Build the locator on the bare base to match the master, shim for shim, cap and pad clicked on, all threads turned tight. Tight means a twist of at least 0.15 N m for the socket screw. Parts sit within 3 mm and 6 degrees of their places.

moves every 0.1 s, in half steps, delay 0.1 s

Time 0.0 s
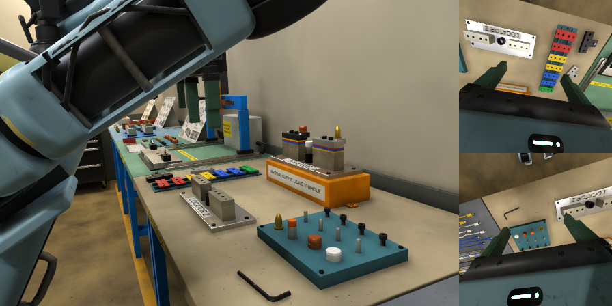C511 R490513394500600500465500594110e512474322 L471510490500600501465499594110e398461515

hold
B500502500
B499507501
B499514502
B499521503
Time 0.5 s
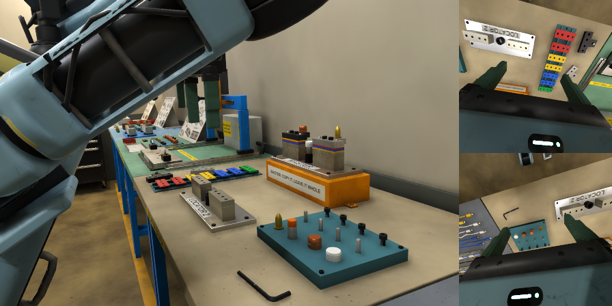C511 R489513397500600500465500594110e510474325 L470510492500600501465499594110e397461518

B498527503
B498531504
B498532504
B497533504
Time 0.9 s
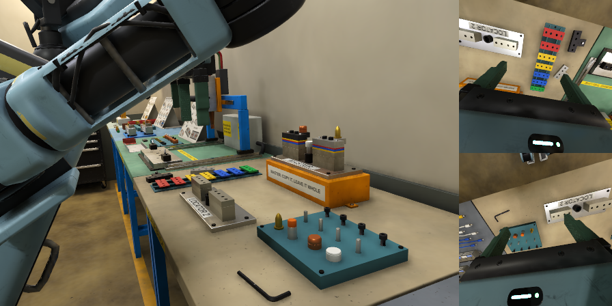C511 R483513410500600500464500593110e506474338 L463510505500600501464499593110e390461530

B497531504
B498528504
B499524503
B499519503
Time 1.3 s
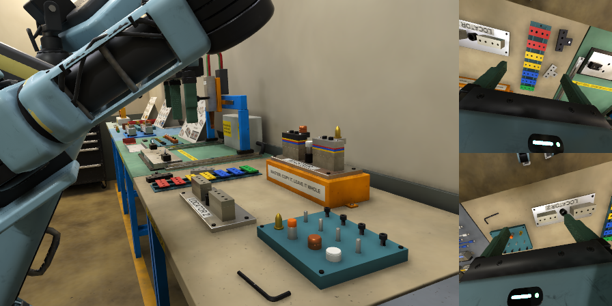C511 R478513423500600500463500593110e501474351 L456510518500600500463500593110e383461541

B499512502
B499505501
hold
hold
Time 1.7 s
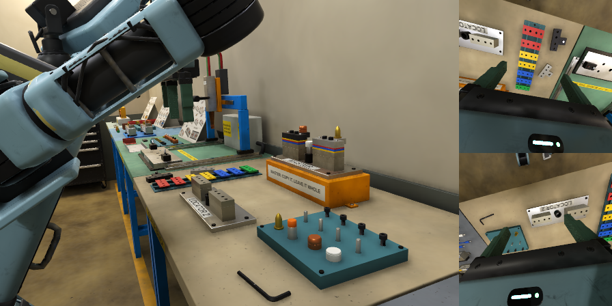C511 R476513426500600500462500593110e499474355 L454510521500600501462500593110e380461544

hold
hold
hold
hold
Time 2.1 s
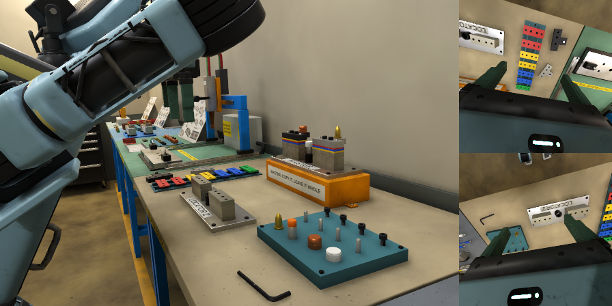C511 R476513426500600500462500593110e500474354 L454510521500600501462499593110e381461544

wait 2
L500500503
L498498509500496497500
L498496513498492496500
L495494519498490493500
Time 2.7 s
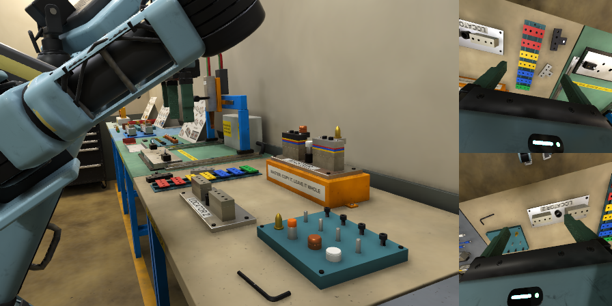C511 R476513426500600500462500593110e500474354 L454510522501600500461500592110e379462544

L495492526496488492500e472508507
L494492531496488489500e468510506
L493492535494484488500e466516509
L493492540492482487500e462520511
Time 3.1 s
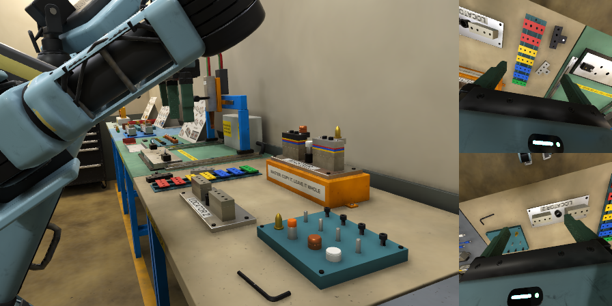C511 R476513426500600500462500593110e500474354 L453508528509600498453506588110e372464546

L490492543491480486500e459524511
L489494544489478484500e456532514
L488496549489478482500e455540516
L488498552487478480500e453544515
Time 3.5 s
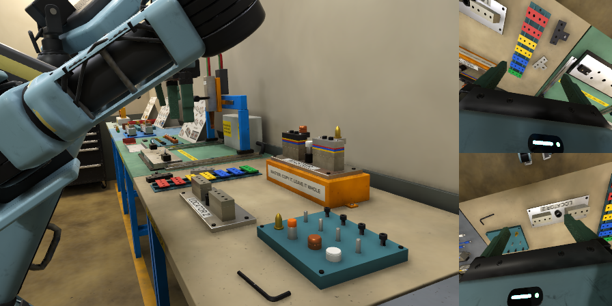C511 R476513426500600500463500593110e499474354 L450507537521597492441519578110e363471549

L490502550485476481500e456548514
L492506550483476479500e459554514
L494510548480476480500e463562515
L499516544480478480500e471568515
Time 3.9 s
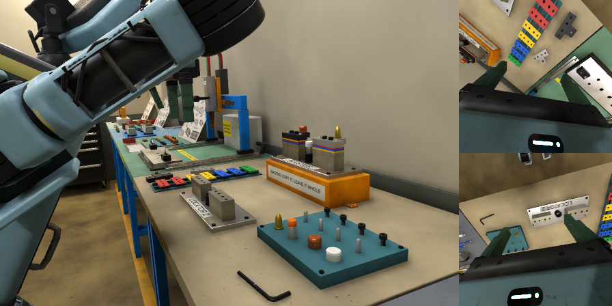C511 R476513426500600500462500593110e500474354 L448507549538591485432538563110e353484553

L504520541479480479500e476572515
L512524534476482479500e488578516
L521526526473484479500e496580515
L531530519473486479500e511584516
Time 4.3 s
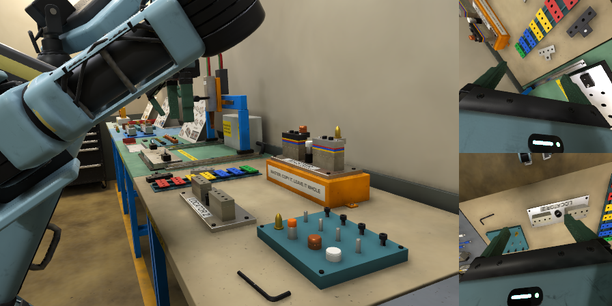C511 R476513426500600500462500593110e499474354 L450512557555580476432559544110e350501556

L541530509473488482500e521586516
L552528497473492482500e536584512
L567524485473496482500
L576520473473500482500
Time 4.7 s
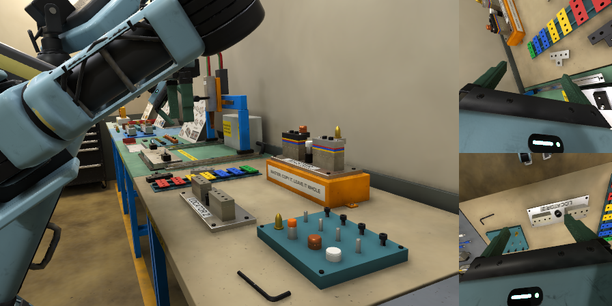C511 R476513426500600500462500593110e500474354 L460518558568565465439576524110e358519559

L586512457477504485500e569562505
L591506443478506486500e579550502
L595496429481508488500e587540498
L597494416484512491500e598530494
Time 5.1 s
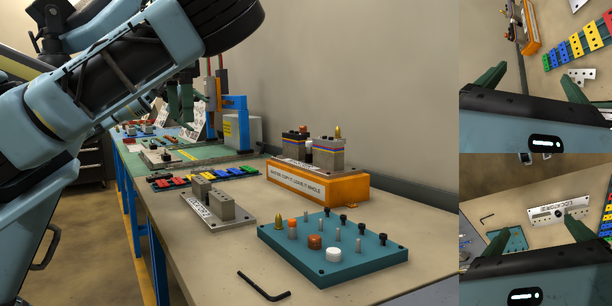C511 R476513426500600500463500593110e499474354 L479520548572550452449585512110e376531559

L598490404490516493500e603516490
L594492393498516496500e604504486
L584496386506518499500e603492480
L577504383515518504500e601480476
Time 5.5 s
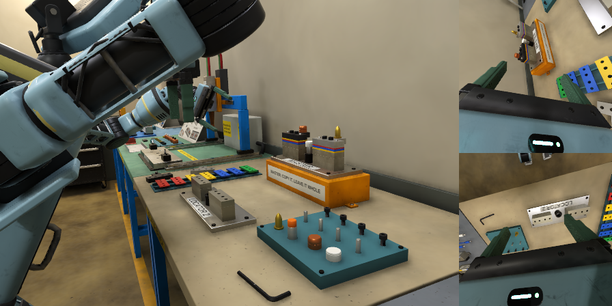C511 R476513426500600500463500593110e499474354 L500519526568545441454588513110e399533556

L567512385522518504500e593470473
L557522392529516505500e585464471
L547526405534514505500e576458470
L539528416538514506500e571456466
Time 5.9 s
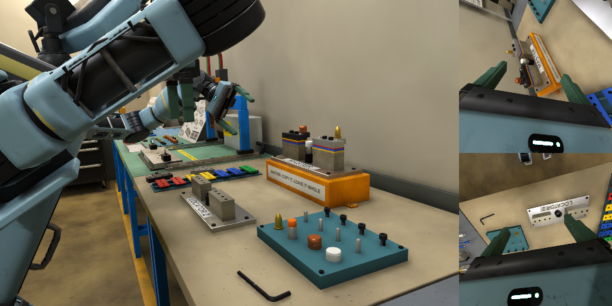C511 R476513426500600500463500593110e500474354 L515522501558558442454581535110e419525549

L533526427540512503500e564448466
L528526436542510502500e558446464
L526522447543508500500e552448462
L523520457544508498500e543444463
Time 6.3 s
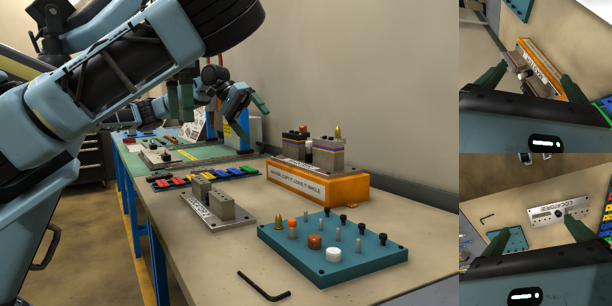C511 R476513426500600500463500593110e499474354 L522528485551575458456565562110e432513541

L523516467542506497500e539446462
L521510476541504496500e536444459
L519506482541504496500e530448460
L518502489539502495500e522450464
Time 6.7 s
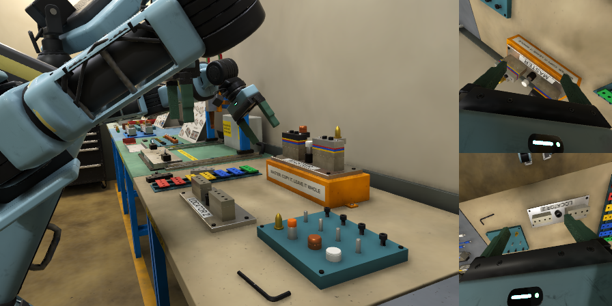C511 R476513426500600500463500593110e499474354 L527531478552584482460542581110e440501532

L516500495535502494500e518456466
L516494499533502493500e514458468
L514494501530500493500e515464467
L513490502528500493500e509464472
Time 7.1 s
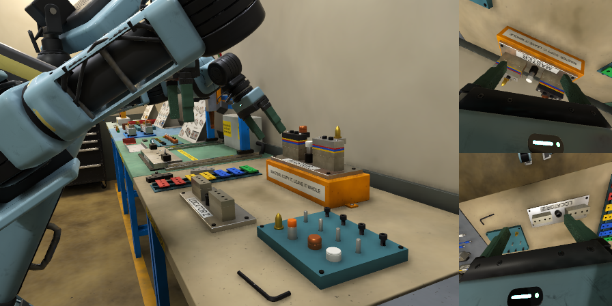C511 R476513426500600500462500593110e500474354 L531531477556583504463521591110e444492525

L512488504525500494500e508468473
L511488506522500494500e504472478
L508492503518500496500e505480481
L506490505514498495500e504484485
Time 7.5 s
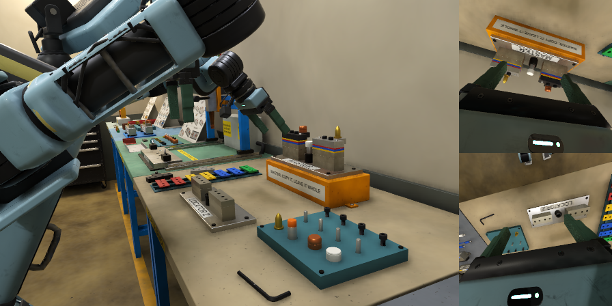C511 R476513426500600500462500593110e499474354 L533528478559578519463506593110e445486520

L505494504510498497500e502492491
L503494502507500498500
hold
hold
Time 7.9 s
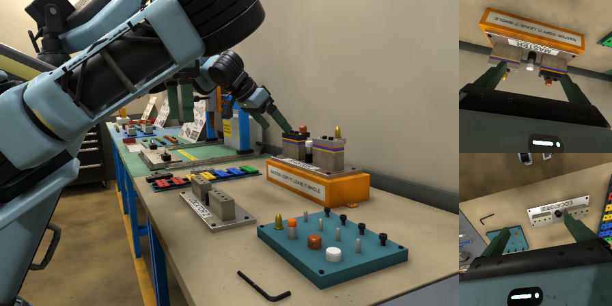C511 R476513426500600500462500593110e500474354 L534527479561575524463500593110e445485518

hold
R518514489500500500460 L485506519498500506497
R541530476500500500460 L470512543496500512500e477502537
R559544465500500500460 L459518564493500515500e464504553
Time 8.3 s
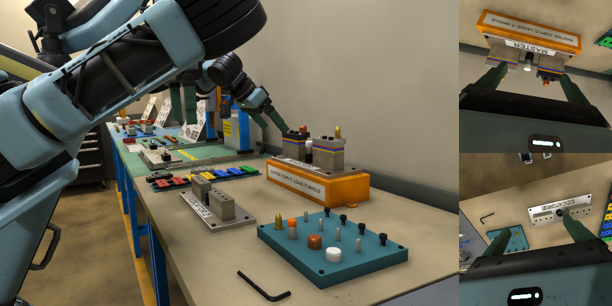C511 R481517423500600500463500593091e501477351 L531528483558578523463500593107e443485522

R570552458500500500460 L447522576491500518500e454508563
R575558454500500500460 L443524582490500523500e454512560
R577558455500500500471 L443522582492500524500e452514556
R577556455 L443522582493500522500e450514552
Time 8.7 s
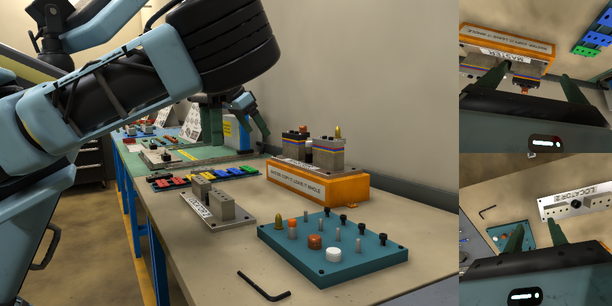C511 R497529414499600500463499593034e502488338 L519533501545588518463500593107e432487536

R575556454 L444522580491500521500e452514546
R575556454 L443520582490500523500e452518544
R577556455 L443520582490498523500e453518539
R576556457 L443522582491498521500e457516533
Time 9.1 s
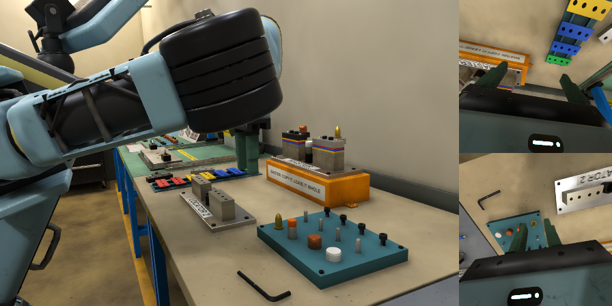C511 R514541404499600500462499593034e501497329 L506538519530595511463501593107e421491546

R573556457 L443522582493500522500e458514528
R558550464500500497500 L443520582493500522500e458514526
R539540475 L442518579491500521500e460512523
R521528489 L442518579491500521500
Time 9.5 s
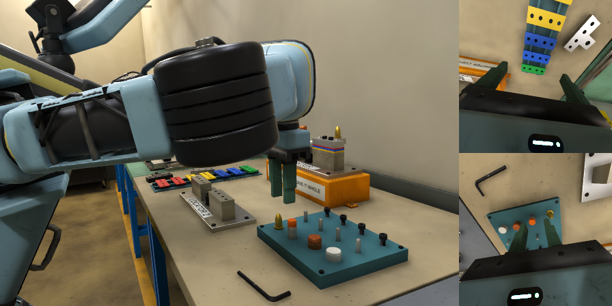C511 R526552396500600500462500593034e500503324 L493542536514599505463500593107e411494552

R508518496 L446520577491500521500
R503508500 L457522563494500518500
R500502500 L470520543496500512500
L484518521
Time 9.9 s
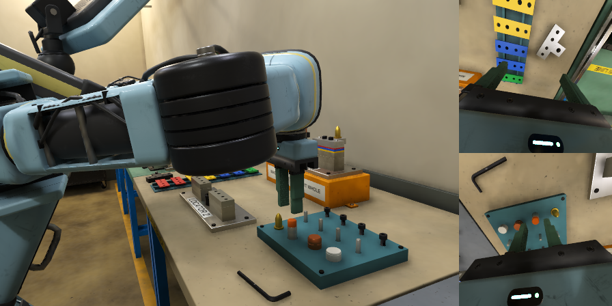C511 R527555395500600500462500593034e500504324 L484547550501600500463501593107e407498555

L494516508500500503500
hold
hold
hold
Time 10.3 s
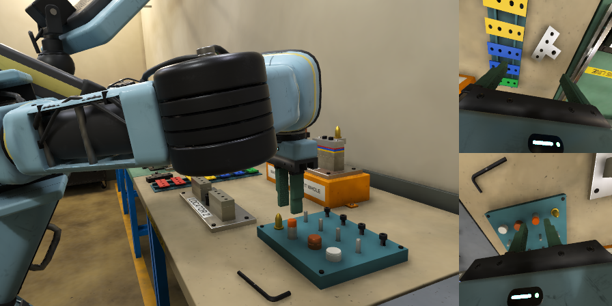C511 R527555395500600500463500593034e500504324 L483549551500600500463500593107e406499555

R503516502
R506532502500502500500
R504536501
R502530501500500500500
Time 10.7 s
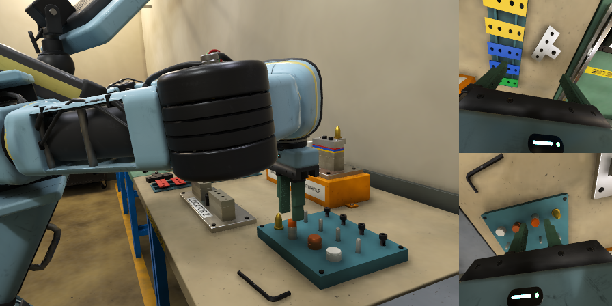C511 R528560395500600500463500593034e500506324 L483549551500600500463500593107e406499555

R500522500
R500514500
hold
hold
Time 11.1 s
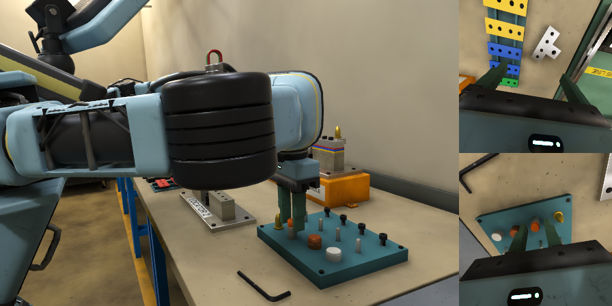C511 R528563395500600500463500593034e500508324 L483549551500600500463500593107e406499555

R500500500500500500466
hold
hold
hold
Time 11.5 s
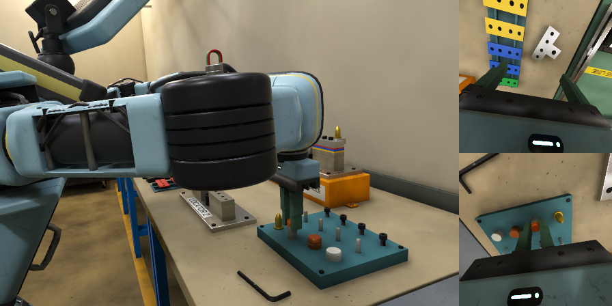C511 R528563395500600500463500593016e500508324 L483549551500600500463500593107e406499555

R500496500
R500474500
R499450502e499474502
R489430514e503462512
R479420531
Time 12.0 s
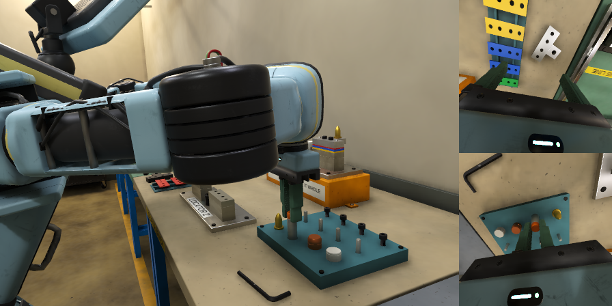C511 R528556396500600500463500593016e500503325 L483549551500600500463500593107e406499555

R462438554
R448468571
R442486579
R443492582
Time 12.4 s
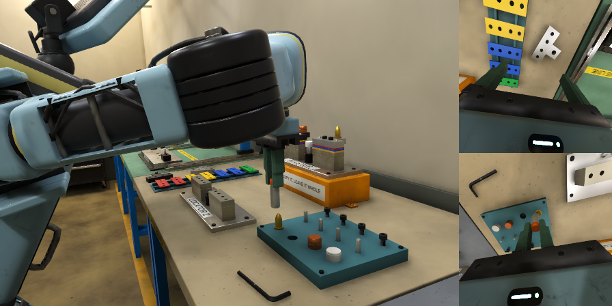C511 R519545409500600500463500593016e504498336 L483549551500600500463500593107e406499555

R441494584e515482572
R440496582e512480577
R440494582e509486577
R440494582e504484584
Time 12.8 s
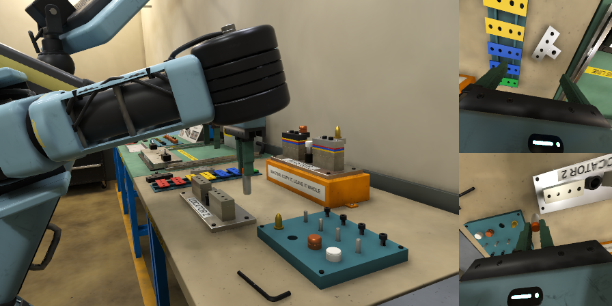C511 R506544427500600500463501593016e507494353 L483549551500600500463500593107e406498555

R443496582
R443496582
R442502579
R446510574
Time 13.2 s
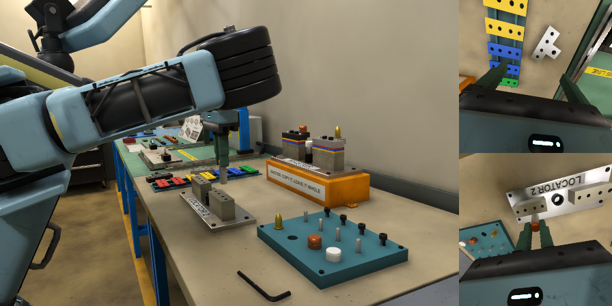C511 R493543445500600499463501593016e506492373 L483549551500600500463500593107e406498555

R463528552
R481540528
R493534510
R499520502e501504498
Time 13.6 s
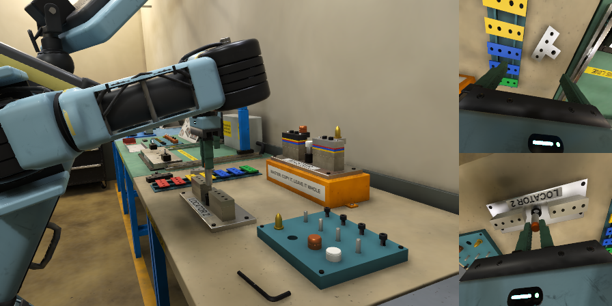C511 R486549455500600499463501593016e505496381 L483549551500600500463500593107e406498555

hold
hold
hold
hold
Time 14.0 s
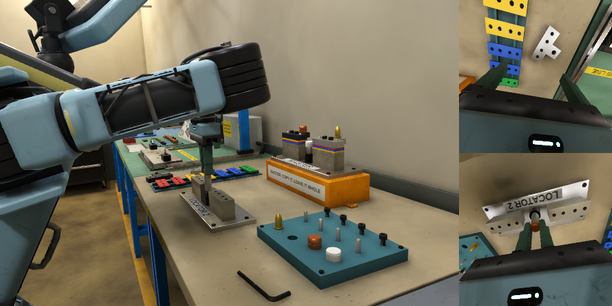C511 R486551455500600500463500593016e505495381 L483549551500600500463500593107e406498555

hold
R500500500
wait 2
R503502500
R506506499
R506508499
R503510500
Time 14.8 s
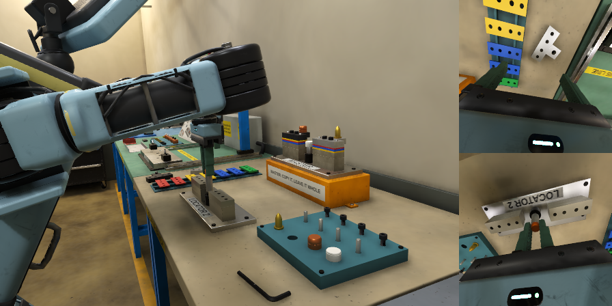C511 R487552455500600500463500593016e505496381 L483549551500600500463500593107e406498555

R500510500
R500510500
R500510500
R500510500
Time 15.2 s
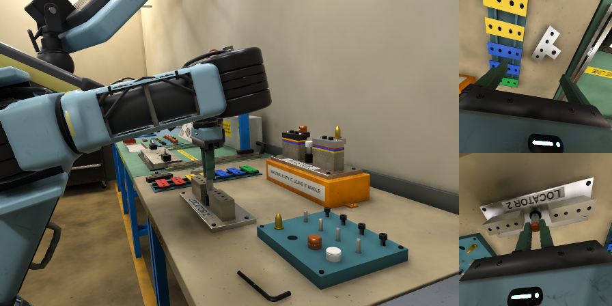C511 R487554455500600500463500593016e505497381 L483549551500600500463500593107e406498555

R500510500
R500508500
R500508500
R500510500
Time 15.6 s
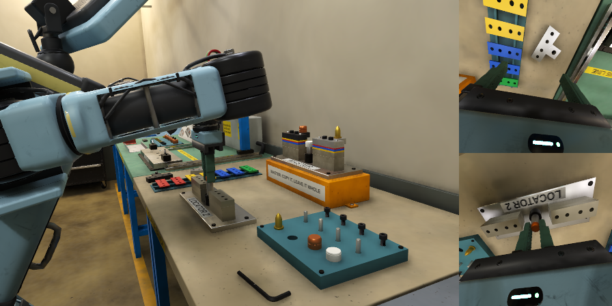C511 R487556455500600500463500593016e506498381 L483549551500600500463500593107e406498555

R500512500
R500510500
R500510500
R500510500
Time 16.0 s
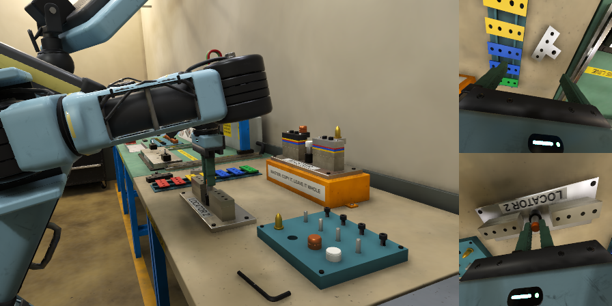C511 R487559455500600500463500593016e506500381 L483549551500600500463500593107e406498555

R500510500
R500508500
R500506500
R500504500
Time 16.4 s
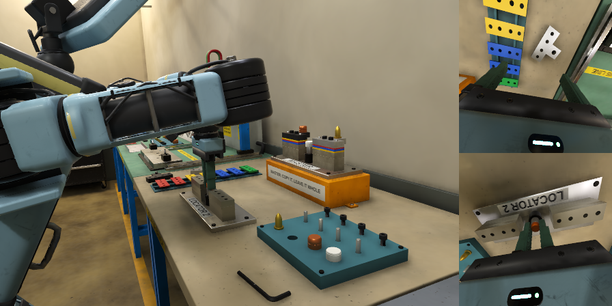C511 R487560455500600500463500593016e506501381 L483549551500600500463500593107e406498555

hold
hold
R500500500
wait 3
R500500500500500500518
hold
hold
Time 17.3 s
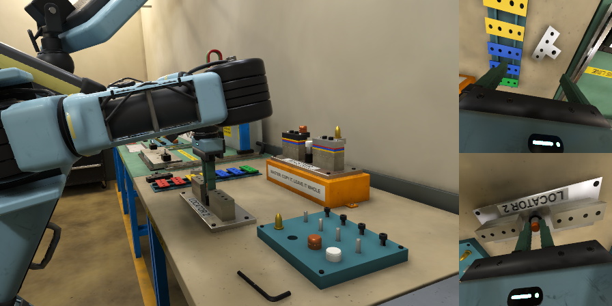C511 R487560455500600500463500593032e506501381 L483549551500600500463500593107e406498555

hold
R500492500
R500468500
R506444492500502500506
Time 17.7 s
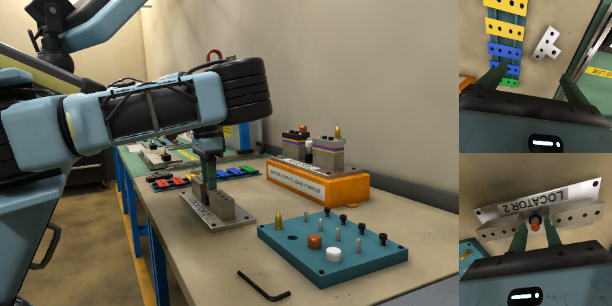C511 R487557455500600500463500593034e506499381 L483549551500600500463500593107e406498555

R518430473500506500500
R532434451500510500500
R549466429500516500500
R558498414500522500500e509500406
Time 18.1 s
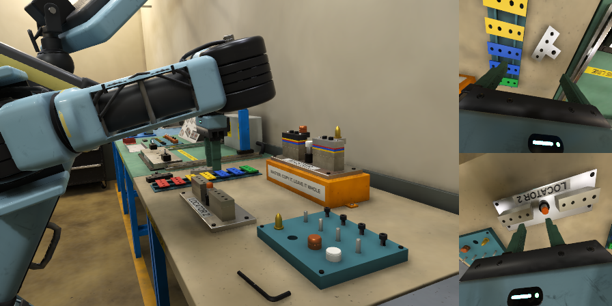C511 R493545445501600500471500596040e507494370 L483549551500600500463500593107e406498555

R561514410499524502500e504506405
R561516410499522502500
R561518410500522500500
R561518410498522499500
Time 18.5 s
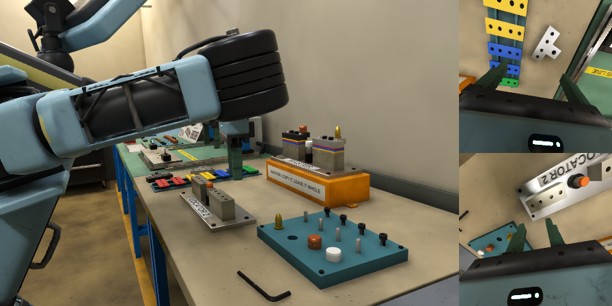C511 R507548425500600500488499599040e507497348 L483549551500600500463500593107e406498555

R561518410498522499500
R559516412500522500500e478512423
R559516412500522500500e477510427
R561516410498522499500e475514433
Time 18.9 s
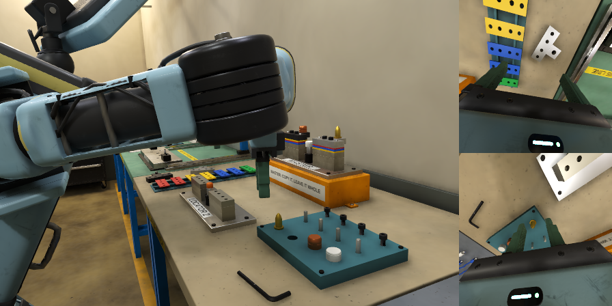C511 R520552405500600500505500600040e502500331 L483549551500600500463500593107e406498555

R561518410498522499500e473514439
R559518412500522500500
R561516413500522500500
R559518416498522499500
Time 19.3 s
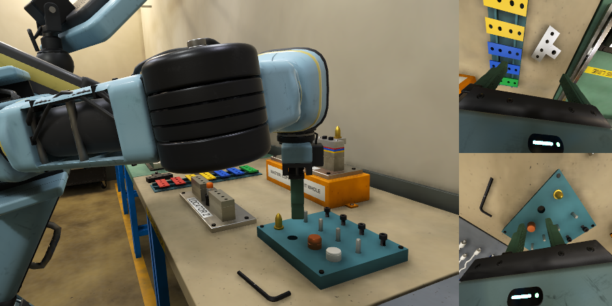C511 R533556386500600500522500598040e497504318 L483549551500600500463500593107e406498555

R548518431498518499500
R532518451500512500500
R517518475500506500500
R506516492
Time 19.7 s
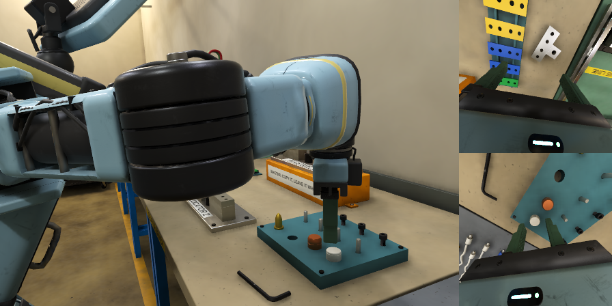C511 R541560374500600500531500595040e494506314 L483549551500600500463500593107e406498555

hold
hold
hold
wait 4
R500502500500492500500
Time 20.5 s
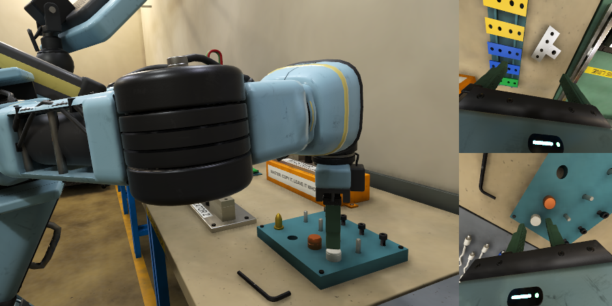C511 R541561374500600500531500595040e494507314 L483549551500600500463500593107e406498555

R500502500500484500500
R500502500500482500500
R500504500500480500500
R500504500500478500500
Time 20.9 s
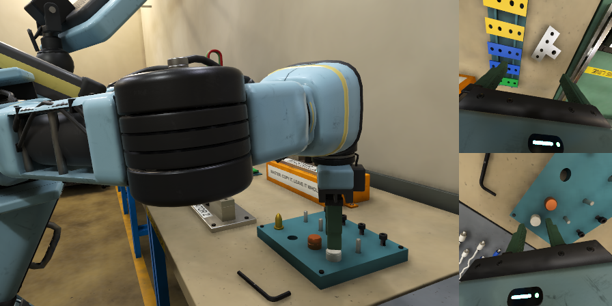C511 R541562374500600500520500598040e494507314 L483549551500600500463500593107e406498555

R500504500500478500500e500494500
R501504498500478500500
R502502501500478500500
R502502501500478500500
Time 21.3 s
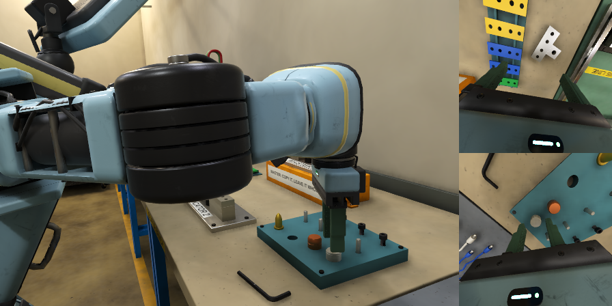C511 R541563374500600500503500600040e494506314 L483549551500600500463500593107e406498555

R500504500500478500500
R500504500500478500500
R500504500500478500500
R500504500500478500500
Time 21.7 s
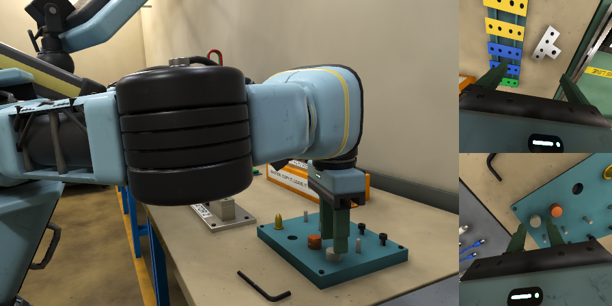C511 R541563374500600500486500599040e494507314 L483549551500600500463500593107e406498555

R500504500500478500500
R500502500500478500500
R500504500500480500500
R501512498500484500500
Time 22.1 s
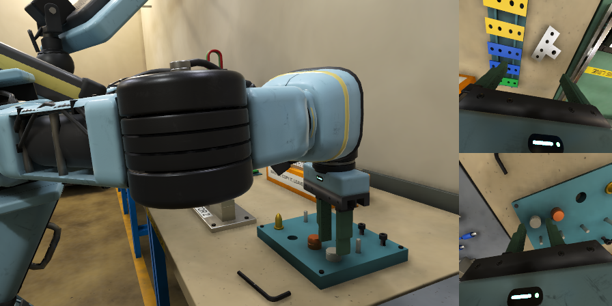C511 R541564374500600500469500595040e494507314 L483549551500600500463500593107e406498555

R501520498500490500500
R500520500500494500500
R500516500
R500510500
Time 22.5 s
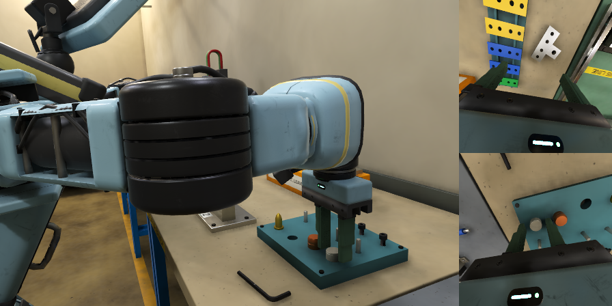C511 R541568374500600500463500593040e494509314 L483549551500600500463500593107e406498555

hold
hold
R500500500500502500460
hold
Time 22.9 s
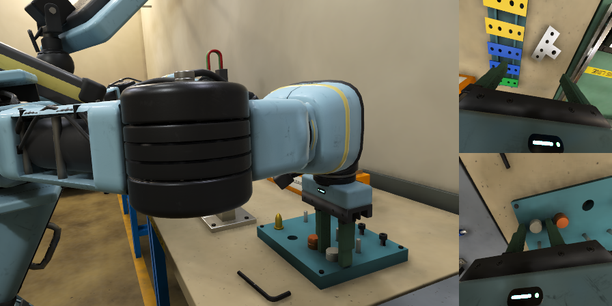C511 R541569374500600500463500593040e494509314 L483549551500600500463500593107e406498555

hold
hold
hold
hold
R499472502
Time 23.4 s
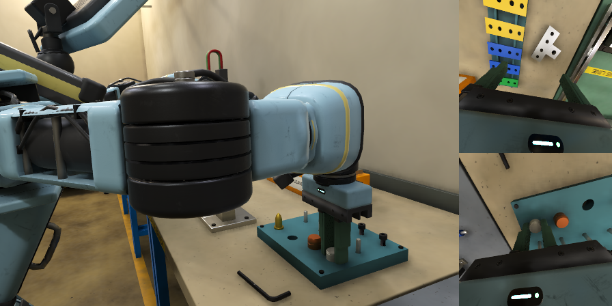C511 R541569374500600500463500593023e494509314 L483549551500600500463500593107e406498555

R496442505
R483426525e504468508
R469428547
R453452568
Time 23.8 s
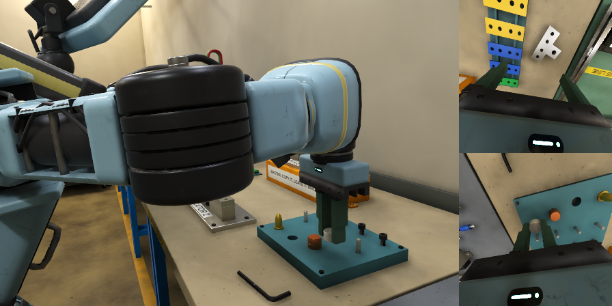C511 R539556378500600500463500593023e495503316 L483549551500600500463500593107e406498555

R444480583
R439496590
R439498590e526488552
R439500590e527486561
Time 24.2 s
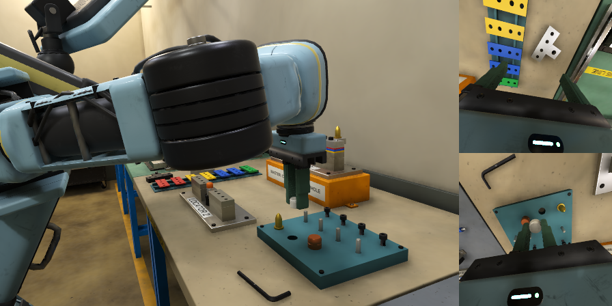C511 R527552396500600500463500593023e500501326 L483549551500600500463500593107e406498555

R439500590e526488568
R438500588e523490573
R439498590e519486575
R439498590
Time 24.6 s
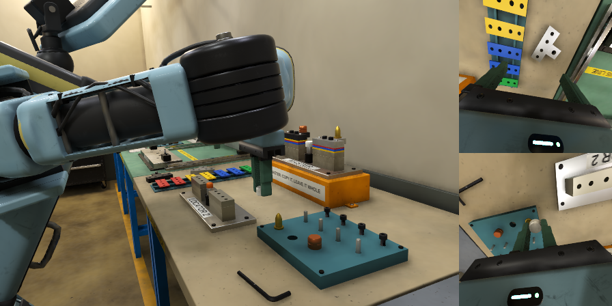C511 R513551416500600500463500593023e506498342 L483549551500600500463500593107e406498555

R438498588
R439498590
R439500590
R441498588e496490595
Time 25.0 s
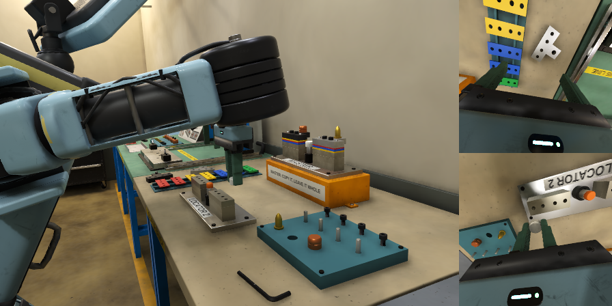C511 R500551436500600500463500593023e508497362 L483549551500600500463500593107e406498555

R443498585e490488593
R451502571e489494574
R463508552e489500557
R481514528
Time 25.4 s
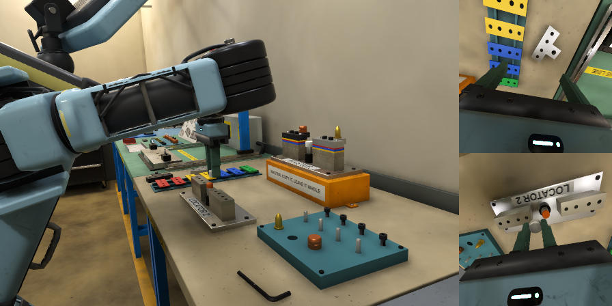C511 R488551453500600500463501593023e505495380 L483549551500600500463500593107e406498555

R494514511
hold
hold
hold
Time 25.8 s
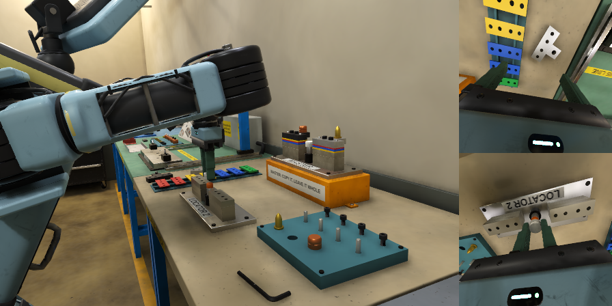C511 R487554455500600500463500593023e505496381 L483549551500600500463500593107e406498555

hold
hold
hold
R500502500
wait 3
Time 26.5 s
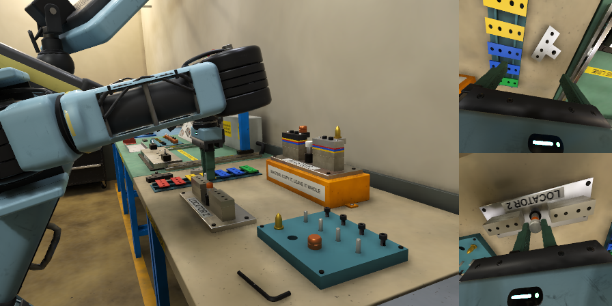C511 R487554455500600500463500593023e505496381 L483549551500600500463500593107e406498555

R500502500
R500506500
R500508500
R500510500
R500510500
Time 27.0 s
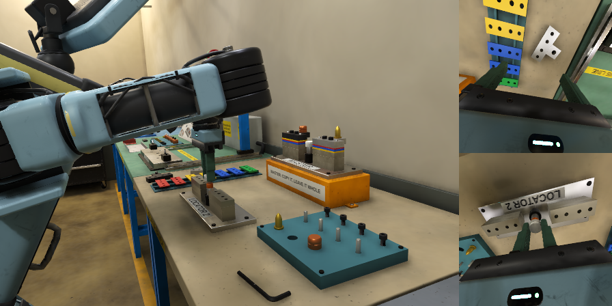C511 R487555455500600500463500593023e505497381 L483549551500600500463500593107e406498555

R500510500
R501510498
R500510497
R500510500
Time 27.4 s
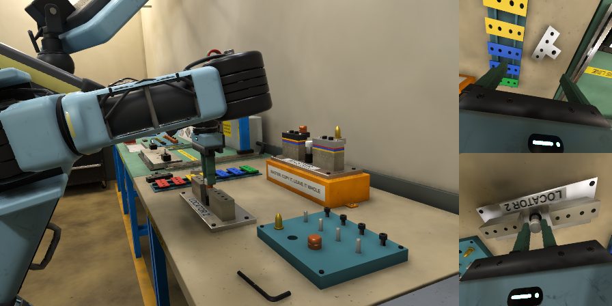C511 R487558455500600500463500593023e506498381 L483549551500600500463500593107e406498555

R499510502
R500512500
R500512500
R500512500
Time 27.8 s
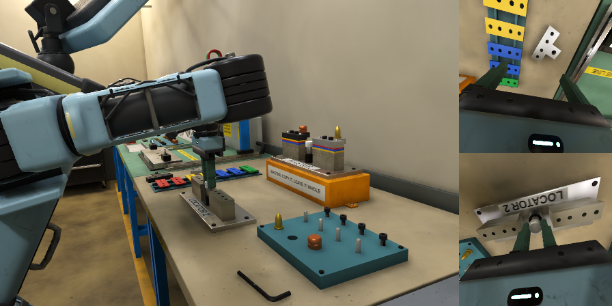C511 R487559455500600500463500593023e506499381 L483549551500600500463500593107e406498555

R498516499
R498520499
R498524499
R500500500
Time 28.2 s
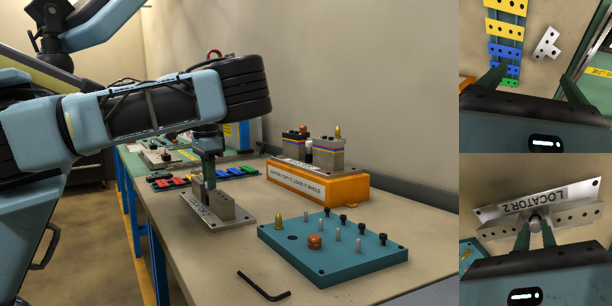C511 R487560455501600500463500593023e506500381 L483549551500600500463500593107e406498555

hold
R500502500500500500500
hold
hold
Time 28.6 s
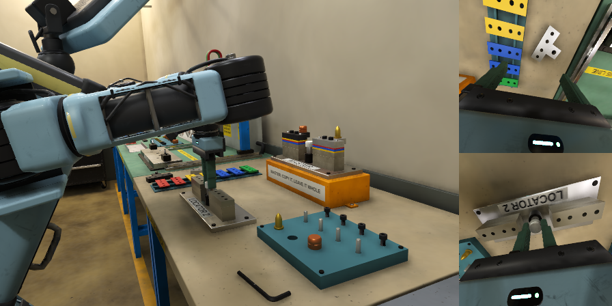C511 R487560455501600500463500593023e506500381 L483549551500600500463500593107e406498555

hold
R498500499499498502511
hold
R500500500500500500500
hold
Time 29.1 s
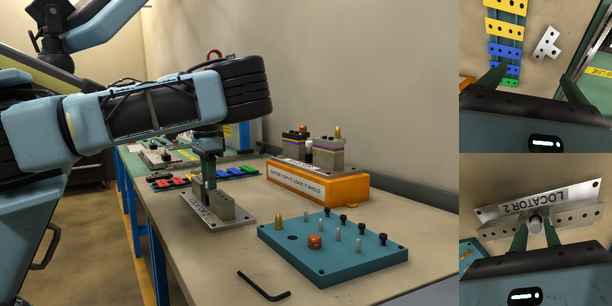C511 R487560455500600500463500593034e506500381 L483549551500600500463500593107e406498555

R500490500
R501464498
R512442487500500500490
R533438463
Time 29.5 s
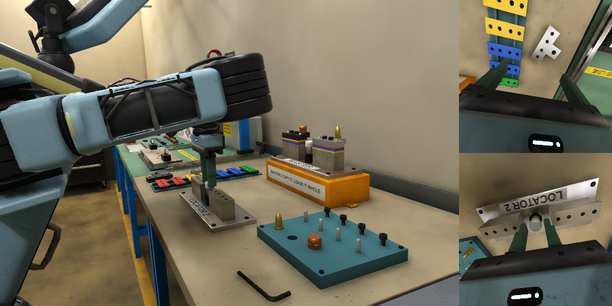C511 R487554455500600500463500593034e506496379 L483549551500600500463500593107e406498555

R550452440
R564482426
R572504419e507506412
R573512417e503510414
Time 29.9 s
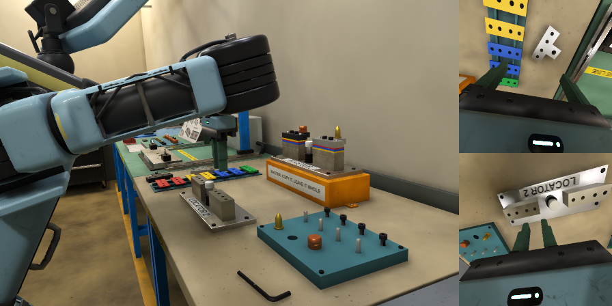C511 R499547441500600500463500593024e507495362 L483549551500600500463500593107e406499555

R570512418e497510418
R570514418
R573512417
R573512417
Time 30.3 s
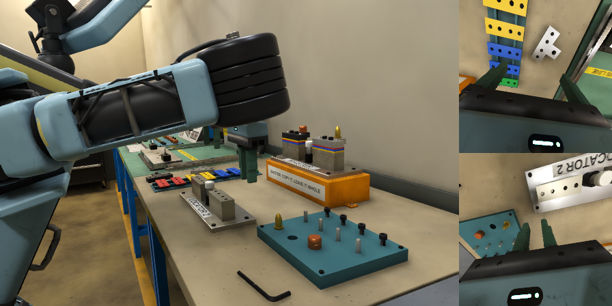C511 R515549423500600500463500593024e506499344 L483549551500600500463500593107e406499555

R571514416498500499500
R571512416
R572512419e483508449
R572512419e482506454
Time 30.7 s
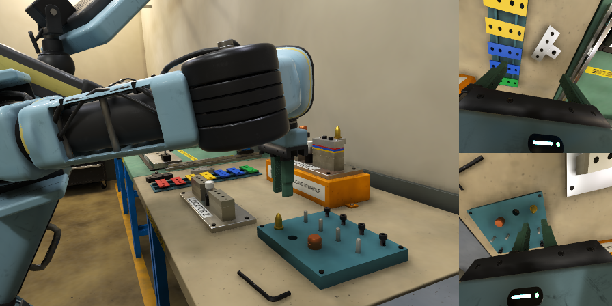C511 R530552404500600500463500593024e503502331 L483549551500600500463500593107e406498555

R572512419e483508459
R570514418e485510466
R565512424
R553514437
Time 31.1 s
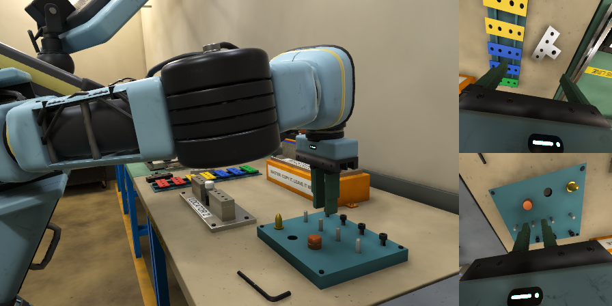C511 R546555386500600500463500593024e500504324 L483549551500600500463500593107e406499555

R537516458
R519518479
R506514495
R500508500
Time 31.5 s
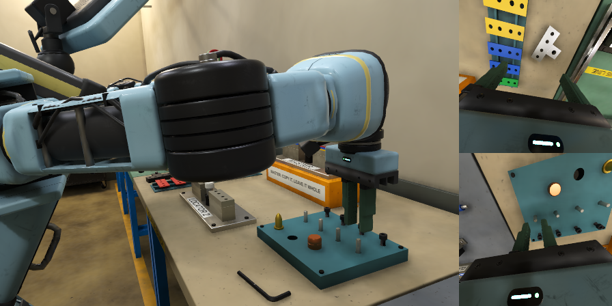C511 R553559378500600500463500593024e499506323 L483549551500600500463500593107e406498555

hold
hold
hold
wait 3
R500512500
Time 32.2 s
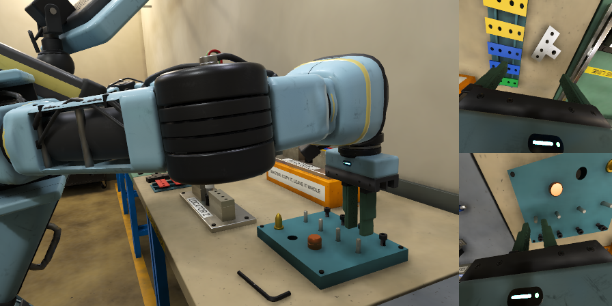C511 R553559378500600500463500593024e499506323 L483549551500600500463500593107e406498555

R502526501
R500532500
R499528502
R500522500
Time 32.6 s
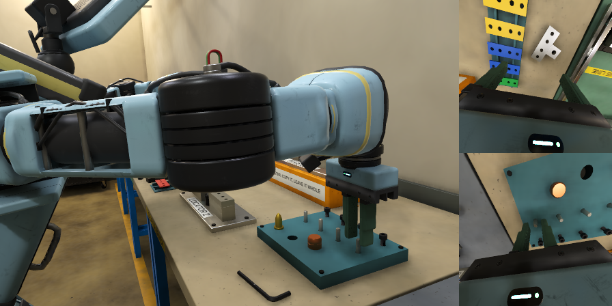C511 R553565378500600500463500593024e500508323 L483549551500600500463500593107e406498555

R500514500
hold
hold
R500500500500500500476
hold
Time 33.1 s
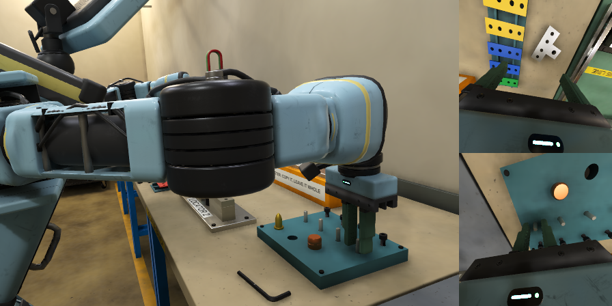C511 R553567378500600500463500593024e500509323 L483549551500600500463500593107e406498555

hold
hold
R500494500
R500472500
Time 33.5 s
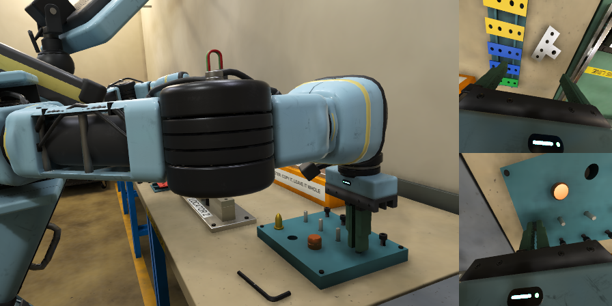C511 R553567378500600500463500593006e500509323 L483549551500600500463500593107e406498555

R498446503
R488426516
R475422533e505462514
R458442558
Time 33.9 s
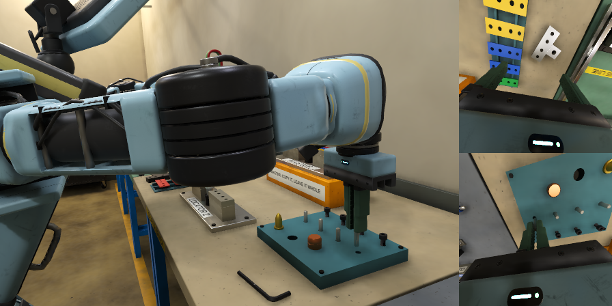C511 R551554381501600500463500593006e500503324 L483549551500600500463500593107e406498555

R443472578
R437492583
R436496584
R436498584
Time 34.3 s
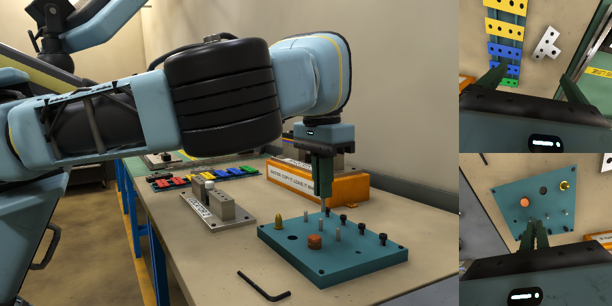C511 R539548397501600500463501593006e503501331 L483549551500600500463500593107e406498555

R437498586e517488553
R437498586e515486557
R437498586e514486561 Le498498499
R436500584e512490564
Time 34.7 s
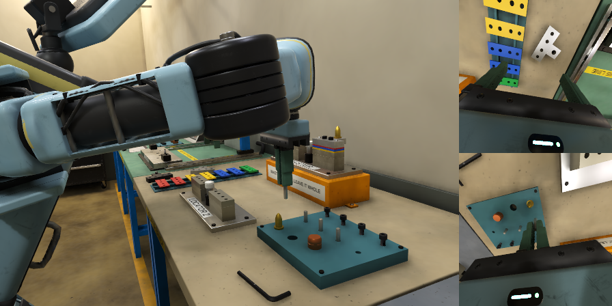C511 R525548416501600500463501593006e506498344 L483549551500600500463500593107e406498555

R436498584e510492573
R436496587e506488575
R436500584 Le499508502
R436498584
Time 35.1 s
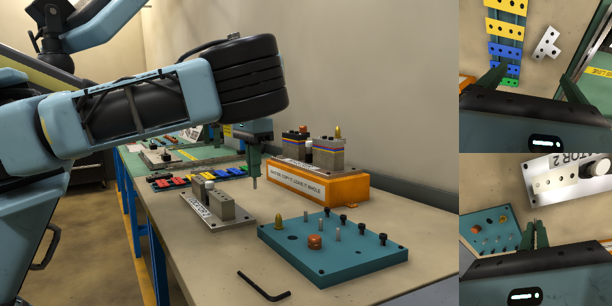C511 R510547435501600499463501593006e507496361 L483549551500600500463500593107e406498555

R437498586
R437498586
R436498584
R436498584e476492587
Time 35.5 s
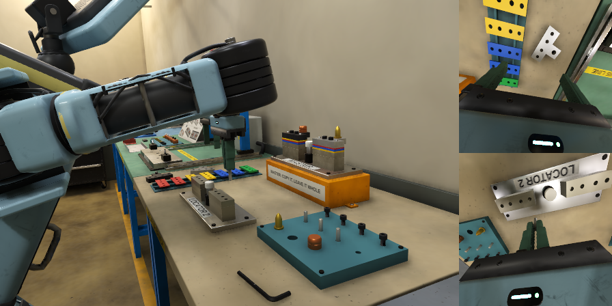C511 R497547454500600499463501593006e505495381 L483549551500600500463500593107e406498555

R439498584e469488587
R439498584
R439500580
R450502565
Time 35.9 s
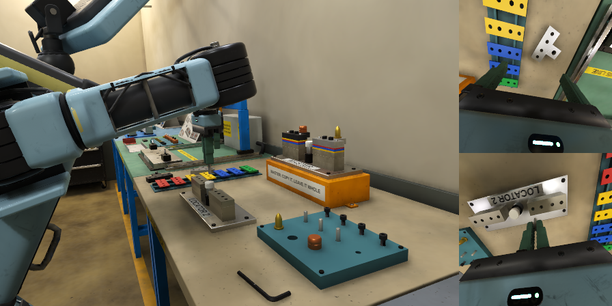C511 R483547473500600499463501593006e497493400 L483549551500600500463500593107e406499555

R464508548
R481512525
R494514508
R500510500
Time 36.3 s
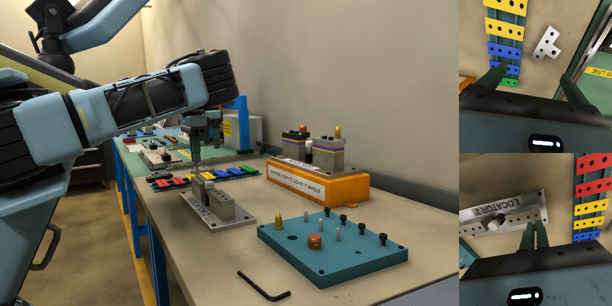C511 R476549482501600499463501593006e493495407 L483549551500600500463500593107e406499555

hold
hold
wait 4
R500502500
R500506500
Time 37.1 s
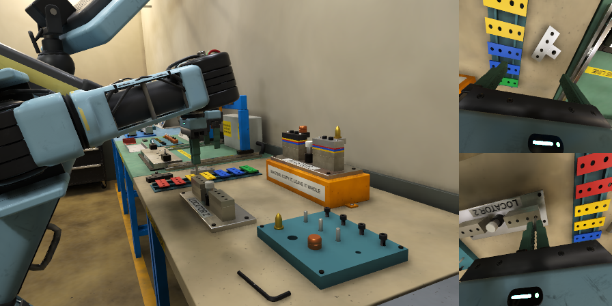C511 R476550481500600500463501593006e493495407 L483549551500600500463500593107e406499555

R499508502
R499510502
R500510500
R500510500
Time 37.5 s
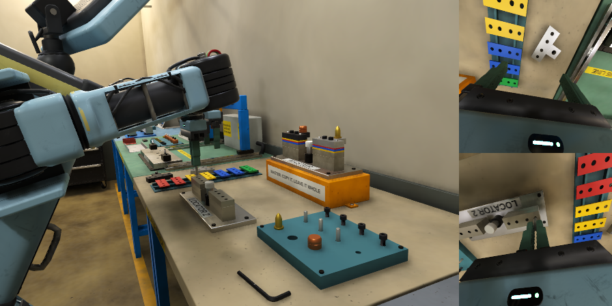C511 R476551482500600499463501593006e494496407 L483549551500600500463500593107e406499555

R500510500
R500510500
R500510500
R500510500
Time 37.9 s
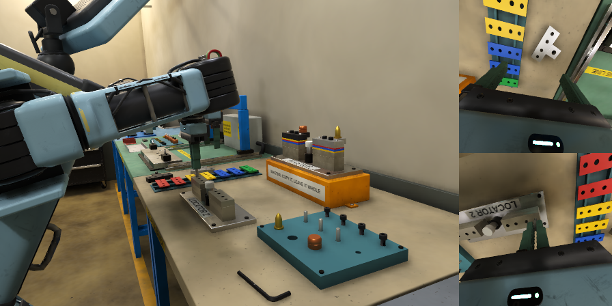C511 R476554482500600500463501593006e494498407 L483549551500600500463500593107e406499555

R500510500
R500510500
R500506500
R500504500
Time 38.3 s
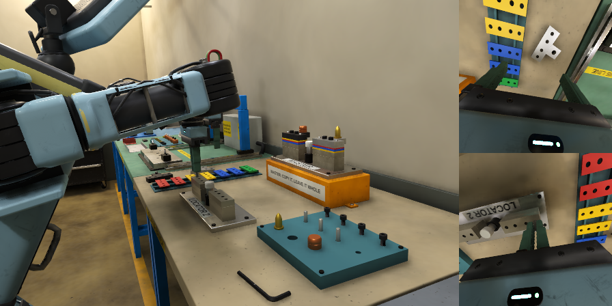C511 R476556482500600500463501593006e494498407 L483549551500600500463500593107e406499555

hold
hold
L510514477
L519530452
L528542431
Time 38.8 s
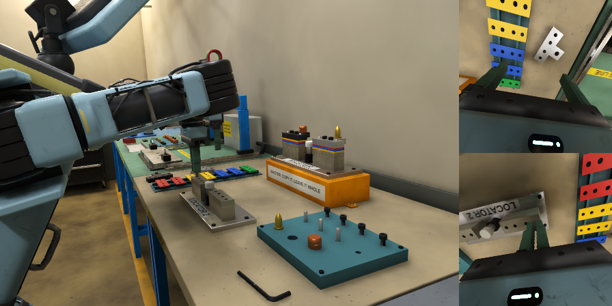C511 R476556482501600500463501593006e494498407 L485552546500600500463500593107e409500554

L532548421e541510483
L528548431
L522540449
L512532471
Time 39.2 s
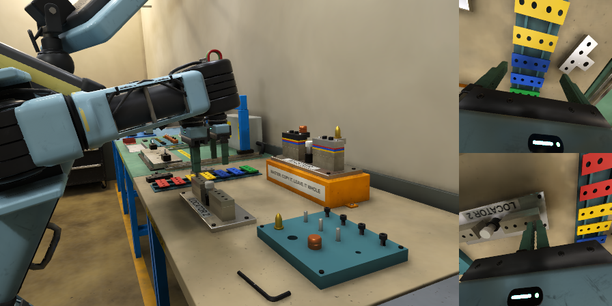C511 R476556482500600500463500593006e494498407 L491562531500600500463500593107e417502551

L504520491
L501510498
L500502500
hold
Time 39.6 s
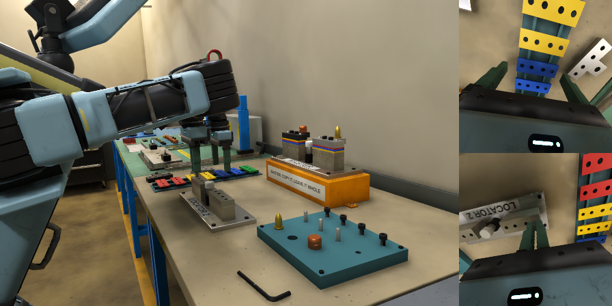C511 R476556482501600500463501593006e494498407 L491565530500600500463500593107e418504551

hold
hold
R500504500500500500518
hold
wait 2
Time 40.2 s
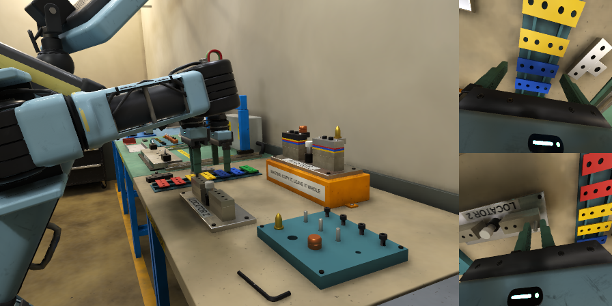C511 R476556482501600500463501593024e494498407 L491565530500600500463500593107e418504551

hold
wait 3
R500496500
R500472500
R504446495
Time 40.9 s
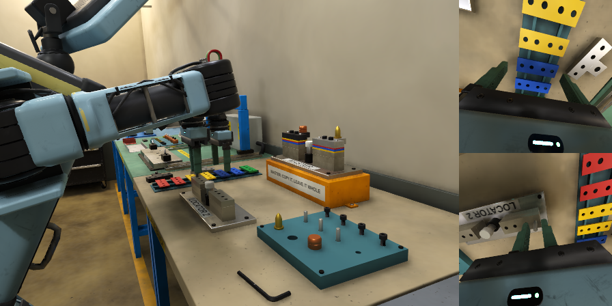C511 R476554482501600500463500593024e494497407 L491565530500600500463500593107e418504551

R515430481
R531430463
R548456441
R560490425
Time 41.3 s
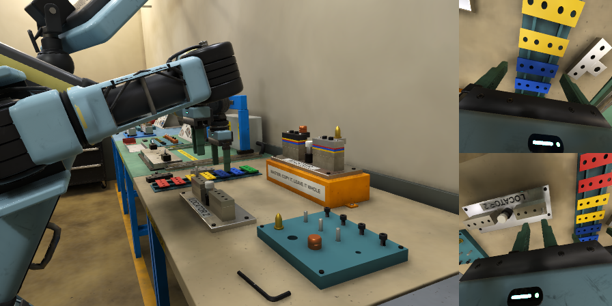C511 R482540474501600500463500593024e497491399 L491565530500600500463500593107e418504551

R565510418
R566516417e534510413
R565516418e527506412
R565516418
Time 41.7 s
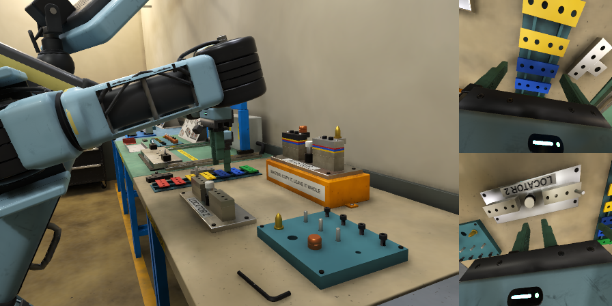C511 R497543455500600500463500593024e505493379 L491565530500600500463500593107e418504551

R565516418
R565518418
R566516420
R565516418
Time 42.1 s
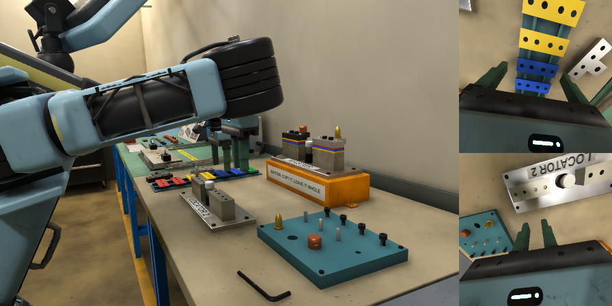C511 R511547437500600500463500593024e508497361 L491565530500600500463500593107e418504551

R565516418e499512426
R566516417e495508431
R565514418e491510433
R565516418e489514439
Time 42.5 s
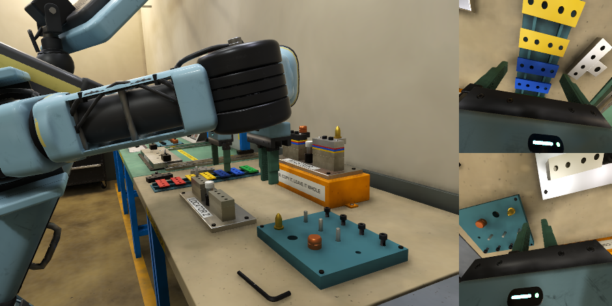C511 R525550419500600500463500593024e506500345 L491565530500600500463500593107e418504551

R567516418e488514446
R565516418e488514450
R565516418e487512455
R562516422e488510463
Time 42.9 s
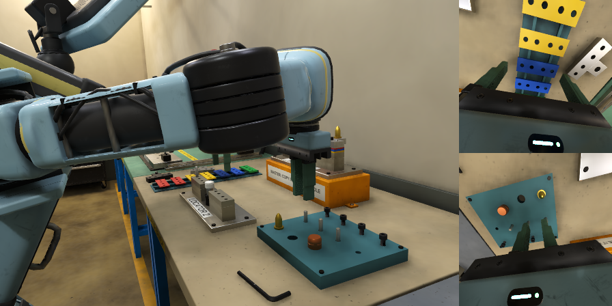C511 R539554401500600500463500593024e504503333 L491565530500600500463500593107e418504551

R551516436
R538520453
R519520475
R506516492
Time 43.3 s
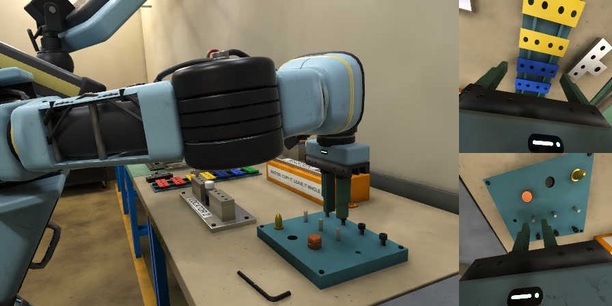C511 R548558390500600500463500593024e502505328 L491565530500600500463500593107e418504551

hold
hold
hold
hold
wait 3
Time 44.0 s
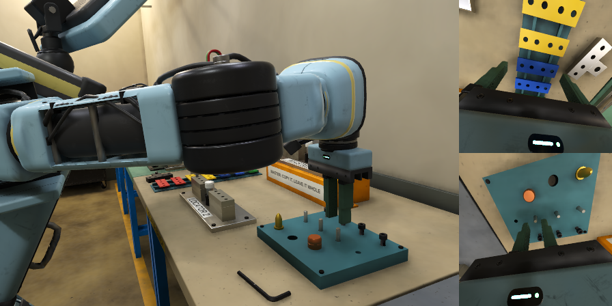C511 R548559390500600500463500593024e502505328 L491565530500600500463500593107e418504551

R500514500
R500528500
R501534498
R501530498
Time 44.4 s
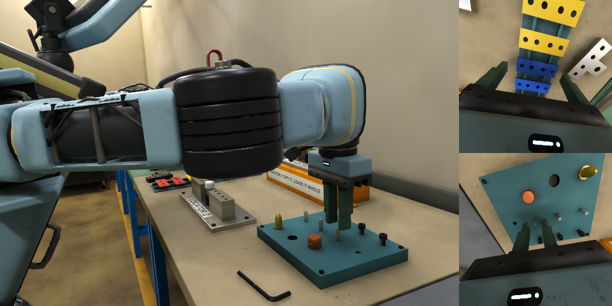C511 R548564390500600500463500593024e502507328 L491565530500600500463500593107e418504551

R500522500
R500514500
hold
hold
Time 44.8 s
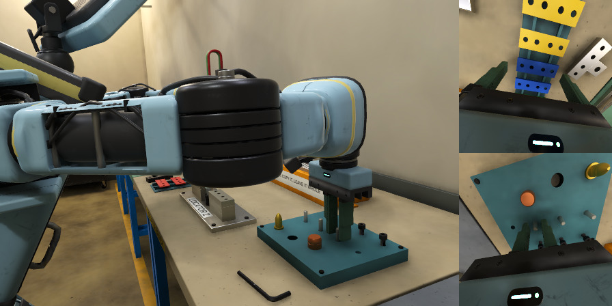C511 R548567390500600500463500593024e502509328 L491565530500600500463500593107e418504551

R500500500500500500476
hold
hold
hold
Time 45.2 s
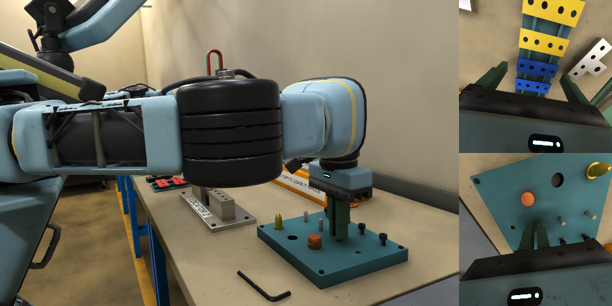C511 R548567390500600500463500593006e502509328 L491565530500600500463500593107e418504551

R500496500
R500474500
R498448503
R488428513
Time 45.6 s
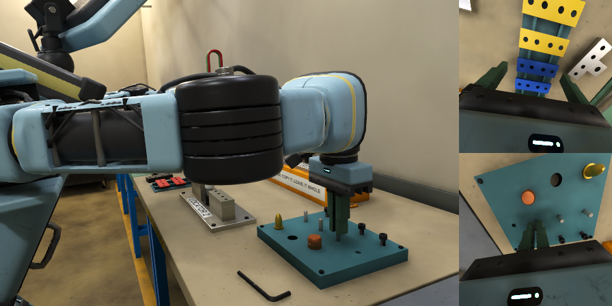C511 R548561390500600500463500593006e502507328 L491565530500600500463500593107e418504551

R475420529
R457442550e505466519
R441468568
R433486575
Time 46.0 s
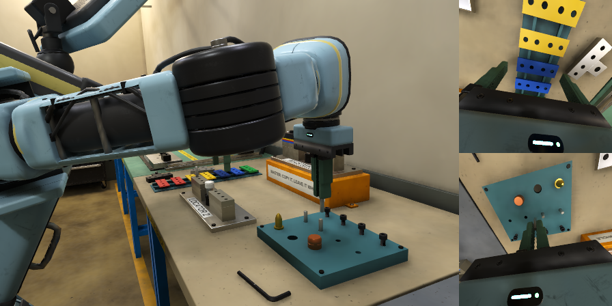C511 R539549400501600500463500593006e503500333 L491565530500600500463500593107e418504551

R432494576
R433500578
R432498579
R431498578e509486557
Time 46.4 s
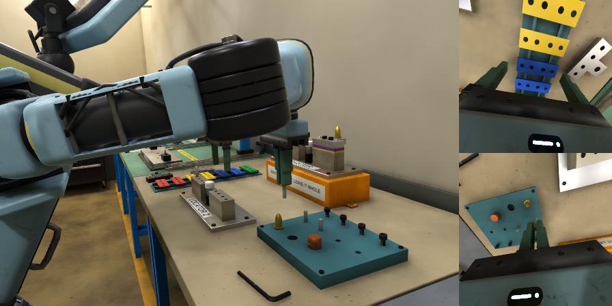C511 R524548417501600500463501593006e506499343 L491565530500600500463500593107e418504551

R432498576e508486562
R433498578e506488568
R433498578
R432496576
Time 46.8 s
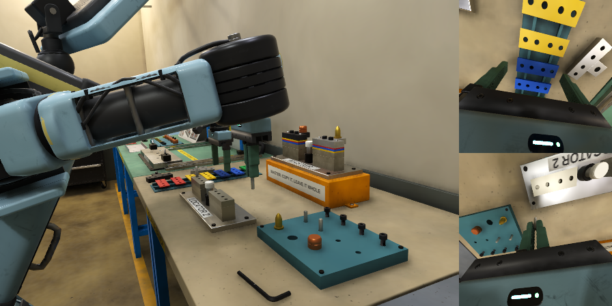C511 R509547435501600499463501593006e508496358 L491565530500600500463500593107e418504551

R432496576
R433498578
R433498578e487488580
R432498576
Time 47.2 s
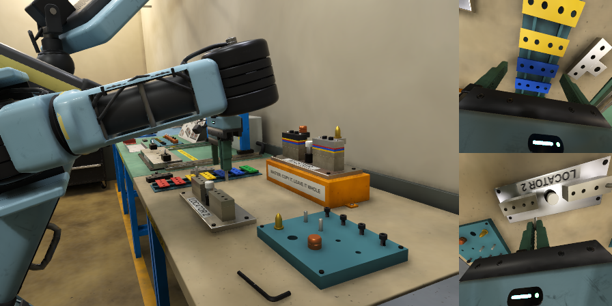C511 R494547452500600499463501593006e506494377 L491565530500600500463500593107e418504551

R435498572
R448504558
R466508542
R481512521
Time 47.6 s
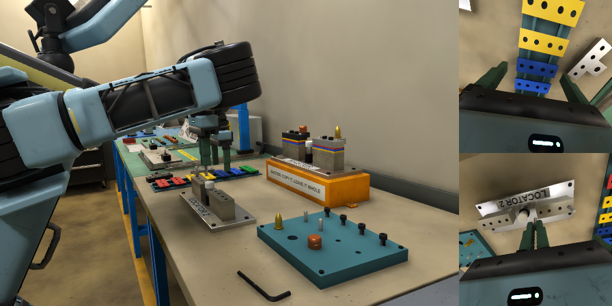C511 R483547465501600499463501593006e502494391 L491565530500600500463500593107e418504551

R494514508
hold
R500502500
hold
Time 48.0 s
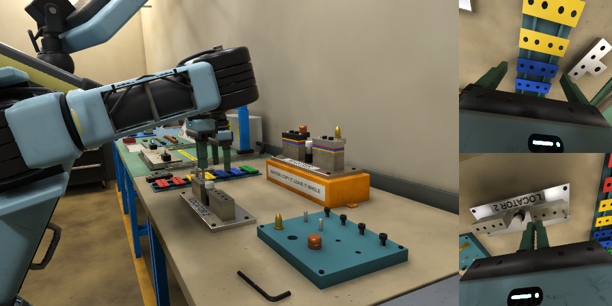C511 R482549466500600500463501593006e501495392 L491565530500600500463500593107e418504551

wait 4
R500502500
R501506498
R501510498
R500510500
R500510500
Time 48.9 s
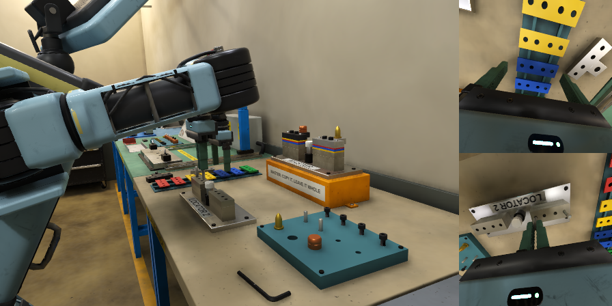C511 R482551466501600500463501593006e502496392 L491565530500600500463500593107e418504551

R500510500
R500510500
R500510500
R498512499
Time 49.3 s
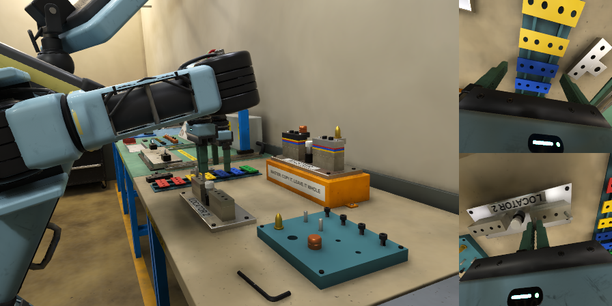C511 R482553466501600500463501593006e502497392 L491565530500600500463500593107e418504551

R498512499
R498510499
R500510500
R498508499
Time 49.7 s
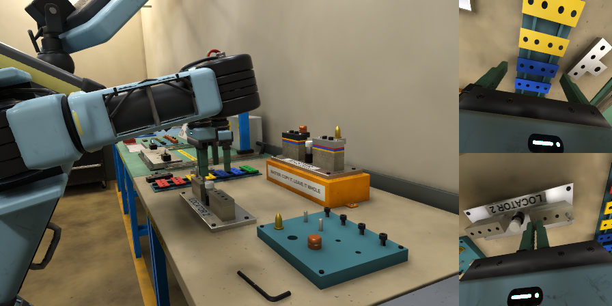C511 R482555466501600500463500593006e502498392 L491565530500600500463500593107e418504551

hold
hold
R500500500500500500500
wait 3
R500500500500500500518
hold
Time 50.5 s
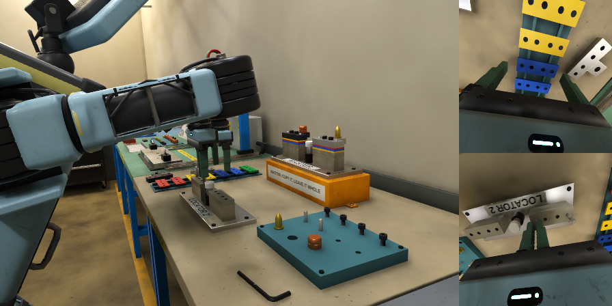C511 R482556466501600500463500593006e502498392 L491565530500600500463500593107e418504551

hold
hold
R500492500
R500470500499502502500
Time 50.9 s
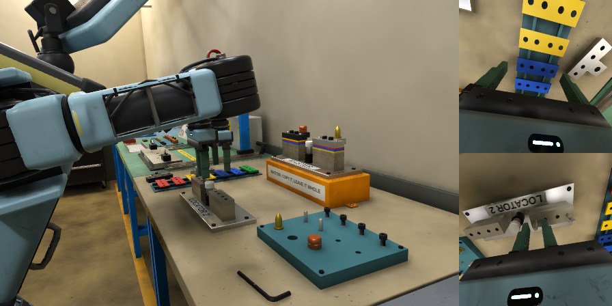C511 R482555466501600500463500593024e502498392 L491565530500600500463500593107e418504551

R505446494
R519430479
R536436462
R555468444
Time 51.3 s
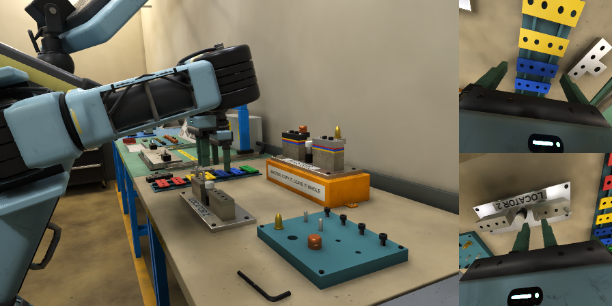C511 R485543463500600500463500593024e503492387 L491565530500600500463500593107e418504551

R568500431
R571516426
R570520428e515514421
R567522428e510512424
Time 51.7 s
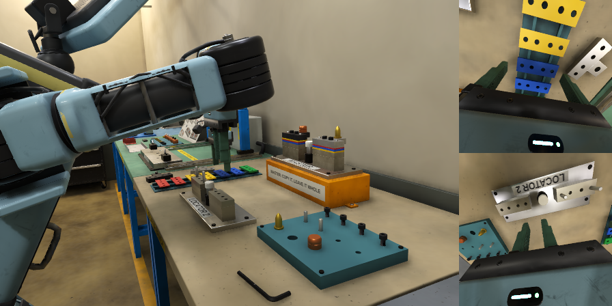C511 R500543448500600500463500593024e507495370 L491565530500600500463500593107e418504551

R567520428500500500500e507518425
R570520428e503518427
R570520428e499514432
R570522428
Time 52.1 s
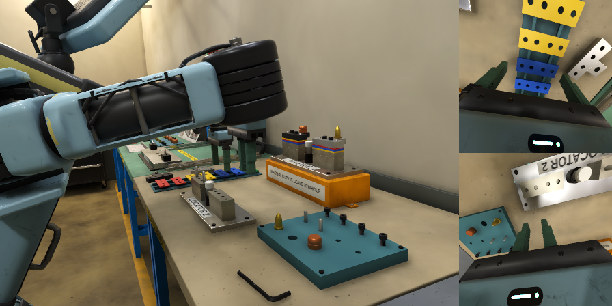C511 R515547432500600500463500593024e508498354 L491565530500600500463500593107e418504551

R570520428
R570520428
R569520429
R567520428
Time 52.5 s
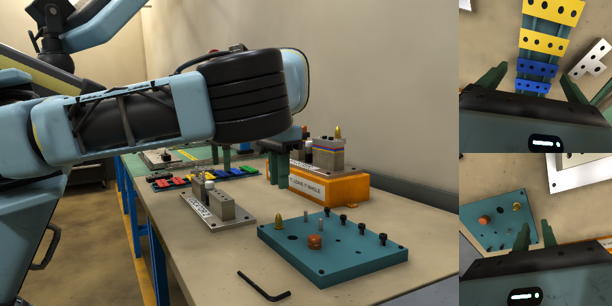C511 R530552415500600500463500593024e506503341 L491565530500600500463500593107e418504551

R562520434
R549522449e492504474
R533522467e495506484
R517516485e499508494
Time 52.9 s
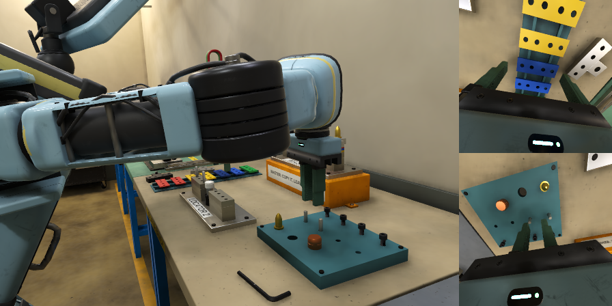C511 R542557403500600500463500593024e505505336 L491564530500600500463500593107e418504551

R504514495e500506497
hold
hold
hold
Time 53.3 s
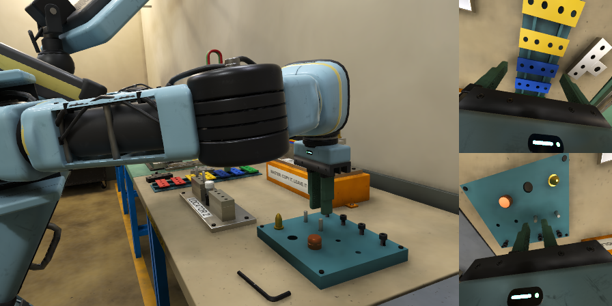C511 R543559401500600500463500593024e505505335 L491565530500600500463500593107e418504551

hold
hold
R500500500
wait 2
R500514500
R500528500
R498532499
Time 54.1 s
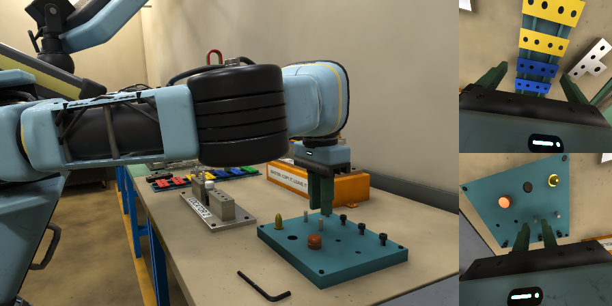C511 R543561401500600500463500593024e505507335 L491565530500600500463500593107e418504551

R500530500
R500522500
R500514500
hold
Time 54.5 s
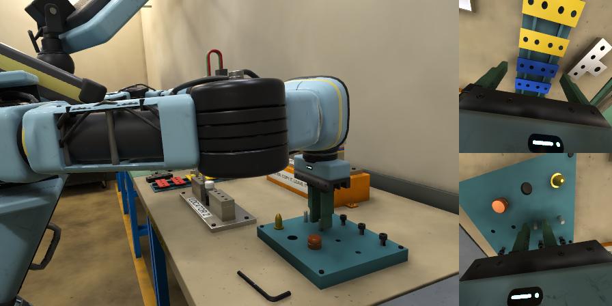C511 R543567401500600500463500593024e505509335 L491565530500600500463500593107e418504551

hold
R500500500500498500476
hold
hold
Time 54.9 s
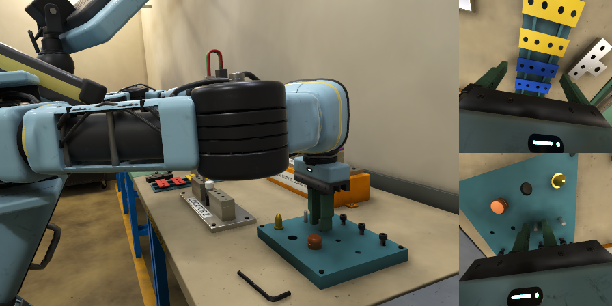C511 R543567401500600500463500593014e505509335 L491565530500600500463500593107e418504551

hold
R500494500
R500474500
R498448503
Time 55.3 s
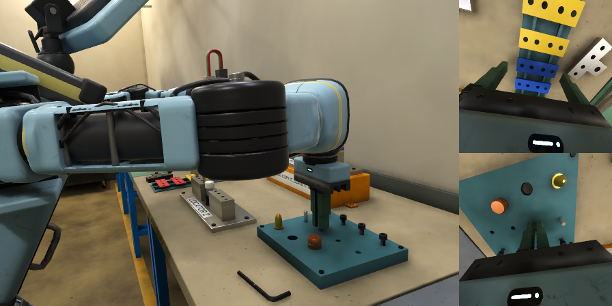C511 R543566401500600500463500593006e505508335 L491565530500600500463500593107e418504551

R486426512
R469420524
R447440543e503466520
R428470558e505476526
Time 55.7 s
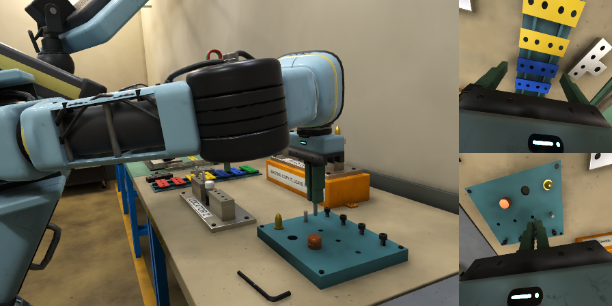C511 R539551405500600500463500593006e505501337 L491565530500600500463500593107e418504551

R422488563e507486533
R420494565e509492537
R419494567e509492544
R419496567e507490553
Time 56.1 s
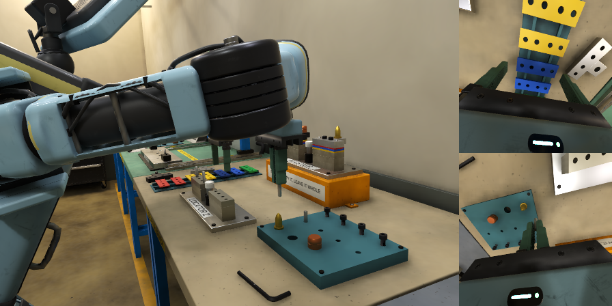C511 R521548419500600500463501593006e507499346 L491565530500600500463500593107e418504551

R419496567e506488552
R420498565e504488561
R420496565
R423496562
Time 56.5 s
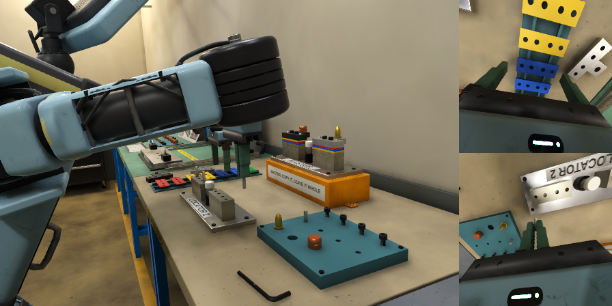C511 R504547434500600499463501593006e508496360 L491565530500600500463500593107e418504551

R437502550
R455508536
R477512520
R492514507
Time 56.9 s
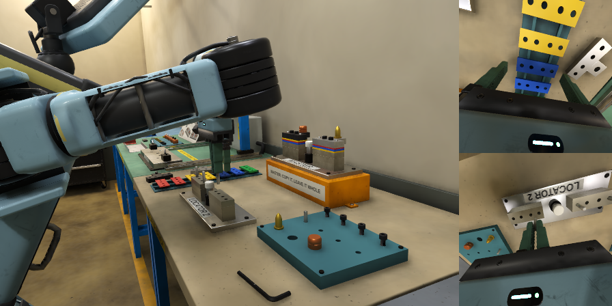C511 R491548444500600499463501593006e507496370 L491565530500600500463500593107e418504551

hold
R500502500
hold
hold
hold
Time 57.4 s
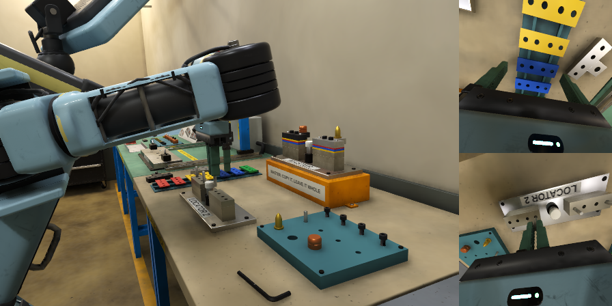C511 R491549444500600500463500593006e507497370 L491565530500600500463500593107e418504551

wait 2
R500502500
R500506500500502500500
R500510500
R500510500
R500510500
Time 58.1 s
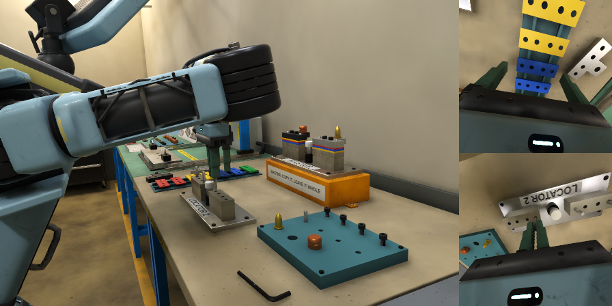C511 R491551444500600500463500593006e507498370 L491565530500600500463500593107e418504551

R500510500
R500510500
R502510501
R500510500
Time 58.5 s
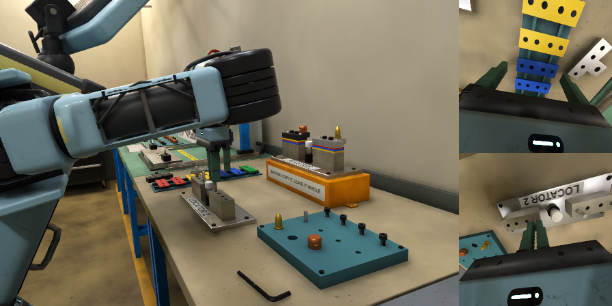C511 R491553444500600500463500593006e508499370 L491565530500600500463500593107e418504551

R500510500
R500510500
R500510500
R500508500
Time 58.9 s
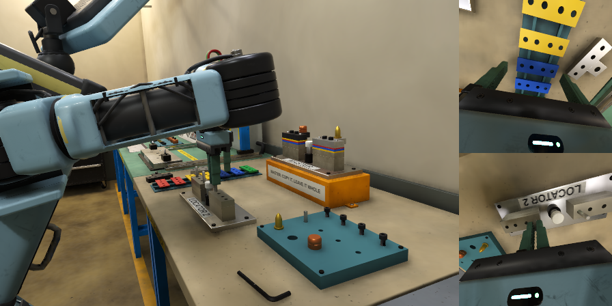C511 R491555445500600500463500593006e508500370 L491565530500600500463500593107e418504551

R500504500
hold
hold
R500502500500500500518 L499518504500498500500
L498532506
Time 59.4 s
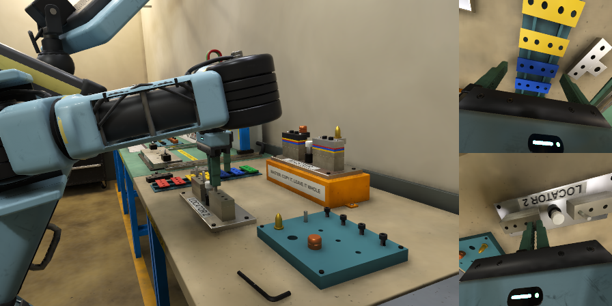C511 R491556444500600500463500593010e508500370 L491566530500600500463500593107e418505551

L498530506
L499520502
hold
L500502500
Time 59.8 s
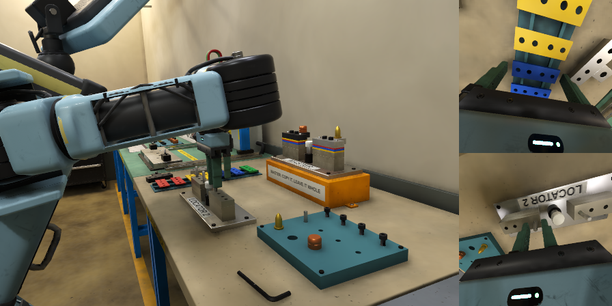C511 R491556444500600500463500593024e508500370 L491571531500600500462500593107e418507551

L500500500500500500460
L500500500500500500460
L500500500500500500460
L500500500500500500460
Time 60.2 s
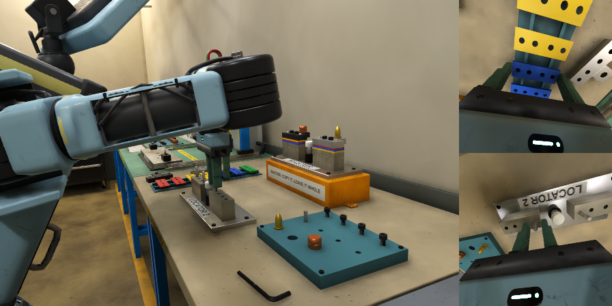C511 R491556445500600500463500593024e508500370 L491571531500600500462500593089e418507551

R500496500 L500500500500500500490
R500474500 L500500500500500500490
R504448498e496470495 L500500500500500500490
R522434487e495462481
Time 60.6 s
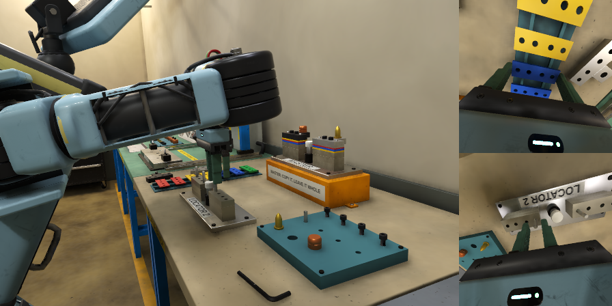C511 R491550444500600500463500593024e507497370 L491571531500600500462500593089e418507551

R543436473
R564470456
R580506448 L500500500
R585528444
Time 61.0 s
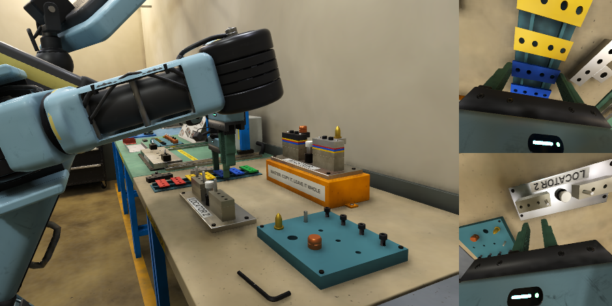C511 R504543436500600500463500593024e507495359 L491571531500600500462500593089e418506551

R585530444
R585532444
R585532444
R584532446e497514465
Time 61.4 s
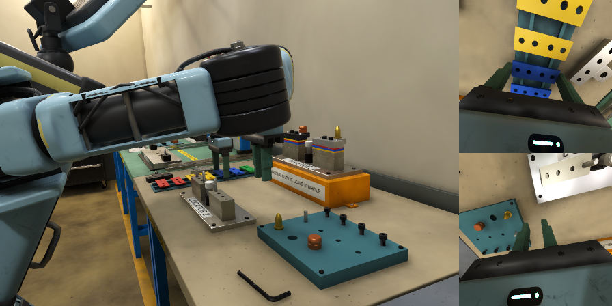C511 R523550423500600500463500593024e507501348 L491571531500600500462500593089e418506551

R580532448
R566528457
R549526469501500498500
R525524484
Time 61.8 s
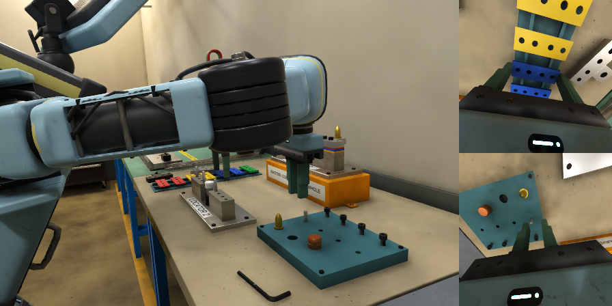C511 R538557414500600500463500593024e507504343 L491571531500600500462500593089e417507551

R506518495
hold
R500502500
hold
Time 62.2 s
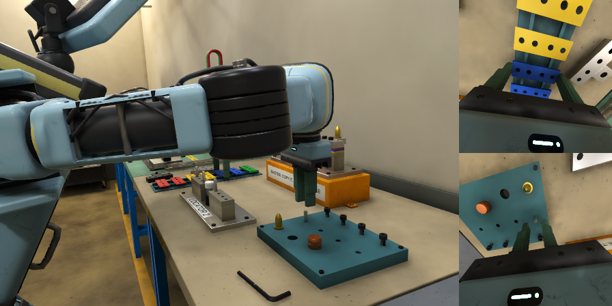C511 R539559413500600500463500593024e507505343 L491571531500600500462500593089e418507551

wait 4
R500514500
R500528500
R500532500
R500528500
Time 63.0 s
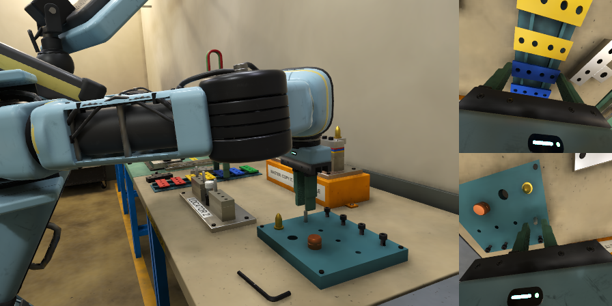C511 R539563413500600500463500593024e507508343 L491571531500600500462500593089e417507551

R500522500
R500514500
hold
hold
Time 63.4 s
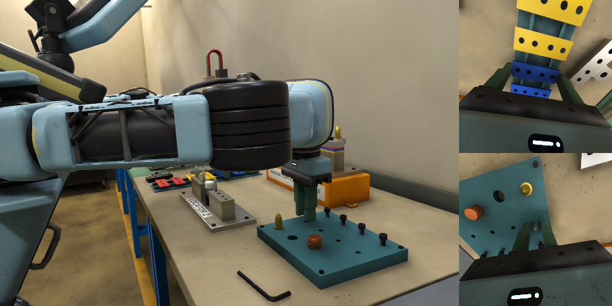C511 R539567413500600500463500593024e507509343 L491571531500600500462500593089e417507551

R500500500500500500476
hold
hold
hold
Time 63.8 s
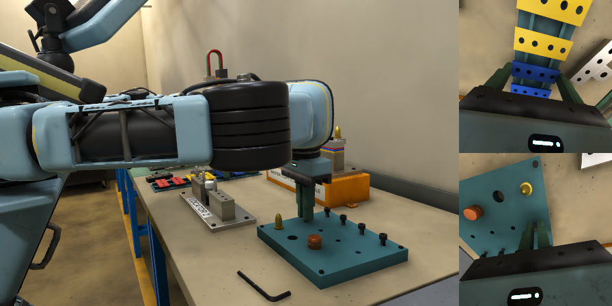C511 R539567413500600500463500593007e507509343 L491571531500600500462500593089e418507551

R500496500
R500474500
R497448500
R484428505
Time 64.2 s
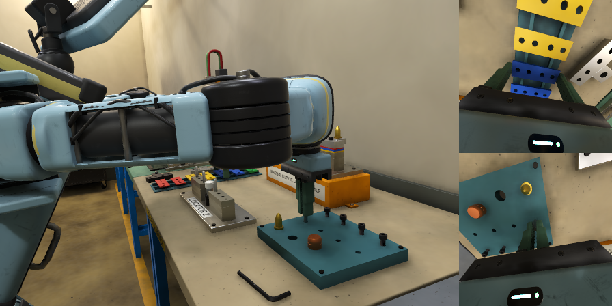C511 R538561413500600500463500593006e507507343 L491571531500600500462500593089e418507551

R465420513e498458506
R438438526e498464509
R416466531e500476510
R406486534
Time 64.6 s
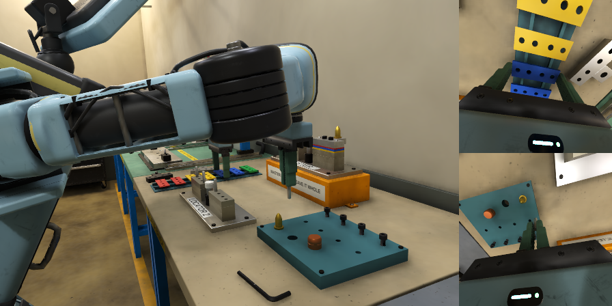C511 R526548418501600500463500593006e506500344 L491571531500600500462500593089e418507551

R405490536
R404494537
R408496535
R425502529499500502500
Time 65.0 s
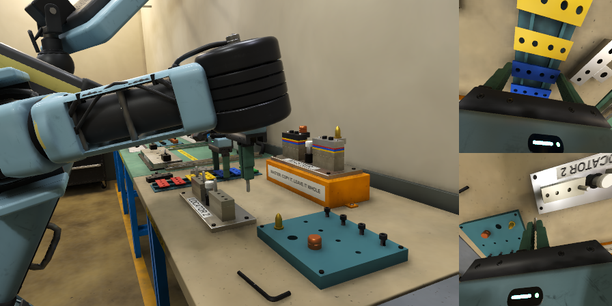C511 R505547426501600500463500593006e507498349 L491571531500600500462500593089e418507551

R444506520
R470510510
R490514503e500500503
R499510502
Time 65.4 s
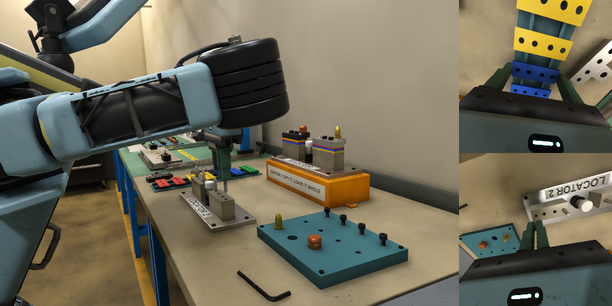C511 R497549429500600500463500593006e507498353 L491571531500600500462500593089e417507551

hold
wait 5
R500502500
R500506500
R500510500
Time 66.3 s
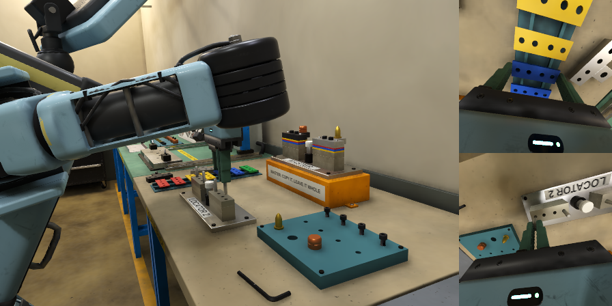C511 R497549429500600500463500593006e507498353 L491571531500600500462500593089e418507551

R500510500
R500510500
R502510501
R502510501
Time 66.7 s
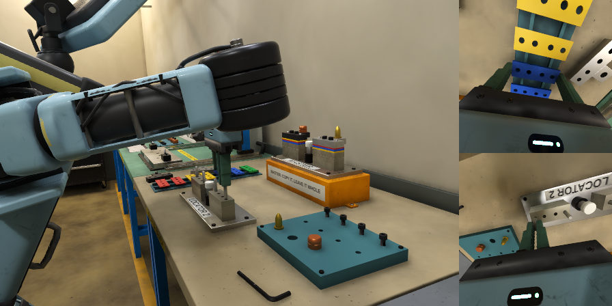C511 R497552429500600499463500593006e508499353 L491571531500600500462500593089e418507551

R500510500
R500510500
R501510498
R500510500
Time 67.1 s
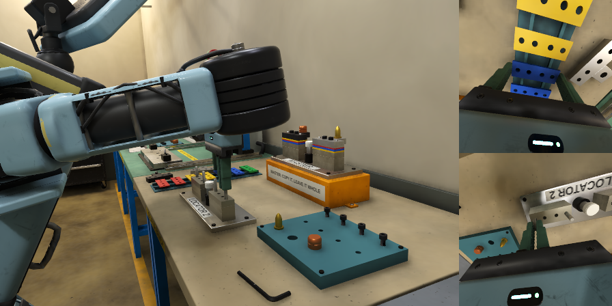C511 R497554429500600500463500593006e508500353 L491571531500600500462500593089e417507551

R500510500
R500508500
hold
hold
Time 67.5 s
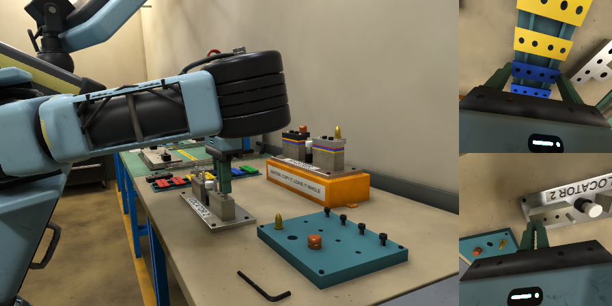C511 R497555429500600500463500593006e508501353 L491571531500600500462500593089e418507551

R500500500
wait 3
R500500500500500500518 L500474500
L500444497
L497424478
L490420454
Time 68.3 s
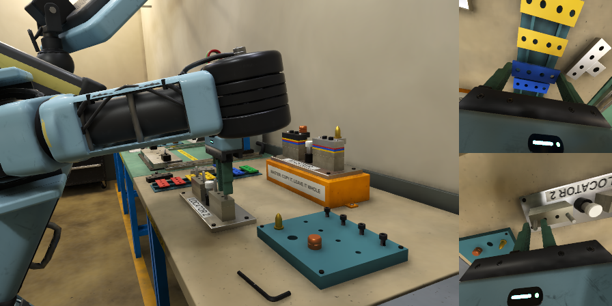C511 R497555429500600500463500593024e508501353 L491561529500600500462500593089e417503551

Re500500500 L485438428e507464490
R500496500 L480462407e517468485
R500474500 L478478400
R505450496500500500504 L476484399
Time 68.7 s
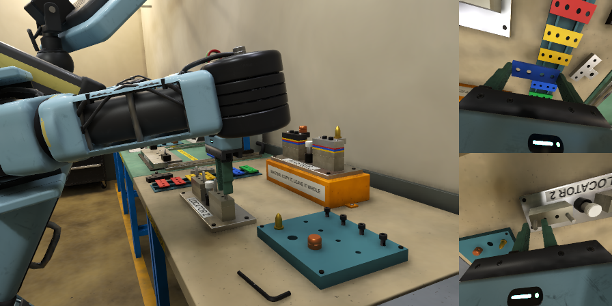C511 R497553429500600499463500593024e508500353 L487551510500600500462500593089e420496548

R522434487 L476484396
R542434472 L476482396
R564464456 L478484397e539478465
R581498446 L480486401e540474460
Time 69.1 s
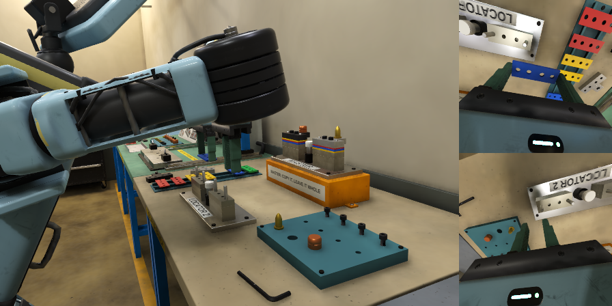C511 R506541423500600500463500593028e506496347 L481547488500600500462500593089e427493542

R588518441 L482492418
R586524443 L488498440
R585526444e492514461 L493508467
R588524444 L497512488
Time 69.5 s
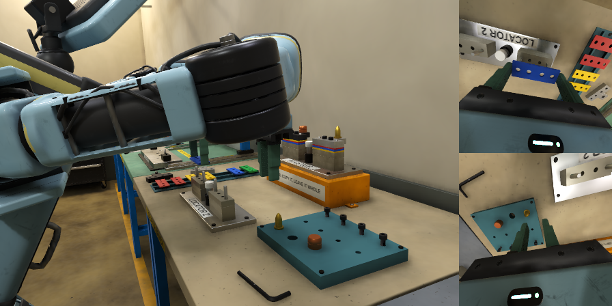C511 R525546410499600500463500593028e504500337 L478547474500600500462500593089e433490536

R588522444 L498510499
R586526443
R585526441
R586524443
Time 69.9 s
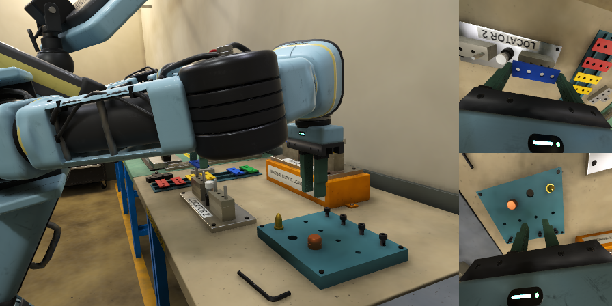C511 R544551397499600500463500593028e504504333 L478548474500600500462500593089e434491536

R585524444
R583524447
R568524457
R550524468
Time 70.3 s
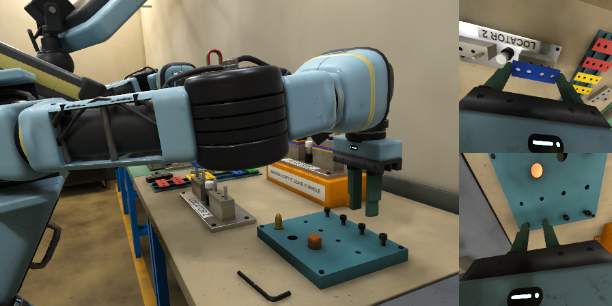C511 R562557385499600500463499593028e505507335 L478548474500600500462500593089e434491536

R528520483
R509516494
R502508501
hold
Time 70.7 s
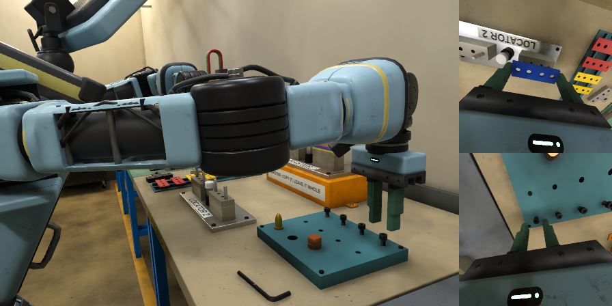C511 R565560383500600500463500593028e505508336 L478548474500600500462500593089e434491536

hold
hold
R500500500
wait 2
L502500501
L504504505
L504508505
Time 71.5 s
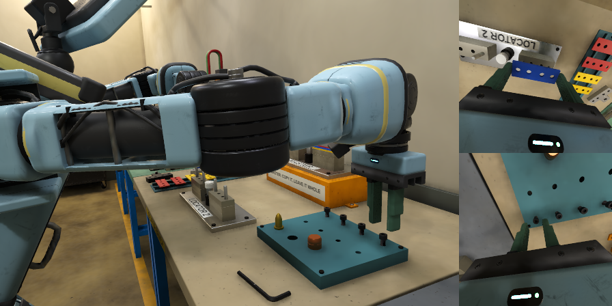C511 R565560383500600500463500593028e505508336 L478548474500600500462500593089e434491536

L500510503
L500510500501498498500
L500510500
L500510500
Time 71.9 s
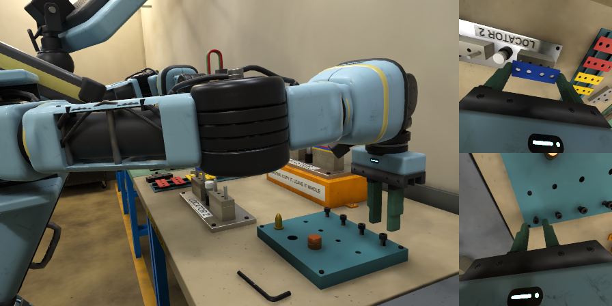C511 R565560383500600500463500593028e505508336 L479551475501600500462500592089e434493537

L500510500
L500510500
L498510499
L498510499
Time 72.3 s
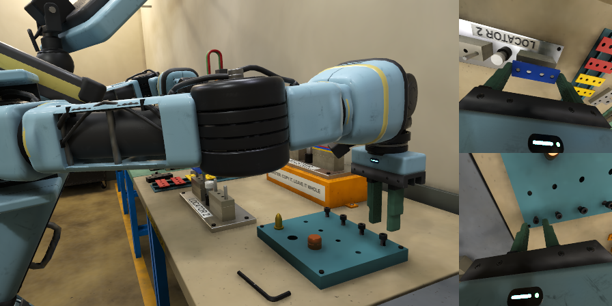C511 R565560383500600500463500593028e505508336 L479553475501600500462500592089e434494537

L500510500
L500510500
L500510500
L500510500
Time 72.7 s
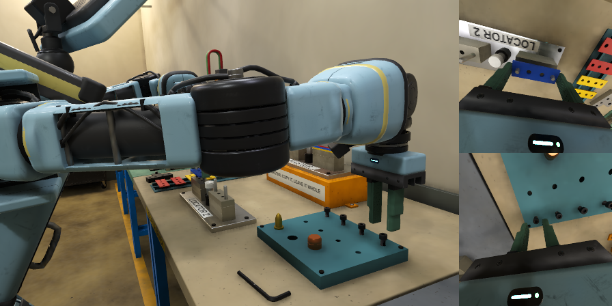C511 R565560383500600500463500593028e505508336 L479555475501600500462500592089e434495537

L500510500
L500510500
L500510500
L500510500
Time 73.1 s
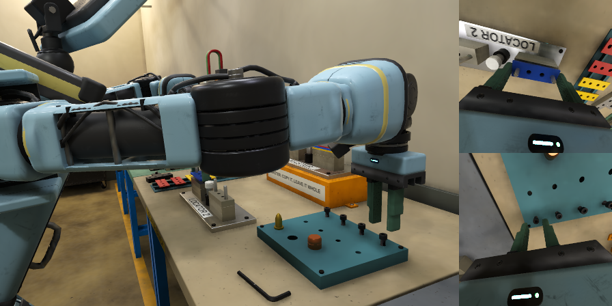C511 R565560383500600500463500593028e505508336 L479558475501600500462500592089e435496537

L500510500
L500508500
hold
hold
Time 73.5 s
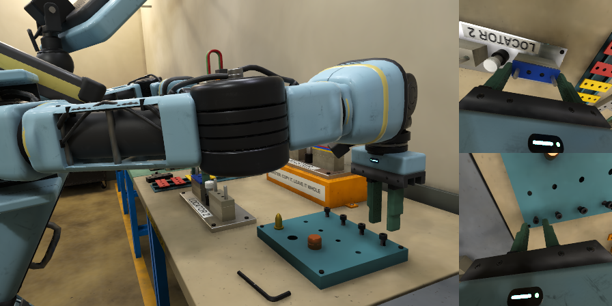C511 R565560383500600500463500593028e505508336 L479559474501600501462499592089e435497537

L500500500
hold
hold
hold
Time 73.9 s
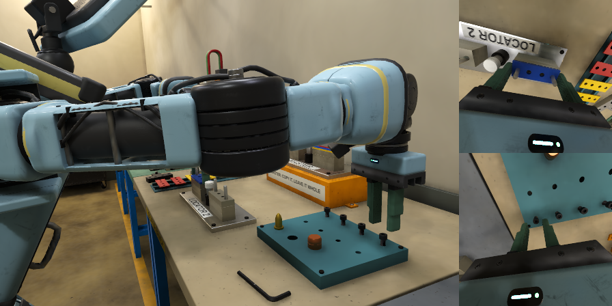C511 R565560383500600500463500593028e505508336 L479559474501600501462500592089e435497537

L500500500
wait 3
L500500500500500500515
hold
hold
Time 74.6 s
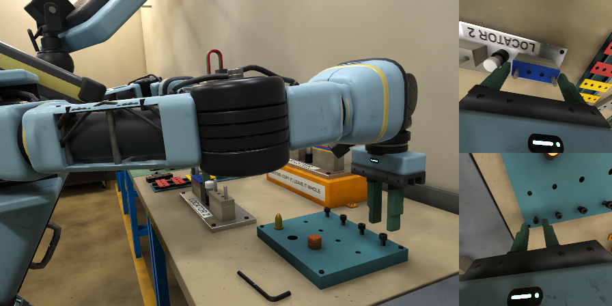C511 R565560383500600500463500593028e505508336 L479559474501600501462500592104e435497537

hold
L500496500
L500474500
L499448502
L497422508
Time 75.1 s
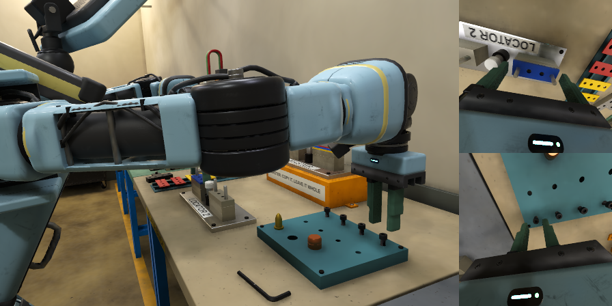C511 R565560383500600500463500593028e505508336 L479555475501600501462500592104e434494537

L491412518499500502503
L473444545e457472527
L457488573
L452520586500502500500
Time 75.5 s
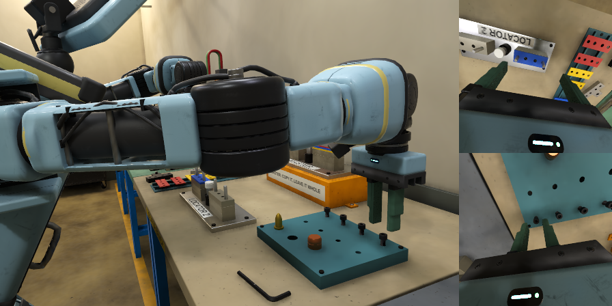C511 R566560383500600500463500593028e505508336 L475541482500600500462500592107e424490544

L452538586
L450544585
L451546584
L453550582e416530534
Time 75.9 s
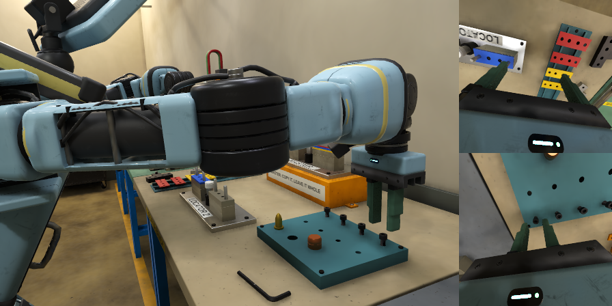C511 R565560383500600500463500593028e505508336 L464549501501600500463500593107e406498555

L457554576
L470554553
L484556528
L494542511
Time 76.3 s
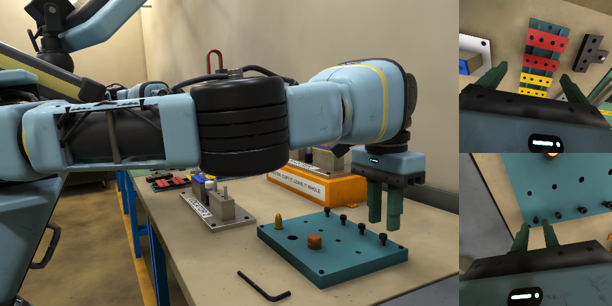C511 R565560383500600500463500593028e505508336 L456561515501600500462500593107e393504560

L499522502
L500510500
hold
L500500500
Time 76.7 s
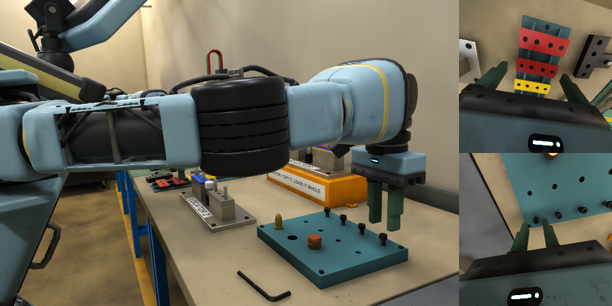C511 R565560383500600500463500593028e505508336 L455566515500600500462500593107e393506560

hold
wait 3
L498514503
L498526506
L499526504500498500500
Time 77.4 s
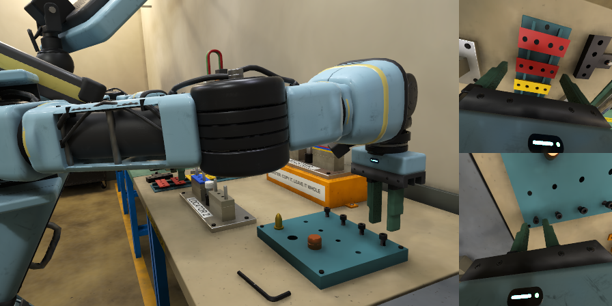C511 R565560383500600500463500593028e505508336 L455568516500600500462500593107e392507560

L500516500
L500508500
hold
hold
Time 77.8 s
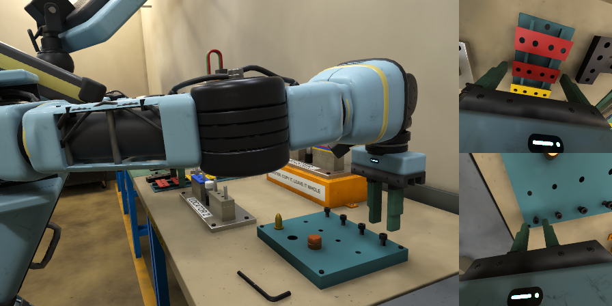C511 R565560383500600500463500593028e505508336 L455571516500600500462500592107e392508560

L500500500500500500460
L500500500500500500460
L500498500500500500460
L500498500500500500460
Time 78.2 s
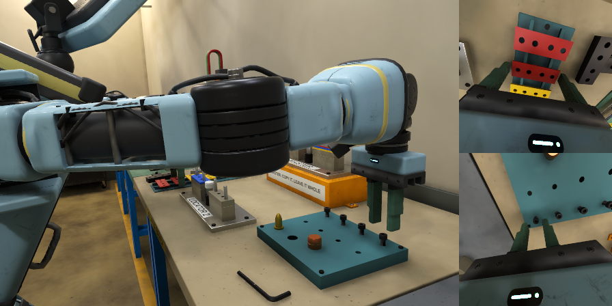C511 R565560383500600500463500593028e505508336 L455571516500600500462500592089e392508560

L500500500500500500490
L500500500500500500490
L500500500500500500490
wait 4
L500470500
L502440497e501470498
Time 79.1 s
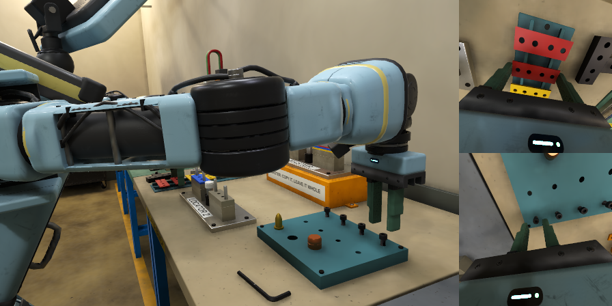C511 R565560383500600500463500593028e505508336 L455571516500600500462500592089e392507560

L509418484
L519412469
L534430443
L546458420
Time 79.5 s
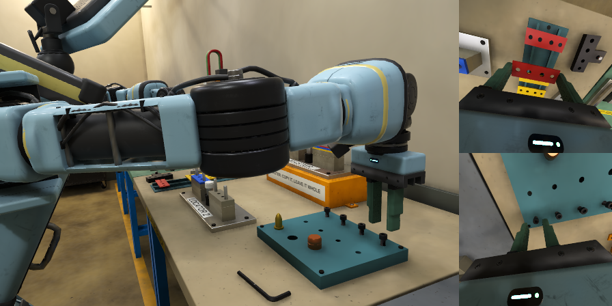C511 R565560383500600500463500593028e505508336 L458553511501600500461500592089e400499557

L553478407e601470456
L554486403e600472448
L554490403e594476443
L550490408
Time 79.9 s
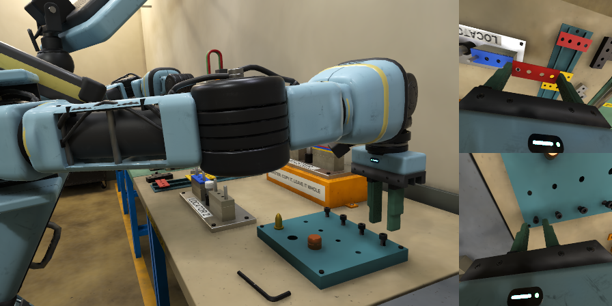C511 R565560383500600500463500593028e505508336 L470548491500600501462499592089e422493546

L544494423
L535502441
L520508467
L507512488
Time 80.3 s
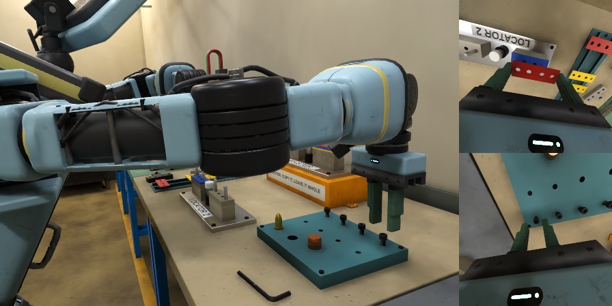C511 R566560383500600500463500593028e505508336 L478548475500600500462500592089e433492537

L501510498
hold
hold
hold
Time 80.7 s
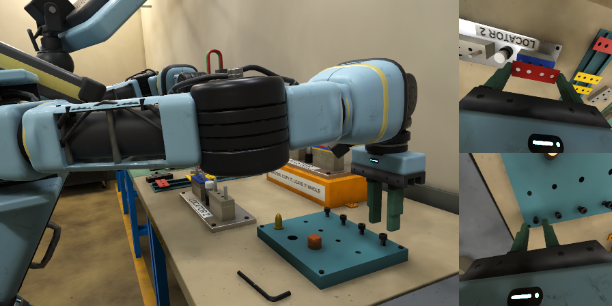C511 R565560383500600500463500593028e505508336 L479549475500600500462500592089e434493537

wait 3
L498502499
L498506499
L500508500
L500510500
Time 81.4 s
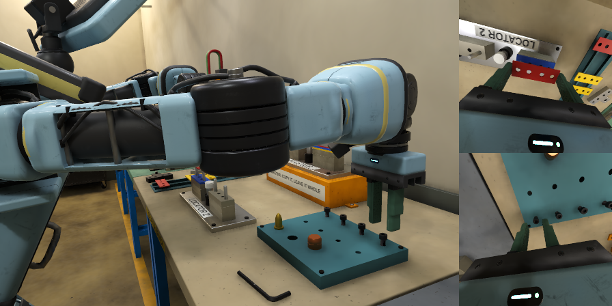C511 R565560383500600500463500593028e505508336 L479550475500600500462500592089e434494537

L500510500
L500510500
L500512500
L498512499
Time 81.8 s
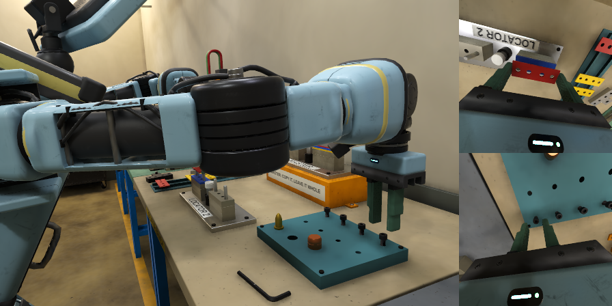C511 R565560383500600500463500593028e505508336 L479553475500600500462500592089e434495537

L498510499
L500510500
L500510500
L500510500
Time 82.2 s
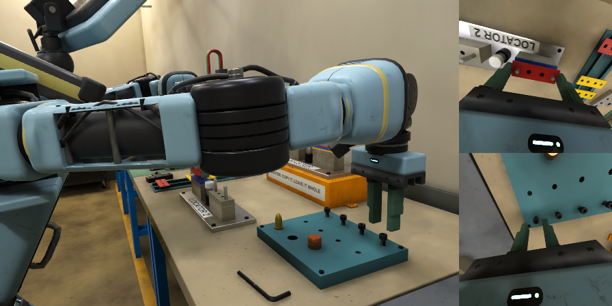C511 R565560383500600500463500593028e505508336 L479555474500600500462500592089e434496537

L500510500
L500510500
L500510500e501500498
L500510500e500496497
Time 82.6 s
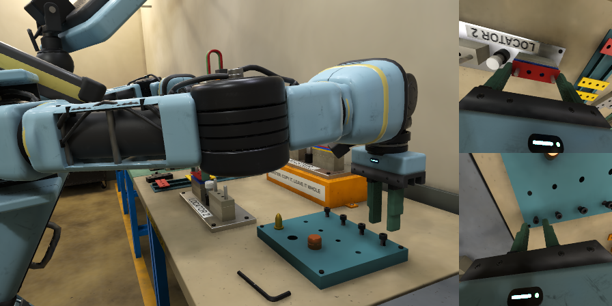C511 R565560383500600500463500593028e505508336 L479557474500600500462500592089e435497537

L500508500e503502500
Le501502498
L500500500
hold
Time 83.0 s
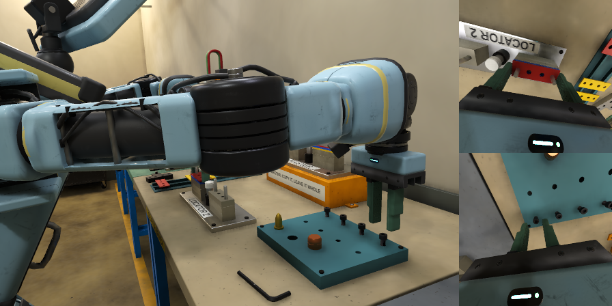C511 R565560383500600500463500593028e505508336 L479558474500600500462500592089e435497537

hold
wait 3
L500500500502500501515
hold
hold
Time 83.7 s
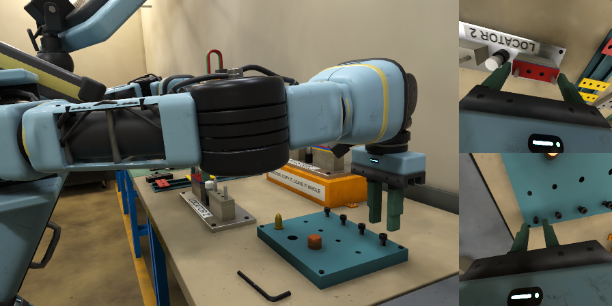C511 R565560383500600500463500593028e505508336 L479558474500600501462499592104e435497537

hold
L500486500
L500460500
L498434509498500499503
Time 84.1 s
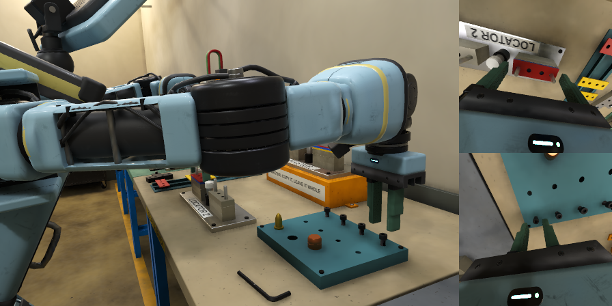C511 R565560383500600500463500593028e505508336 L479554474500600501462499592104e434495537

L495416524
L489434547
L483478575502502501500e446492542
L478514594
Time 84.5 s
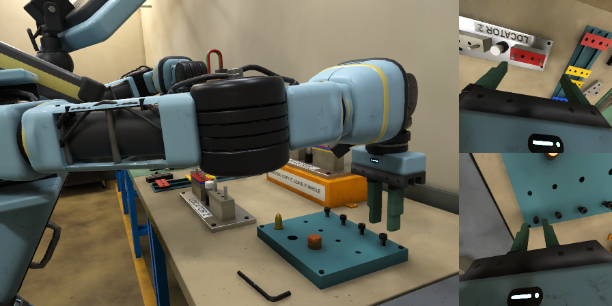C511 R565560383500600500463500593028e505508336 L476542485500600500462500593107e426490543

L475530599
L476534597
L476536597
L477542590e435526533
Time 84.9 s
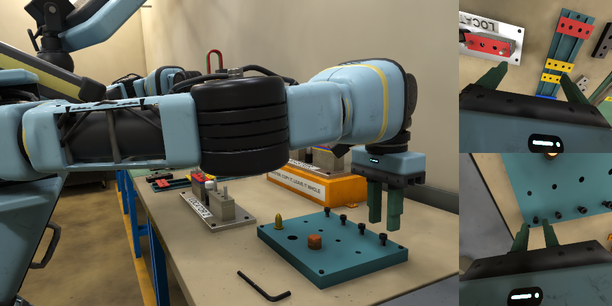C511 R565560383500600500463500593028e505508336 L471549506500600500463500593107e410497553

L479554584e441530528
L484560563e455530519
L492562534e477524510
L498550513
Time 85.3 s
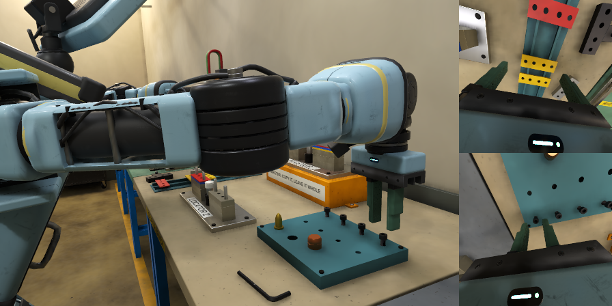C511 R565560383500600500463500593028e505508336 L467561520500600500463500593107e401503558

L500532503
L500516500
hold
hold
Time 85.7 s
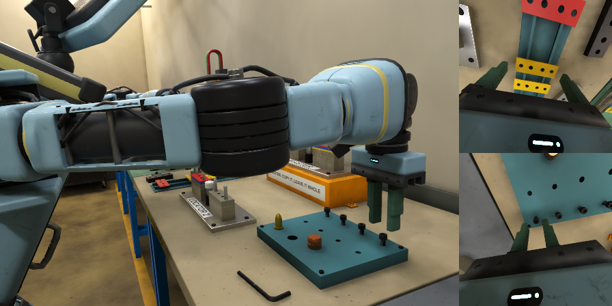C511 R565560383500600500463500593028e505508336 L467566520500600501462499593107e401505558

hold
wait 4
L499514502
L498528503
L498526503
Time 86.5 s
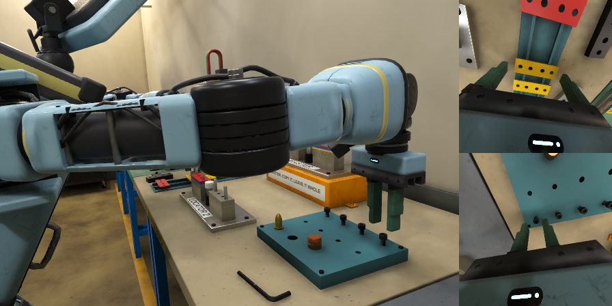C511 R565560383500600500463500593028e505508336 L467569521500600501462499593107e401506558

L499516502498498499500
L500508500
L500502500500500500500
hold
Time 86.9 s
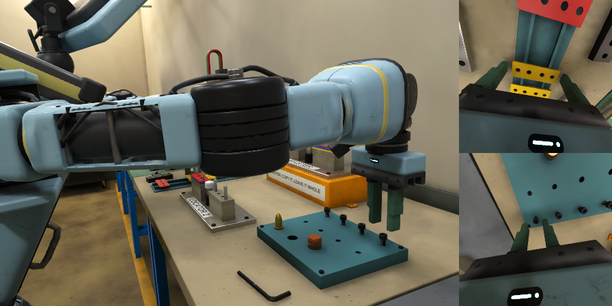C511 R565560383500600500463500593028e505508336 L467571521500600500462500592107e400507558

L500500500500500500460
L500500500500500500460
L500500500500500500460
L500500500500500500490
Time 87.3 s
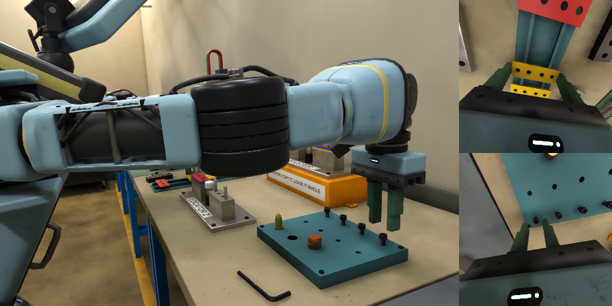C511 R565560383500600500463500593028e505508336 L467571521500600500462500592089e400507558

L500500500500500500490
L500500500500500500490
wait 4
L500470500
L501440498
L505418484e509464494
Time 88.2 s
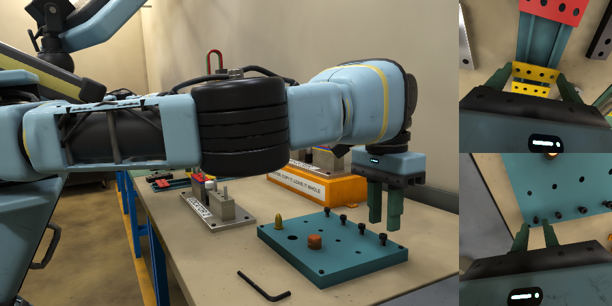C511 R565560383500600500463500593028e505508336 L467565521500600500462500592089e400505558

L509410464e522458487
L517430435e546462480
L523460410e565470471
L527478395e577472461
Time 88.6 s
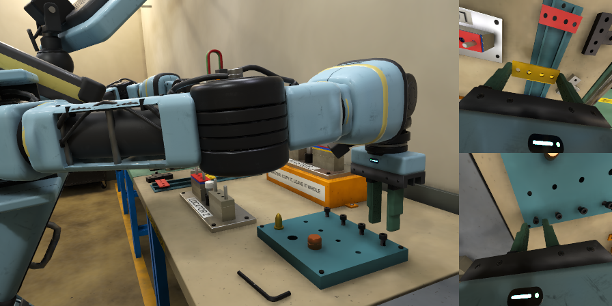C511 R565560383500600500463500593028e505508336 L470550507500600501462499592089e409497554

L527486392
L527486392
L526488397
L521496413
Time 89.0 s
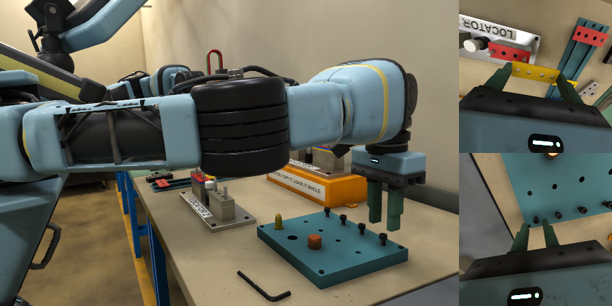C511 R565560383500600500463500593028e505508336 L476547484500600501462499592089e427493542

L515502434
L508508463
L502512487e509500492
L501510498e501498498
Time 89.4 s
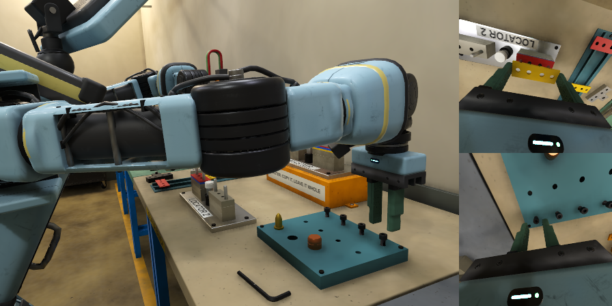C511 R565560383500600500463500593028e505508336 L479549474500600501462499592089e434493537

hold
hold
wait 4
L500502500
L498506499
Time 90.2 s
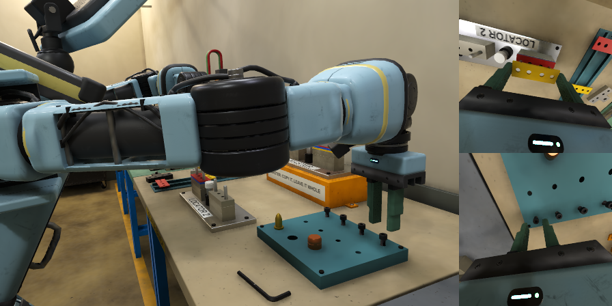C511 R565560383500600500463500593028e505508336 L479549475500600500462500592089e434493537

L498508499
L500508500
L500510500
L500510500
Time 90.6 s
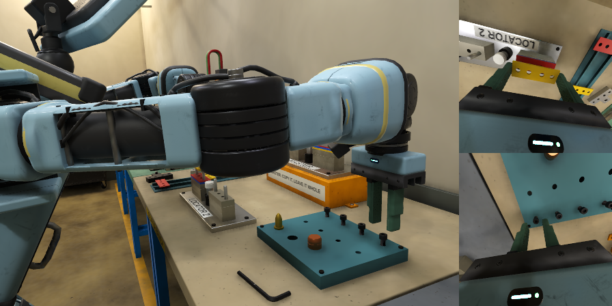C511 R565560383500600500463500593028e505508336 L479551474500600500462500592089e434494537

L500510500
L500510500
L500510500
L500508500
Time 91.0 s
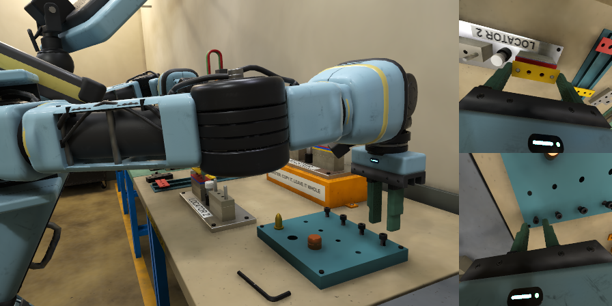C511 R565560383500600500463500593028e505508336 L479553474500600500462500592089e434495537

L500508500
L500510500
L500510500
L500508500
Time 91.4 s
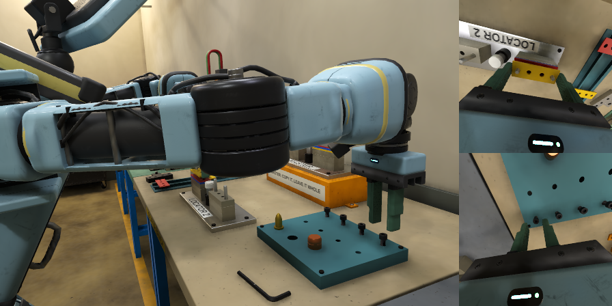C511 R565560383500600500463500593028e505508336 L479555474500600500462500592089e434496537

L500508500
L498510499
L498508499
hold
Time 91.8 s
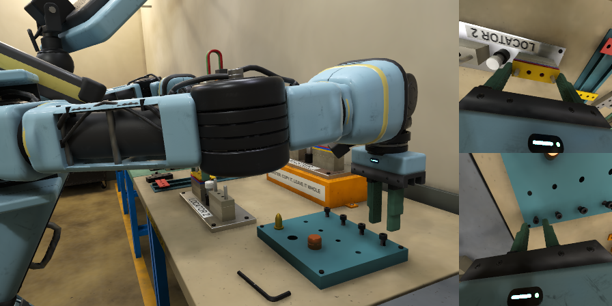C511 R565560383500600500463500593028e505508336 L479557474500600500462500592089e435497537

hold
L500500500500500500500
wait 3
L500500500500500500515
hold
hold
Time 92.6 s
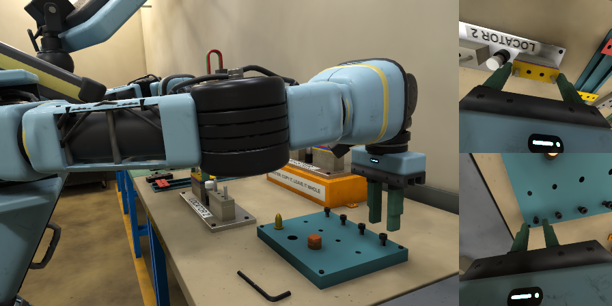C511 R565560383500600500463500593028e505508336 L479557474501600500462500592104e435497537

hold
L500490500
L500468500
L501444506500500500503
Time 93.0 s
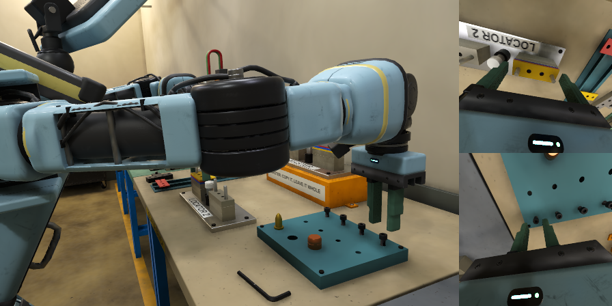C511 R565560383500600500463500593028e505508336 L478554474500600500462500592104e434496537

L501424521
L501432541
L502476570
L501520591e453518542
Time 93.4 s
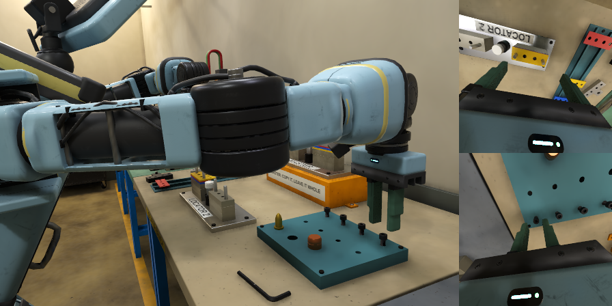C511 R565560383500600500463500593028e505508336 L479542483501600500462500592107e428492541

L500542598e450526542
L501548594500502500500e451526538
L503550592
L503546592
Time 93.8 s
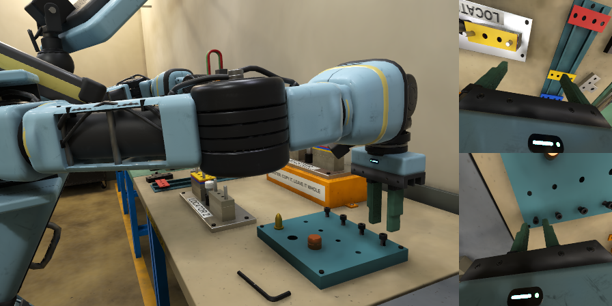C511 R565560383500600500463500593028e505508336 L479552504500600500463500593107e417498550

L500548593
L500546586
L502542567
L503534542
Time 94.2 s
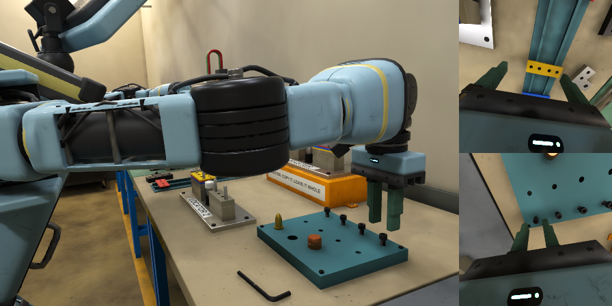C511 R565560383500600500463500593028e505508336 L479562523500600500463501593107e410504555

L500524520
L501514506
L500506500
hold
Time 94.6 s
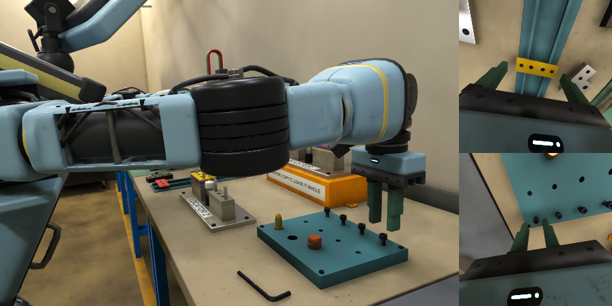C511 R565560383500600500463500593028e505508336 L479566525500600500463500593107e409506555

hold
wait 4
L499514504
L498526506502498501500e500502500
L496526505
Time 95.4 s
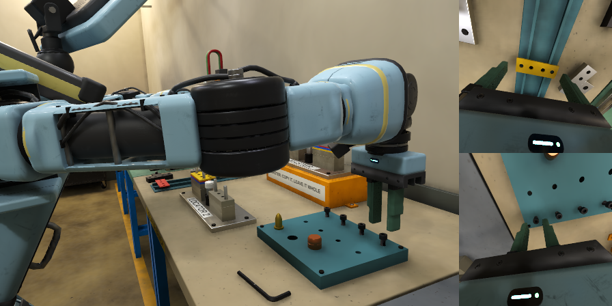C511 R565560383500600500463500593028e505508336 L479568526500600500462500593107e409507555

L500514500
L500508500
L500502500
hold
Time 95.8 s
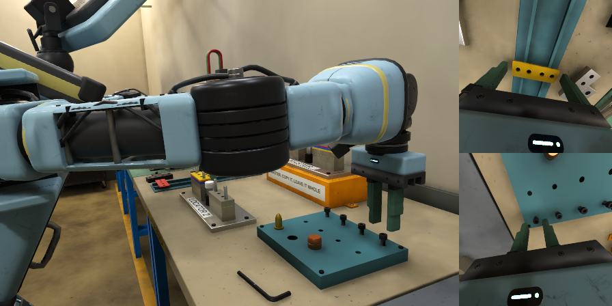C511 R565560383500600500463500593028e505508336 L479571526500600501462499592107e409507555

L500500500500500500460
L500500500500500500460
L500500500500500500460
L500500500500500500460
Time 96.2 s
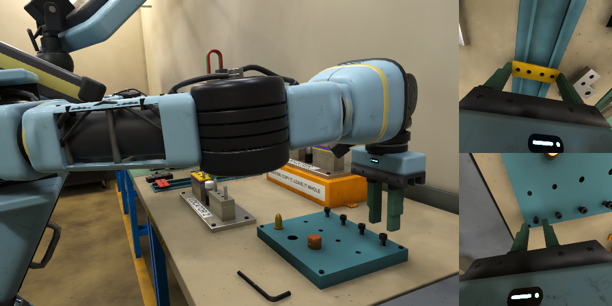C511 R565560383500600500463500593028e505508336 L479571526500600501462499592089e409507555

L500500500500500500490
L500500500500500500490
L500500500500500500490
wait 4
L500474500
L501448496
L504428478
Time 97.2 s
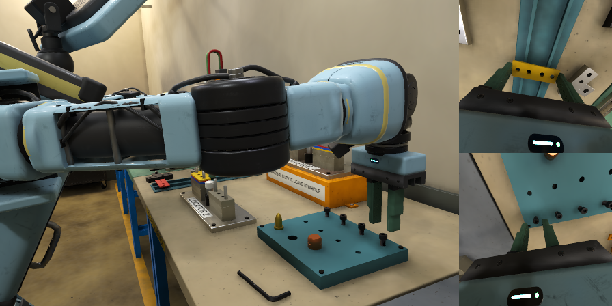C511 R565560383500600500463500593028e505508336 L479565526500600501462499592089e408505555

L507422458
L512440431500500500500e535466481
L515468411e549476475
L518484401e554480466
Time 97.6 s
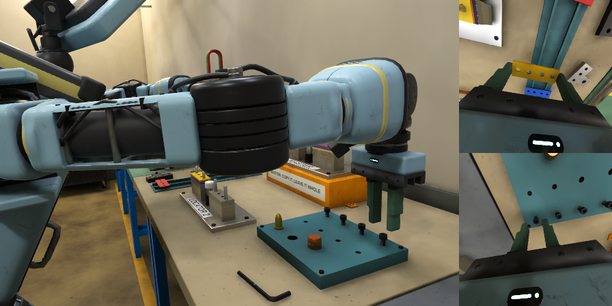C511 R565560383500600500463500593028e505508336 L481553512500600501462499592089e416499551

L516490399
L516488399
L516490399
L516492399
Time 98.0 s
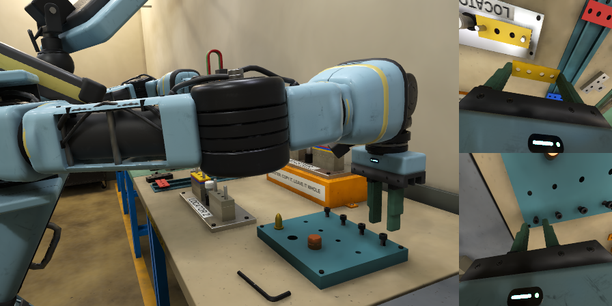C511 R565560383500600500463500593028e505508336 L485550489500600501462499592089e429496541

L518492401e559488442
L518490401e556482437
L516490399e554486433
L516490399e552492429
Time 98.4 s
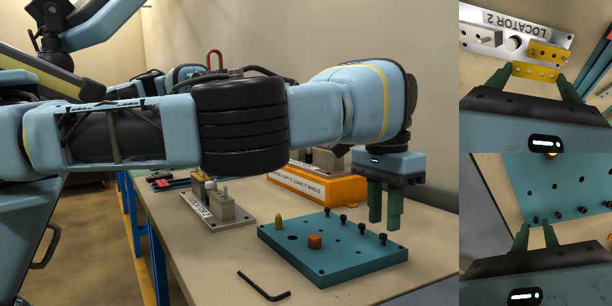C511 R565560383500600500463500593028e505508336 L489549467500600501462499592089e442493527

L516490399e547490425
L518492401e543490420
L517492405
L513498424
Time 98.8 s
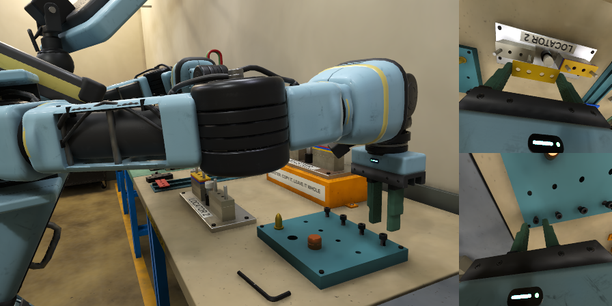C511 R565560383500600500463500593028e505508336 L493547445500600501462499592089e452492510

L508504446
L505510471
L503512490
hold
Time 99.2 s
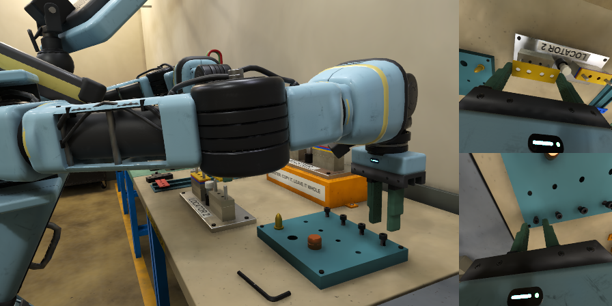C511 R565560383500600500463500593028e505508336 L494549437500600501462499592089e455493503

hold
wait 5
L500502500
L500506500
L497510500
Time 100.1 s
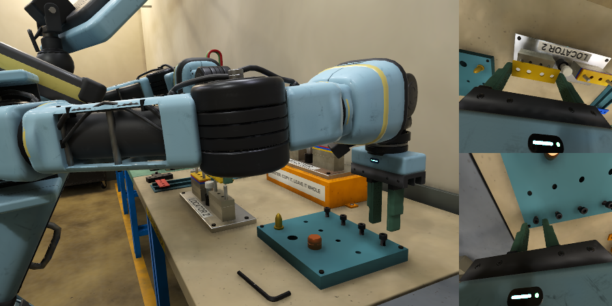C511 R565560383500600500463500593028e505508336 L494549438500600501462500592089e455493503

L497510500
L500510500
L502510501
L500510500
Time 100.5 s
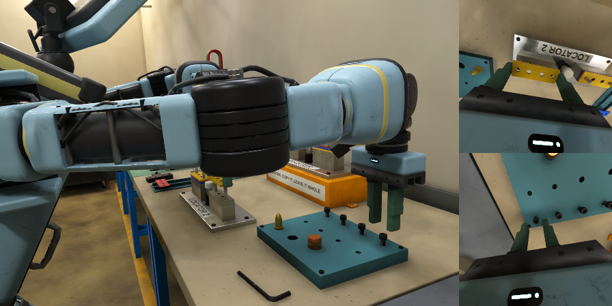C511 R565560383500600500463500593028e505508336 L494552438500600500462500592089e455495504

L500510500
L500512500
L500512500
L500510500
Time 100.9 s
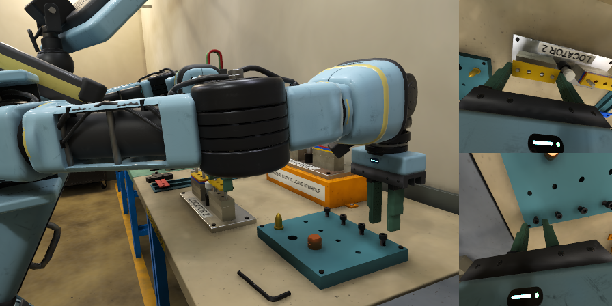C511 R565560383500600500463500593028e505508336 L494554438500600501462499592089e455496504

L500510500
L500510500
L500510500
L500510500
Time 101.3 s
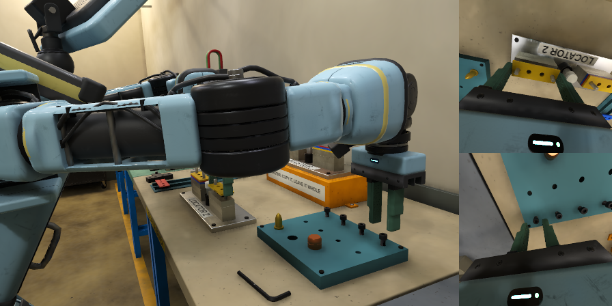C511 R565560383500600500463500593028e505508336 L494556438500600500462500592089e456498504

L500510500
L500510500e499498502
L500512500
L500508500
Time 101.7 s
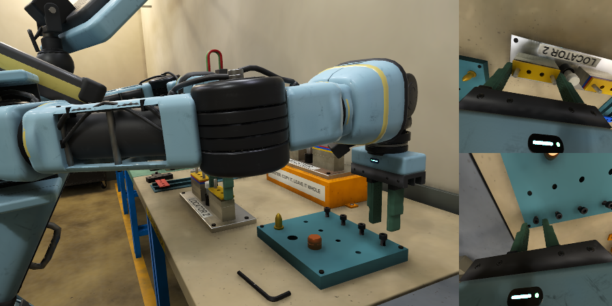C511 R565560383500600500463500593028e505508336 L494559438500600501462499592089e456498504

hold
L500500500
hold
hold
hold
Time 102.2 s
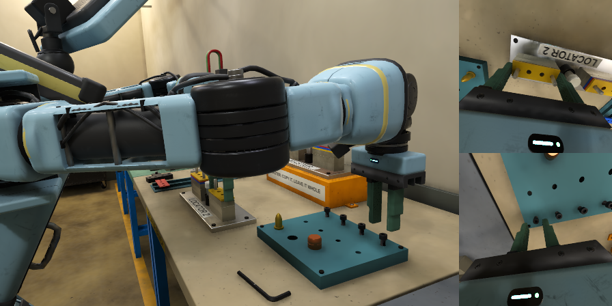C511 R565560383500600500463500593028e505508336 L494559438500600500462500592089e456498504

hold
hold
L500500500500500500515
hold
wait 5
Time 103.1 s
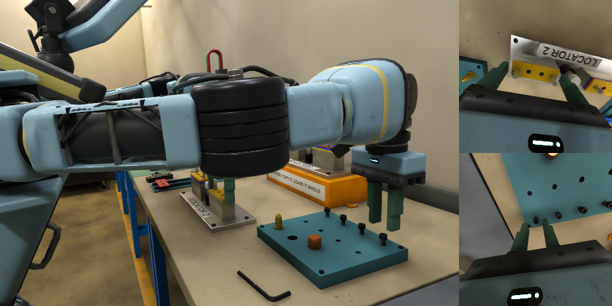C511 R565560383500600500463500593028e505508336 L494559438500600500462500592104e456498504

hold
L500488500
L500462500
L500434503
L501414508
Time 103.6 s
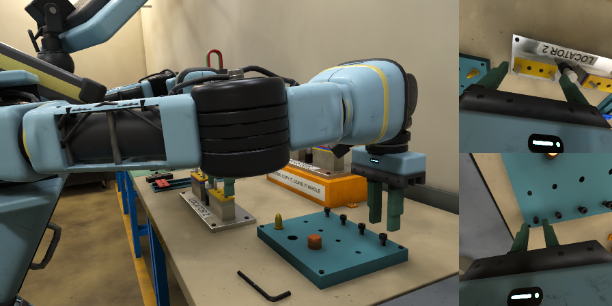C511 R565560383500600500463500593028e505508336 L494551438500600500462500592104e455494504

L504418528500500500503
L507448563e476472542
L509482590
L510510603
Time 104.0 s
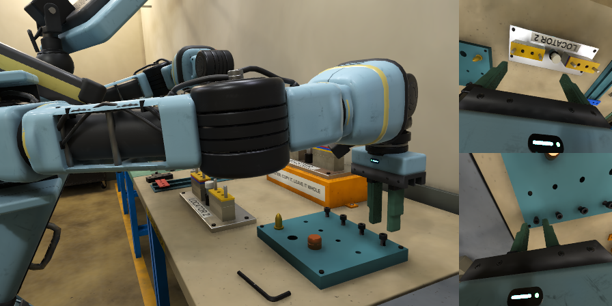C511 R565560383500600500463500593028e505508336 L495539450500600500462500592107e450489512

L510526603
L511530601
L509528600e466518557
L509528600e464516553
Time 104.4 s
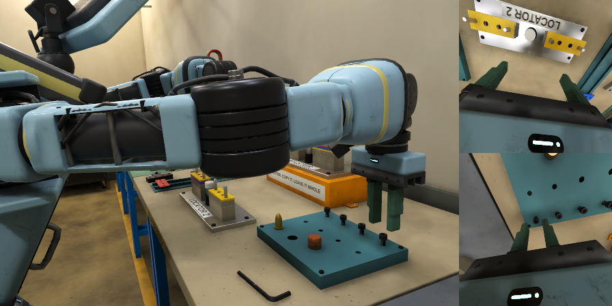C511 R565560383500600500463500593028e505508336 L498545473500600500462500592107e443494527

L511530601e465520549
L510530603500502500500e465520546
L511526601e464516541
L509528600
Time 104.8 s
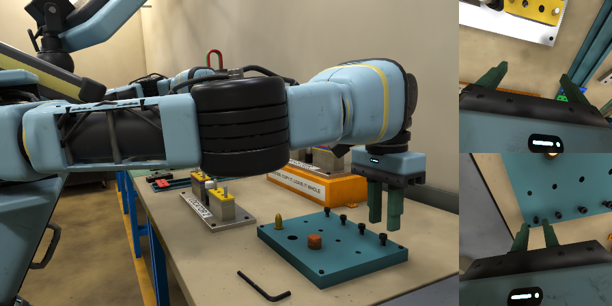C511 R565560383500600500463500593028e505508336 L500551495500600500463500593107e435498537

L511528601
L510530603
L509530600
L509528600e479512517
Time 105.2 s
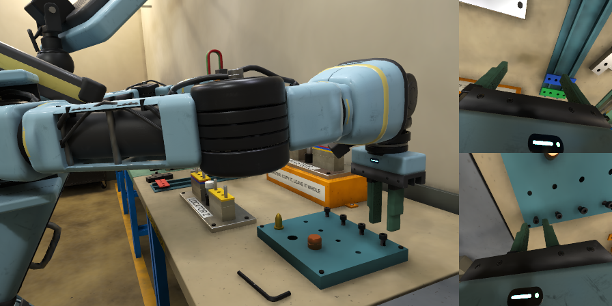C511 R565560383500600500463500593028e505508336 L502558518500600499463501593107e429503543

L510526593
L508524572
L505526546
L501522521
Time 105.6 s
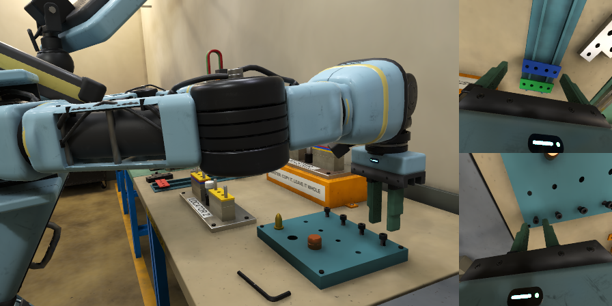C511 R565560383500600500463500593028e505508336 L503564534500600499463501593107e427506545

L501512506
hold
L501502498
hold
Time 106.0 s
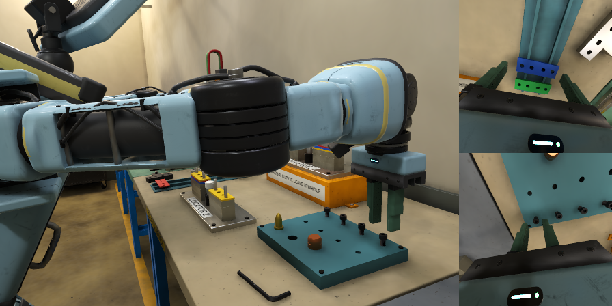C511 R565560383500600500463500593028e505508336 L504565535500600500463500593107e427507545

hold
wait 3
L498514506
L496528509500498500500
L497528508
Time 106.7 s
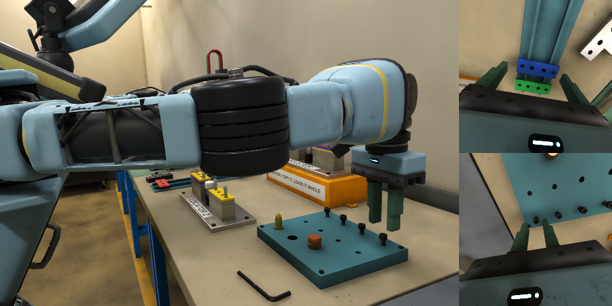C511 R565560383500600500463500593028e505508336 L503567535500600500463500593107e427509545

L499518502
L500508500
hold
L500500500501500498460
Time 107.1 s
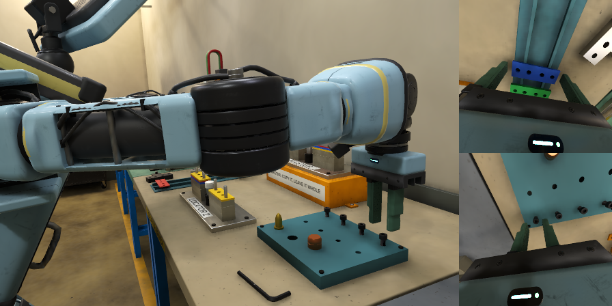C511 R565560383500600500463500593028e505508336 L503571536500600500462500592107e427510545

L500500500500500500460
L500500500500500500460
L500500500500500500460
L500500500500500500490
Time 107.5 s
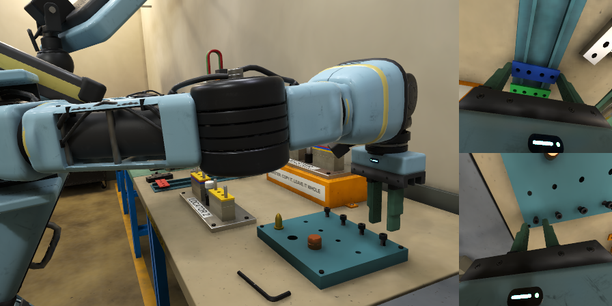C511 R565560383500600500463500593028e505508336 L503571536501600500462500592089e427510545

L500500500500500500490
L500500500500500500490
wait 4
L501474496
L498448486e504470498
L496438456
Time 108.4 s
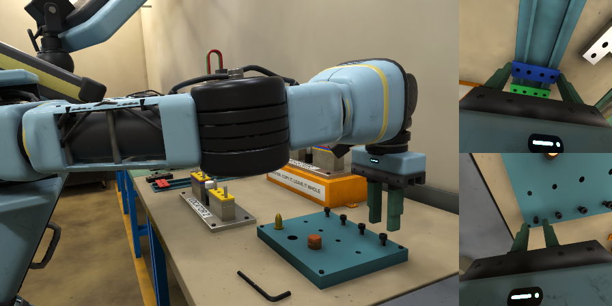C511 R565560383500600500463500593028e505508336 L503567535501600500462500592089e427507545

L494448425
L492464406
L490478397e521484483
L490482394e524482478
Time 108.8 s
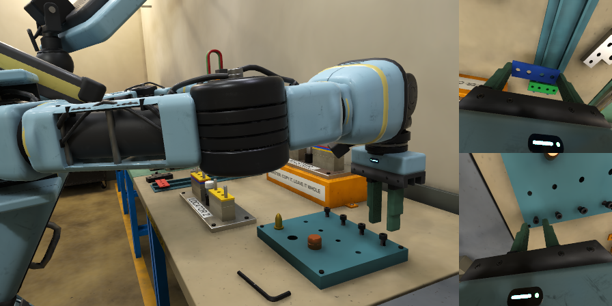C511 R565560383500600500463500593028e505508336 L501557518501600501462500592089e429502543

L490484394e527486475
L492484396e530484470
L489488396
L490484394
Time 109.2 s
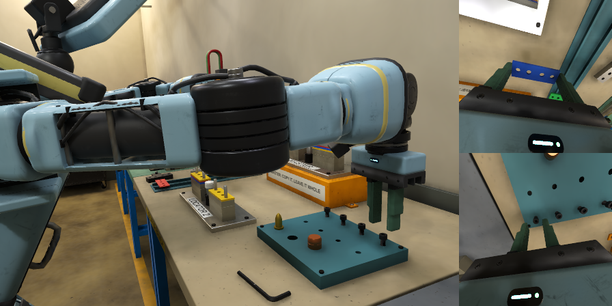C511 R565560383500600500463500593028e505508336 L499554495501600501462500592089e436499536

L490482394
L490484397
L490484397e541484446
L490486394e537478438
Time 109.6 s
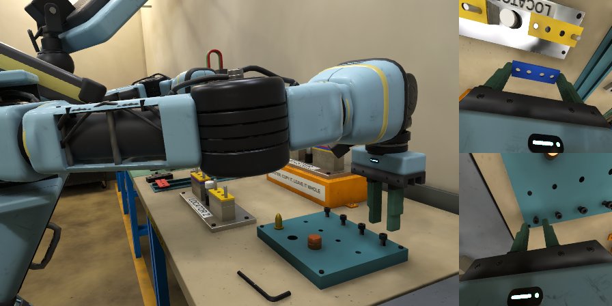C511 R565560383500600500463500593028e505508336 L497551472500600501462500592089e445496525

L490486394
L490486397
L492484401
L490492417
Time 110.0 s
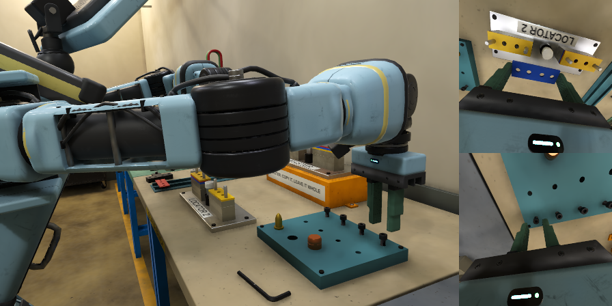C511 R565560383500600500463500593028e505508336 L495547449500600501462500592089e452493510

L493500440
L497508468
L498514489
hold
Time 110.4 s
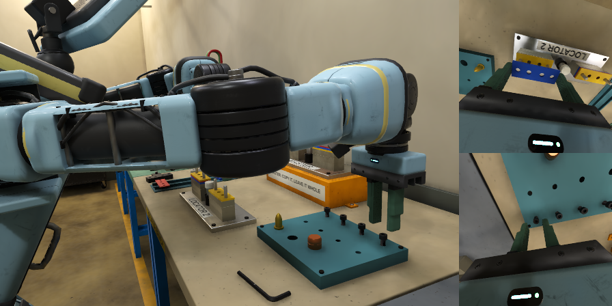C511 R565560383500600500463500593028e505508336 L494548438500600500462500592089e455494504

L500502500
hold
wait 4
L500502500
L500506500
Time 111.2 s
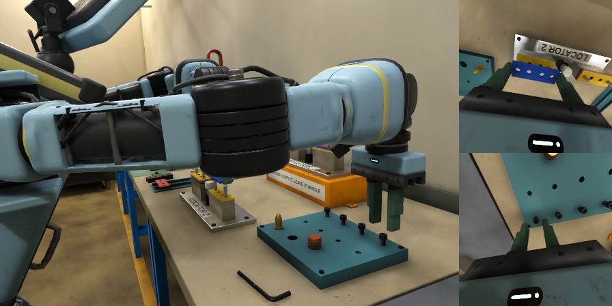C511 R565560383500600500463500593028e505508336 L494549438501600500462500592089e455495504

L500508500
L500510500
L500510500e500500500
L500510500e500500500
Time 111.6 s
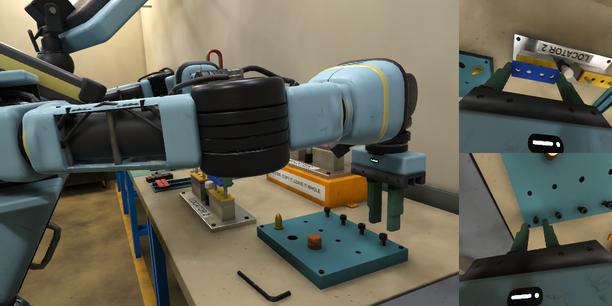C511 R565560383500600500463500593028e505508336 L494551438501600500462500592089e455495504

L500510500e501502498
L500512500
L500510500
L500512500
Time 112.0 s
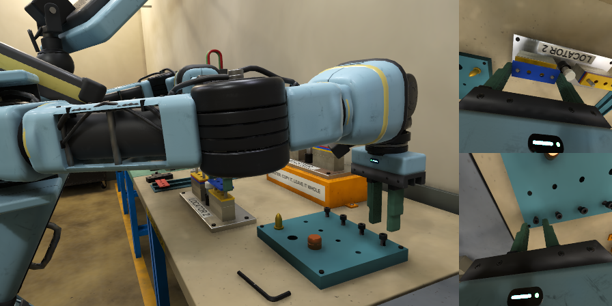C511 R565560383500600500463500593028e505508336 L494554438501600500462500592089e455496504

L500512500
L500510500
L500510500
L500510500
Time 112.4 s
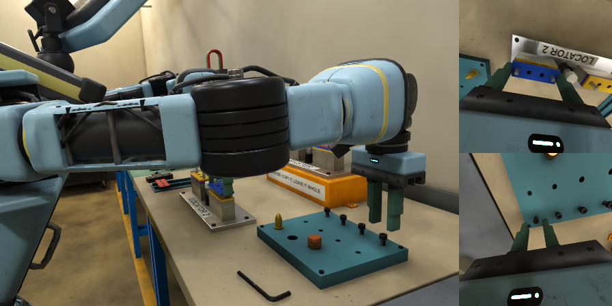C511 R565560383500600500463500593028e505508336 L494557438500600500462500592089e456498504

L500510500
L498510499
L498508499
hold
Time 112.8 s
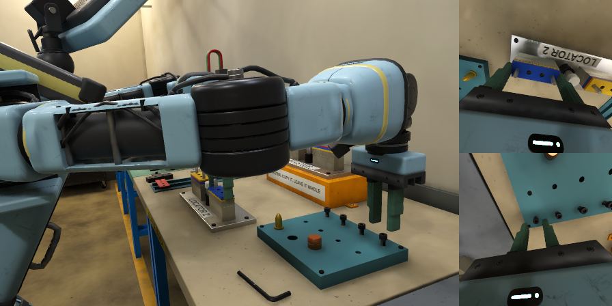C511 R565560383500600500463500593028e505508336 L494558438501600500462500592089e456499504

hold
L500500500500500500500
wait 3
L500500500500500500515
hold
hold
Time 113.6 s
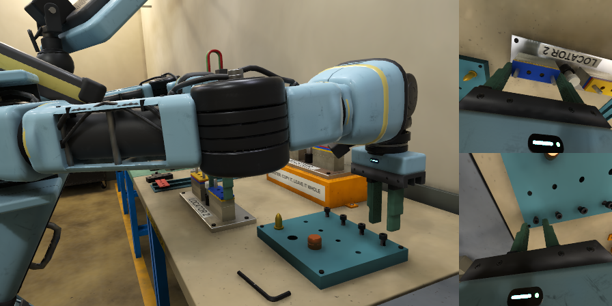C511 R565560383500600500463500593028e505508336 L494558438501600500462501592102e456499504

hold
L500490500502500501500
L500466500
L498438503
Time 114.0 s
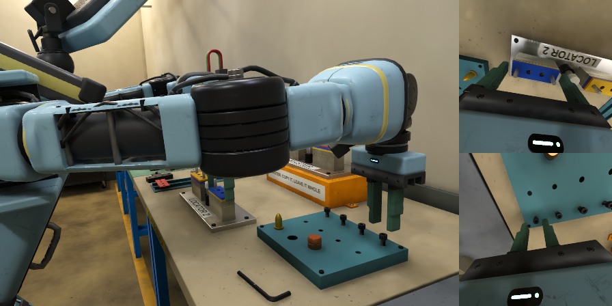C511 R565560383500600500463500593028e505508336 L494557438500600500462500592104e456497504

L496414509
L483416525500500500503
L463450552e469466554
L449488577
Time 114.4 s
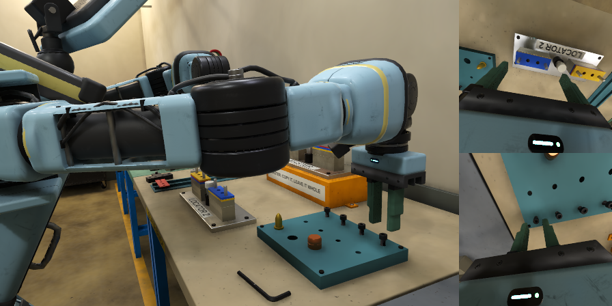C511 R565560383500600500463500593028e505508336 L491540442501600500462500592107e451489510

L442514586
L439528587
L440534585
L440536585e438518578
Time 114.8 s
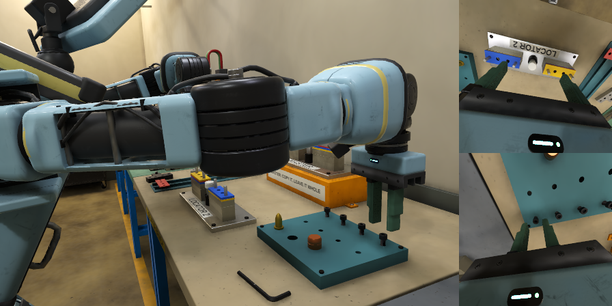C511 R565560383500600500463500593028e505508336 L478543460501600500462500592107e440492530

L442534586
L442532586500502503500
L439534587
L440534585
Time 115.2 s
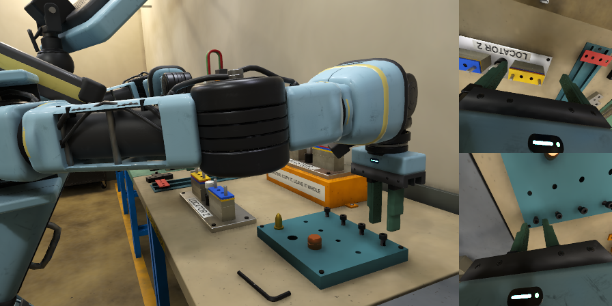C511 R565560383500600500463500593028e505508336 L465551479501600500463500593107e423498547

L440532585e404522557
L440532585e395522548
L443532585e390526542
L446532577e396526531
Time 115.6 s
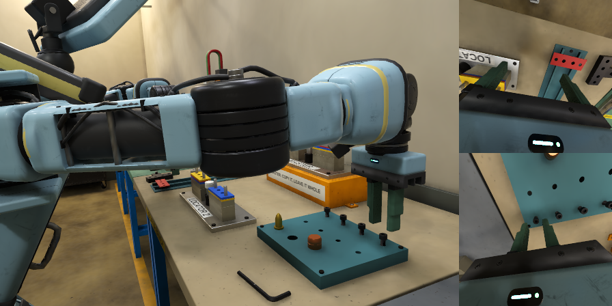C511 R565560383500600500463500593028e505508336 L452558498500600500463500593107e399504558

L456530564e413520519
L469528544
L486522522
L495516506
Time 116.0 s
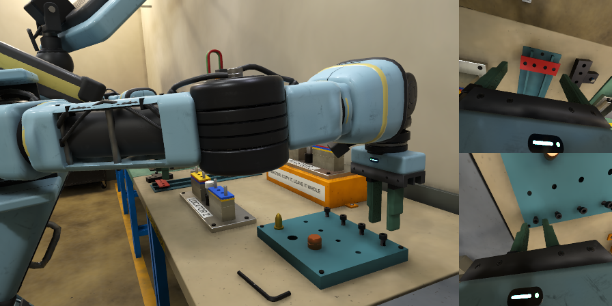C511 R565560383500600500463500593028e505508336 L443565511500600500463500593107e385507561

L500508500
hold
hold
hold
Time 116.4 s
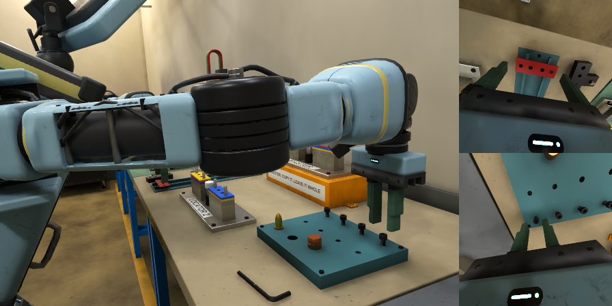C511 R565560383500600500463500593028e505508336 L443566511500600500463500593107e385508561

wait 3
L500514503
L499526504500498500500
L498526503
L499518502
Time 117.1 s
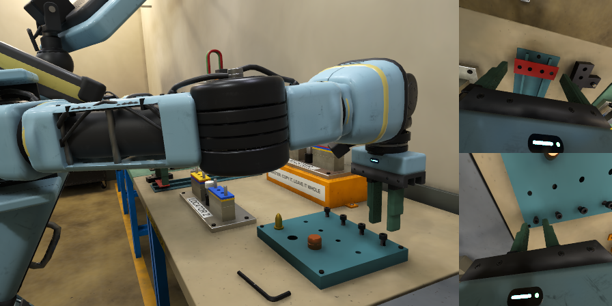C511 R565560383500600500463500593028e505508336 L443570511500600501462499592107e385509561

hold
hold
L500500500500500500460
L500500500500500500460
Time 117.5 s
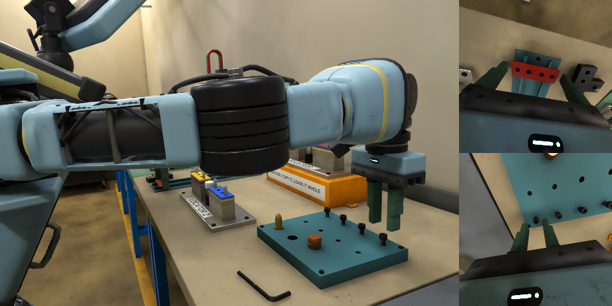C511 R565560383500600500463500593028e505508336 L443571511500600500462500592107e385510561

L500500500500500500460
L500500500500500500460
L500500500500500500490
L500500500500500500490
L500500500500500500490
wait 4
L500474500
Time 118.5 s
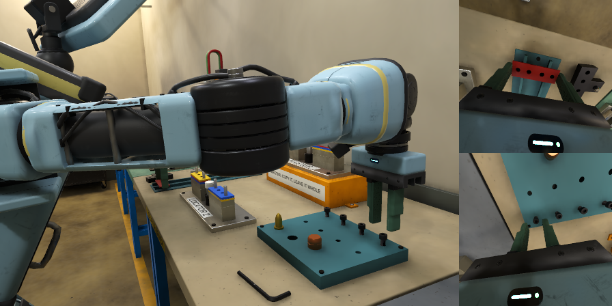C511 R565560383500600500463500593028e505508336 L443571511500600500462500592089e385510561

L503444500
L508422489
L518416473500500500500
Re502500501 L535434451e568458487
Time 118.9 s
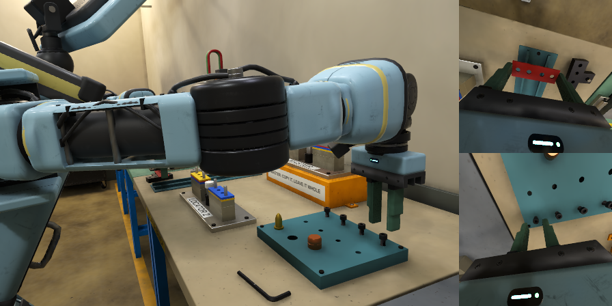C511 R565560383500600500463500593028e505508336 L444558510500600500462500592089e388505560

L551458430e597462476
L557478418e611470464
L558490414e608478457
L558494414e604484449
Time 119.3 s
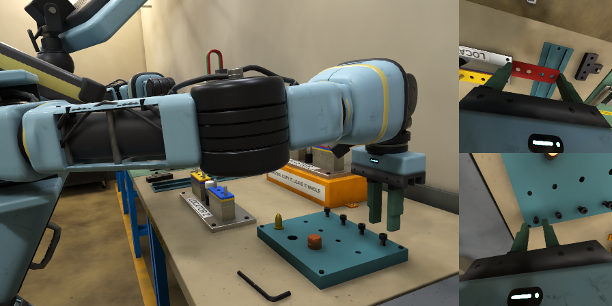C511 R566560383500600500463500593028e505508336 L455550494500600501462499592089e411497553

L558496414e596482443
L558496414
L560494415
L560494415
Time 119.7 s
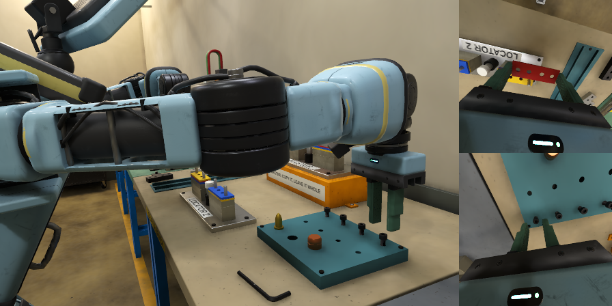C511 R565560383500600500463500593028e505508336 L468549475500600501462499592089e432494539

L558494414
L558494414e566492417
L560494415e557488415
L559494416
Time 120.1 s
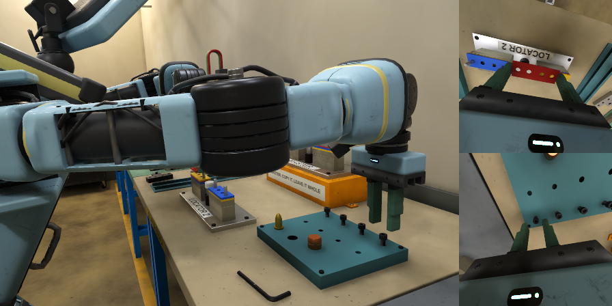C511 R565560383500600500463500593028e505508336 L481548456500600501462499592089e447493521

L556496420
L547502435
L534506453
L518510476
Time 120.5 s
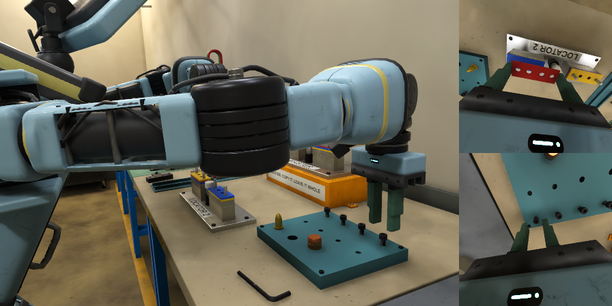C511 R566560383500600500463500593028e505508336 L492547440500600501462499592089e454494505

L508512493
L502508501
hold
L500500500
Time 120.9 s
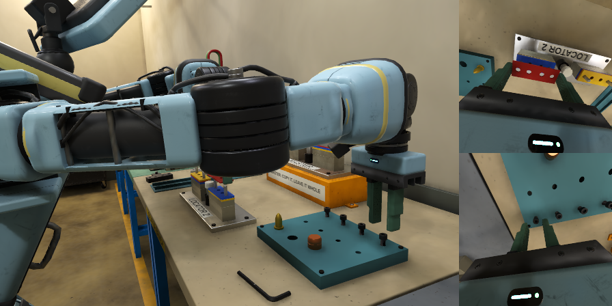C511 R565560383500600500463500593028e505508336 L494549438500600500462500592089e455495504

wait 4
L500502500
L500506500
L500510500
L500510500
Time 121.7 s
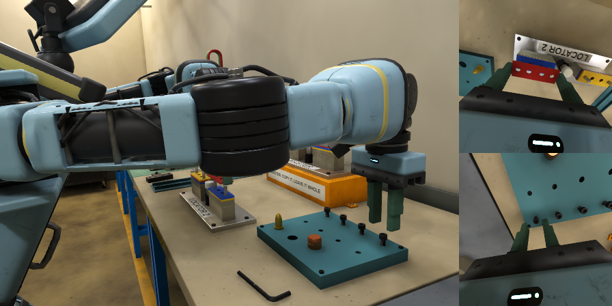C511 R565560383500600500463500593028e505508336 L494550438500600500462500592089e455495504

L500510500
L500510500
L500512500
L500512500
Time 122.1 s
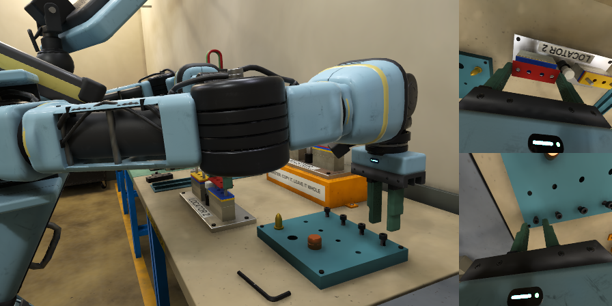C511 R565560383500600500463500593028e505508336 L494553438500600500462500592089e455497504

L500510500
L500510500
L500510500
L500510500
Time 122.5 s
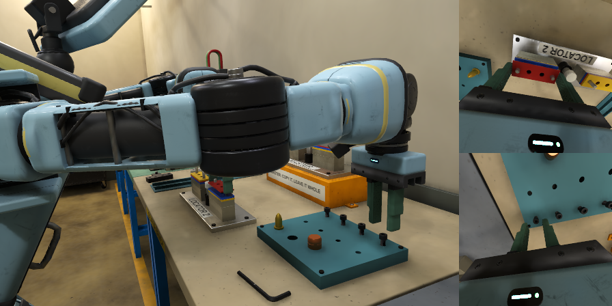C511 R565560383500600500463500593028e505508336 L494555438500600500462500592089e456498504

L500512500
L500512500e499498502
L500508500
hold
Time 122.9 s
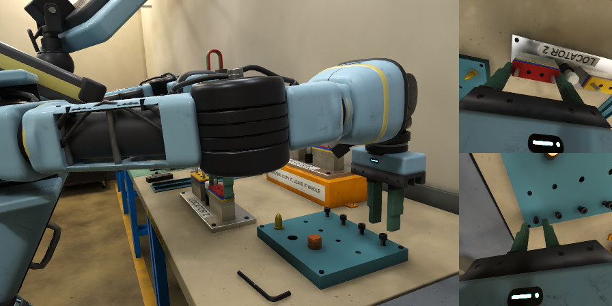C511 R565560383500600500463500593028e505508336 L494557438500600500462500592089e456498504

L500500500
hold
hold
hold
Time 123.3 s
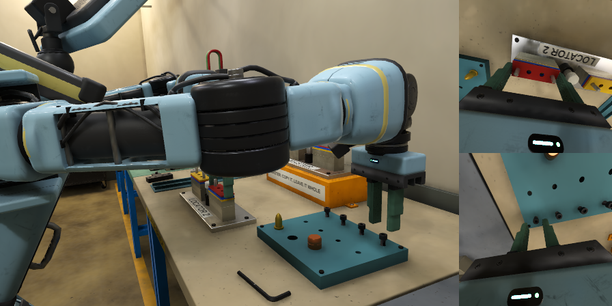C511 R565560383500600500463500593028e505508336 L494557438500600500462500592089e456498504

hold
hold
L500500500500500500515
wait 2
L499500502
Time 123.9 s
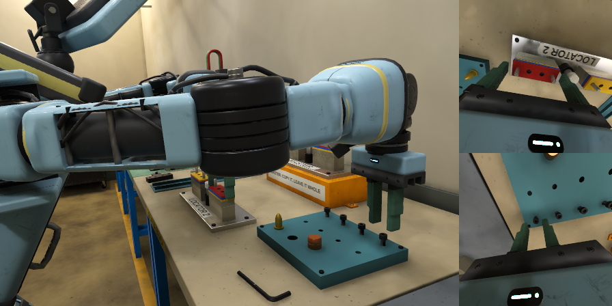C511 R565560383500600500463500593028e505508336 L494557438500600500462500592104e456498504

hold
L500482500
L500456500500500500503
L494436511500498500500
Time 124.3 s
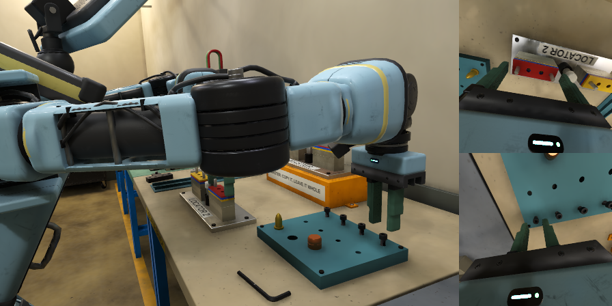C511 R565560383500600500463500593028e505508336 L494552438500600500462500592106e455496504

L485428526500492500500
L477446540500482500500
L470472550500472500500e471476551
L464496561502466501500e467486560
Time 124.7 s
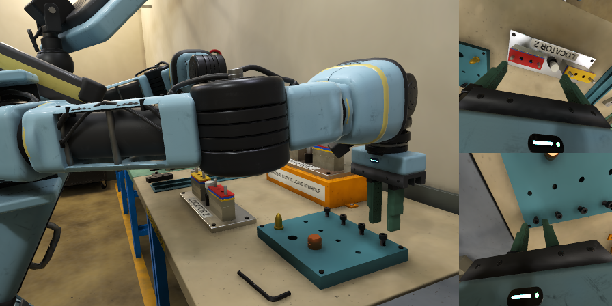C511 R565560383500600500463500593028e505508336 L489541446501600500450500587107e450490512

L461508568502464501500e461494568
L458512571500466500500e457500570
L457512573500466500500e451502571
L457514573500464500500e448506568
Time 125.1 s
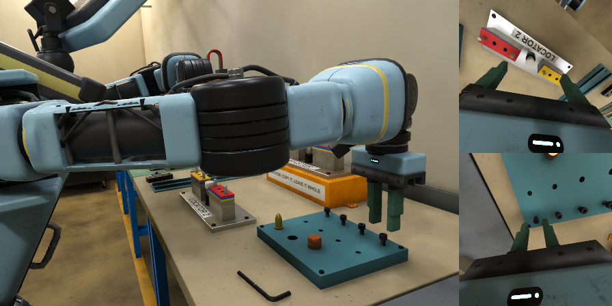C511 R565560383500600500463500593028e505508336 L480543461501600500429501570107e441489528

L458514571500464503500e447508563
L458512571500466503500e442504559
L458512571500466500500
L455512572500464500500
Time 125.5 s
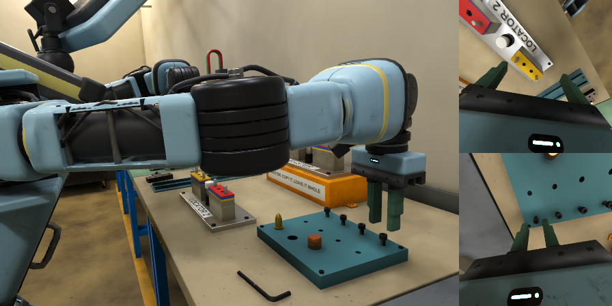C511 R565560383500600500463500593028e505508336 L471546477501600500412501548107e428491541

L455512572502464501500
L458514571502466501500
L458514571500466500500
L458514571500464500500e420512539
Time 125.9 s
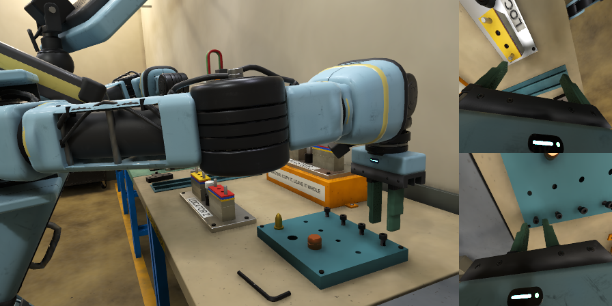C511 R565560383500600500463500593028e505508336 L461549493501600500403501523107e411494552

L458512571502464501500
L458512571502466501500
L457512573500466500500
L457512573500464500500
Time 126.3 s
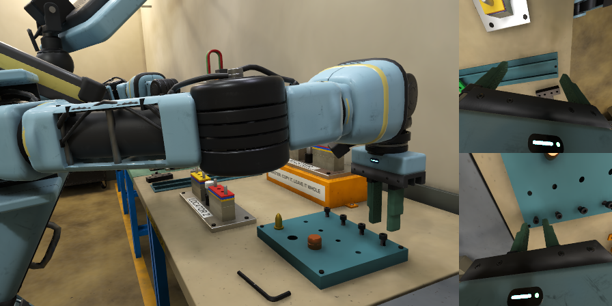C511 R565560383500600500463500593028e505508336 L452552509501600500400501496107e393498559

L457514573500464500500
L458514571502466501500
L458512571502466501500
L462516567500464500500
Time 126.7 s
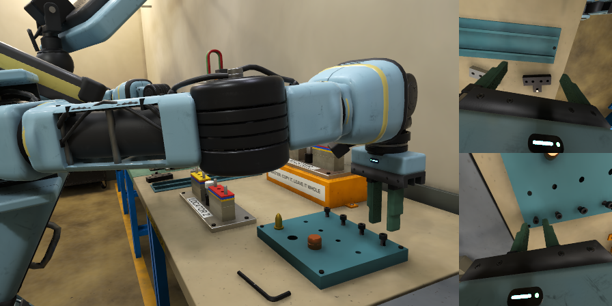C511 R565560383500600500463500593028e505508336 L442555525501600501405501469107e374504561

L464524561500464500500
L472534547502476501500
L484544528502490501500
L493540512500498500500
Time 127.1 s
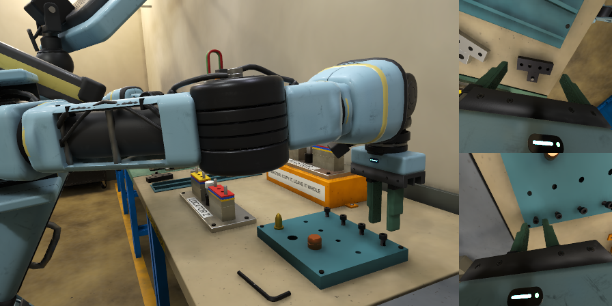C511 R565560383500600500463500593028e505508336 L436562535500600501412500452107e364509560

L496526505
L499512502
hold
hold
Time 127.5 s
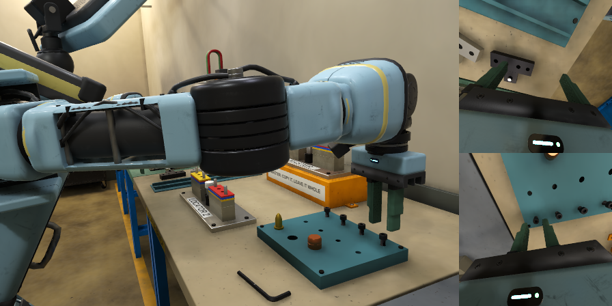C511 R565560383500600500463500593028e505508336 L436566536500600500412500452107e363510560

hold
hold
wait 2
L521500516500502500492
L539500532500506500500
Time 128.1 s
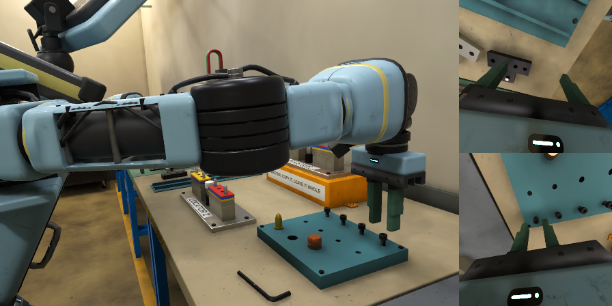C511 R565560383500600500463500593028e505508336 L437566537500600501412501453103e364509560

L545502537500506500500e536488505
L542502534500506500500e534486505
L531498526
L516500515500502500500
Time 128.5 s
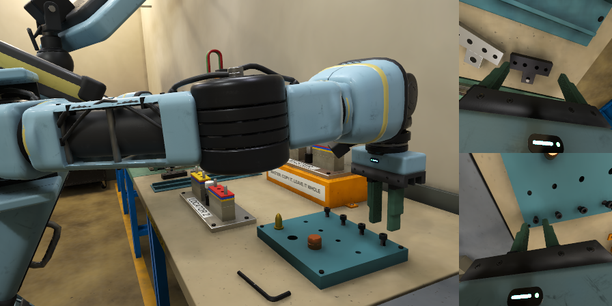C511 R565560383500600500463500593028e505508336 L446566544500600500410500456099e371507561

L508500506501502498500
hold
hold
hold
hold
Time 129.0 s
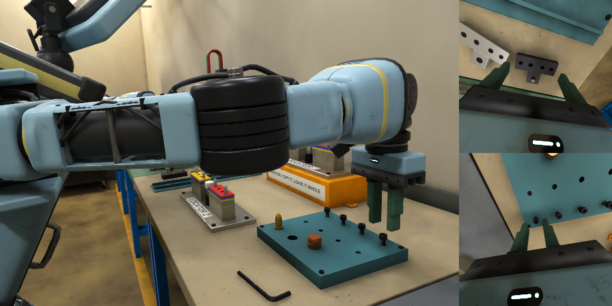C511 R565560383500600500463500593028e505508336 L447566545501600501410501457099e372507561

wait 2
L498506499
L498514499
L500516500
L500512500
L500506500
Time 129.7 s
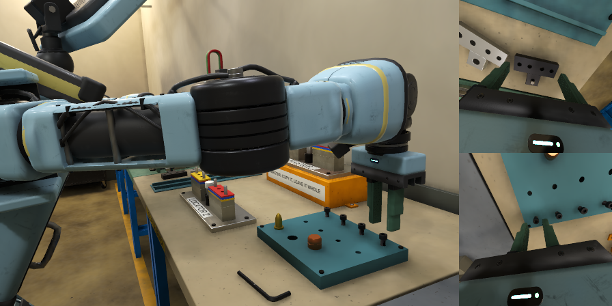C511 R565560383500600500463500593028e505508336 L447569545501600501410501457099e372508561

hold
hold
L500504500
L500508500
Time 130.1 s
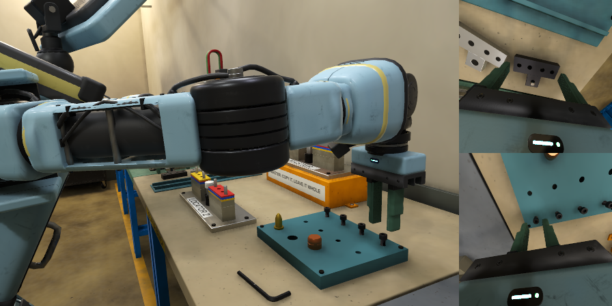C511 R565560383500600500463500593028e505508336 L447569545501600501410501457099e372508561

L500510500
L500510500
L500510500
L500510500
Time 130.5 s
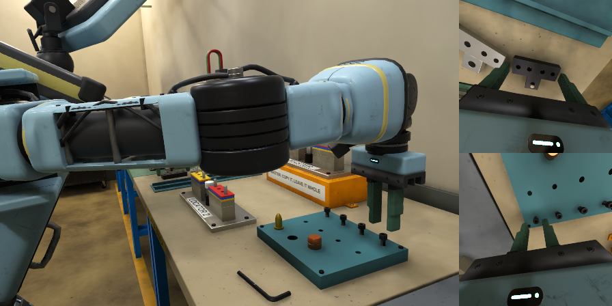C511 R565560383500600500463500593028e505508336 L447572545501600501410501457099e372509561

L500512500
L500512500
L498508499
hold
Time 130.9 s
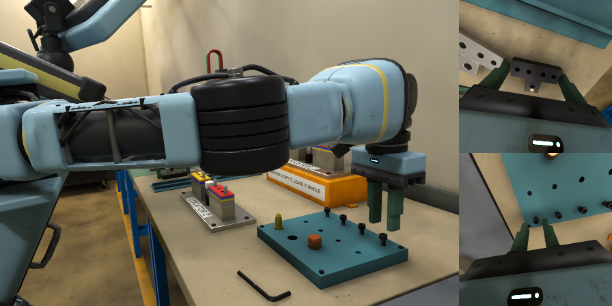C511 R565560383500600500463500593028e505508336 L447574545500600501410501457099e372509561

L500502500
hold
L500500500
L500498500500500500460
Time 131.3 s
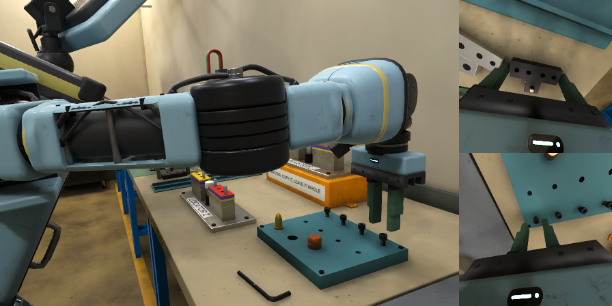C511 R565560383500600500463500593028e505508336 L447574545500600501410501457099e372509561

L500498500500500500460
L500500500500500500460
L500500500500500500490
L500500500500500500490
L500500500500500500490
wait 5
L500472500
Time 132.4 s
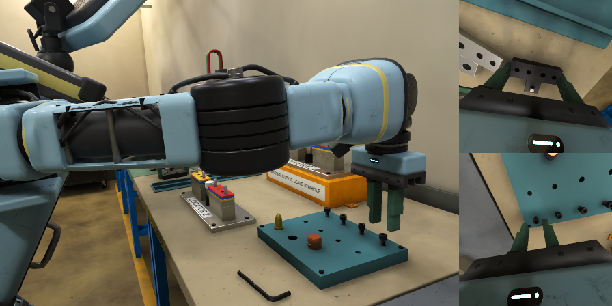C511 R565560383500600500463500593028e505508336 L447574545500600501410501457090e372509561

L501442498
L507418488500502500500
L513410477500506500500
L516430469500518500500e525472497
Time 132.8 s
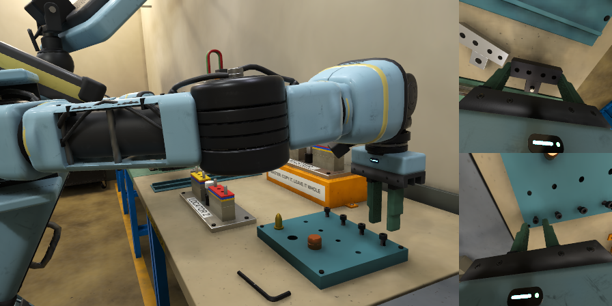C511 R565560383500600500463500593028e505508336 L447561543500600500409500458090e373506561

L518460463500530500500
L520478457500534500500
L524486453500536500500
L526488447500536500500
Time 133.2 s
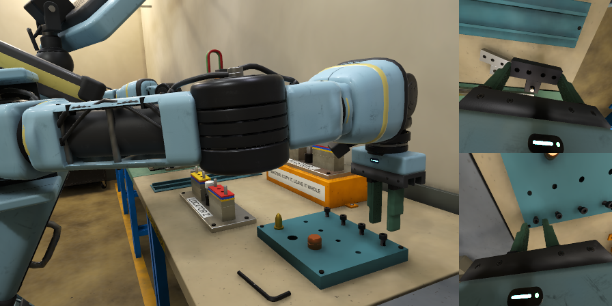C511 R565560383500600500463500593028e505508336 L452553535500600500402501479090e381502561

L527490445500536500500
L527490445500536500500e549482492
L526490447500536500500e551480489
L524490445500536500500e548484489
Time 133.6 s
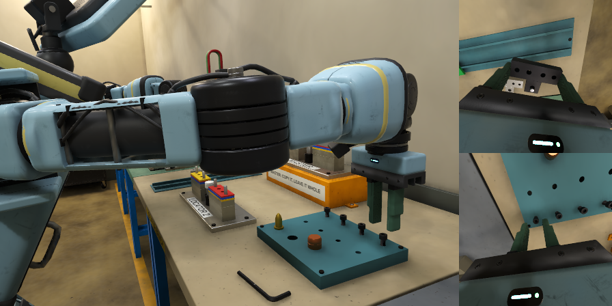C511 R565560383500600500463500593028e505508336 L457551523500600501400500507090e392499559

L526490447500536500500e550486488
L526492447500536500500e552488484
L527490445500536500500e555488481
L527490445500536500500e553488480
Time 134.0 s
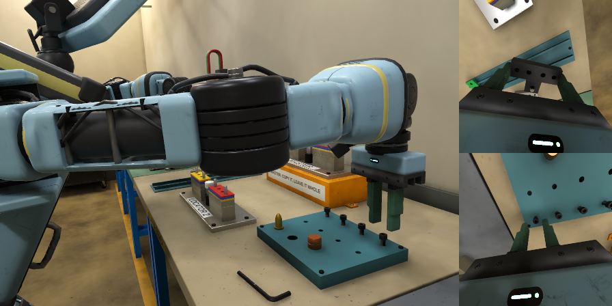C511 R565560383500600500463500593028e505508336 L463550511500600501406500535090e403496556

L527490445500536500500e550490480
L526492447500536500500e550490478
L526492447500536500500e548490476
L524490445500536500500e548490474
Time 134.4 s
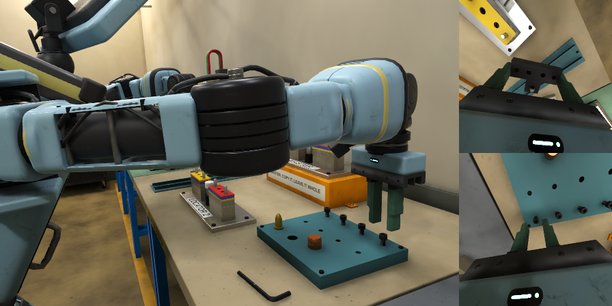C511 R565560383500600500463500593028e505508336 L469548499500600501420500559090e415494550

L524490445500536500500e547490471
L527490445500536500500
L527490445500536500500
L526492447500536500500
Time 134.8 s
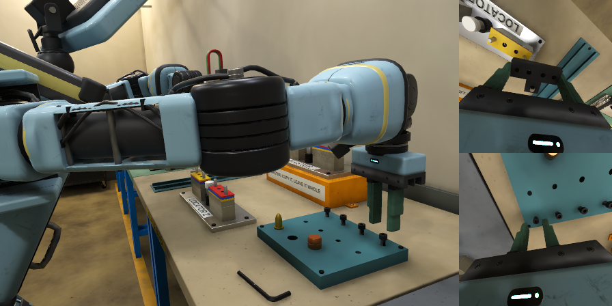C511 R565560383500600500463500593028e505508336 L475547486500600501439499580090e426493543

L523492450498534499500
L519496459498526499500
L512502471500518500500
L507508485500510500500
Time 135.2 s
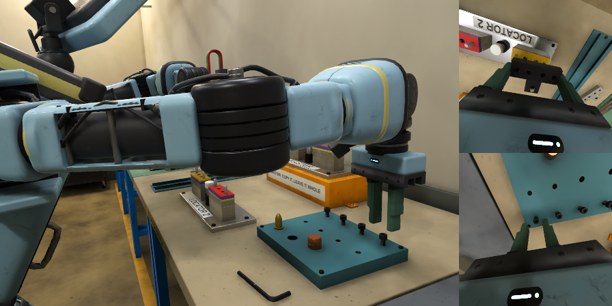C511 R565560383500600500463500593028e505508336 L479546477500600501459500591090e433493537

L502512494
hold
L500500500
hold
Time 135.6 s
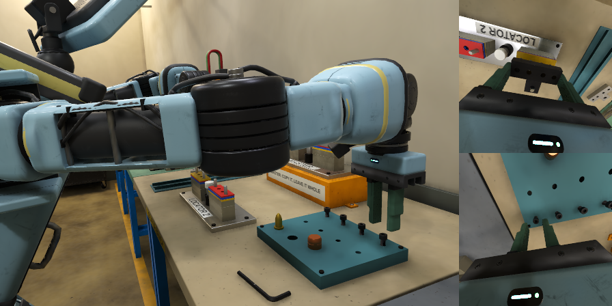C511 R565560383500600500463500593028e505508336 L480548475500600500461500592090e434494537

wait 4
L500500500
L498502499
L497506500
L497508500e499500502
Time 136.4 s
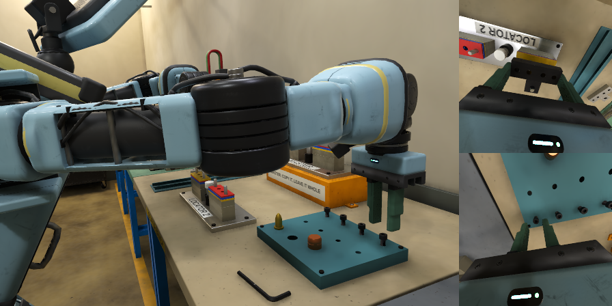C511 R565560383500600500463500593028e505508336 L480549475500600501461500592090e434495537

L500508500e501500498
L501506498e501498498
L500506500
L500506500
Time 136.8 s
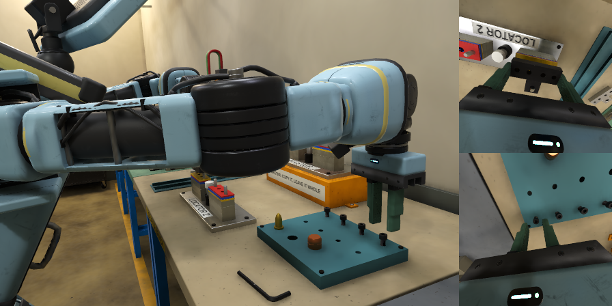C511 R566560383500600500463500593028e505508336 L480551475500600501461500592090e434495537

L498508499
L500508500
L500508500
L500506500
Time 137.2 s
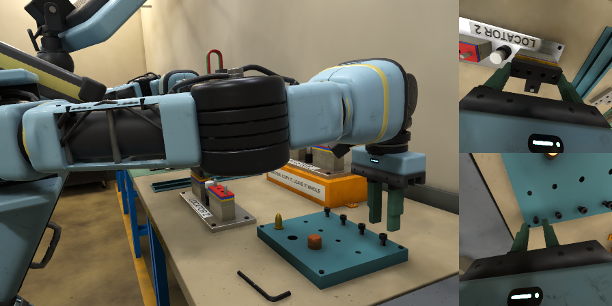C511 R565560383500600500463500593028e505508336 L480554475500600501461500592090e435496537

L500506500
L500508500
L500506500
hold
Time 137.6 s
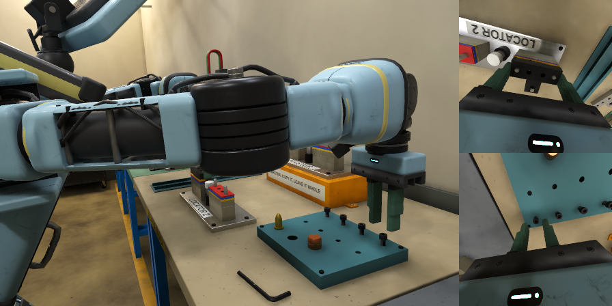C511 R565560383500600500463500593028e505508336 L480556475500600500462500592090e435497537

hold
R500516500 L500502500502500501514
R502530501
R502530501
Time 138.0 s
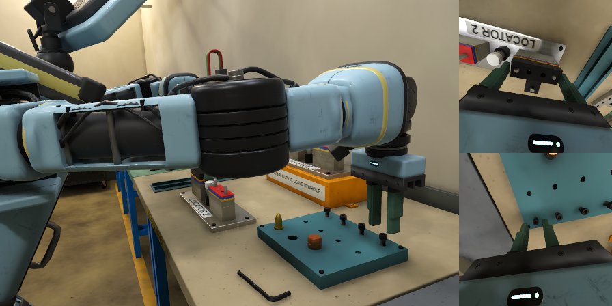C511 R566563383500600500463500593028e505509336 L480556475500600501462499592104e435497537

R502520501
hold
R498502499
R500500500500500500472
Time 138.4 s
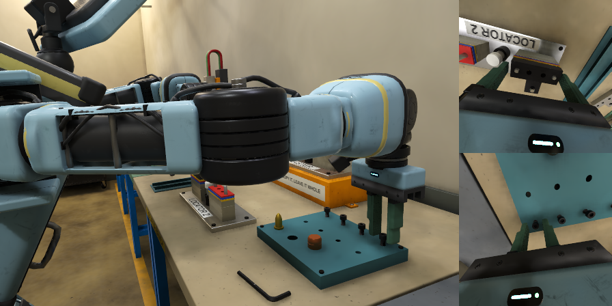C511 R566566383500600500463500593028e505510336 L480556475500600501461499592104e435497537

R500500500
hold
hold
L500496500
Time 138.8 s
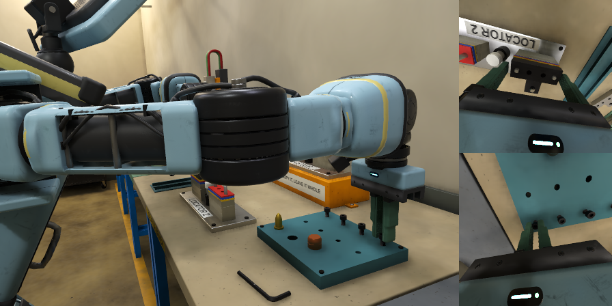C511 R566566383500600500463500593011e505510336 L480556475500600501461499592104e435497537

L500472500
L499448504498500499503
L498434519500496500500
L496436535500488500500
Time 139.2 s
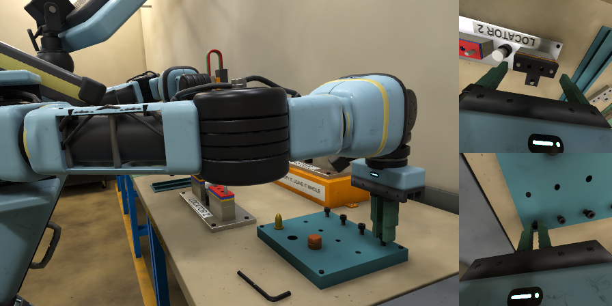C511 R566566383500600500463500593011e505510336 L480546477500600501460500592107e433493538

L495462549500478500500e465478523
L496492562500468500500
L495512569500464500500
L495522576500464500500
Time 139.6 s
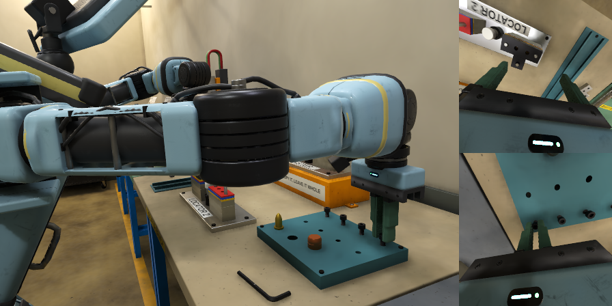C511 R566566383500600500463500593011e505511336 L479543490501600500441500581107e424492544

L493526578502464501500
L493526578502464501500
L492526577500464500500e453514529
L493526578500464500500e456512524
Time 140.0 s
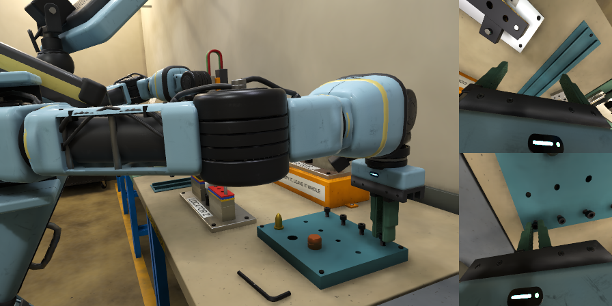C511 R566566383500600500463500593011e505511336 L477548507500600500421500562107e414496551

L493524578500464500500e457516523
L493524578500464500500e460514520
L493524578501464498500
L492526577503464500500
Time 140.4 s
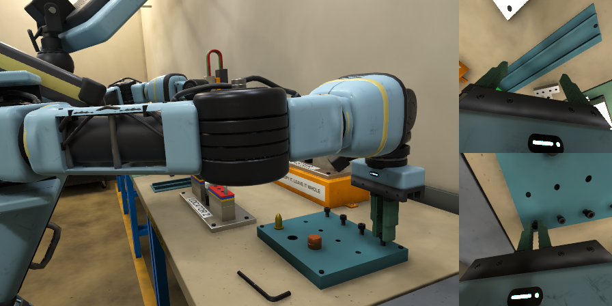C511 R566566383500600500463500593011e505511336 L476554524500600500407500538107e405499556

L493526578500464500500
L495524576500466500500
L495524576500466500500
L494524574501466498500
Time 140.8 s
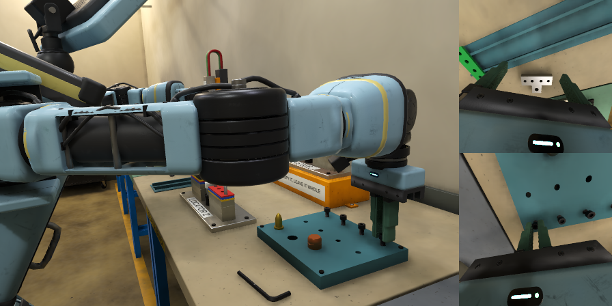C511 R566566383500600500463500593011e505511336 L474559541500600500401500511107e399503558

L494526561503472500500e484506505
L496524542502480501500
L499518522500488500500
L500516507
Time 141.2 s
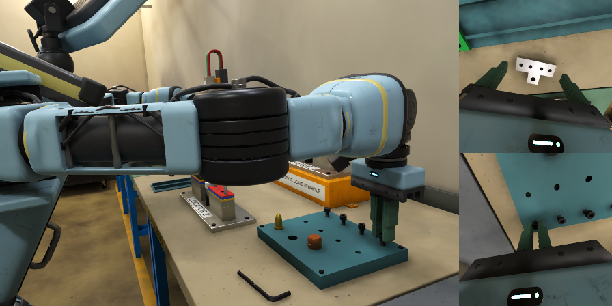C511 R566566383500600500463500593011e505511336 L473564551500600500400500495107e397505559

L500508503
hold
hold
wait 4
L498514499
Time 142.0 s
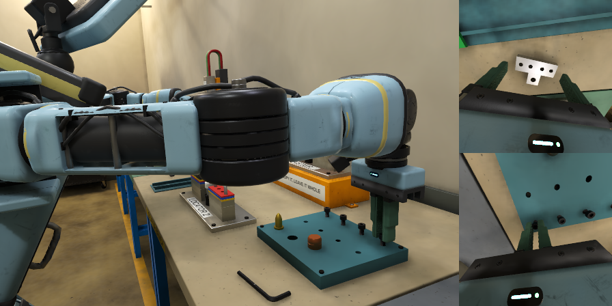C511 R566566383500600500463500593011e505511336 L473565551500600500400500495107e397505559

L498528499
L498534499
L498530499
L501522498
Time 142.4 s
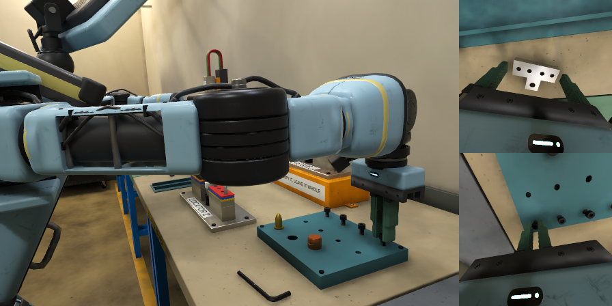C511 R566566383500600500463500593011e505511336 L473572551500600500400500495107e397508559

L500512500
L500506500
hold
hold
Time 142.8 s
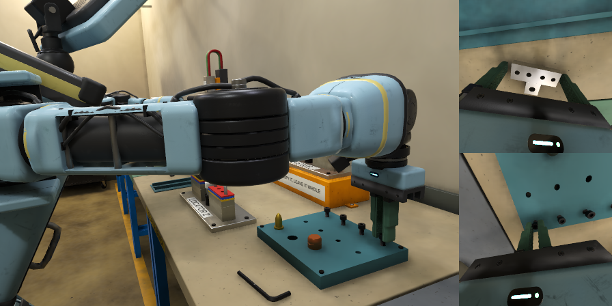C511 R566566383500600500463500593011e505511336 L473574551500600500400500495107e397508559

L500500500500502500460
L500500500500502500460
L500500500500500500460
L500500500500500500460
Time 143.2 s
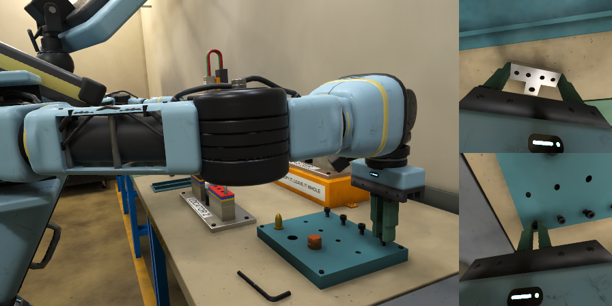C511 R566566383500600500463500593011e505511336 L473574551500600500400500495090e398508559

L500500500500500500490
L500500500500500500490
L500500500500500500490
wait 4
L500474500
L500444500e494478501
L501414498e496462499
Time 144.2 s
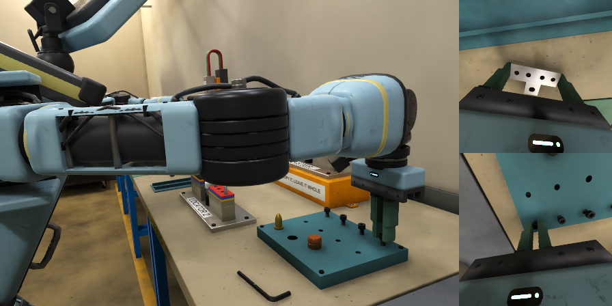C511 R566566383500600500463500593011e505511336 L473570551500600500400500495090e397506559

L502400491
L507406470500506500500
L510430447500516500500
L517456422500526500500
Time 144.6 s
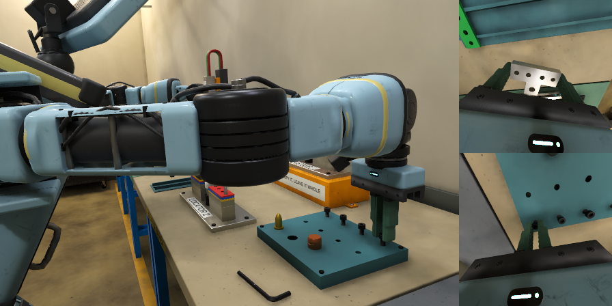C511 R566566383500600500463500593011e505511336 L474552547500600500400500499090e398499558

L519478406500530500500
L519492399500532500500e543482483
L519494399500532500500
L519494399500532500500
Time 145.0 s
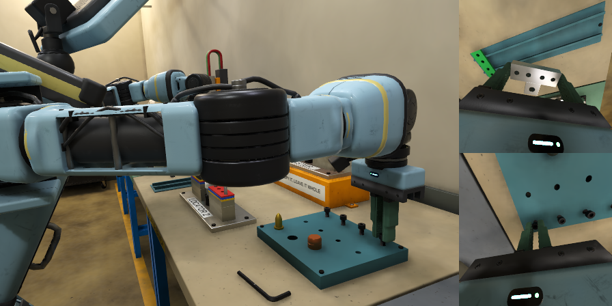C511 R566566383500600500463500593011e505510336 L478547526500600501402500522090e408496554

L518498398500532500500
L519496396500530500500
L518494398500530500500e558486464
L518494398498532499500e561484456
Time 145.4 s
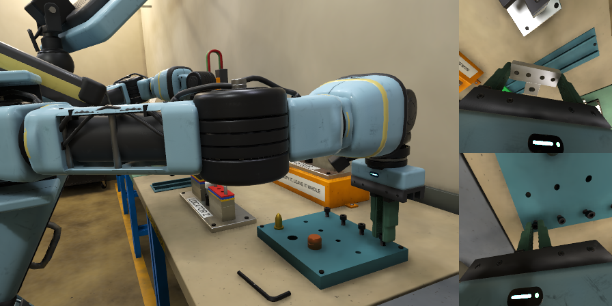C511 R566566383500600500463500593011e505511336 L482547504500600501410499544090e421494547

L518494398498532499500e563486450
L519496399500532500500
L519496399500532500500
L519496399500530500500
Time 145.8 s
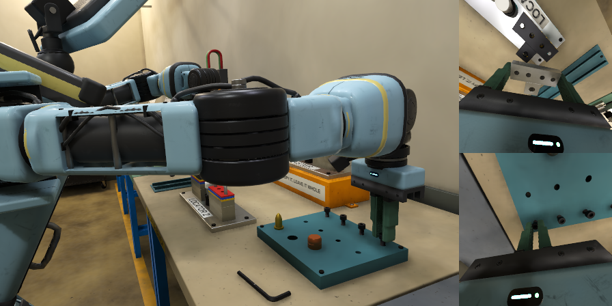C511 R566566383500600500463500593011e505511336 L486546481500600501424499565090e435492535

L518496398500530500500e557494432
L518496398498532499500e553492427
L519494399498532499500e550498425
L518494401500530500500e544498423
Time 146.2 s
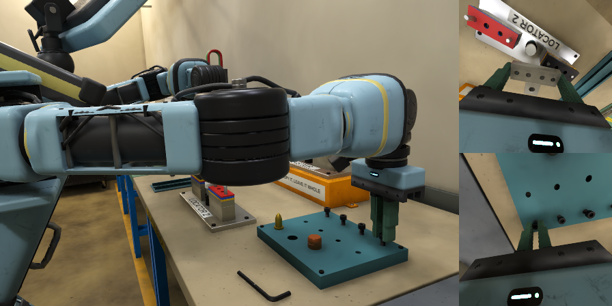C511 R566566383500600500463500593011e505510336 L490546458500600500442500582090e448492519

L517496405500528500500e538496421
L513502424500524500500
L509504449500518497500
L505510474
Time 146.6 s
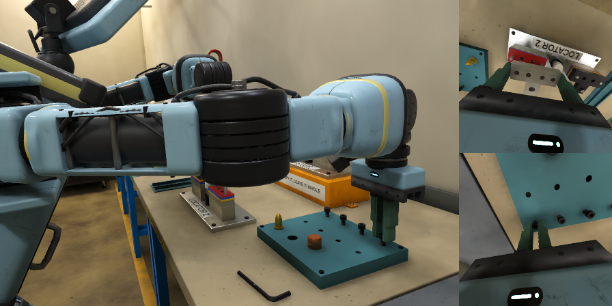C511 R566566383500600500463500593011e505511336 L494546440500600501460499592090e454492504

L502512491
L500506500500500500500
hold
hold
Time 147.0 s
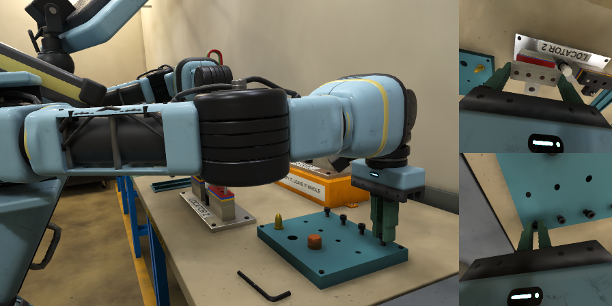C511 R566566383500600500463500593011e505511336 L494548438500600501462500592090e455493503

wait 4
L500500500
L500504500
L500506500
L498506499
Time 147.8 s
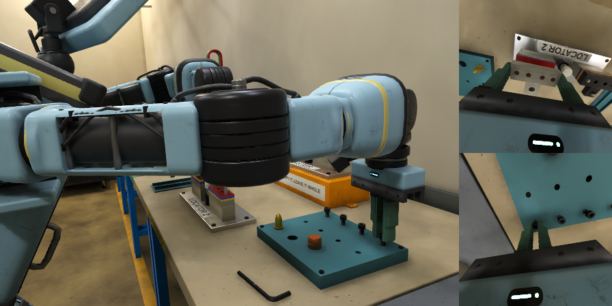C511 R566566383500600500463500593011e505511336 L494550438500600501462500592090e455494504

L498506499
L500508500
L500508500
L500506500
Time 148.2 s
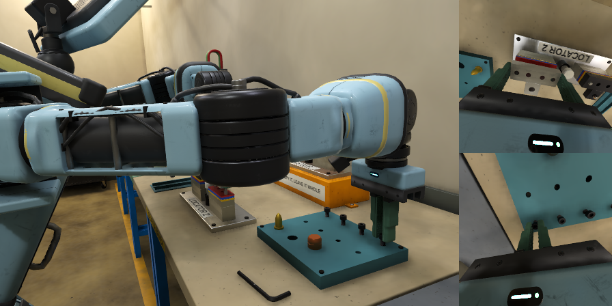C511 R566566383500600500463500593011e505511336 L494552437500600500462500592090e455495504

L500506500
L500508500
L500508500
L500508500
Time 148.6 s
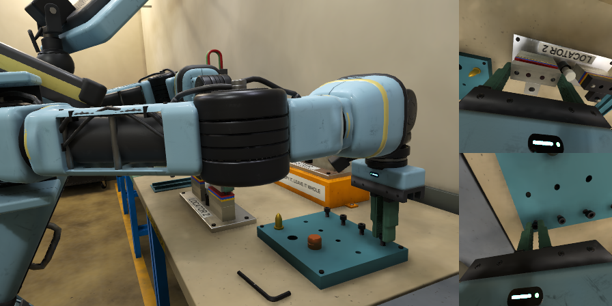C511 R566566383500600500463500593011e505511336 L494554438500600501462500592090e455496504

L500506500
L500506500
L500504500
hold
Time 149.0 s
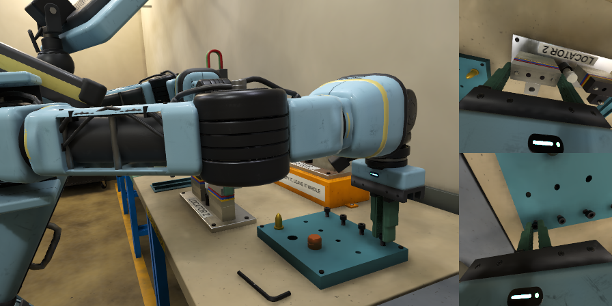C511 R566566383500600500463500593011e505511336 L494556438500600501462500592090e456497504

hold
L500502500500500500514
hold
hold
hold
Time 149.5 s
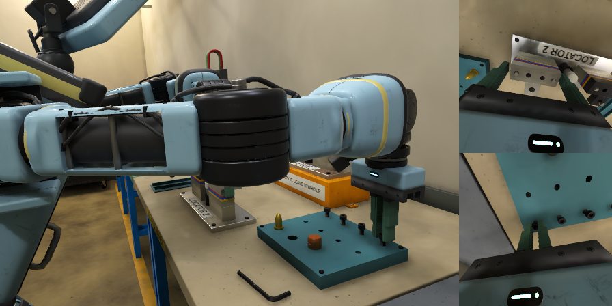C511 R566566383500600500463500593011e505511336 L494556438500600501462500592104e456498504

R500484500
R500456500
R490430507
R471418521
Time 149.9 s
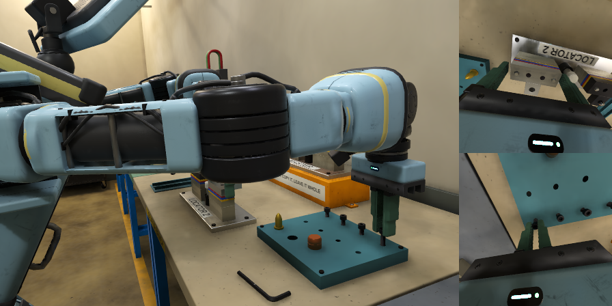C511 R565560383500600500463500593011e505507336 L494556438500600501462500592104e456498504

R449426537 L499484502
R427452553 L499458502
R414474560e495486494 L496434512e487458508
R410486562e497484498 L486420532
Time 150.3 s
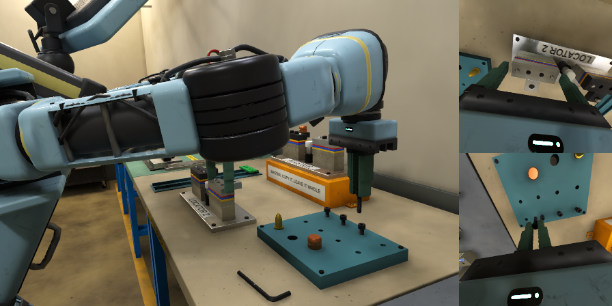C511 R553546393500600500463500593011e504502334 L494550438500600501462500592104e454493505

R409488564 L476430557
R409486567 L467460583
R410492565 L460488598
R412488566 L460494603
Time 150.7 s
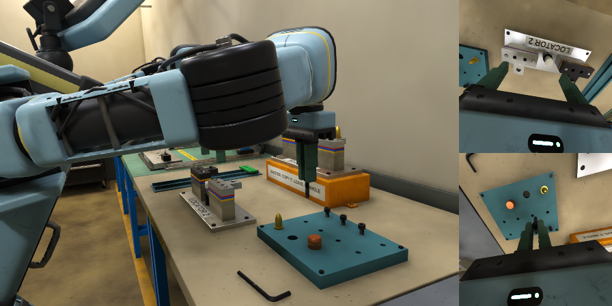C511 R533543407500600500463501593011e505500337 L488538452501600500462500592104e446487520

R410488565 L458498601
R409488564 L459498600
R409488564e506480552 L458498601
R412486563e505476556 L458498601
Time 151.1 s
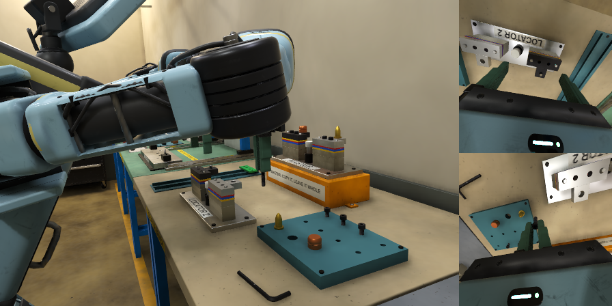C511 R513541421500600499463501593011e507497347 L479537475501600500462500592104e431490538

R421490558e503480555 L459498600
R435498546 L459498600e415512559
R457504530 L461496601e413512552
R479512514 L459498600e413516545
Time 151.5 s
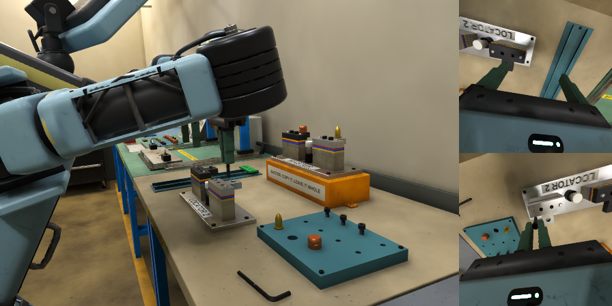C511 R497539433500600499463501593011e507494358 L469537497501600500462500592104e412493552

R495514504 L459498600500502503500e413518539
L461498601e416520531
L461498601e415518526
L459498600
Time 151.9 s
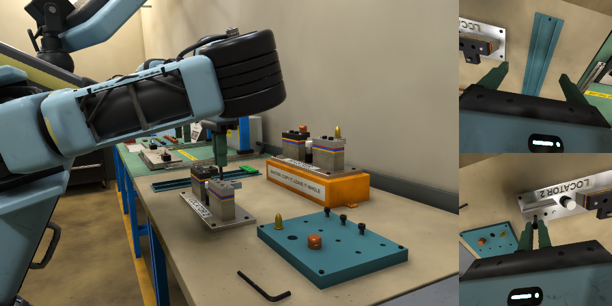C511 R495541434500600500463500593011e507495359 L460536520500600500463500593104e393498559

L462498589
R500500500 L471504571
L483510545501500498500
L493514520
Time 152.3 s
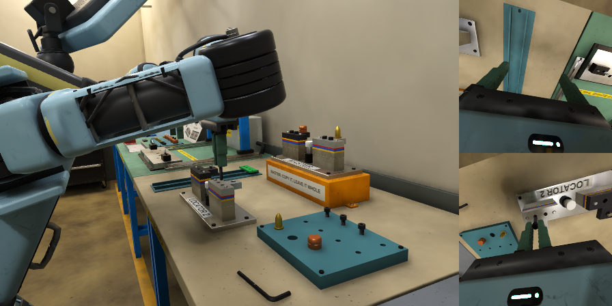C511 R495541434500600500463500593011e507495359 L453537537500600500463500593104e382501561

L498512506
hold
L500502500
hold
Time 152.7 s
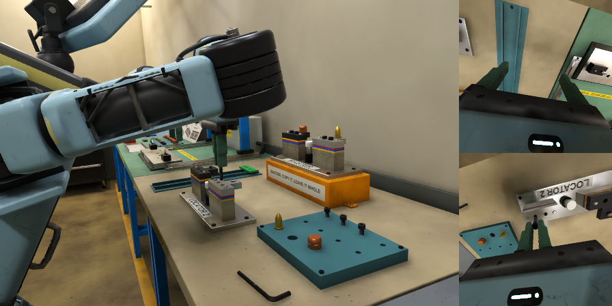C511 R495541434500600500463500593011e507495359 L452539539501600500463500593104e381502561

hold
R500502500
R500506500
R498508499
R500510500
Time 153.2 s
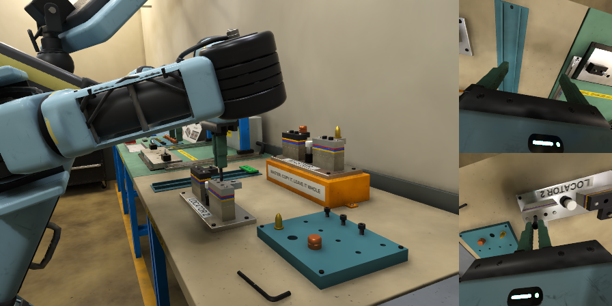C511 R495542434500600499463500593011e507495359 L452539539501600500463500593104e381502561

R500510500
R500510500
R500510500
R500510500
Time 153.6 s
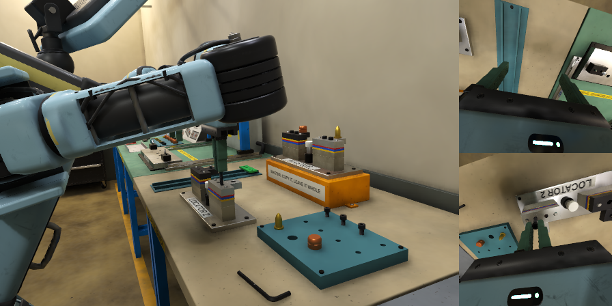C511 R495545434500600499463500593011e508496358 L452539539501600500463500593104e381502561

R500510500
R500512500
R500512500
R500510500
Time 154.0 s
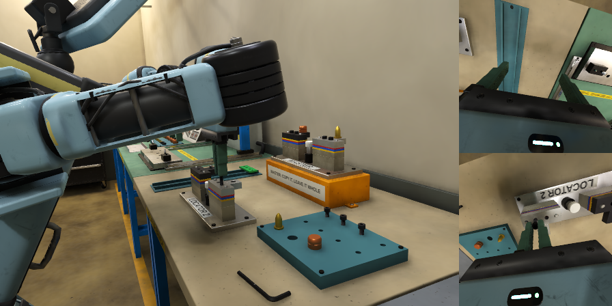C511 R495547434500600500463500593011e508498358 L452539539501600500463500593104e381502561

R500510500
R500510500
R500510500
R500510500
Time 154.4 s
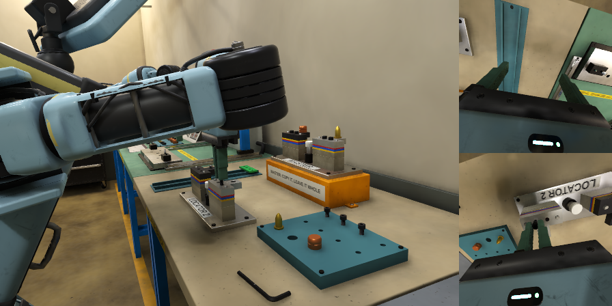C511 R495549434500600499463500593011e508499358 L452539539501600500463500593104e381502561

R500510500
R500512500
R500508500
hold
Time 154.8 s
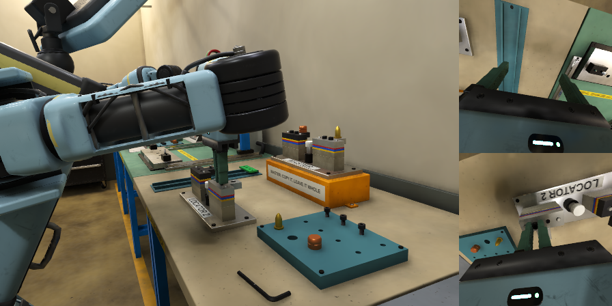C511 R496551434500600499463501593011e508500358 L453539539501600500463500593104e381502561

hold
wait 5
R498500499502548501500
R498500499502598501500
R498500499500614500500e498486499
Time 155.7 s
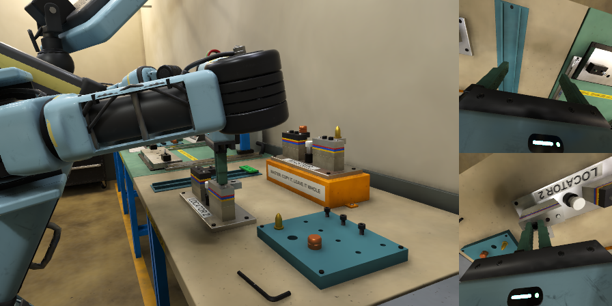C511 R496551434500600500499500600011e508500358 L453539539501600500463500593104e381502561

R498500499500614500500
R500500500500616500500
R500500500500616500500e497486500
R500500500500616500500
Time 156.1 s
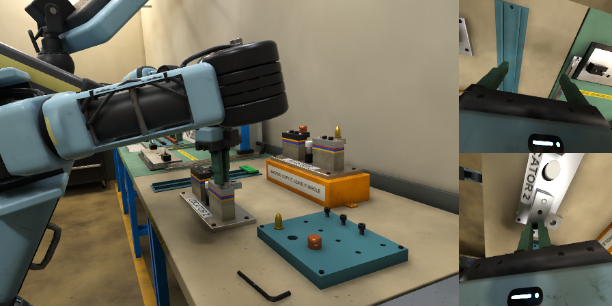C511 R495551434500600500576500565011e508497358 L452539539501600500463500593104e381502561

R500500500500616500500
R500500500500614500500e496482502
R500500500500614500500
R500500500500614500500
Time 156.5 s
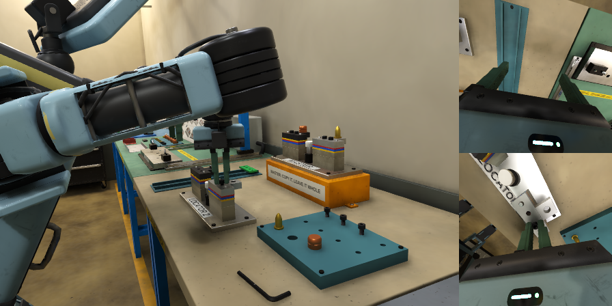C511 R495551434500600500598500483011e507493358 L452539539501600500463500593104e381502561

R500500500500616500500
R500500500500616500500e495480504
R500500500500614500500
R500500500498616499500
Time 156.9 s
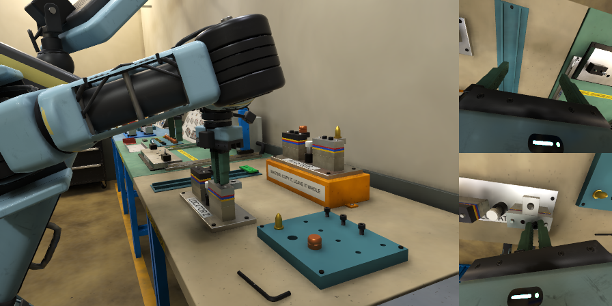C511 R495551434500600500550500413011e506490358 L452539539501600500463500593104e381502561

R501498498498616499500
R501498498500616500500e493478502
R501498498500616500500
R501498498498616499500
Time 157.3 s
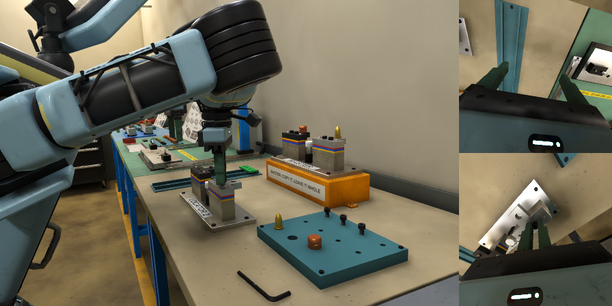C511 R495551434500600500464500407011e505486358 L452539539501600500463500593104e381502561

R501498498498606499500
R501498498498566499500
R501498498500524500510
R501498498500504500508
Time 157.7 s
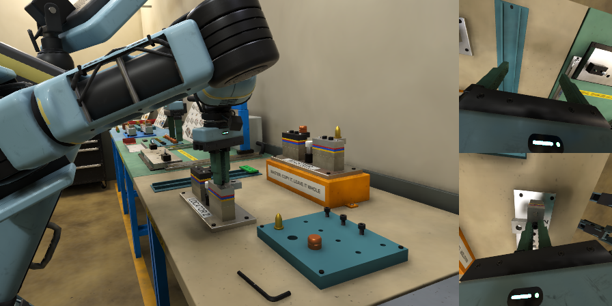C511 R495551434500600500422500437014e504484359 L452539539501600500463500593104e381502561

hold
hold
R500500500500492500500
R500500500500452500500e500500500
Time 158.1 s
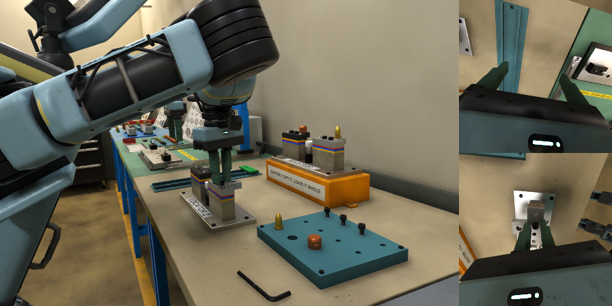C511 R495551434500600500424500435019e504484359 L452539539501600500463500593104e381502561

R500502500500408500500
R500500500500390500500
R500500500500386500500
R500500500500386500500
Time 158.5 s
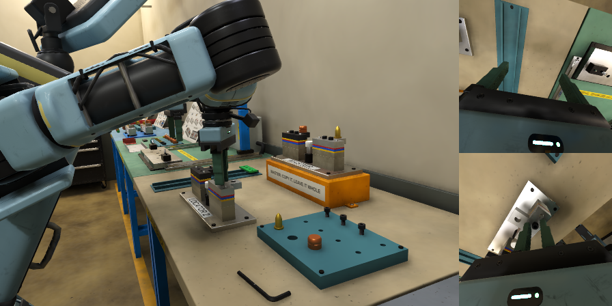C511 R495551434500600500491500400019e505488358 L453539539501600500463500593104e381502561

R500500500500386500500e504514498
R500500500500386500500
R500500500500386500500
R500502500500386500500e504516498
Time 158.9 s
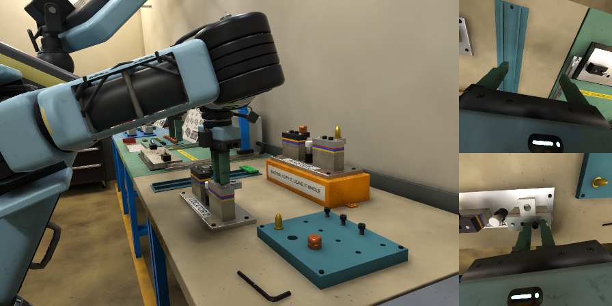C511 R495551434500600500570500429019e507492358 L452539539501600500463500593104e381502561

R502500501500384500500
R500500500500384500500
R500500500500386500500e503514500
R500500500500386500500
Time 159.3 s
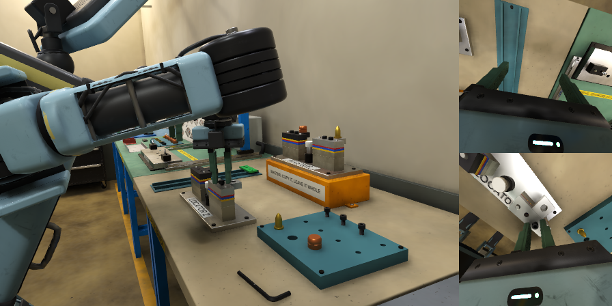C511 R495551434500600500600500509019e507495358 L452539539501600500463500593104e381502561

R500500500500386500500
R500500500500386500500e503512500
R500500500500386500500
R500500500500386500500e502510501
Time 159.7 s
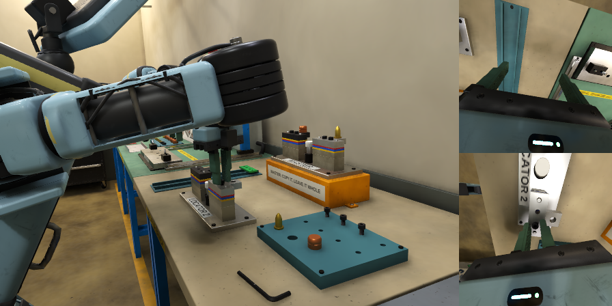C511 R495551434500600500558500582019e508498358 L453539539501600500463500593104e381502561

R500502500499386502500
R500498500500386500500
R500500500500386500500e500504503
R500500500500386500500
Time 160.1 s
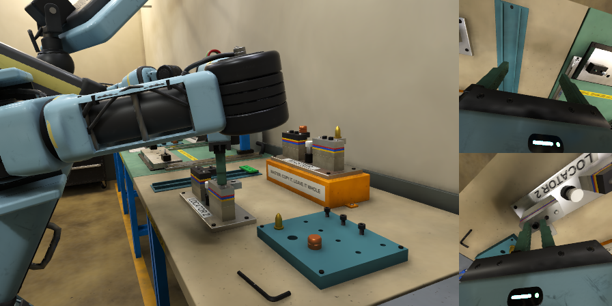C511 R495551434500600500474500597019e508500358 L452539539501600500463500593104e381502561

R499500502500386500500
R500500500500386500500
R500500500500392500500
R500500500498434499500e500502503
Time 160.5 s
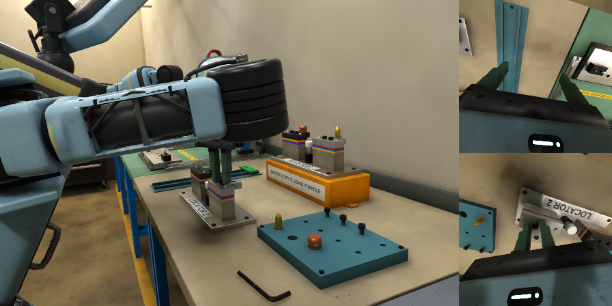C511 R495551434500600500410500545019e509503358 L452539539501600500463500593104e381502561

R500500500500478500481
hold
R500502500
hold
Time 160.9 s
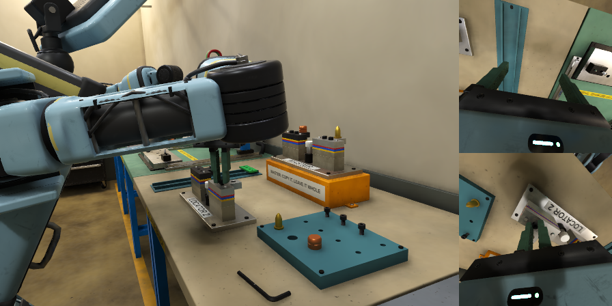C511 R495551434500600500406500535011e508503358 L452539539501600500463500593104e381502561

R500502500500508500500
R500502500500548500500
R500502500500592500500e498486499
R500502500500610500500
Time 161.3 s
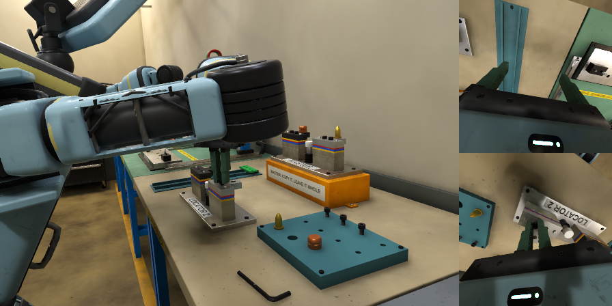C511 R495551434500600500425500566011e508502358 L452539539501600500463500593104e381502561

R500502500500614500500
R500502500500614500500
R500502500500614500500e498488499
R500502500500614500500
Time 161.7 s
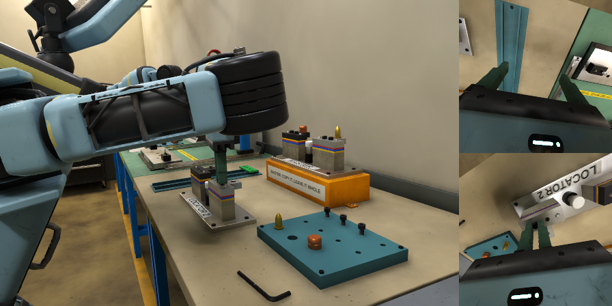C511 R495551434500600500502500600011e508499358 L452539539501600500463500593104e381502561

R500502500500614500500
R500502500500614500500e500488500
R500502500500616500500
R500502500500614500500e496482502
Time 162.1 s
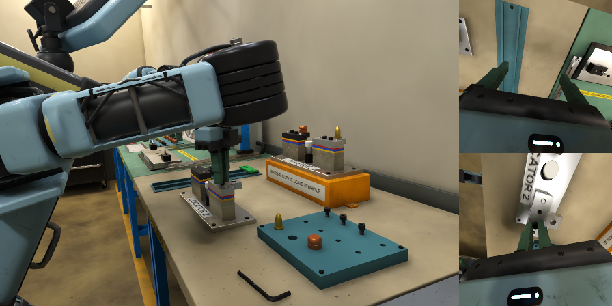C511 R495551434500600500578500562011e508497358 L452539539501600500463500593104e381502561

R500502500500614500500
R500502500500614500500
R500500500500614500500
R500500500500614500500e497484498
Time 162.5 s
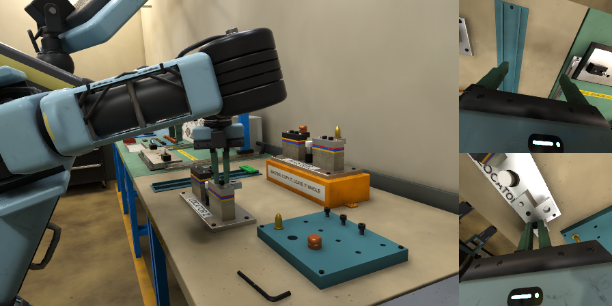C511 R495551434500600500598500481011e507494358 L452539539501600500463500593104e381502561

R502500501500616500500
R502500501500616500500
R502500501500614500500e494478501
R502500501500614500500
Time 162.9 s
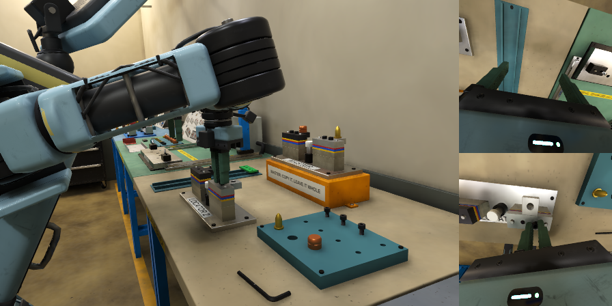C511 R495551434500600500548500412011e506490358 L452539539501600500463500593104e381502561

R502500501500614497500
R503500500500614497500
R503500500500614500500
R503500500500614500500e493478502
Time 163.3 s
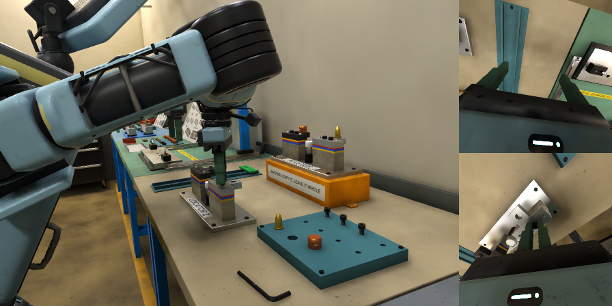C511 R495551434500600500464500407011e505487358 L452539539501600500463500593104e381502561

R501500498500606500500
R501500498498566499500
R501500498498524499510
R501500498500504500508
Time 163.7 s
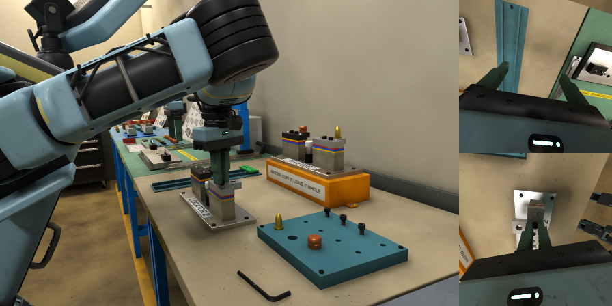C511 R495551434500600499422500437014e504484359 L452539539501600500463500593104e381502561

hold
hold
hold
hold
R500500500500452500500
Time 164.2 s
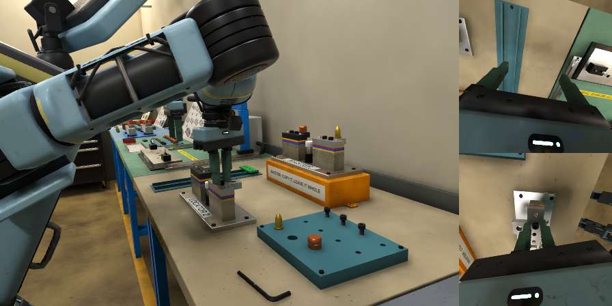C511 R495551434500600500422500437019e504484359 L452539539501600500463500593104e381502561

R500500500500402500500
R500502500500386500500e506518499
R500500500500386500500
R500500500500386500500
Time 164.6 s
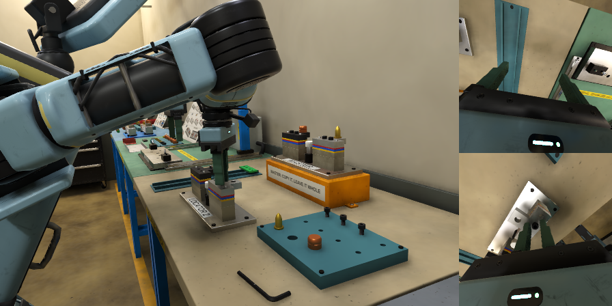C511 R495551433500600500491500400019e506488358 L452539539501600500463500593104e381502561

R502500501500386500500e504516501
R499500502500386500500
R499500502500386500500
R500500500500386500500e503512500
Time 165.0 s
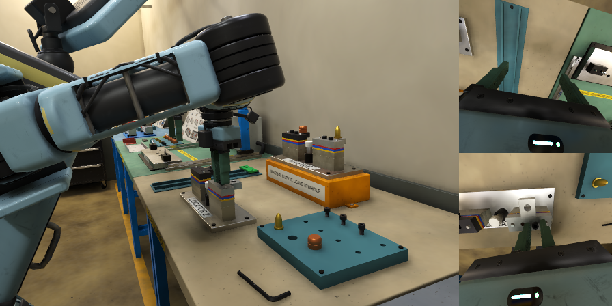C511 R495551434500600500571499429019e507492358 L452539539501600500463500593104e381502561

R500500500500386500500
R500500500500386500500
R500500500500386500500
R500500500500386500500e503514500
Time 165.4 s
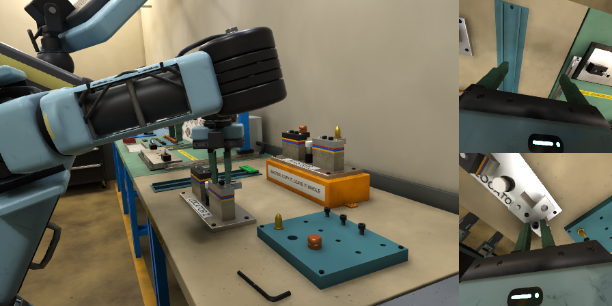C511 R495551434500600500600500508019e507495358 L452539539501600500463500593104e381502561

R500500500500386500500
R500500500500386500500e501508498
R500500500500386500500
R500500500499386502500
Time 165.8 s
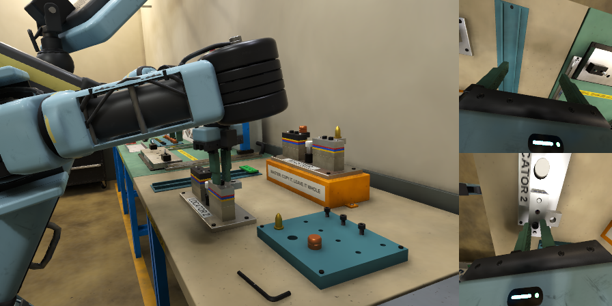C511 R495551434500600500558500582019e508498358 L452539539501600500463500593104e381502561

R500502500499386502500
R500500500500384500500e502510501
R500500500500384500500
R500500500500386500500
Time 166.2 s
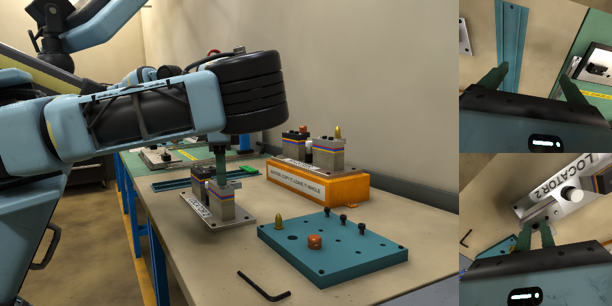C511 R495551434500600500474500597019e508501358 L452539539501600500463500593104e381502561

R500500500500386500500e500506503
R500500500500386500500
R500500500500394500500
R500502500500434500500
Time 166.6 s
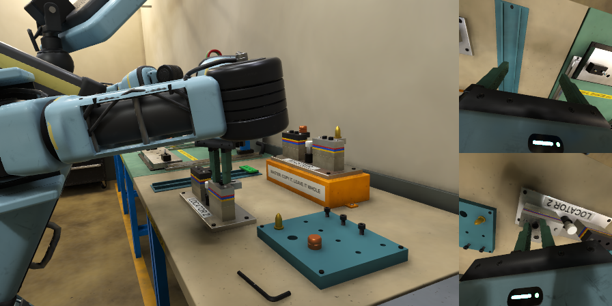C511 R495551434500600500411500545019e508503358 L453539539501600500463500593104e381502561

R500500500500478500481
hold
hold
hold
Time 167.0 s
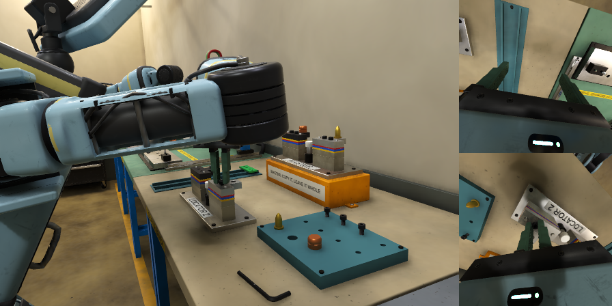C511 R495551434500600500407500536011e509503358 L452539539501600500463500593104e381502561

R500500500500508500500
R500500500500548500500
R500500500500592500500e498486499
R500500500500610500500
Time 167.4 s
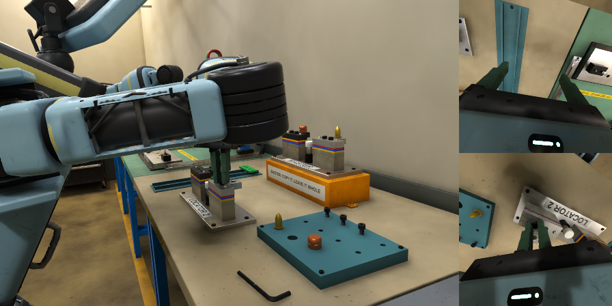C511 R495551434499600500425500567011e508502358 L453539539501600500463500593104e381502561

R500500500500614500500
R500500500500614500500e498488499
R500500500500614500500
R500500500500614500500
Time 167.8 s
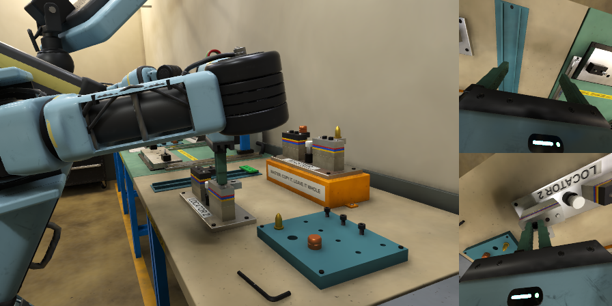C511 R495551434500600500503500600011e508500358 L453539539501600500463500593104e381502561

R500500500500614500500e498484499
R500500500500614500500
R500500500500614500500
R500500500500614500500
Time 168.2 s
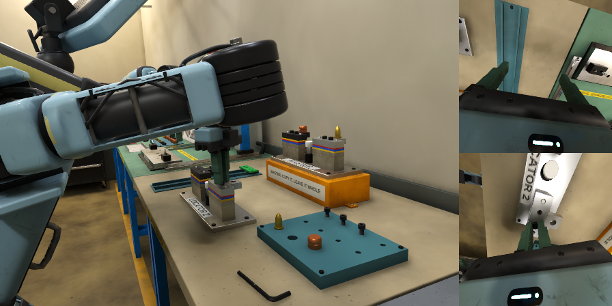C511 R495551434500600500578500562011e508497358 L452539539501600500463500593104e381502561

R500500500500614500500e497482498
R500500500500614500500
R500500500500614500500
R500498500500616500500e496482502
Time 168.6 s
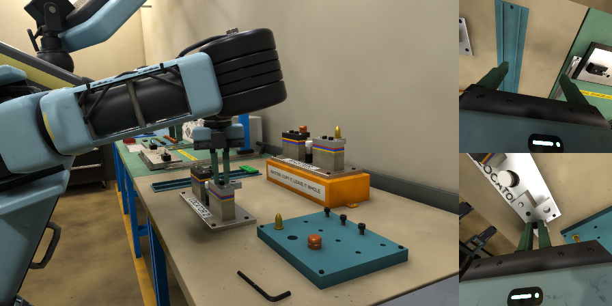C511 R495551434500600500598500480011e507494358 L452539539501600500463500593104e381502561

R500498500500614500500
R500498500500614500500
R500498500500614500500
R500498500500614500500e496482499
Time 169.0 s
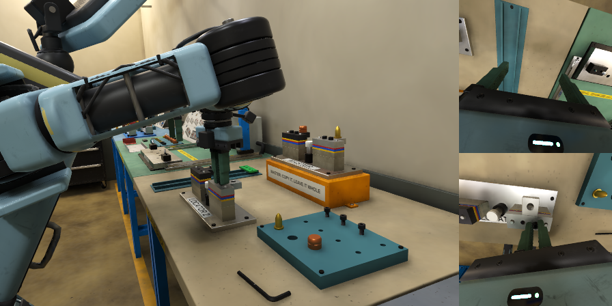C511 R495551434500600500548500412011e506491358 L453539539501600500463500593104e381502561

R500498500500614500500
R500498500500614500500e494480501
R501498498500614500500
R501498498500614500500e492474501
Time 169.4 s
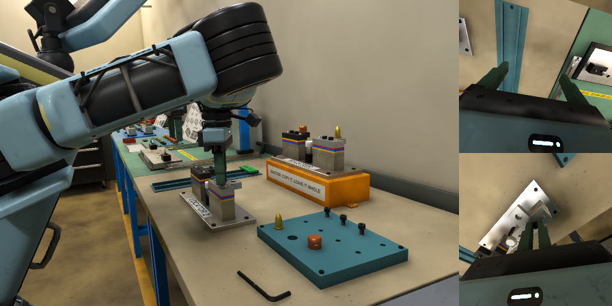C511 R495551434500600500464500407011e505487358 L452539539501600500463500593104e381502561

R501498498500606500500
R501498498500568500500
R501498498498524499510
R501498498498502499508
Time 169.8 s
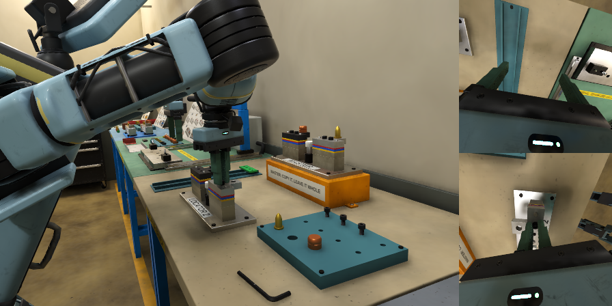C511 R495551434500600500422500437015e504484359 L452539539501600500463500593104e381502561

hold
R500500500
R500500500500492500500
R500500500500452500500
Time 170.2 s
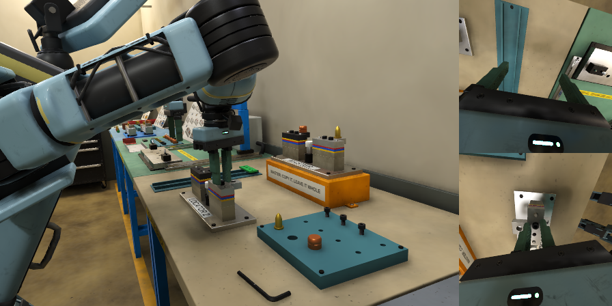C511 R495551434500600499424500435019e504484359 L452539539501600500463500593104e381502561

R500500500500408500500
R500502500500390500500
R500500500500386500500
R499500502500386500500e504516501
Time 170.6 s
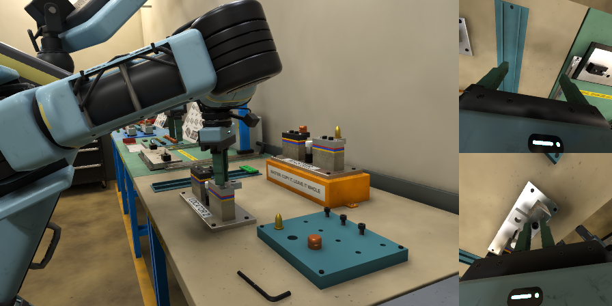C511 R496551434500600500491500400019e506489358 L453539539501600500463500593104e381502561

R499500502500386500500
R500500500500386500500
R501500498500386500500e503512500
R500502500499386502500
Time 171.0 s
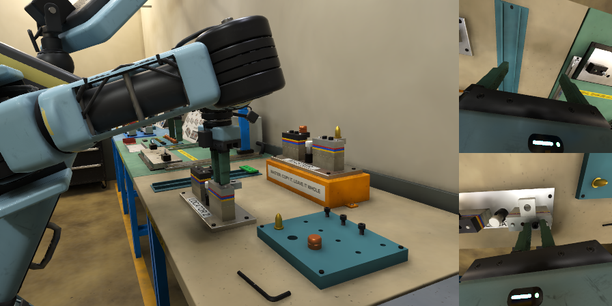C511 R495551434500600500570500429019e507492358 L453539539501600500463500593104e381502561

R499500502500386500500
R500500500500386500500
R500500500500384500500e502510501
R500500500500386500500
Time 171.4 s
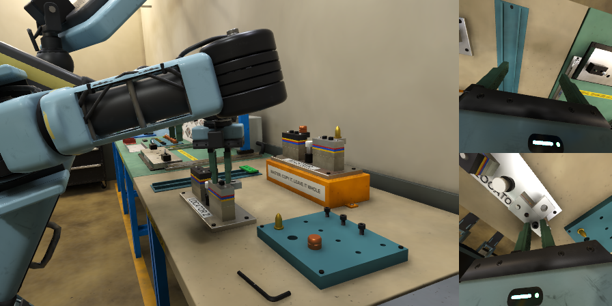C511 R495551434500600500600500509019e507495358 L453539539501600500463500593104e381502561

R500500500500386500500
R500500500500386500500
R500500500500386500500e502508501
R500500500500386500500
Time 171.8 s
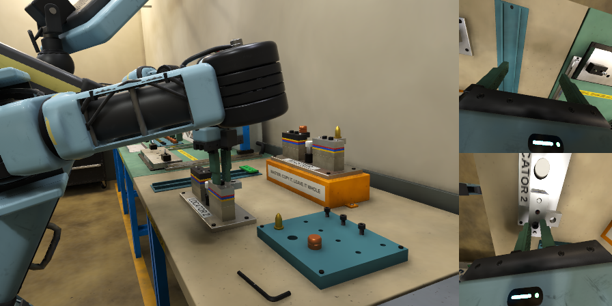C511 R495551434500600500558500582019e508498358 L453539539501600500463500593104e381502561

R500500500500386500500
R500502500500386500500
R500500500500386500500e500506503
R500500500498386499500
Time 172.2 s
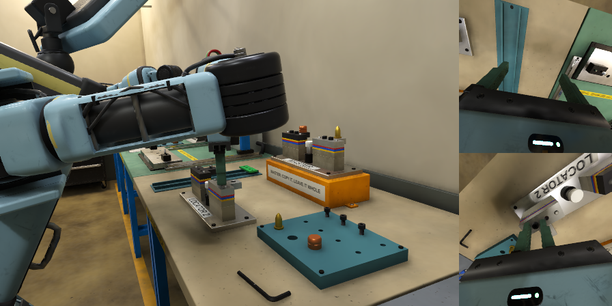C511 R495551434500600500475500597019e508501358 L453539539501600500463500593104e381502561

R500500500498386499500
R500502500499386502500
R502500501500394500500
R500500500500434500500e500498500
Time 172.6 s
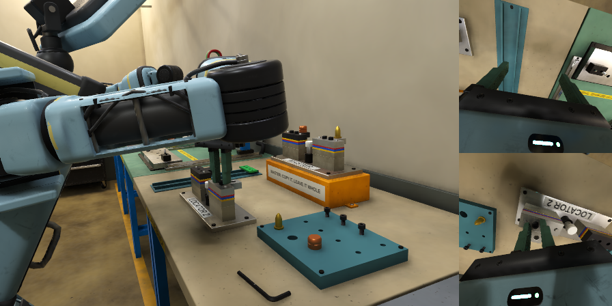C511 R496551434500600500411500545019e509504359 L453539539501600500463500593104e381502561

R498500499500476500500
R500498500
hold
hold
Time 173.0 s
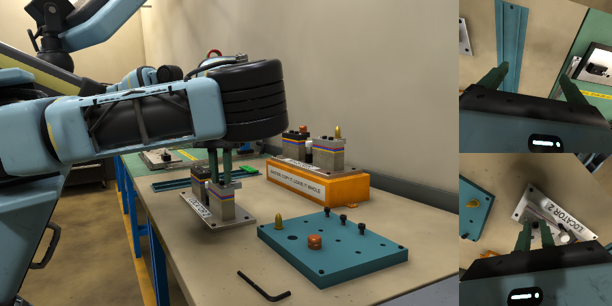C511 R495551434500600500407500535019e508503358 L452539539501600500463500593104e381502561

hold
hold
R500500500500500500481
hold
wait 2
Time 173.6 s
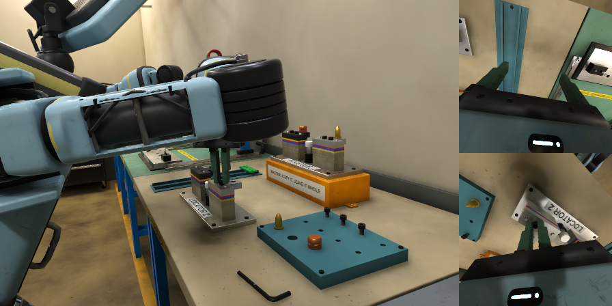C511 R495551434500600500407500535011e508503358 L452539539501600500463500593104e381502561

R500500500500508500500
R500500500500548500500
R500500500500592500500
R500500500500610500500
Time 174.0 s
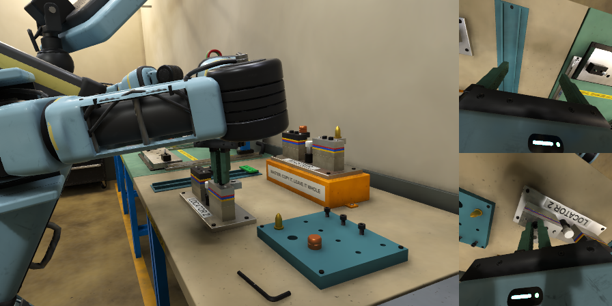C511 R495551434500600500425500566010e508502358 L453539539501600500463500593104e381502561

R500500500500614500500e498486499
R500500500500614500500
R500500500500614500500
R500500500500614500500
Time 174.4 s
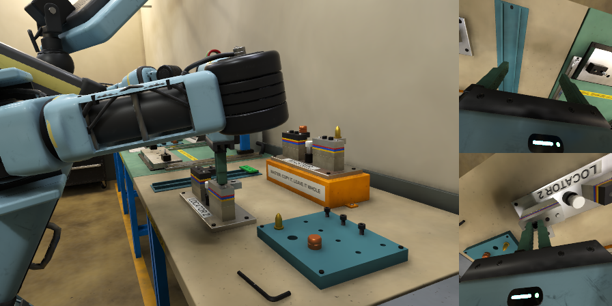C511 R495551434500600500502500600010e508500358 L452539539501600500463500593104e381502561

R500500500500614500500e498484499
R500500500500614500500
R500500500500614500500
R500500500500616500500e497486500
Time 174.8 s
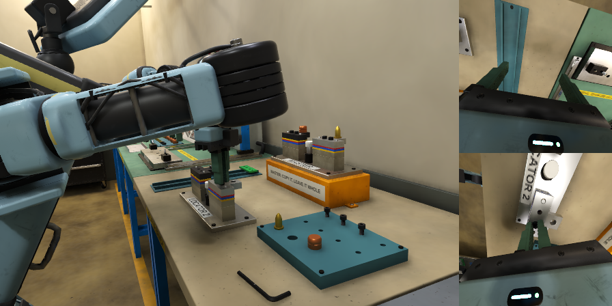C511 R495551434500600500578500563010e508497358 L452539539501600500463500593104e381502561

R500500500500616500500
R500500500500614500500
R502500501500614500500e497486500
R502500501500614500500
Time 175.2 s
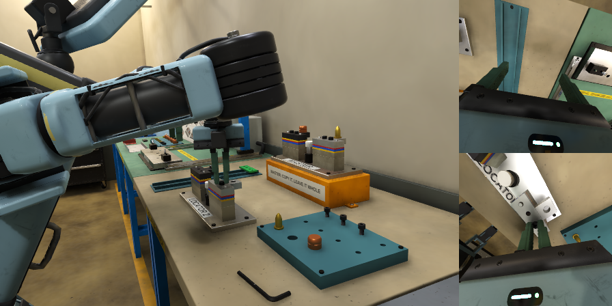C511 R495551434500600500598500480010e507494358 L452539539501600500463500593104e381502561

R502500501500614500500e496482502
R502500501500614500500
R502500501500614500500
R502500501498614499500e496480499
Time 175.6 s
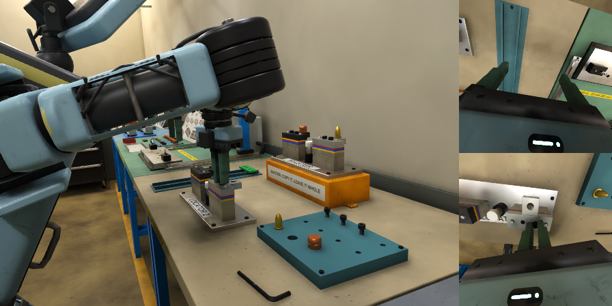C511 R495551434500600500548500412010e506491358 L452539539501600500463500593104e381502561

R503500500498614499500
R503500500498616499500
R503500500498616499500e493476502
R503500500498614499500
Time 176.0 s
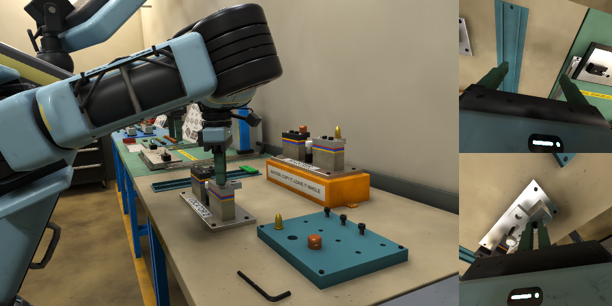C511 R495551434500600500463500407010e505487358 L452539539501600500463500593104e381502561

R501500498498606499500
R501500498500566500500
R501500498500522500510
R501500498500504500509
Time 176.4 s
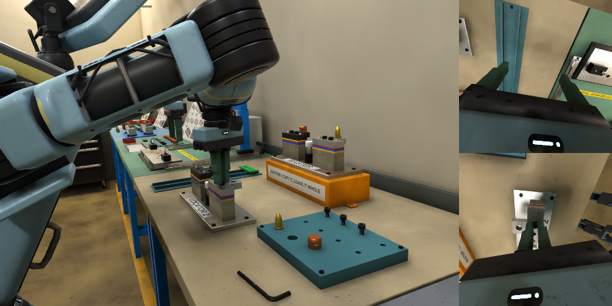C511 R495551434500600500422499437019e504484359 L452539539501600500463500593104e381502561

hold
hold
R500500500500490500500
R500500500500450500500
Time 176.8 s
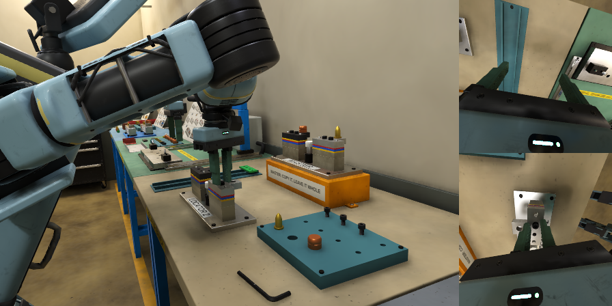C511 R495551434500600500424499435020e504485358 L452539539501600500463500593104e381502561

R500500500500408500500
R500500500500390500500e503512502
R500500500500386500500
R499498502500386500500
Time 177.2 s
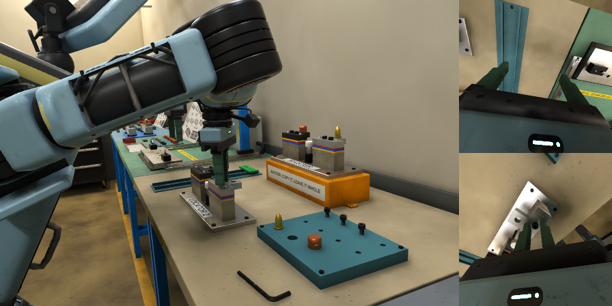C511 R495551434500600499491499400019e506488358 L452539539501600500463500593104e381502561

R500500500500386500500
R500500500500386500500
R500500500500386500500e503512500
R500500500500386500500
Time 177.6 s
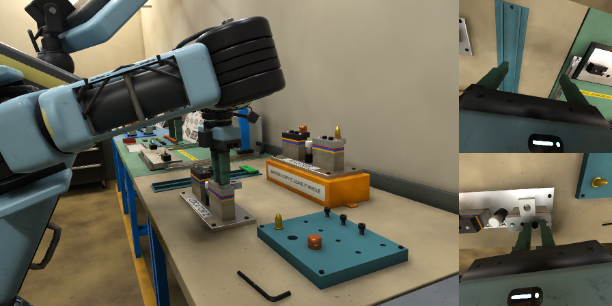C511 R495551434500600499570500429019e507492358 L453539539501600500463500593104e381502561

R500500500500386500500
R500500500500384500500e503512500
R500502500500386500500
R500500500500386500500
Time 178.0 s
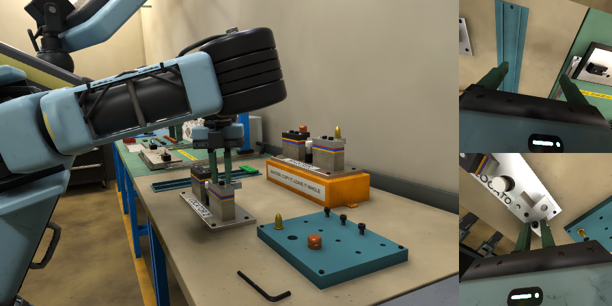C511 R495551434501600500600499508019e507495358 L453539539501600500463500593104e381502561

R500502500499386502500
R502500501500386500500e503510500
R500500500500386500500
R500498500500384500500
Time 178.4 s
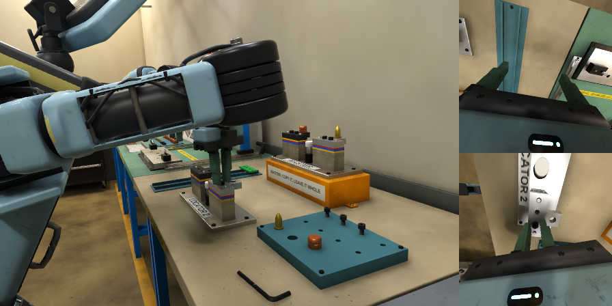C511 R495551434500600500558500582019e508498358 L452539539501600500463500593104e381502561

R500500500500386500500
R500502500499386502500e502510501
R500500500499386502500
R500500500500386500500
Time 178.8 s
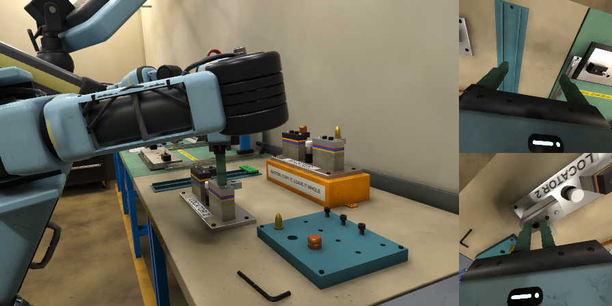C511 R496551434500600500474500597019e508501358 L453539539501600500463500593104e381502561

R500500500500386500500e501506498
R500500500500386500500
R500500500500394500500
R500500500500434500500
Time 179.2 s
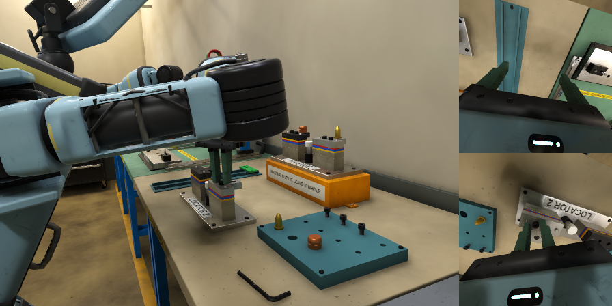C511 R495551434500600500411500545019e509503358 L452539539501600500463500593104e381502561

R500500500500478500481
hold
R499500502500500500500
hold
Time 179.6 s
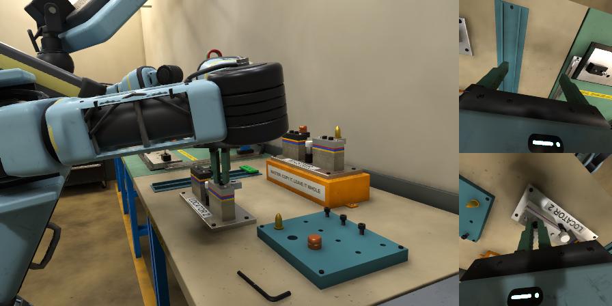C511 R495551434500600500406500535010e509504358 L452539539501600500463500593104e381502561

R500500500500508500500
R500500500500546500500
R500500500500586500500e498486499
R500500500500604500500
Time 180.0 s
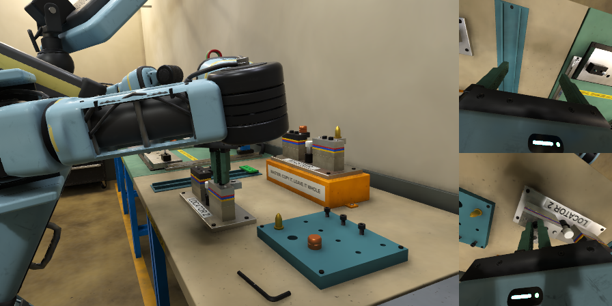C511 R495551434500600500424500565010e508502358 L453539539501600500463500593104e381502561

R500500500500608500500
R500500500500608500500
R500500500500610500500e498486503
R500500500500610500500
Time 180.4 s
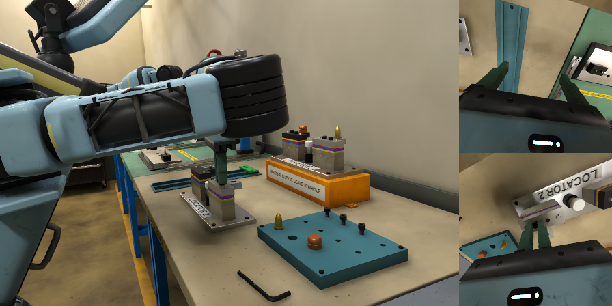C511 R495551434500600500496500600010e508500358 L453539539501600500463500593104e381502561

R500500500500608500500
R500500500500608500500e498486499
R500500500500608500500
R500500500500608500500
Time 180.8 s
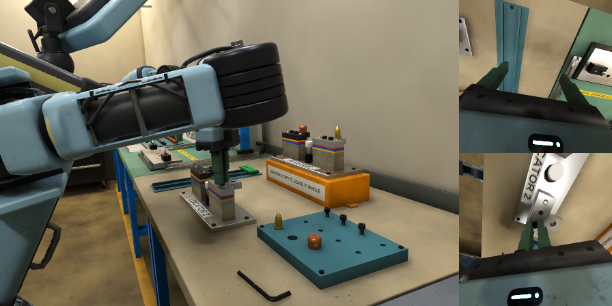C511 R495551434500600500571500570010e508498358 L452539539501600500463500593104e381502561

R500500500500608500500
R500500500500608500500e497486500
R500500500500608500500
R500500500500610500500e496482502
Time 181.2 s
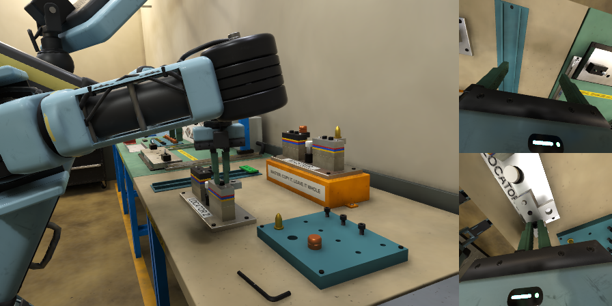C511 R495551434500600500600500495010e507495358 L452539539501600500463500593104e381502561

R500500500500610500500
R500500500500608500500
R500500500500608500500
R500500500500610500500e495480504
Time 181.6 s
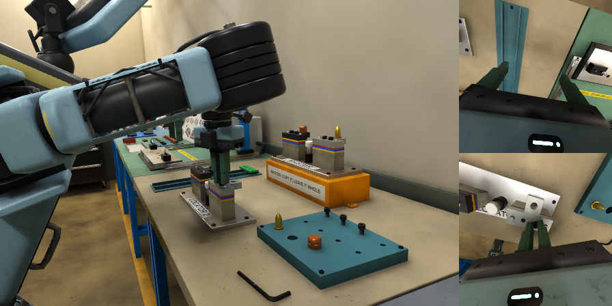C511 R495551434500600500564500423010e507492358 L452539539501600500463500593104e381502561

R500500500500600500500
R500500500500562500500
R500500500500522500500
hold
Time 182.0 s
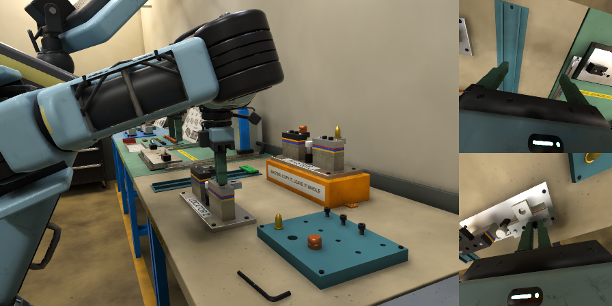C511 R495551434500600500520500402010e506490358 L452539539501600500463500593104e381502561

hold
hold
R500498500500500500510
R500498500500500500509
hold
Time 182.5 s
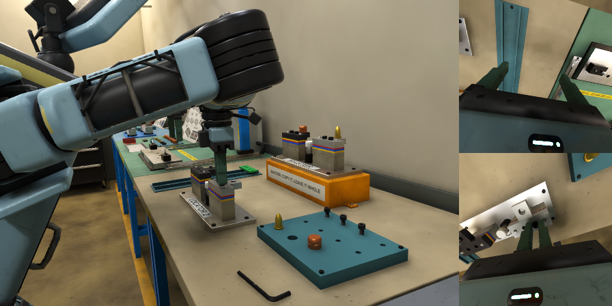C511 R495551434500600500520500402019e506490358 L452539539501600500463500593104e381502561

hold
R501502498500492500500
R500502500500460500500
R500500500500428500500
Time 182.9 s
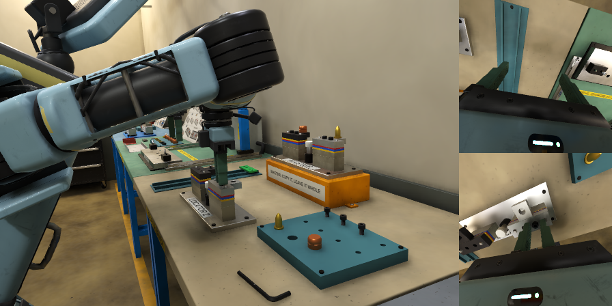C511 R495551434500600500533500406019e506491358 L452539539501600500463500593104e381502561

R502500501500412500500
R500500500500408500500e502508501
R500500500500408500500
R500498500500416500500
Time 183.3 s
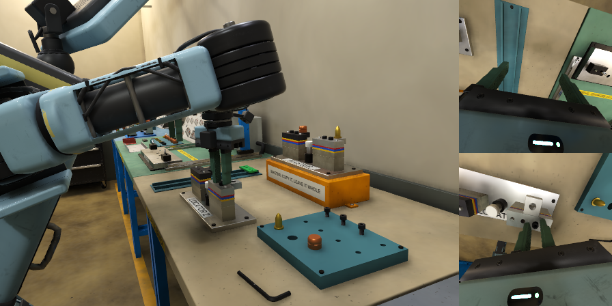C511 R495551434500600500585500448019e507493358 L452539539501600500463500593104e381502561

R500500500500448500500
R500502500500482500481
hold
hold
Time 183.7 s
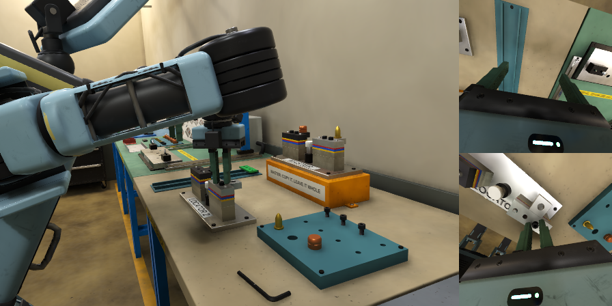C511 R495551434500600500595500469011e507494358 L452539539501600500463500593104e381502561

hold
hold
hold
R500500500500516500500
R500500500500532500500
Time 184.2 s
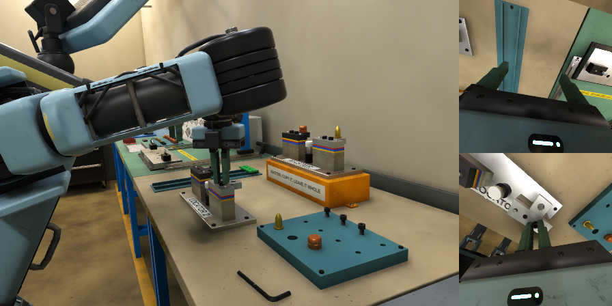C511 R495551434500600500593500464010e507494358 L452539539501600500463500593104e381502561

R500500500500536500500
R500500500500536500500
R500500500500536500500e497488500
R500500500500536500500
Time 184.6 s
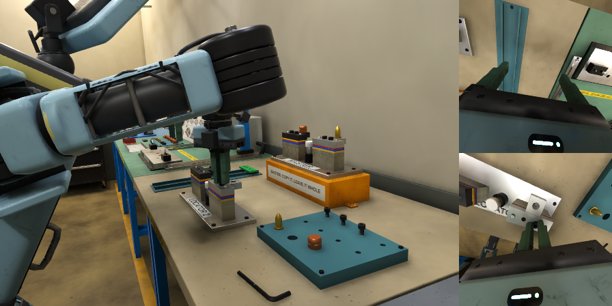C511 R495551434500600500580500440010e507493358 L452539539501600500463500593104e381502561

R500500500500536500500
R500500500500536500500
R500500500500536500500
R500500500500536500500
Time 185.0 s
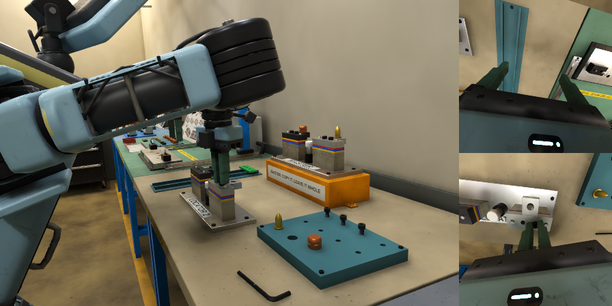C511 R495551434500600500560500420010e507492358 L452539539501600500463500593104e381502561

R500500500500536500500
R500500500500534500500
R500500500500526500500
R500500500500518500500
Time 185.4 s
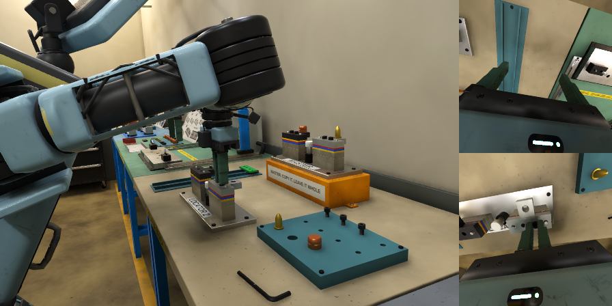C511 R495551434500600500540500408010e506491358 L452539539501600500463500593104e381502561

R500500500500500500500
hold
hold
hold
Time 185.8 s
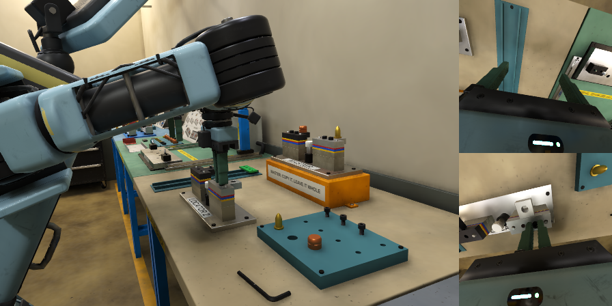C511 R495551434500600500539500408010e506491358 L452539539501600500463500593104e381502561

hold
R500500500500502500500
R500500500500516500500
R500500500500532500500
R500500500500538500500
R500500500500536500500
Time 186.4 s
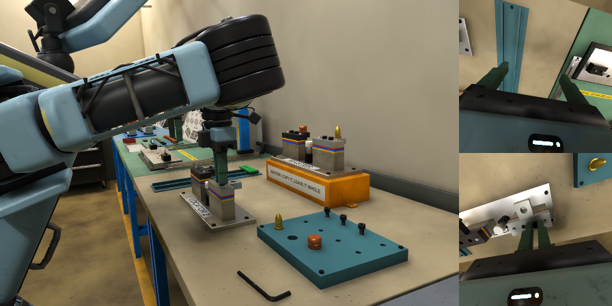C511 R495551434500600500525500403010e506491358 L452539539501600500463500593104e381502561

R500500500500524500500
hold
hold
hold
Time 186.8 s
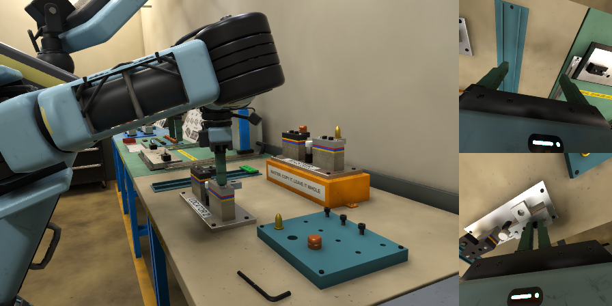C511 R495551434500600500512500401010e506491358 L452539539501600500463500593104e381502561

hold
R500500500500514500500
R500500500500526500500
R500500500500520500500
hold
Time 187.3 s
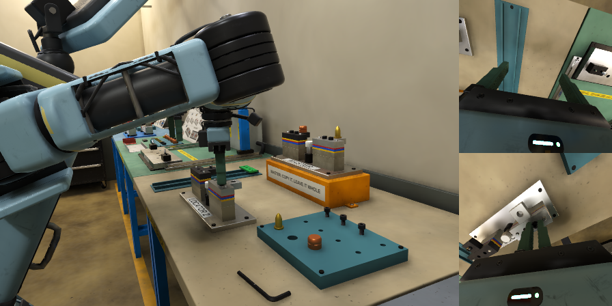C511 R495551434500600500501500400011e506490358 L452539539501600500463500593104e381502561

R500500500500504500500
hold
hold
R500500500500502500510
R500500500500502500505
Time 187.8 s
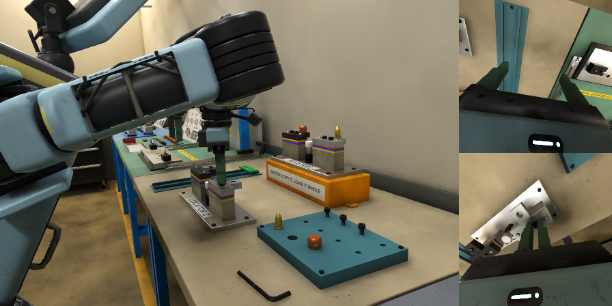C511 R495551434500600500500500400011e506490358 L452539539501600500463500593104e381502561

hold
hold
R503490500500498500512
R505470496500496500500
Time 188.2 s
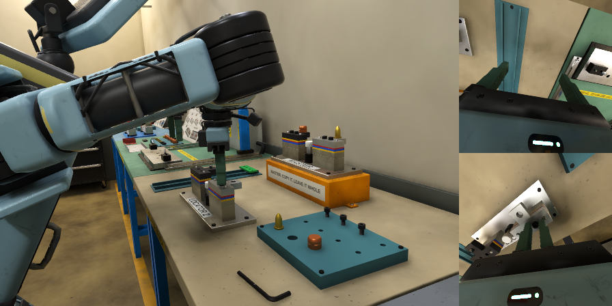C511 R496551434500600500500500400016e506490358 L452539539501600500463500593104e381502561

R510466493500488500500
R514482491500474500500e497492488
R521496489500466500500
R522502487500462500500
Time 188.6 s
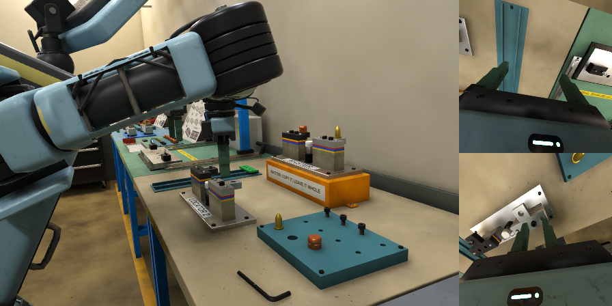C511 R499546432500600500517500401028e505488355 L452539539501600500463500593104e381502561

R524504485500462500500
R524504485500464500500
R524504485500464500500
R525504487500462500500
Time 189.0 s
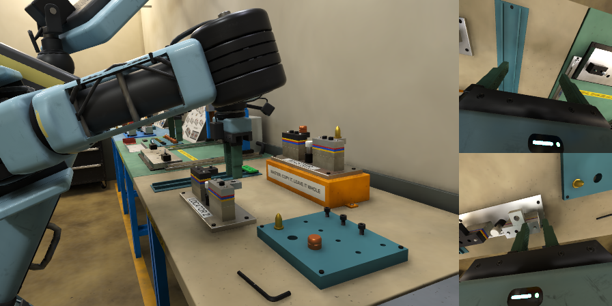C511 R504547428500600500544500410028e506491352 L452539539501600500463500593104e381502561

R525504487500464500500
R522506487500464500500
R522506487500462500500
R525504487498462499500
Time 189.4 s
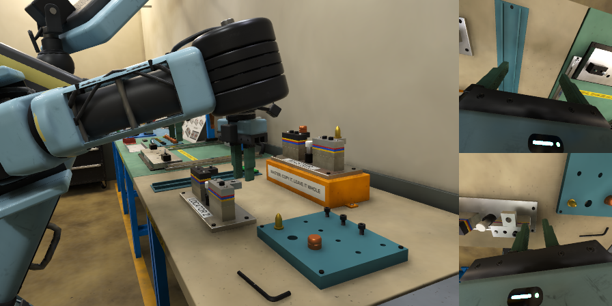C511 R509548425500600500568500426028e506494349 L452539539501600500463500593104e381502561

R524504485498464499500e498500489
R524504485500464500500
R524504485500464500500
R524506485500464500500
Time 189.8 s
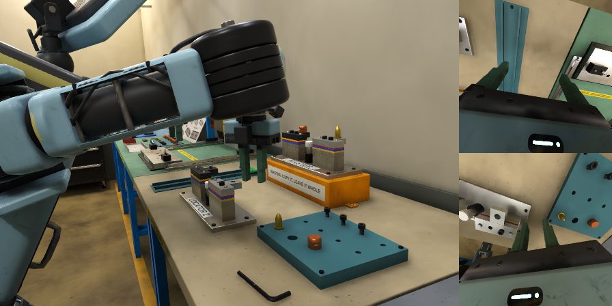C511 R515549422500600500586500448028e506495346 L452539539501600500463500593104e381502561

R525504487500462500500
R524504485500462500500
R524504485500464500500
R524504488500464500500
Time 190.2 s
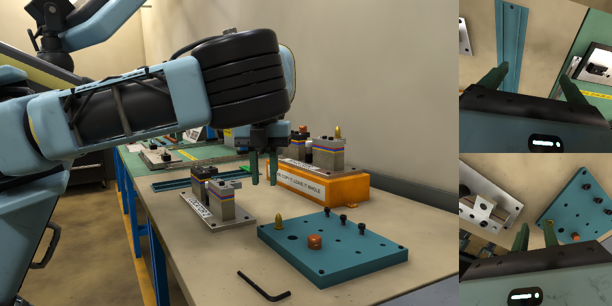C511 R520550419500600500597500474028e506497344 L452539539501600500463500593104e381502561

R524504488500464500500
R524504485500464500500
R524504485500462500500
R524504485500462500500
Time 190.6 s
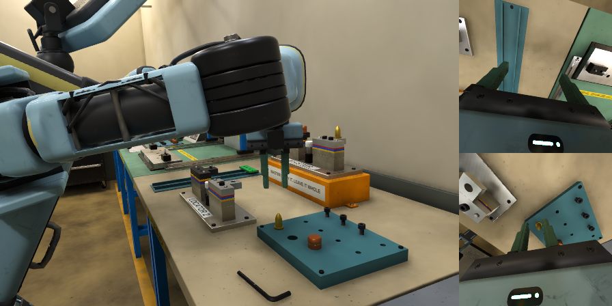C511 R525551416500600500600500503028e506499342 L452539539501600500463500593104e381502561

R524506485500464500500
R525504487501464498500
R525504487501464498500e499496494
R522504487500462500500e498498496
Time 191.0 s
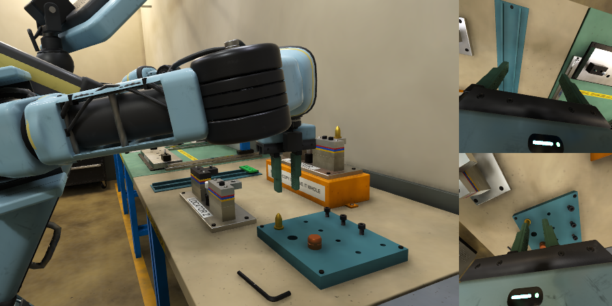C511 R531552413500600500595500531028e506500340 L452539539501600500463500593104e381502561

R524504485500462500500
R524504485500464500500
R524504485500464500500
R522504487500464500500
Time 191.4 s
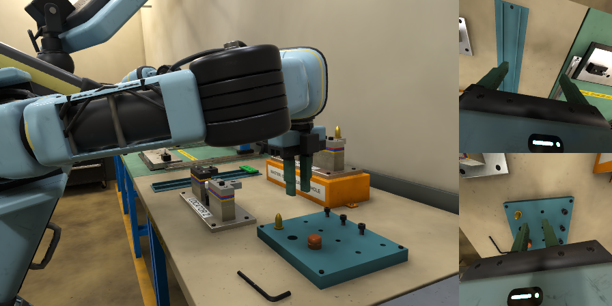C511 R536553410500600500583500556028e505501339 L453539539501600500463500593104e381502561

R524506485498464499500
R524506485498462499500
R525504487500462500500
R525504487500464500500
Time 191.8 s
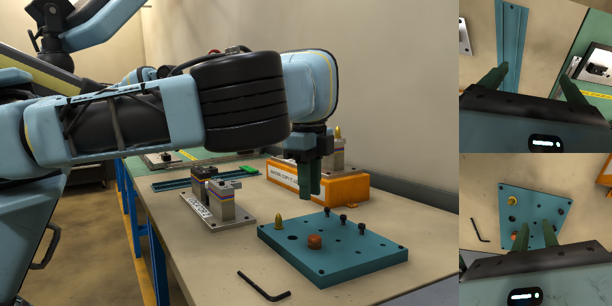C511 R541554407500600500563500578028e505503339 L452539539501600500463500593104e381502561

R524504485500464500500
R522504487500462500500
R522504487500462500500
R524504488500464500500
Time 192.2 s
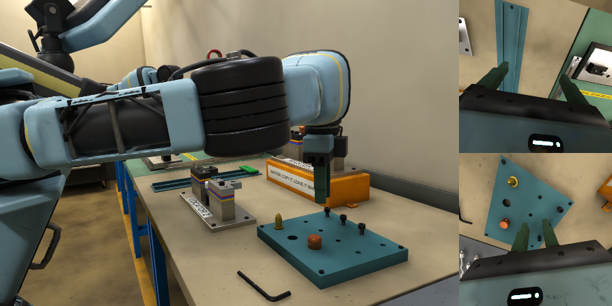C511 R546554403500600500539500592028e506504339 L452539539501600500463500593104e381502561

R525504487500464500500
R524504485500464500500
R524504485500462500500e498496499
R524504485498462499500
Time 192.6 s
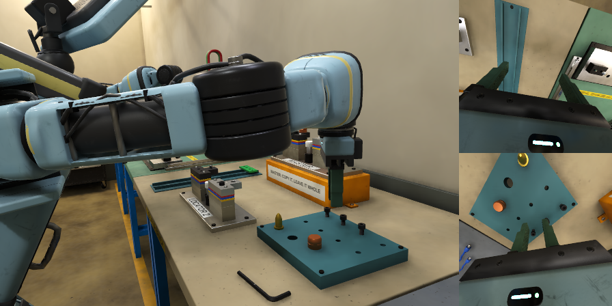C511 R552556400499600500511500599028e506504339 L452539539501600500463500593104e381502561

R524504488498464499500
R524506485500464500500
R524506485500464500500
R524504485500464500500
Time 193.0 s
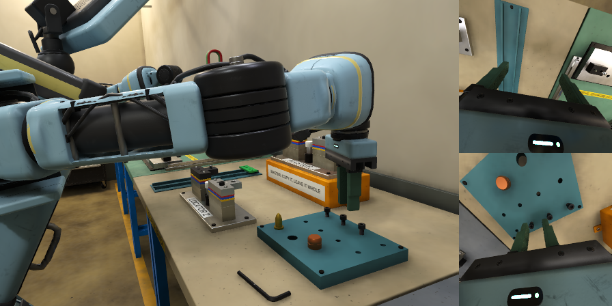C511 R557557397500600500483500599028e506505340 L452539539501600500463500593104e381502561

R521506489500466500500
R514508491500474500500
R509512494500484500500
R505516496500492500500
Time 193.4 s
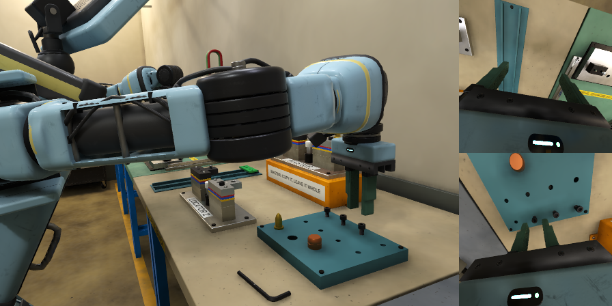C511 R560558395500600500464500593028e506506341 L452539539501600500463500593104e381502561

R503514500
hold
R500500500
hold
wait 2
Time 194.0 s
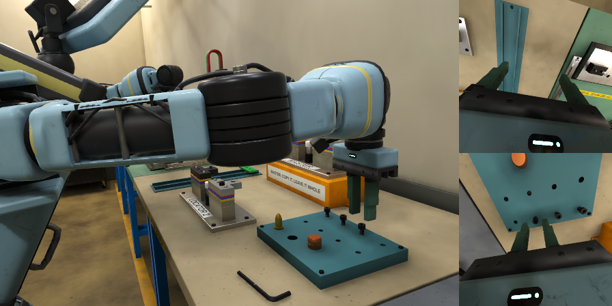C511 R561560395500600500463500593028e506507341 L452539539501600500463500593104e381502561

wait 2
R500516500
R500532500
R500530500
R500518500
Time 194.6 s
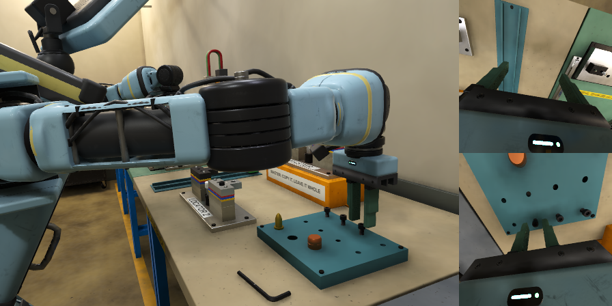C511 R561565395499600500463500593028e507509341 L453539539501600500463500593104e381502561

R500508500
hold
hold
R500500500501500498472
hold
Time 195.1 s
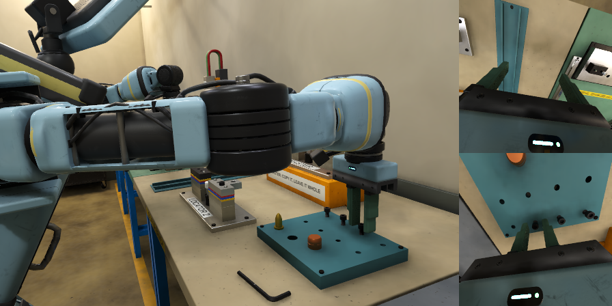C511 R561566395500600500463500593028e506510341 L452539539501600500463500593104e381502561

hold
hold
hold
hold
R500486500
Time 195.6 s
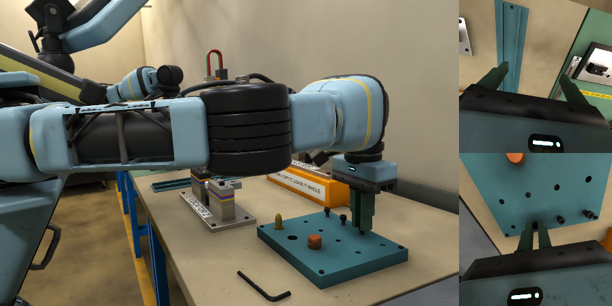C511 R561566395500600501463500593011e506510341 L452539539501600500463500593104e381502561

R500460500
R495430504
R484410511
R463416525e498456503
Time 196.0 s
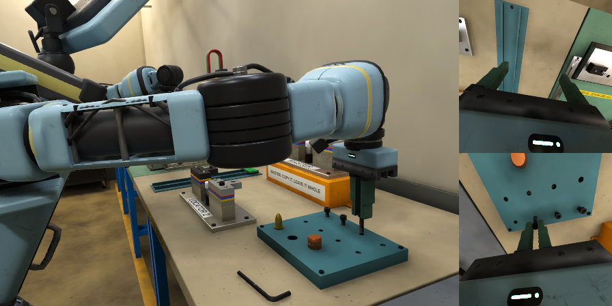C511 R560555396500600501463500593011e506504341 L453539539501600500463500593104e381502561

R436442542
R417466553
R411482558
R410490559
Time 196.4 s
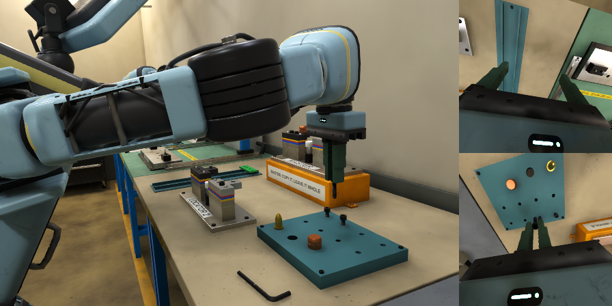C511 R545543405501600500463500593011e505499340 L452539539501600500463500593104e381502561

R408492561
R410492559
R408492558e505486534
R410492559e504482541
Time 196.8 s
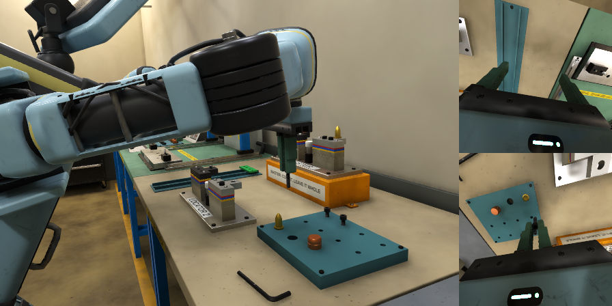C511 R525542418501600500463500593011e506497346 L452539539501600500463500593104e381502561

R410492559e504482548
R410492559e502482550
R410490559
R417494553
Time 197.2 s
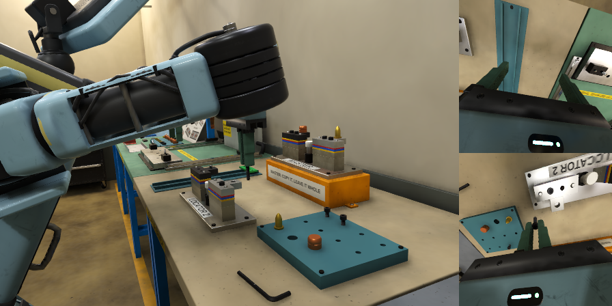C511 R505539431501600500463500593011e507492357 L453539539501600500463500593104e381502561

R436500542
R459506527
R480514513
R495514504
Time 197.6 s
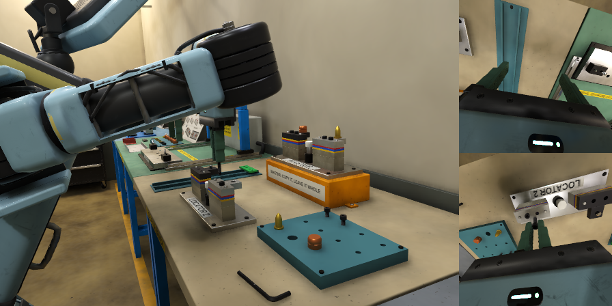C511 R493540440501600500463500593011e507492364 L452539539501600500463500593104e381502561

R500506500
hold
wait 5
R500502500
R500506500
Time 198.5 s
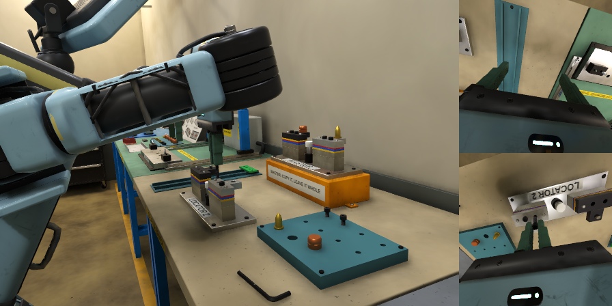C511 R493541440500600500463500593011e507493364 L452539539501600500463500593104e381502561

R500510500
R500510500
R500510500
R500510500
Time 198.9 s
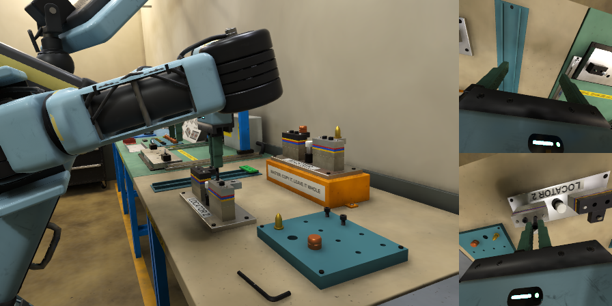C511 R493543440500600500463500593011e507494364 L452539539501600500463500593104e381502561

R500510500
R500510500
R500512500
R500512500
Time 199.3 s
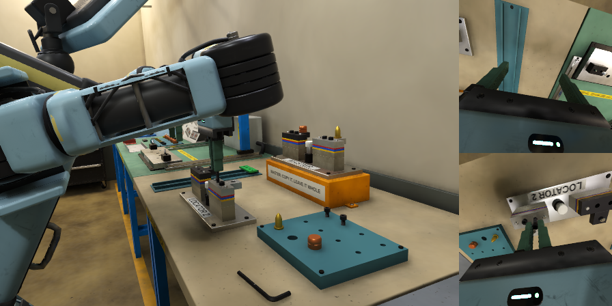C511 R493546440500600500463500593011e507495364 L452539539501600500463500593104e381502561

R500510500
R500510500
R500510500
R500510500
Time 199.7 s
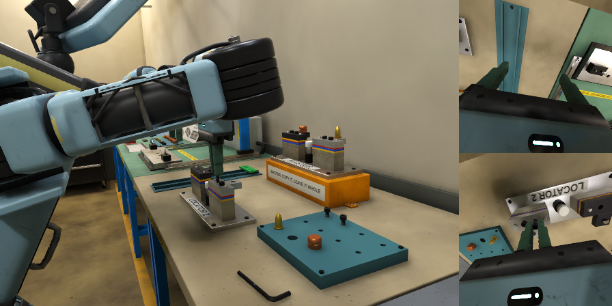C511 R493548440500600500463500593011e508496364 L452539539501600500463500593104e381502561

R500510500
R500510500
R500510500
R500512500
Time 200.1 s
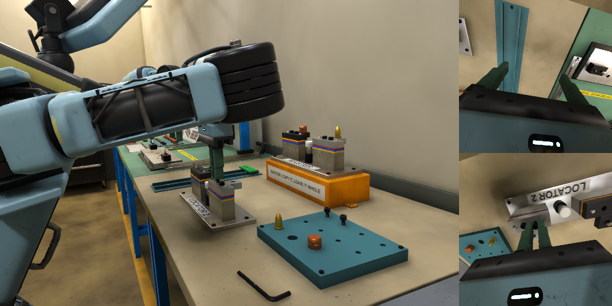C511 R493550440500600500463500593011e508498364 L452539539501600500463500593104e381502561

R500508500
R500500500
hold
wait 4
R500500500499550502500
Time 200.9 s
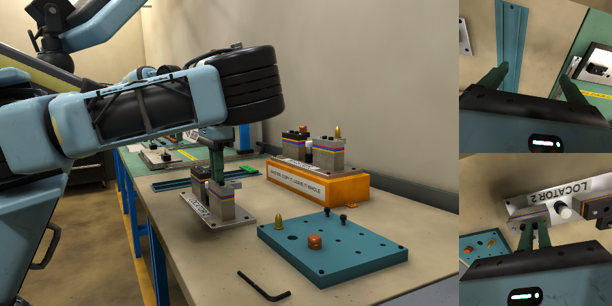C511 R493551440500600500463500593011e508498364 L452539539501600500463500593104e381502561

R500500500499598502500
R500500500500614500500e496482502
R500500500498614499500
R500500500500614500500
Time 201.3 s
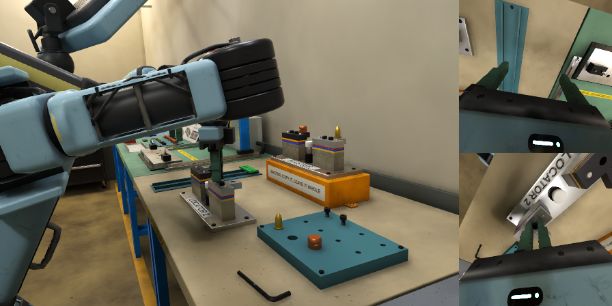C511 R493551440500600499541500591011e507495365 L452539539501600500463500593104e381502561

R500500500500614500500
R500500500500614500500e496480499
R500500500500614500500
R500500500500616500500
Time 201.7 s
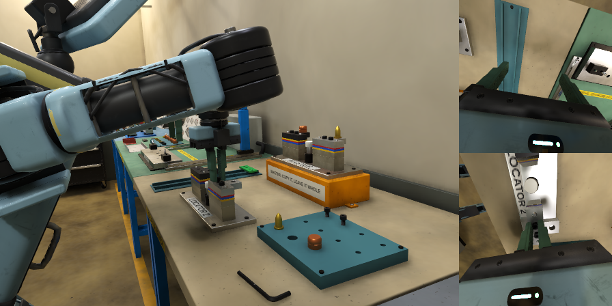C511 R493551440500600500596500527011e507492364 L452539539501600500463500593104e381502561

R500500500500614500500
R500500500500614500500e493476502
R500500500498616499500
R500500500498616499500
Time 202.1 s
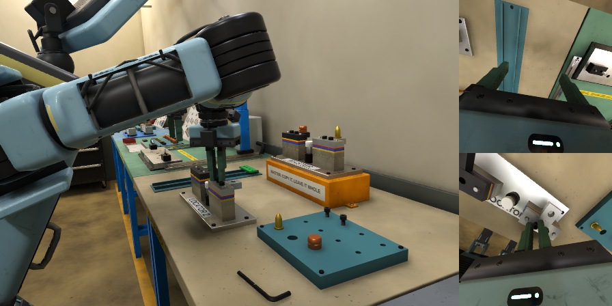C511 R493551440500600500582500443011e505488365 L452539539501600500463500593104e381502561

R500500500500614500500
R500500500501614498500
R500500500500614497500e492474501
R501500498500614500500
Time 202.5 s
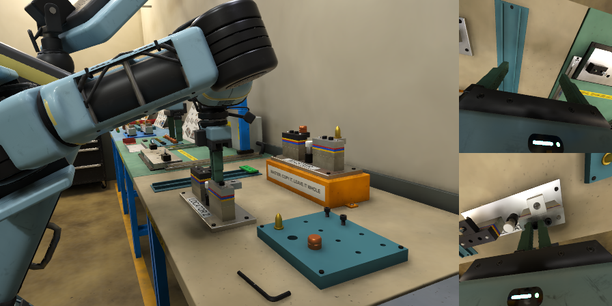C511 R493551440500600500510500400011e504484365 L452539539501600500463500593104e381502561

R501500498500616500500
R501500498500616500500e489474504
R501500498500608500500
R501498498498566499500
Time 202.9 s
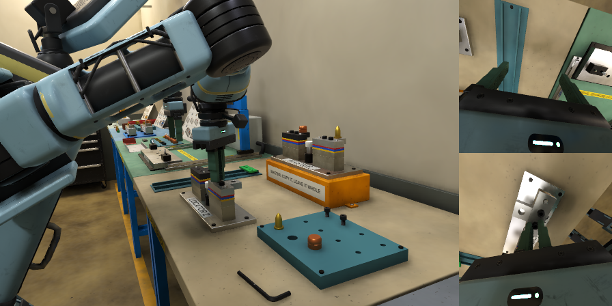C511 R493551440500600500431500428011e502479366 L452539539501600500463500593104e381502561

R501498498500524500510
R501498498500504500508
hold
hold
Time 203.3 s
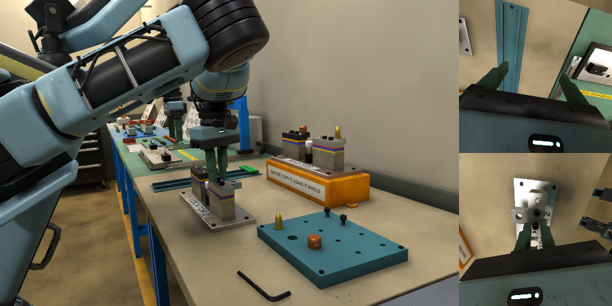C511 R493551439500600500424500435019e502478366 L453539539501600500463500593104e381502561

R499500502500492500500
R500498500500452500500
R500496500500408500500
R500496500500390500500e507516498
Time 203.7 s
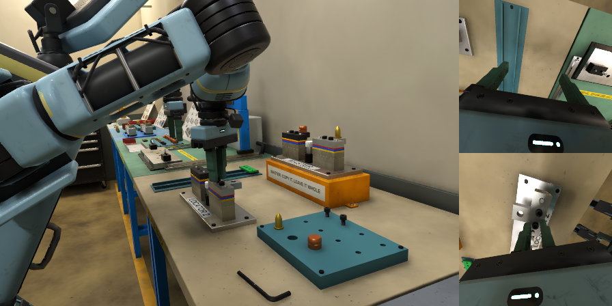C511 R493551440500600500452500412019e503481365 L452539539501600500463500593104e381502561

R500498500500386500500
R500500500500386500500
R500502500500386500500
R500500500500386500500
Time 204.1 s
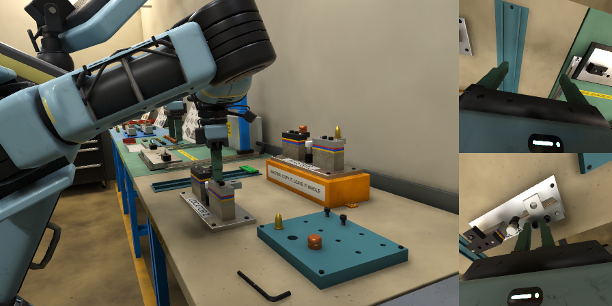C511 R493550440500600500536500407019e505485364 L452539539501600500463500593104e381502561

R500500500500386500500e504516501
R500500500500386500500
R500498500500386500500
R500500500500386500500
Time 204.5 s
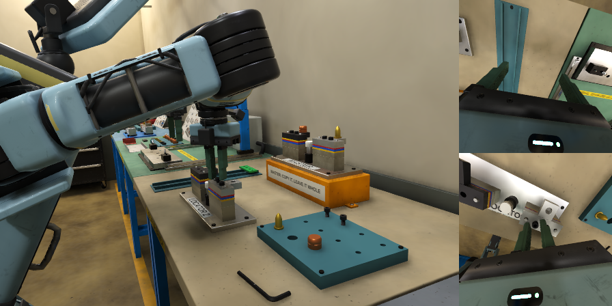C511 R493550440500600500595500468019e506490364 L452539539501600500463500593104e381502561

R500500500500386500500e504514498
R500500500500384500500
R499500502500386500500
R500502500500386500500e503516502
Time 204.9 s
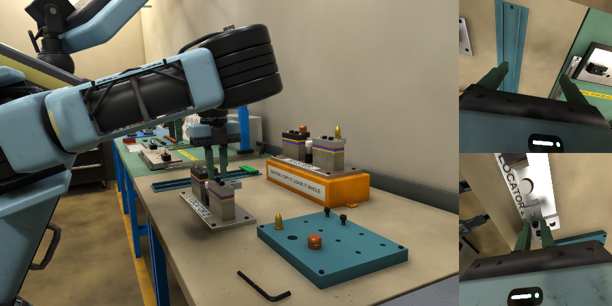C511 R493550440500600500586500552019e507494364 L452539539501600500463500593104e381502561

R500500500500386500500
R500500500500386500500
R500500500500386500500e502512504
R500500500500386500500
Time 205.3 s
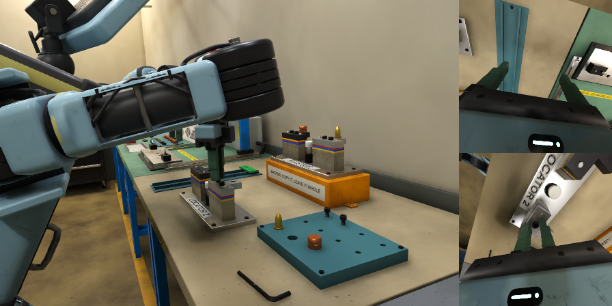C511 R493550440500600500516500599019e508497364 L452539539501600500463500593104e381502561

R500500500500386500500
R500502500498384499500e501508506
R500500500498386499500
R500502500500386500500
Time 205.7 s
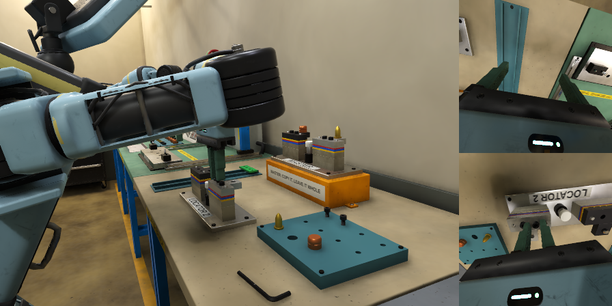C511 R493550440501600500434501575019e508499365 L453539539501600500463500593104e381502561

R500508500499394502500
R500506500500434500500
R502504501500476500481
hold
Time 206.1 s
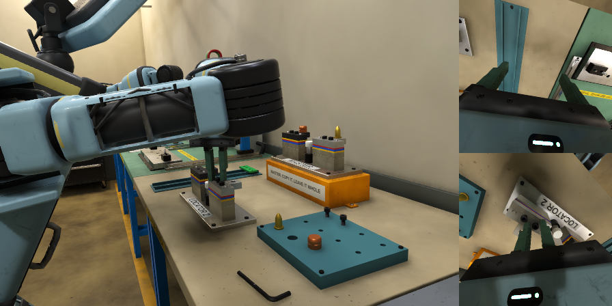C511 R493551440500600500406500533012e508502365 L453539539501600500463500593104e381502561

R500498500
hold
R500498500500508500500
R500498500500548500500e498486499
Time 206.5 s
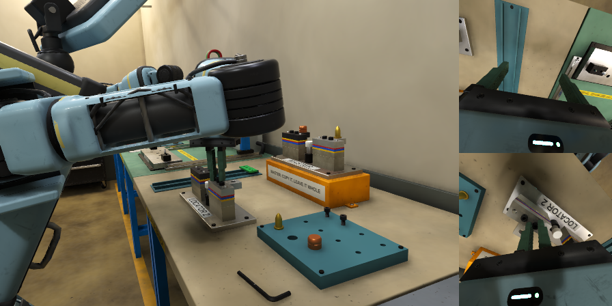C511 R493551440500600500406500535011e508502365 L453539539501600500463500593104e381502561

R500498500500592500500
R500498500500612500500
R500498500500614500500
R500498500500614500500e498484499
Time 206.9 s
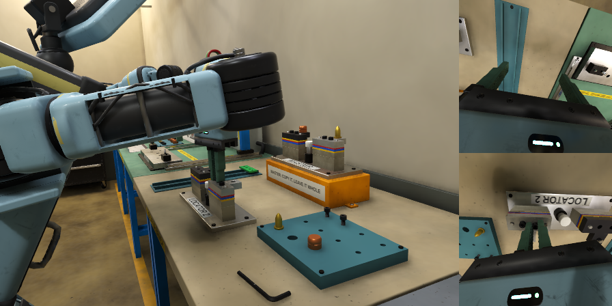C511 R493551440500600500458500591011e508500365 L453539539501600500463500593104e381502561

R500498500500614500500
R500498500500614500500
R500498500500614500500
R500498500500614500500e496478499
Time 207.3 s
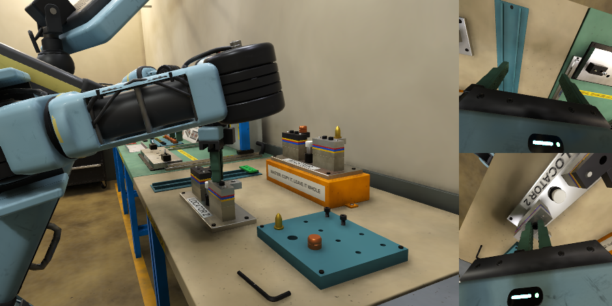C511 R493551440500600500542500591011e508497364 L452539539501600500463500593104e381502561

R500498500498614499500
R500498500498614499500
R500498500500614500500
R500498500500616500500
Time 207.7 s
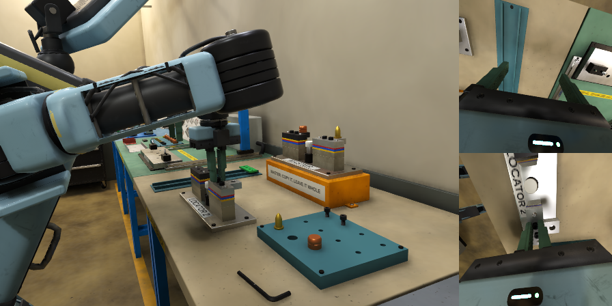C511 R493552440500600500597500526011e507493365 L453539539501600500463500593104e381502561

R500498500500616500500e495478496
R500498500500614500500
R500498500500612500500
R500498500500614500500
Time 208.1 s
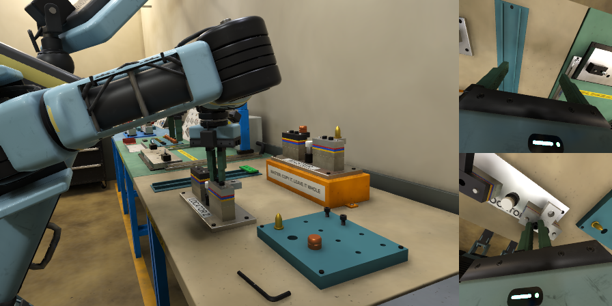C511 R493552440500600500582500443011e506490364 L453539539501600500463500593104e381502561

R500498500498616499500e493476502
R500498500498614499500
R500498500500614500500
R501498498500614500500e490474503
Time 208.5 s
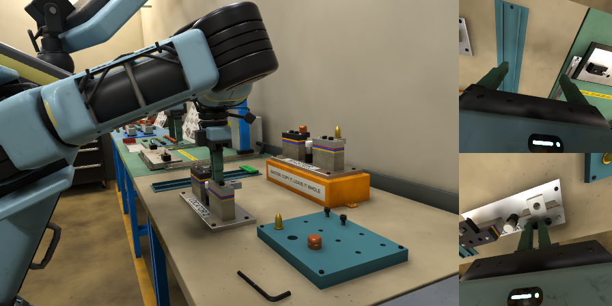C511 R493552440500600500509500400011e505486365 L452539539501600500463500593104e381502561

R501498498498614499500
R500498500498614499500
R500500500500470500500 L500500500
hold
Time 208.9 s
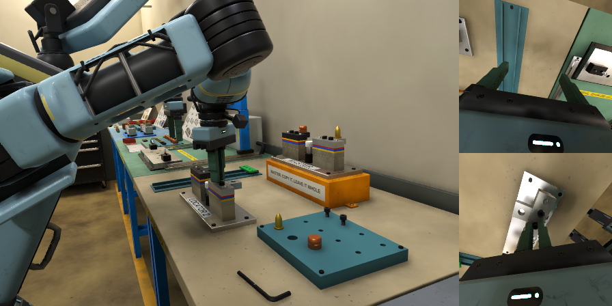C511 R493552440500600500458500409011e504482365 L452539539501600500463500593104e381502561

hold
hold
hold
R500500500500540500500e494484501
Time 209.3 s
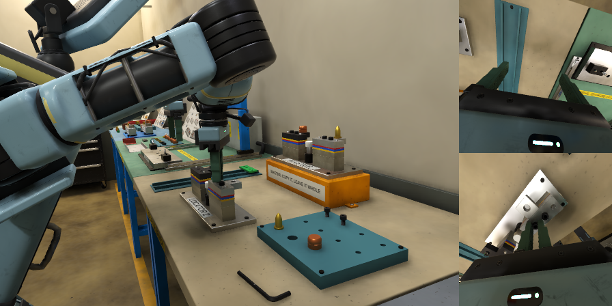C511 R493552440500600500479500402011e504484365 L452539539501600500463500593104e381502561

R500500500500578500500
R500500500500590500500
R500500500500586500500
R500500500500554500500
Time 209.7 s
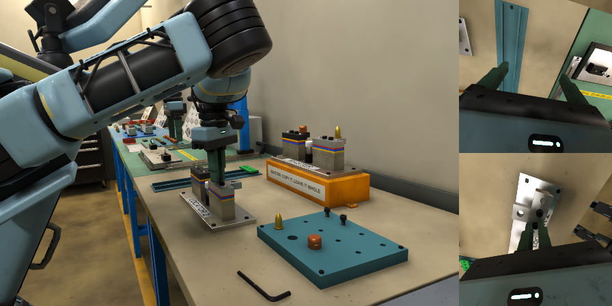C511 R493552440500600500426500433011e503480365 L452539539501600500463500593104e381502561

R500500500500518500510
R500500500500502500508
hold
hold
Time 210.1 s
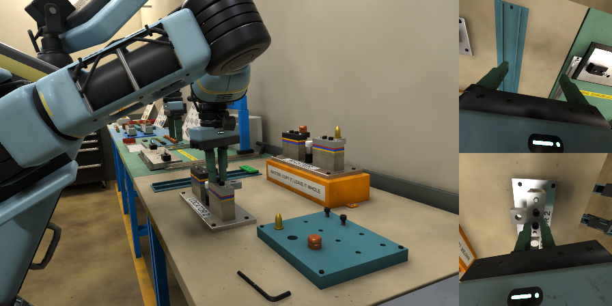C511 R493552440500600500421500439019e502479365 L452539539501600500463500593104e381502561

R500498500500492500500
R500494500500452500500
R500492500500408500500e505512496
R501496498500390500500e506516495
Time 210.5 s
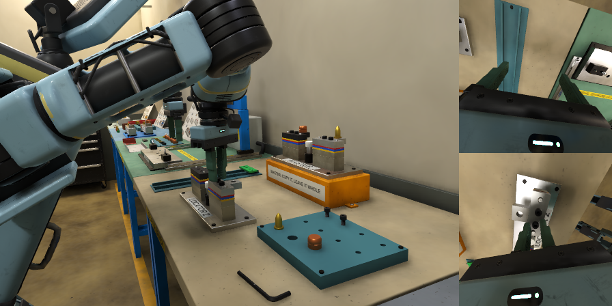C511 R493551440499600500447500415019e503481365 L452539539501600500463500593104e381502561

R500498500500386500500
R500500500500384500500
R500500500501386498500
R500500500503386500500e505516496
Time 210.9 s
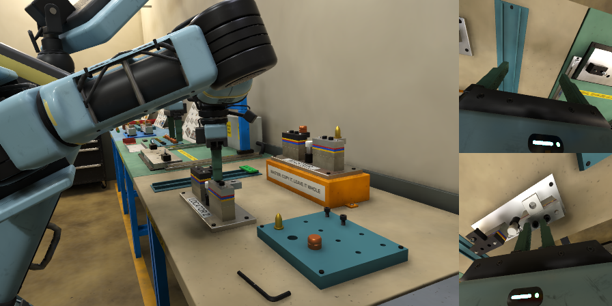C511 R493550440500600500531500405019e505486364 L452539539501600500463500593104e381502561

R500500500500386500500
R500500500500386500500
R500500500500386500500
R500500500500386500500
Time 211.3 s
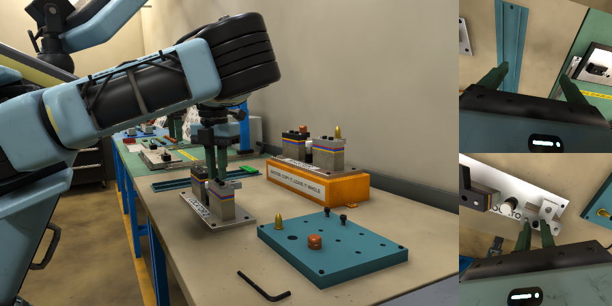C511 R493550440499600500593501463019e506491364 L452539539501600500463500593104e381502561

R500500500502386501500e503512500
R500500500503386500500
R500500500501386498500
R500500500500386500500
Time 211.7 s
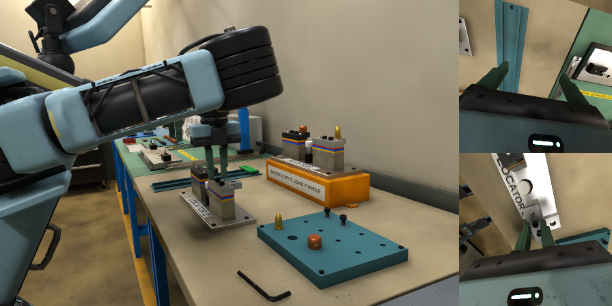C511 R493550440499600500588500547019e507494364 L452539539501600500463500593104e381502561

R499500502500386500500e503514502
R500500500500386500500
R500500500500386500500
R500502500500386500500e502512504
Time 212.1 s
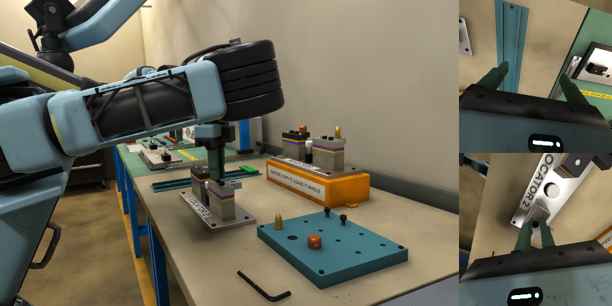C511 R493550440499600500520501598019e508498364 L452539539501600500463500593104e381502561

R500500500501386498500
R500500500500386500500
R500500500500386500500
R500504500500386500500e502512501
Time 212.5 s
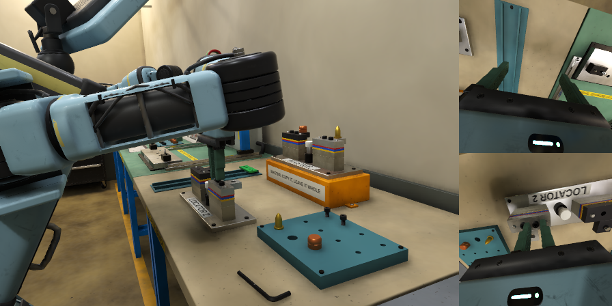C511 R493550440500600500438500579019e508501365 L452539539501600500463500593104e381502561

R500504500500394500500
R500504500500434500500
R500502500500476500481
R500500500
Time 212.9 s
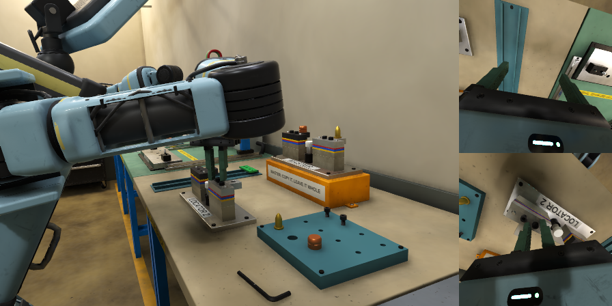C511 R493551440500600500407500538017e508503365 L452539539501600500463500593104e381502561

hold
hold
R500500500500510500500
R500500500500550500500e498488499
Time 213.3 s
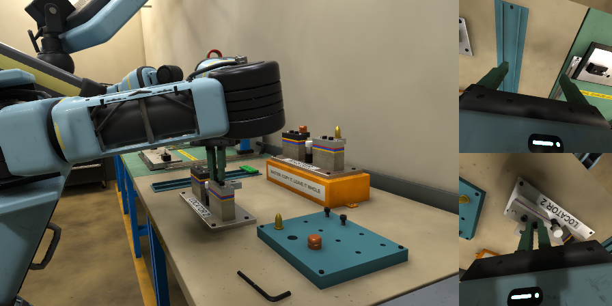C511 R493551440500600500409500540010e508503365 L452539539501600500463500593104e381502561

R500500500500592500500
R500500500500610500500
R500500500500612500500
R500500500500614500500e498486499
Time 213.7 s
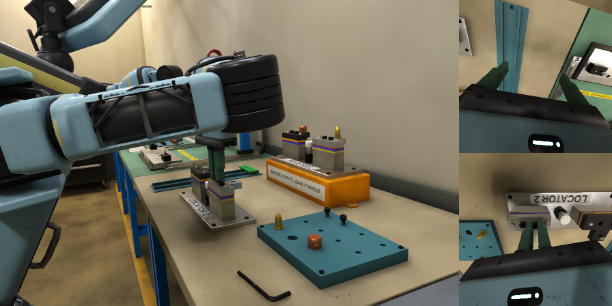C511 R493551440500600500462500593010e508500365 L452539539501600500463500593104e381502561

R500500500499614502500
R500500500499614502500
R500500500500614500500e496482495
R500500500500614500500
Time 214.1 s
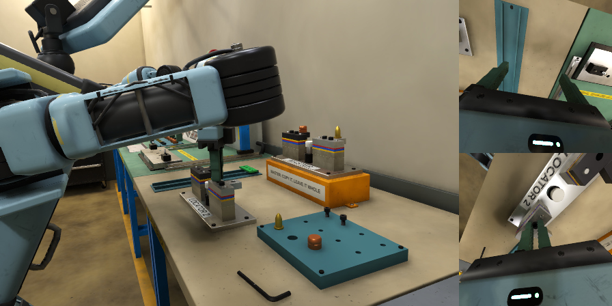C511 R493551440499600500547500588010e508497364 L452539539501600500463500593104e381502561

R500500500499614502500
R500500500499614502500
R500500500498614499500e497482498
R500500500498614499500
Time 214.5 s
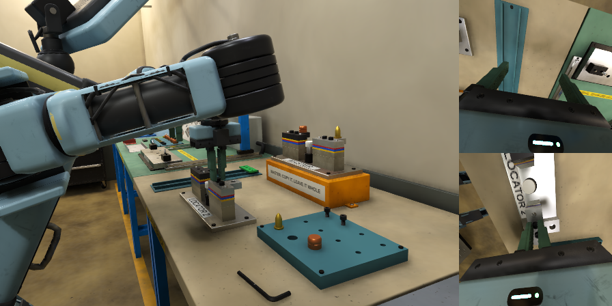C511 R493551440499600501598501521010e507494364 L452539539501600500463500593104e381502561

R500500500499616502500e496480499
R500500500499614502500
R500500500499614502500
R500500500500614500500e494478498
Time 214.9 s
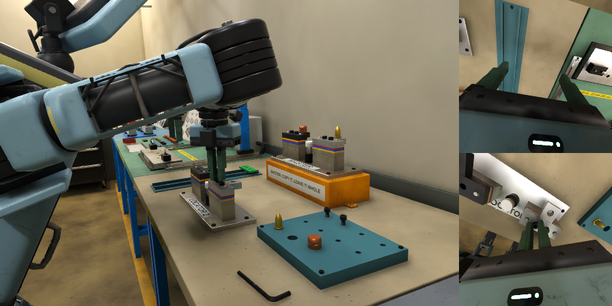C511 R493551440499600501579501438010e506490364 L452539539501600500463500593104e381502561

R500500500498614499500
R500500500497614500500
R500500500499614502500
R500500500500614500500e492474501
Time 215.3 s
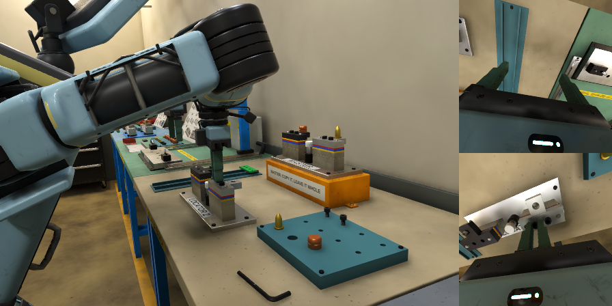C511 R493551440499600500504500400010e505486364 L452539539501600500463500593104e381502561

R500500500500616500500
R500500500500614500500
R500500500499606502500
R500500500499566502500
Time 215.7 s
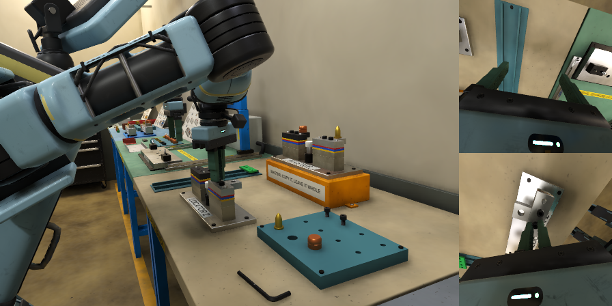C511 R493551440500600501427500431010e503481365 L452539539501600500463500593104e381502561

R500498500498522499510
R500498500498504499509
R500500500500500500500
hold
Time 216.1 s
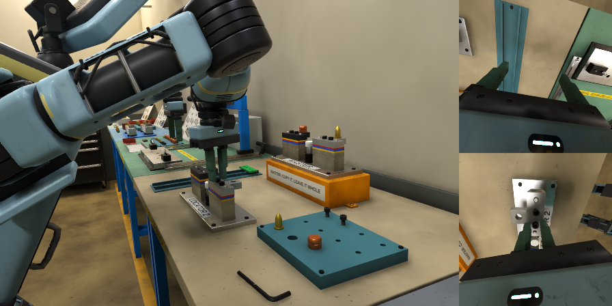C511 R493551440500600500421500439019e503480365 L452539539501600500463500593104e381502561

R500500500500492500500
R500496500500450500500e501504498
R500494500500408500500
R500496500500390500500
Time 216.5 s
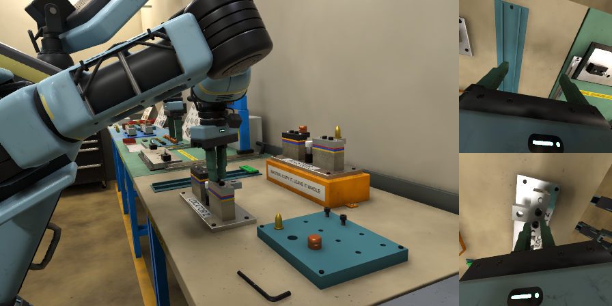C511 R493550440500600500448500415019e503482365 L452539539501600500463500593104e381502561

R500500500500386500500
R500502500500386500500e507518498
R500500500502386501500
R500498500502386501500
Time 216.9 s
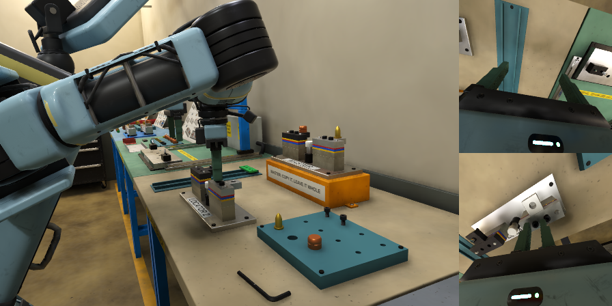C511 R493550440499600500531501405019e505487364 L452539539501600500463500593104e381502561

R500502500500386500500
R500500500501386498500e504514498
R500500500501386498500
R500500500500386500500
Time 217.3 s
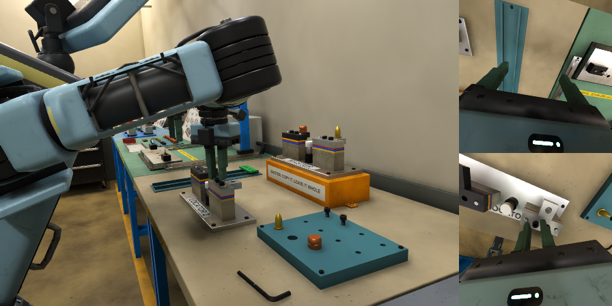C511 R493550440500600500593501462019e506491364 L452539539501600500463500593104e381502561

R500500500500384500500
R500500500502386501500e503512500
R500500500502386501500
R500500500501386498500
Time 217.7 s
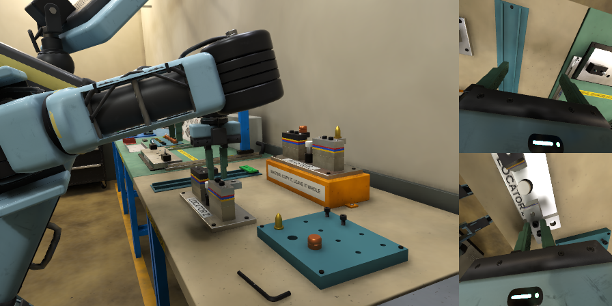C511 R493550440499600500588501547019e507495364 L452539539501600500463500593104e381502561

R500502500501394498500
R500500500500434500500
hold
R499500502500496500500
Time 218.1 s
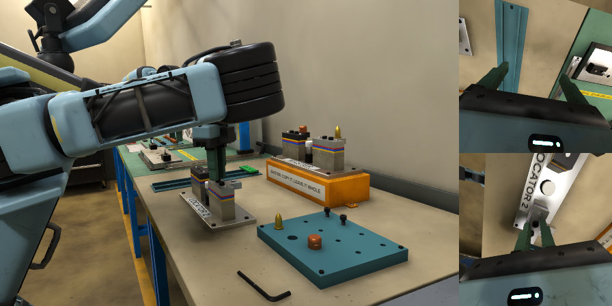C511 R493550440499600500554500584019e508497364 L452539539501600500463500593104e381502561

hold
R500500500
R500500500500494500500
R500500500500452500500e502502501
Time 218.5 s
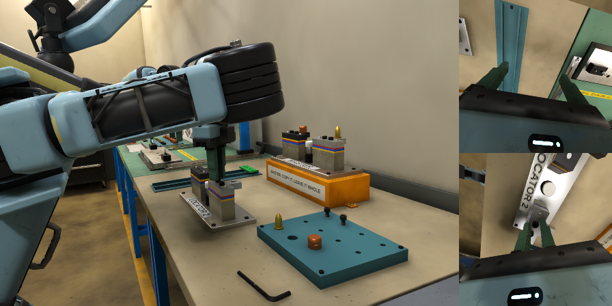C511 R493550440499600500551500586019e508497364 L452539539501600500463500593104e381502561

R500500500500408500500
R500500500500390500500
R500500500500388500500e502510501
R500500500501386498500
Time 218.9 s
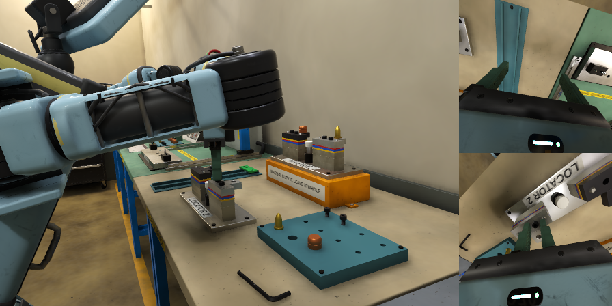C511 R493550440499600500477500597019e508500365 L452539539501600500463500593104e381502561

R500500500501386498500
R500504500500386500500e502512501
R500506500500394500500
R500504500500434500500
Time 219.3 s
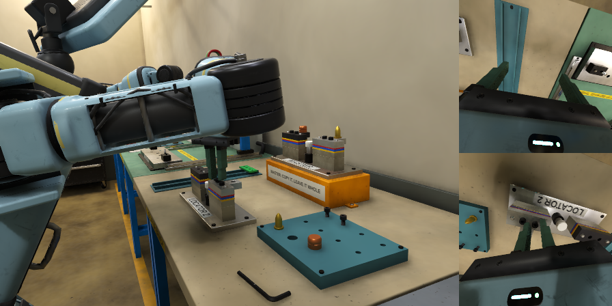C511 R493551440500600500412500547019e508502365 L452539539501600500463500593104e381502561

R502502501500476500481
hold
R500500500
hold
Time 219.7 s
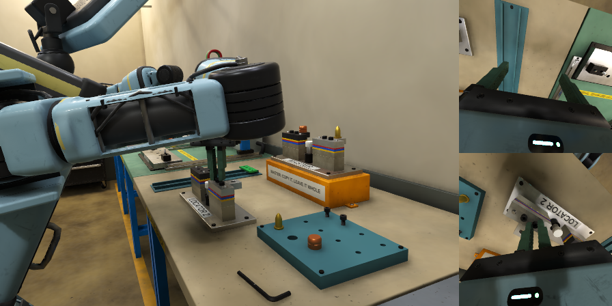C511 R493551440500600500407500538010e509503365 L452539539501600500463500593104e381502561

R498500499500510500500
R498500499500550500500
R498500499500590500500e498486499
R498500499499610502500
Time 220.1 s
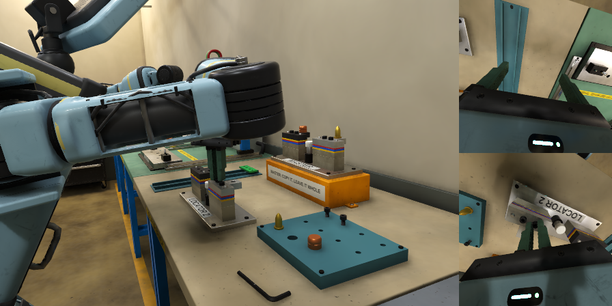C511 R493551440500600500427500568010e508502365 L453539539501600500463500593104e381502561

R498500499499614502500
R498500499499614502500
R498500499499614502500e497482500
R498500499499614502500
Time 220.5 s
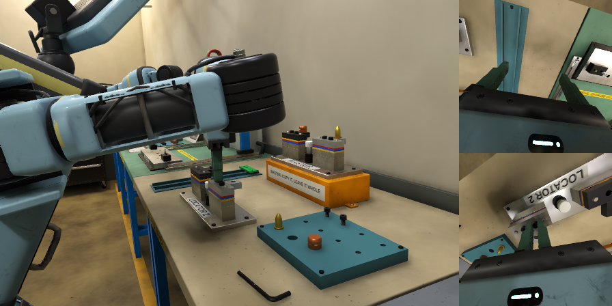C511 R493551440499600500505500600010e508499364 L453539539501600500463500593104e381502561

R498500499500614500500
R497500500500614500500
R499500502499614502500e497486500
R499500502499614502500
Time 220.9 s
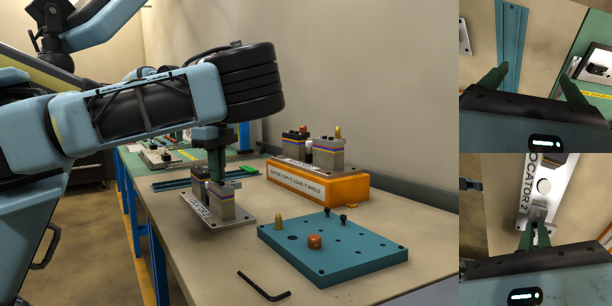C511 R493551440499600500580501560010e508496364 L453539539501600500463500593104e381502561

R499500502500614500500
R500500500500614500500e496480499
R500500500500614500500
R500500500499614502500
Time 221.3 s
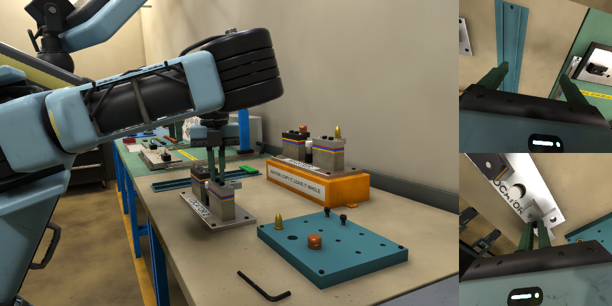C511 R493551440499600501597501478010e507493364 L452539539501600500463500593104e381502561

R500500500499614502500e495482504
R500500500500614500500
R500498500500614500500
R500498500499614502500e493478502
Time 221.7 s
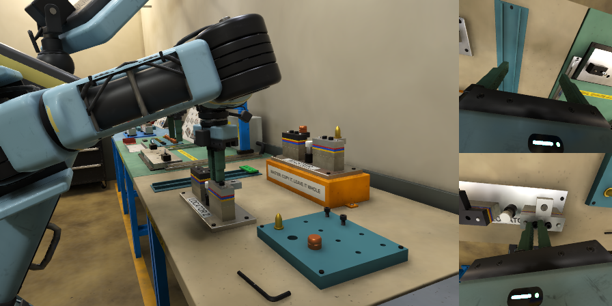C511 R493551440499600501546501411010e506489364 L452539539501600500463500593104e381502561

R500498500499616502500
R500498500498616499500
R501498498498614499500
R501498498499614502500e490472503
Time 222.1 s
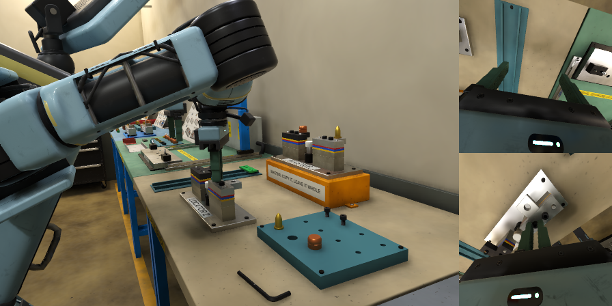C511 R493551440500600501461501408010e504484365 L452539539501600500463500593104e381502561

R501498498499606502500
R501498498498566499500
R501498498498524499510
R501498498500504500509
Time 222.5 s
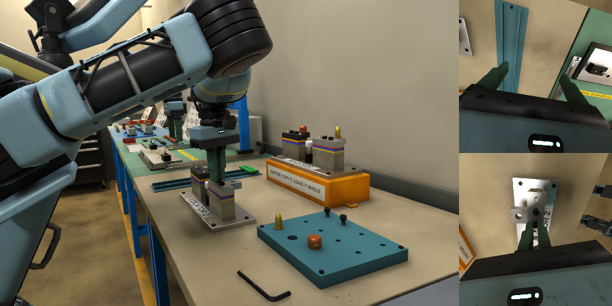C511 R493551440500600500421500439016e503481365 L452539539501600500463500593104e381502561

hold
hold
R499500502498490499500
R499498502500450500500
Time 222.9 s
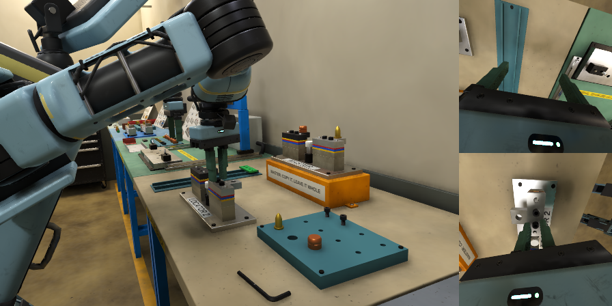C511 R493551440500600500422500437019e503481365 L452539539501600500463500593104e381502561

R500496500500410500500
R501498498500390500500
R500498500500386500500
R500500500500386500500e506518495
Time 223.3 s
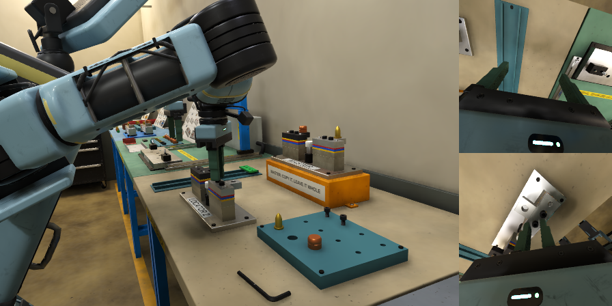C511 R493550440499600500488500401019e505486364 L452539539501600500463500593104e381502561

R500500500500386500500
R500500500500386500500
R500500500503386500500
R500502500503386500500e504516498
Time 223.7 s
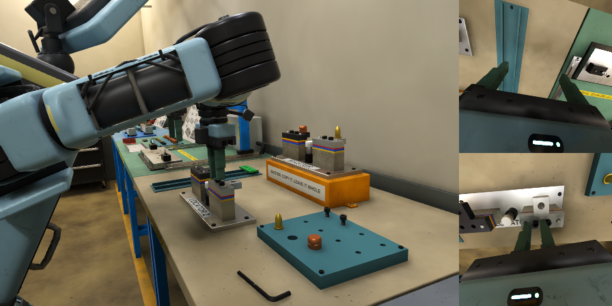C511 R493550440499600501568501427019e506491364 L452539539501600500463500593104e381502561

R500500500500386500500
R499498502500384500500
R500500500500384500500
R500502500501386498500e503512500
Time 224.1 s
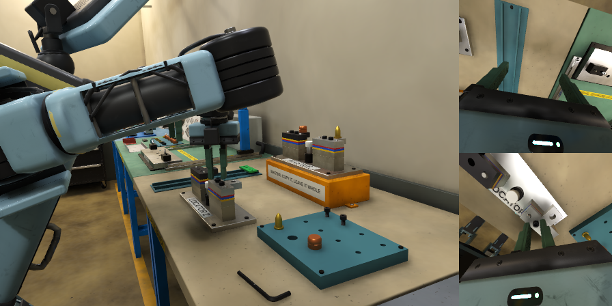C511 R493550440499600500600501506019e507494364 L452539539501600500463500593104e381502561

R500500500501386498500
R500500500500386500500
R500500500500386500500
R500500500500386500500e502510501
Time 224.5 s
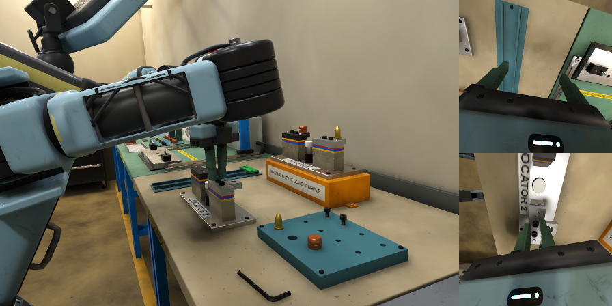C511 R493550440499600500560500580019e508498364 L452539539501600500463500593104e381502561

R500500500500386500500
R500500500500386500500
R500500500500386500500
R500500500500386500500e502510501
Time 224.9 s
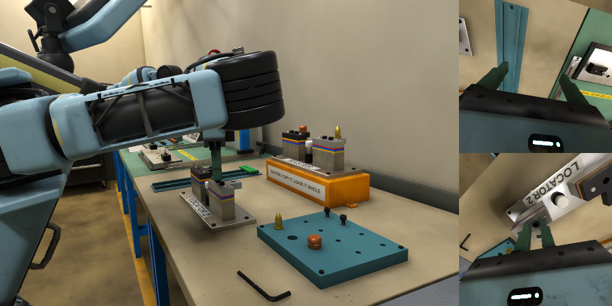C511 R493550440499600500477500597019e508501365 L452539539501600500463500593104e381502561

R500500500500386500500
R500504500500386500500
R500506500500394500500e501508498
R500504500500434500500
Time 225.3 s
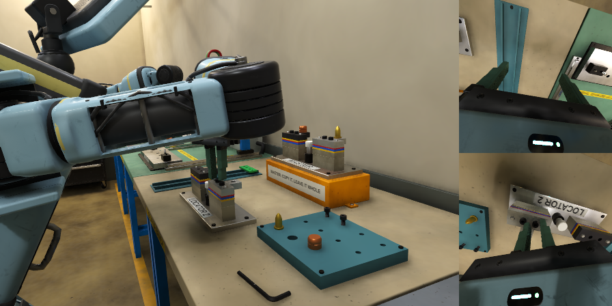C511 R493551439499600500412500547019e508503365 L452539539501600500463500593104e381502561

R502504501500476500481
hold
hold
hold
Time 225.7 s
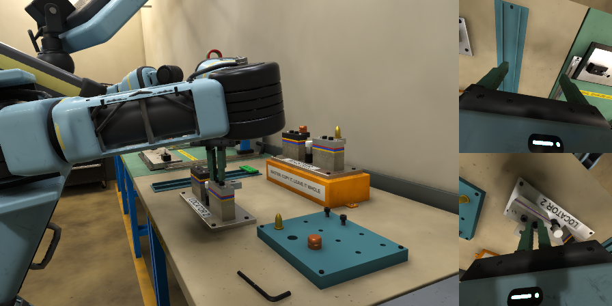C511 R493551440499600499407500538010e508503365 L452539539501600500463500593104e381502561

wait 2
R500500500500508500500
R500500500500546500500
R500500500500586500500
R500500500500604500500
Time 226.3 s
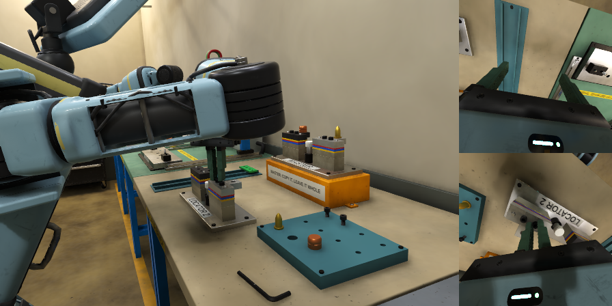C511 R493551440499600500419500559010e508503365 L452539539501600500463500593104e381502561

R500500500500608500500e498488499
R500500500500608500500
R500500500500608500500
R500498500500608500500e498486499
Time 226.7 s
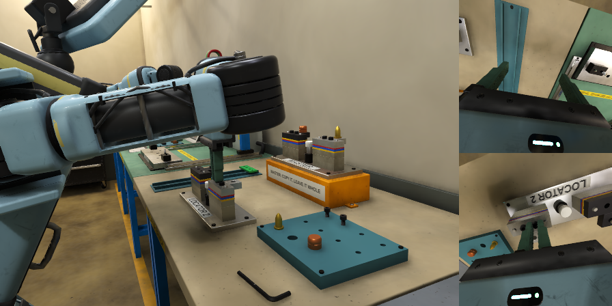C511 R493551440499600500488500599010e508501364 L452539539501600500463500593104e381502561

R500498500499608502500
R500498500499608502500
R500498500500608500500e497484498
R500498500500608500500
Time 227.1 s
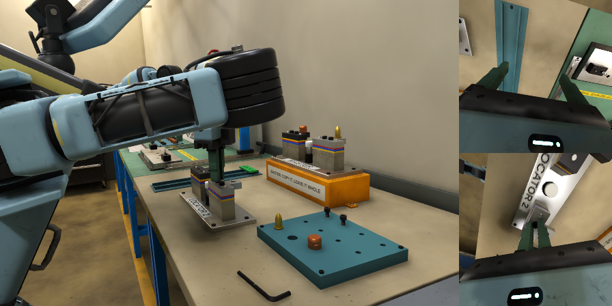C511 R493551440499600500565500576010e508498364 L452539539501600500463500593104e381502561

R500498500500600500500
R500498500499562502500e497486500
R500498500499522502500
hold
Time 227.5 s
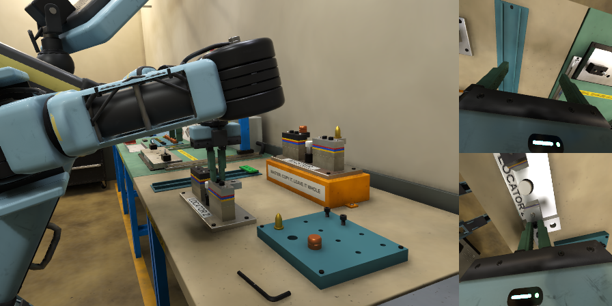C511 R493551440499600501596501527010e507495364 L453539539501600500463500593104e381502561

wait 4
R500496500
hold
hold
R500496500498546499500
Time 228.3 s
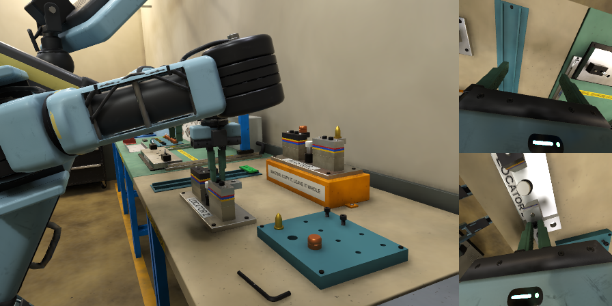C511 R493551440499600500596501527010e507495364 L452539539501600500463500593104e381502561

R500496500498592499500
R500496500500608500500
R500496500500608500500e494478501
R500496500500608500500
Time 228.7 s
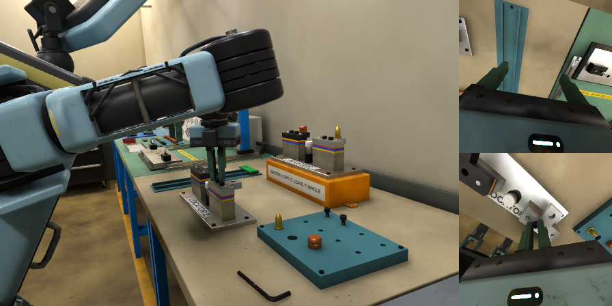C511 R493551440499600501589501454010e507492364 L452539539501600500463500593104e381502561

R500496500500608500500
R500496500499608502500
R500496500499600502500e494480501
R500496500500562500500
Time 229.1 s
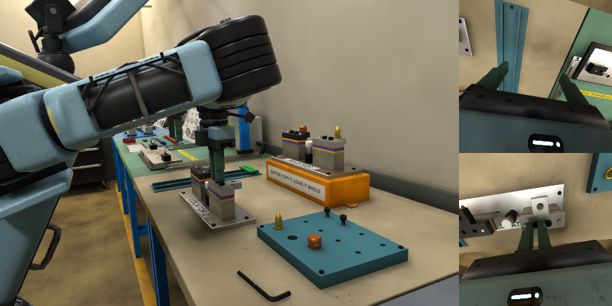C511 R493551440499600501528501404010e506489364 L452539539501600500463500593104e381502561

R500496500500522500510
R500496500500504500509
hold
R498500499
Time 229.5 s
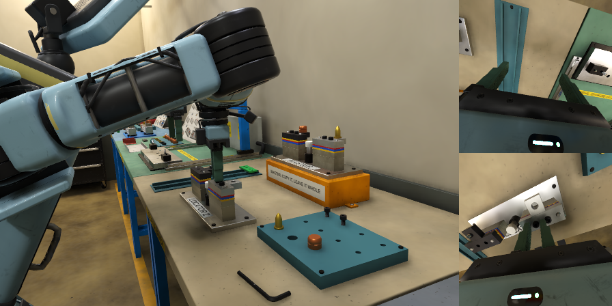C511 R493551440499600501519501402019e505488364 L452539539501600500463500593104e381502561

R498500499500492500500
R498498499500460500500
R500496500500428500500
R501498498500412500500
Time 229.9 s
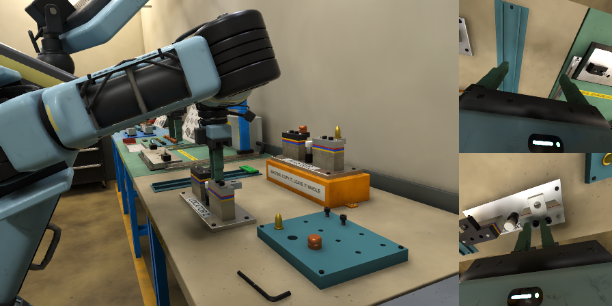C511 R493550440499600501546501411019e506489364 L452539539501600500463500593104e381502561

R500500500500408500500
R500504500500408500500e503510500
R499506502501416498500
R500504500501448498500
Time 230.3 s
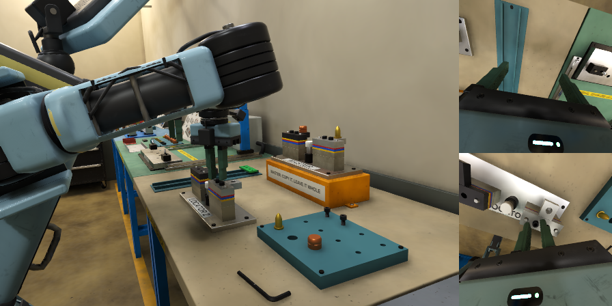C511 R493551440499600500592501460019e507492364 L452539539501600500463500593104e381502561

R500502500500482500481
hold
hold
hold
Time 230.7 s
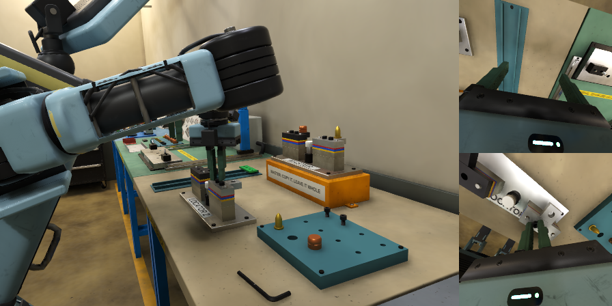C511 R493551440499600500595501468010e507493364 L452539539501600500463500593104e381502561

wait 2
R500500500500516500500
R500500500500530500500
R500500500500536500500
R500500500500536500500
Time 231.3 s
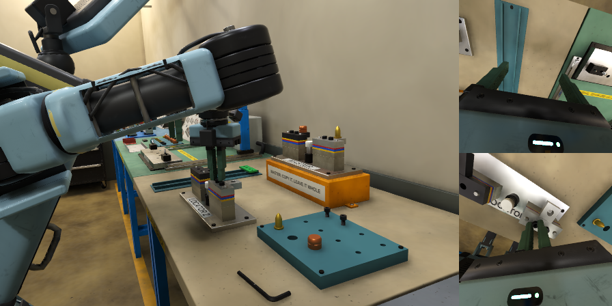C511 R493551440499600501587501451010e507492364 L452539539501600500463500593104e381502561

R500500500500534500500
R500500500500534500500
R500500500500536500500
R500500500499536502500
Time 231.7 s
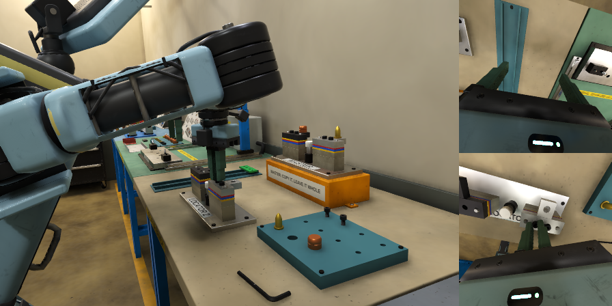C511 R493551440500600501571501429010e506492364 L452539539501600500463500593104e381502561

R500500500499536502500e497488500
R500500500500534500500
R500500500500534500500
R500500500500536500500
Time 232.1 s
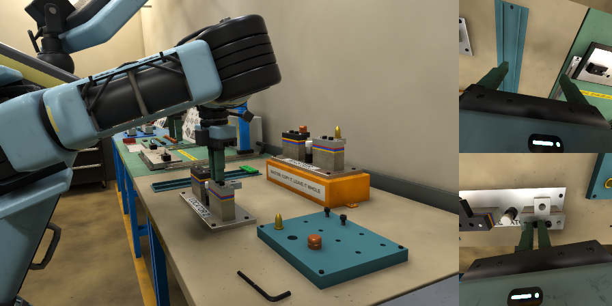C511 R493551440499600501549501413010e506490364 L452539539501600500463500593104e381502561

R500500500500536500500
R500500500500536500500
R500500500500536500500
R500500500500534500500
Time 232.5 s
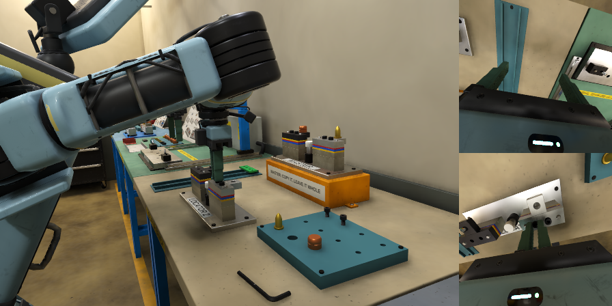C511 R493551440499600501523501403010e506489364 L452539539501600500463500593104e381502561

R500500500500524500500
R500500500500498500500
hold
hold
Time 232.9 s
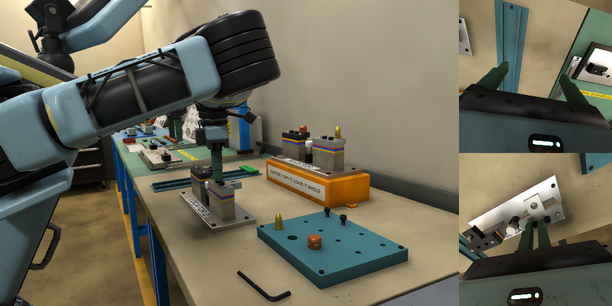C511 R493551440500600501518501402010e506489364 L452539539501600500463500593104e381502561

hold
hold
R500500500500516500500
R500500500500532500500
R500500500500540500500
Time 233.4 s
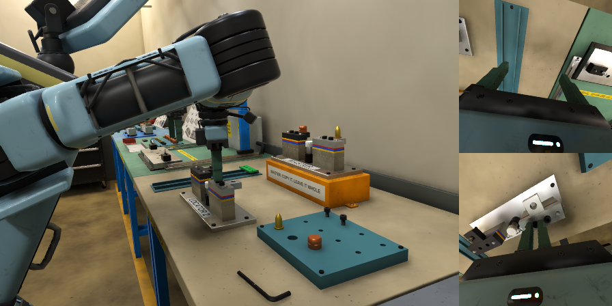C511 R493551440500600501507501400010e506488364 L452539539501600500463500593104e381502561

R500500500500538500500
R500500500500524500500
hold
hold
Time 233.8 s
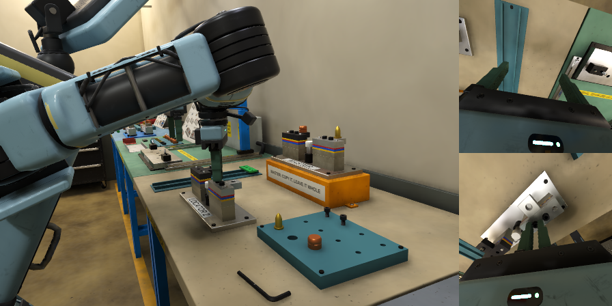C511 R493551440500600501489501401011e505488364 L452539539501600500463500593104e381502561

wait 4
R500502500
hold
hold
R500502500500516500500
R500502500500526500500
R500502500500520500500
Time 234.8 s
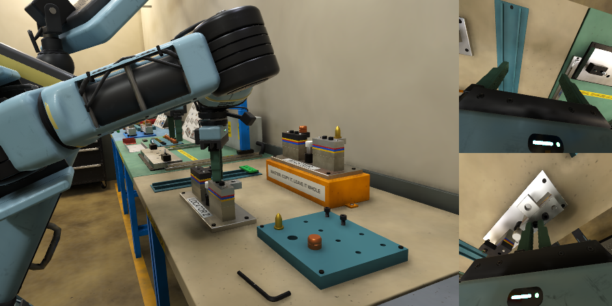C511 R493551440500600501480501402011e505487364 L452539539501600500463500593104e381502561

hold
hold
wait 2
R501502498500500500510
R501502498500500500505
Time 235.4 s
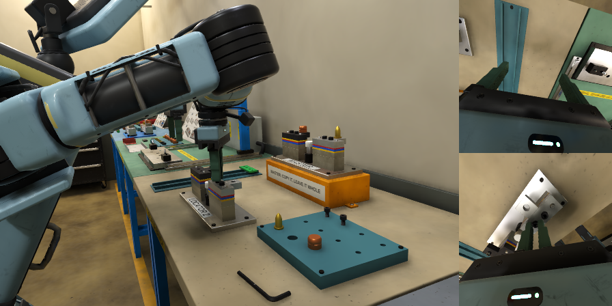C511 R493551440500600501477501403012e505487364 L452539539501600500463500593104e381502561

hold
hold
R500498500
R500494500
R501494498500476500500
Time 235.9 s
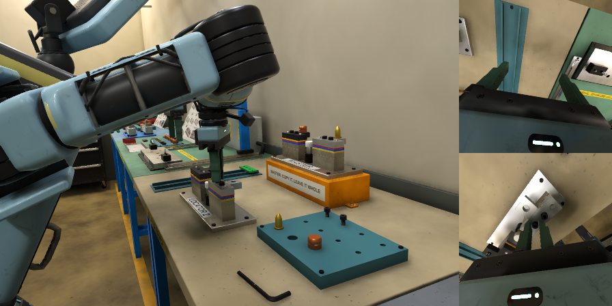C511 R493551440500600501477501403016e505487364 L452539539501600500463500593104e381502561

R502496497500432500500e502506494
R503498492500402500503
R504500491500394500500
R504502491500394500500
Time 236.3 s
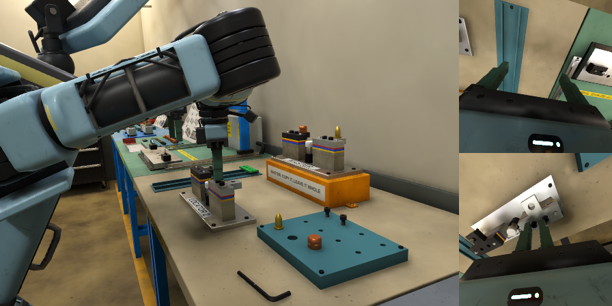C511 R493550438500600500530501405019e506490362 L452539539501600500463500593104e381502561

R504500491501394498500e504514488
R502500491501392498500e503512490
R503500492500392500500e503514492
R504502491500392500500e502512494
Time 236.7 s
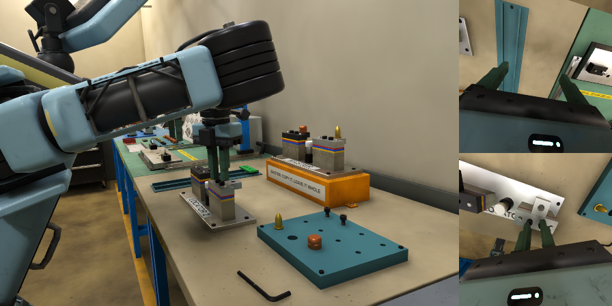C511 R494550436500600501590501457019e507494360 L452539539501600500463500593104e381502561

R504498491501392498500
R503500490501394498500
R504500491500394500500
R502500494500416500500
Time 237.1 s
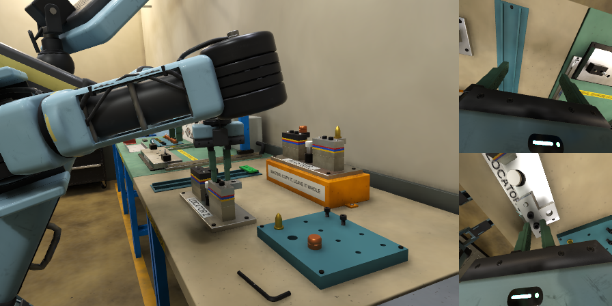C511 R495550434500600501593500536019e508497358 L452539539501600500463500593104e381502561

R501500498500460500500
R500504500
R500508500
R500508500
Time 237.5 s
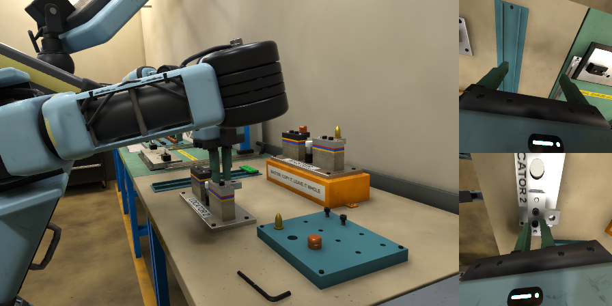C511 R495551434499600501579500561019e508498358 L452539539501600500463500593104e381502561

hold
R500500500500500500481
hold
hold
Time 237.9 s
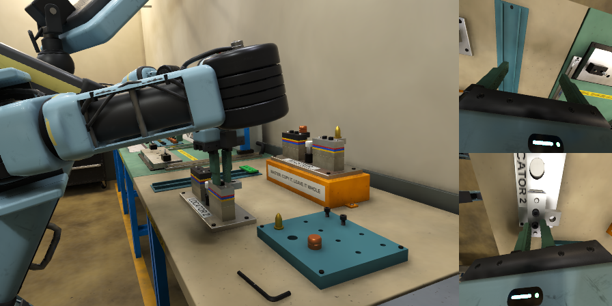C511 R495552434499600501580500561011e508498358 L452539539501600500463500593104e381502561

hold
hold
hold
R500500500500512500500
R500500500500522500500
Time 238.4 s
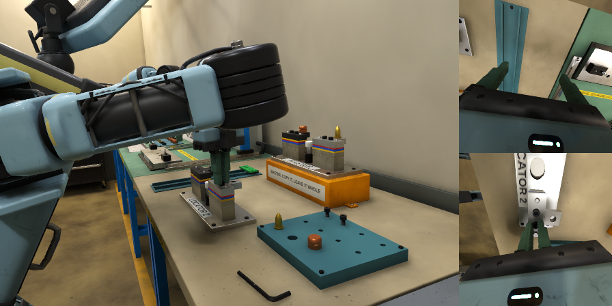C511 R495552434499600501582500558010e508498358 L452539539501600500463500593104e381502561

R500500500500526500500
R500500500500528500500e498490496
R500500500500528500500
R500500500500526500500
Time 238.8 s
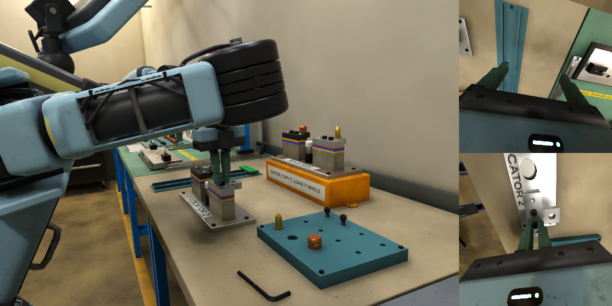C511 R495552434499600501591500541011e508497358 L452539539501600500463500593104e381502561

R500500500500516500500
hold
hold
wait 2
R500500500500502500510
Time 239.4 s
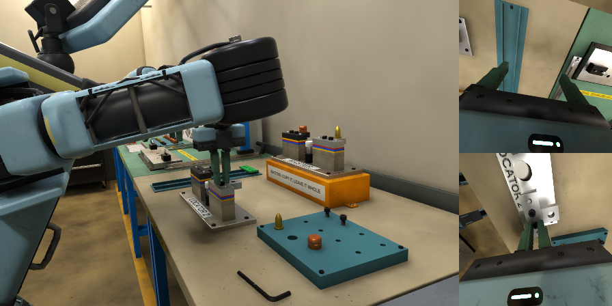C511 R495552434500600501593500535011e508497358 L452539539501600500463500593104e381502561

R500500500500502500505
hold
hold
R500498500
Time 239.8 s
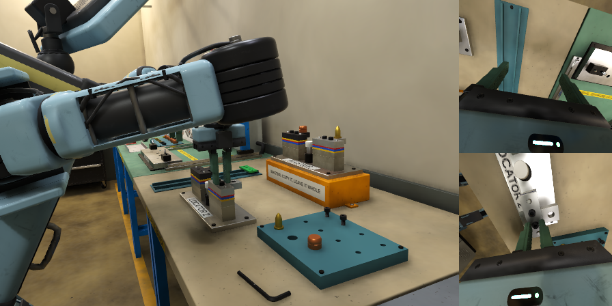C511 R495552434500600501594500535016e508497358 L452539539501600500463500593104e381502561

R500492500
R499490504500496500500
R496496512500490500500
R492500517500486500503
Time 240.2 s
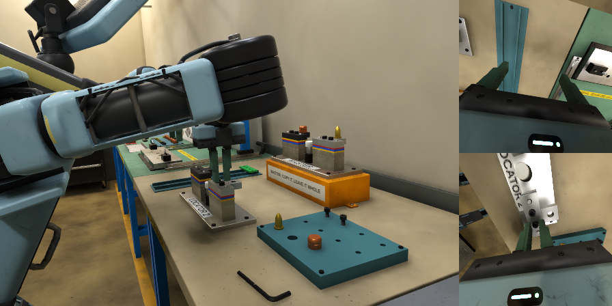C511 R495550435499600501593500538016e508496359 L452539539501600500463500593104e381502561

R491500518500484500500
R494500518500484500500
R494500518500484500500
R493500515500486500500
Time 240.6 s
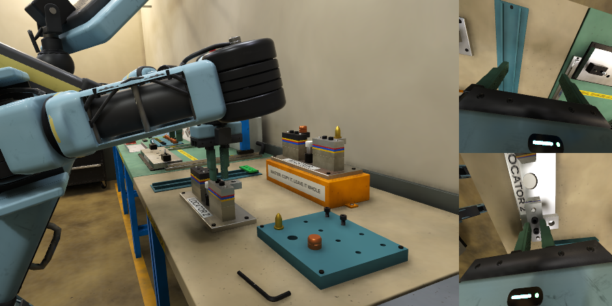C511 R493550439499600501587500549019e508497363 L452539539501600500463500593104e381502561

hold
R499504502
R500508500
R500508500
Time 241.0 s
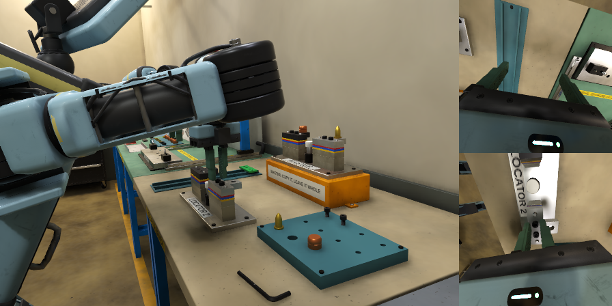C511 R493551440499600501586500552019e508497364 L452539539501600500463500593104e381502561

hold
R500500500500500500481
hold
hold
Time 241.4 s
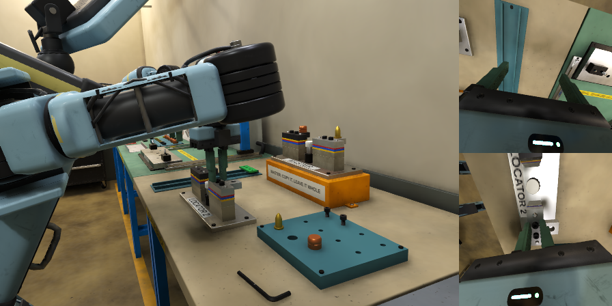C511 R493551440499600501586500552011e508497364 L452539539501600500463500593104e381502561

hold
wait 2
R501500498500512500500
R501500498500522500500
R500500500500526500500
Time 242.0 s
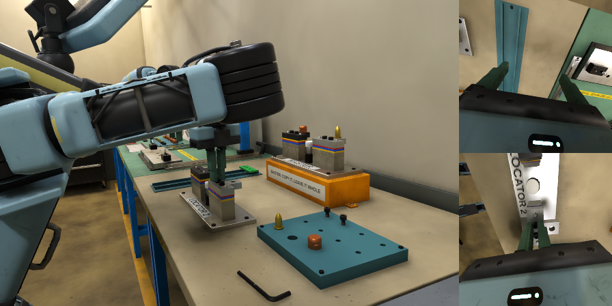C511 R493551440499600501588500547010e508497364 L452539539501600500463500593104e381502561

R500500500500528500500
R500500500500528500500
R500500500500526500500
R500500500500518500500
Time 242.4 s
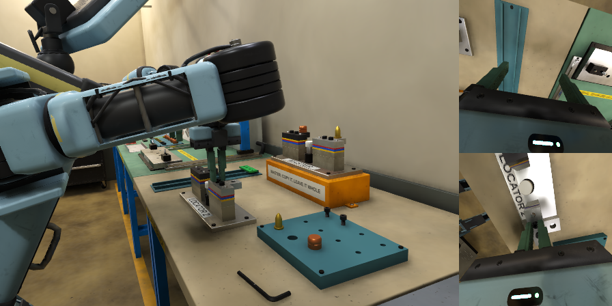C511 R493551440499600501596500529011e508497364 L452539539501600500463500593104e381502561

hold
hold
hold
hold
R500500500500502500510
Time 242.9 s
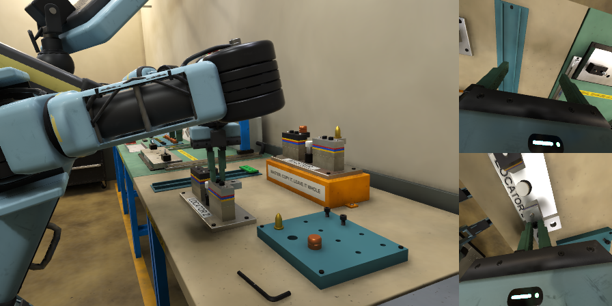C511 R493551440500600501597500524011e508497364 L452539539501600500463500593104e381502561

R500500500500500500505e498492499
hold
hold
R503488500500500500512
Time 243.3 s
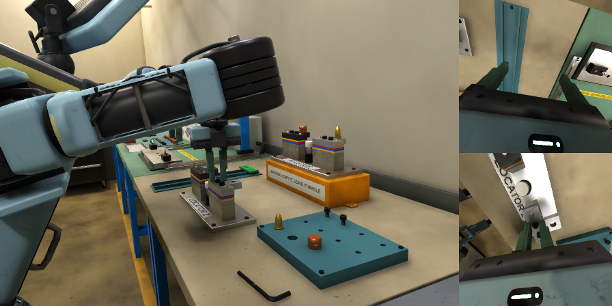C511 R493551440500600501597500524016e507496364 L452539539501600500463500593104e381502561

R508470496500498500500
R517468491498490499500
R529486485498476499500
R540500480500468500500
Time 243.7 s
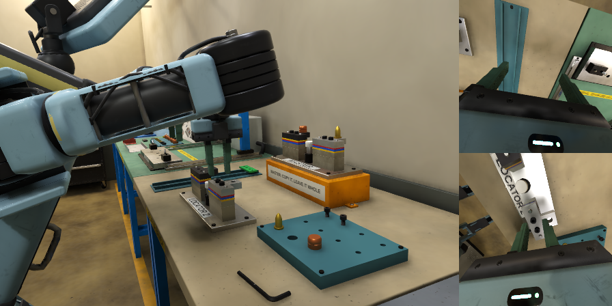C511 R496546438500600501595500530028e507494362 L452539539501600500463500593104e381502561

R545506477500466500500
R547508475500464500500
R545508477500464500500
R545508477500466500500
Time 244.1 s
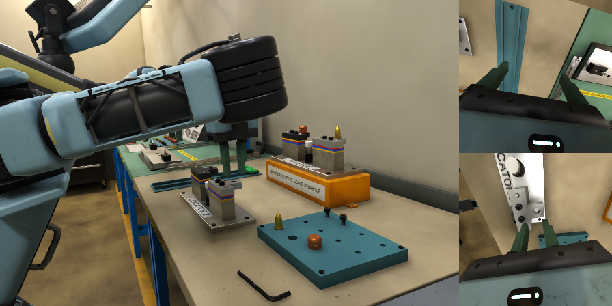C511 R505548433500600501584500555028e508498356 L452539539501600500463500593104e381502561

R545508477498466499500
R545510477498464499500
R545508477500464500500
R545508477500466500500
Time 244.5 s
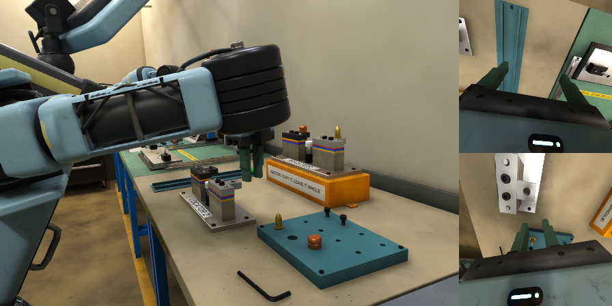C511 R515550428500600500566500575028e508500351 L452539539501600500463500593104e381502561

R545508477500466500500e498500483
R545508477498464499500e498504486
R545508477500464497500e500510487
R545510477500466500500e498506486
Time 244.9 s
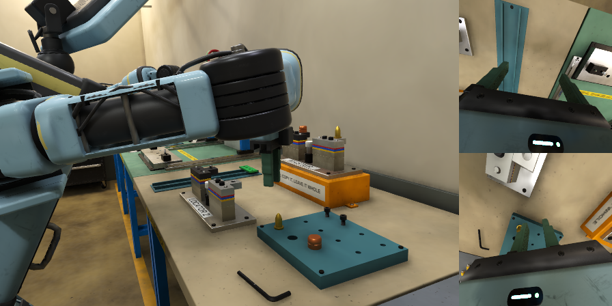C511 R525551423500600500544500590028e507502348 L452539539501600500463500593104e381502561

R545506477500466500500e498506489
R545506477501464498500e498506489
R545512477500464500500
R547508478498466499500
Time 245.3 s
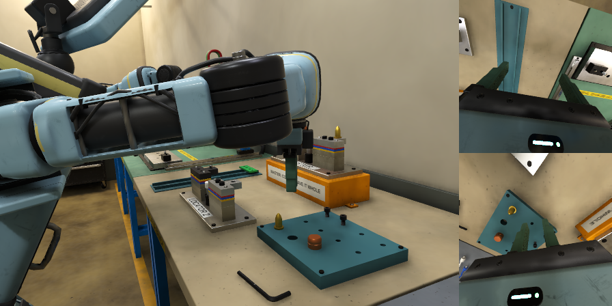C511 R536553417500600500518500598028e507503346 L452539539501600500463500593104e381502561

R545508477498466499500
R544508476500464500500
R545508477501464498500
R545508477501466498500
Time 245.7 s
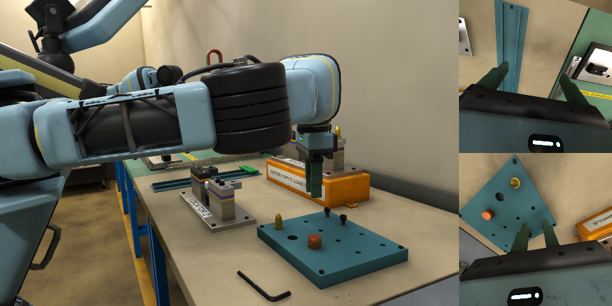C511 R546555412500600500491500600028e507505346 L452539539501600500463500593104e381502561

R544508478498466499500
R539510482498470499500
R528514486500476500500
R517514491500486500500
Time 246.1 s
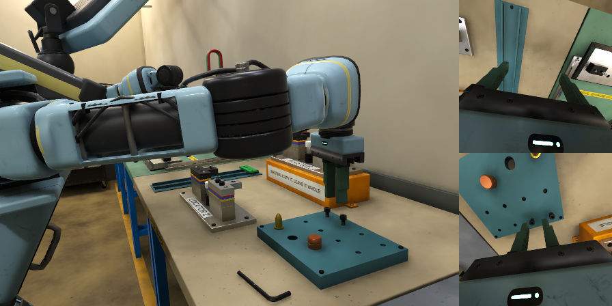C511 R555557408500600500468500595028e508507347 L452539539501600500463500593104e381502561

R508514496
R503512500
hold
R501502498500498500500
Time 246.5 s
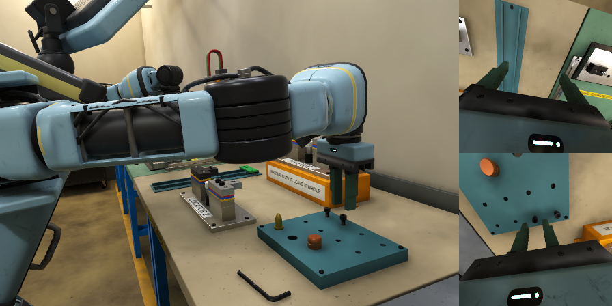C511 R556560407500600500464500593028e508508347 L452539539501600500463500593104e381502561

hold
R500500500
hold
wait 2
R500516500
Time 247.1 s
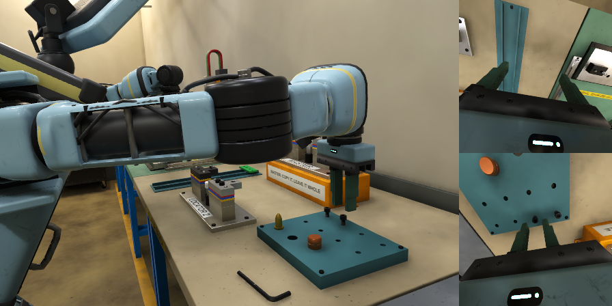C511 R556560407500600500463500593028e508508347 L452539539501600500463500593104e381502561

R498530499
R498530499
R500518500
hold
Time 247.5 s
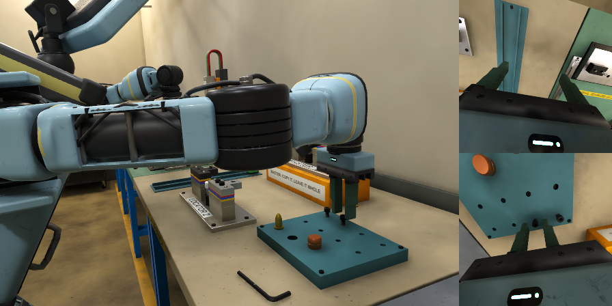C511 R556565407500600500463500593028e508510347 L452539539501600500463500593104e381502561

R500502500
R500500500500500500472
hold
hold
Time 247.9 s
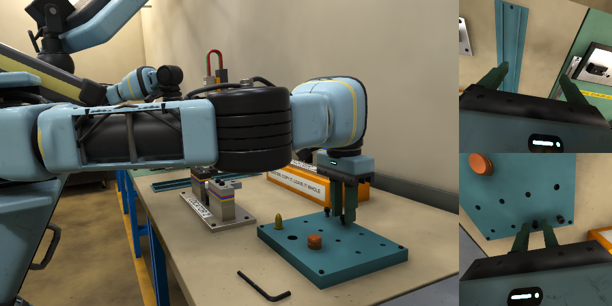C511 R556566407500600500463500593013e508510347 L452539539501600500463500593104e381502561

hold
R500496500
R500476500
R498450503
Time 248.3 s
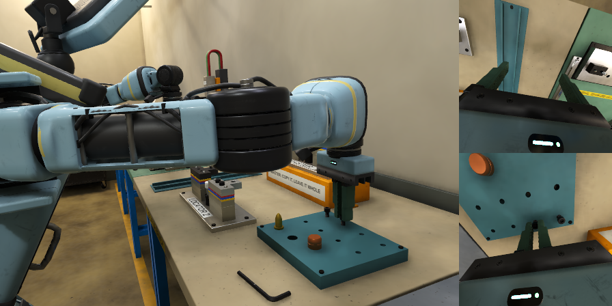C511 R556565407500600500463500593011e508510347 L452539539501600500463500593104e381502561

R486428512
R472418524
R451436541e497462510
R435462556500502500500
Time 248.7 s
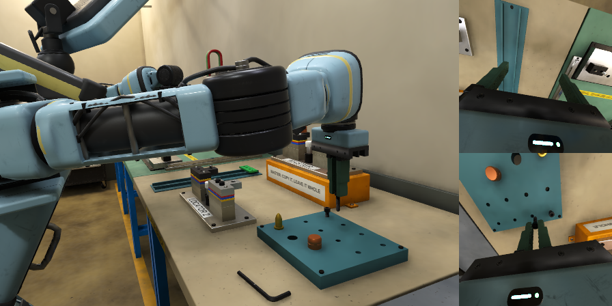C511 R552549410500600500463500593011e507502348 L452539539501600500463500593104e381502561

R426480564
R422490566
R422490566
R423490565
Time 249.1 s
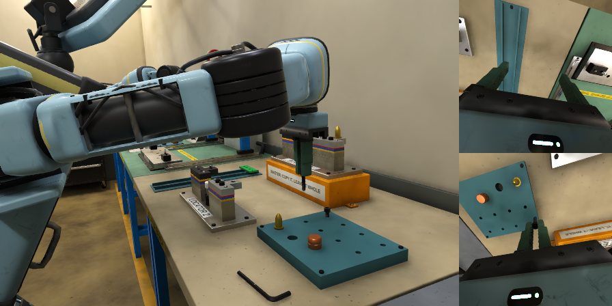C511 R535545425501600500464500593011e508500355 L452539539501600500463500593104e381502561

R423490565
R420490565
R420490565e497484553
R423490565e495482556
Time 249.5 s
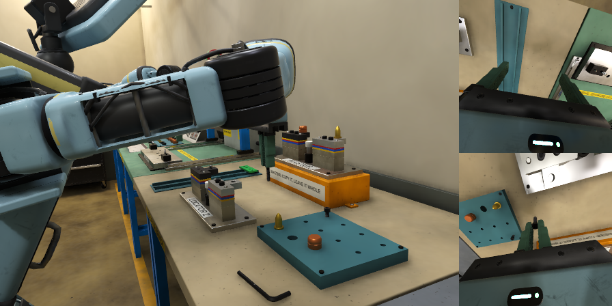C511 R518543439501600500464500593011e508497365 L452539539501600500463500593104e381502561

R423490565e491486558
R423490565e489488564
R423490565e485486566
R422486566
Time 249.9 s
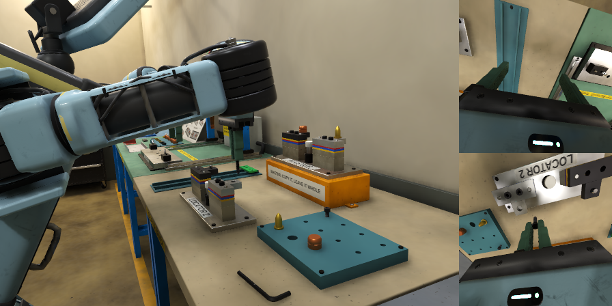C511 R501541453500600500464500593011e505494379 L452539539500600500463500593104e381502561

R423490565
R428494561
R442498549
R456504534500498500500
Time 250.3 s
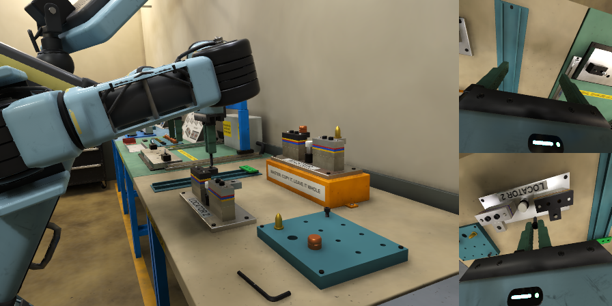C511 R485539467500600500464501593011e500492394 L452539539501600500463500593104e381502561

R477510517
R492514507
hold
hold
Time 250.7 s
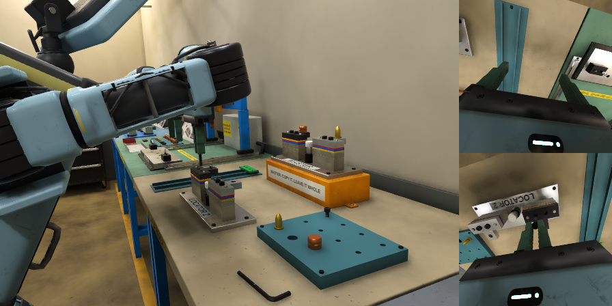C511 R481541471501600500463501593011e499493397 L452539539501600500463500593104e381502561

hold
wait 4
R500502500
R500506500
R500510500
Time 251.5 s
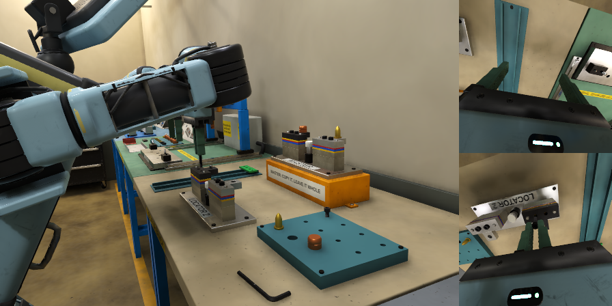C511 R481541471501600500463500593011e499493397 L452539539501600500463500593104e381502561

R500510500
R500510500
R500510500
R500510500
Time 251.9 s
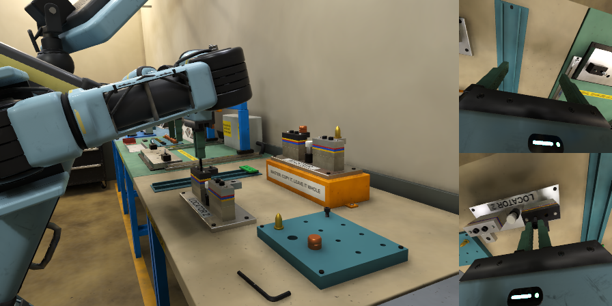C511 R481544471501600500463501593011e499495397 L452539539501600500463500593104e381502561

R500510500
R500510500
R500510500
R500512500
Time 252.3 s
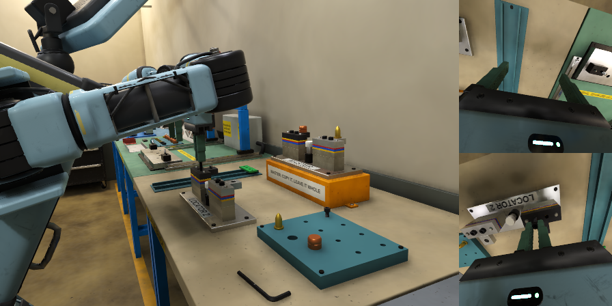C511 R481546471501600500463501593011e499496397 L452539539501600500463500593104e381502561

R500512500
R500510500
R500510500
R500510500
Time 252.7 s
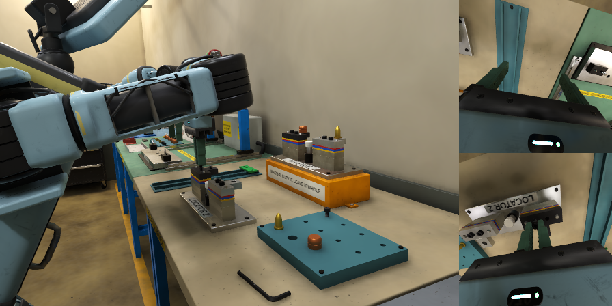C511 R481549471500600500463501593011e500497397 L452539539501600500463500593104e381502561

R500510500
R500510500
R498510499
R498508499
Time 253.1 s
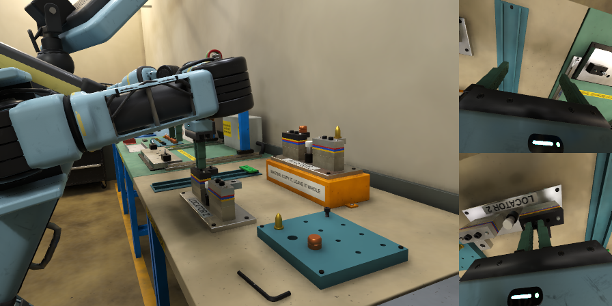C511 R480551471501600500463501593011e500498397 L452539539501600500463500593104e381502561

R500504500
hold
hold
R500502500500548500500
R500502500500596500500e498486499
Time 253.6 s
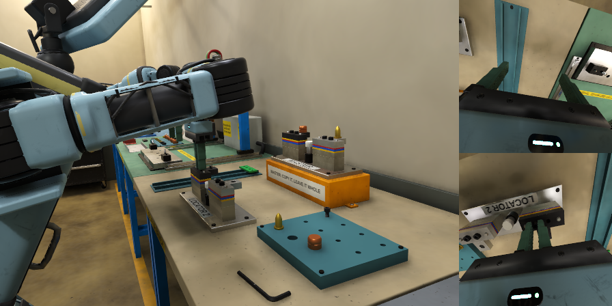C511 R481551471501600500477500597011e500498397 L452539539501600500463500593104e381502561

R500502500500612500500
R500502500500612500500
R500502500500614500500
R500502500501614498500e496480499
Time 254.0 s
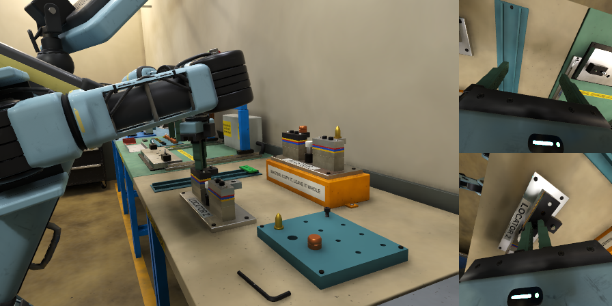C511 R481551471500600499559501581011e499495397 L452539539501600500463500593104e381502561

R500502500501612498500
R500502500500612500500
R500502500500614500500
R500502500501614498500
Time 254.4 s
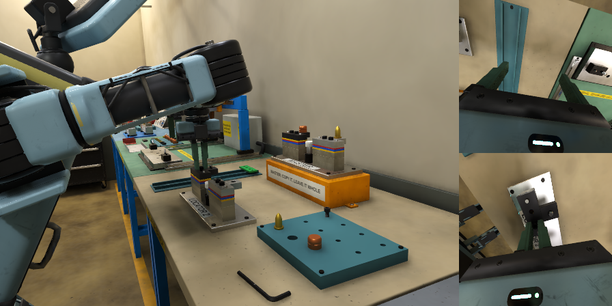C511 R480551471500600499600500508011e498491397 L452539539501600500463500593104e381502561

R500502500500612500500e493476500
R500502500500612500500
R502502501500614500500
R502502501500612500500
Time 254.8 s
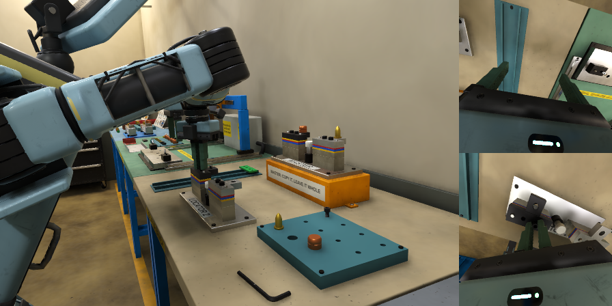C511 R480551471499600500571500429011e497487397 L452539539501600500463500593104e381502561

R502502501500612497500
R503502500500612497500
R503502500500614500500e488472499
R503502500500614500500
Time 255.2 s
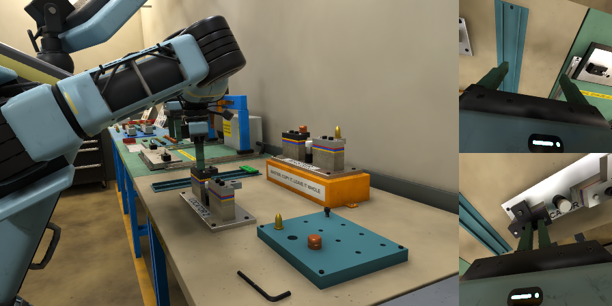C511 R480551471499600500492500400011e495482397 L452539539501600500463500593104e381502561

R503502500498612499500
R503502500498604499500
R503502500500564497500
R501502498498522499510
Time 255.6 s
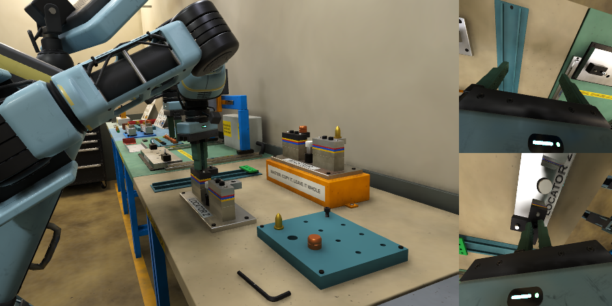C511 R480551471500600500430500429011e492477398 L452539539501600500463500593104e381502561

R501502498500504500508
hold
hold
R500498500500492500500
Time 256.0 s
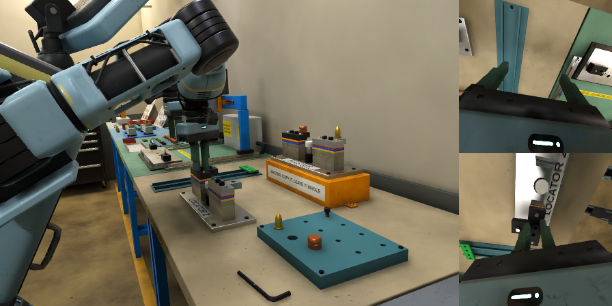C511 R480551471500600500428500430019e492477397 L452539539501600500463500593104e381502561

R502498501500450500500
R502498501500408500500
R500498500500390500500
R500500500500386500500
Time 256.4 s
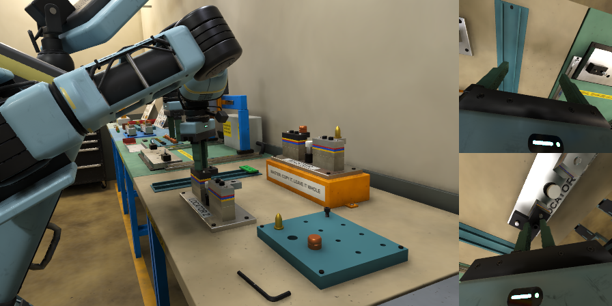C511 R481551471500600500478500402019e495481397 L452539539501600500463500593104e381502561

R500500500500386500500
R500500500500386500500e507518500
R500500500500386500500
R500500500500386500500
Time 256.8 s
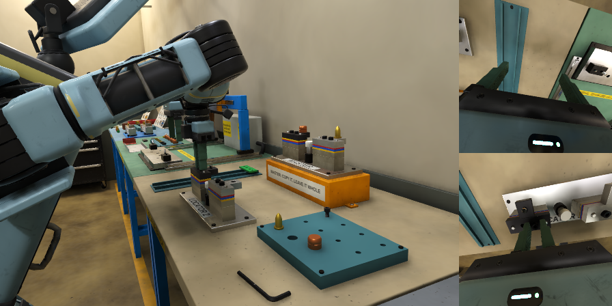C511 R481551471500600500561500421019e497486397 L452539539501600500463500593104e381502561

R500500500500386500500
R500500500500386500500
R500500500500386500500
R499502502500386500500
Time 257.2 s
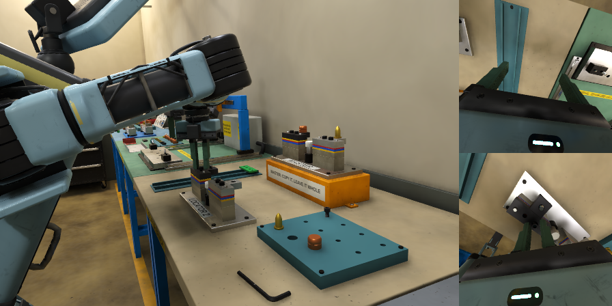C511 R481551471500600499600500496019e498491397 L452539539501600500463500593104e381502561

R499500502500386500500e503510500
R500500500500386500500
R500500500500386500500
R500502500498386499500
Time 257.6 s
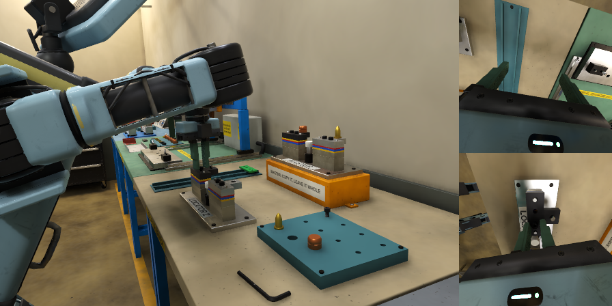C511 R481551471500600500568500574019e499495397 L452539539501600500463500593104e381502561

R500500500500386500500
R498500499499386502500
R500500500500386500500
R502500501500384500500
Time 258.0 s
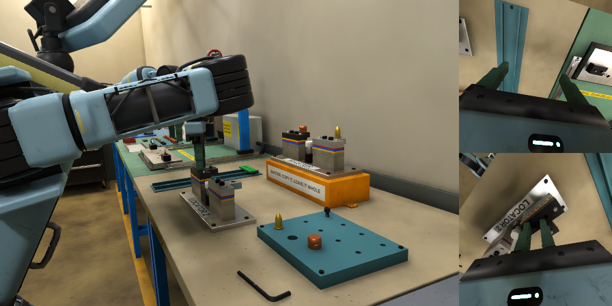C511 R481551471501600500487500599019e500498397 L452539539501600500463500593104e381502561

R500500500500384500500
R500500500500386500500e501502498
R500500500498386499500
R500500500498394499500
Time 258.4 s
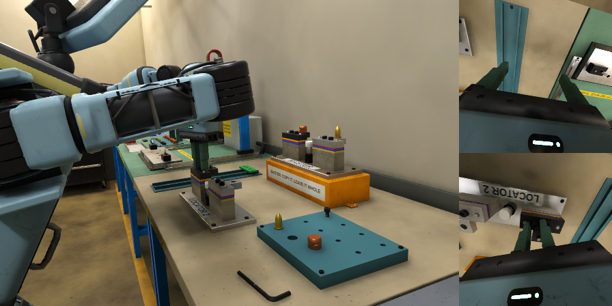C511 R481551471500600500416500554019e500500397 L452539539500600500463500593104e381502561

R500500500500434500500
R500500500500478500481
hold
R500500500500500500500
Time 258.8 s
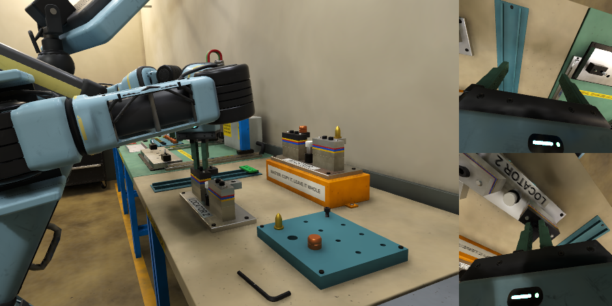C511 R480551471500600500404500527011e500501397 L452539539501600500463500593104e381502561

hold
R500500500500508500500
R500500500500548500500
R500500500500592500500
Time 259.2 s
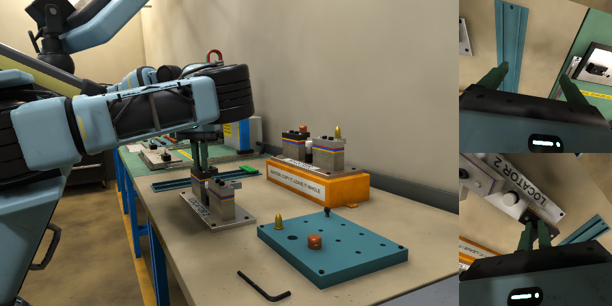C511 R480551471500600500409500541011e500501397 L452539539501600500463500593104e381502561

R500500500500612500500
R500500500500614500500
R500500500500614500500e497484500
R500500500501614498500
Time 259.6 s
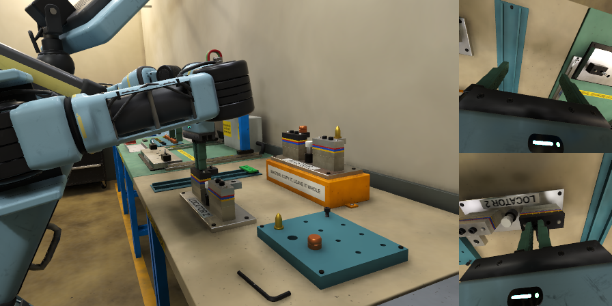C511 R481551471500600499472501596011e500498397 L452539539501600500463500593104e381502561

R500500500501614498500
R502500501500614500500
R502500501500614500500e497484498
R502500501501614498500
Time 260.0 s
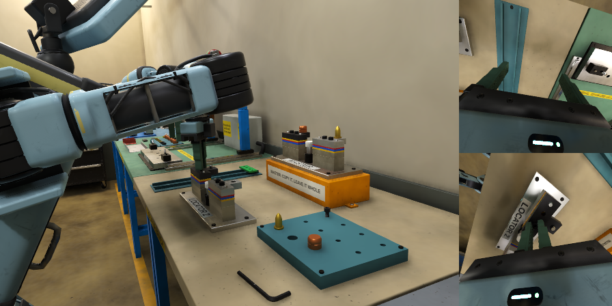C511 R480551471500600499555501583011e499495397 L452539539501600500463500593104e381502561

R502500501501614498500
R502500501501614498500
R502500501501614498500e495478496
R502500501501614498500
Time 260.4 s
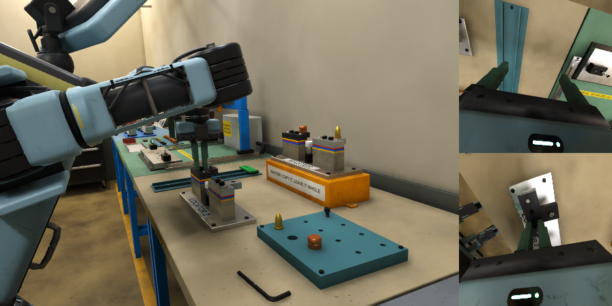C511 R480551471500600499599500511011e498492397 L452539539501600500463500593104e381502561

R502500501501616498500
R502500501501614498500
R502500501501614498500
R502500501498614499500e490472500
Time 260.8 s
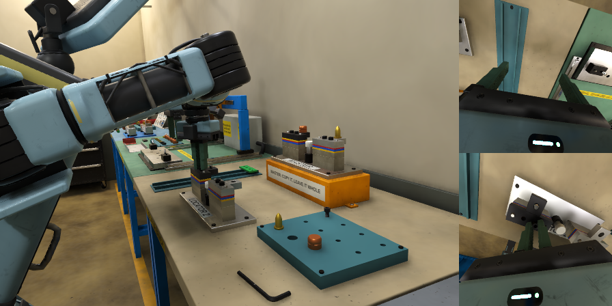C511 R480551471500600500572500431011e497488397 L452539539501600500463500593104e381502561

R503500500498614499500
R503500500500614497500
R503500500500614497500
R503500500500616500500
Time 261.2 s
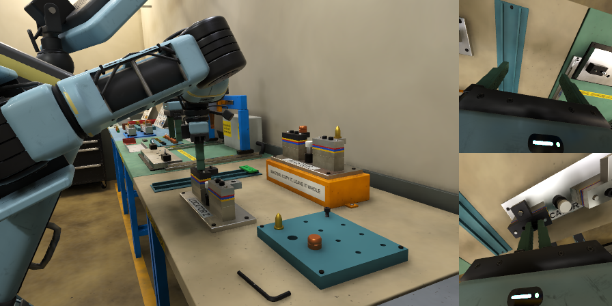C511 R480551471500600500494500400011e495482397 L452539539501600500463500593104e381502561

R503500500500614500500
R503500500500606497500e482468504
R503500500500566497500
R503500500500522500510
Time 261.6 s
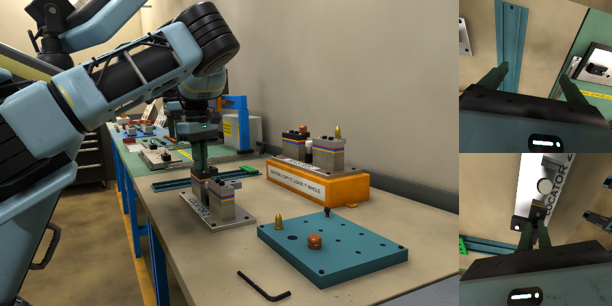C511 R480551471500600500430500429011e492477398 L452539539501600500463500593104e381502561

R503500500500504500508
hold
hold
hold
hold
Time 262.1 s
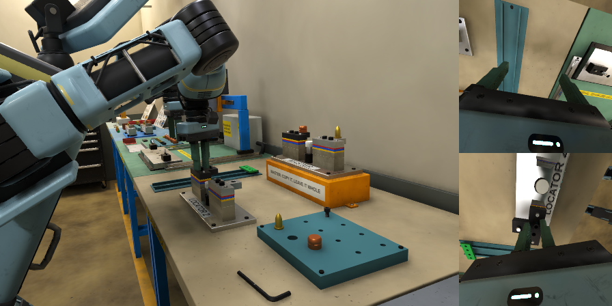C511 R481551471500600500428500430019e492477398 L452539539501600500463500593104e381502561

hold
R500498500500450500500
R500498500500402500500
R500502500500388500500
R500502500500386500500
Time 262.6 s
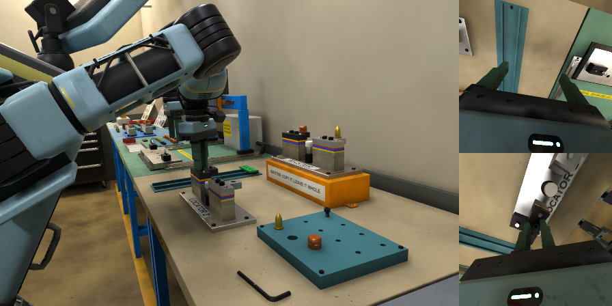C511 R481551471500600500468500405019e495482397 L452539539501600500463500593104e381502561

R498500499499386502500
R500500500500386500500
R500500500500386500500e506518502
R500500500500386500500
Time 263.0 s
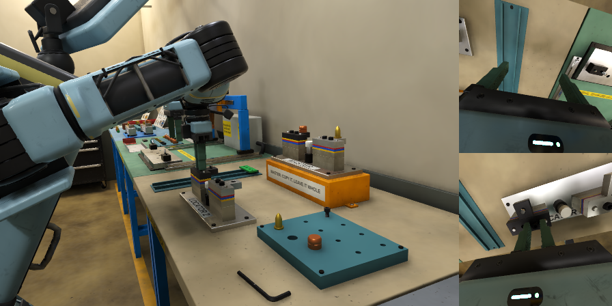C511 R481551471500600500552500415019e497487397 L452539539501600500463500593104e381502561

R500500500500386500500
R500500500500386500500
R500500500500386500500
R500500500500386500500
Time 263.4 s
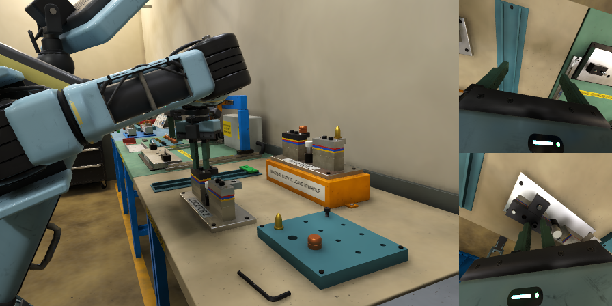C511 R481551471500600500599500485019e499492397 L452539539501600500463500593104e381502561

R500500500500386500500e503510500
R500500500500386500500
R500500500500386500500
R500502500500386500500
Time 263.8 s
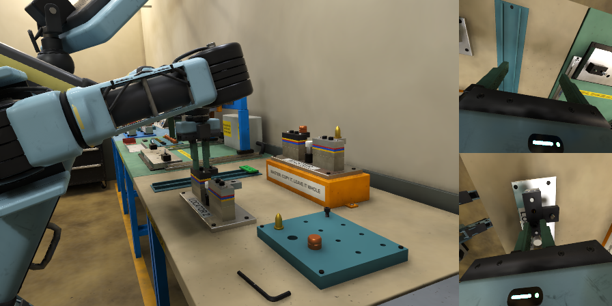C511 R481551471500600500575500566019e499495397 L452539539501600500463500593104e381502561

R500500500500386500500
R500500500498386499500
R499500502498386499500
R499500502500386500500
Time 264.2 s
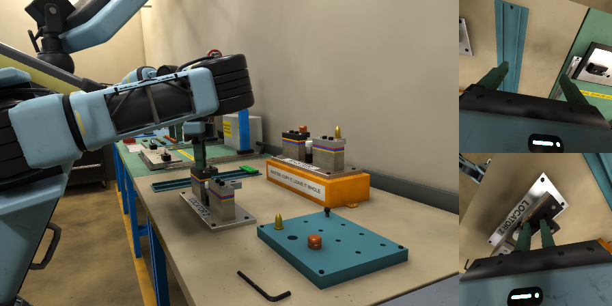C511 R481551471501600500498500600019e500498397 L452539539501600500463500593104e381502561

R500500500499386502500e501504498
R501500498500386500500
R500500500500386500500
R500500500500394500500
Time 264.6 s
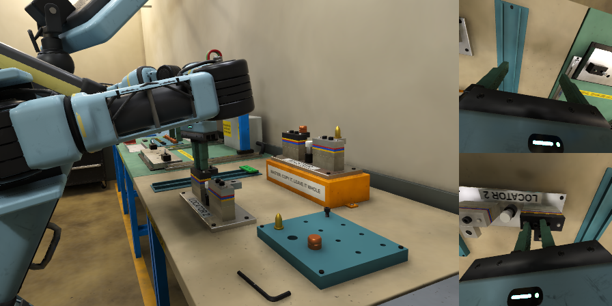C511 R481551471500600500422500563019e500500397 L452539539501600500463500593104e381502561

R500500500500434500500
R500500500500478500481
hold
R502500501498500499500
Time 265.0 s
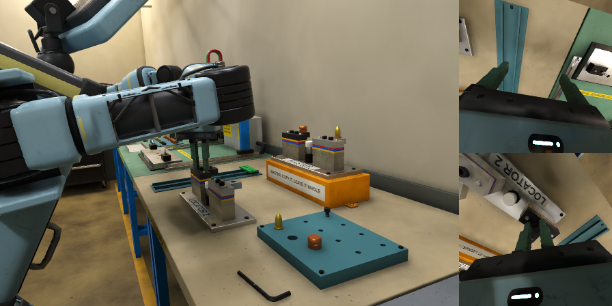C511 R480551471500600500404500527011e500501397 L452539539501600500463500593104e381502561

hold
R502500501500508500500
R502500501500548500500
R502500501501592498500
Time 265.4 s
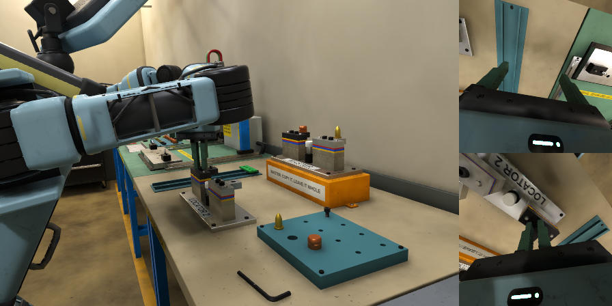C511 R480551471500600500406500533010e500501397 L452539539501600500463500593104e381502561

R502500501501612498500
R502500501500616500500e497482500
R502500501500616500500
R502500501501616498500
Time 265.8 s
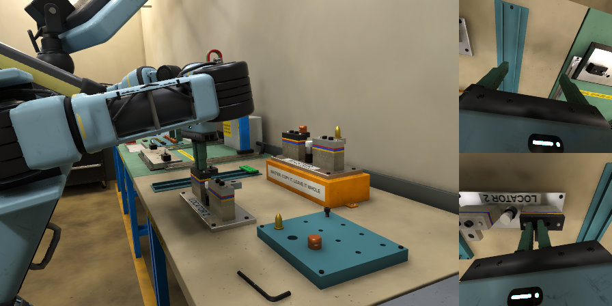C511 R480551471500600500461500592010e500498397 L452539539501600500463500593104e381502561

R502500501501616498500
R502500501500616500500
R502500501500614500500
R502500501501614498500e497482498
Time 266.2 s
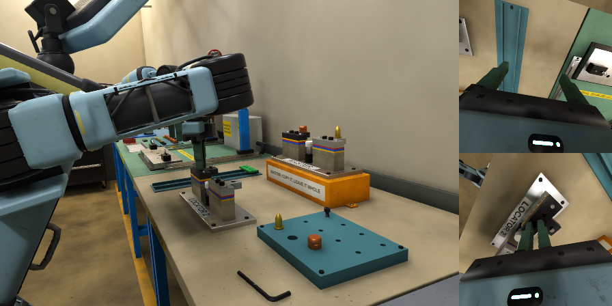C511 R480551471500600499546501589010e500496397 L452539539501600500463500593104e381502561

R502500501501616498500
R502500501500616500500
R502500501500614500500
R502500501500614497500e493474500
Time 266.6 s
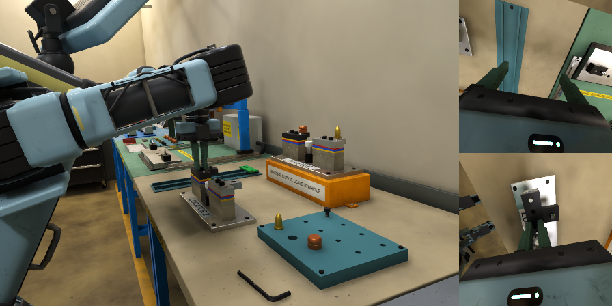C511 R480551471500600500598501522010e499493397 L452539539501600500463500593104e381502561

R502500501500616497500
R502500501500614500500
R502500501500614500500
R502500501501616498500
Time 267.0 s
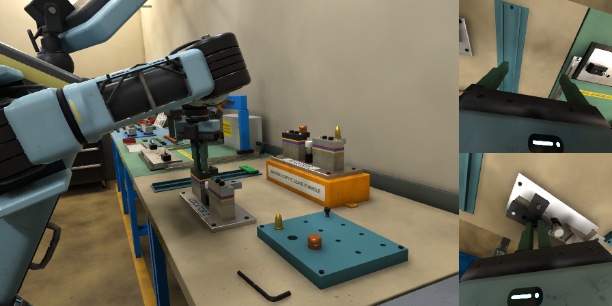C511 R480551471499600499580500440010e498488397 L452539539501600500463500593104e381502561

R502500501500616497500e489472502
R503500500498614499500
R503500500500614500500
R503500500500616500500
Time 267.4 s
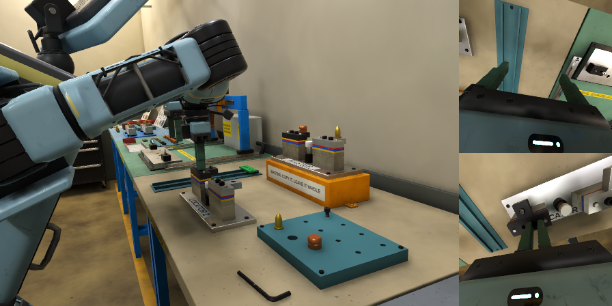C511 R480551471499600500505500400010e496483397 L452539539501600500463500593104e381502561

R503500500498616499500e485470503
R503500500498606499500
R503500500500566497500
R503500500500524497510
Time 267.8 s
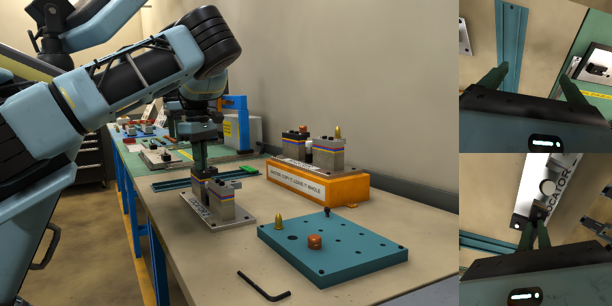C511 R480551471499600500432500427010e493478397 L452539539501600500463500593104e381502561

R503500500500504500509
R500500500500500500500
hold
R498500499500492500500
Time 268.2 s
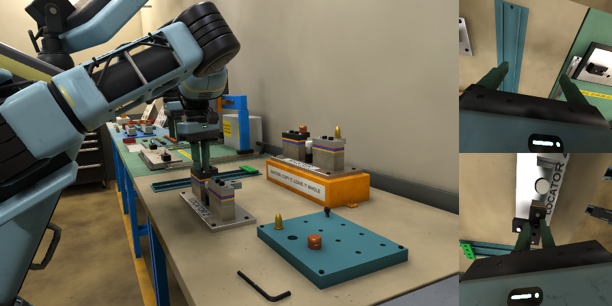C511 R481551471500600500428500430019e493478397 L453539539501600500463500593104e381502561

R500500500500452500500
R500500500500408500500
R500500500500388500500
R500500500500386500500
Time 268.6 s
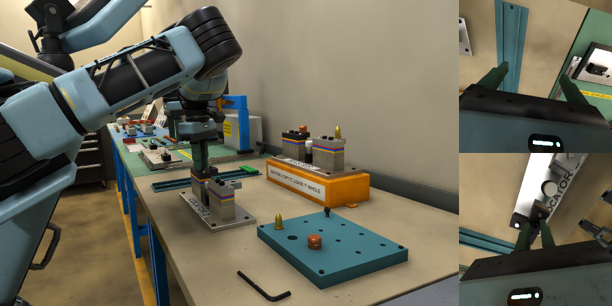C511 R481551471500600500468500405019e495482397 L452539539501600500463500593104e381502561

R500500500500386500500
R500500500500386500500e507518500
R500500500500386500500
R500500500500386500500
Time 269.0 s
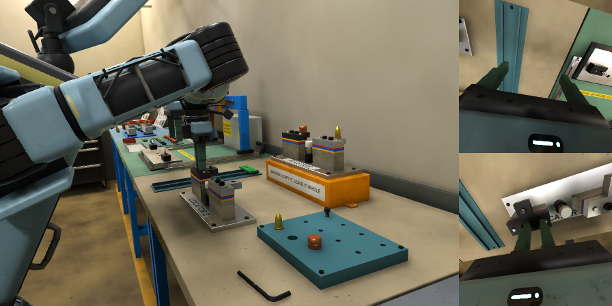C511 R481551471500600500552500414019e497487397 L452539539501600500463500593104e381502561

R500500500500386500500
R500500500500386500500
R500500500500386500500
R500500500500386500500
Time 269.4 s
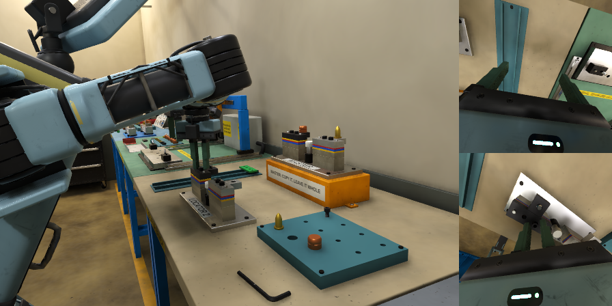C511 R481551471500600500599500485019e499492397 L452539539501600500463500593104e381502561

R500500500500386500500e502508501
R500500500500386500500
R500500500500386500500
R500500500500384500500
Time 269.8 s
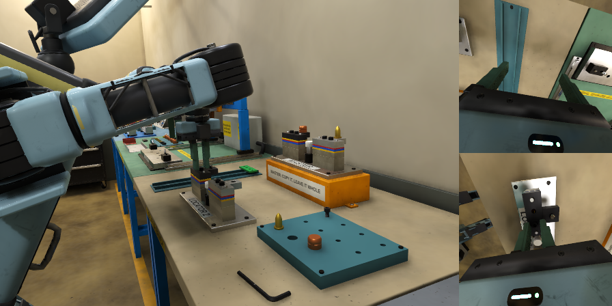C511 R481551471500600500575500566019e499495397 L452539539501600500463500593104e381502561

R500500500498386499500
R500500500498386499500
R499500502500386500500
R500500500500386500500
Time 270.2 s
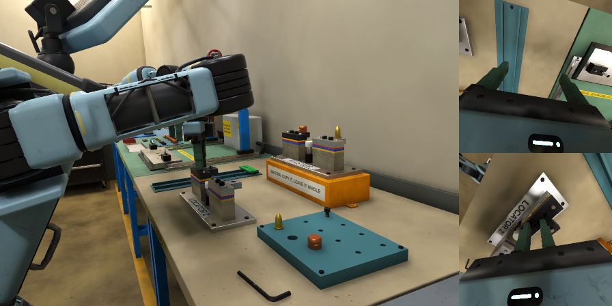C511 R481551471501600500498500600019e500498397 L452539539501600500463500593104e381502561

R500500500499386502500
R500500500499386502500e501506498
R500500500500386500500
R500500500500392500500
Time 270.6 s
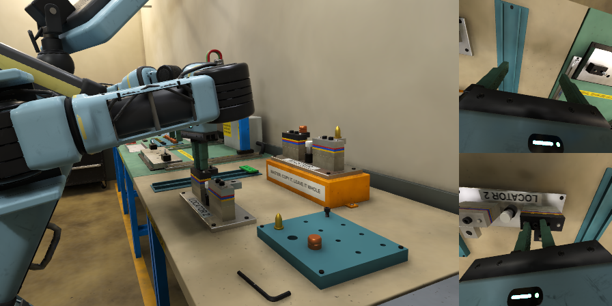C511 R481551471500600500422500563019e500500397 L452539539501600500463500593104e381502561

R500502500500434500500
R500500500500478500500
R500500500
hold
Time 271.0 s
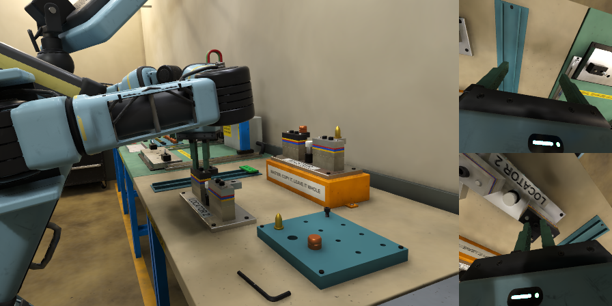C511 R481551471500600500404500527019e500502397 L452539539501600500463500593104e381502561

hold
hold
R500500500500500500481
hold
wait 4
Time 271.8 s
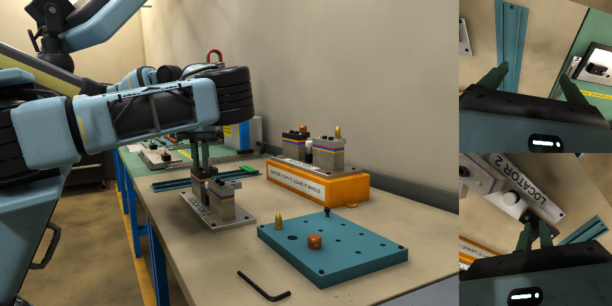C511 R480551471500600500404500527011e500502397 L452539539501600500463500593104e381502561

R500500500500508500500
R500500500500548500500
R500500500500592500500
R500500500500610500500
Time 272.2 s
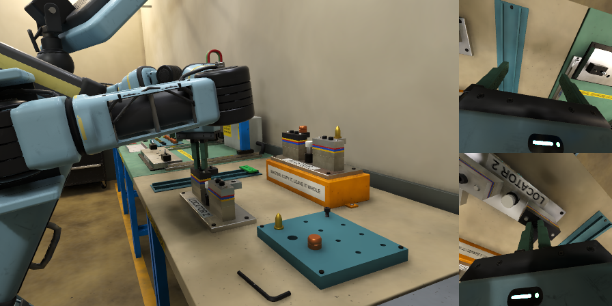C511 R480551471500600500414500551010e500501397 L452539539501600500463500593104e381502561

R500500500500614500500e497480500
R500500500500614500500
R500500500500614500500
R500500500500614500500
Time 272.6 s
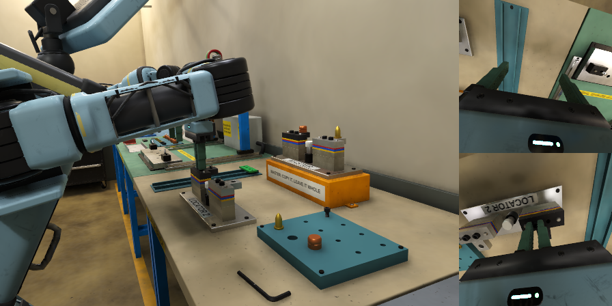C511 R481551471500600500483500598010e500498397 L452539539501600500463500593104e381502561

R500500500500614500500
R500500500500614500500
R500500500500614500500
R500500500500614500500e496480499
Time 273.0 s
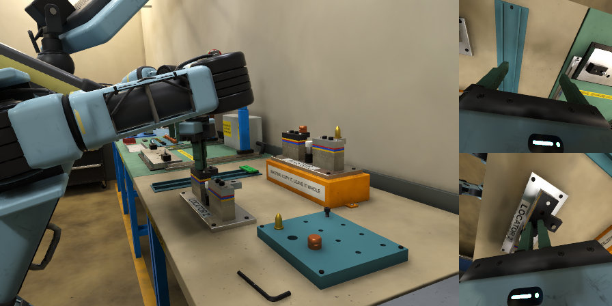C511 R480551471500600500564500577010e499496397 L452539539501600500463500593104e381502561

R502500501500614500500
R502500501500616500500
R502500501500616500500
R502500501498614499500
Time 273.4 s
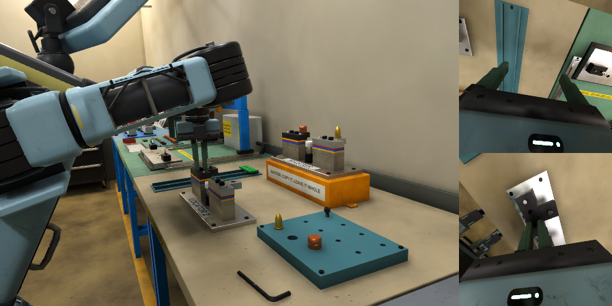C511 R480551471500600500600500500010e499492397 L452539539501600500463500593104e381502561

R502500501498614499500e492476501
R502500501501614498500
R502500501501614498500
R502500501501614498500
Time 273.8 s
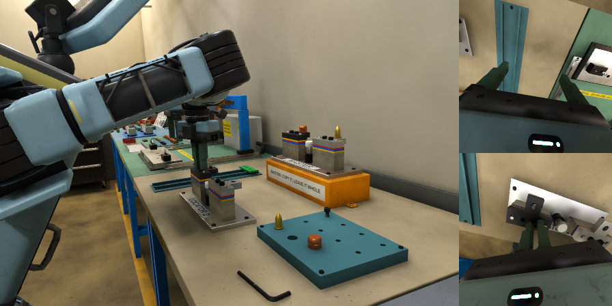C511 R480551471500600500565500424010e497487397 L452539539501600500463500593104e381502561

R502500501500616500500
R503500500500614500500
R503500500498614499500e486468502
R503500500498614499500
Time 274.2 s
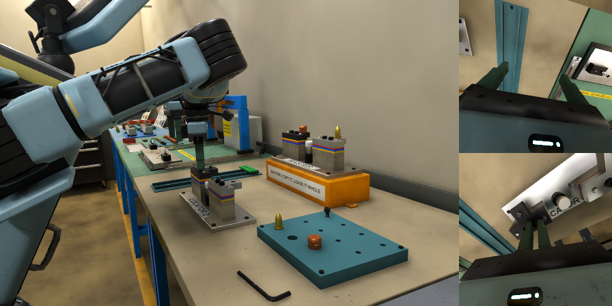C511 R480551471499600500483500401010e495482397 L452539539501600500463500593104e381502561

R503500500500606497500
R503500500498566499500
R503500500500524500510
R503500500500504500509
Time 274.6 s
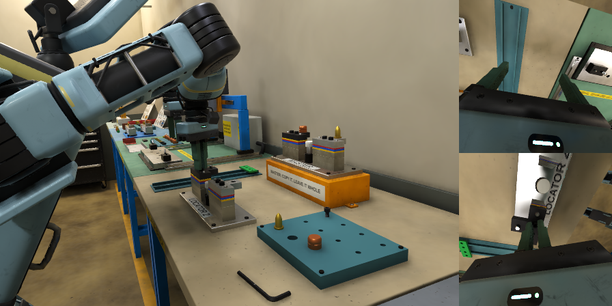C511 R480551471500600500429500430011e493478397 L452539539501600500463500593104e381502561

hold
hold
R498500499500492500500
R498500499500452500500
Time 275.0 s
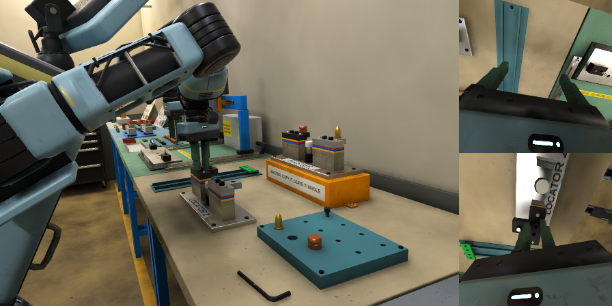C511 R481551471500600500429500430019e493479397 L452539539501600500463500593104e381502561

R500500500500408500500
R502500501500388500500
R500500500500386500500
R500500500500386500500
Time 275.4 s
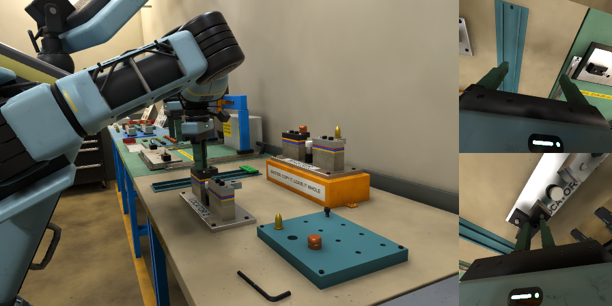C511 R481551471500600500489500401019e496484397 L452539539501600500463500593104e381502561

R500500500500386500500
R500500500500386500500
R500500500500386500500e504514501
R500500500500386500500
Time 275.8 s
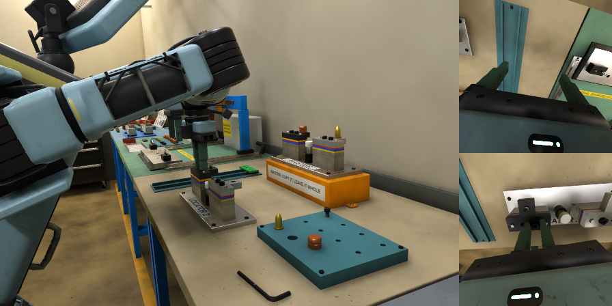C511 R481551471500600499569500428019e498489397 L452539539501600500463500593104e381502561

R500500500500386500500
R500500500500386500500
R500500500500386500500
R500500500500386500500
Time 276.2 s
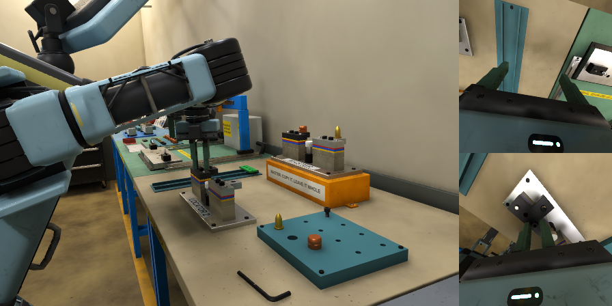C511 R481551471500600500600500506019e499493397 L452539539501600500463500593104e381502561

R500500500500386500500
R499500502500386500500e503512500
R500500500500384500500
R500500500498386499500
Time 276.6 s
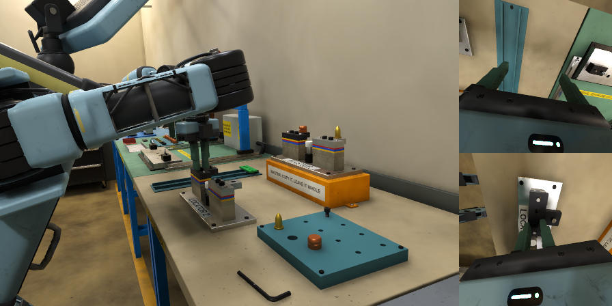C511 R481551471501600500559500581019e500496397 L452539539501600500463500593104e381502561

R500502500498386499500
R500500500500386500500
R500500500499386502500
R500500500499386502500e499504504
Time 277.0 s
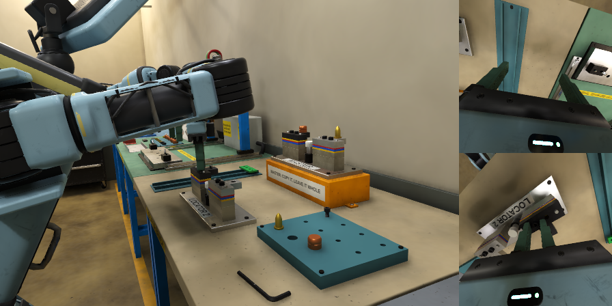C511 R481551471501600500476500597019e500500397 L452539539501600500463500593104e381502561

R500500500500386500500
R500500500500386500500
R500500500500394500500
R499500502500434500500
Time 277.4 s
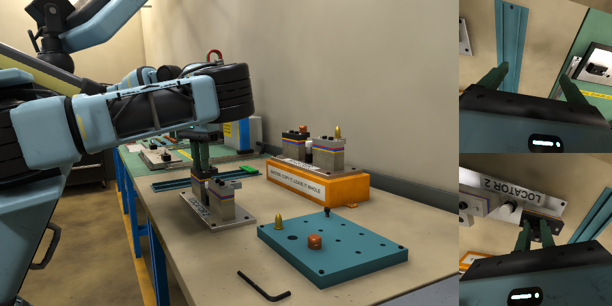C511 R481551471500600500411500545019e500501397 L452539539501600500463500593104e381502561

R500500500500476500481
hold
hold
hold
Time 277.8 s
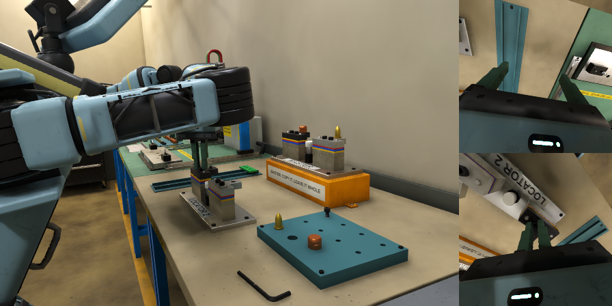C511 R480551471500600500404500526010e500502397 L452539539501600500463500593104e381502561

R500500500498508499500
R500500500498548499500
R500500500500590500500
R500500500501608498500
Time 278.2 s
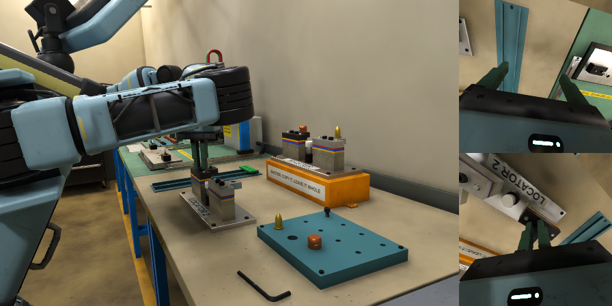C511 R481551471500600500413500550010e500501397 L452539539501600500463500593104e381502561

R500500500501610498500e498484499
R500500500500610500500
R500500500500612500500
R500500500500612500500
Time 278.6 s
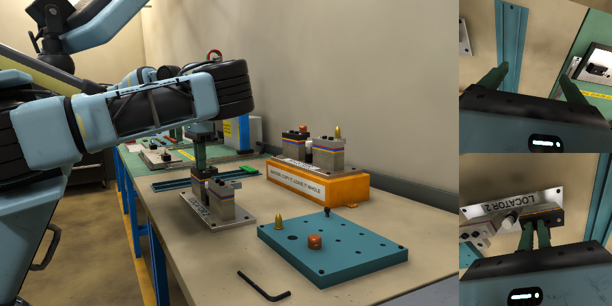C511 R481551471500600499479501598010e500498397 L452539539501600500463500593104e381502561

R500500500500610500500
R500500500501610498500e497482498
R500500500501612498500
R500500500500610500500
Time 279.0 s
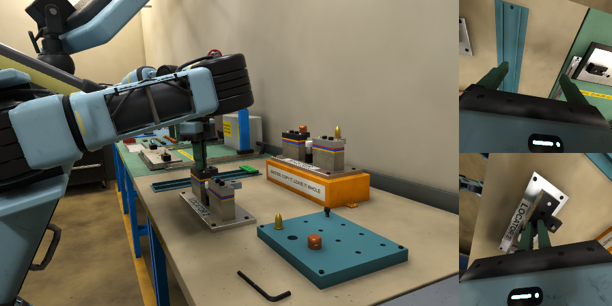C511 R481551471501600499560500580010e499495397 L452539539501600500463500593104e381502561

R502500501500610500500
R502500501501612498500
R502500501501612498500e496482499
R502500501501610498500
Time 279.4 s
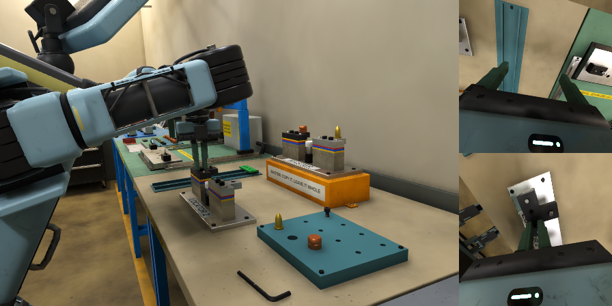C511 R480551471500600499600500508010e499492397 L452539539501600500463500593104e381502561

R502500501501610498500
R502500501501612498500e493476500
R502500501501612498500
R502500501500612500500
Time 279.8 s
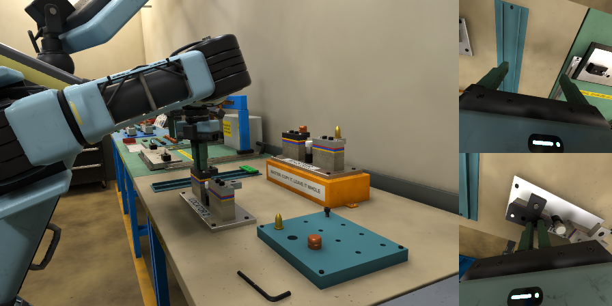C511 R480551471500600500572500431010e497488397 L452539539501600500463500593104e381502561

R502500501500602500500
R503500500500564500500
hold
hold
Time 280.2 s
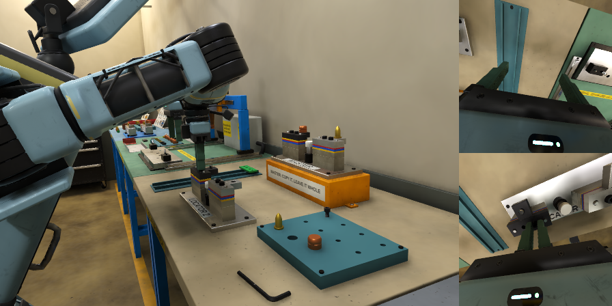C511 R480551471499600500520500402010e497486397 L452539539501600500463500593104e381502561

hold
hold
R503500500500500497510
R503500500500500497509
hold
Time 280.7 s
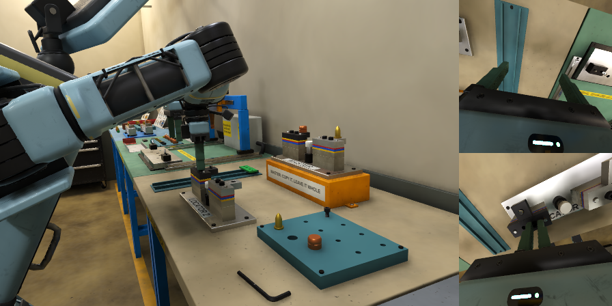C511 R480551471500600500519500402010e497486397 L452539539501600500463500593104e381502561

hold
hold
hold
R500500500500492500500
R500500500500452500500
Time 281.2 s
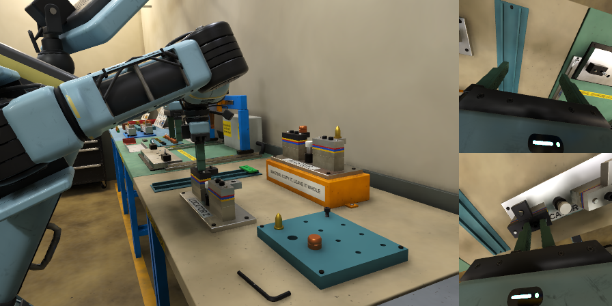C511 R481551471500600500520500402019e497486397 L452539539501600500463500593104e381502561

R500500500499412502500
R500500500499394502500e506516499
R500502500500390500500
R500500500500390500500
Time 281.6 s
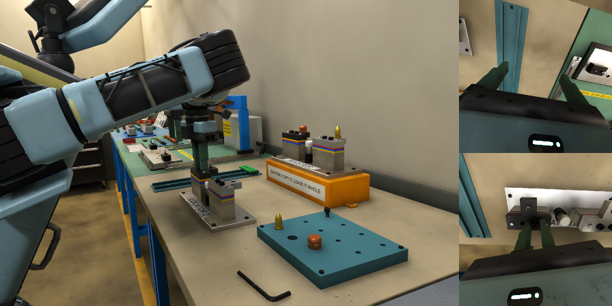C511 R481551471500600499576500435019e498489397 L452539539501600500463500593104e381502561

R500500500500390500500
R500500500500390500500
R499502502500390500500
R500500500500390500500
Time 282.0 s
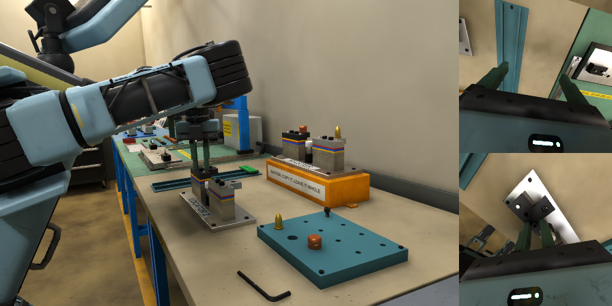C511 R481551471500600499599500513019e499494397 L452539539501600500463500593104e381502561

R500500500500398500500e502508501
R500500500500438500500
R500500500500480500481
hold
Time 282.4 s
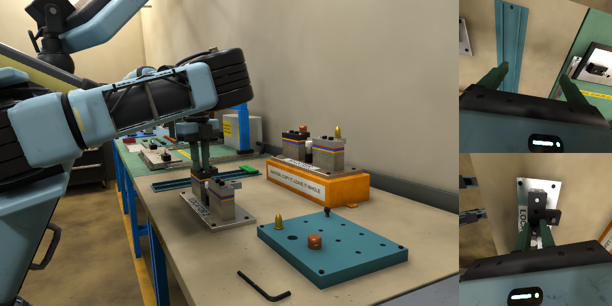C511 R481551471501600500575500566018e499495397 L452539539501600500463500593104e381502561

R500500500500500500500
hold
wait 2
R502500501500516500500
R502500501500530500500
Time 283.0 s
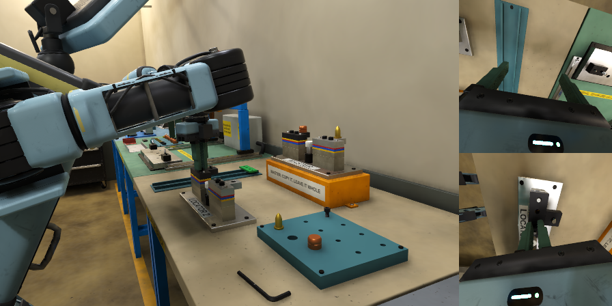C511 R480551471500600500576500565010e499495397 L452539539501600500463500593104e381502561

R502500501500536500500
R502500501500536500500
R502500501500536500500
R502500501500536500500
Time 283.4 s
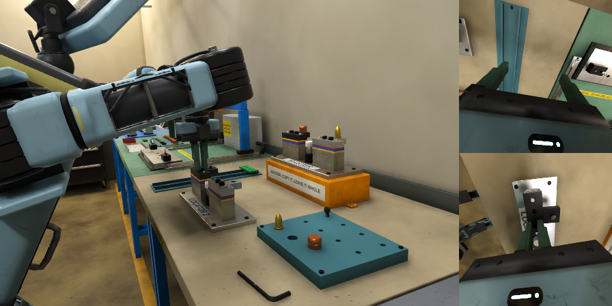C511 R480551471500600499590500543010e499494397 L452539539501600500463500593104e381502561

R502500501500538500500
R502500501500538500500
R502500501500536500500
R502500501500536500500
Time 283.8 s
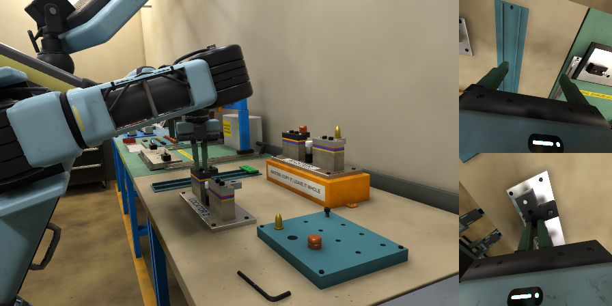C511 R480551471500600499599500516010e499494397 L452539539501600500463500593104e381502561

R502500501500536500500
R502500501501536498500
R502500501501538498500
R502500501500536500500e496488502
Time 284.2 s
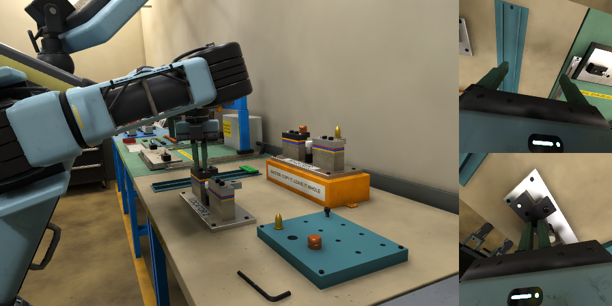C511 R480551471500600499599500489010e499493397 L452539539501600500463500593104e381502561

R502500501500526500500
R502500501500518500500
R500500500500494500500
hold
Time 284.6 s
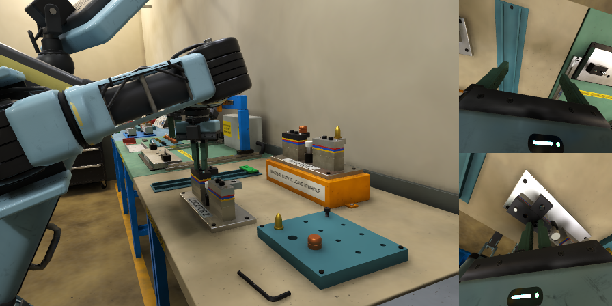C511 R480551471500600499596500474010e498491397 L452539539501600500463500593104e381502561

hold
hold
hold
R500500500500516500500
R500500500500532500500
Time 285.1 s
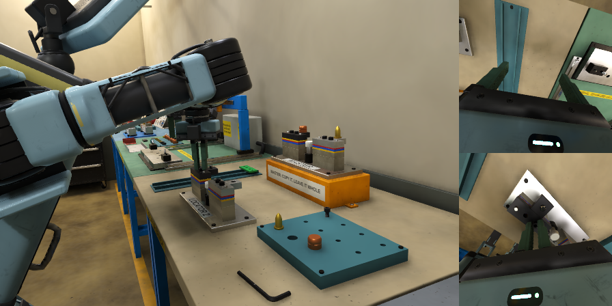C511 R480551471500600499597500477010e498491397 L452539539501600500463500593104e381502561

R500500500500540500500
R500500500500538500500
R500500500500524500500
hold
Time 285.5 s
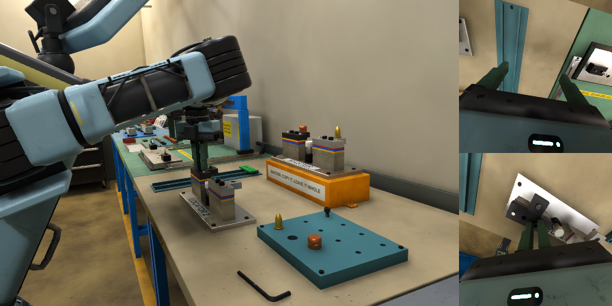C511 R480551471500600499588500452010e498490397 L452539539501600500463500593104e381502561

hold
hold
hold
R500500500500516500500
R500500500500526500500
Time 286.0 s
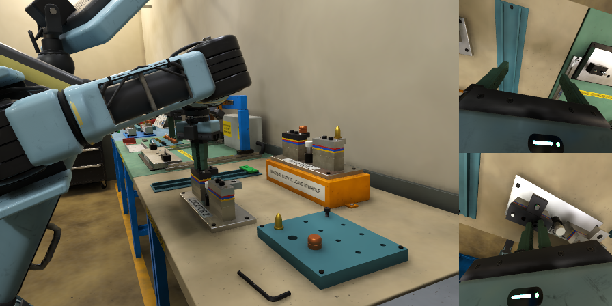C511 R480551471500600499585500448010e498490397 L452539539501600500463500593104e381502561

R500500500500520500500
hold
hold
hold
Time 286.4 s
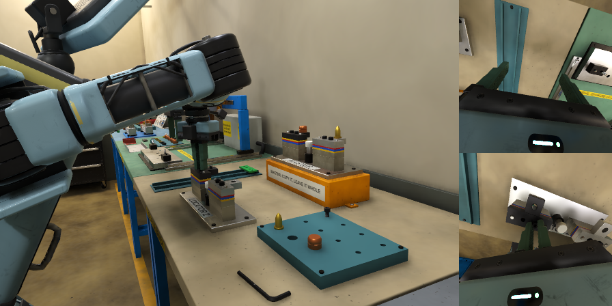C511 R480551471500600500581500441011e498490397 L452539539501600500463500593104e381502561

hold
R500500500500502500510
R500500500500502500505
hold
hold
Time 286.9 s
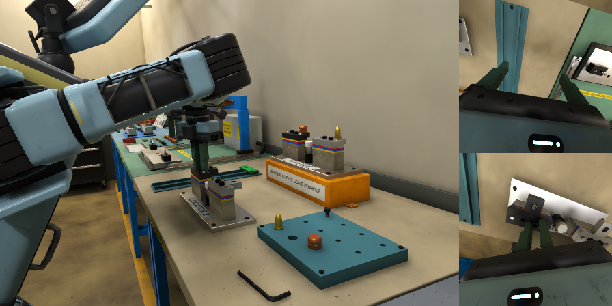C511 R480551471500600499580500440016e498490397 L452539539501600500463500593104e381502561

R502490497500498500512
R506470495500496500500
R514466491500488500500
R525480484500474500500
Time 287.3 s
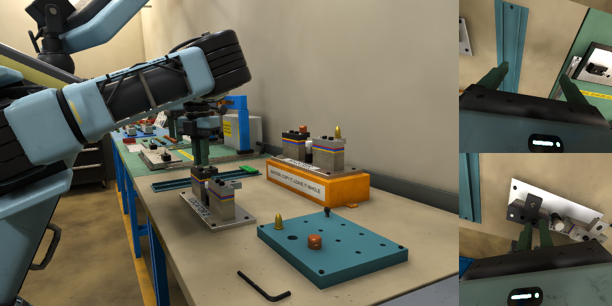C511 R482547470500600500583500444016e498488395 L452539539501600500463500593104e381502561

R533494477500466500500
R535502474498464499500
R535502474500462500500
R534502475500462500500
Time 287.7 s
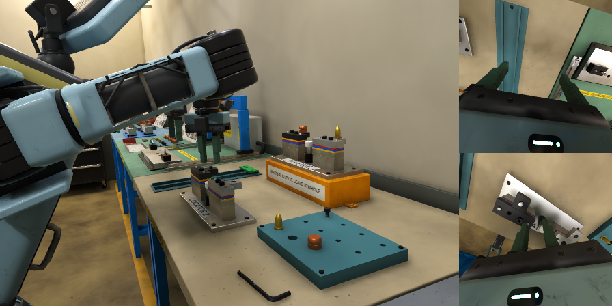C511 R489546464500600499595500469028e501490389 L452539539501600500463500593104e381502561

R535502474500464500500
R535504474500464500500
R535504474500464500500
R535502474500464500500
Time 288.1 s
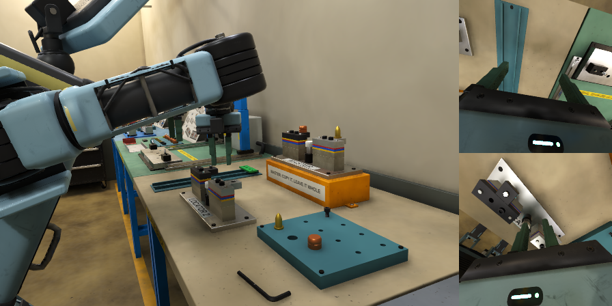C511 R497547458500600500600500496028e504492382 L452539539501600500463500593104e381502561

R537502475500464500500
R537504475500464500500e507504475
R535504474500464500500e505500476
R535502474498464499500e505504476 L500500500
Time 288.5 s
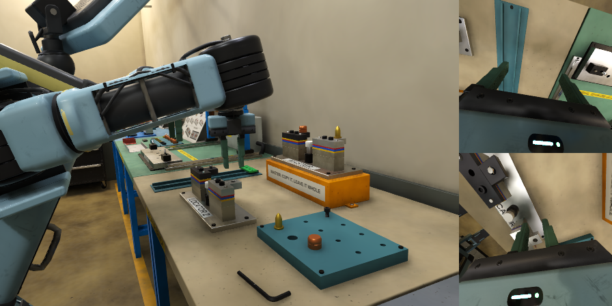C511 R505547453500600500597500524028e506494376 L452539539501600500463500593104e381502561

R535502474500464500500
R535504474500464500500
R537502475500462500500
R535502477500462500500
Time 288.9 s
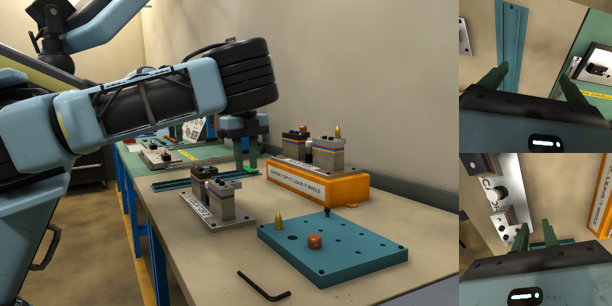C511 R513548447500600500586500550028e507496371 L452539539501600500463500593104e381502561

R535502474500464500500
R535502474500464500500
R535502474500464500500
R535504474500464500500
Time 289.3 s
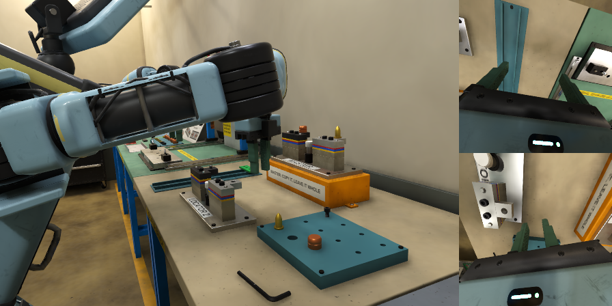C511 R520548441500600500569500572028e508498366 L452539539501600500463500593104e381502561

R535504474500464500500
R537502475500464500500
R537502475500464500500
R535504474498462499500
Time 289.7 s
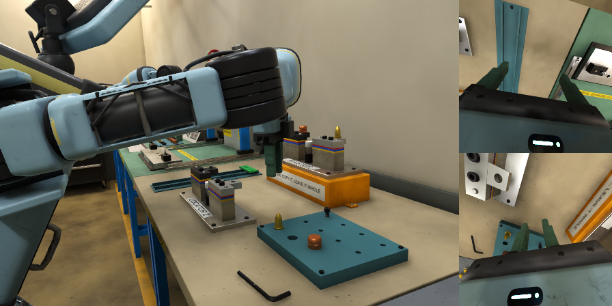C511 R528549435500600500546500589028e508500362 L452539539501600500463500593104e381502561

R534504475498462499500
R535502474500464500500
R535502474500464500500
R535504474500464500500
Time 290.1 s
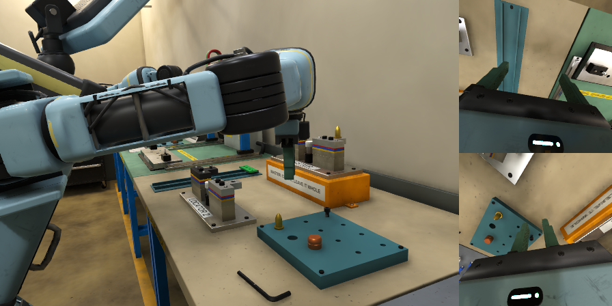C511 R536550430500600500519500598028e508501358 L452539539501600500463500593104e381502561

R535504474500464500500e500498490
R535502474500464500500
R534502475500462500500
R534504475500462500500
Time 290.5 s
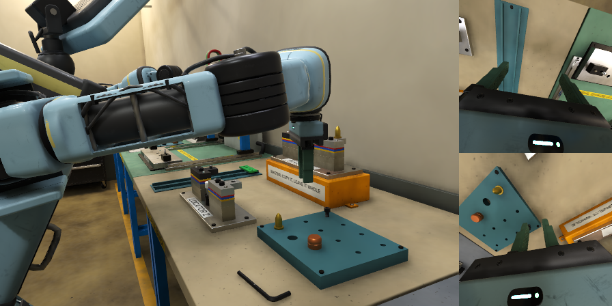C511 R544550424500600500491500600028e508501356 L452539539501600500463500593104e381502561

R531508479500464500500
R527512481500464500500
R523522483500472500500
R519536485501484498500
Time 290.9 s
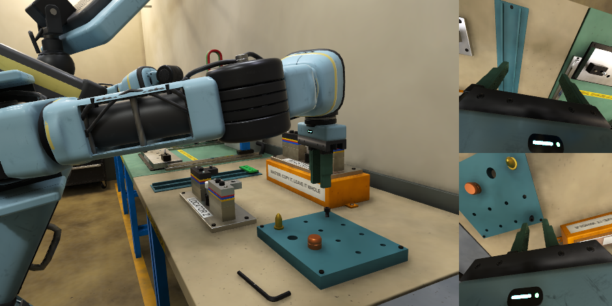C511 R550553419499600500466499594028e508504355 L452539539501600500463500593104e381502561

R513540490
R505528496
R501516498
R500506500
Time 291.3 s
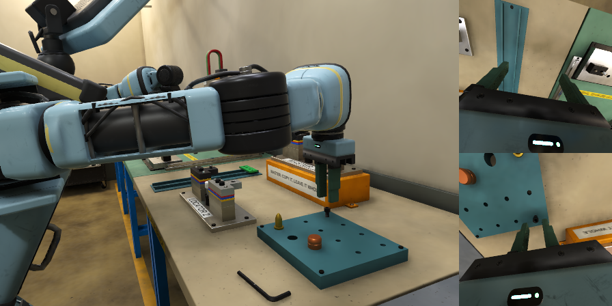C511 R552560418500600501464499593028e509507354 L452539539501600500463500593104e381502561

hold
hold
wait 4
R500516500
R500530500499498502500
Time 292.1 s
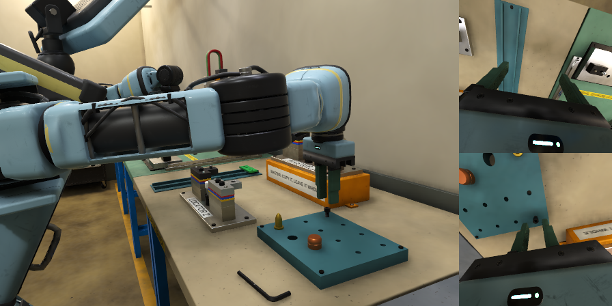C511 R552561418500600501464499593028e509507354 L452539539501600500463500593104e381502561

R500530500
R499520502
R500510500
hold
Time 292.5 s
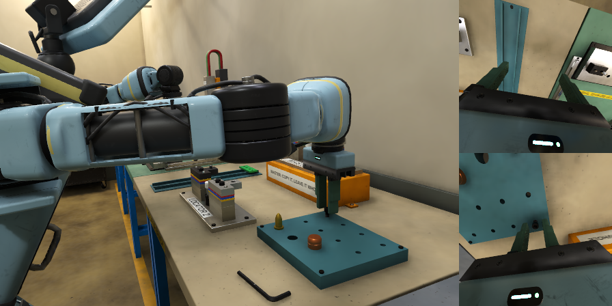C511 R551566418499600500463500593028e509510355 L452539539501600500463500593104e381502561

hold
R500500500500500500472
hold
hold
hold
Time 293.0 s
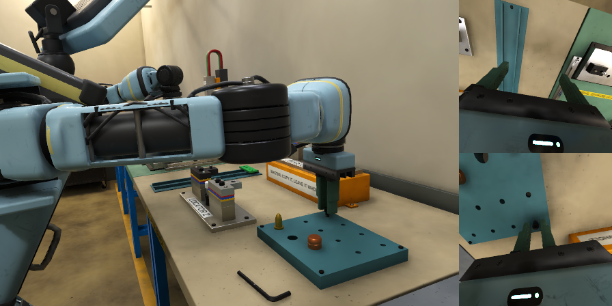C511 R552566418499600500463500593012e509510355 L452539539501600500463500593104e381502561

R500494500
R500472500
R498446503
R485424513
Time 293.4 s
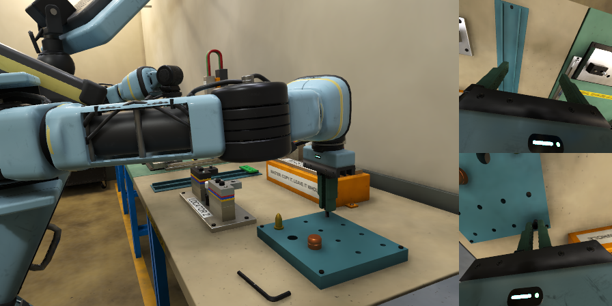C511 R552562418499600500463500593011e509507355 L452539539501600500463500593104e381502561

R467418527
R443438545498500499500e497462518
R425466559e497472523
R419482564
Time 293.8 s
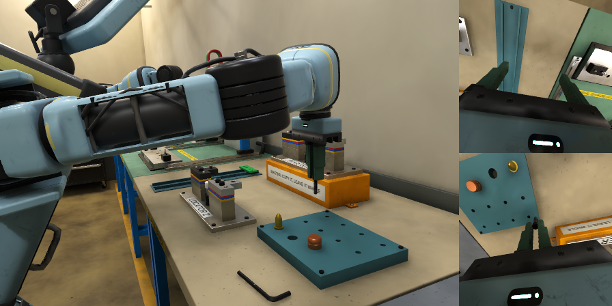C511 R542547426500600500463500593011e508499358 L452539539501600500463500593104e381502561

R418488565
R418486565
R415488566
R415490566
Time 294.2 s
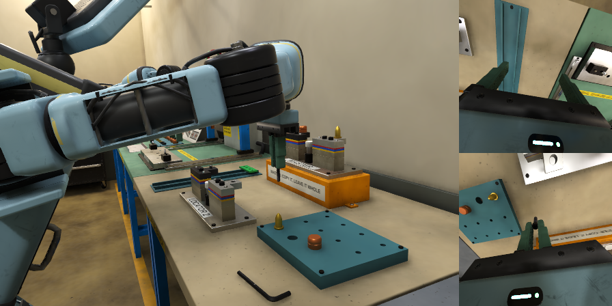C511 R524544440500600499463501593011e508497367 L452539539501600500463500593104e381502561

R416490567
R418490565e487482560
R418490565
R418488565
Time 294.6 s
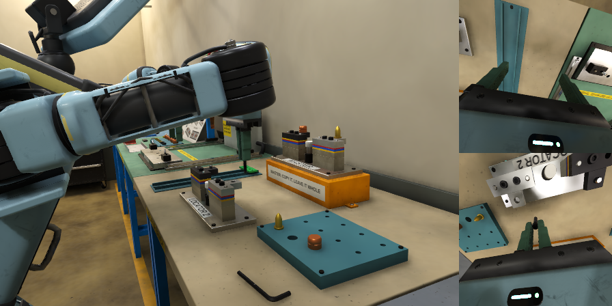C511 R505542455500600499463501593011e505494381 L452539539501600500463500593104e381502561

R418488565
R418488565
R420490562
R433496552
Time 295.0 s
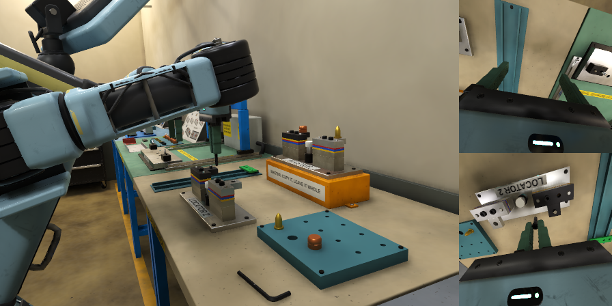C511 R487539469500600499463501593011e499492397 L452539539501600500463500593104e381502561

R451502538
R474510521
R491514508
R499510502
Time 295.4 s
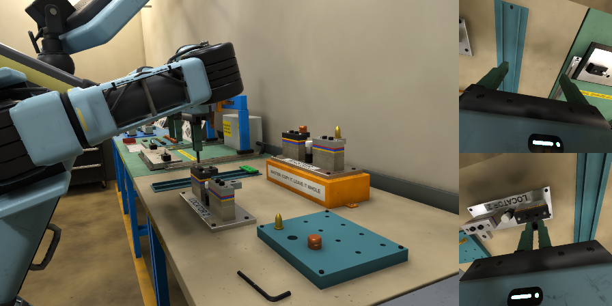C511 R478540477500600499463501593011e495492403 L452539539501600500463500593104e381502561

hold
hold
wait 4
R500502500
R500506500
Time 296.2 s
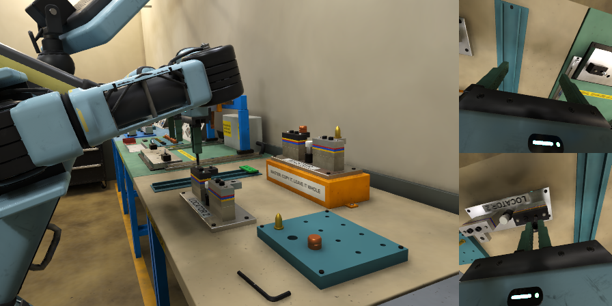C511 R478541477500600500463500593011e496493403 L452539539501600500463500593104e381502561

R500510500
R500510500
R500510500
R500510500
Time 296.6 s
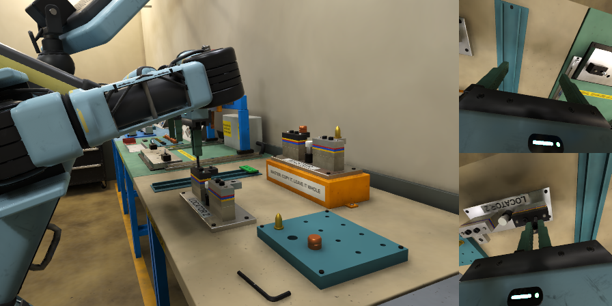C511 R478543477500600499463501593011e496494403 L452539539501600500463500593104e381502561

R500510500
R500510500
R500512500
R500512500
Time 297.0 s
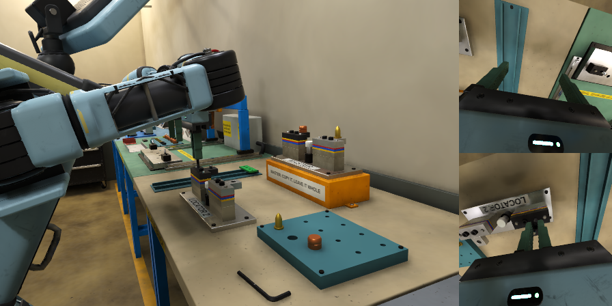C511 R478546477500600499463501593011e496495403 L452539539501600500463500593104e381502561

R500510500
R500510500
R500510500
R500510500
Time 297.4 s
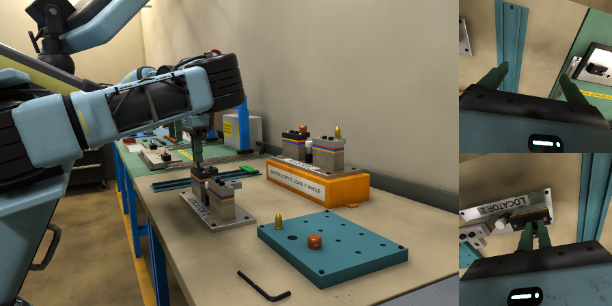C511 R478548477500600499463501593011e496496403 L452539539501600500463500593104e381502561

R498510499
R498510499
R500510500
R500510500
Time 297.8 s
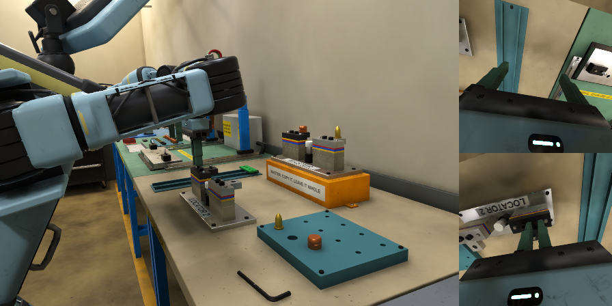C511 R478550477500600499463501593011e497498403 L452539539501600500463500593104e381502561

R500508500
hold
hold
R500502500500548500500e500490500
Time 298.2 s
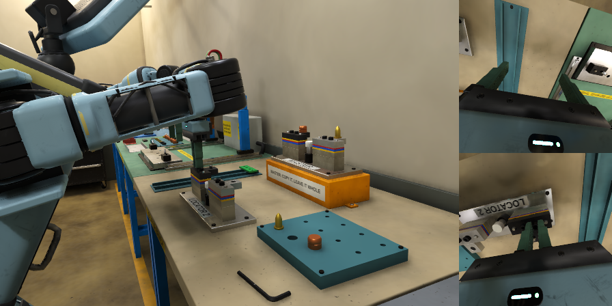C511 R478551477500600500463500593011e497498403 L452539539501600500463500593104e381502561

R500502500500596500500
R500502500500612500500
R501502498501612498500
R501502498501612498500e496478499
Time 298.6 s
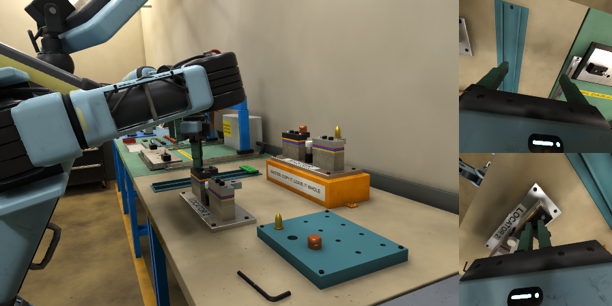C511 R478551477500600500540500592011e496495402 L452539539501600500463500593104e381502561

R501502498500614500500
R501502498500614500500
R501502498500612500500
R501502498500612500500
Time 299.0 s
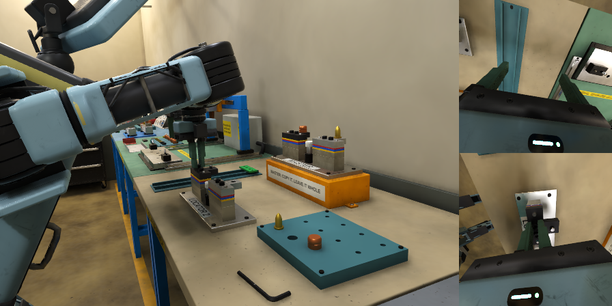C511 R478551477500600500596500529011e495491402 L452539539501600500463500593104e381502561

R501502498500614500500
R501502498500614500500e492476501
R501502498498612499500
R501502498498614499500
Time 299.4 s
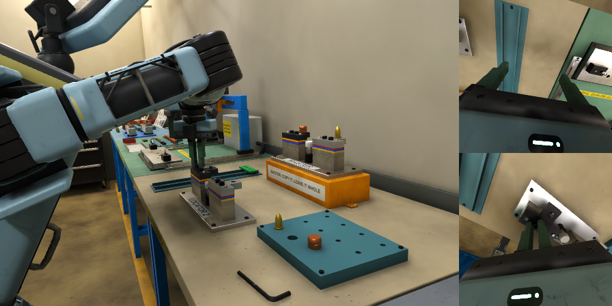C511 R478551477500600500584500446011e494487402 L452539539501600500463500593104e381502561

R501502498500614500500
R501502498498612499500
R501502498498614499500e485472503
R501502498500614500500
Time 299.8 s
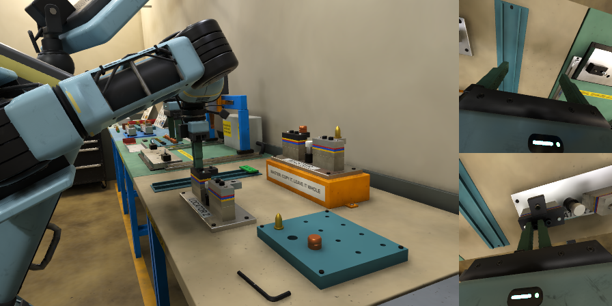C511 R478551477500600500513500401011e491482403 L452539539501600500463500593104e381502561

R501502498498612499500
R501502498498612499500
R501502498498606499500
R501502498498566499500
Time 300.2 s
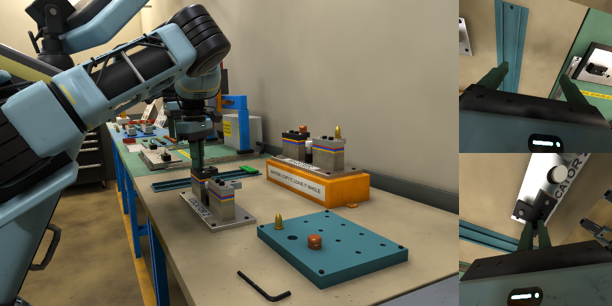C511 R478551477500600500435500424011e488476404 L452539539501600500463500593104e381502561

R501502498500522500510
R501502498500504500508
hold
hold
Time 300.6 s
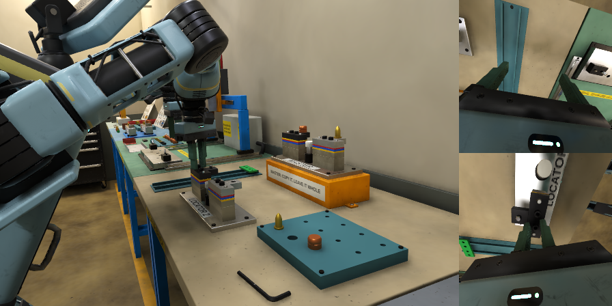C511 R478552477500600500427500431019e488476404 L453539539501600500463500593104e381502561

R500498500500490500500
R500494500500450500500
R500492500500408500500
R500496500500390500500
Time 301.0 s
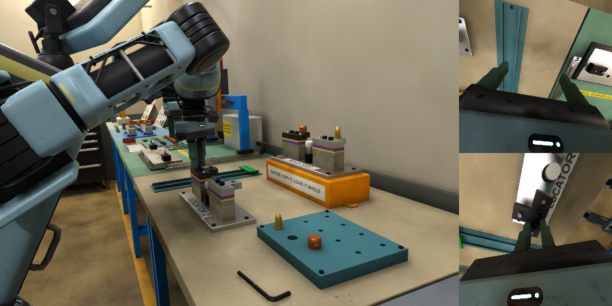C511 R478550477500600500457500410019e489478403 L452539539501600500463500593104e381502561

R500500500500386500500e512520497
R500500500500386500500
R502500501500386500500
R500500500500386500500
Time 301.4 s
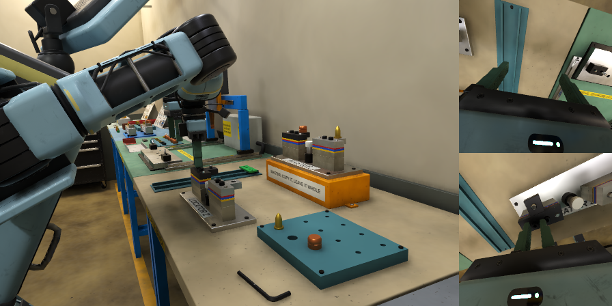C511 R478550477500600500541500409019e492483402 L452539539501600500463500593104e381502561

R499500502500386500500
R499500502500386500500
R500500500500386500500
R500500500500386500500
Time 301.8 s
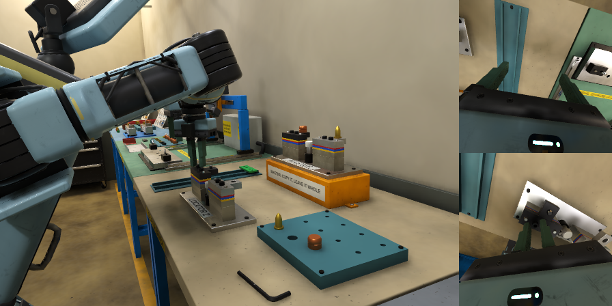C511 R478550477500600500596500473019e495489402 L452539539501600500463500593104e381502561

R500500500500384500500e504514501
R500500500500386500500
R500500500500386500500
R500502500500386500500
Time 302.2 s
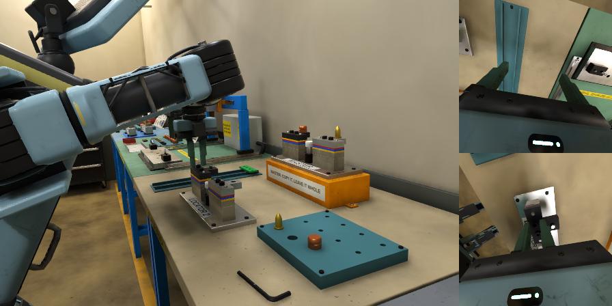C511 R478550477500600500582500557019e496492402 L452539539501600500463500593104e381502561

R500500500500386500500
R500500500500386500500
R500500500498386499500
R500500500498386499500e500508503
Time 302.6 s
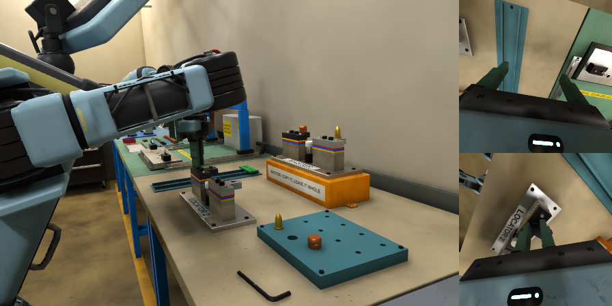C511 R478550477500600500510500600019e497496402 L452539539501600500463500593104e381502561

R499500502499386502500
R500500500499386502500
R500502500500386500500
R500502500500384500500
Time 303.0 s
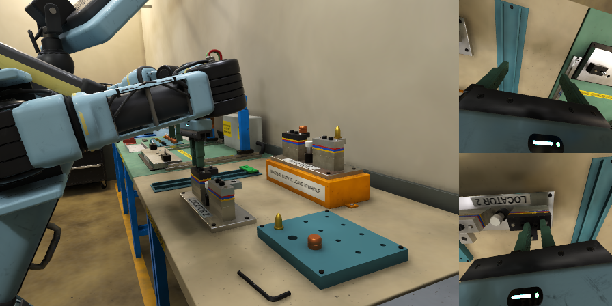C511 R478550477500600500430500572019e497499403 L452539539501600500463500593104e381502561

R500504500500392500500
R500504500500434500500
R500502500500478500481
hold
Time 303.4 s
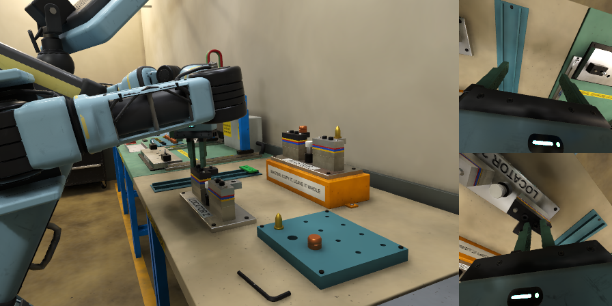C511 R478551477500600500404500527013e497501403 L452539539501600500463500593104e381502561

R500500500
hold
R500500500500508500500
R500500500500548500500e500490497
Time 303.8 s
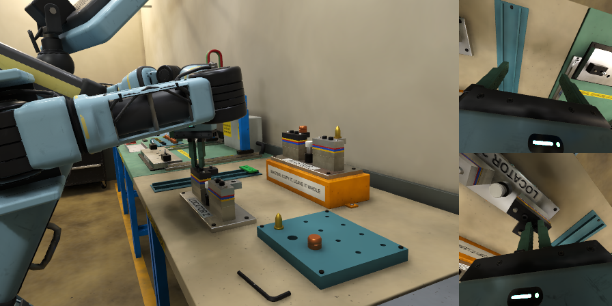C511 R478551477500600500405500530011e497501403 L452539539501600500463500593104e381502561

R500500500500592500500
R500500500500610500500
R501500498500614500500
R501500498500614500500e498484499
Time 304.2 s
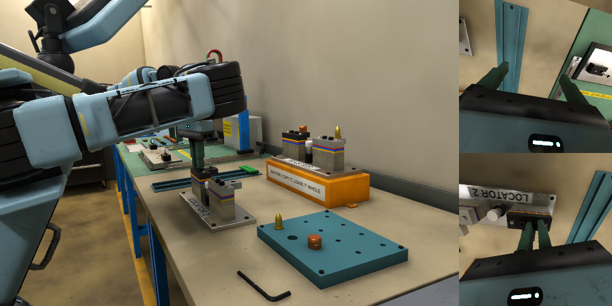C511 R478551477500600500453500588011e497499403 L452539539501600500463500593104e381502561

R500500500500614500500
R500500500500614500500
R500500500500614500500
R501500498500614500500
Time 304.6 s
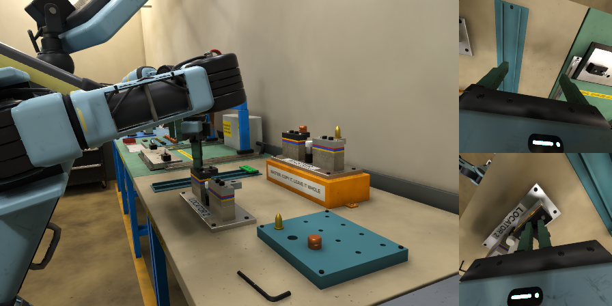C511 R478551477500600500537500593011e496496402 L452539539501600500463500593104e381502561

R501500498500614500500e497482498
R501500498498614499500
R500500500498614499500
R500500500500614500500
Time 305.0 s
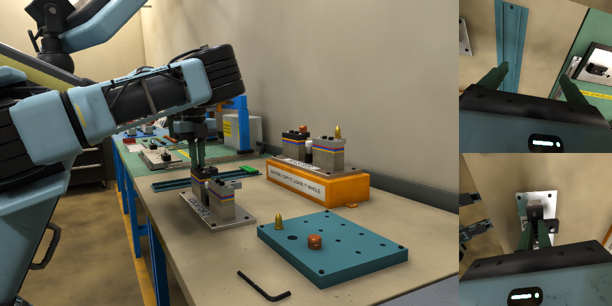C511 R478551477500600500595500531011e496492402 L452539539501600500463500593104e381502561

R501500498501614498500e493474500
R501500498500614500500
R501500498500614500500
R501500498498616499500
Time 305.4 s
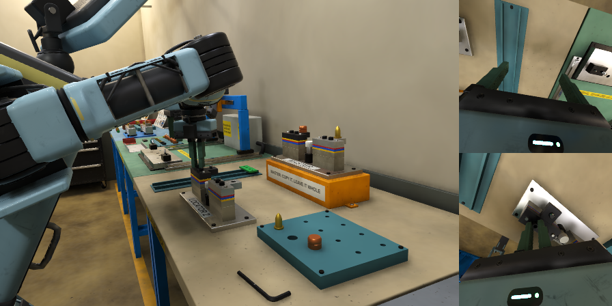C511 R478551477500600500585500448011e494488402 L452539539501600500463500593104e381502561

R501500498498614499500
R501500498500614500500
R501500498500614500500e486470502
R501500498498614499500
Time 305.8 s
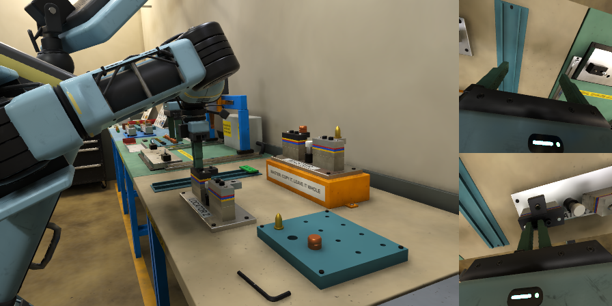C511 R478551477500600500514500401011e492483403 L452539539501600500463500593104e381502561

R501500498498614499500
R501500498498614499500
R501500498498606499500
R501500498498566499500
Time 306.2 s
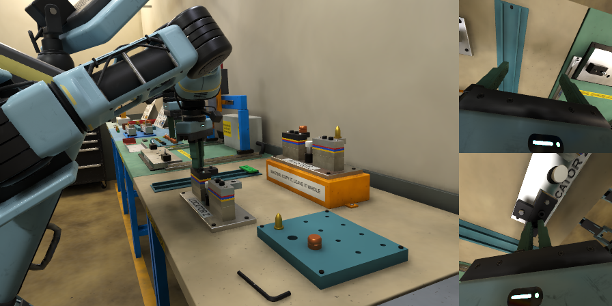C511 R478551477500600500435500424011e489477403 L452539539501600500463500593104e381502561

R501500498498524499510
R501500498500504500508
hold
hold
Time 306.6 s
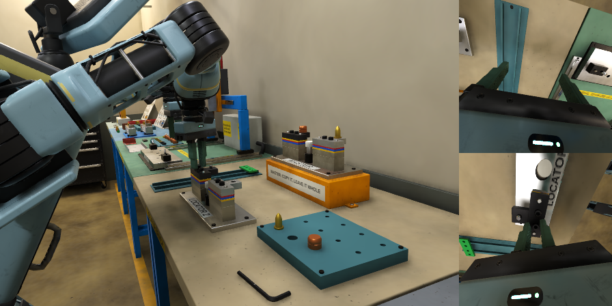C511 R478551477500600500428500431019e488476403 L453539539501600500463500593104e381502561

hold
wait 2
R500496500500452500500
R500494500500402500500
R500496500500386500500
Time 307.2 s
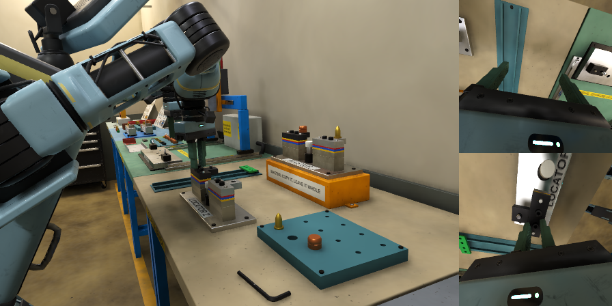C511 R478551477500600500448500415019e490479403 L452539539501600500463500593104e381502561

R500498500500388500500
R500500500500386500500
R500502500500386500500
R500500500500386500500e508518499
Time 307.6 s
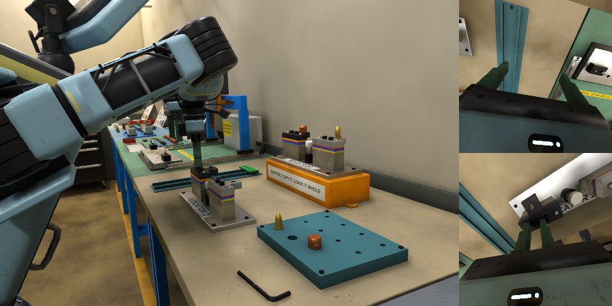C511 R478550477500600500532500405019e493485402 L452539539501600500463500593104e381502561

R500500500500386500500
R500500500500386500500
R500500500500386500500
R502500501500386500500
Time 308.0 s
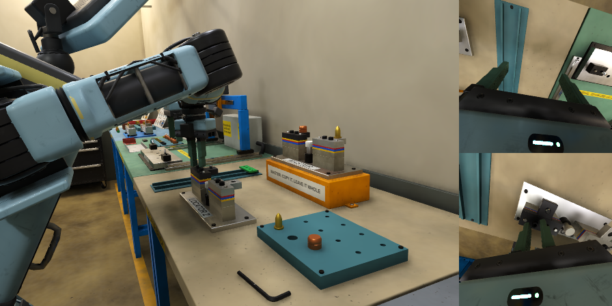C511 R478550477500600500593500463019e495489402 L452539539501600500463500593104e381502561

R500500500500386500500
R500500500500386500500
R500500500500386500500e503510500
R500500500500386500500
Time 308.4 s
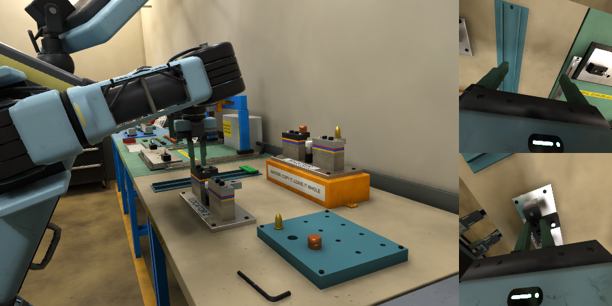C511 R478550477500600500588500547019e496493402 L452539539501600500463500593104e381502561

R500500500500384500500
R499500502500384500500
R500500500498386499500
R500500500498386499500
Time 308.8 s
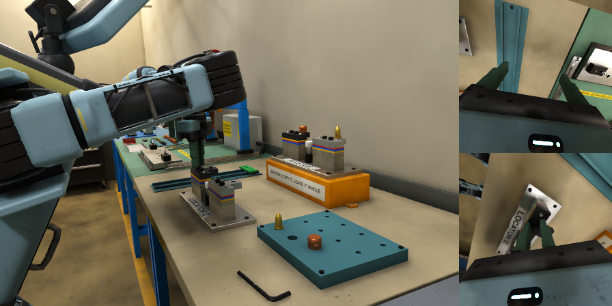C511 R478550477500600500520500598019e497497402 L452539539501600500463500593104e381502561

R499500502500386500500
R500502500500386500500
R500500500500386500500e500506503
R500502500499386502500
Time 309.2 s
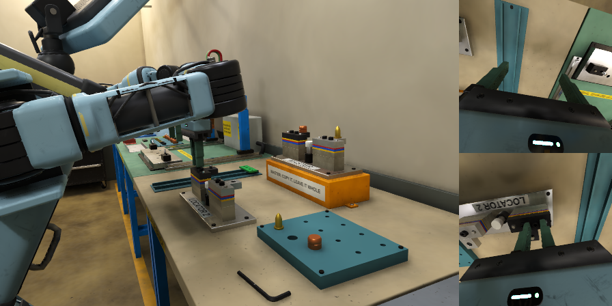C511 R478550477500600500438500578019e497499402 L452539539501600500463500593104e381502561

R500504500498394499500
R500504500500434500500
R500502500500478500481
hold
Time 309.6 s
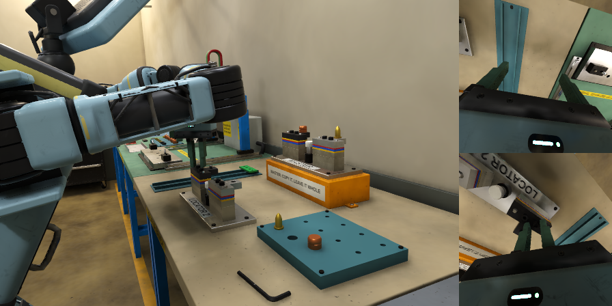C511 R478551477500600500404500528019e497501403 L452539539501600500463500593104e381503561

R500500500500500500500
hold
R500500500500508500500
R500500500500550500500
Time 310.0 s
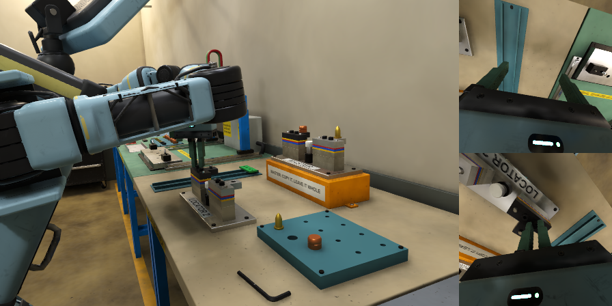C511 R478551477500600500404500528010e497501403 L452539539501600500463500593104e381503561

R500500500500592500500
R500500500500610500500e498488499
R500500500500614500500
R500500500500614500500
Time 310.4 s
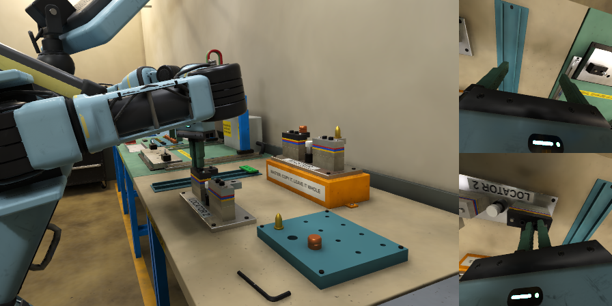C511 R478551477500600500443500582010e497499403 L452539539501600500463500593104e381502561

R500500500500614500500
R500500500500614500500e498482499
R500500500500614500500
R501500498500614500500
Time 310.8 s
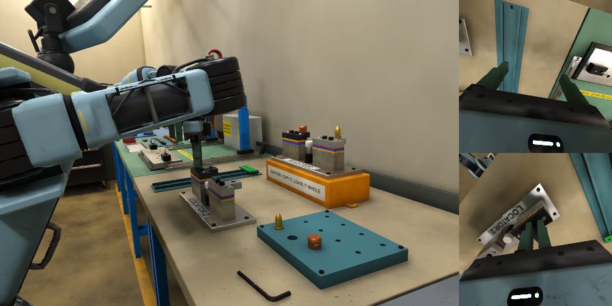C511 R478551477500600500527500596010e496496403 L452539539501600500463500593104e381502561

R501500498500614500500
R501500498500614500500
R501500498501614498500e494478501
R501500498498614499500
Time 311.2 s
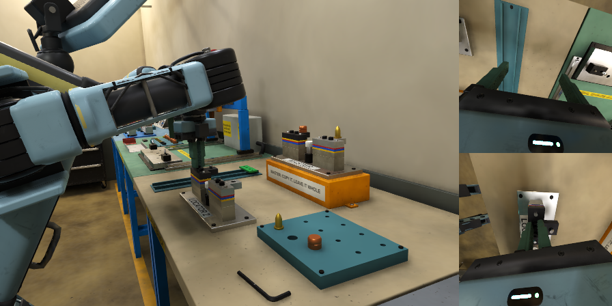C511 R478551477500600500591500542010e496493402 L452539539501600500463500593104e381502561

R501500498498616499500
R501500498500614500500
R501500498501614498500
R501500498498614499500e489472502
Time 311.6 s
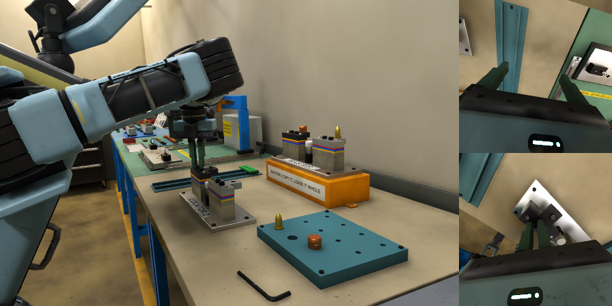C511 R478551477500600500590500457010e495489402 L452539539501600500463500593104e381502561

R501500498498614499500
R501500498498614499500
R501500498498614499500
R501500498498614499500
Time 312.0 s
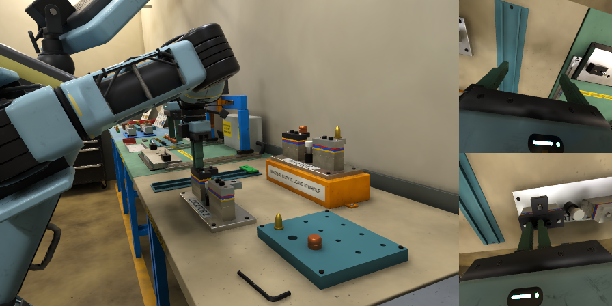C511 R478551477500600500525500403010e492484403 L452539539501600500463500593104e381502561

R501500498498614499500
R501500498498616499500
R501500498500608500500
R501500498500566500500
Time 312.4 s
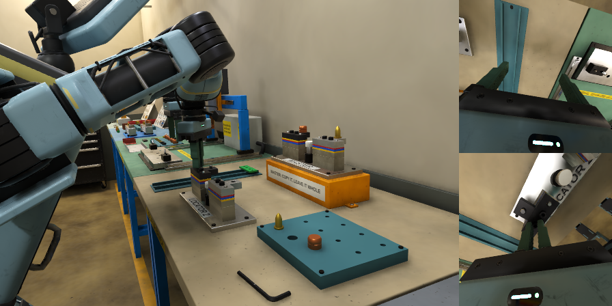C511 R478551477500600500442500418010e490479403 L452539539501600500463500593104e381502561

R501500498498522499510
R501500498498502499509
hold
hold
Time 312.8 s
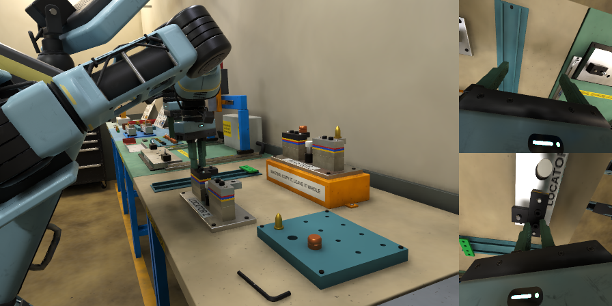C511 R478551477500600499428500431019e489478403 L452539539501600500463500593104e381502561

R500500500500492500500
R500498500500452500500
R500494500500408500500e510514497
R500496500500390500500
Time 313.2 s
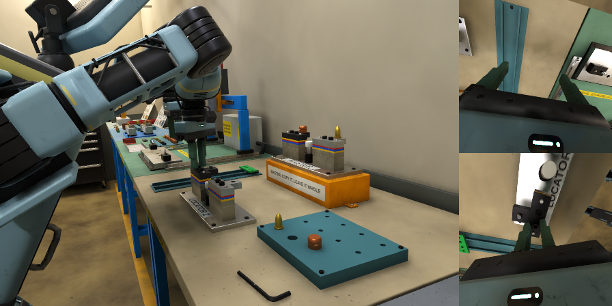C511 R478551477500600499448500415019e490480403 L452539539501600500463500593104e381502561

R500500500500386500500
R499500502500386500500
R499500502500386500500
R500500500499386502500
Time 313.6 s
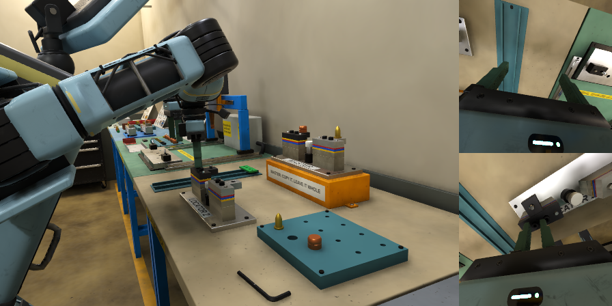C511 R478550477501600500531500405019e493485402 L452539539501600500463500593104e381502561

R500500500499386502500
R500500500500386500500e506514499
R500500500500386500500
R500500500500386500500
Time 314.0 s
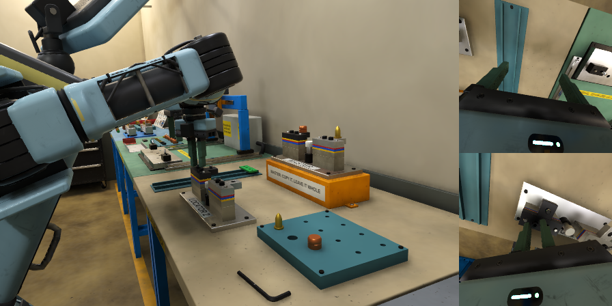C511 R478550477500600499593499463019e495489402 L452539539501600500463500593104e381502561

R500502500500386500500
R500500500500386500500
R500500500500386500500
R500500500500384500500
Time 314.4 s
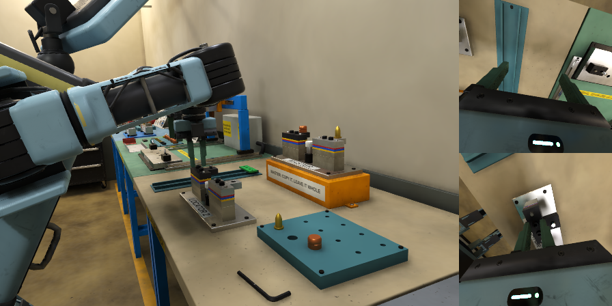C511 R478550477500600500588500547019e496494402 L452539539501600500463500593104e381502561

R500500500499386502500
R500500500500386500500e500506503
R499500502500386500500
R500500500500386500500
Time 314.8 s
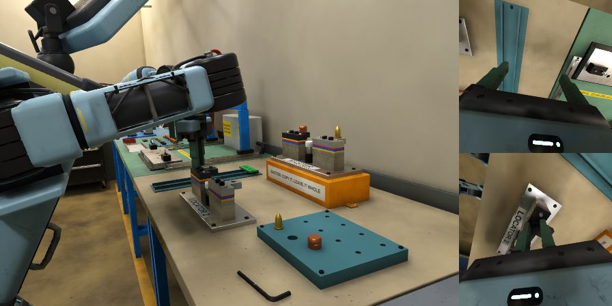C511 R478550477500600500521500598019e497496402 L452539539501600500463500593104e381502561

R500500500500386500500
R500500500498386499500
R500500500500386500500
R500504500499384502500
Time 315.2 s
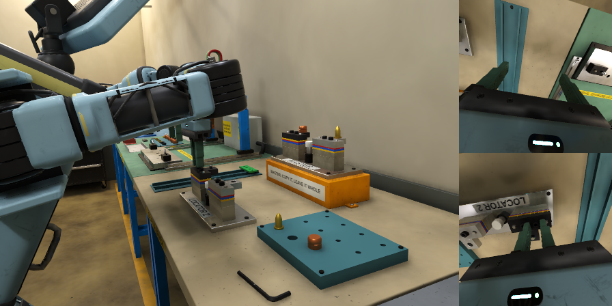C511 R478550477500600500438500579019e497500402 L452539539501600500463500593104e381502561

R500506500498394499500
R500504503500434500500
R500502500
R501500498500496500500
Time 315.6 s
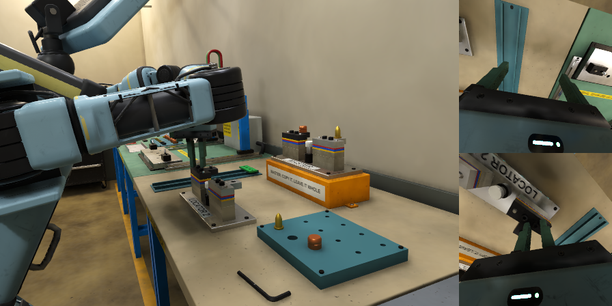C511 R478551477500600500404500528019e497502403 L452539539501600500463500593104e381502561

hold
R500500500
hold
hold
R500500500500502500481
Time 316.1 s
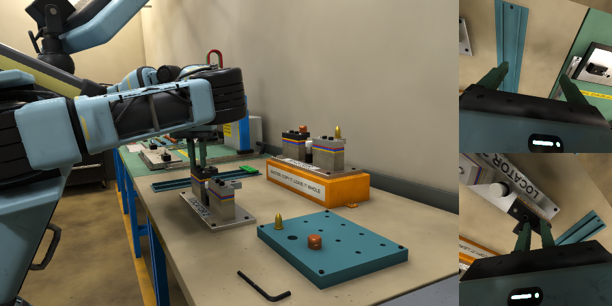C511 R478551477500600500404500527019e497502403 L452539539501600500463500593104e381502561

hold
hold
hold
R500500500500508500500
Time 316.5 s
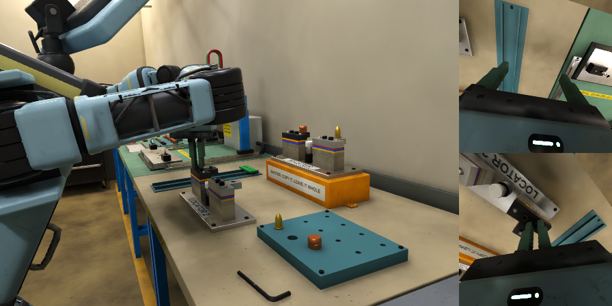C511 R478551477500600500404500528010e497502403 L452539539501600500463500593104e381502561

R500500500500548500500
R500500500500590500500e498484499
R500500500500610500500
R500500500500614500500
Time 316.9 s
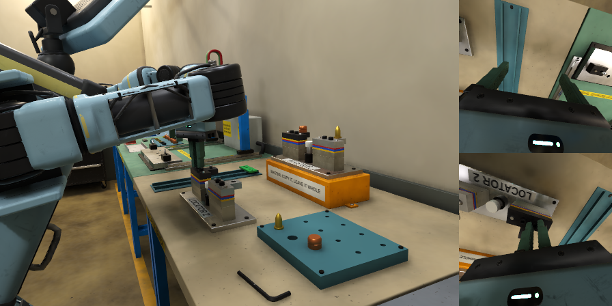C511 R478551477500600500435500576010e497499403 L452539539501600500463500593104e381503561

R500500500500614500500
R500500500500614500500
R500500500500614500500
R501500498500614500500
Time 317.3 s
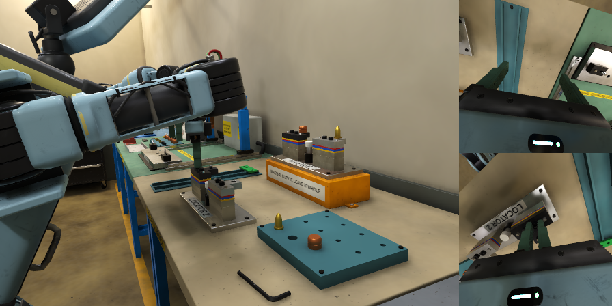C511 R478551477500600500516500599010e497497402 L452539539501600500463500593104e381503561

R501500498500614500500
R501500498500616500500e496478499
R501500498500616500500
R501500498498614499500
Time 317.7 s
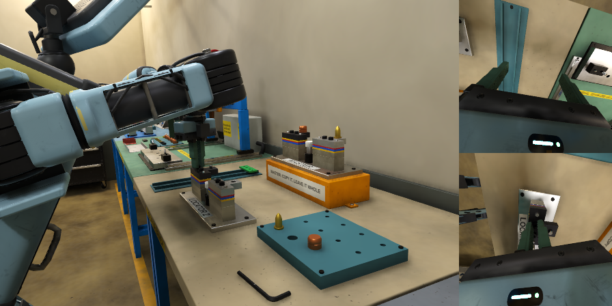C511 R478551477500600500586500551010e496494402 L452539539501600500463500593104e381502561

R501500498498614499500
R501500498500614500500
R501500498500614500500
R501500498498614499500
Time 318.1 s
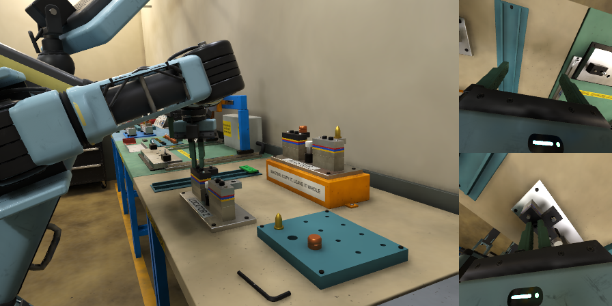C511 R478551477500600500594500467010e495491402 L452539539501600500463500593104e381502561

R501500498498614499500e490472500
R501500498498614499500
R501500498498614499500
R501500498500614497500
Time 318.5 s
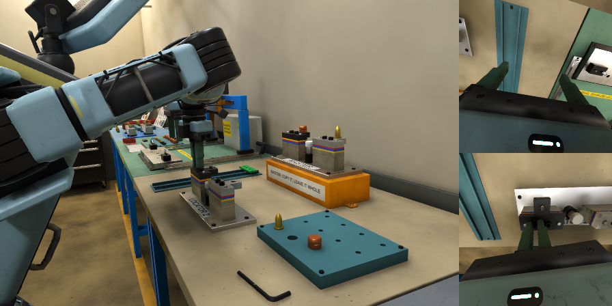C511 R478551477500600500536500407010e493486403 L452539539501600500463500593104e381502561

R501500498500614497500
R501500498500614500500
R501500498500614500500
R501500498498606499500
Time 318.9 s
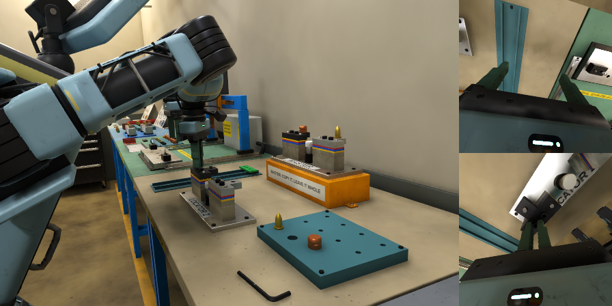C511 R478551477500600500451500413010e491481403 L452539539501600500463500593104e381502561

R501500498498566499500
R501500498500524500510
R501500498500504500509
hold
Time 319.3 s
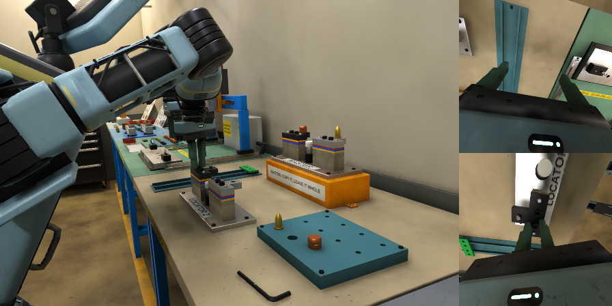C511 R478551477500600500428500431019e490479403 L452539539501600500463500593104e381502561

hold
R499498502500490500500
R499496502500450500500
R500496500500408500500
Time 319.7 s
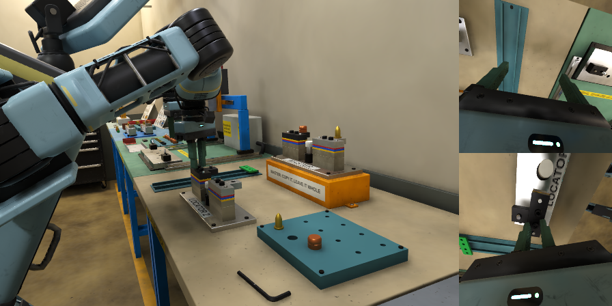C511 R478551477500600500440500420019e491480403 L452539539501600500463500593104e381502561

R501496498500390500500e510516497
R500498500500388500500
R499500502500386500500
R499500502500386500500
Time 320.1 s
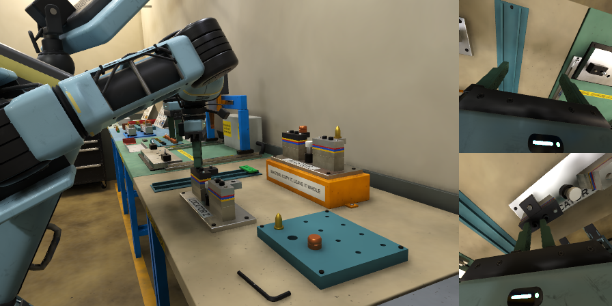C511 R478550477500600500521500402019e493485402 L452539539501600500463500593104e381502561

R500500500500386500500
R501500498500386500500
R500500500500386500500
R500500500500386500500
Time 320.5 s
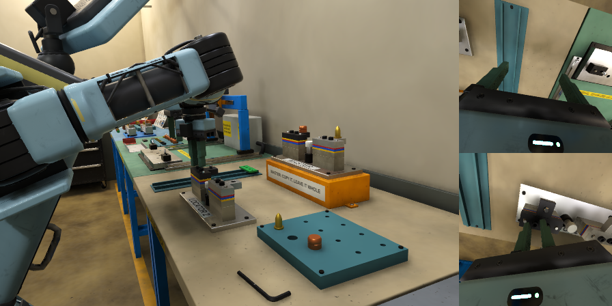C511 R478550477500600500588500453019e495490402 L452539539501600500463500593104e381502561

R500502500500386500500e503512502
R500500500500386500500
R500500500500384500500
R500500500500386500500
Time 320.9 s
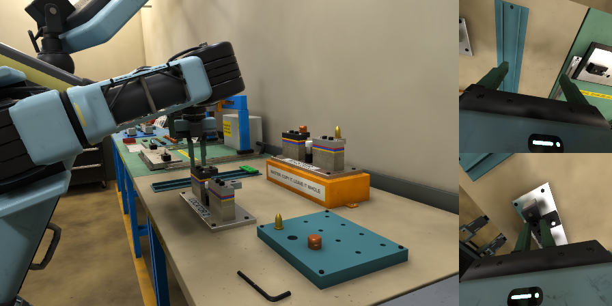C511 R478550477500600500593500538019e496493402 L452539539501600500463500593104e381502561

R500500500500386500500
R500500500500386500500
R500500500500386500500
R499500502500386500500
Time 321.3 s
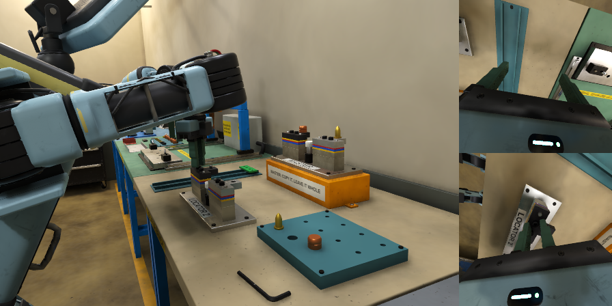C511 R478550477500600500531500595019e497497402 L452539539501600500463500593104e381502561

R500500500498386499500
R500500500498386499500
R500500500500386500500e500506503
R500502500500384500500
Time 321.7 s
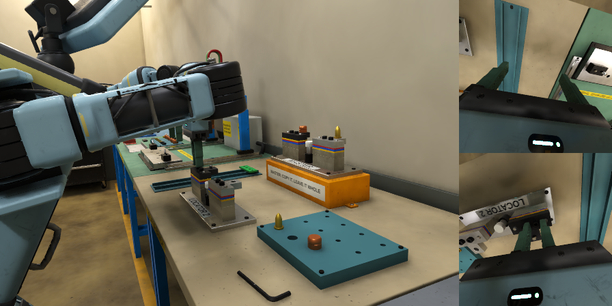C511 R478550477500600500447500585019e497499403 L452539539501600500463500593104e381502561

R500504500500386500500
R500506500500394500500
R500504500500434500500
R500502500498478499481
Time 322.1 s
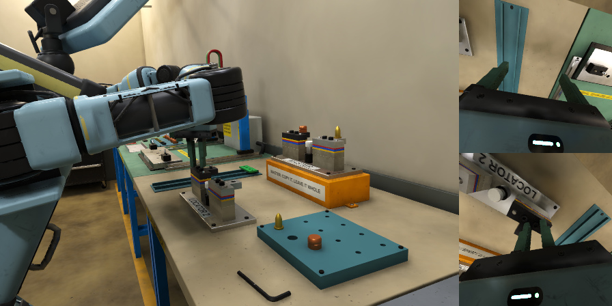C511 R478551477500600500404500529019e498502402 L452539539501600500463500593104e381502561

hold
R500500500500500500500
hold
R500500500500508500500
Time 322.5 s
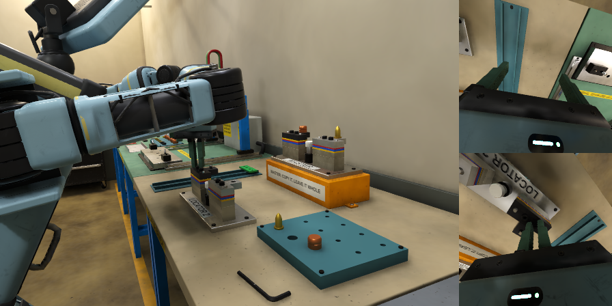C511 R478551477500600500404500528010e497502403 L452539539501600500463500593104e381502561

R500500500500548500500
R500500500500588500500
R500500500500606500500e498486499
R500500500500610500500
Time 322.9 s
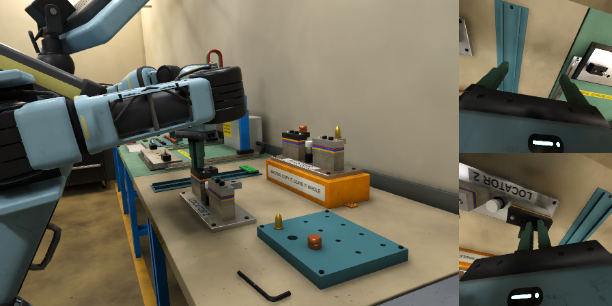C511 R478551477500600500433500574010e497500403 L452539539501600500463500593104e381502561

R500500500500612500500
R500500500500612500500
R500500500500610500500
R501500498500610500500
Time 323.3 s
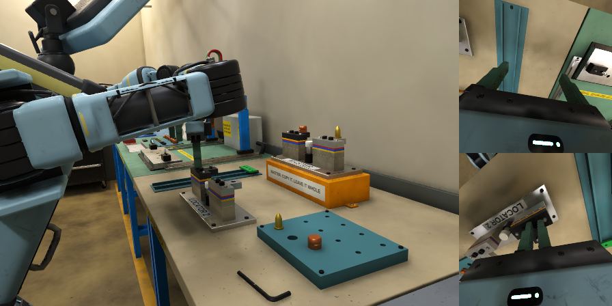C511 R478551477500600499512501599010e497498403 L452539539501600500463500593104e381503561

R501500498501610498500e497480498
R501500498501612498500
R501500498500610500500
R501500498500610500500
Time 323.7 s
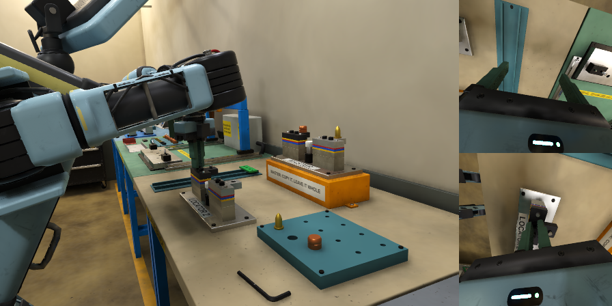C511 R478551477500600500582500557010e496495402 L452539539501600500463500593104e381502561

R501500498500612500500
R501500498500612500500
R501500498500610500500e494480501
R501500498500610500500
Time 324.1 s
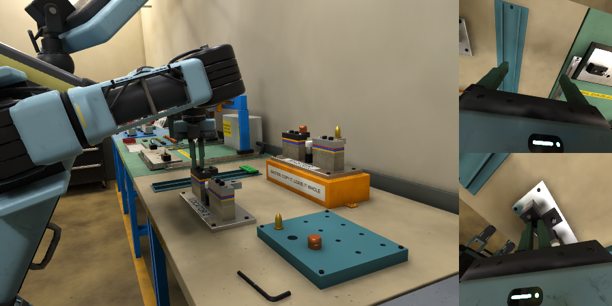C511 R478551477500600500597500477010e495492402 L452539539501600500463500593104e381502561

R501500498498610499500
R501500498498610499500
R501500498500610500500
R501500498500604500500e491474498
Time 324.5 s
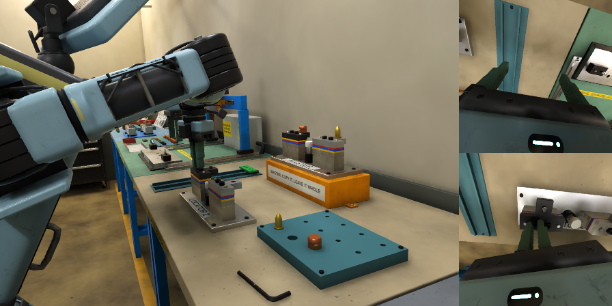C511 R478551477500600500547500412010e494488402 L452539539501600500463500593104e381502561

R501500498498564499500
R501500498498522499500
hold
hold
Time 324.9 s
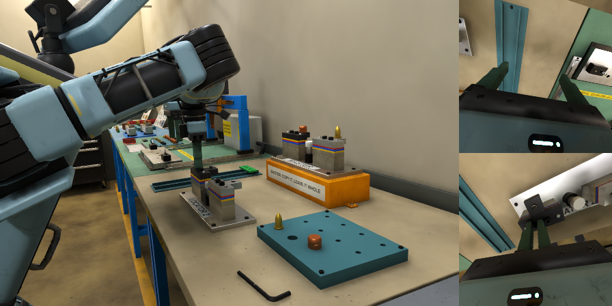C511 R478551477500600500520500402010e493485403 L452539539501600500463500593104e381502561

hold
R501500498500500500510
R501500498500500500509
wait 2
R500498497498492499500
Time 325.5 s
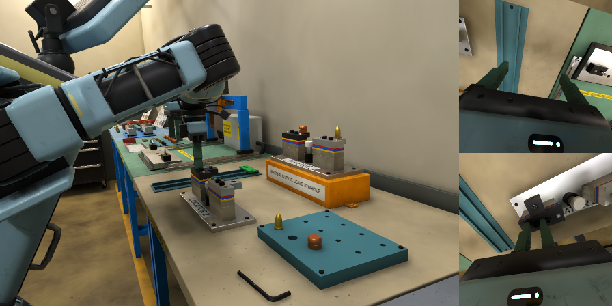C511 R478551477500600500520500402019e493485402 L452539539501600500463500593104e381502561

R500496497498452499500
R501494498500410500500
R503494500500392500500
R504498498498390499500
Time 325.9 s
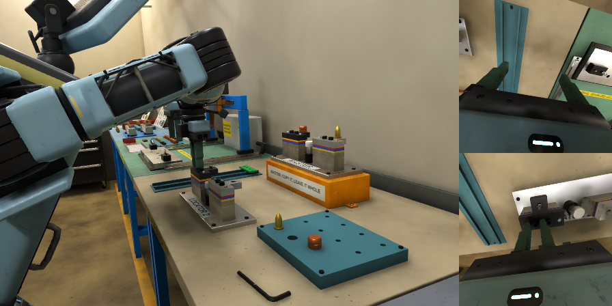C511 R477551477500600500561500420019e494488402 L452539539501600500463500593104e381502561

R506498499498390499500
R500500500500390500500
R499500502500390500500
R500502500500390500500
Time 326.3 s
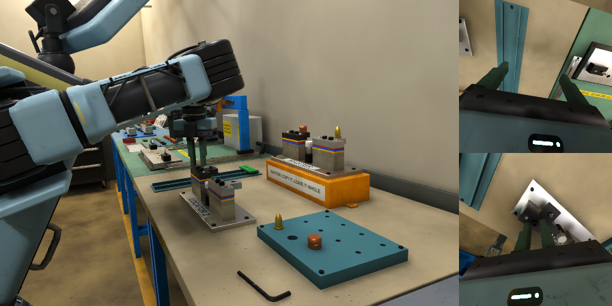C511 R478550477500600500600499492019e496493402 L452539539501600500463500593104e381502561

R500504500500390500500
R500506500500398500500
R499504502499436502500
R500502500500478500481
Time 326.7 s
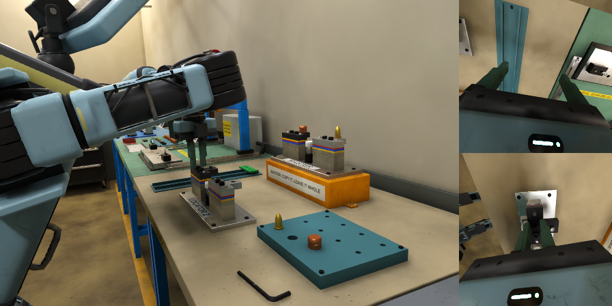C511 R478551477500600500577500563019e497496403 L452539539501600500463500593104e381502561

hold
hold
R500500500
hold
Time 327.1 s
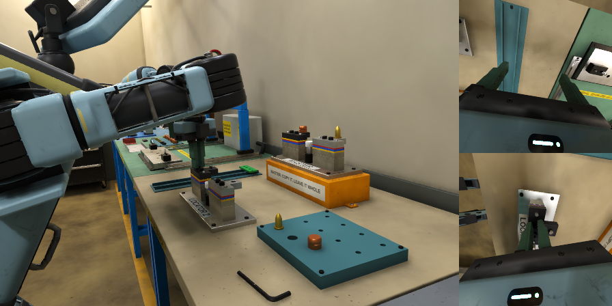C511 R478551477501600500575500566010e497496402 L452539539501600500463500593104e381502561

hold
R500500500500516500500e498492499
R500500500500530500500
R500500500500536500500
R500500500500536500500
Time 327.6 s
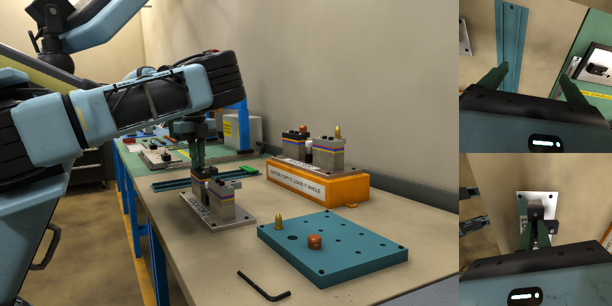C511 R478551477500600500586500551010e496495402 L452539539501600500463500593104e381502561

R500500500500536500500
R500500500500536500500
R500500500500534500500
R500500500500534500500
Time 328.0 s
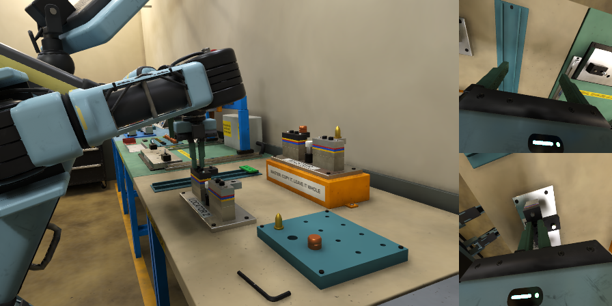C511 R478551477500600500596500527010e496494402 L452539539501600500463500593104e381502561

R500500500500536500500
R500500500500536500500
R500500500500536500500
R500500500500536500500
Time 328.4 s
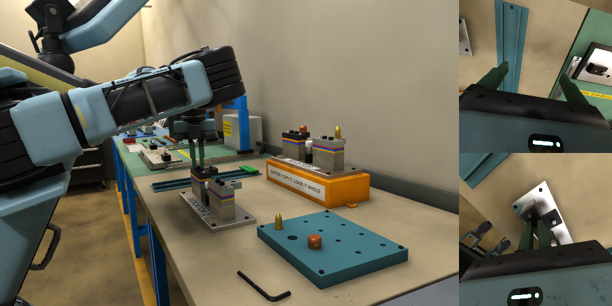C511 R478551477500600500600500499010e496493402 L452539539501600500463500593104e381502561

R500500500500536500500
R500500500500536500500e496488502
R500500500500536500500
R500500500500534500500
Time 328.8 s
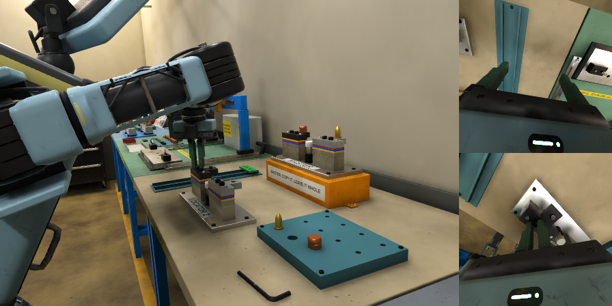C511 R478551477500600499596500472010e495491402 L452539539501600500463500593104e381502561

R500500500500534500500
R500500500500534500500
R500500500500496500500
hold
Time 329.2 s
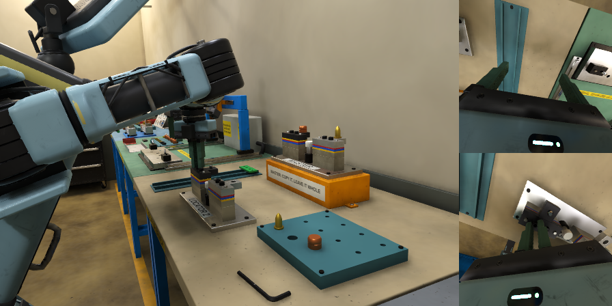C511 R478551477500600499591500458010e495491402 L452539539501600500463500593104e381502561

hold
hold
hold
R500500500500516500500
R500500500500532500500
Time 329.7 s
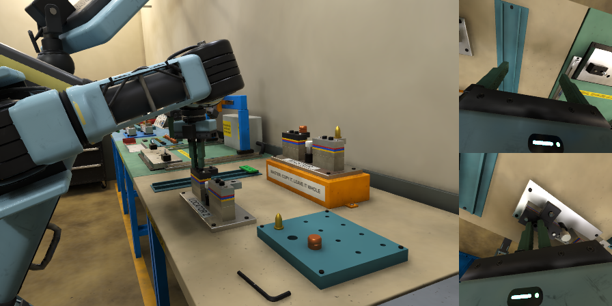C511 R478551477500600499590500457010e495491402 L452539539501600500463500593104e381502561

R500500500500540500500
R500500500500538500500
R500500500500524500500
hold
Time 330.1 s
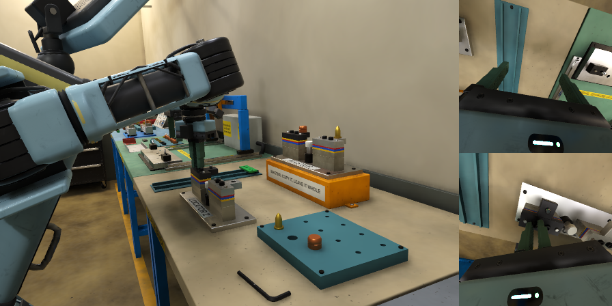C511 R478551477500600500578500437011e495490402 L452539539501600500463500593104e381502561

hold
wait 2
R500500500500502500510
R500500500500502500505
hold
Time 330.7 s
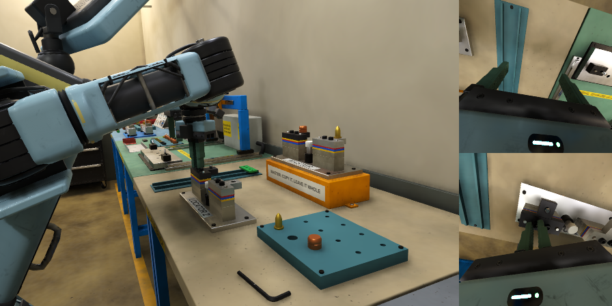C511 R478551477499600500577500436016e495490402 L452539539501600500463500593104e381502561

hold
R501498498
R501492498
R504490495498476499500
R505492486500432500500
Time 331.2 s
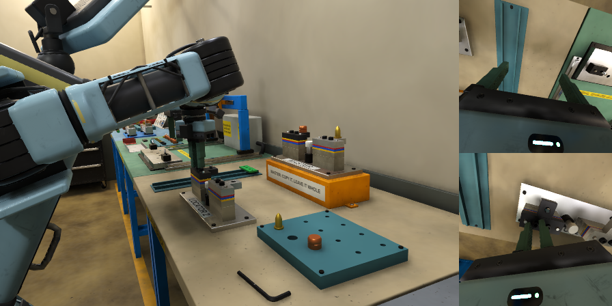C511 R478551477500600500578500438015e495490402 L452539539501600500463500593104e381502561

R506498482500402500503
R508500483500392500500
R508500483500392500500
R506500482500392500500e512510481
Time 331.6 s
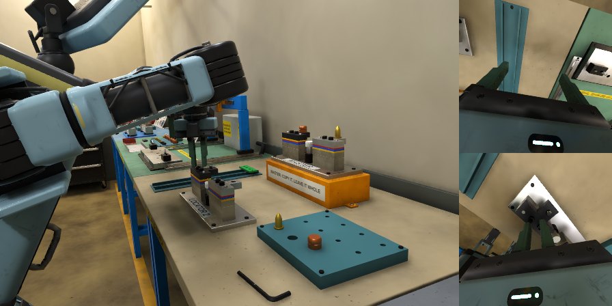C511 R480550473500600500600500506018e498494398 L452539539501600500463500593104e381502561

R505500486500416500500e507502488
R502500494499460502500e502502497
R501502498
R500510500
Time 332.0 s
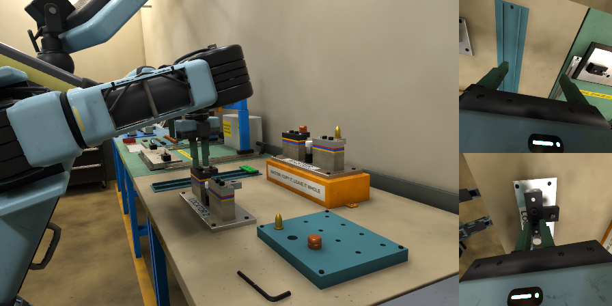C511 R480550471500600500585500552018e499494397 L452539539501600500463500593104e381502561

R500508500
hold
R500500500501500498481
hold
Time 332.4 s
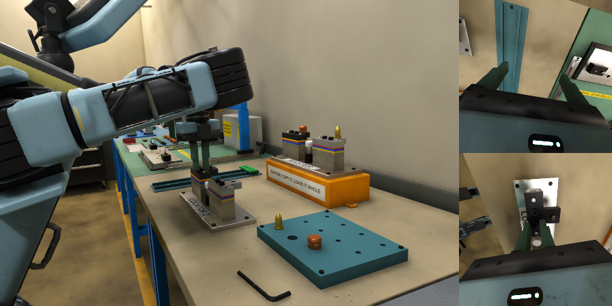C511 R480551471500600499586501552018e499495397 L452539539501600500463500593104e381502561

hold
hold
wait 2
R500500500500512500500
R500500500500522500500
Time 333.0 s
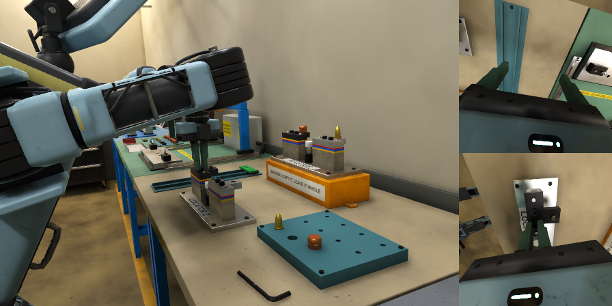C511 R480551471500600500586500551010e499495397 L452539539501600500463500593104e381502561

R500500500500526500500
R500500500500528500500
R500500500500528500500
R500500500500526500500
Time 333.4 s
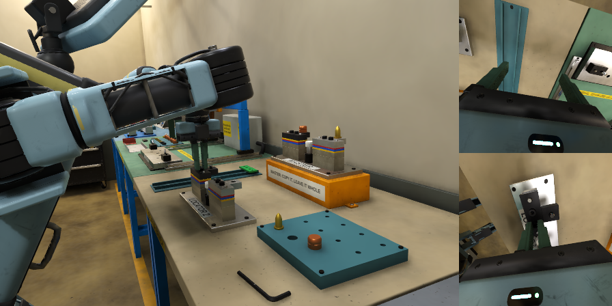C511 R480551471500600500594500534011e499494397 L452539539501600500463500593104e381502561

R500500500500518500500
hold
hold
hold
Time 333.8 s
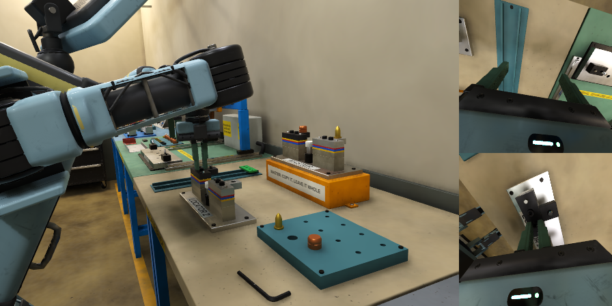C511 R480551471500600500597500525011e499494397 L452539539501600500463500593104e381502561

hold
R500500500500502500510
R500500500500502500505
hold
R500500500500500500500
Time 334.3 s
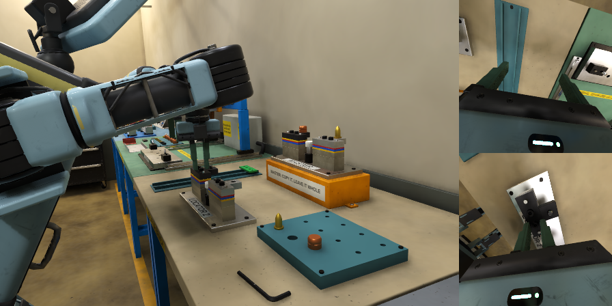C511 R480551471500600500597500524016e499494397 L452539539501600500463500593104e381502561

R501488498500498500524
R505468494500496500500
R515466477500488500500
R530482455500476500500
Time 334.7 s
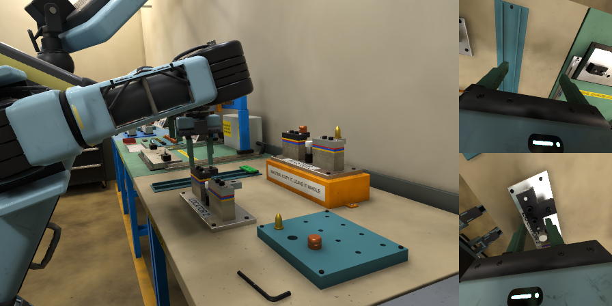C511 R482546468500600500596500529040e500492394 L452539539501600500463500593104e381502561

R539496442500466500500
R540502437500464500500
R540504437500464500500
R541504436500464500500
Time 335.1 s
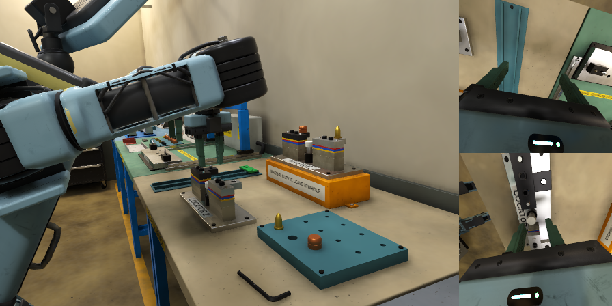C511 R491546455500600500585500553040e505494380 L452539539501600500463500593104e381502561

R541504436500464500500
R543506437499464502500
R543506437497464500500e506504436
R540504437498464499500
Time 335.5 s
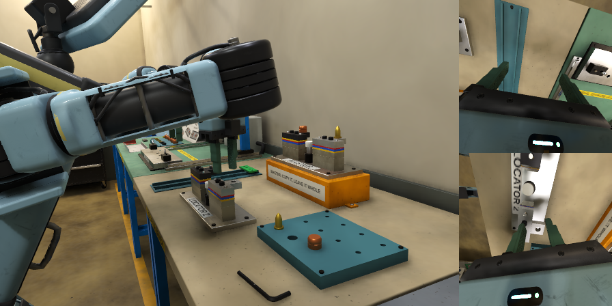C511 R500547441500600500567500574040e507496365 L452539539501600500463500593104e381502561

R540502437500464500500
R541502436500464500500
R541504436500466500500
R541506436500464500500
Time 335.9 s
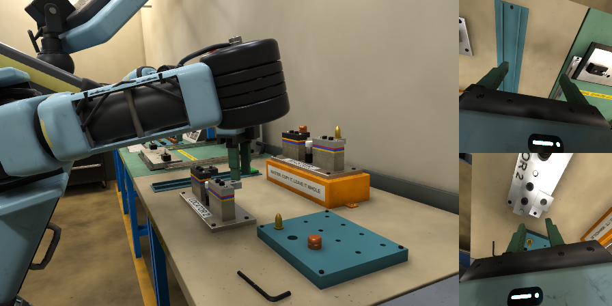C511 R509548427500600500544500590040e507499350 L452539539501600500463500593104e381502561

R543506437498464499500
R543504437498464499500
R540502437499464502500
R541504436500464500500e484502448
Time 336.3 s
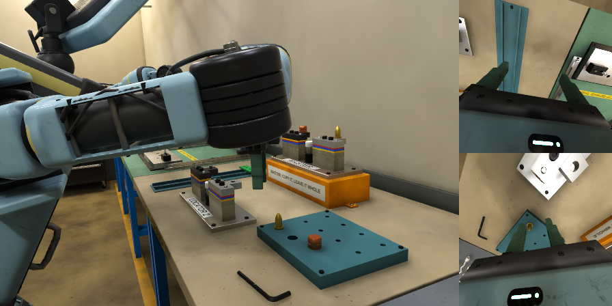C511 R518549412500600500518500598040e505502337 L452539539501600500463500593104e381502561

R541504436500464500500
R541504436500464500500
R541504436498464499500
R540504437498464499500
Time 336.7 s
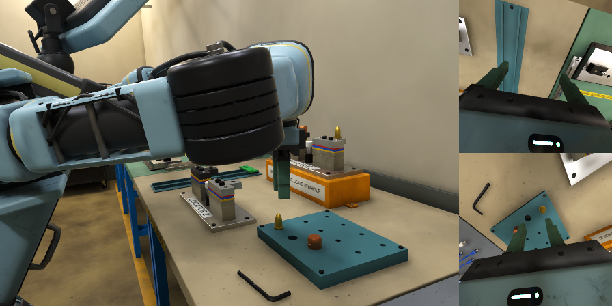C511 R527550398500600500490500600040e501503326 L452539539501600500463500593104e381502561

R540508440500464500500
R537514445500464500500
R528524456500472500500
R519538472500486500500
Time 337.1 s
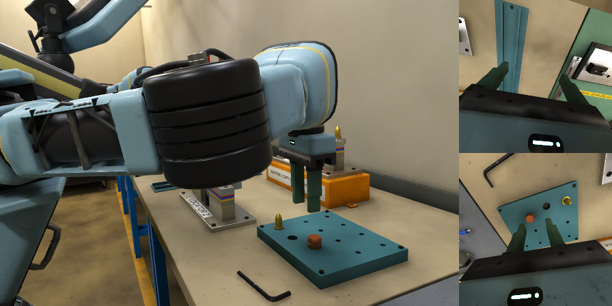C511 R535553386500600501466499594040e498506319 L452539539501600500463500593104e381502561

R512540484498494499500
R505530494
R498516499
hold
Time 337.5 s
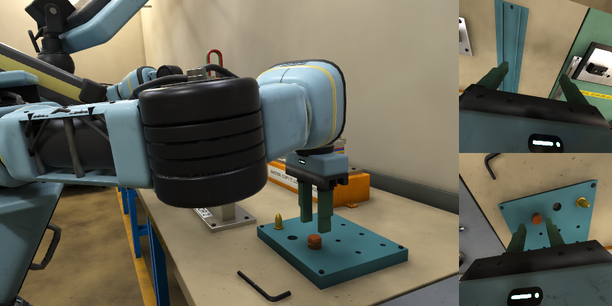C511 R536560384500600500463500593040e497509318 L452539539501600500463500593104e381502561

R500500500
hold
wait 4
R500514503
R501528506
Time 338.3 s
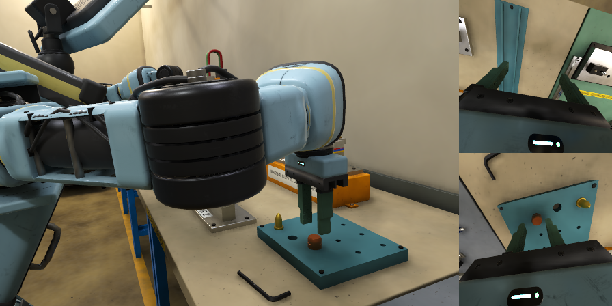C511 R536561384500600500463500593040e497509318 L452539539501600500463500593104e381502561

R500534503e504506505
R500530500e500500500
R500520500e500504500
R500512500
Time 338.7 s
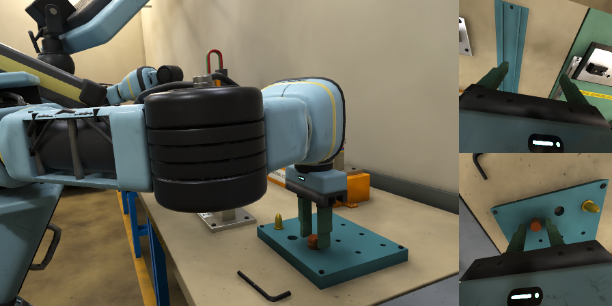C511 R536567385500600500463500593040e497510319 L452539539501600500463500593104e381502561

hold
hold
R500500500500500500460
hold
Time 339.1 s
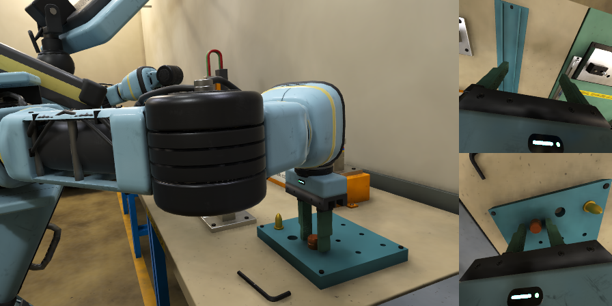C511 R536568385500600500463500593036e497511319 L452539539501600500463500593104e381502561

hold
hold
hold
hold
R499474502
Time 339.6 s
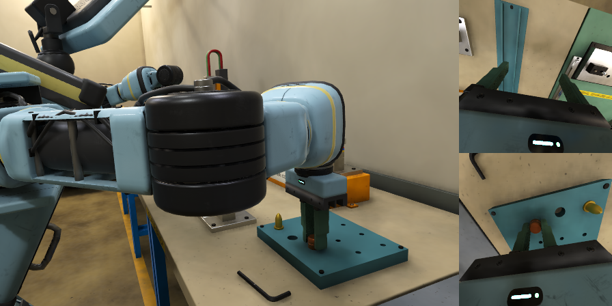C511 R536568385500600500463500593023e497511319 L452539539501600500463500593104e381502561

R498446506
R490428523
R477426543
R466444567
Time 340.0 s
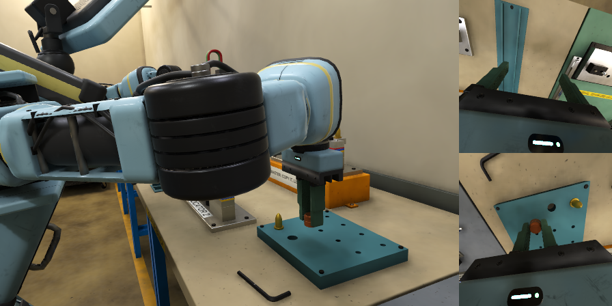C511 R534554390500600500463500593023e499506322 L452539539501600500463500593104e381502561

R459470584e524478554
R453486592e526482565
R453490592e525488572
R453492592e521486574
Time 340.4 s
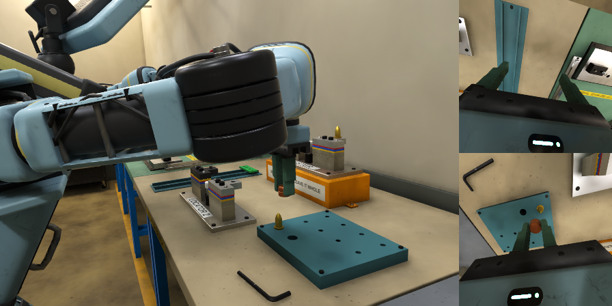C511 R524549409500600499463501593023e504502336 L452539539501600500463500593104e381502561

R453492592
R451490594
R453494592
R454490593
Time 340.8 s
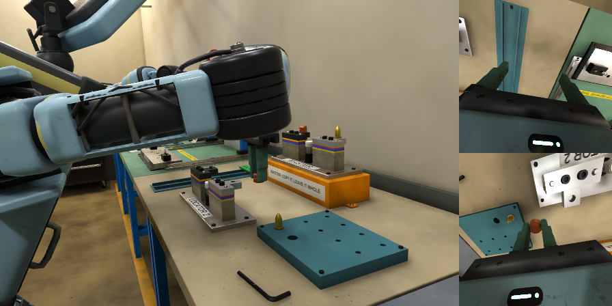C511 R513547430500600499463501593023e508500354 L452539539500600500463500593104e381502561

R453490592
R453492592e495486589
R453492592e488484592
R453492592
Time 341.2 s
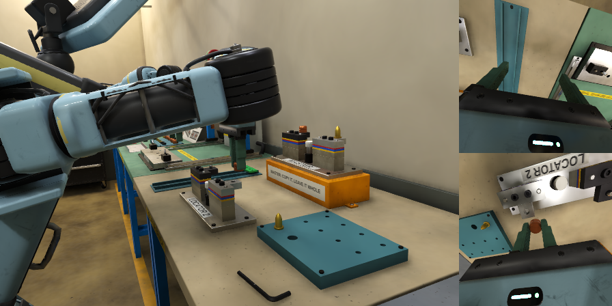C511 R503546450500600499463501593023e507497374 L452539539500600500463500593104e381502561

R453490592
R454492590
R456492587
R463498572
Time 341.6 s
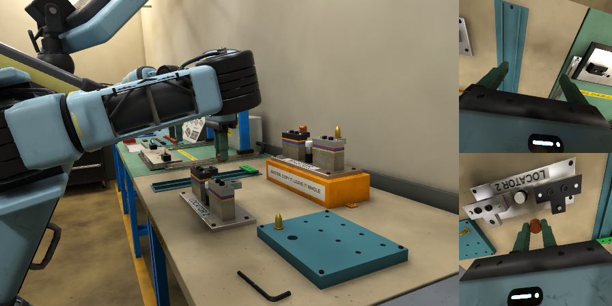C511 R493544470500600499463501593023e500496395 L452539539501600500463500593104e381502561

R473504552
R487510528
R496514509
hold
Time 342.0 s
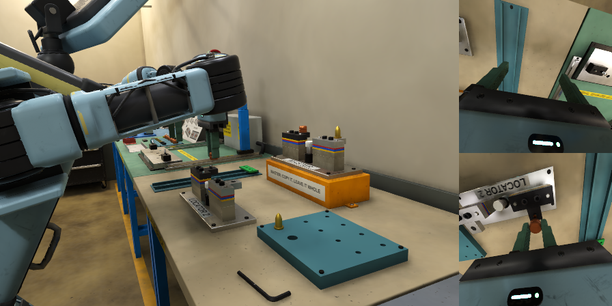C511 R489546478500600500463500593023e497497402 L452539539501600500463500593104e381502561

hold
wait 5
R498500499
R496502499
R494504498
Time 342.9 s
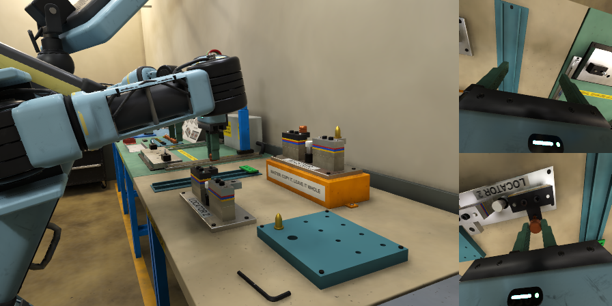C511 R489546478500600500463500593023e497497402 L452539539501600500463500593104e381502561

R492504497
R492502497
R494502498
R494504498
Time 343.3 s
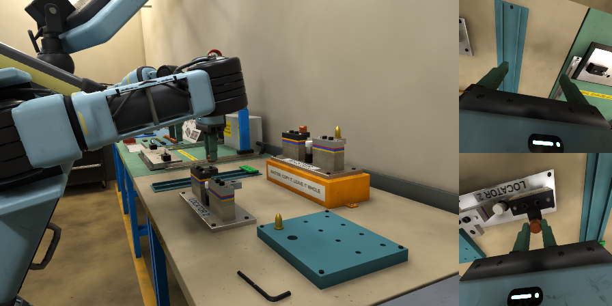C511 R487547477500600500463500593023e497498401 L452539539501600500463500593104e381502561

R496508499
R500510500
R500510500
R500510500
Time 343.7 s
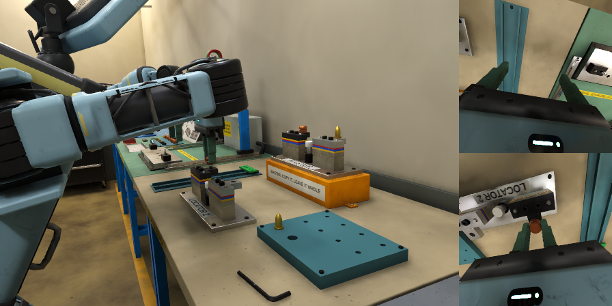C511 R487548477500600500463500593023e498499401 L452539539501600500463500593104e381502561

R500508500
R500508500
R500510500
R500510500
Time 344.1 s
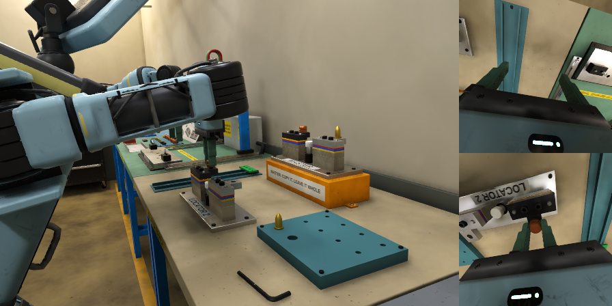C511 R487551477500600500463500593023e498500401 L452539539501600500463500593104e381502561

R500510500
R500514500
R500518500
R500522500
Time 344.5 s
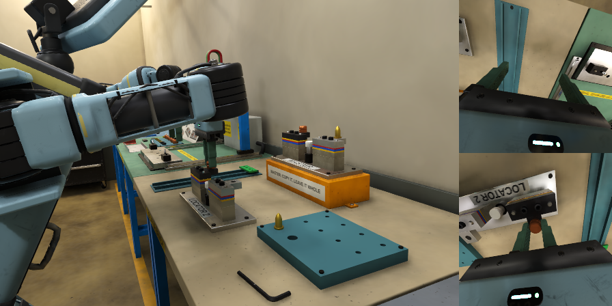C511 R487551477501600500463500593023e498500401 L452539539501600500463500593104e381502561

R500524500
R502500501500500500500
R500500500499500502500
hold
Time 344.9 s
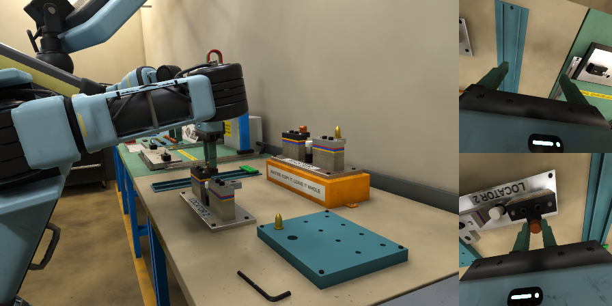C511 R487551477500600500463500593023e498500401 L452539539500600500463500593104e381502561

hold
hold
hold
R500498500
R500496500
R500494500
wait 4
R500500500
hold
hold
hold
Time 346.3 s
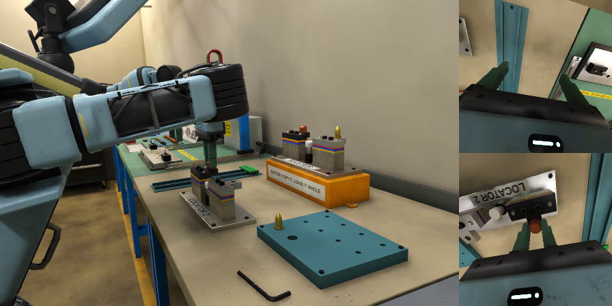C511 R487551477500600500463500593023e498500401 L452539539501600500463500593104e381502561

R500500500500500500511
hold
hold
hold
R500490500
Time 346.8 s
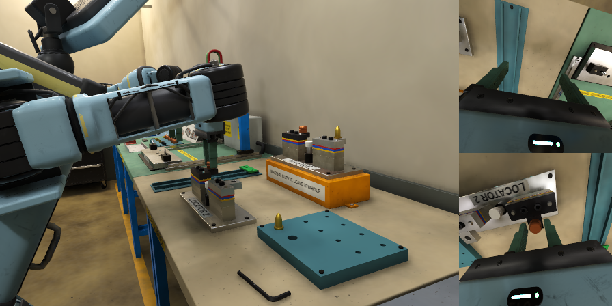C511 R487551477500600500463500593034e498500401 L452539539501600500463500593104e381502561

R500464500
R504440491500500500496
R515428471
R528438451
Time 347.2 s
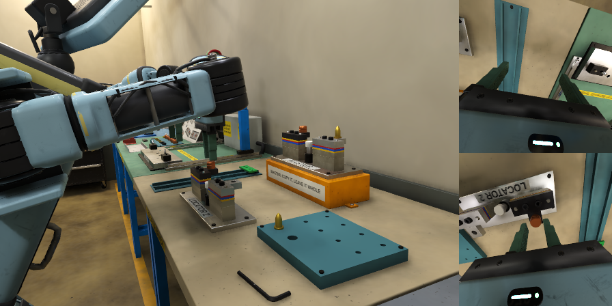C511 R488542475500600500463500593030e498495399 L452539539501600500463500593104e381502561

R539476429
R545510414
R548524411
R548526411
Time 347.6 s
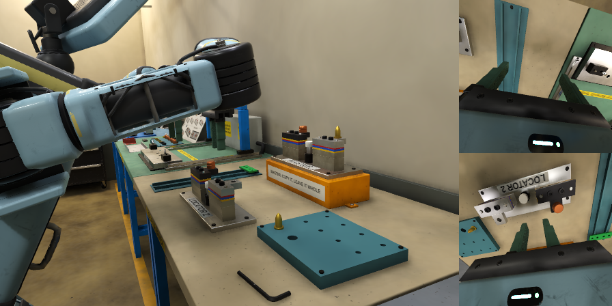C511 R496538459500600500463500593030e505495381 L452539539501600500463500593104e381502561

R546528410e519516409
R546528410e512512408
R547526412
R547526412
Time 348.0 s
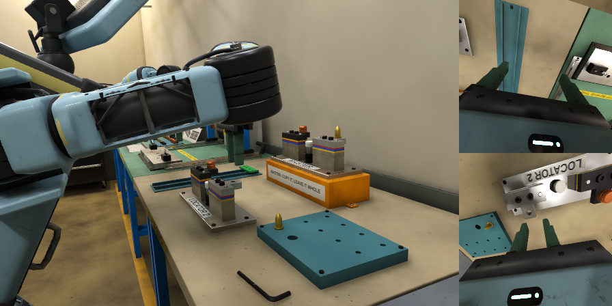C511 R507544439500600500463500593030e508499360 L452539539501600500463500593104e381502561

R548528411
R548528411
R547526412
R543526420
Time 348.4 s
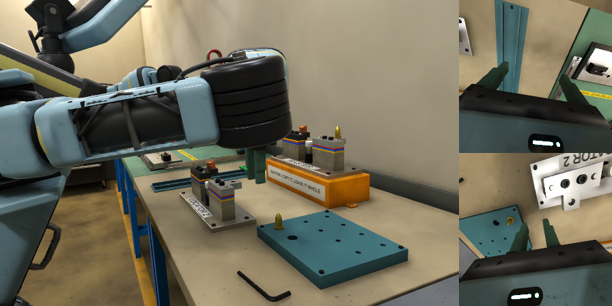C511 R517550419500600500463500593030e506504341 L452539539501600500463500593104e381502561

R534526438
R522524459
R511518478
R505514494e498496496
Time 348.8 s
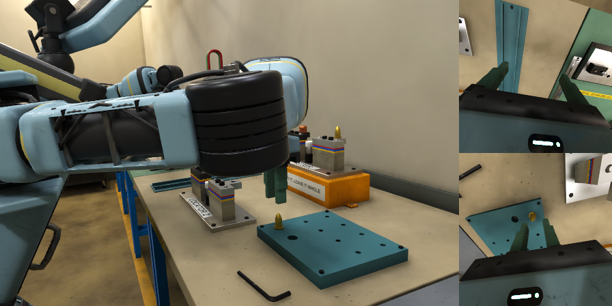C511 R524556407500600500463500593030e504508333 L452539539501600500463500593104e381502561

R500508500e500496503
hold
hold
hold
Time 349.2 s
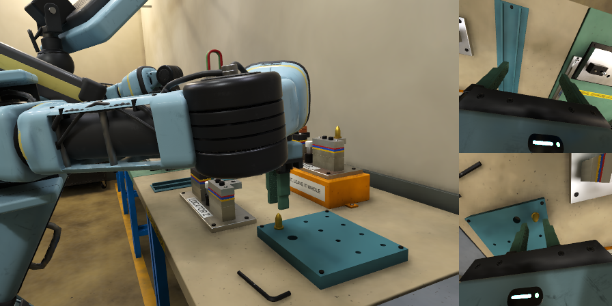C511 R524557407500600500463500593030e504507333 L452539539501600500463500593104e381502561

hold
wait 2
R500516500
R498534499
R498542499
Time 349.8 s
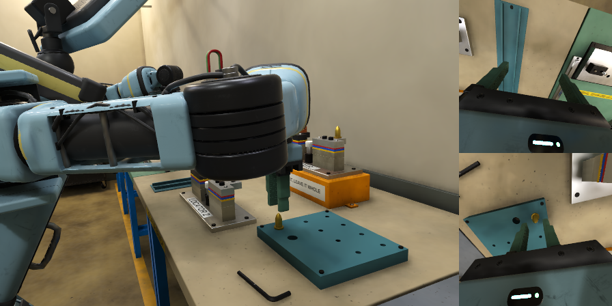C511 R523561407500600500463500593030e504509333 L452539539501600500463500593104e381502561

R500538500
R500528500
R500518500
hold
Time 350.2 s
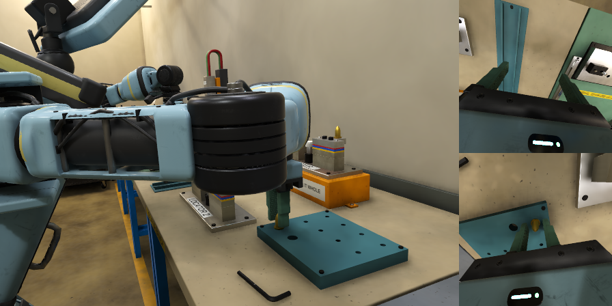C511 R524567407500600500463500593030e504512333 L452539539501600500463500593104e381502561

hold
R500500500500500500470
hold
hold
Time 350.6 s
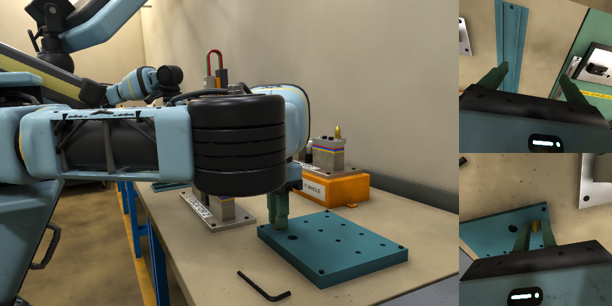C511 R523567407500600500463500593013e504512333 L452539539501600500463500593104e381502561

hold
R500496500
R500476500
R499454504
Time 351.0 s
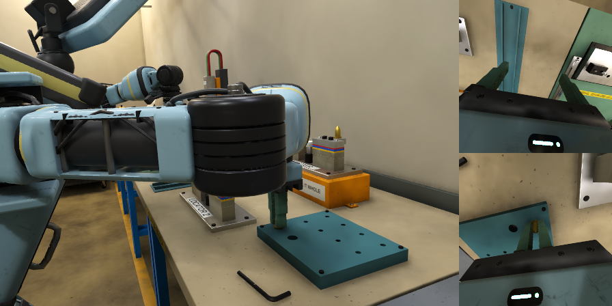C511 R524565407500600500463500593012e504511333 L452539539501600500463500593104e381502561

R491434518
R479424537e509460532
R466436557
R458452571
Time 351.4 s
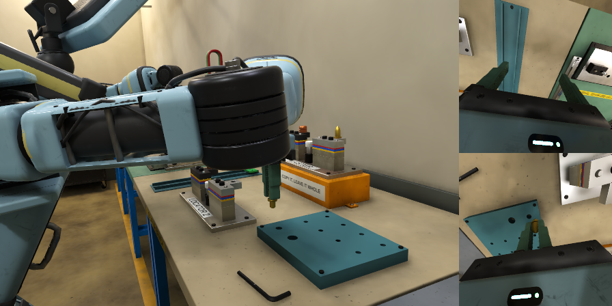C511 R519551414500600500463500593012e506504339 L452539539501600500463500593104e381502561

R456460577
R455462579
R456466577e506472575
R459470574
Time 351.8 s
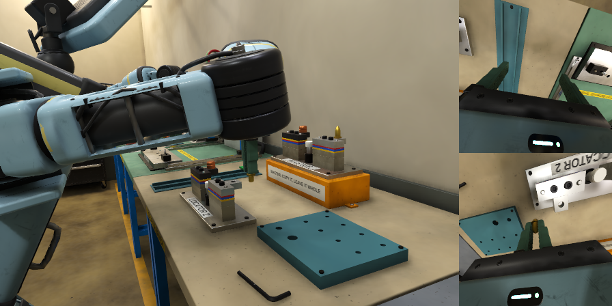C511 R509542432500600500463500593012e508499356 L452539539500600500463500593104e381502561

R468490556
R478512536
R489520517
R499516504
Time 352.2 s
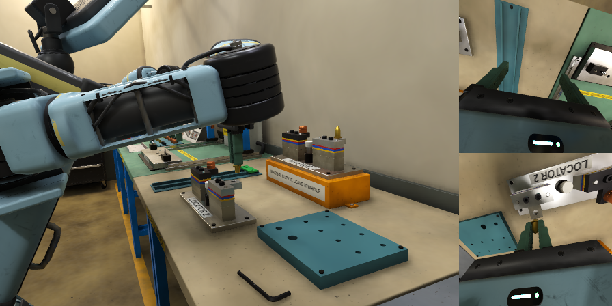C511 R504543441500600500463500593012e508498365 L452539539501600500463500593104e381502561

R500508500
hold
R500500500
hold
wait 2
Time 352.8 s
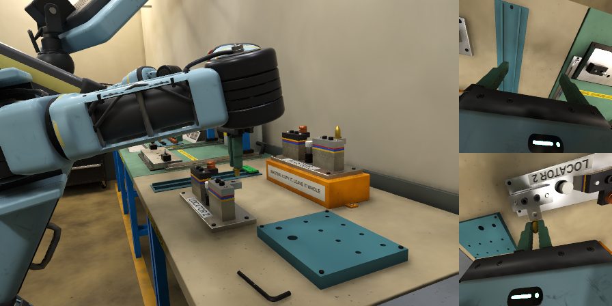C511 R504544441500600500463500593012e508499365 L452539539501600500463500593104e381502561

hold
R498500499
R496502499
R494502498
R492502497
R492504497
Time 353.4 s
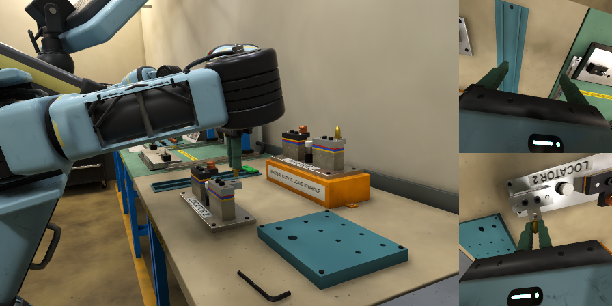C511 R503545440500600500463500593012e508499364 L452539539501600500463500593104e381502561

R492504497
R494504498
R497506500
R500508500
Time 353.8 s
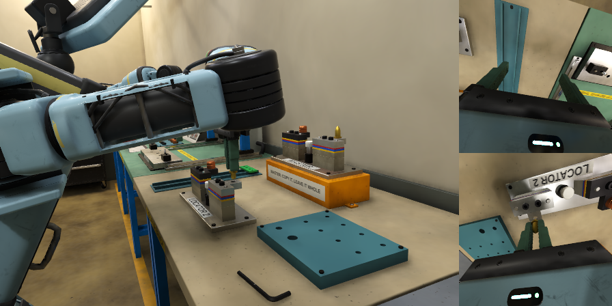C511 R502546440500600500463500593012e508500364 L452539539501600500463500593104e381502561

R500510500
R500510500
R500508500
R500508500
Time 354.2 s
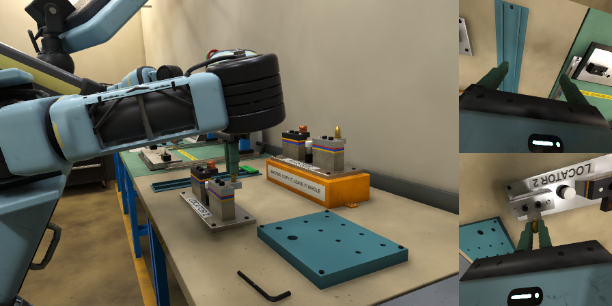C511 R502548440500600500463500593012e508501364 L452539539501600500463500593104e381502561

R501510498
R501510498
R500510500
R502510501
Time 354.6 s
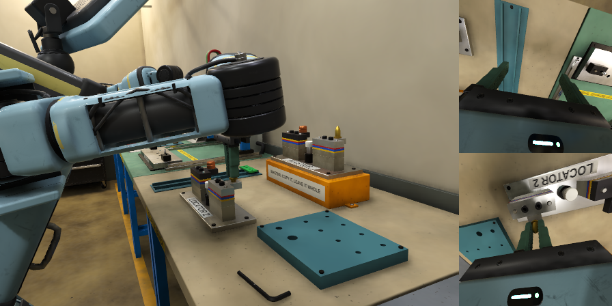C511 R502550440500600500463500593012e508502364 L452539539501600500463500593104e381502561

R502510501
R500506500
R500504500
hold
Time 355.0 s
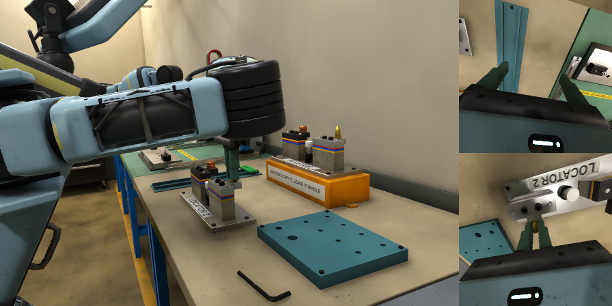C511 R502551440500600500463500593012e508502364 L452539539501600500463500593104e381502561

hold
R500500500
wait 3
R500500500500500500518
hold
hold
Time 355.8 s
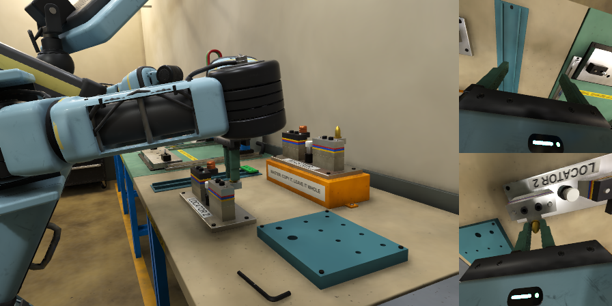C511 R502551440500600500463500593030e508502364 L452539539501600500463500593104e381502561

hold
R500490500
R500468500
R501442498
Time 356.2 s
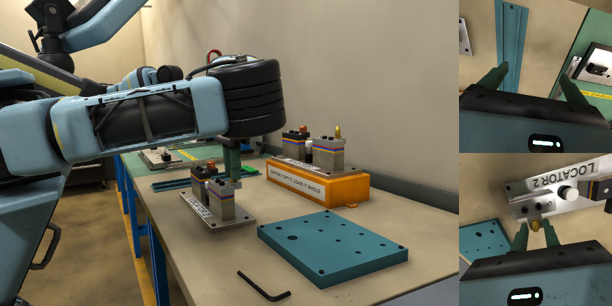C511 R502548440500600500463500593030e508501364 L452539539501600500463500593104e381502561

R498420489
R496412472500500500520
R494422445e491460453
R491438423e484452425
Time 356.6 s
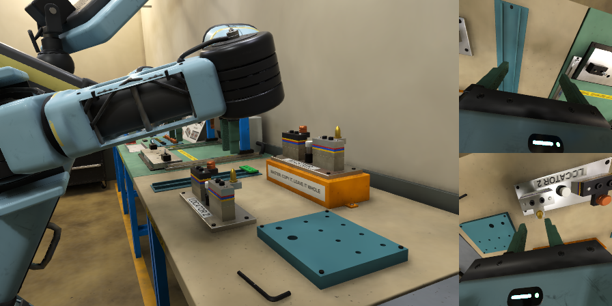C511 R501530433500600500463500593050e507492358 L452539539501600500463500593104e381502561

R489454409e480460414
R488468410e480480417
R489484426499498502500
R493494450
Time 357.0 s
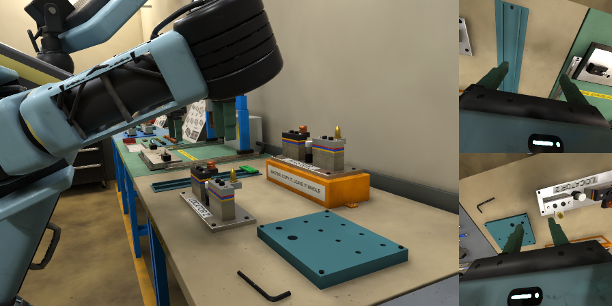C511 R498522415500600501463499593050e503487340 L452539539501600500463500593104e381502561

R497506475
R499512492
hold
hold
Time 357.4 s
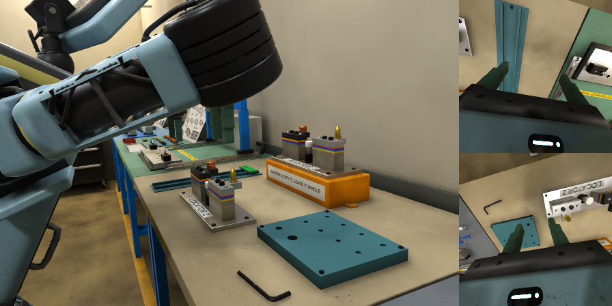C511 R498524411500600500463500593050e502489337 L452539539501600500463500593104e381502561

hold
hold
hold
hold
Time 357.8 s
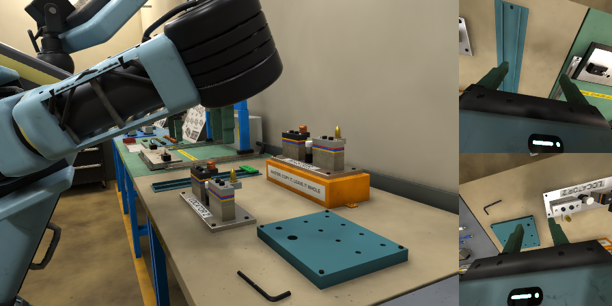C511 R498524411500600500463500593050e502489337 L452539539501600500463500593104e381502561

hold
hold
hold
hold
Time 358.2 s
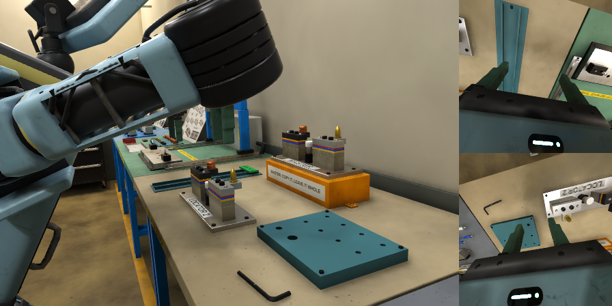C511 R498524411500600500463500593050e502489337 L452539539501600500463500593104e381502561

done
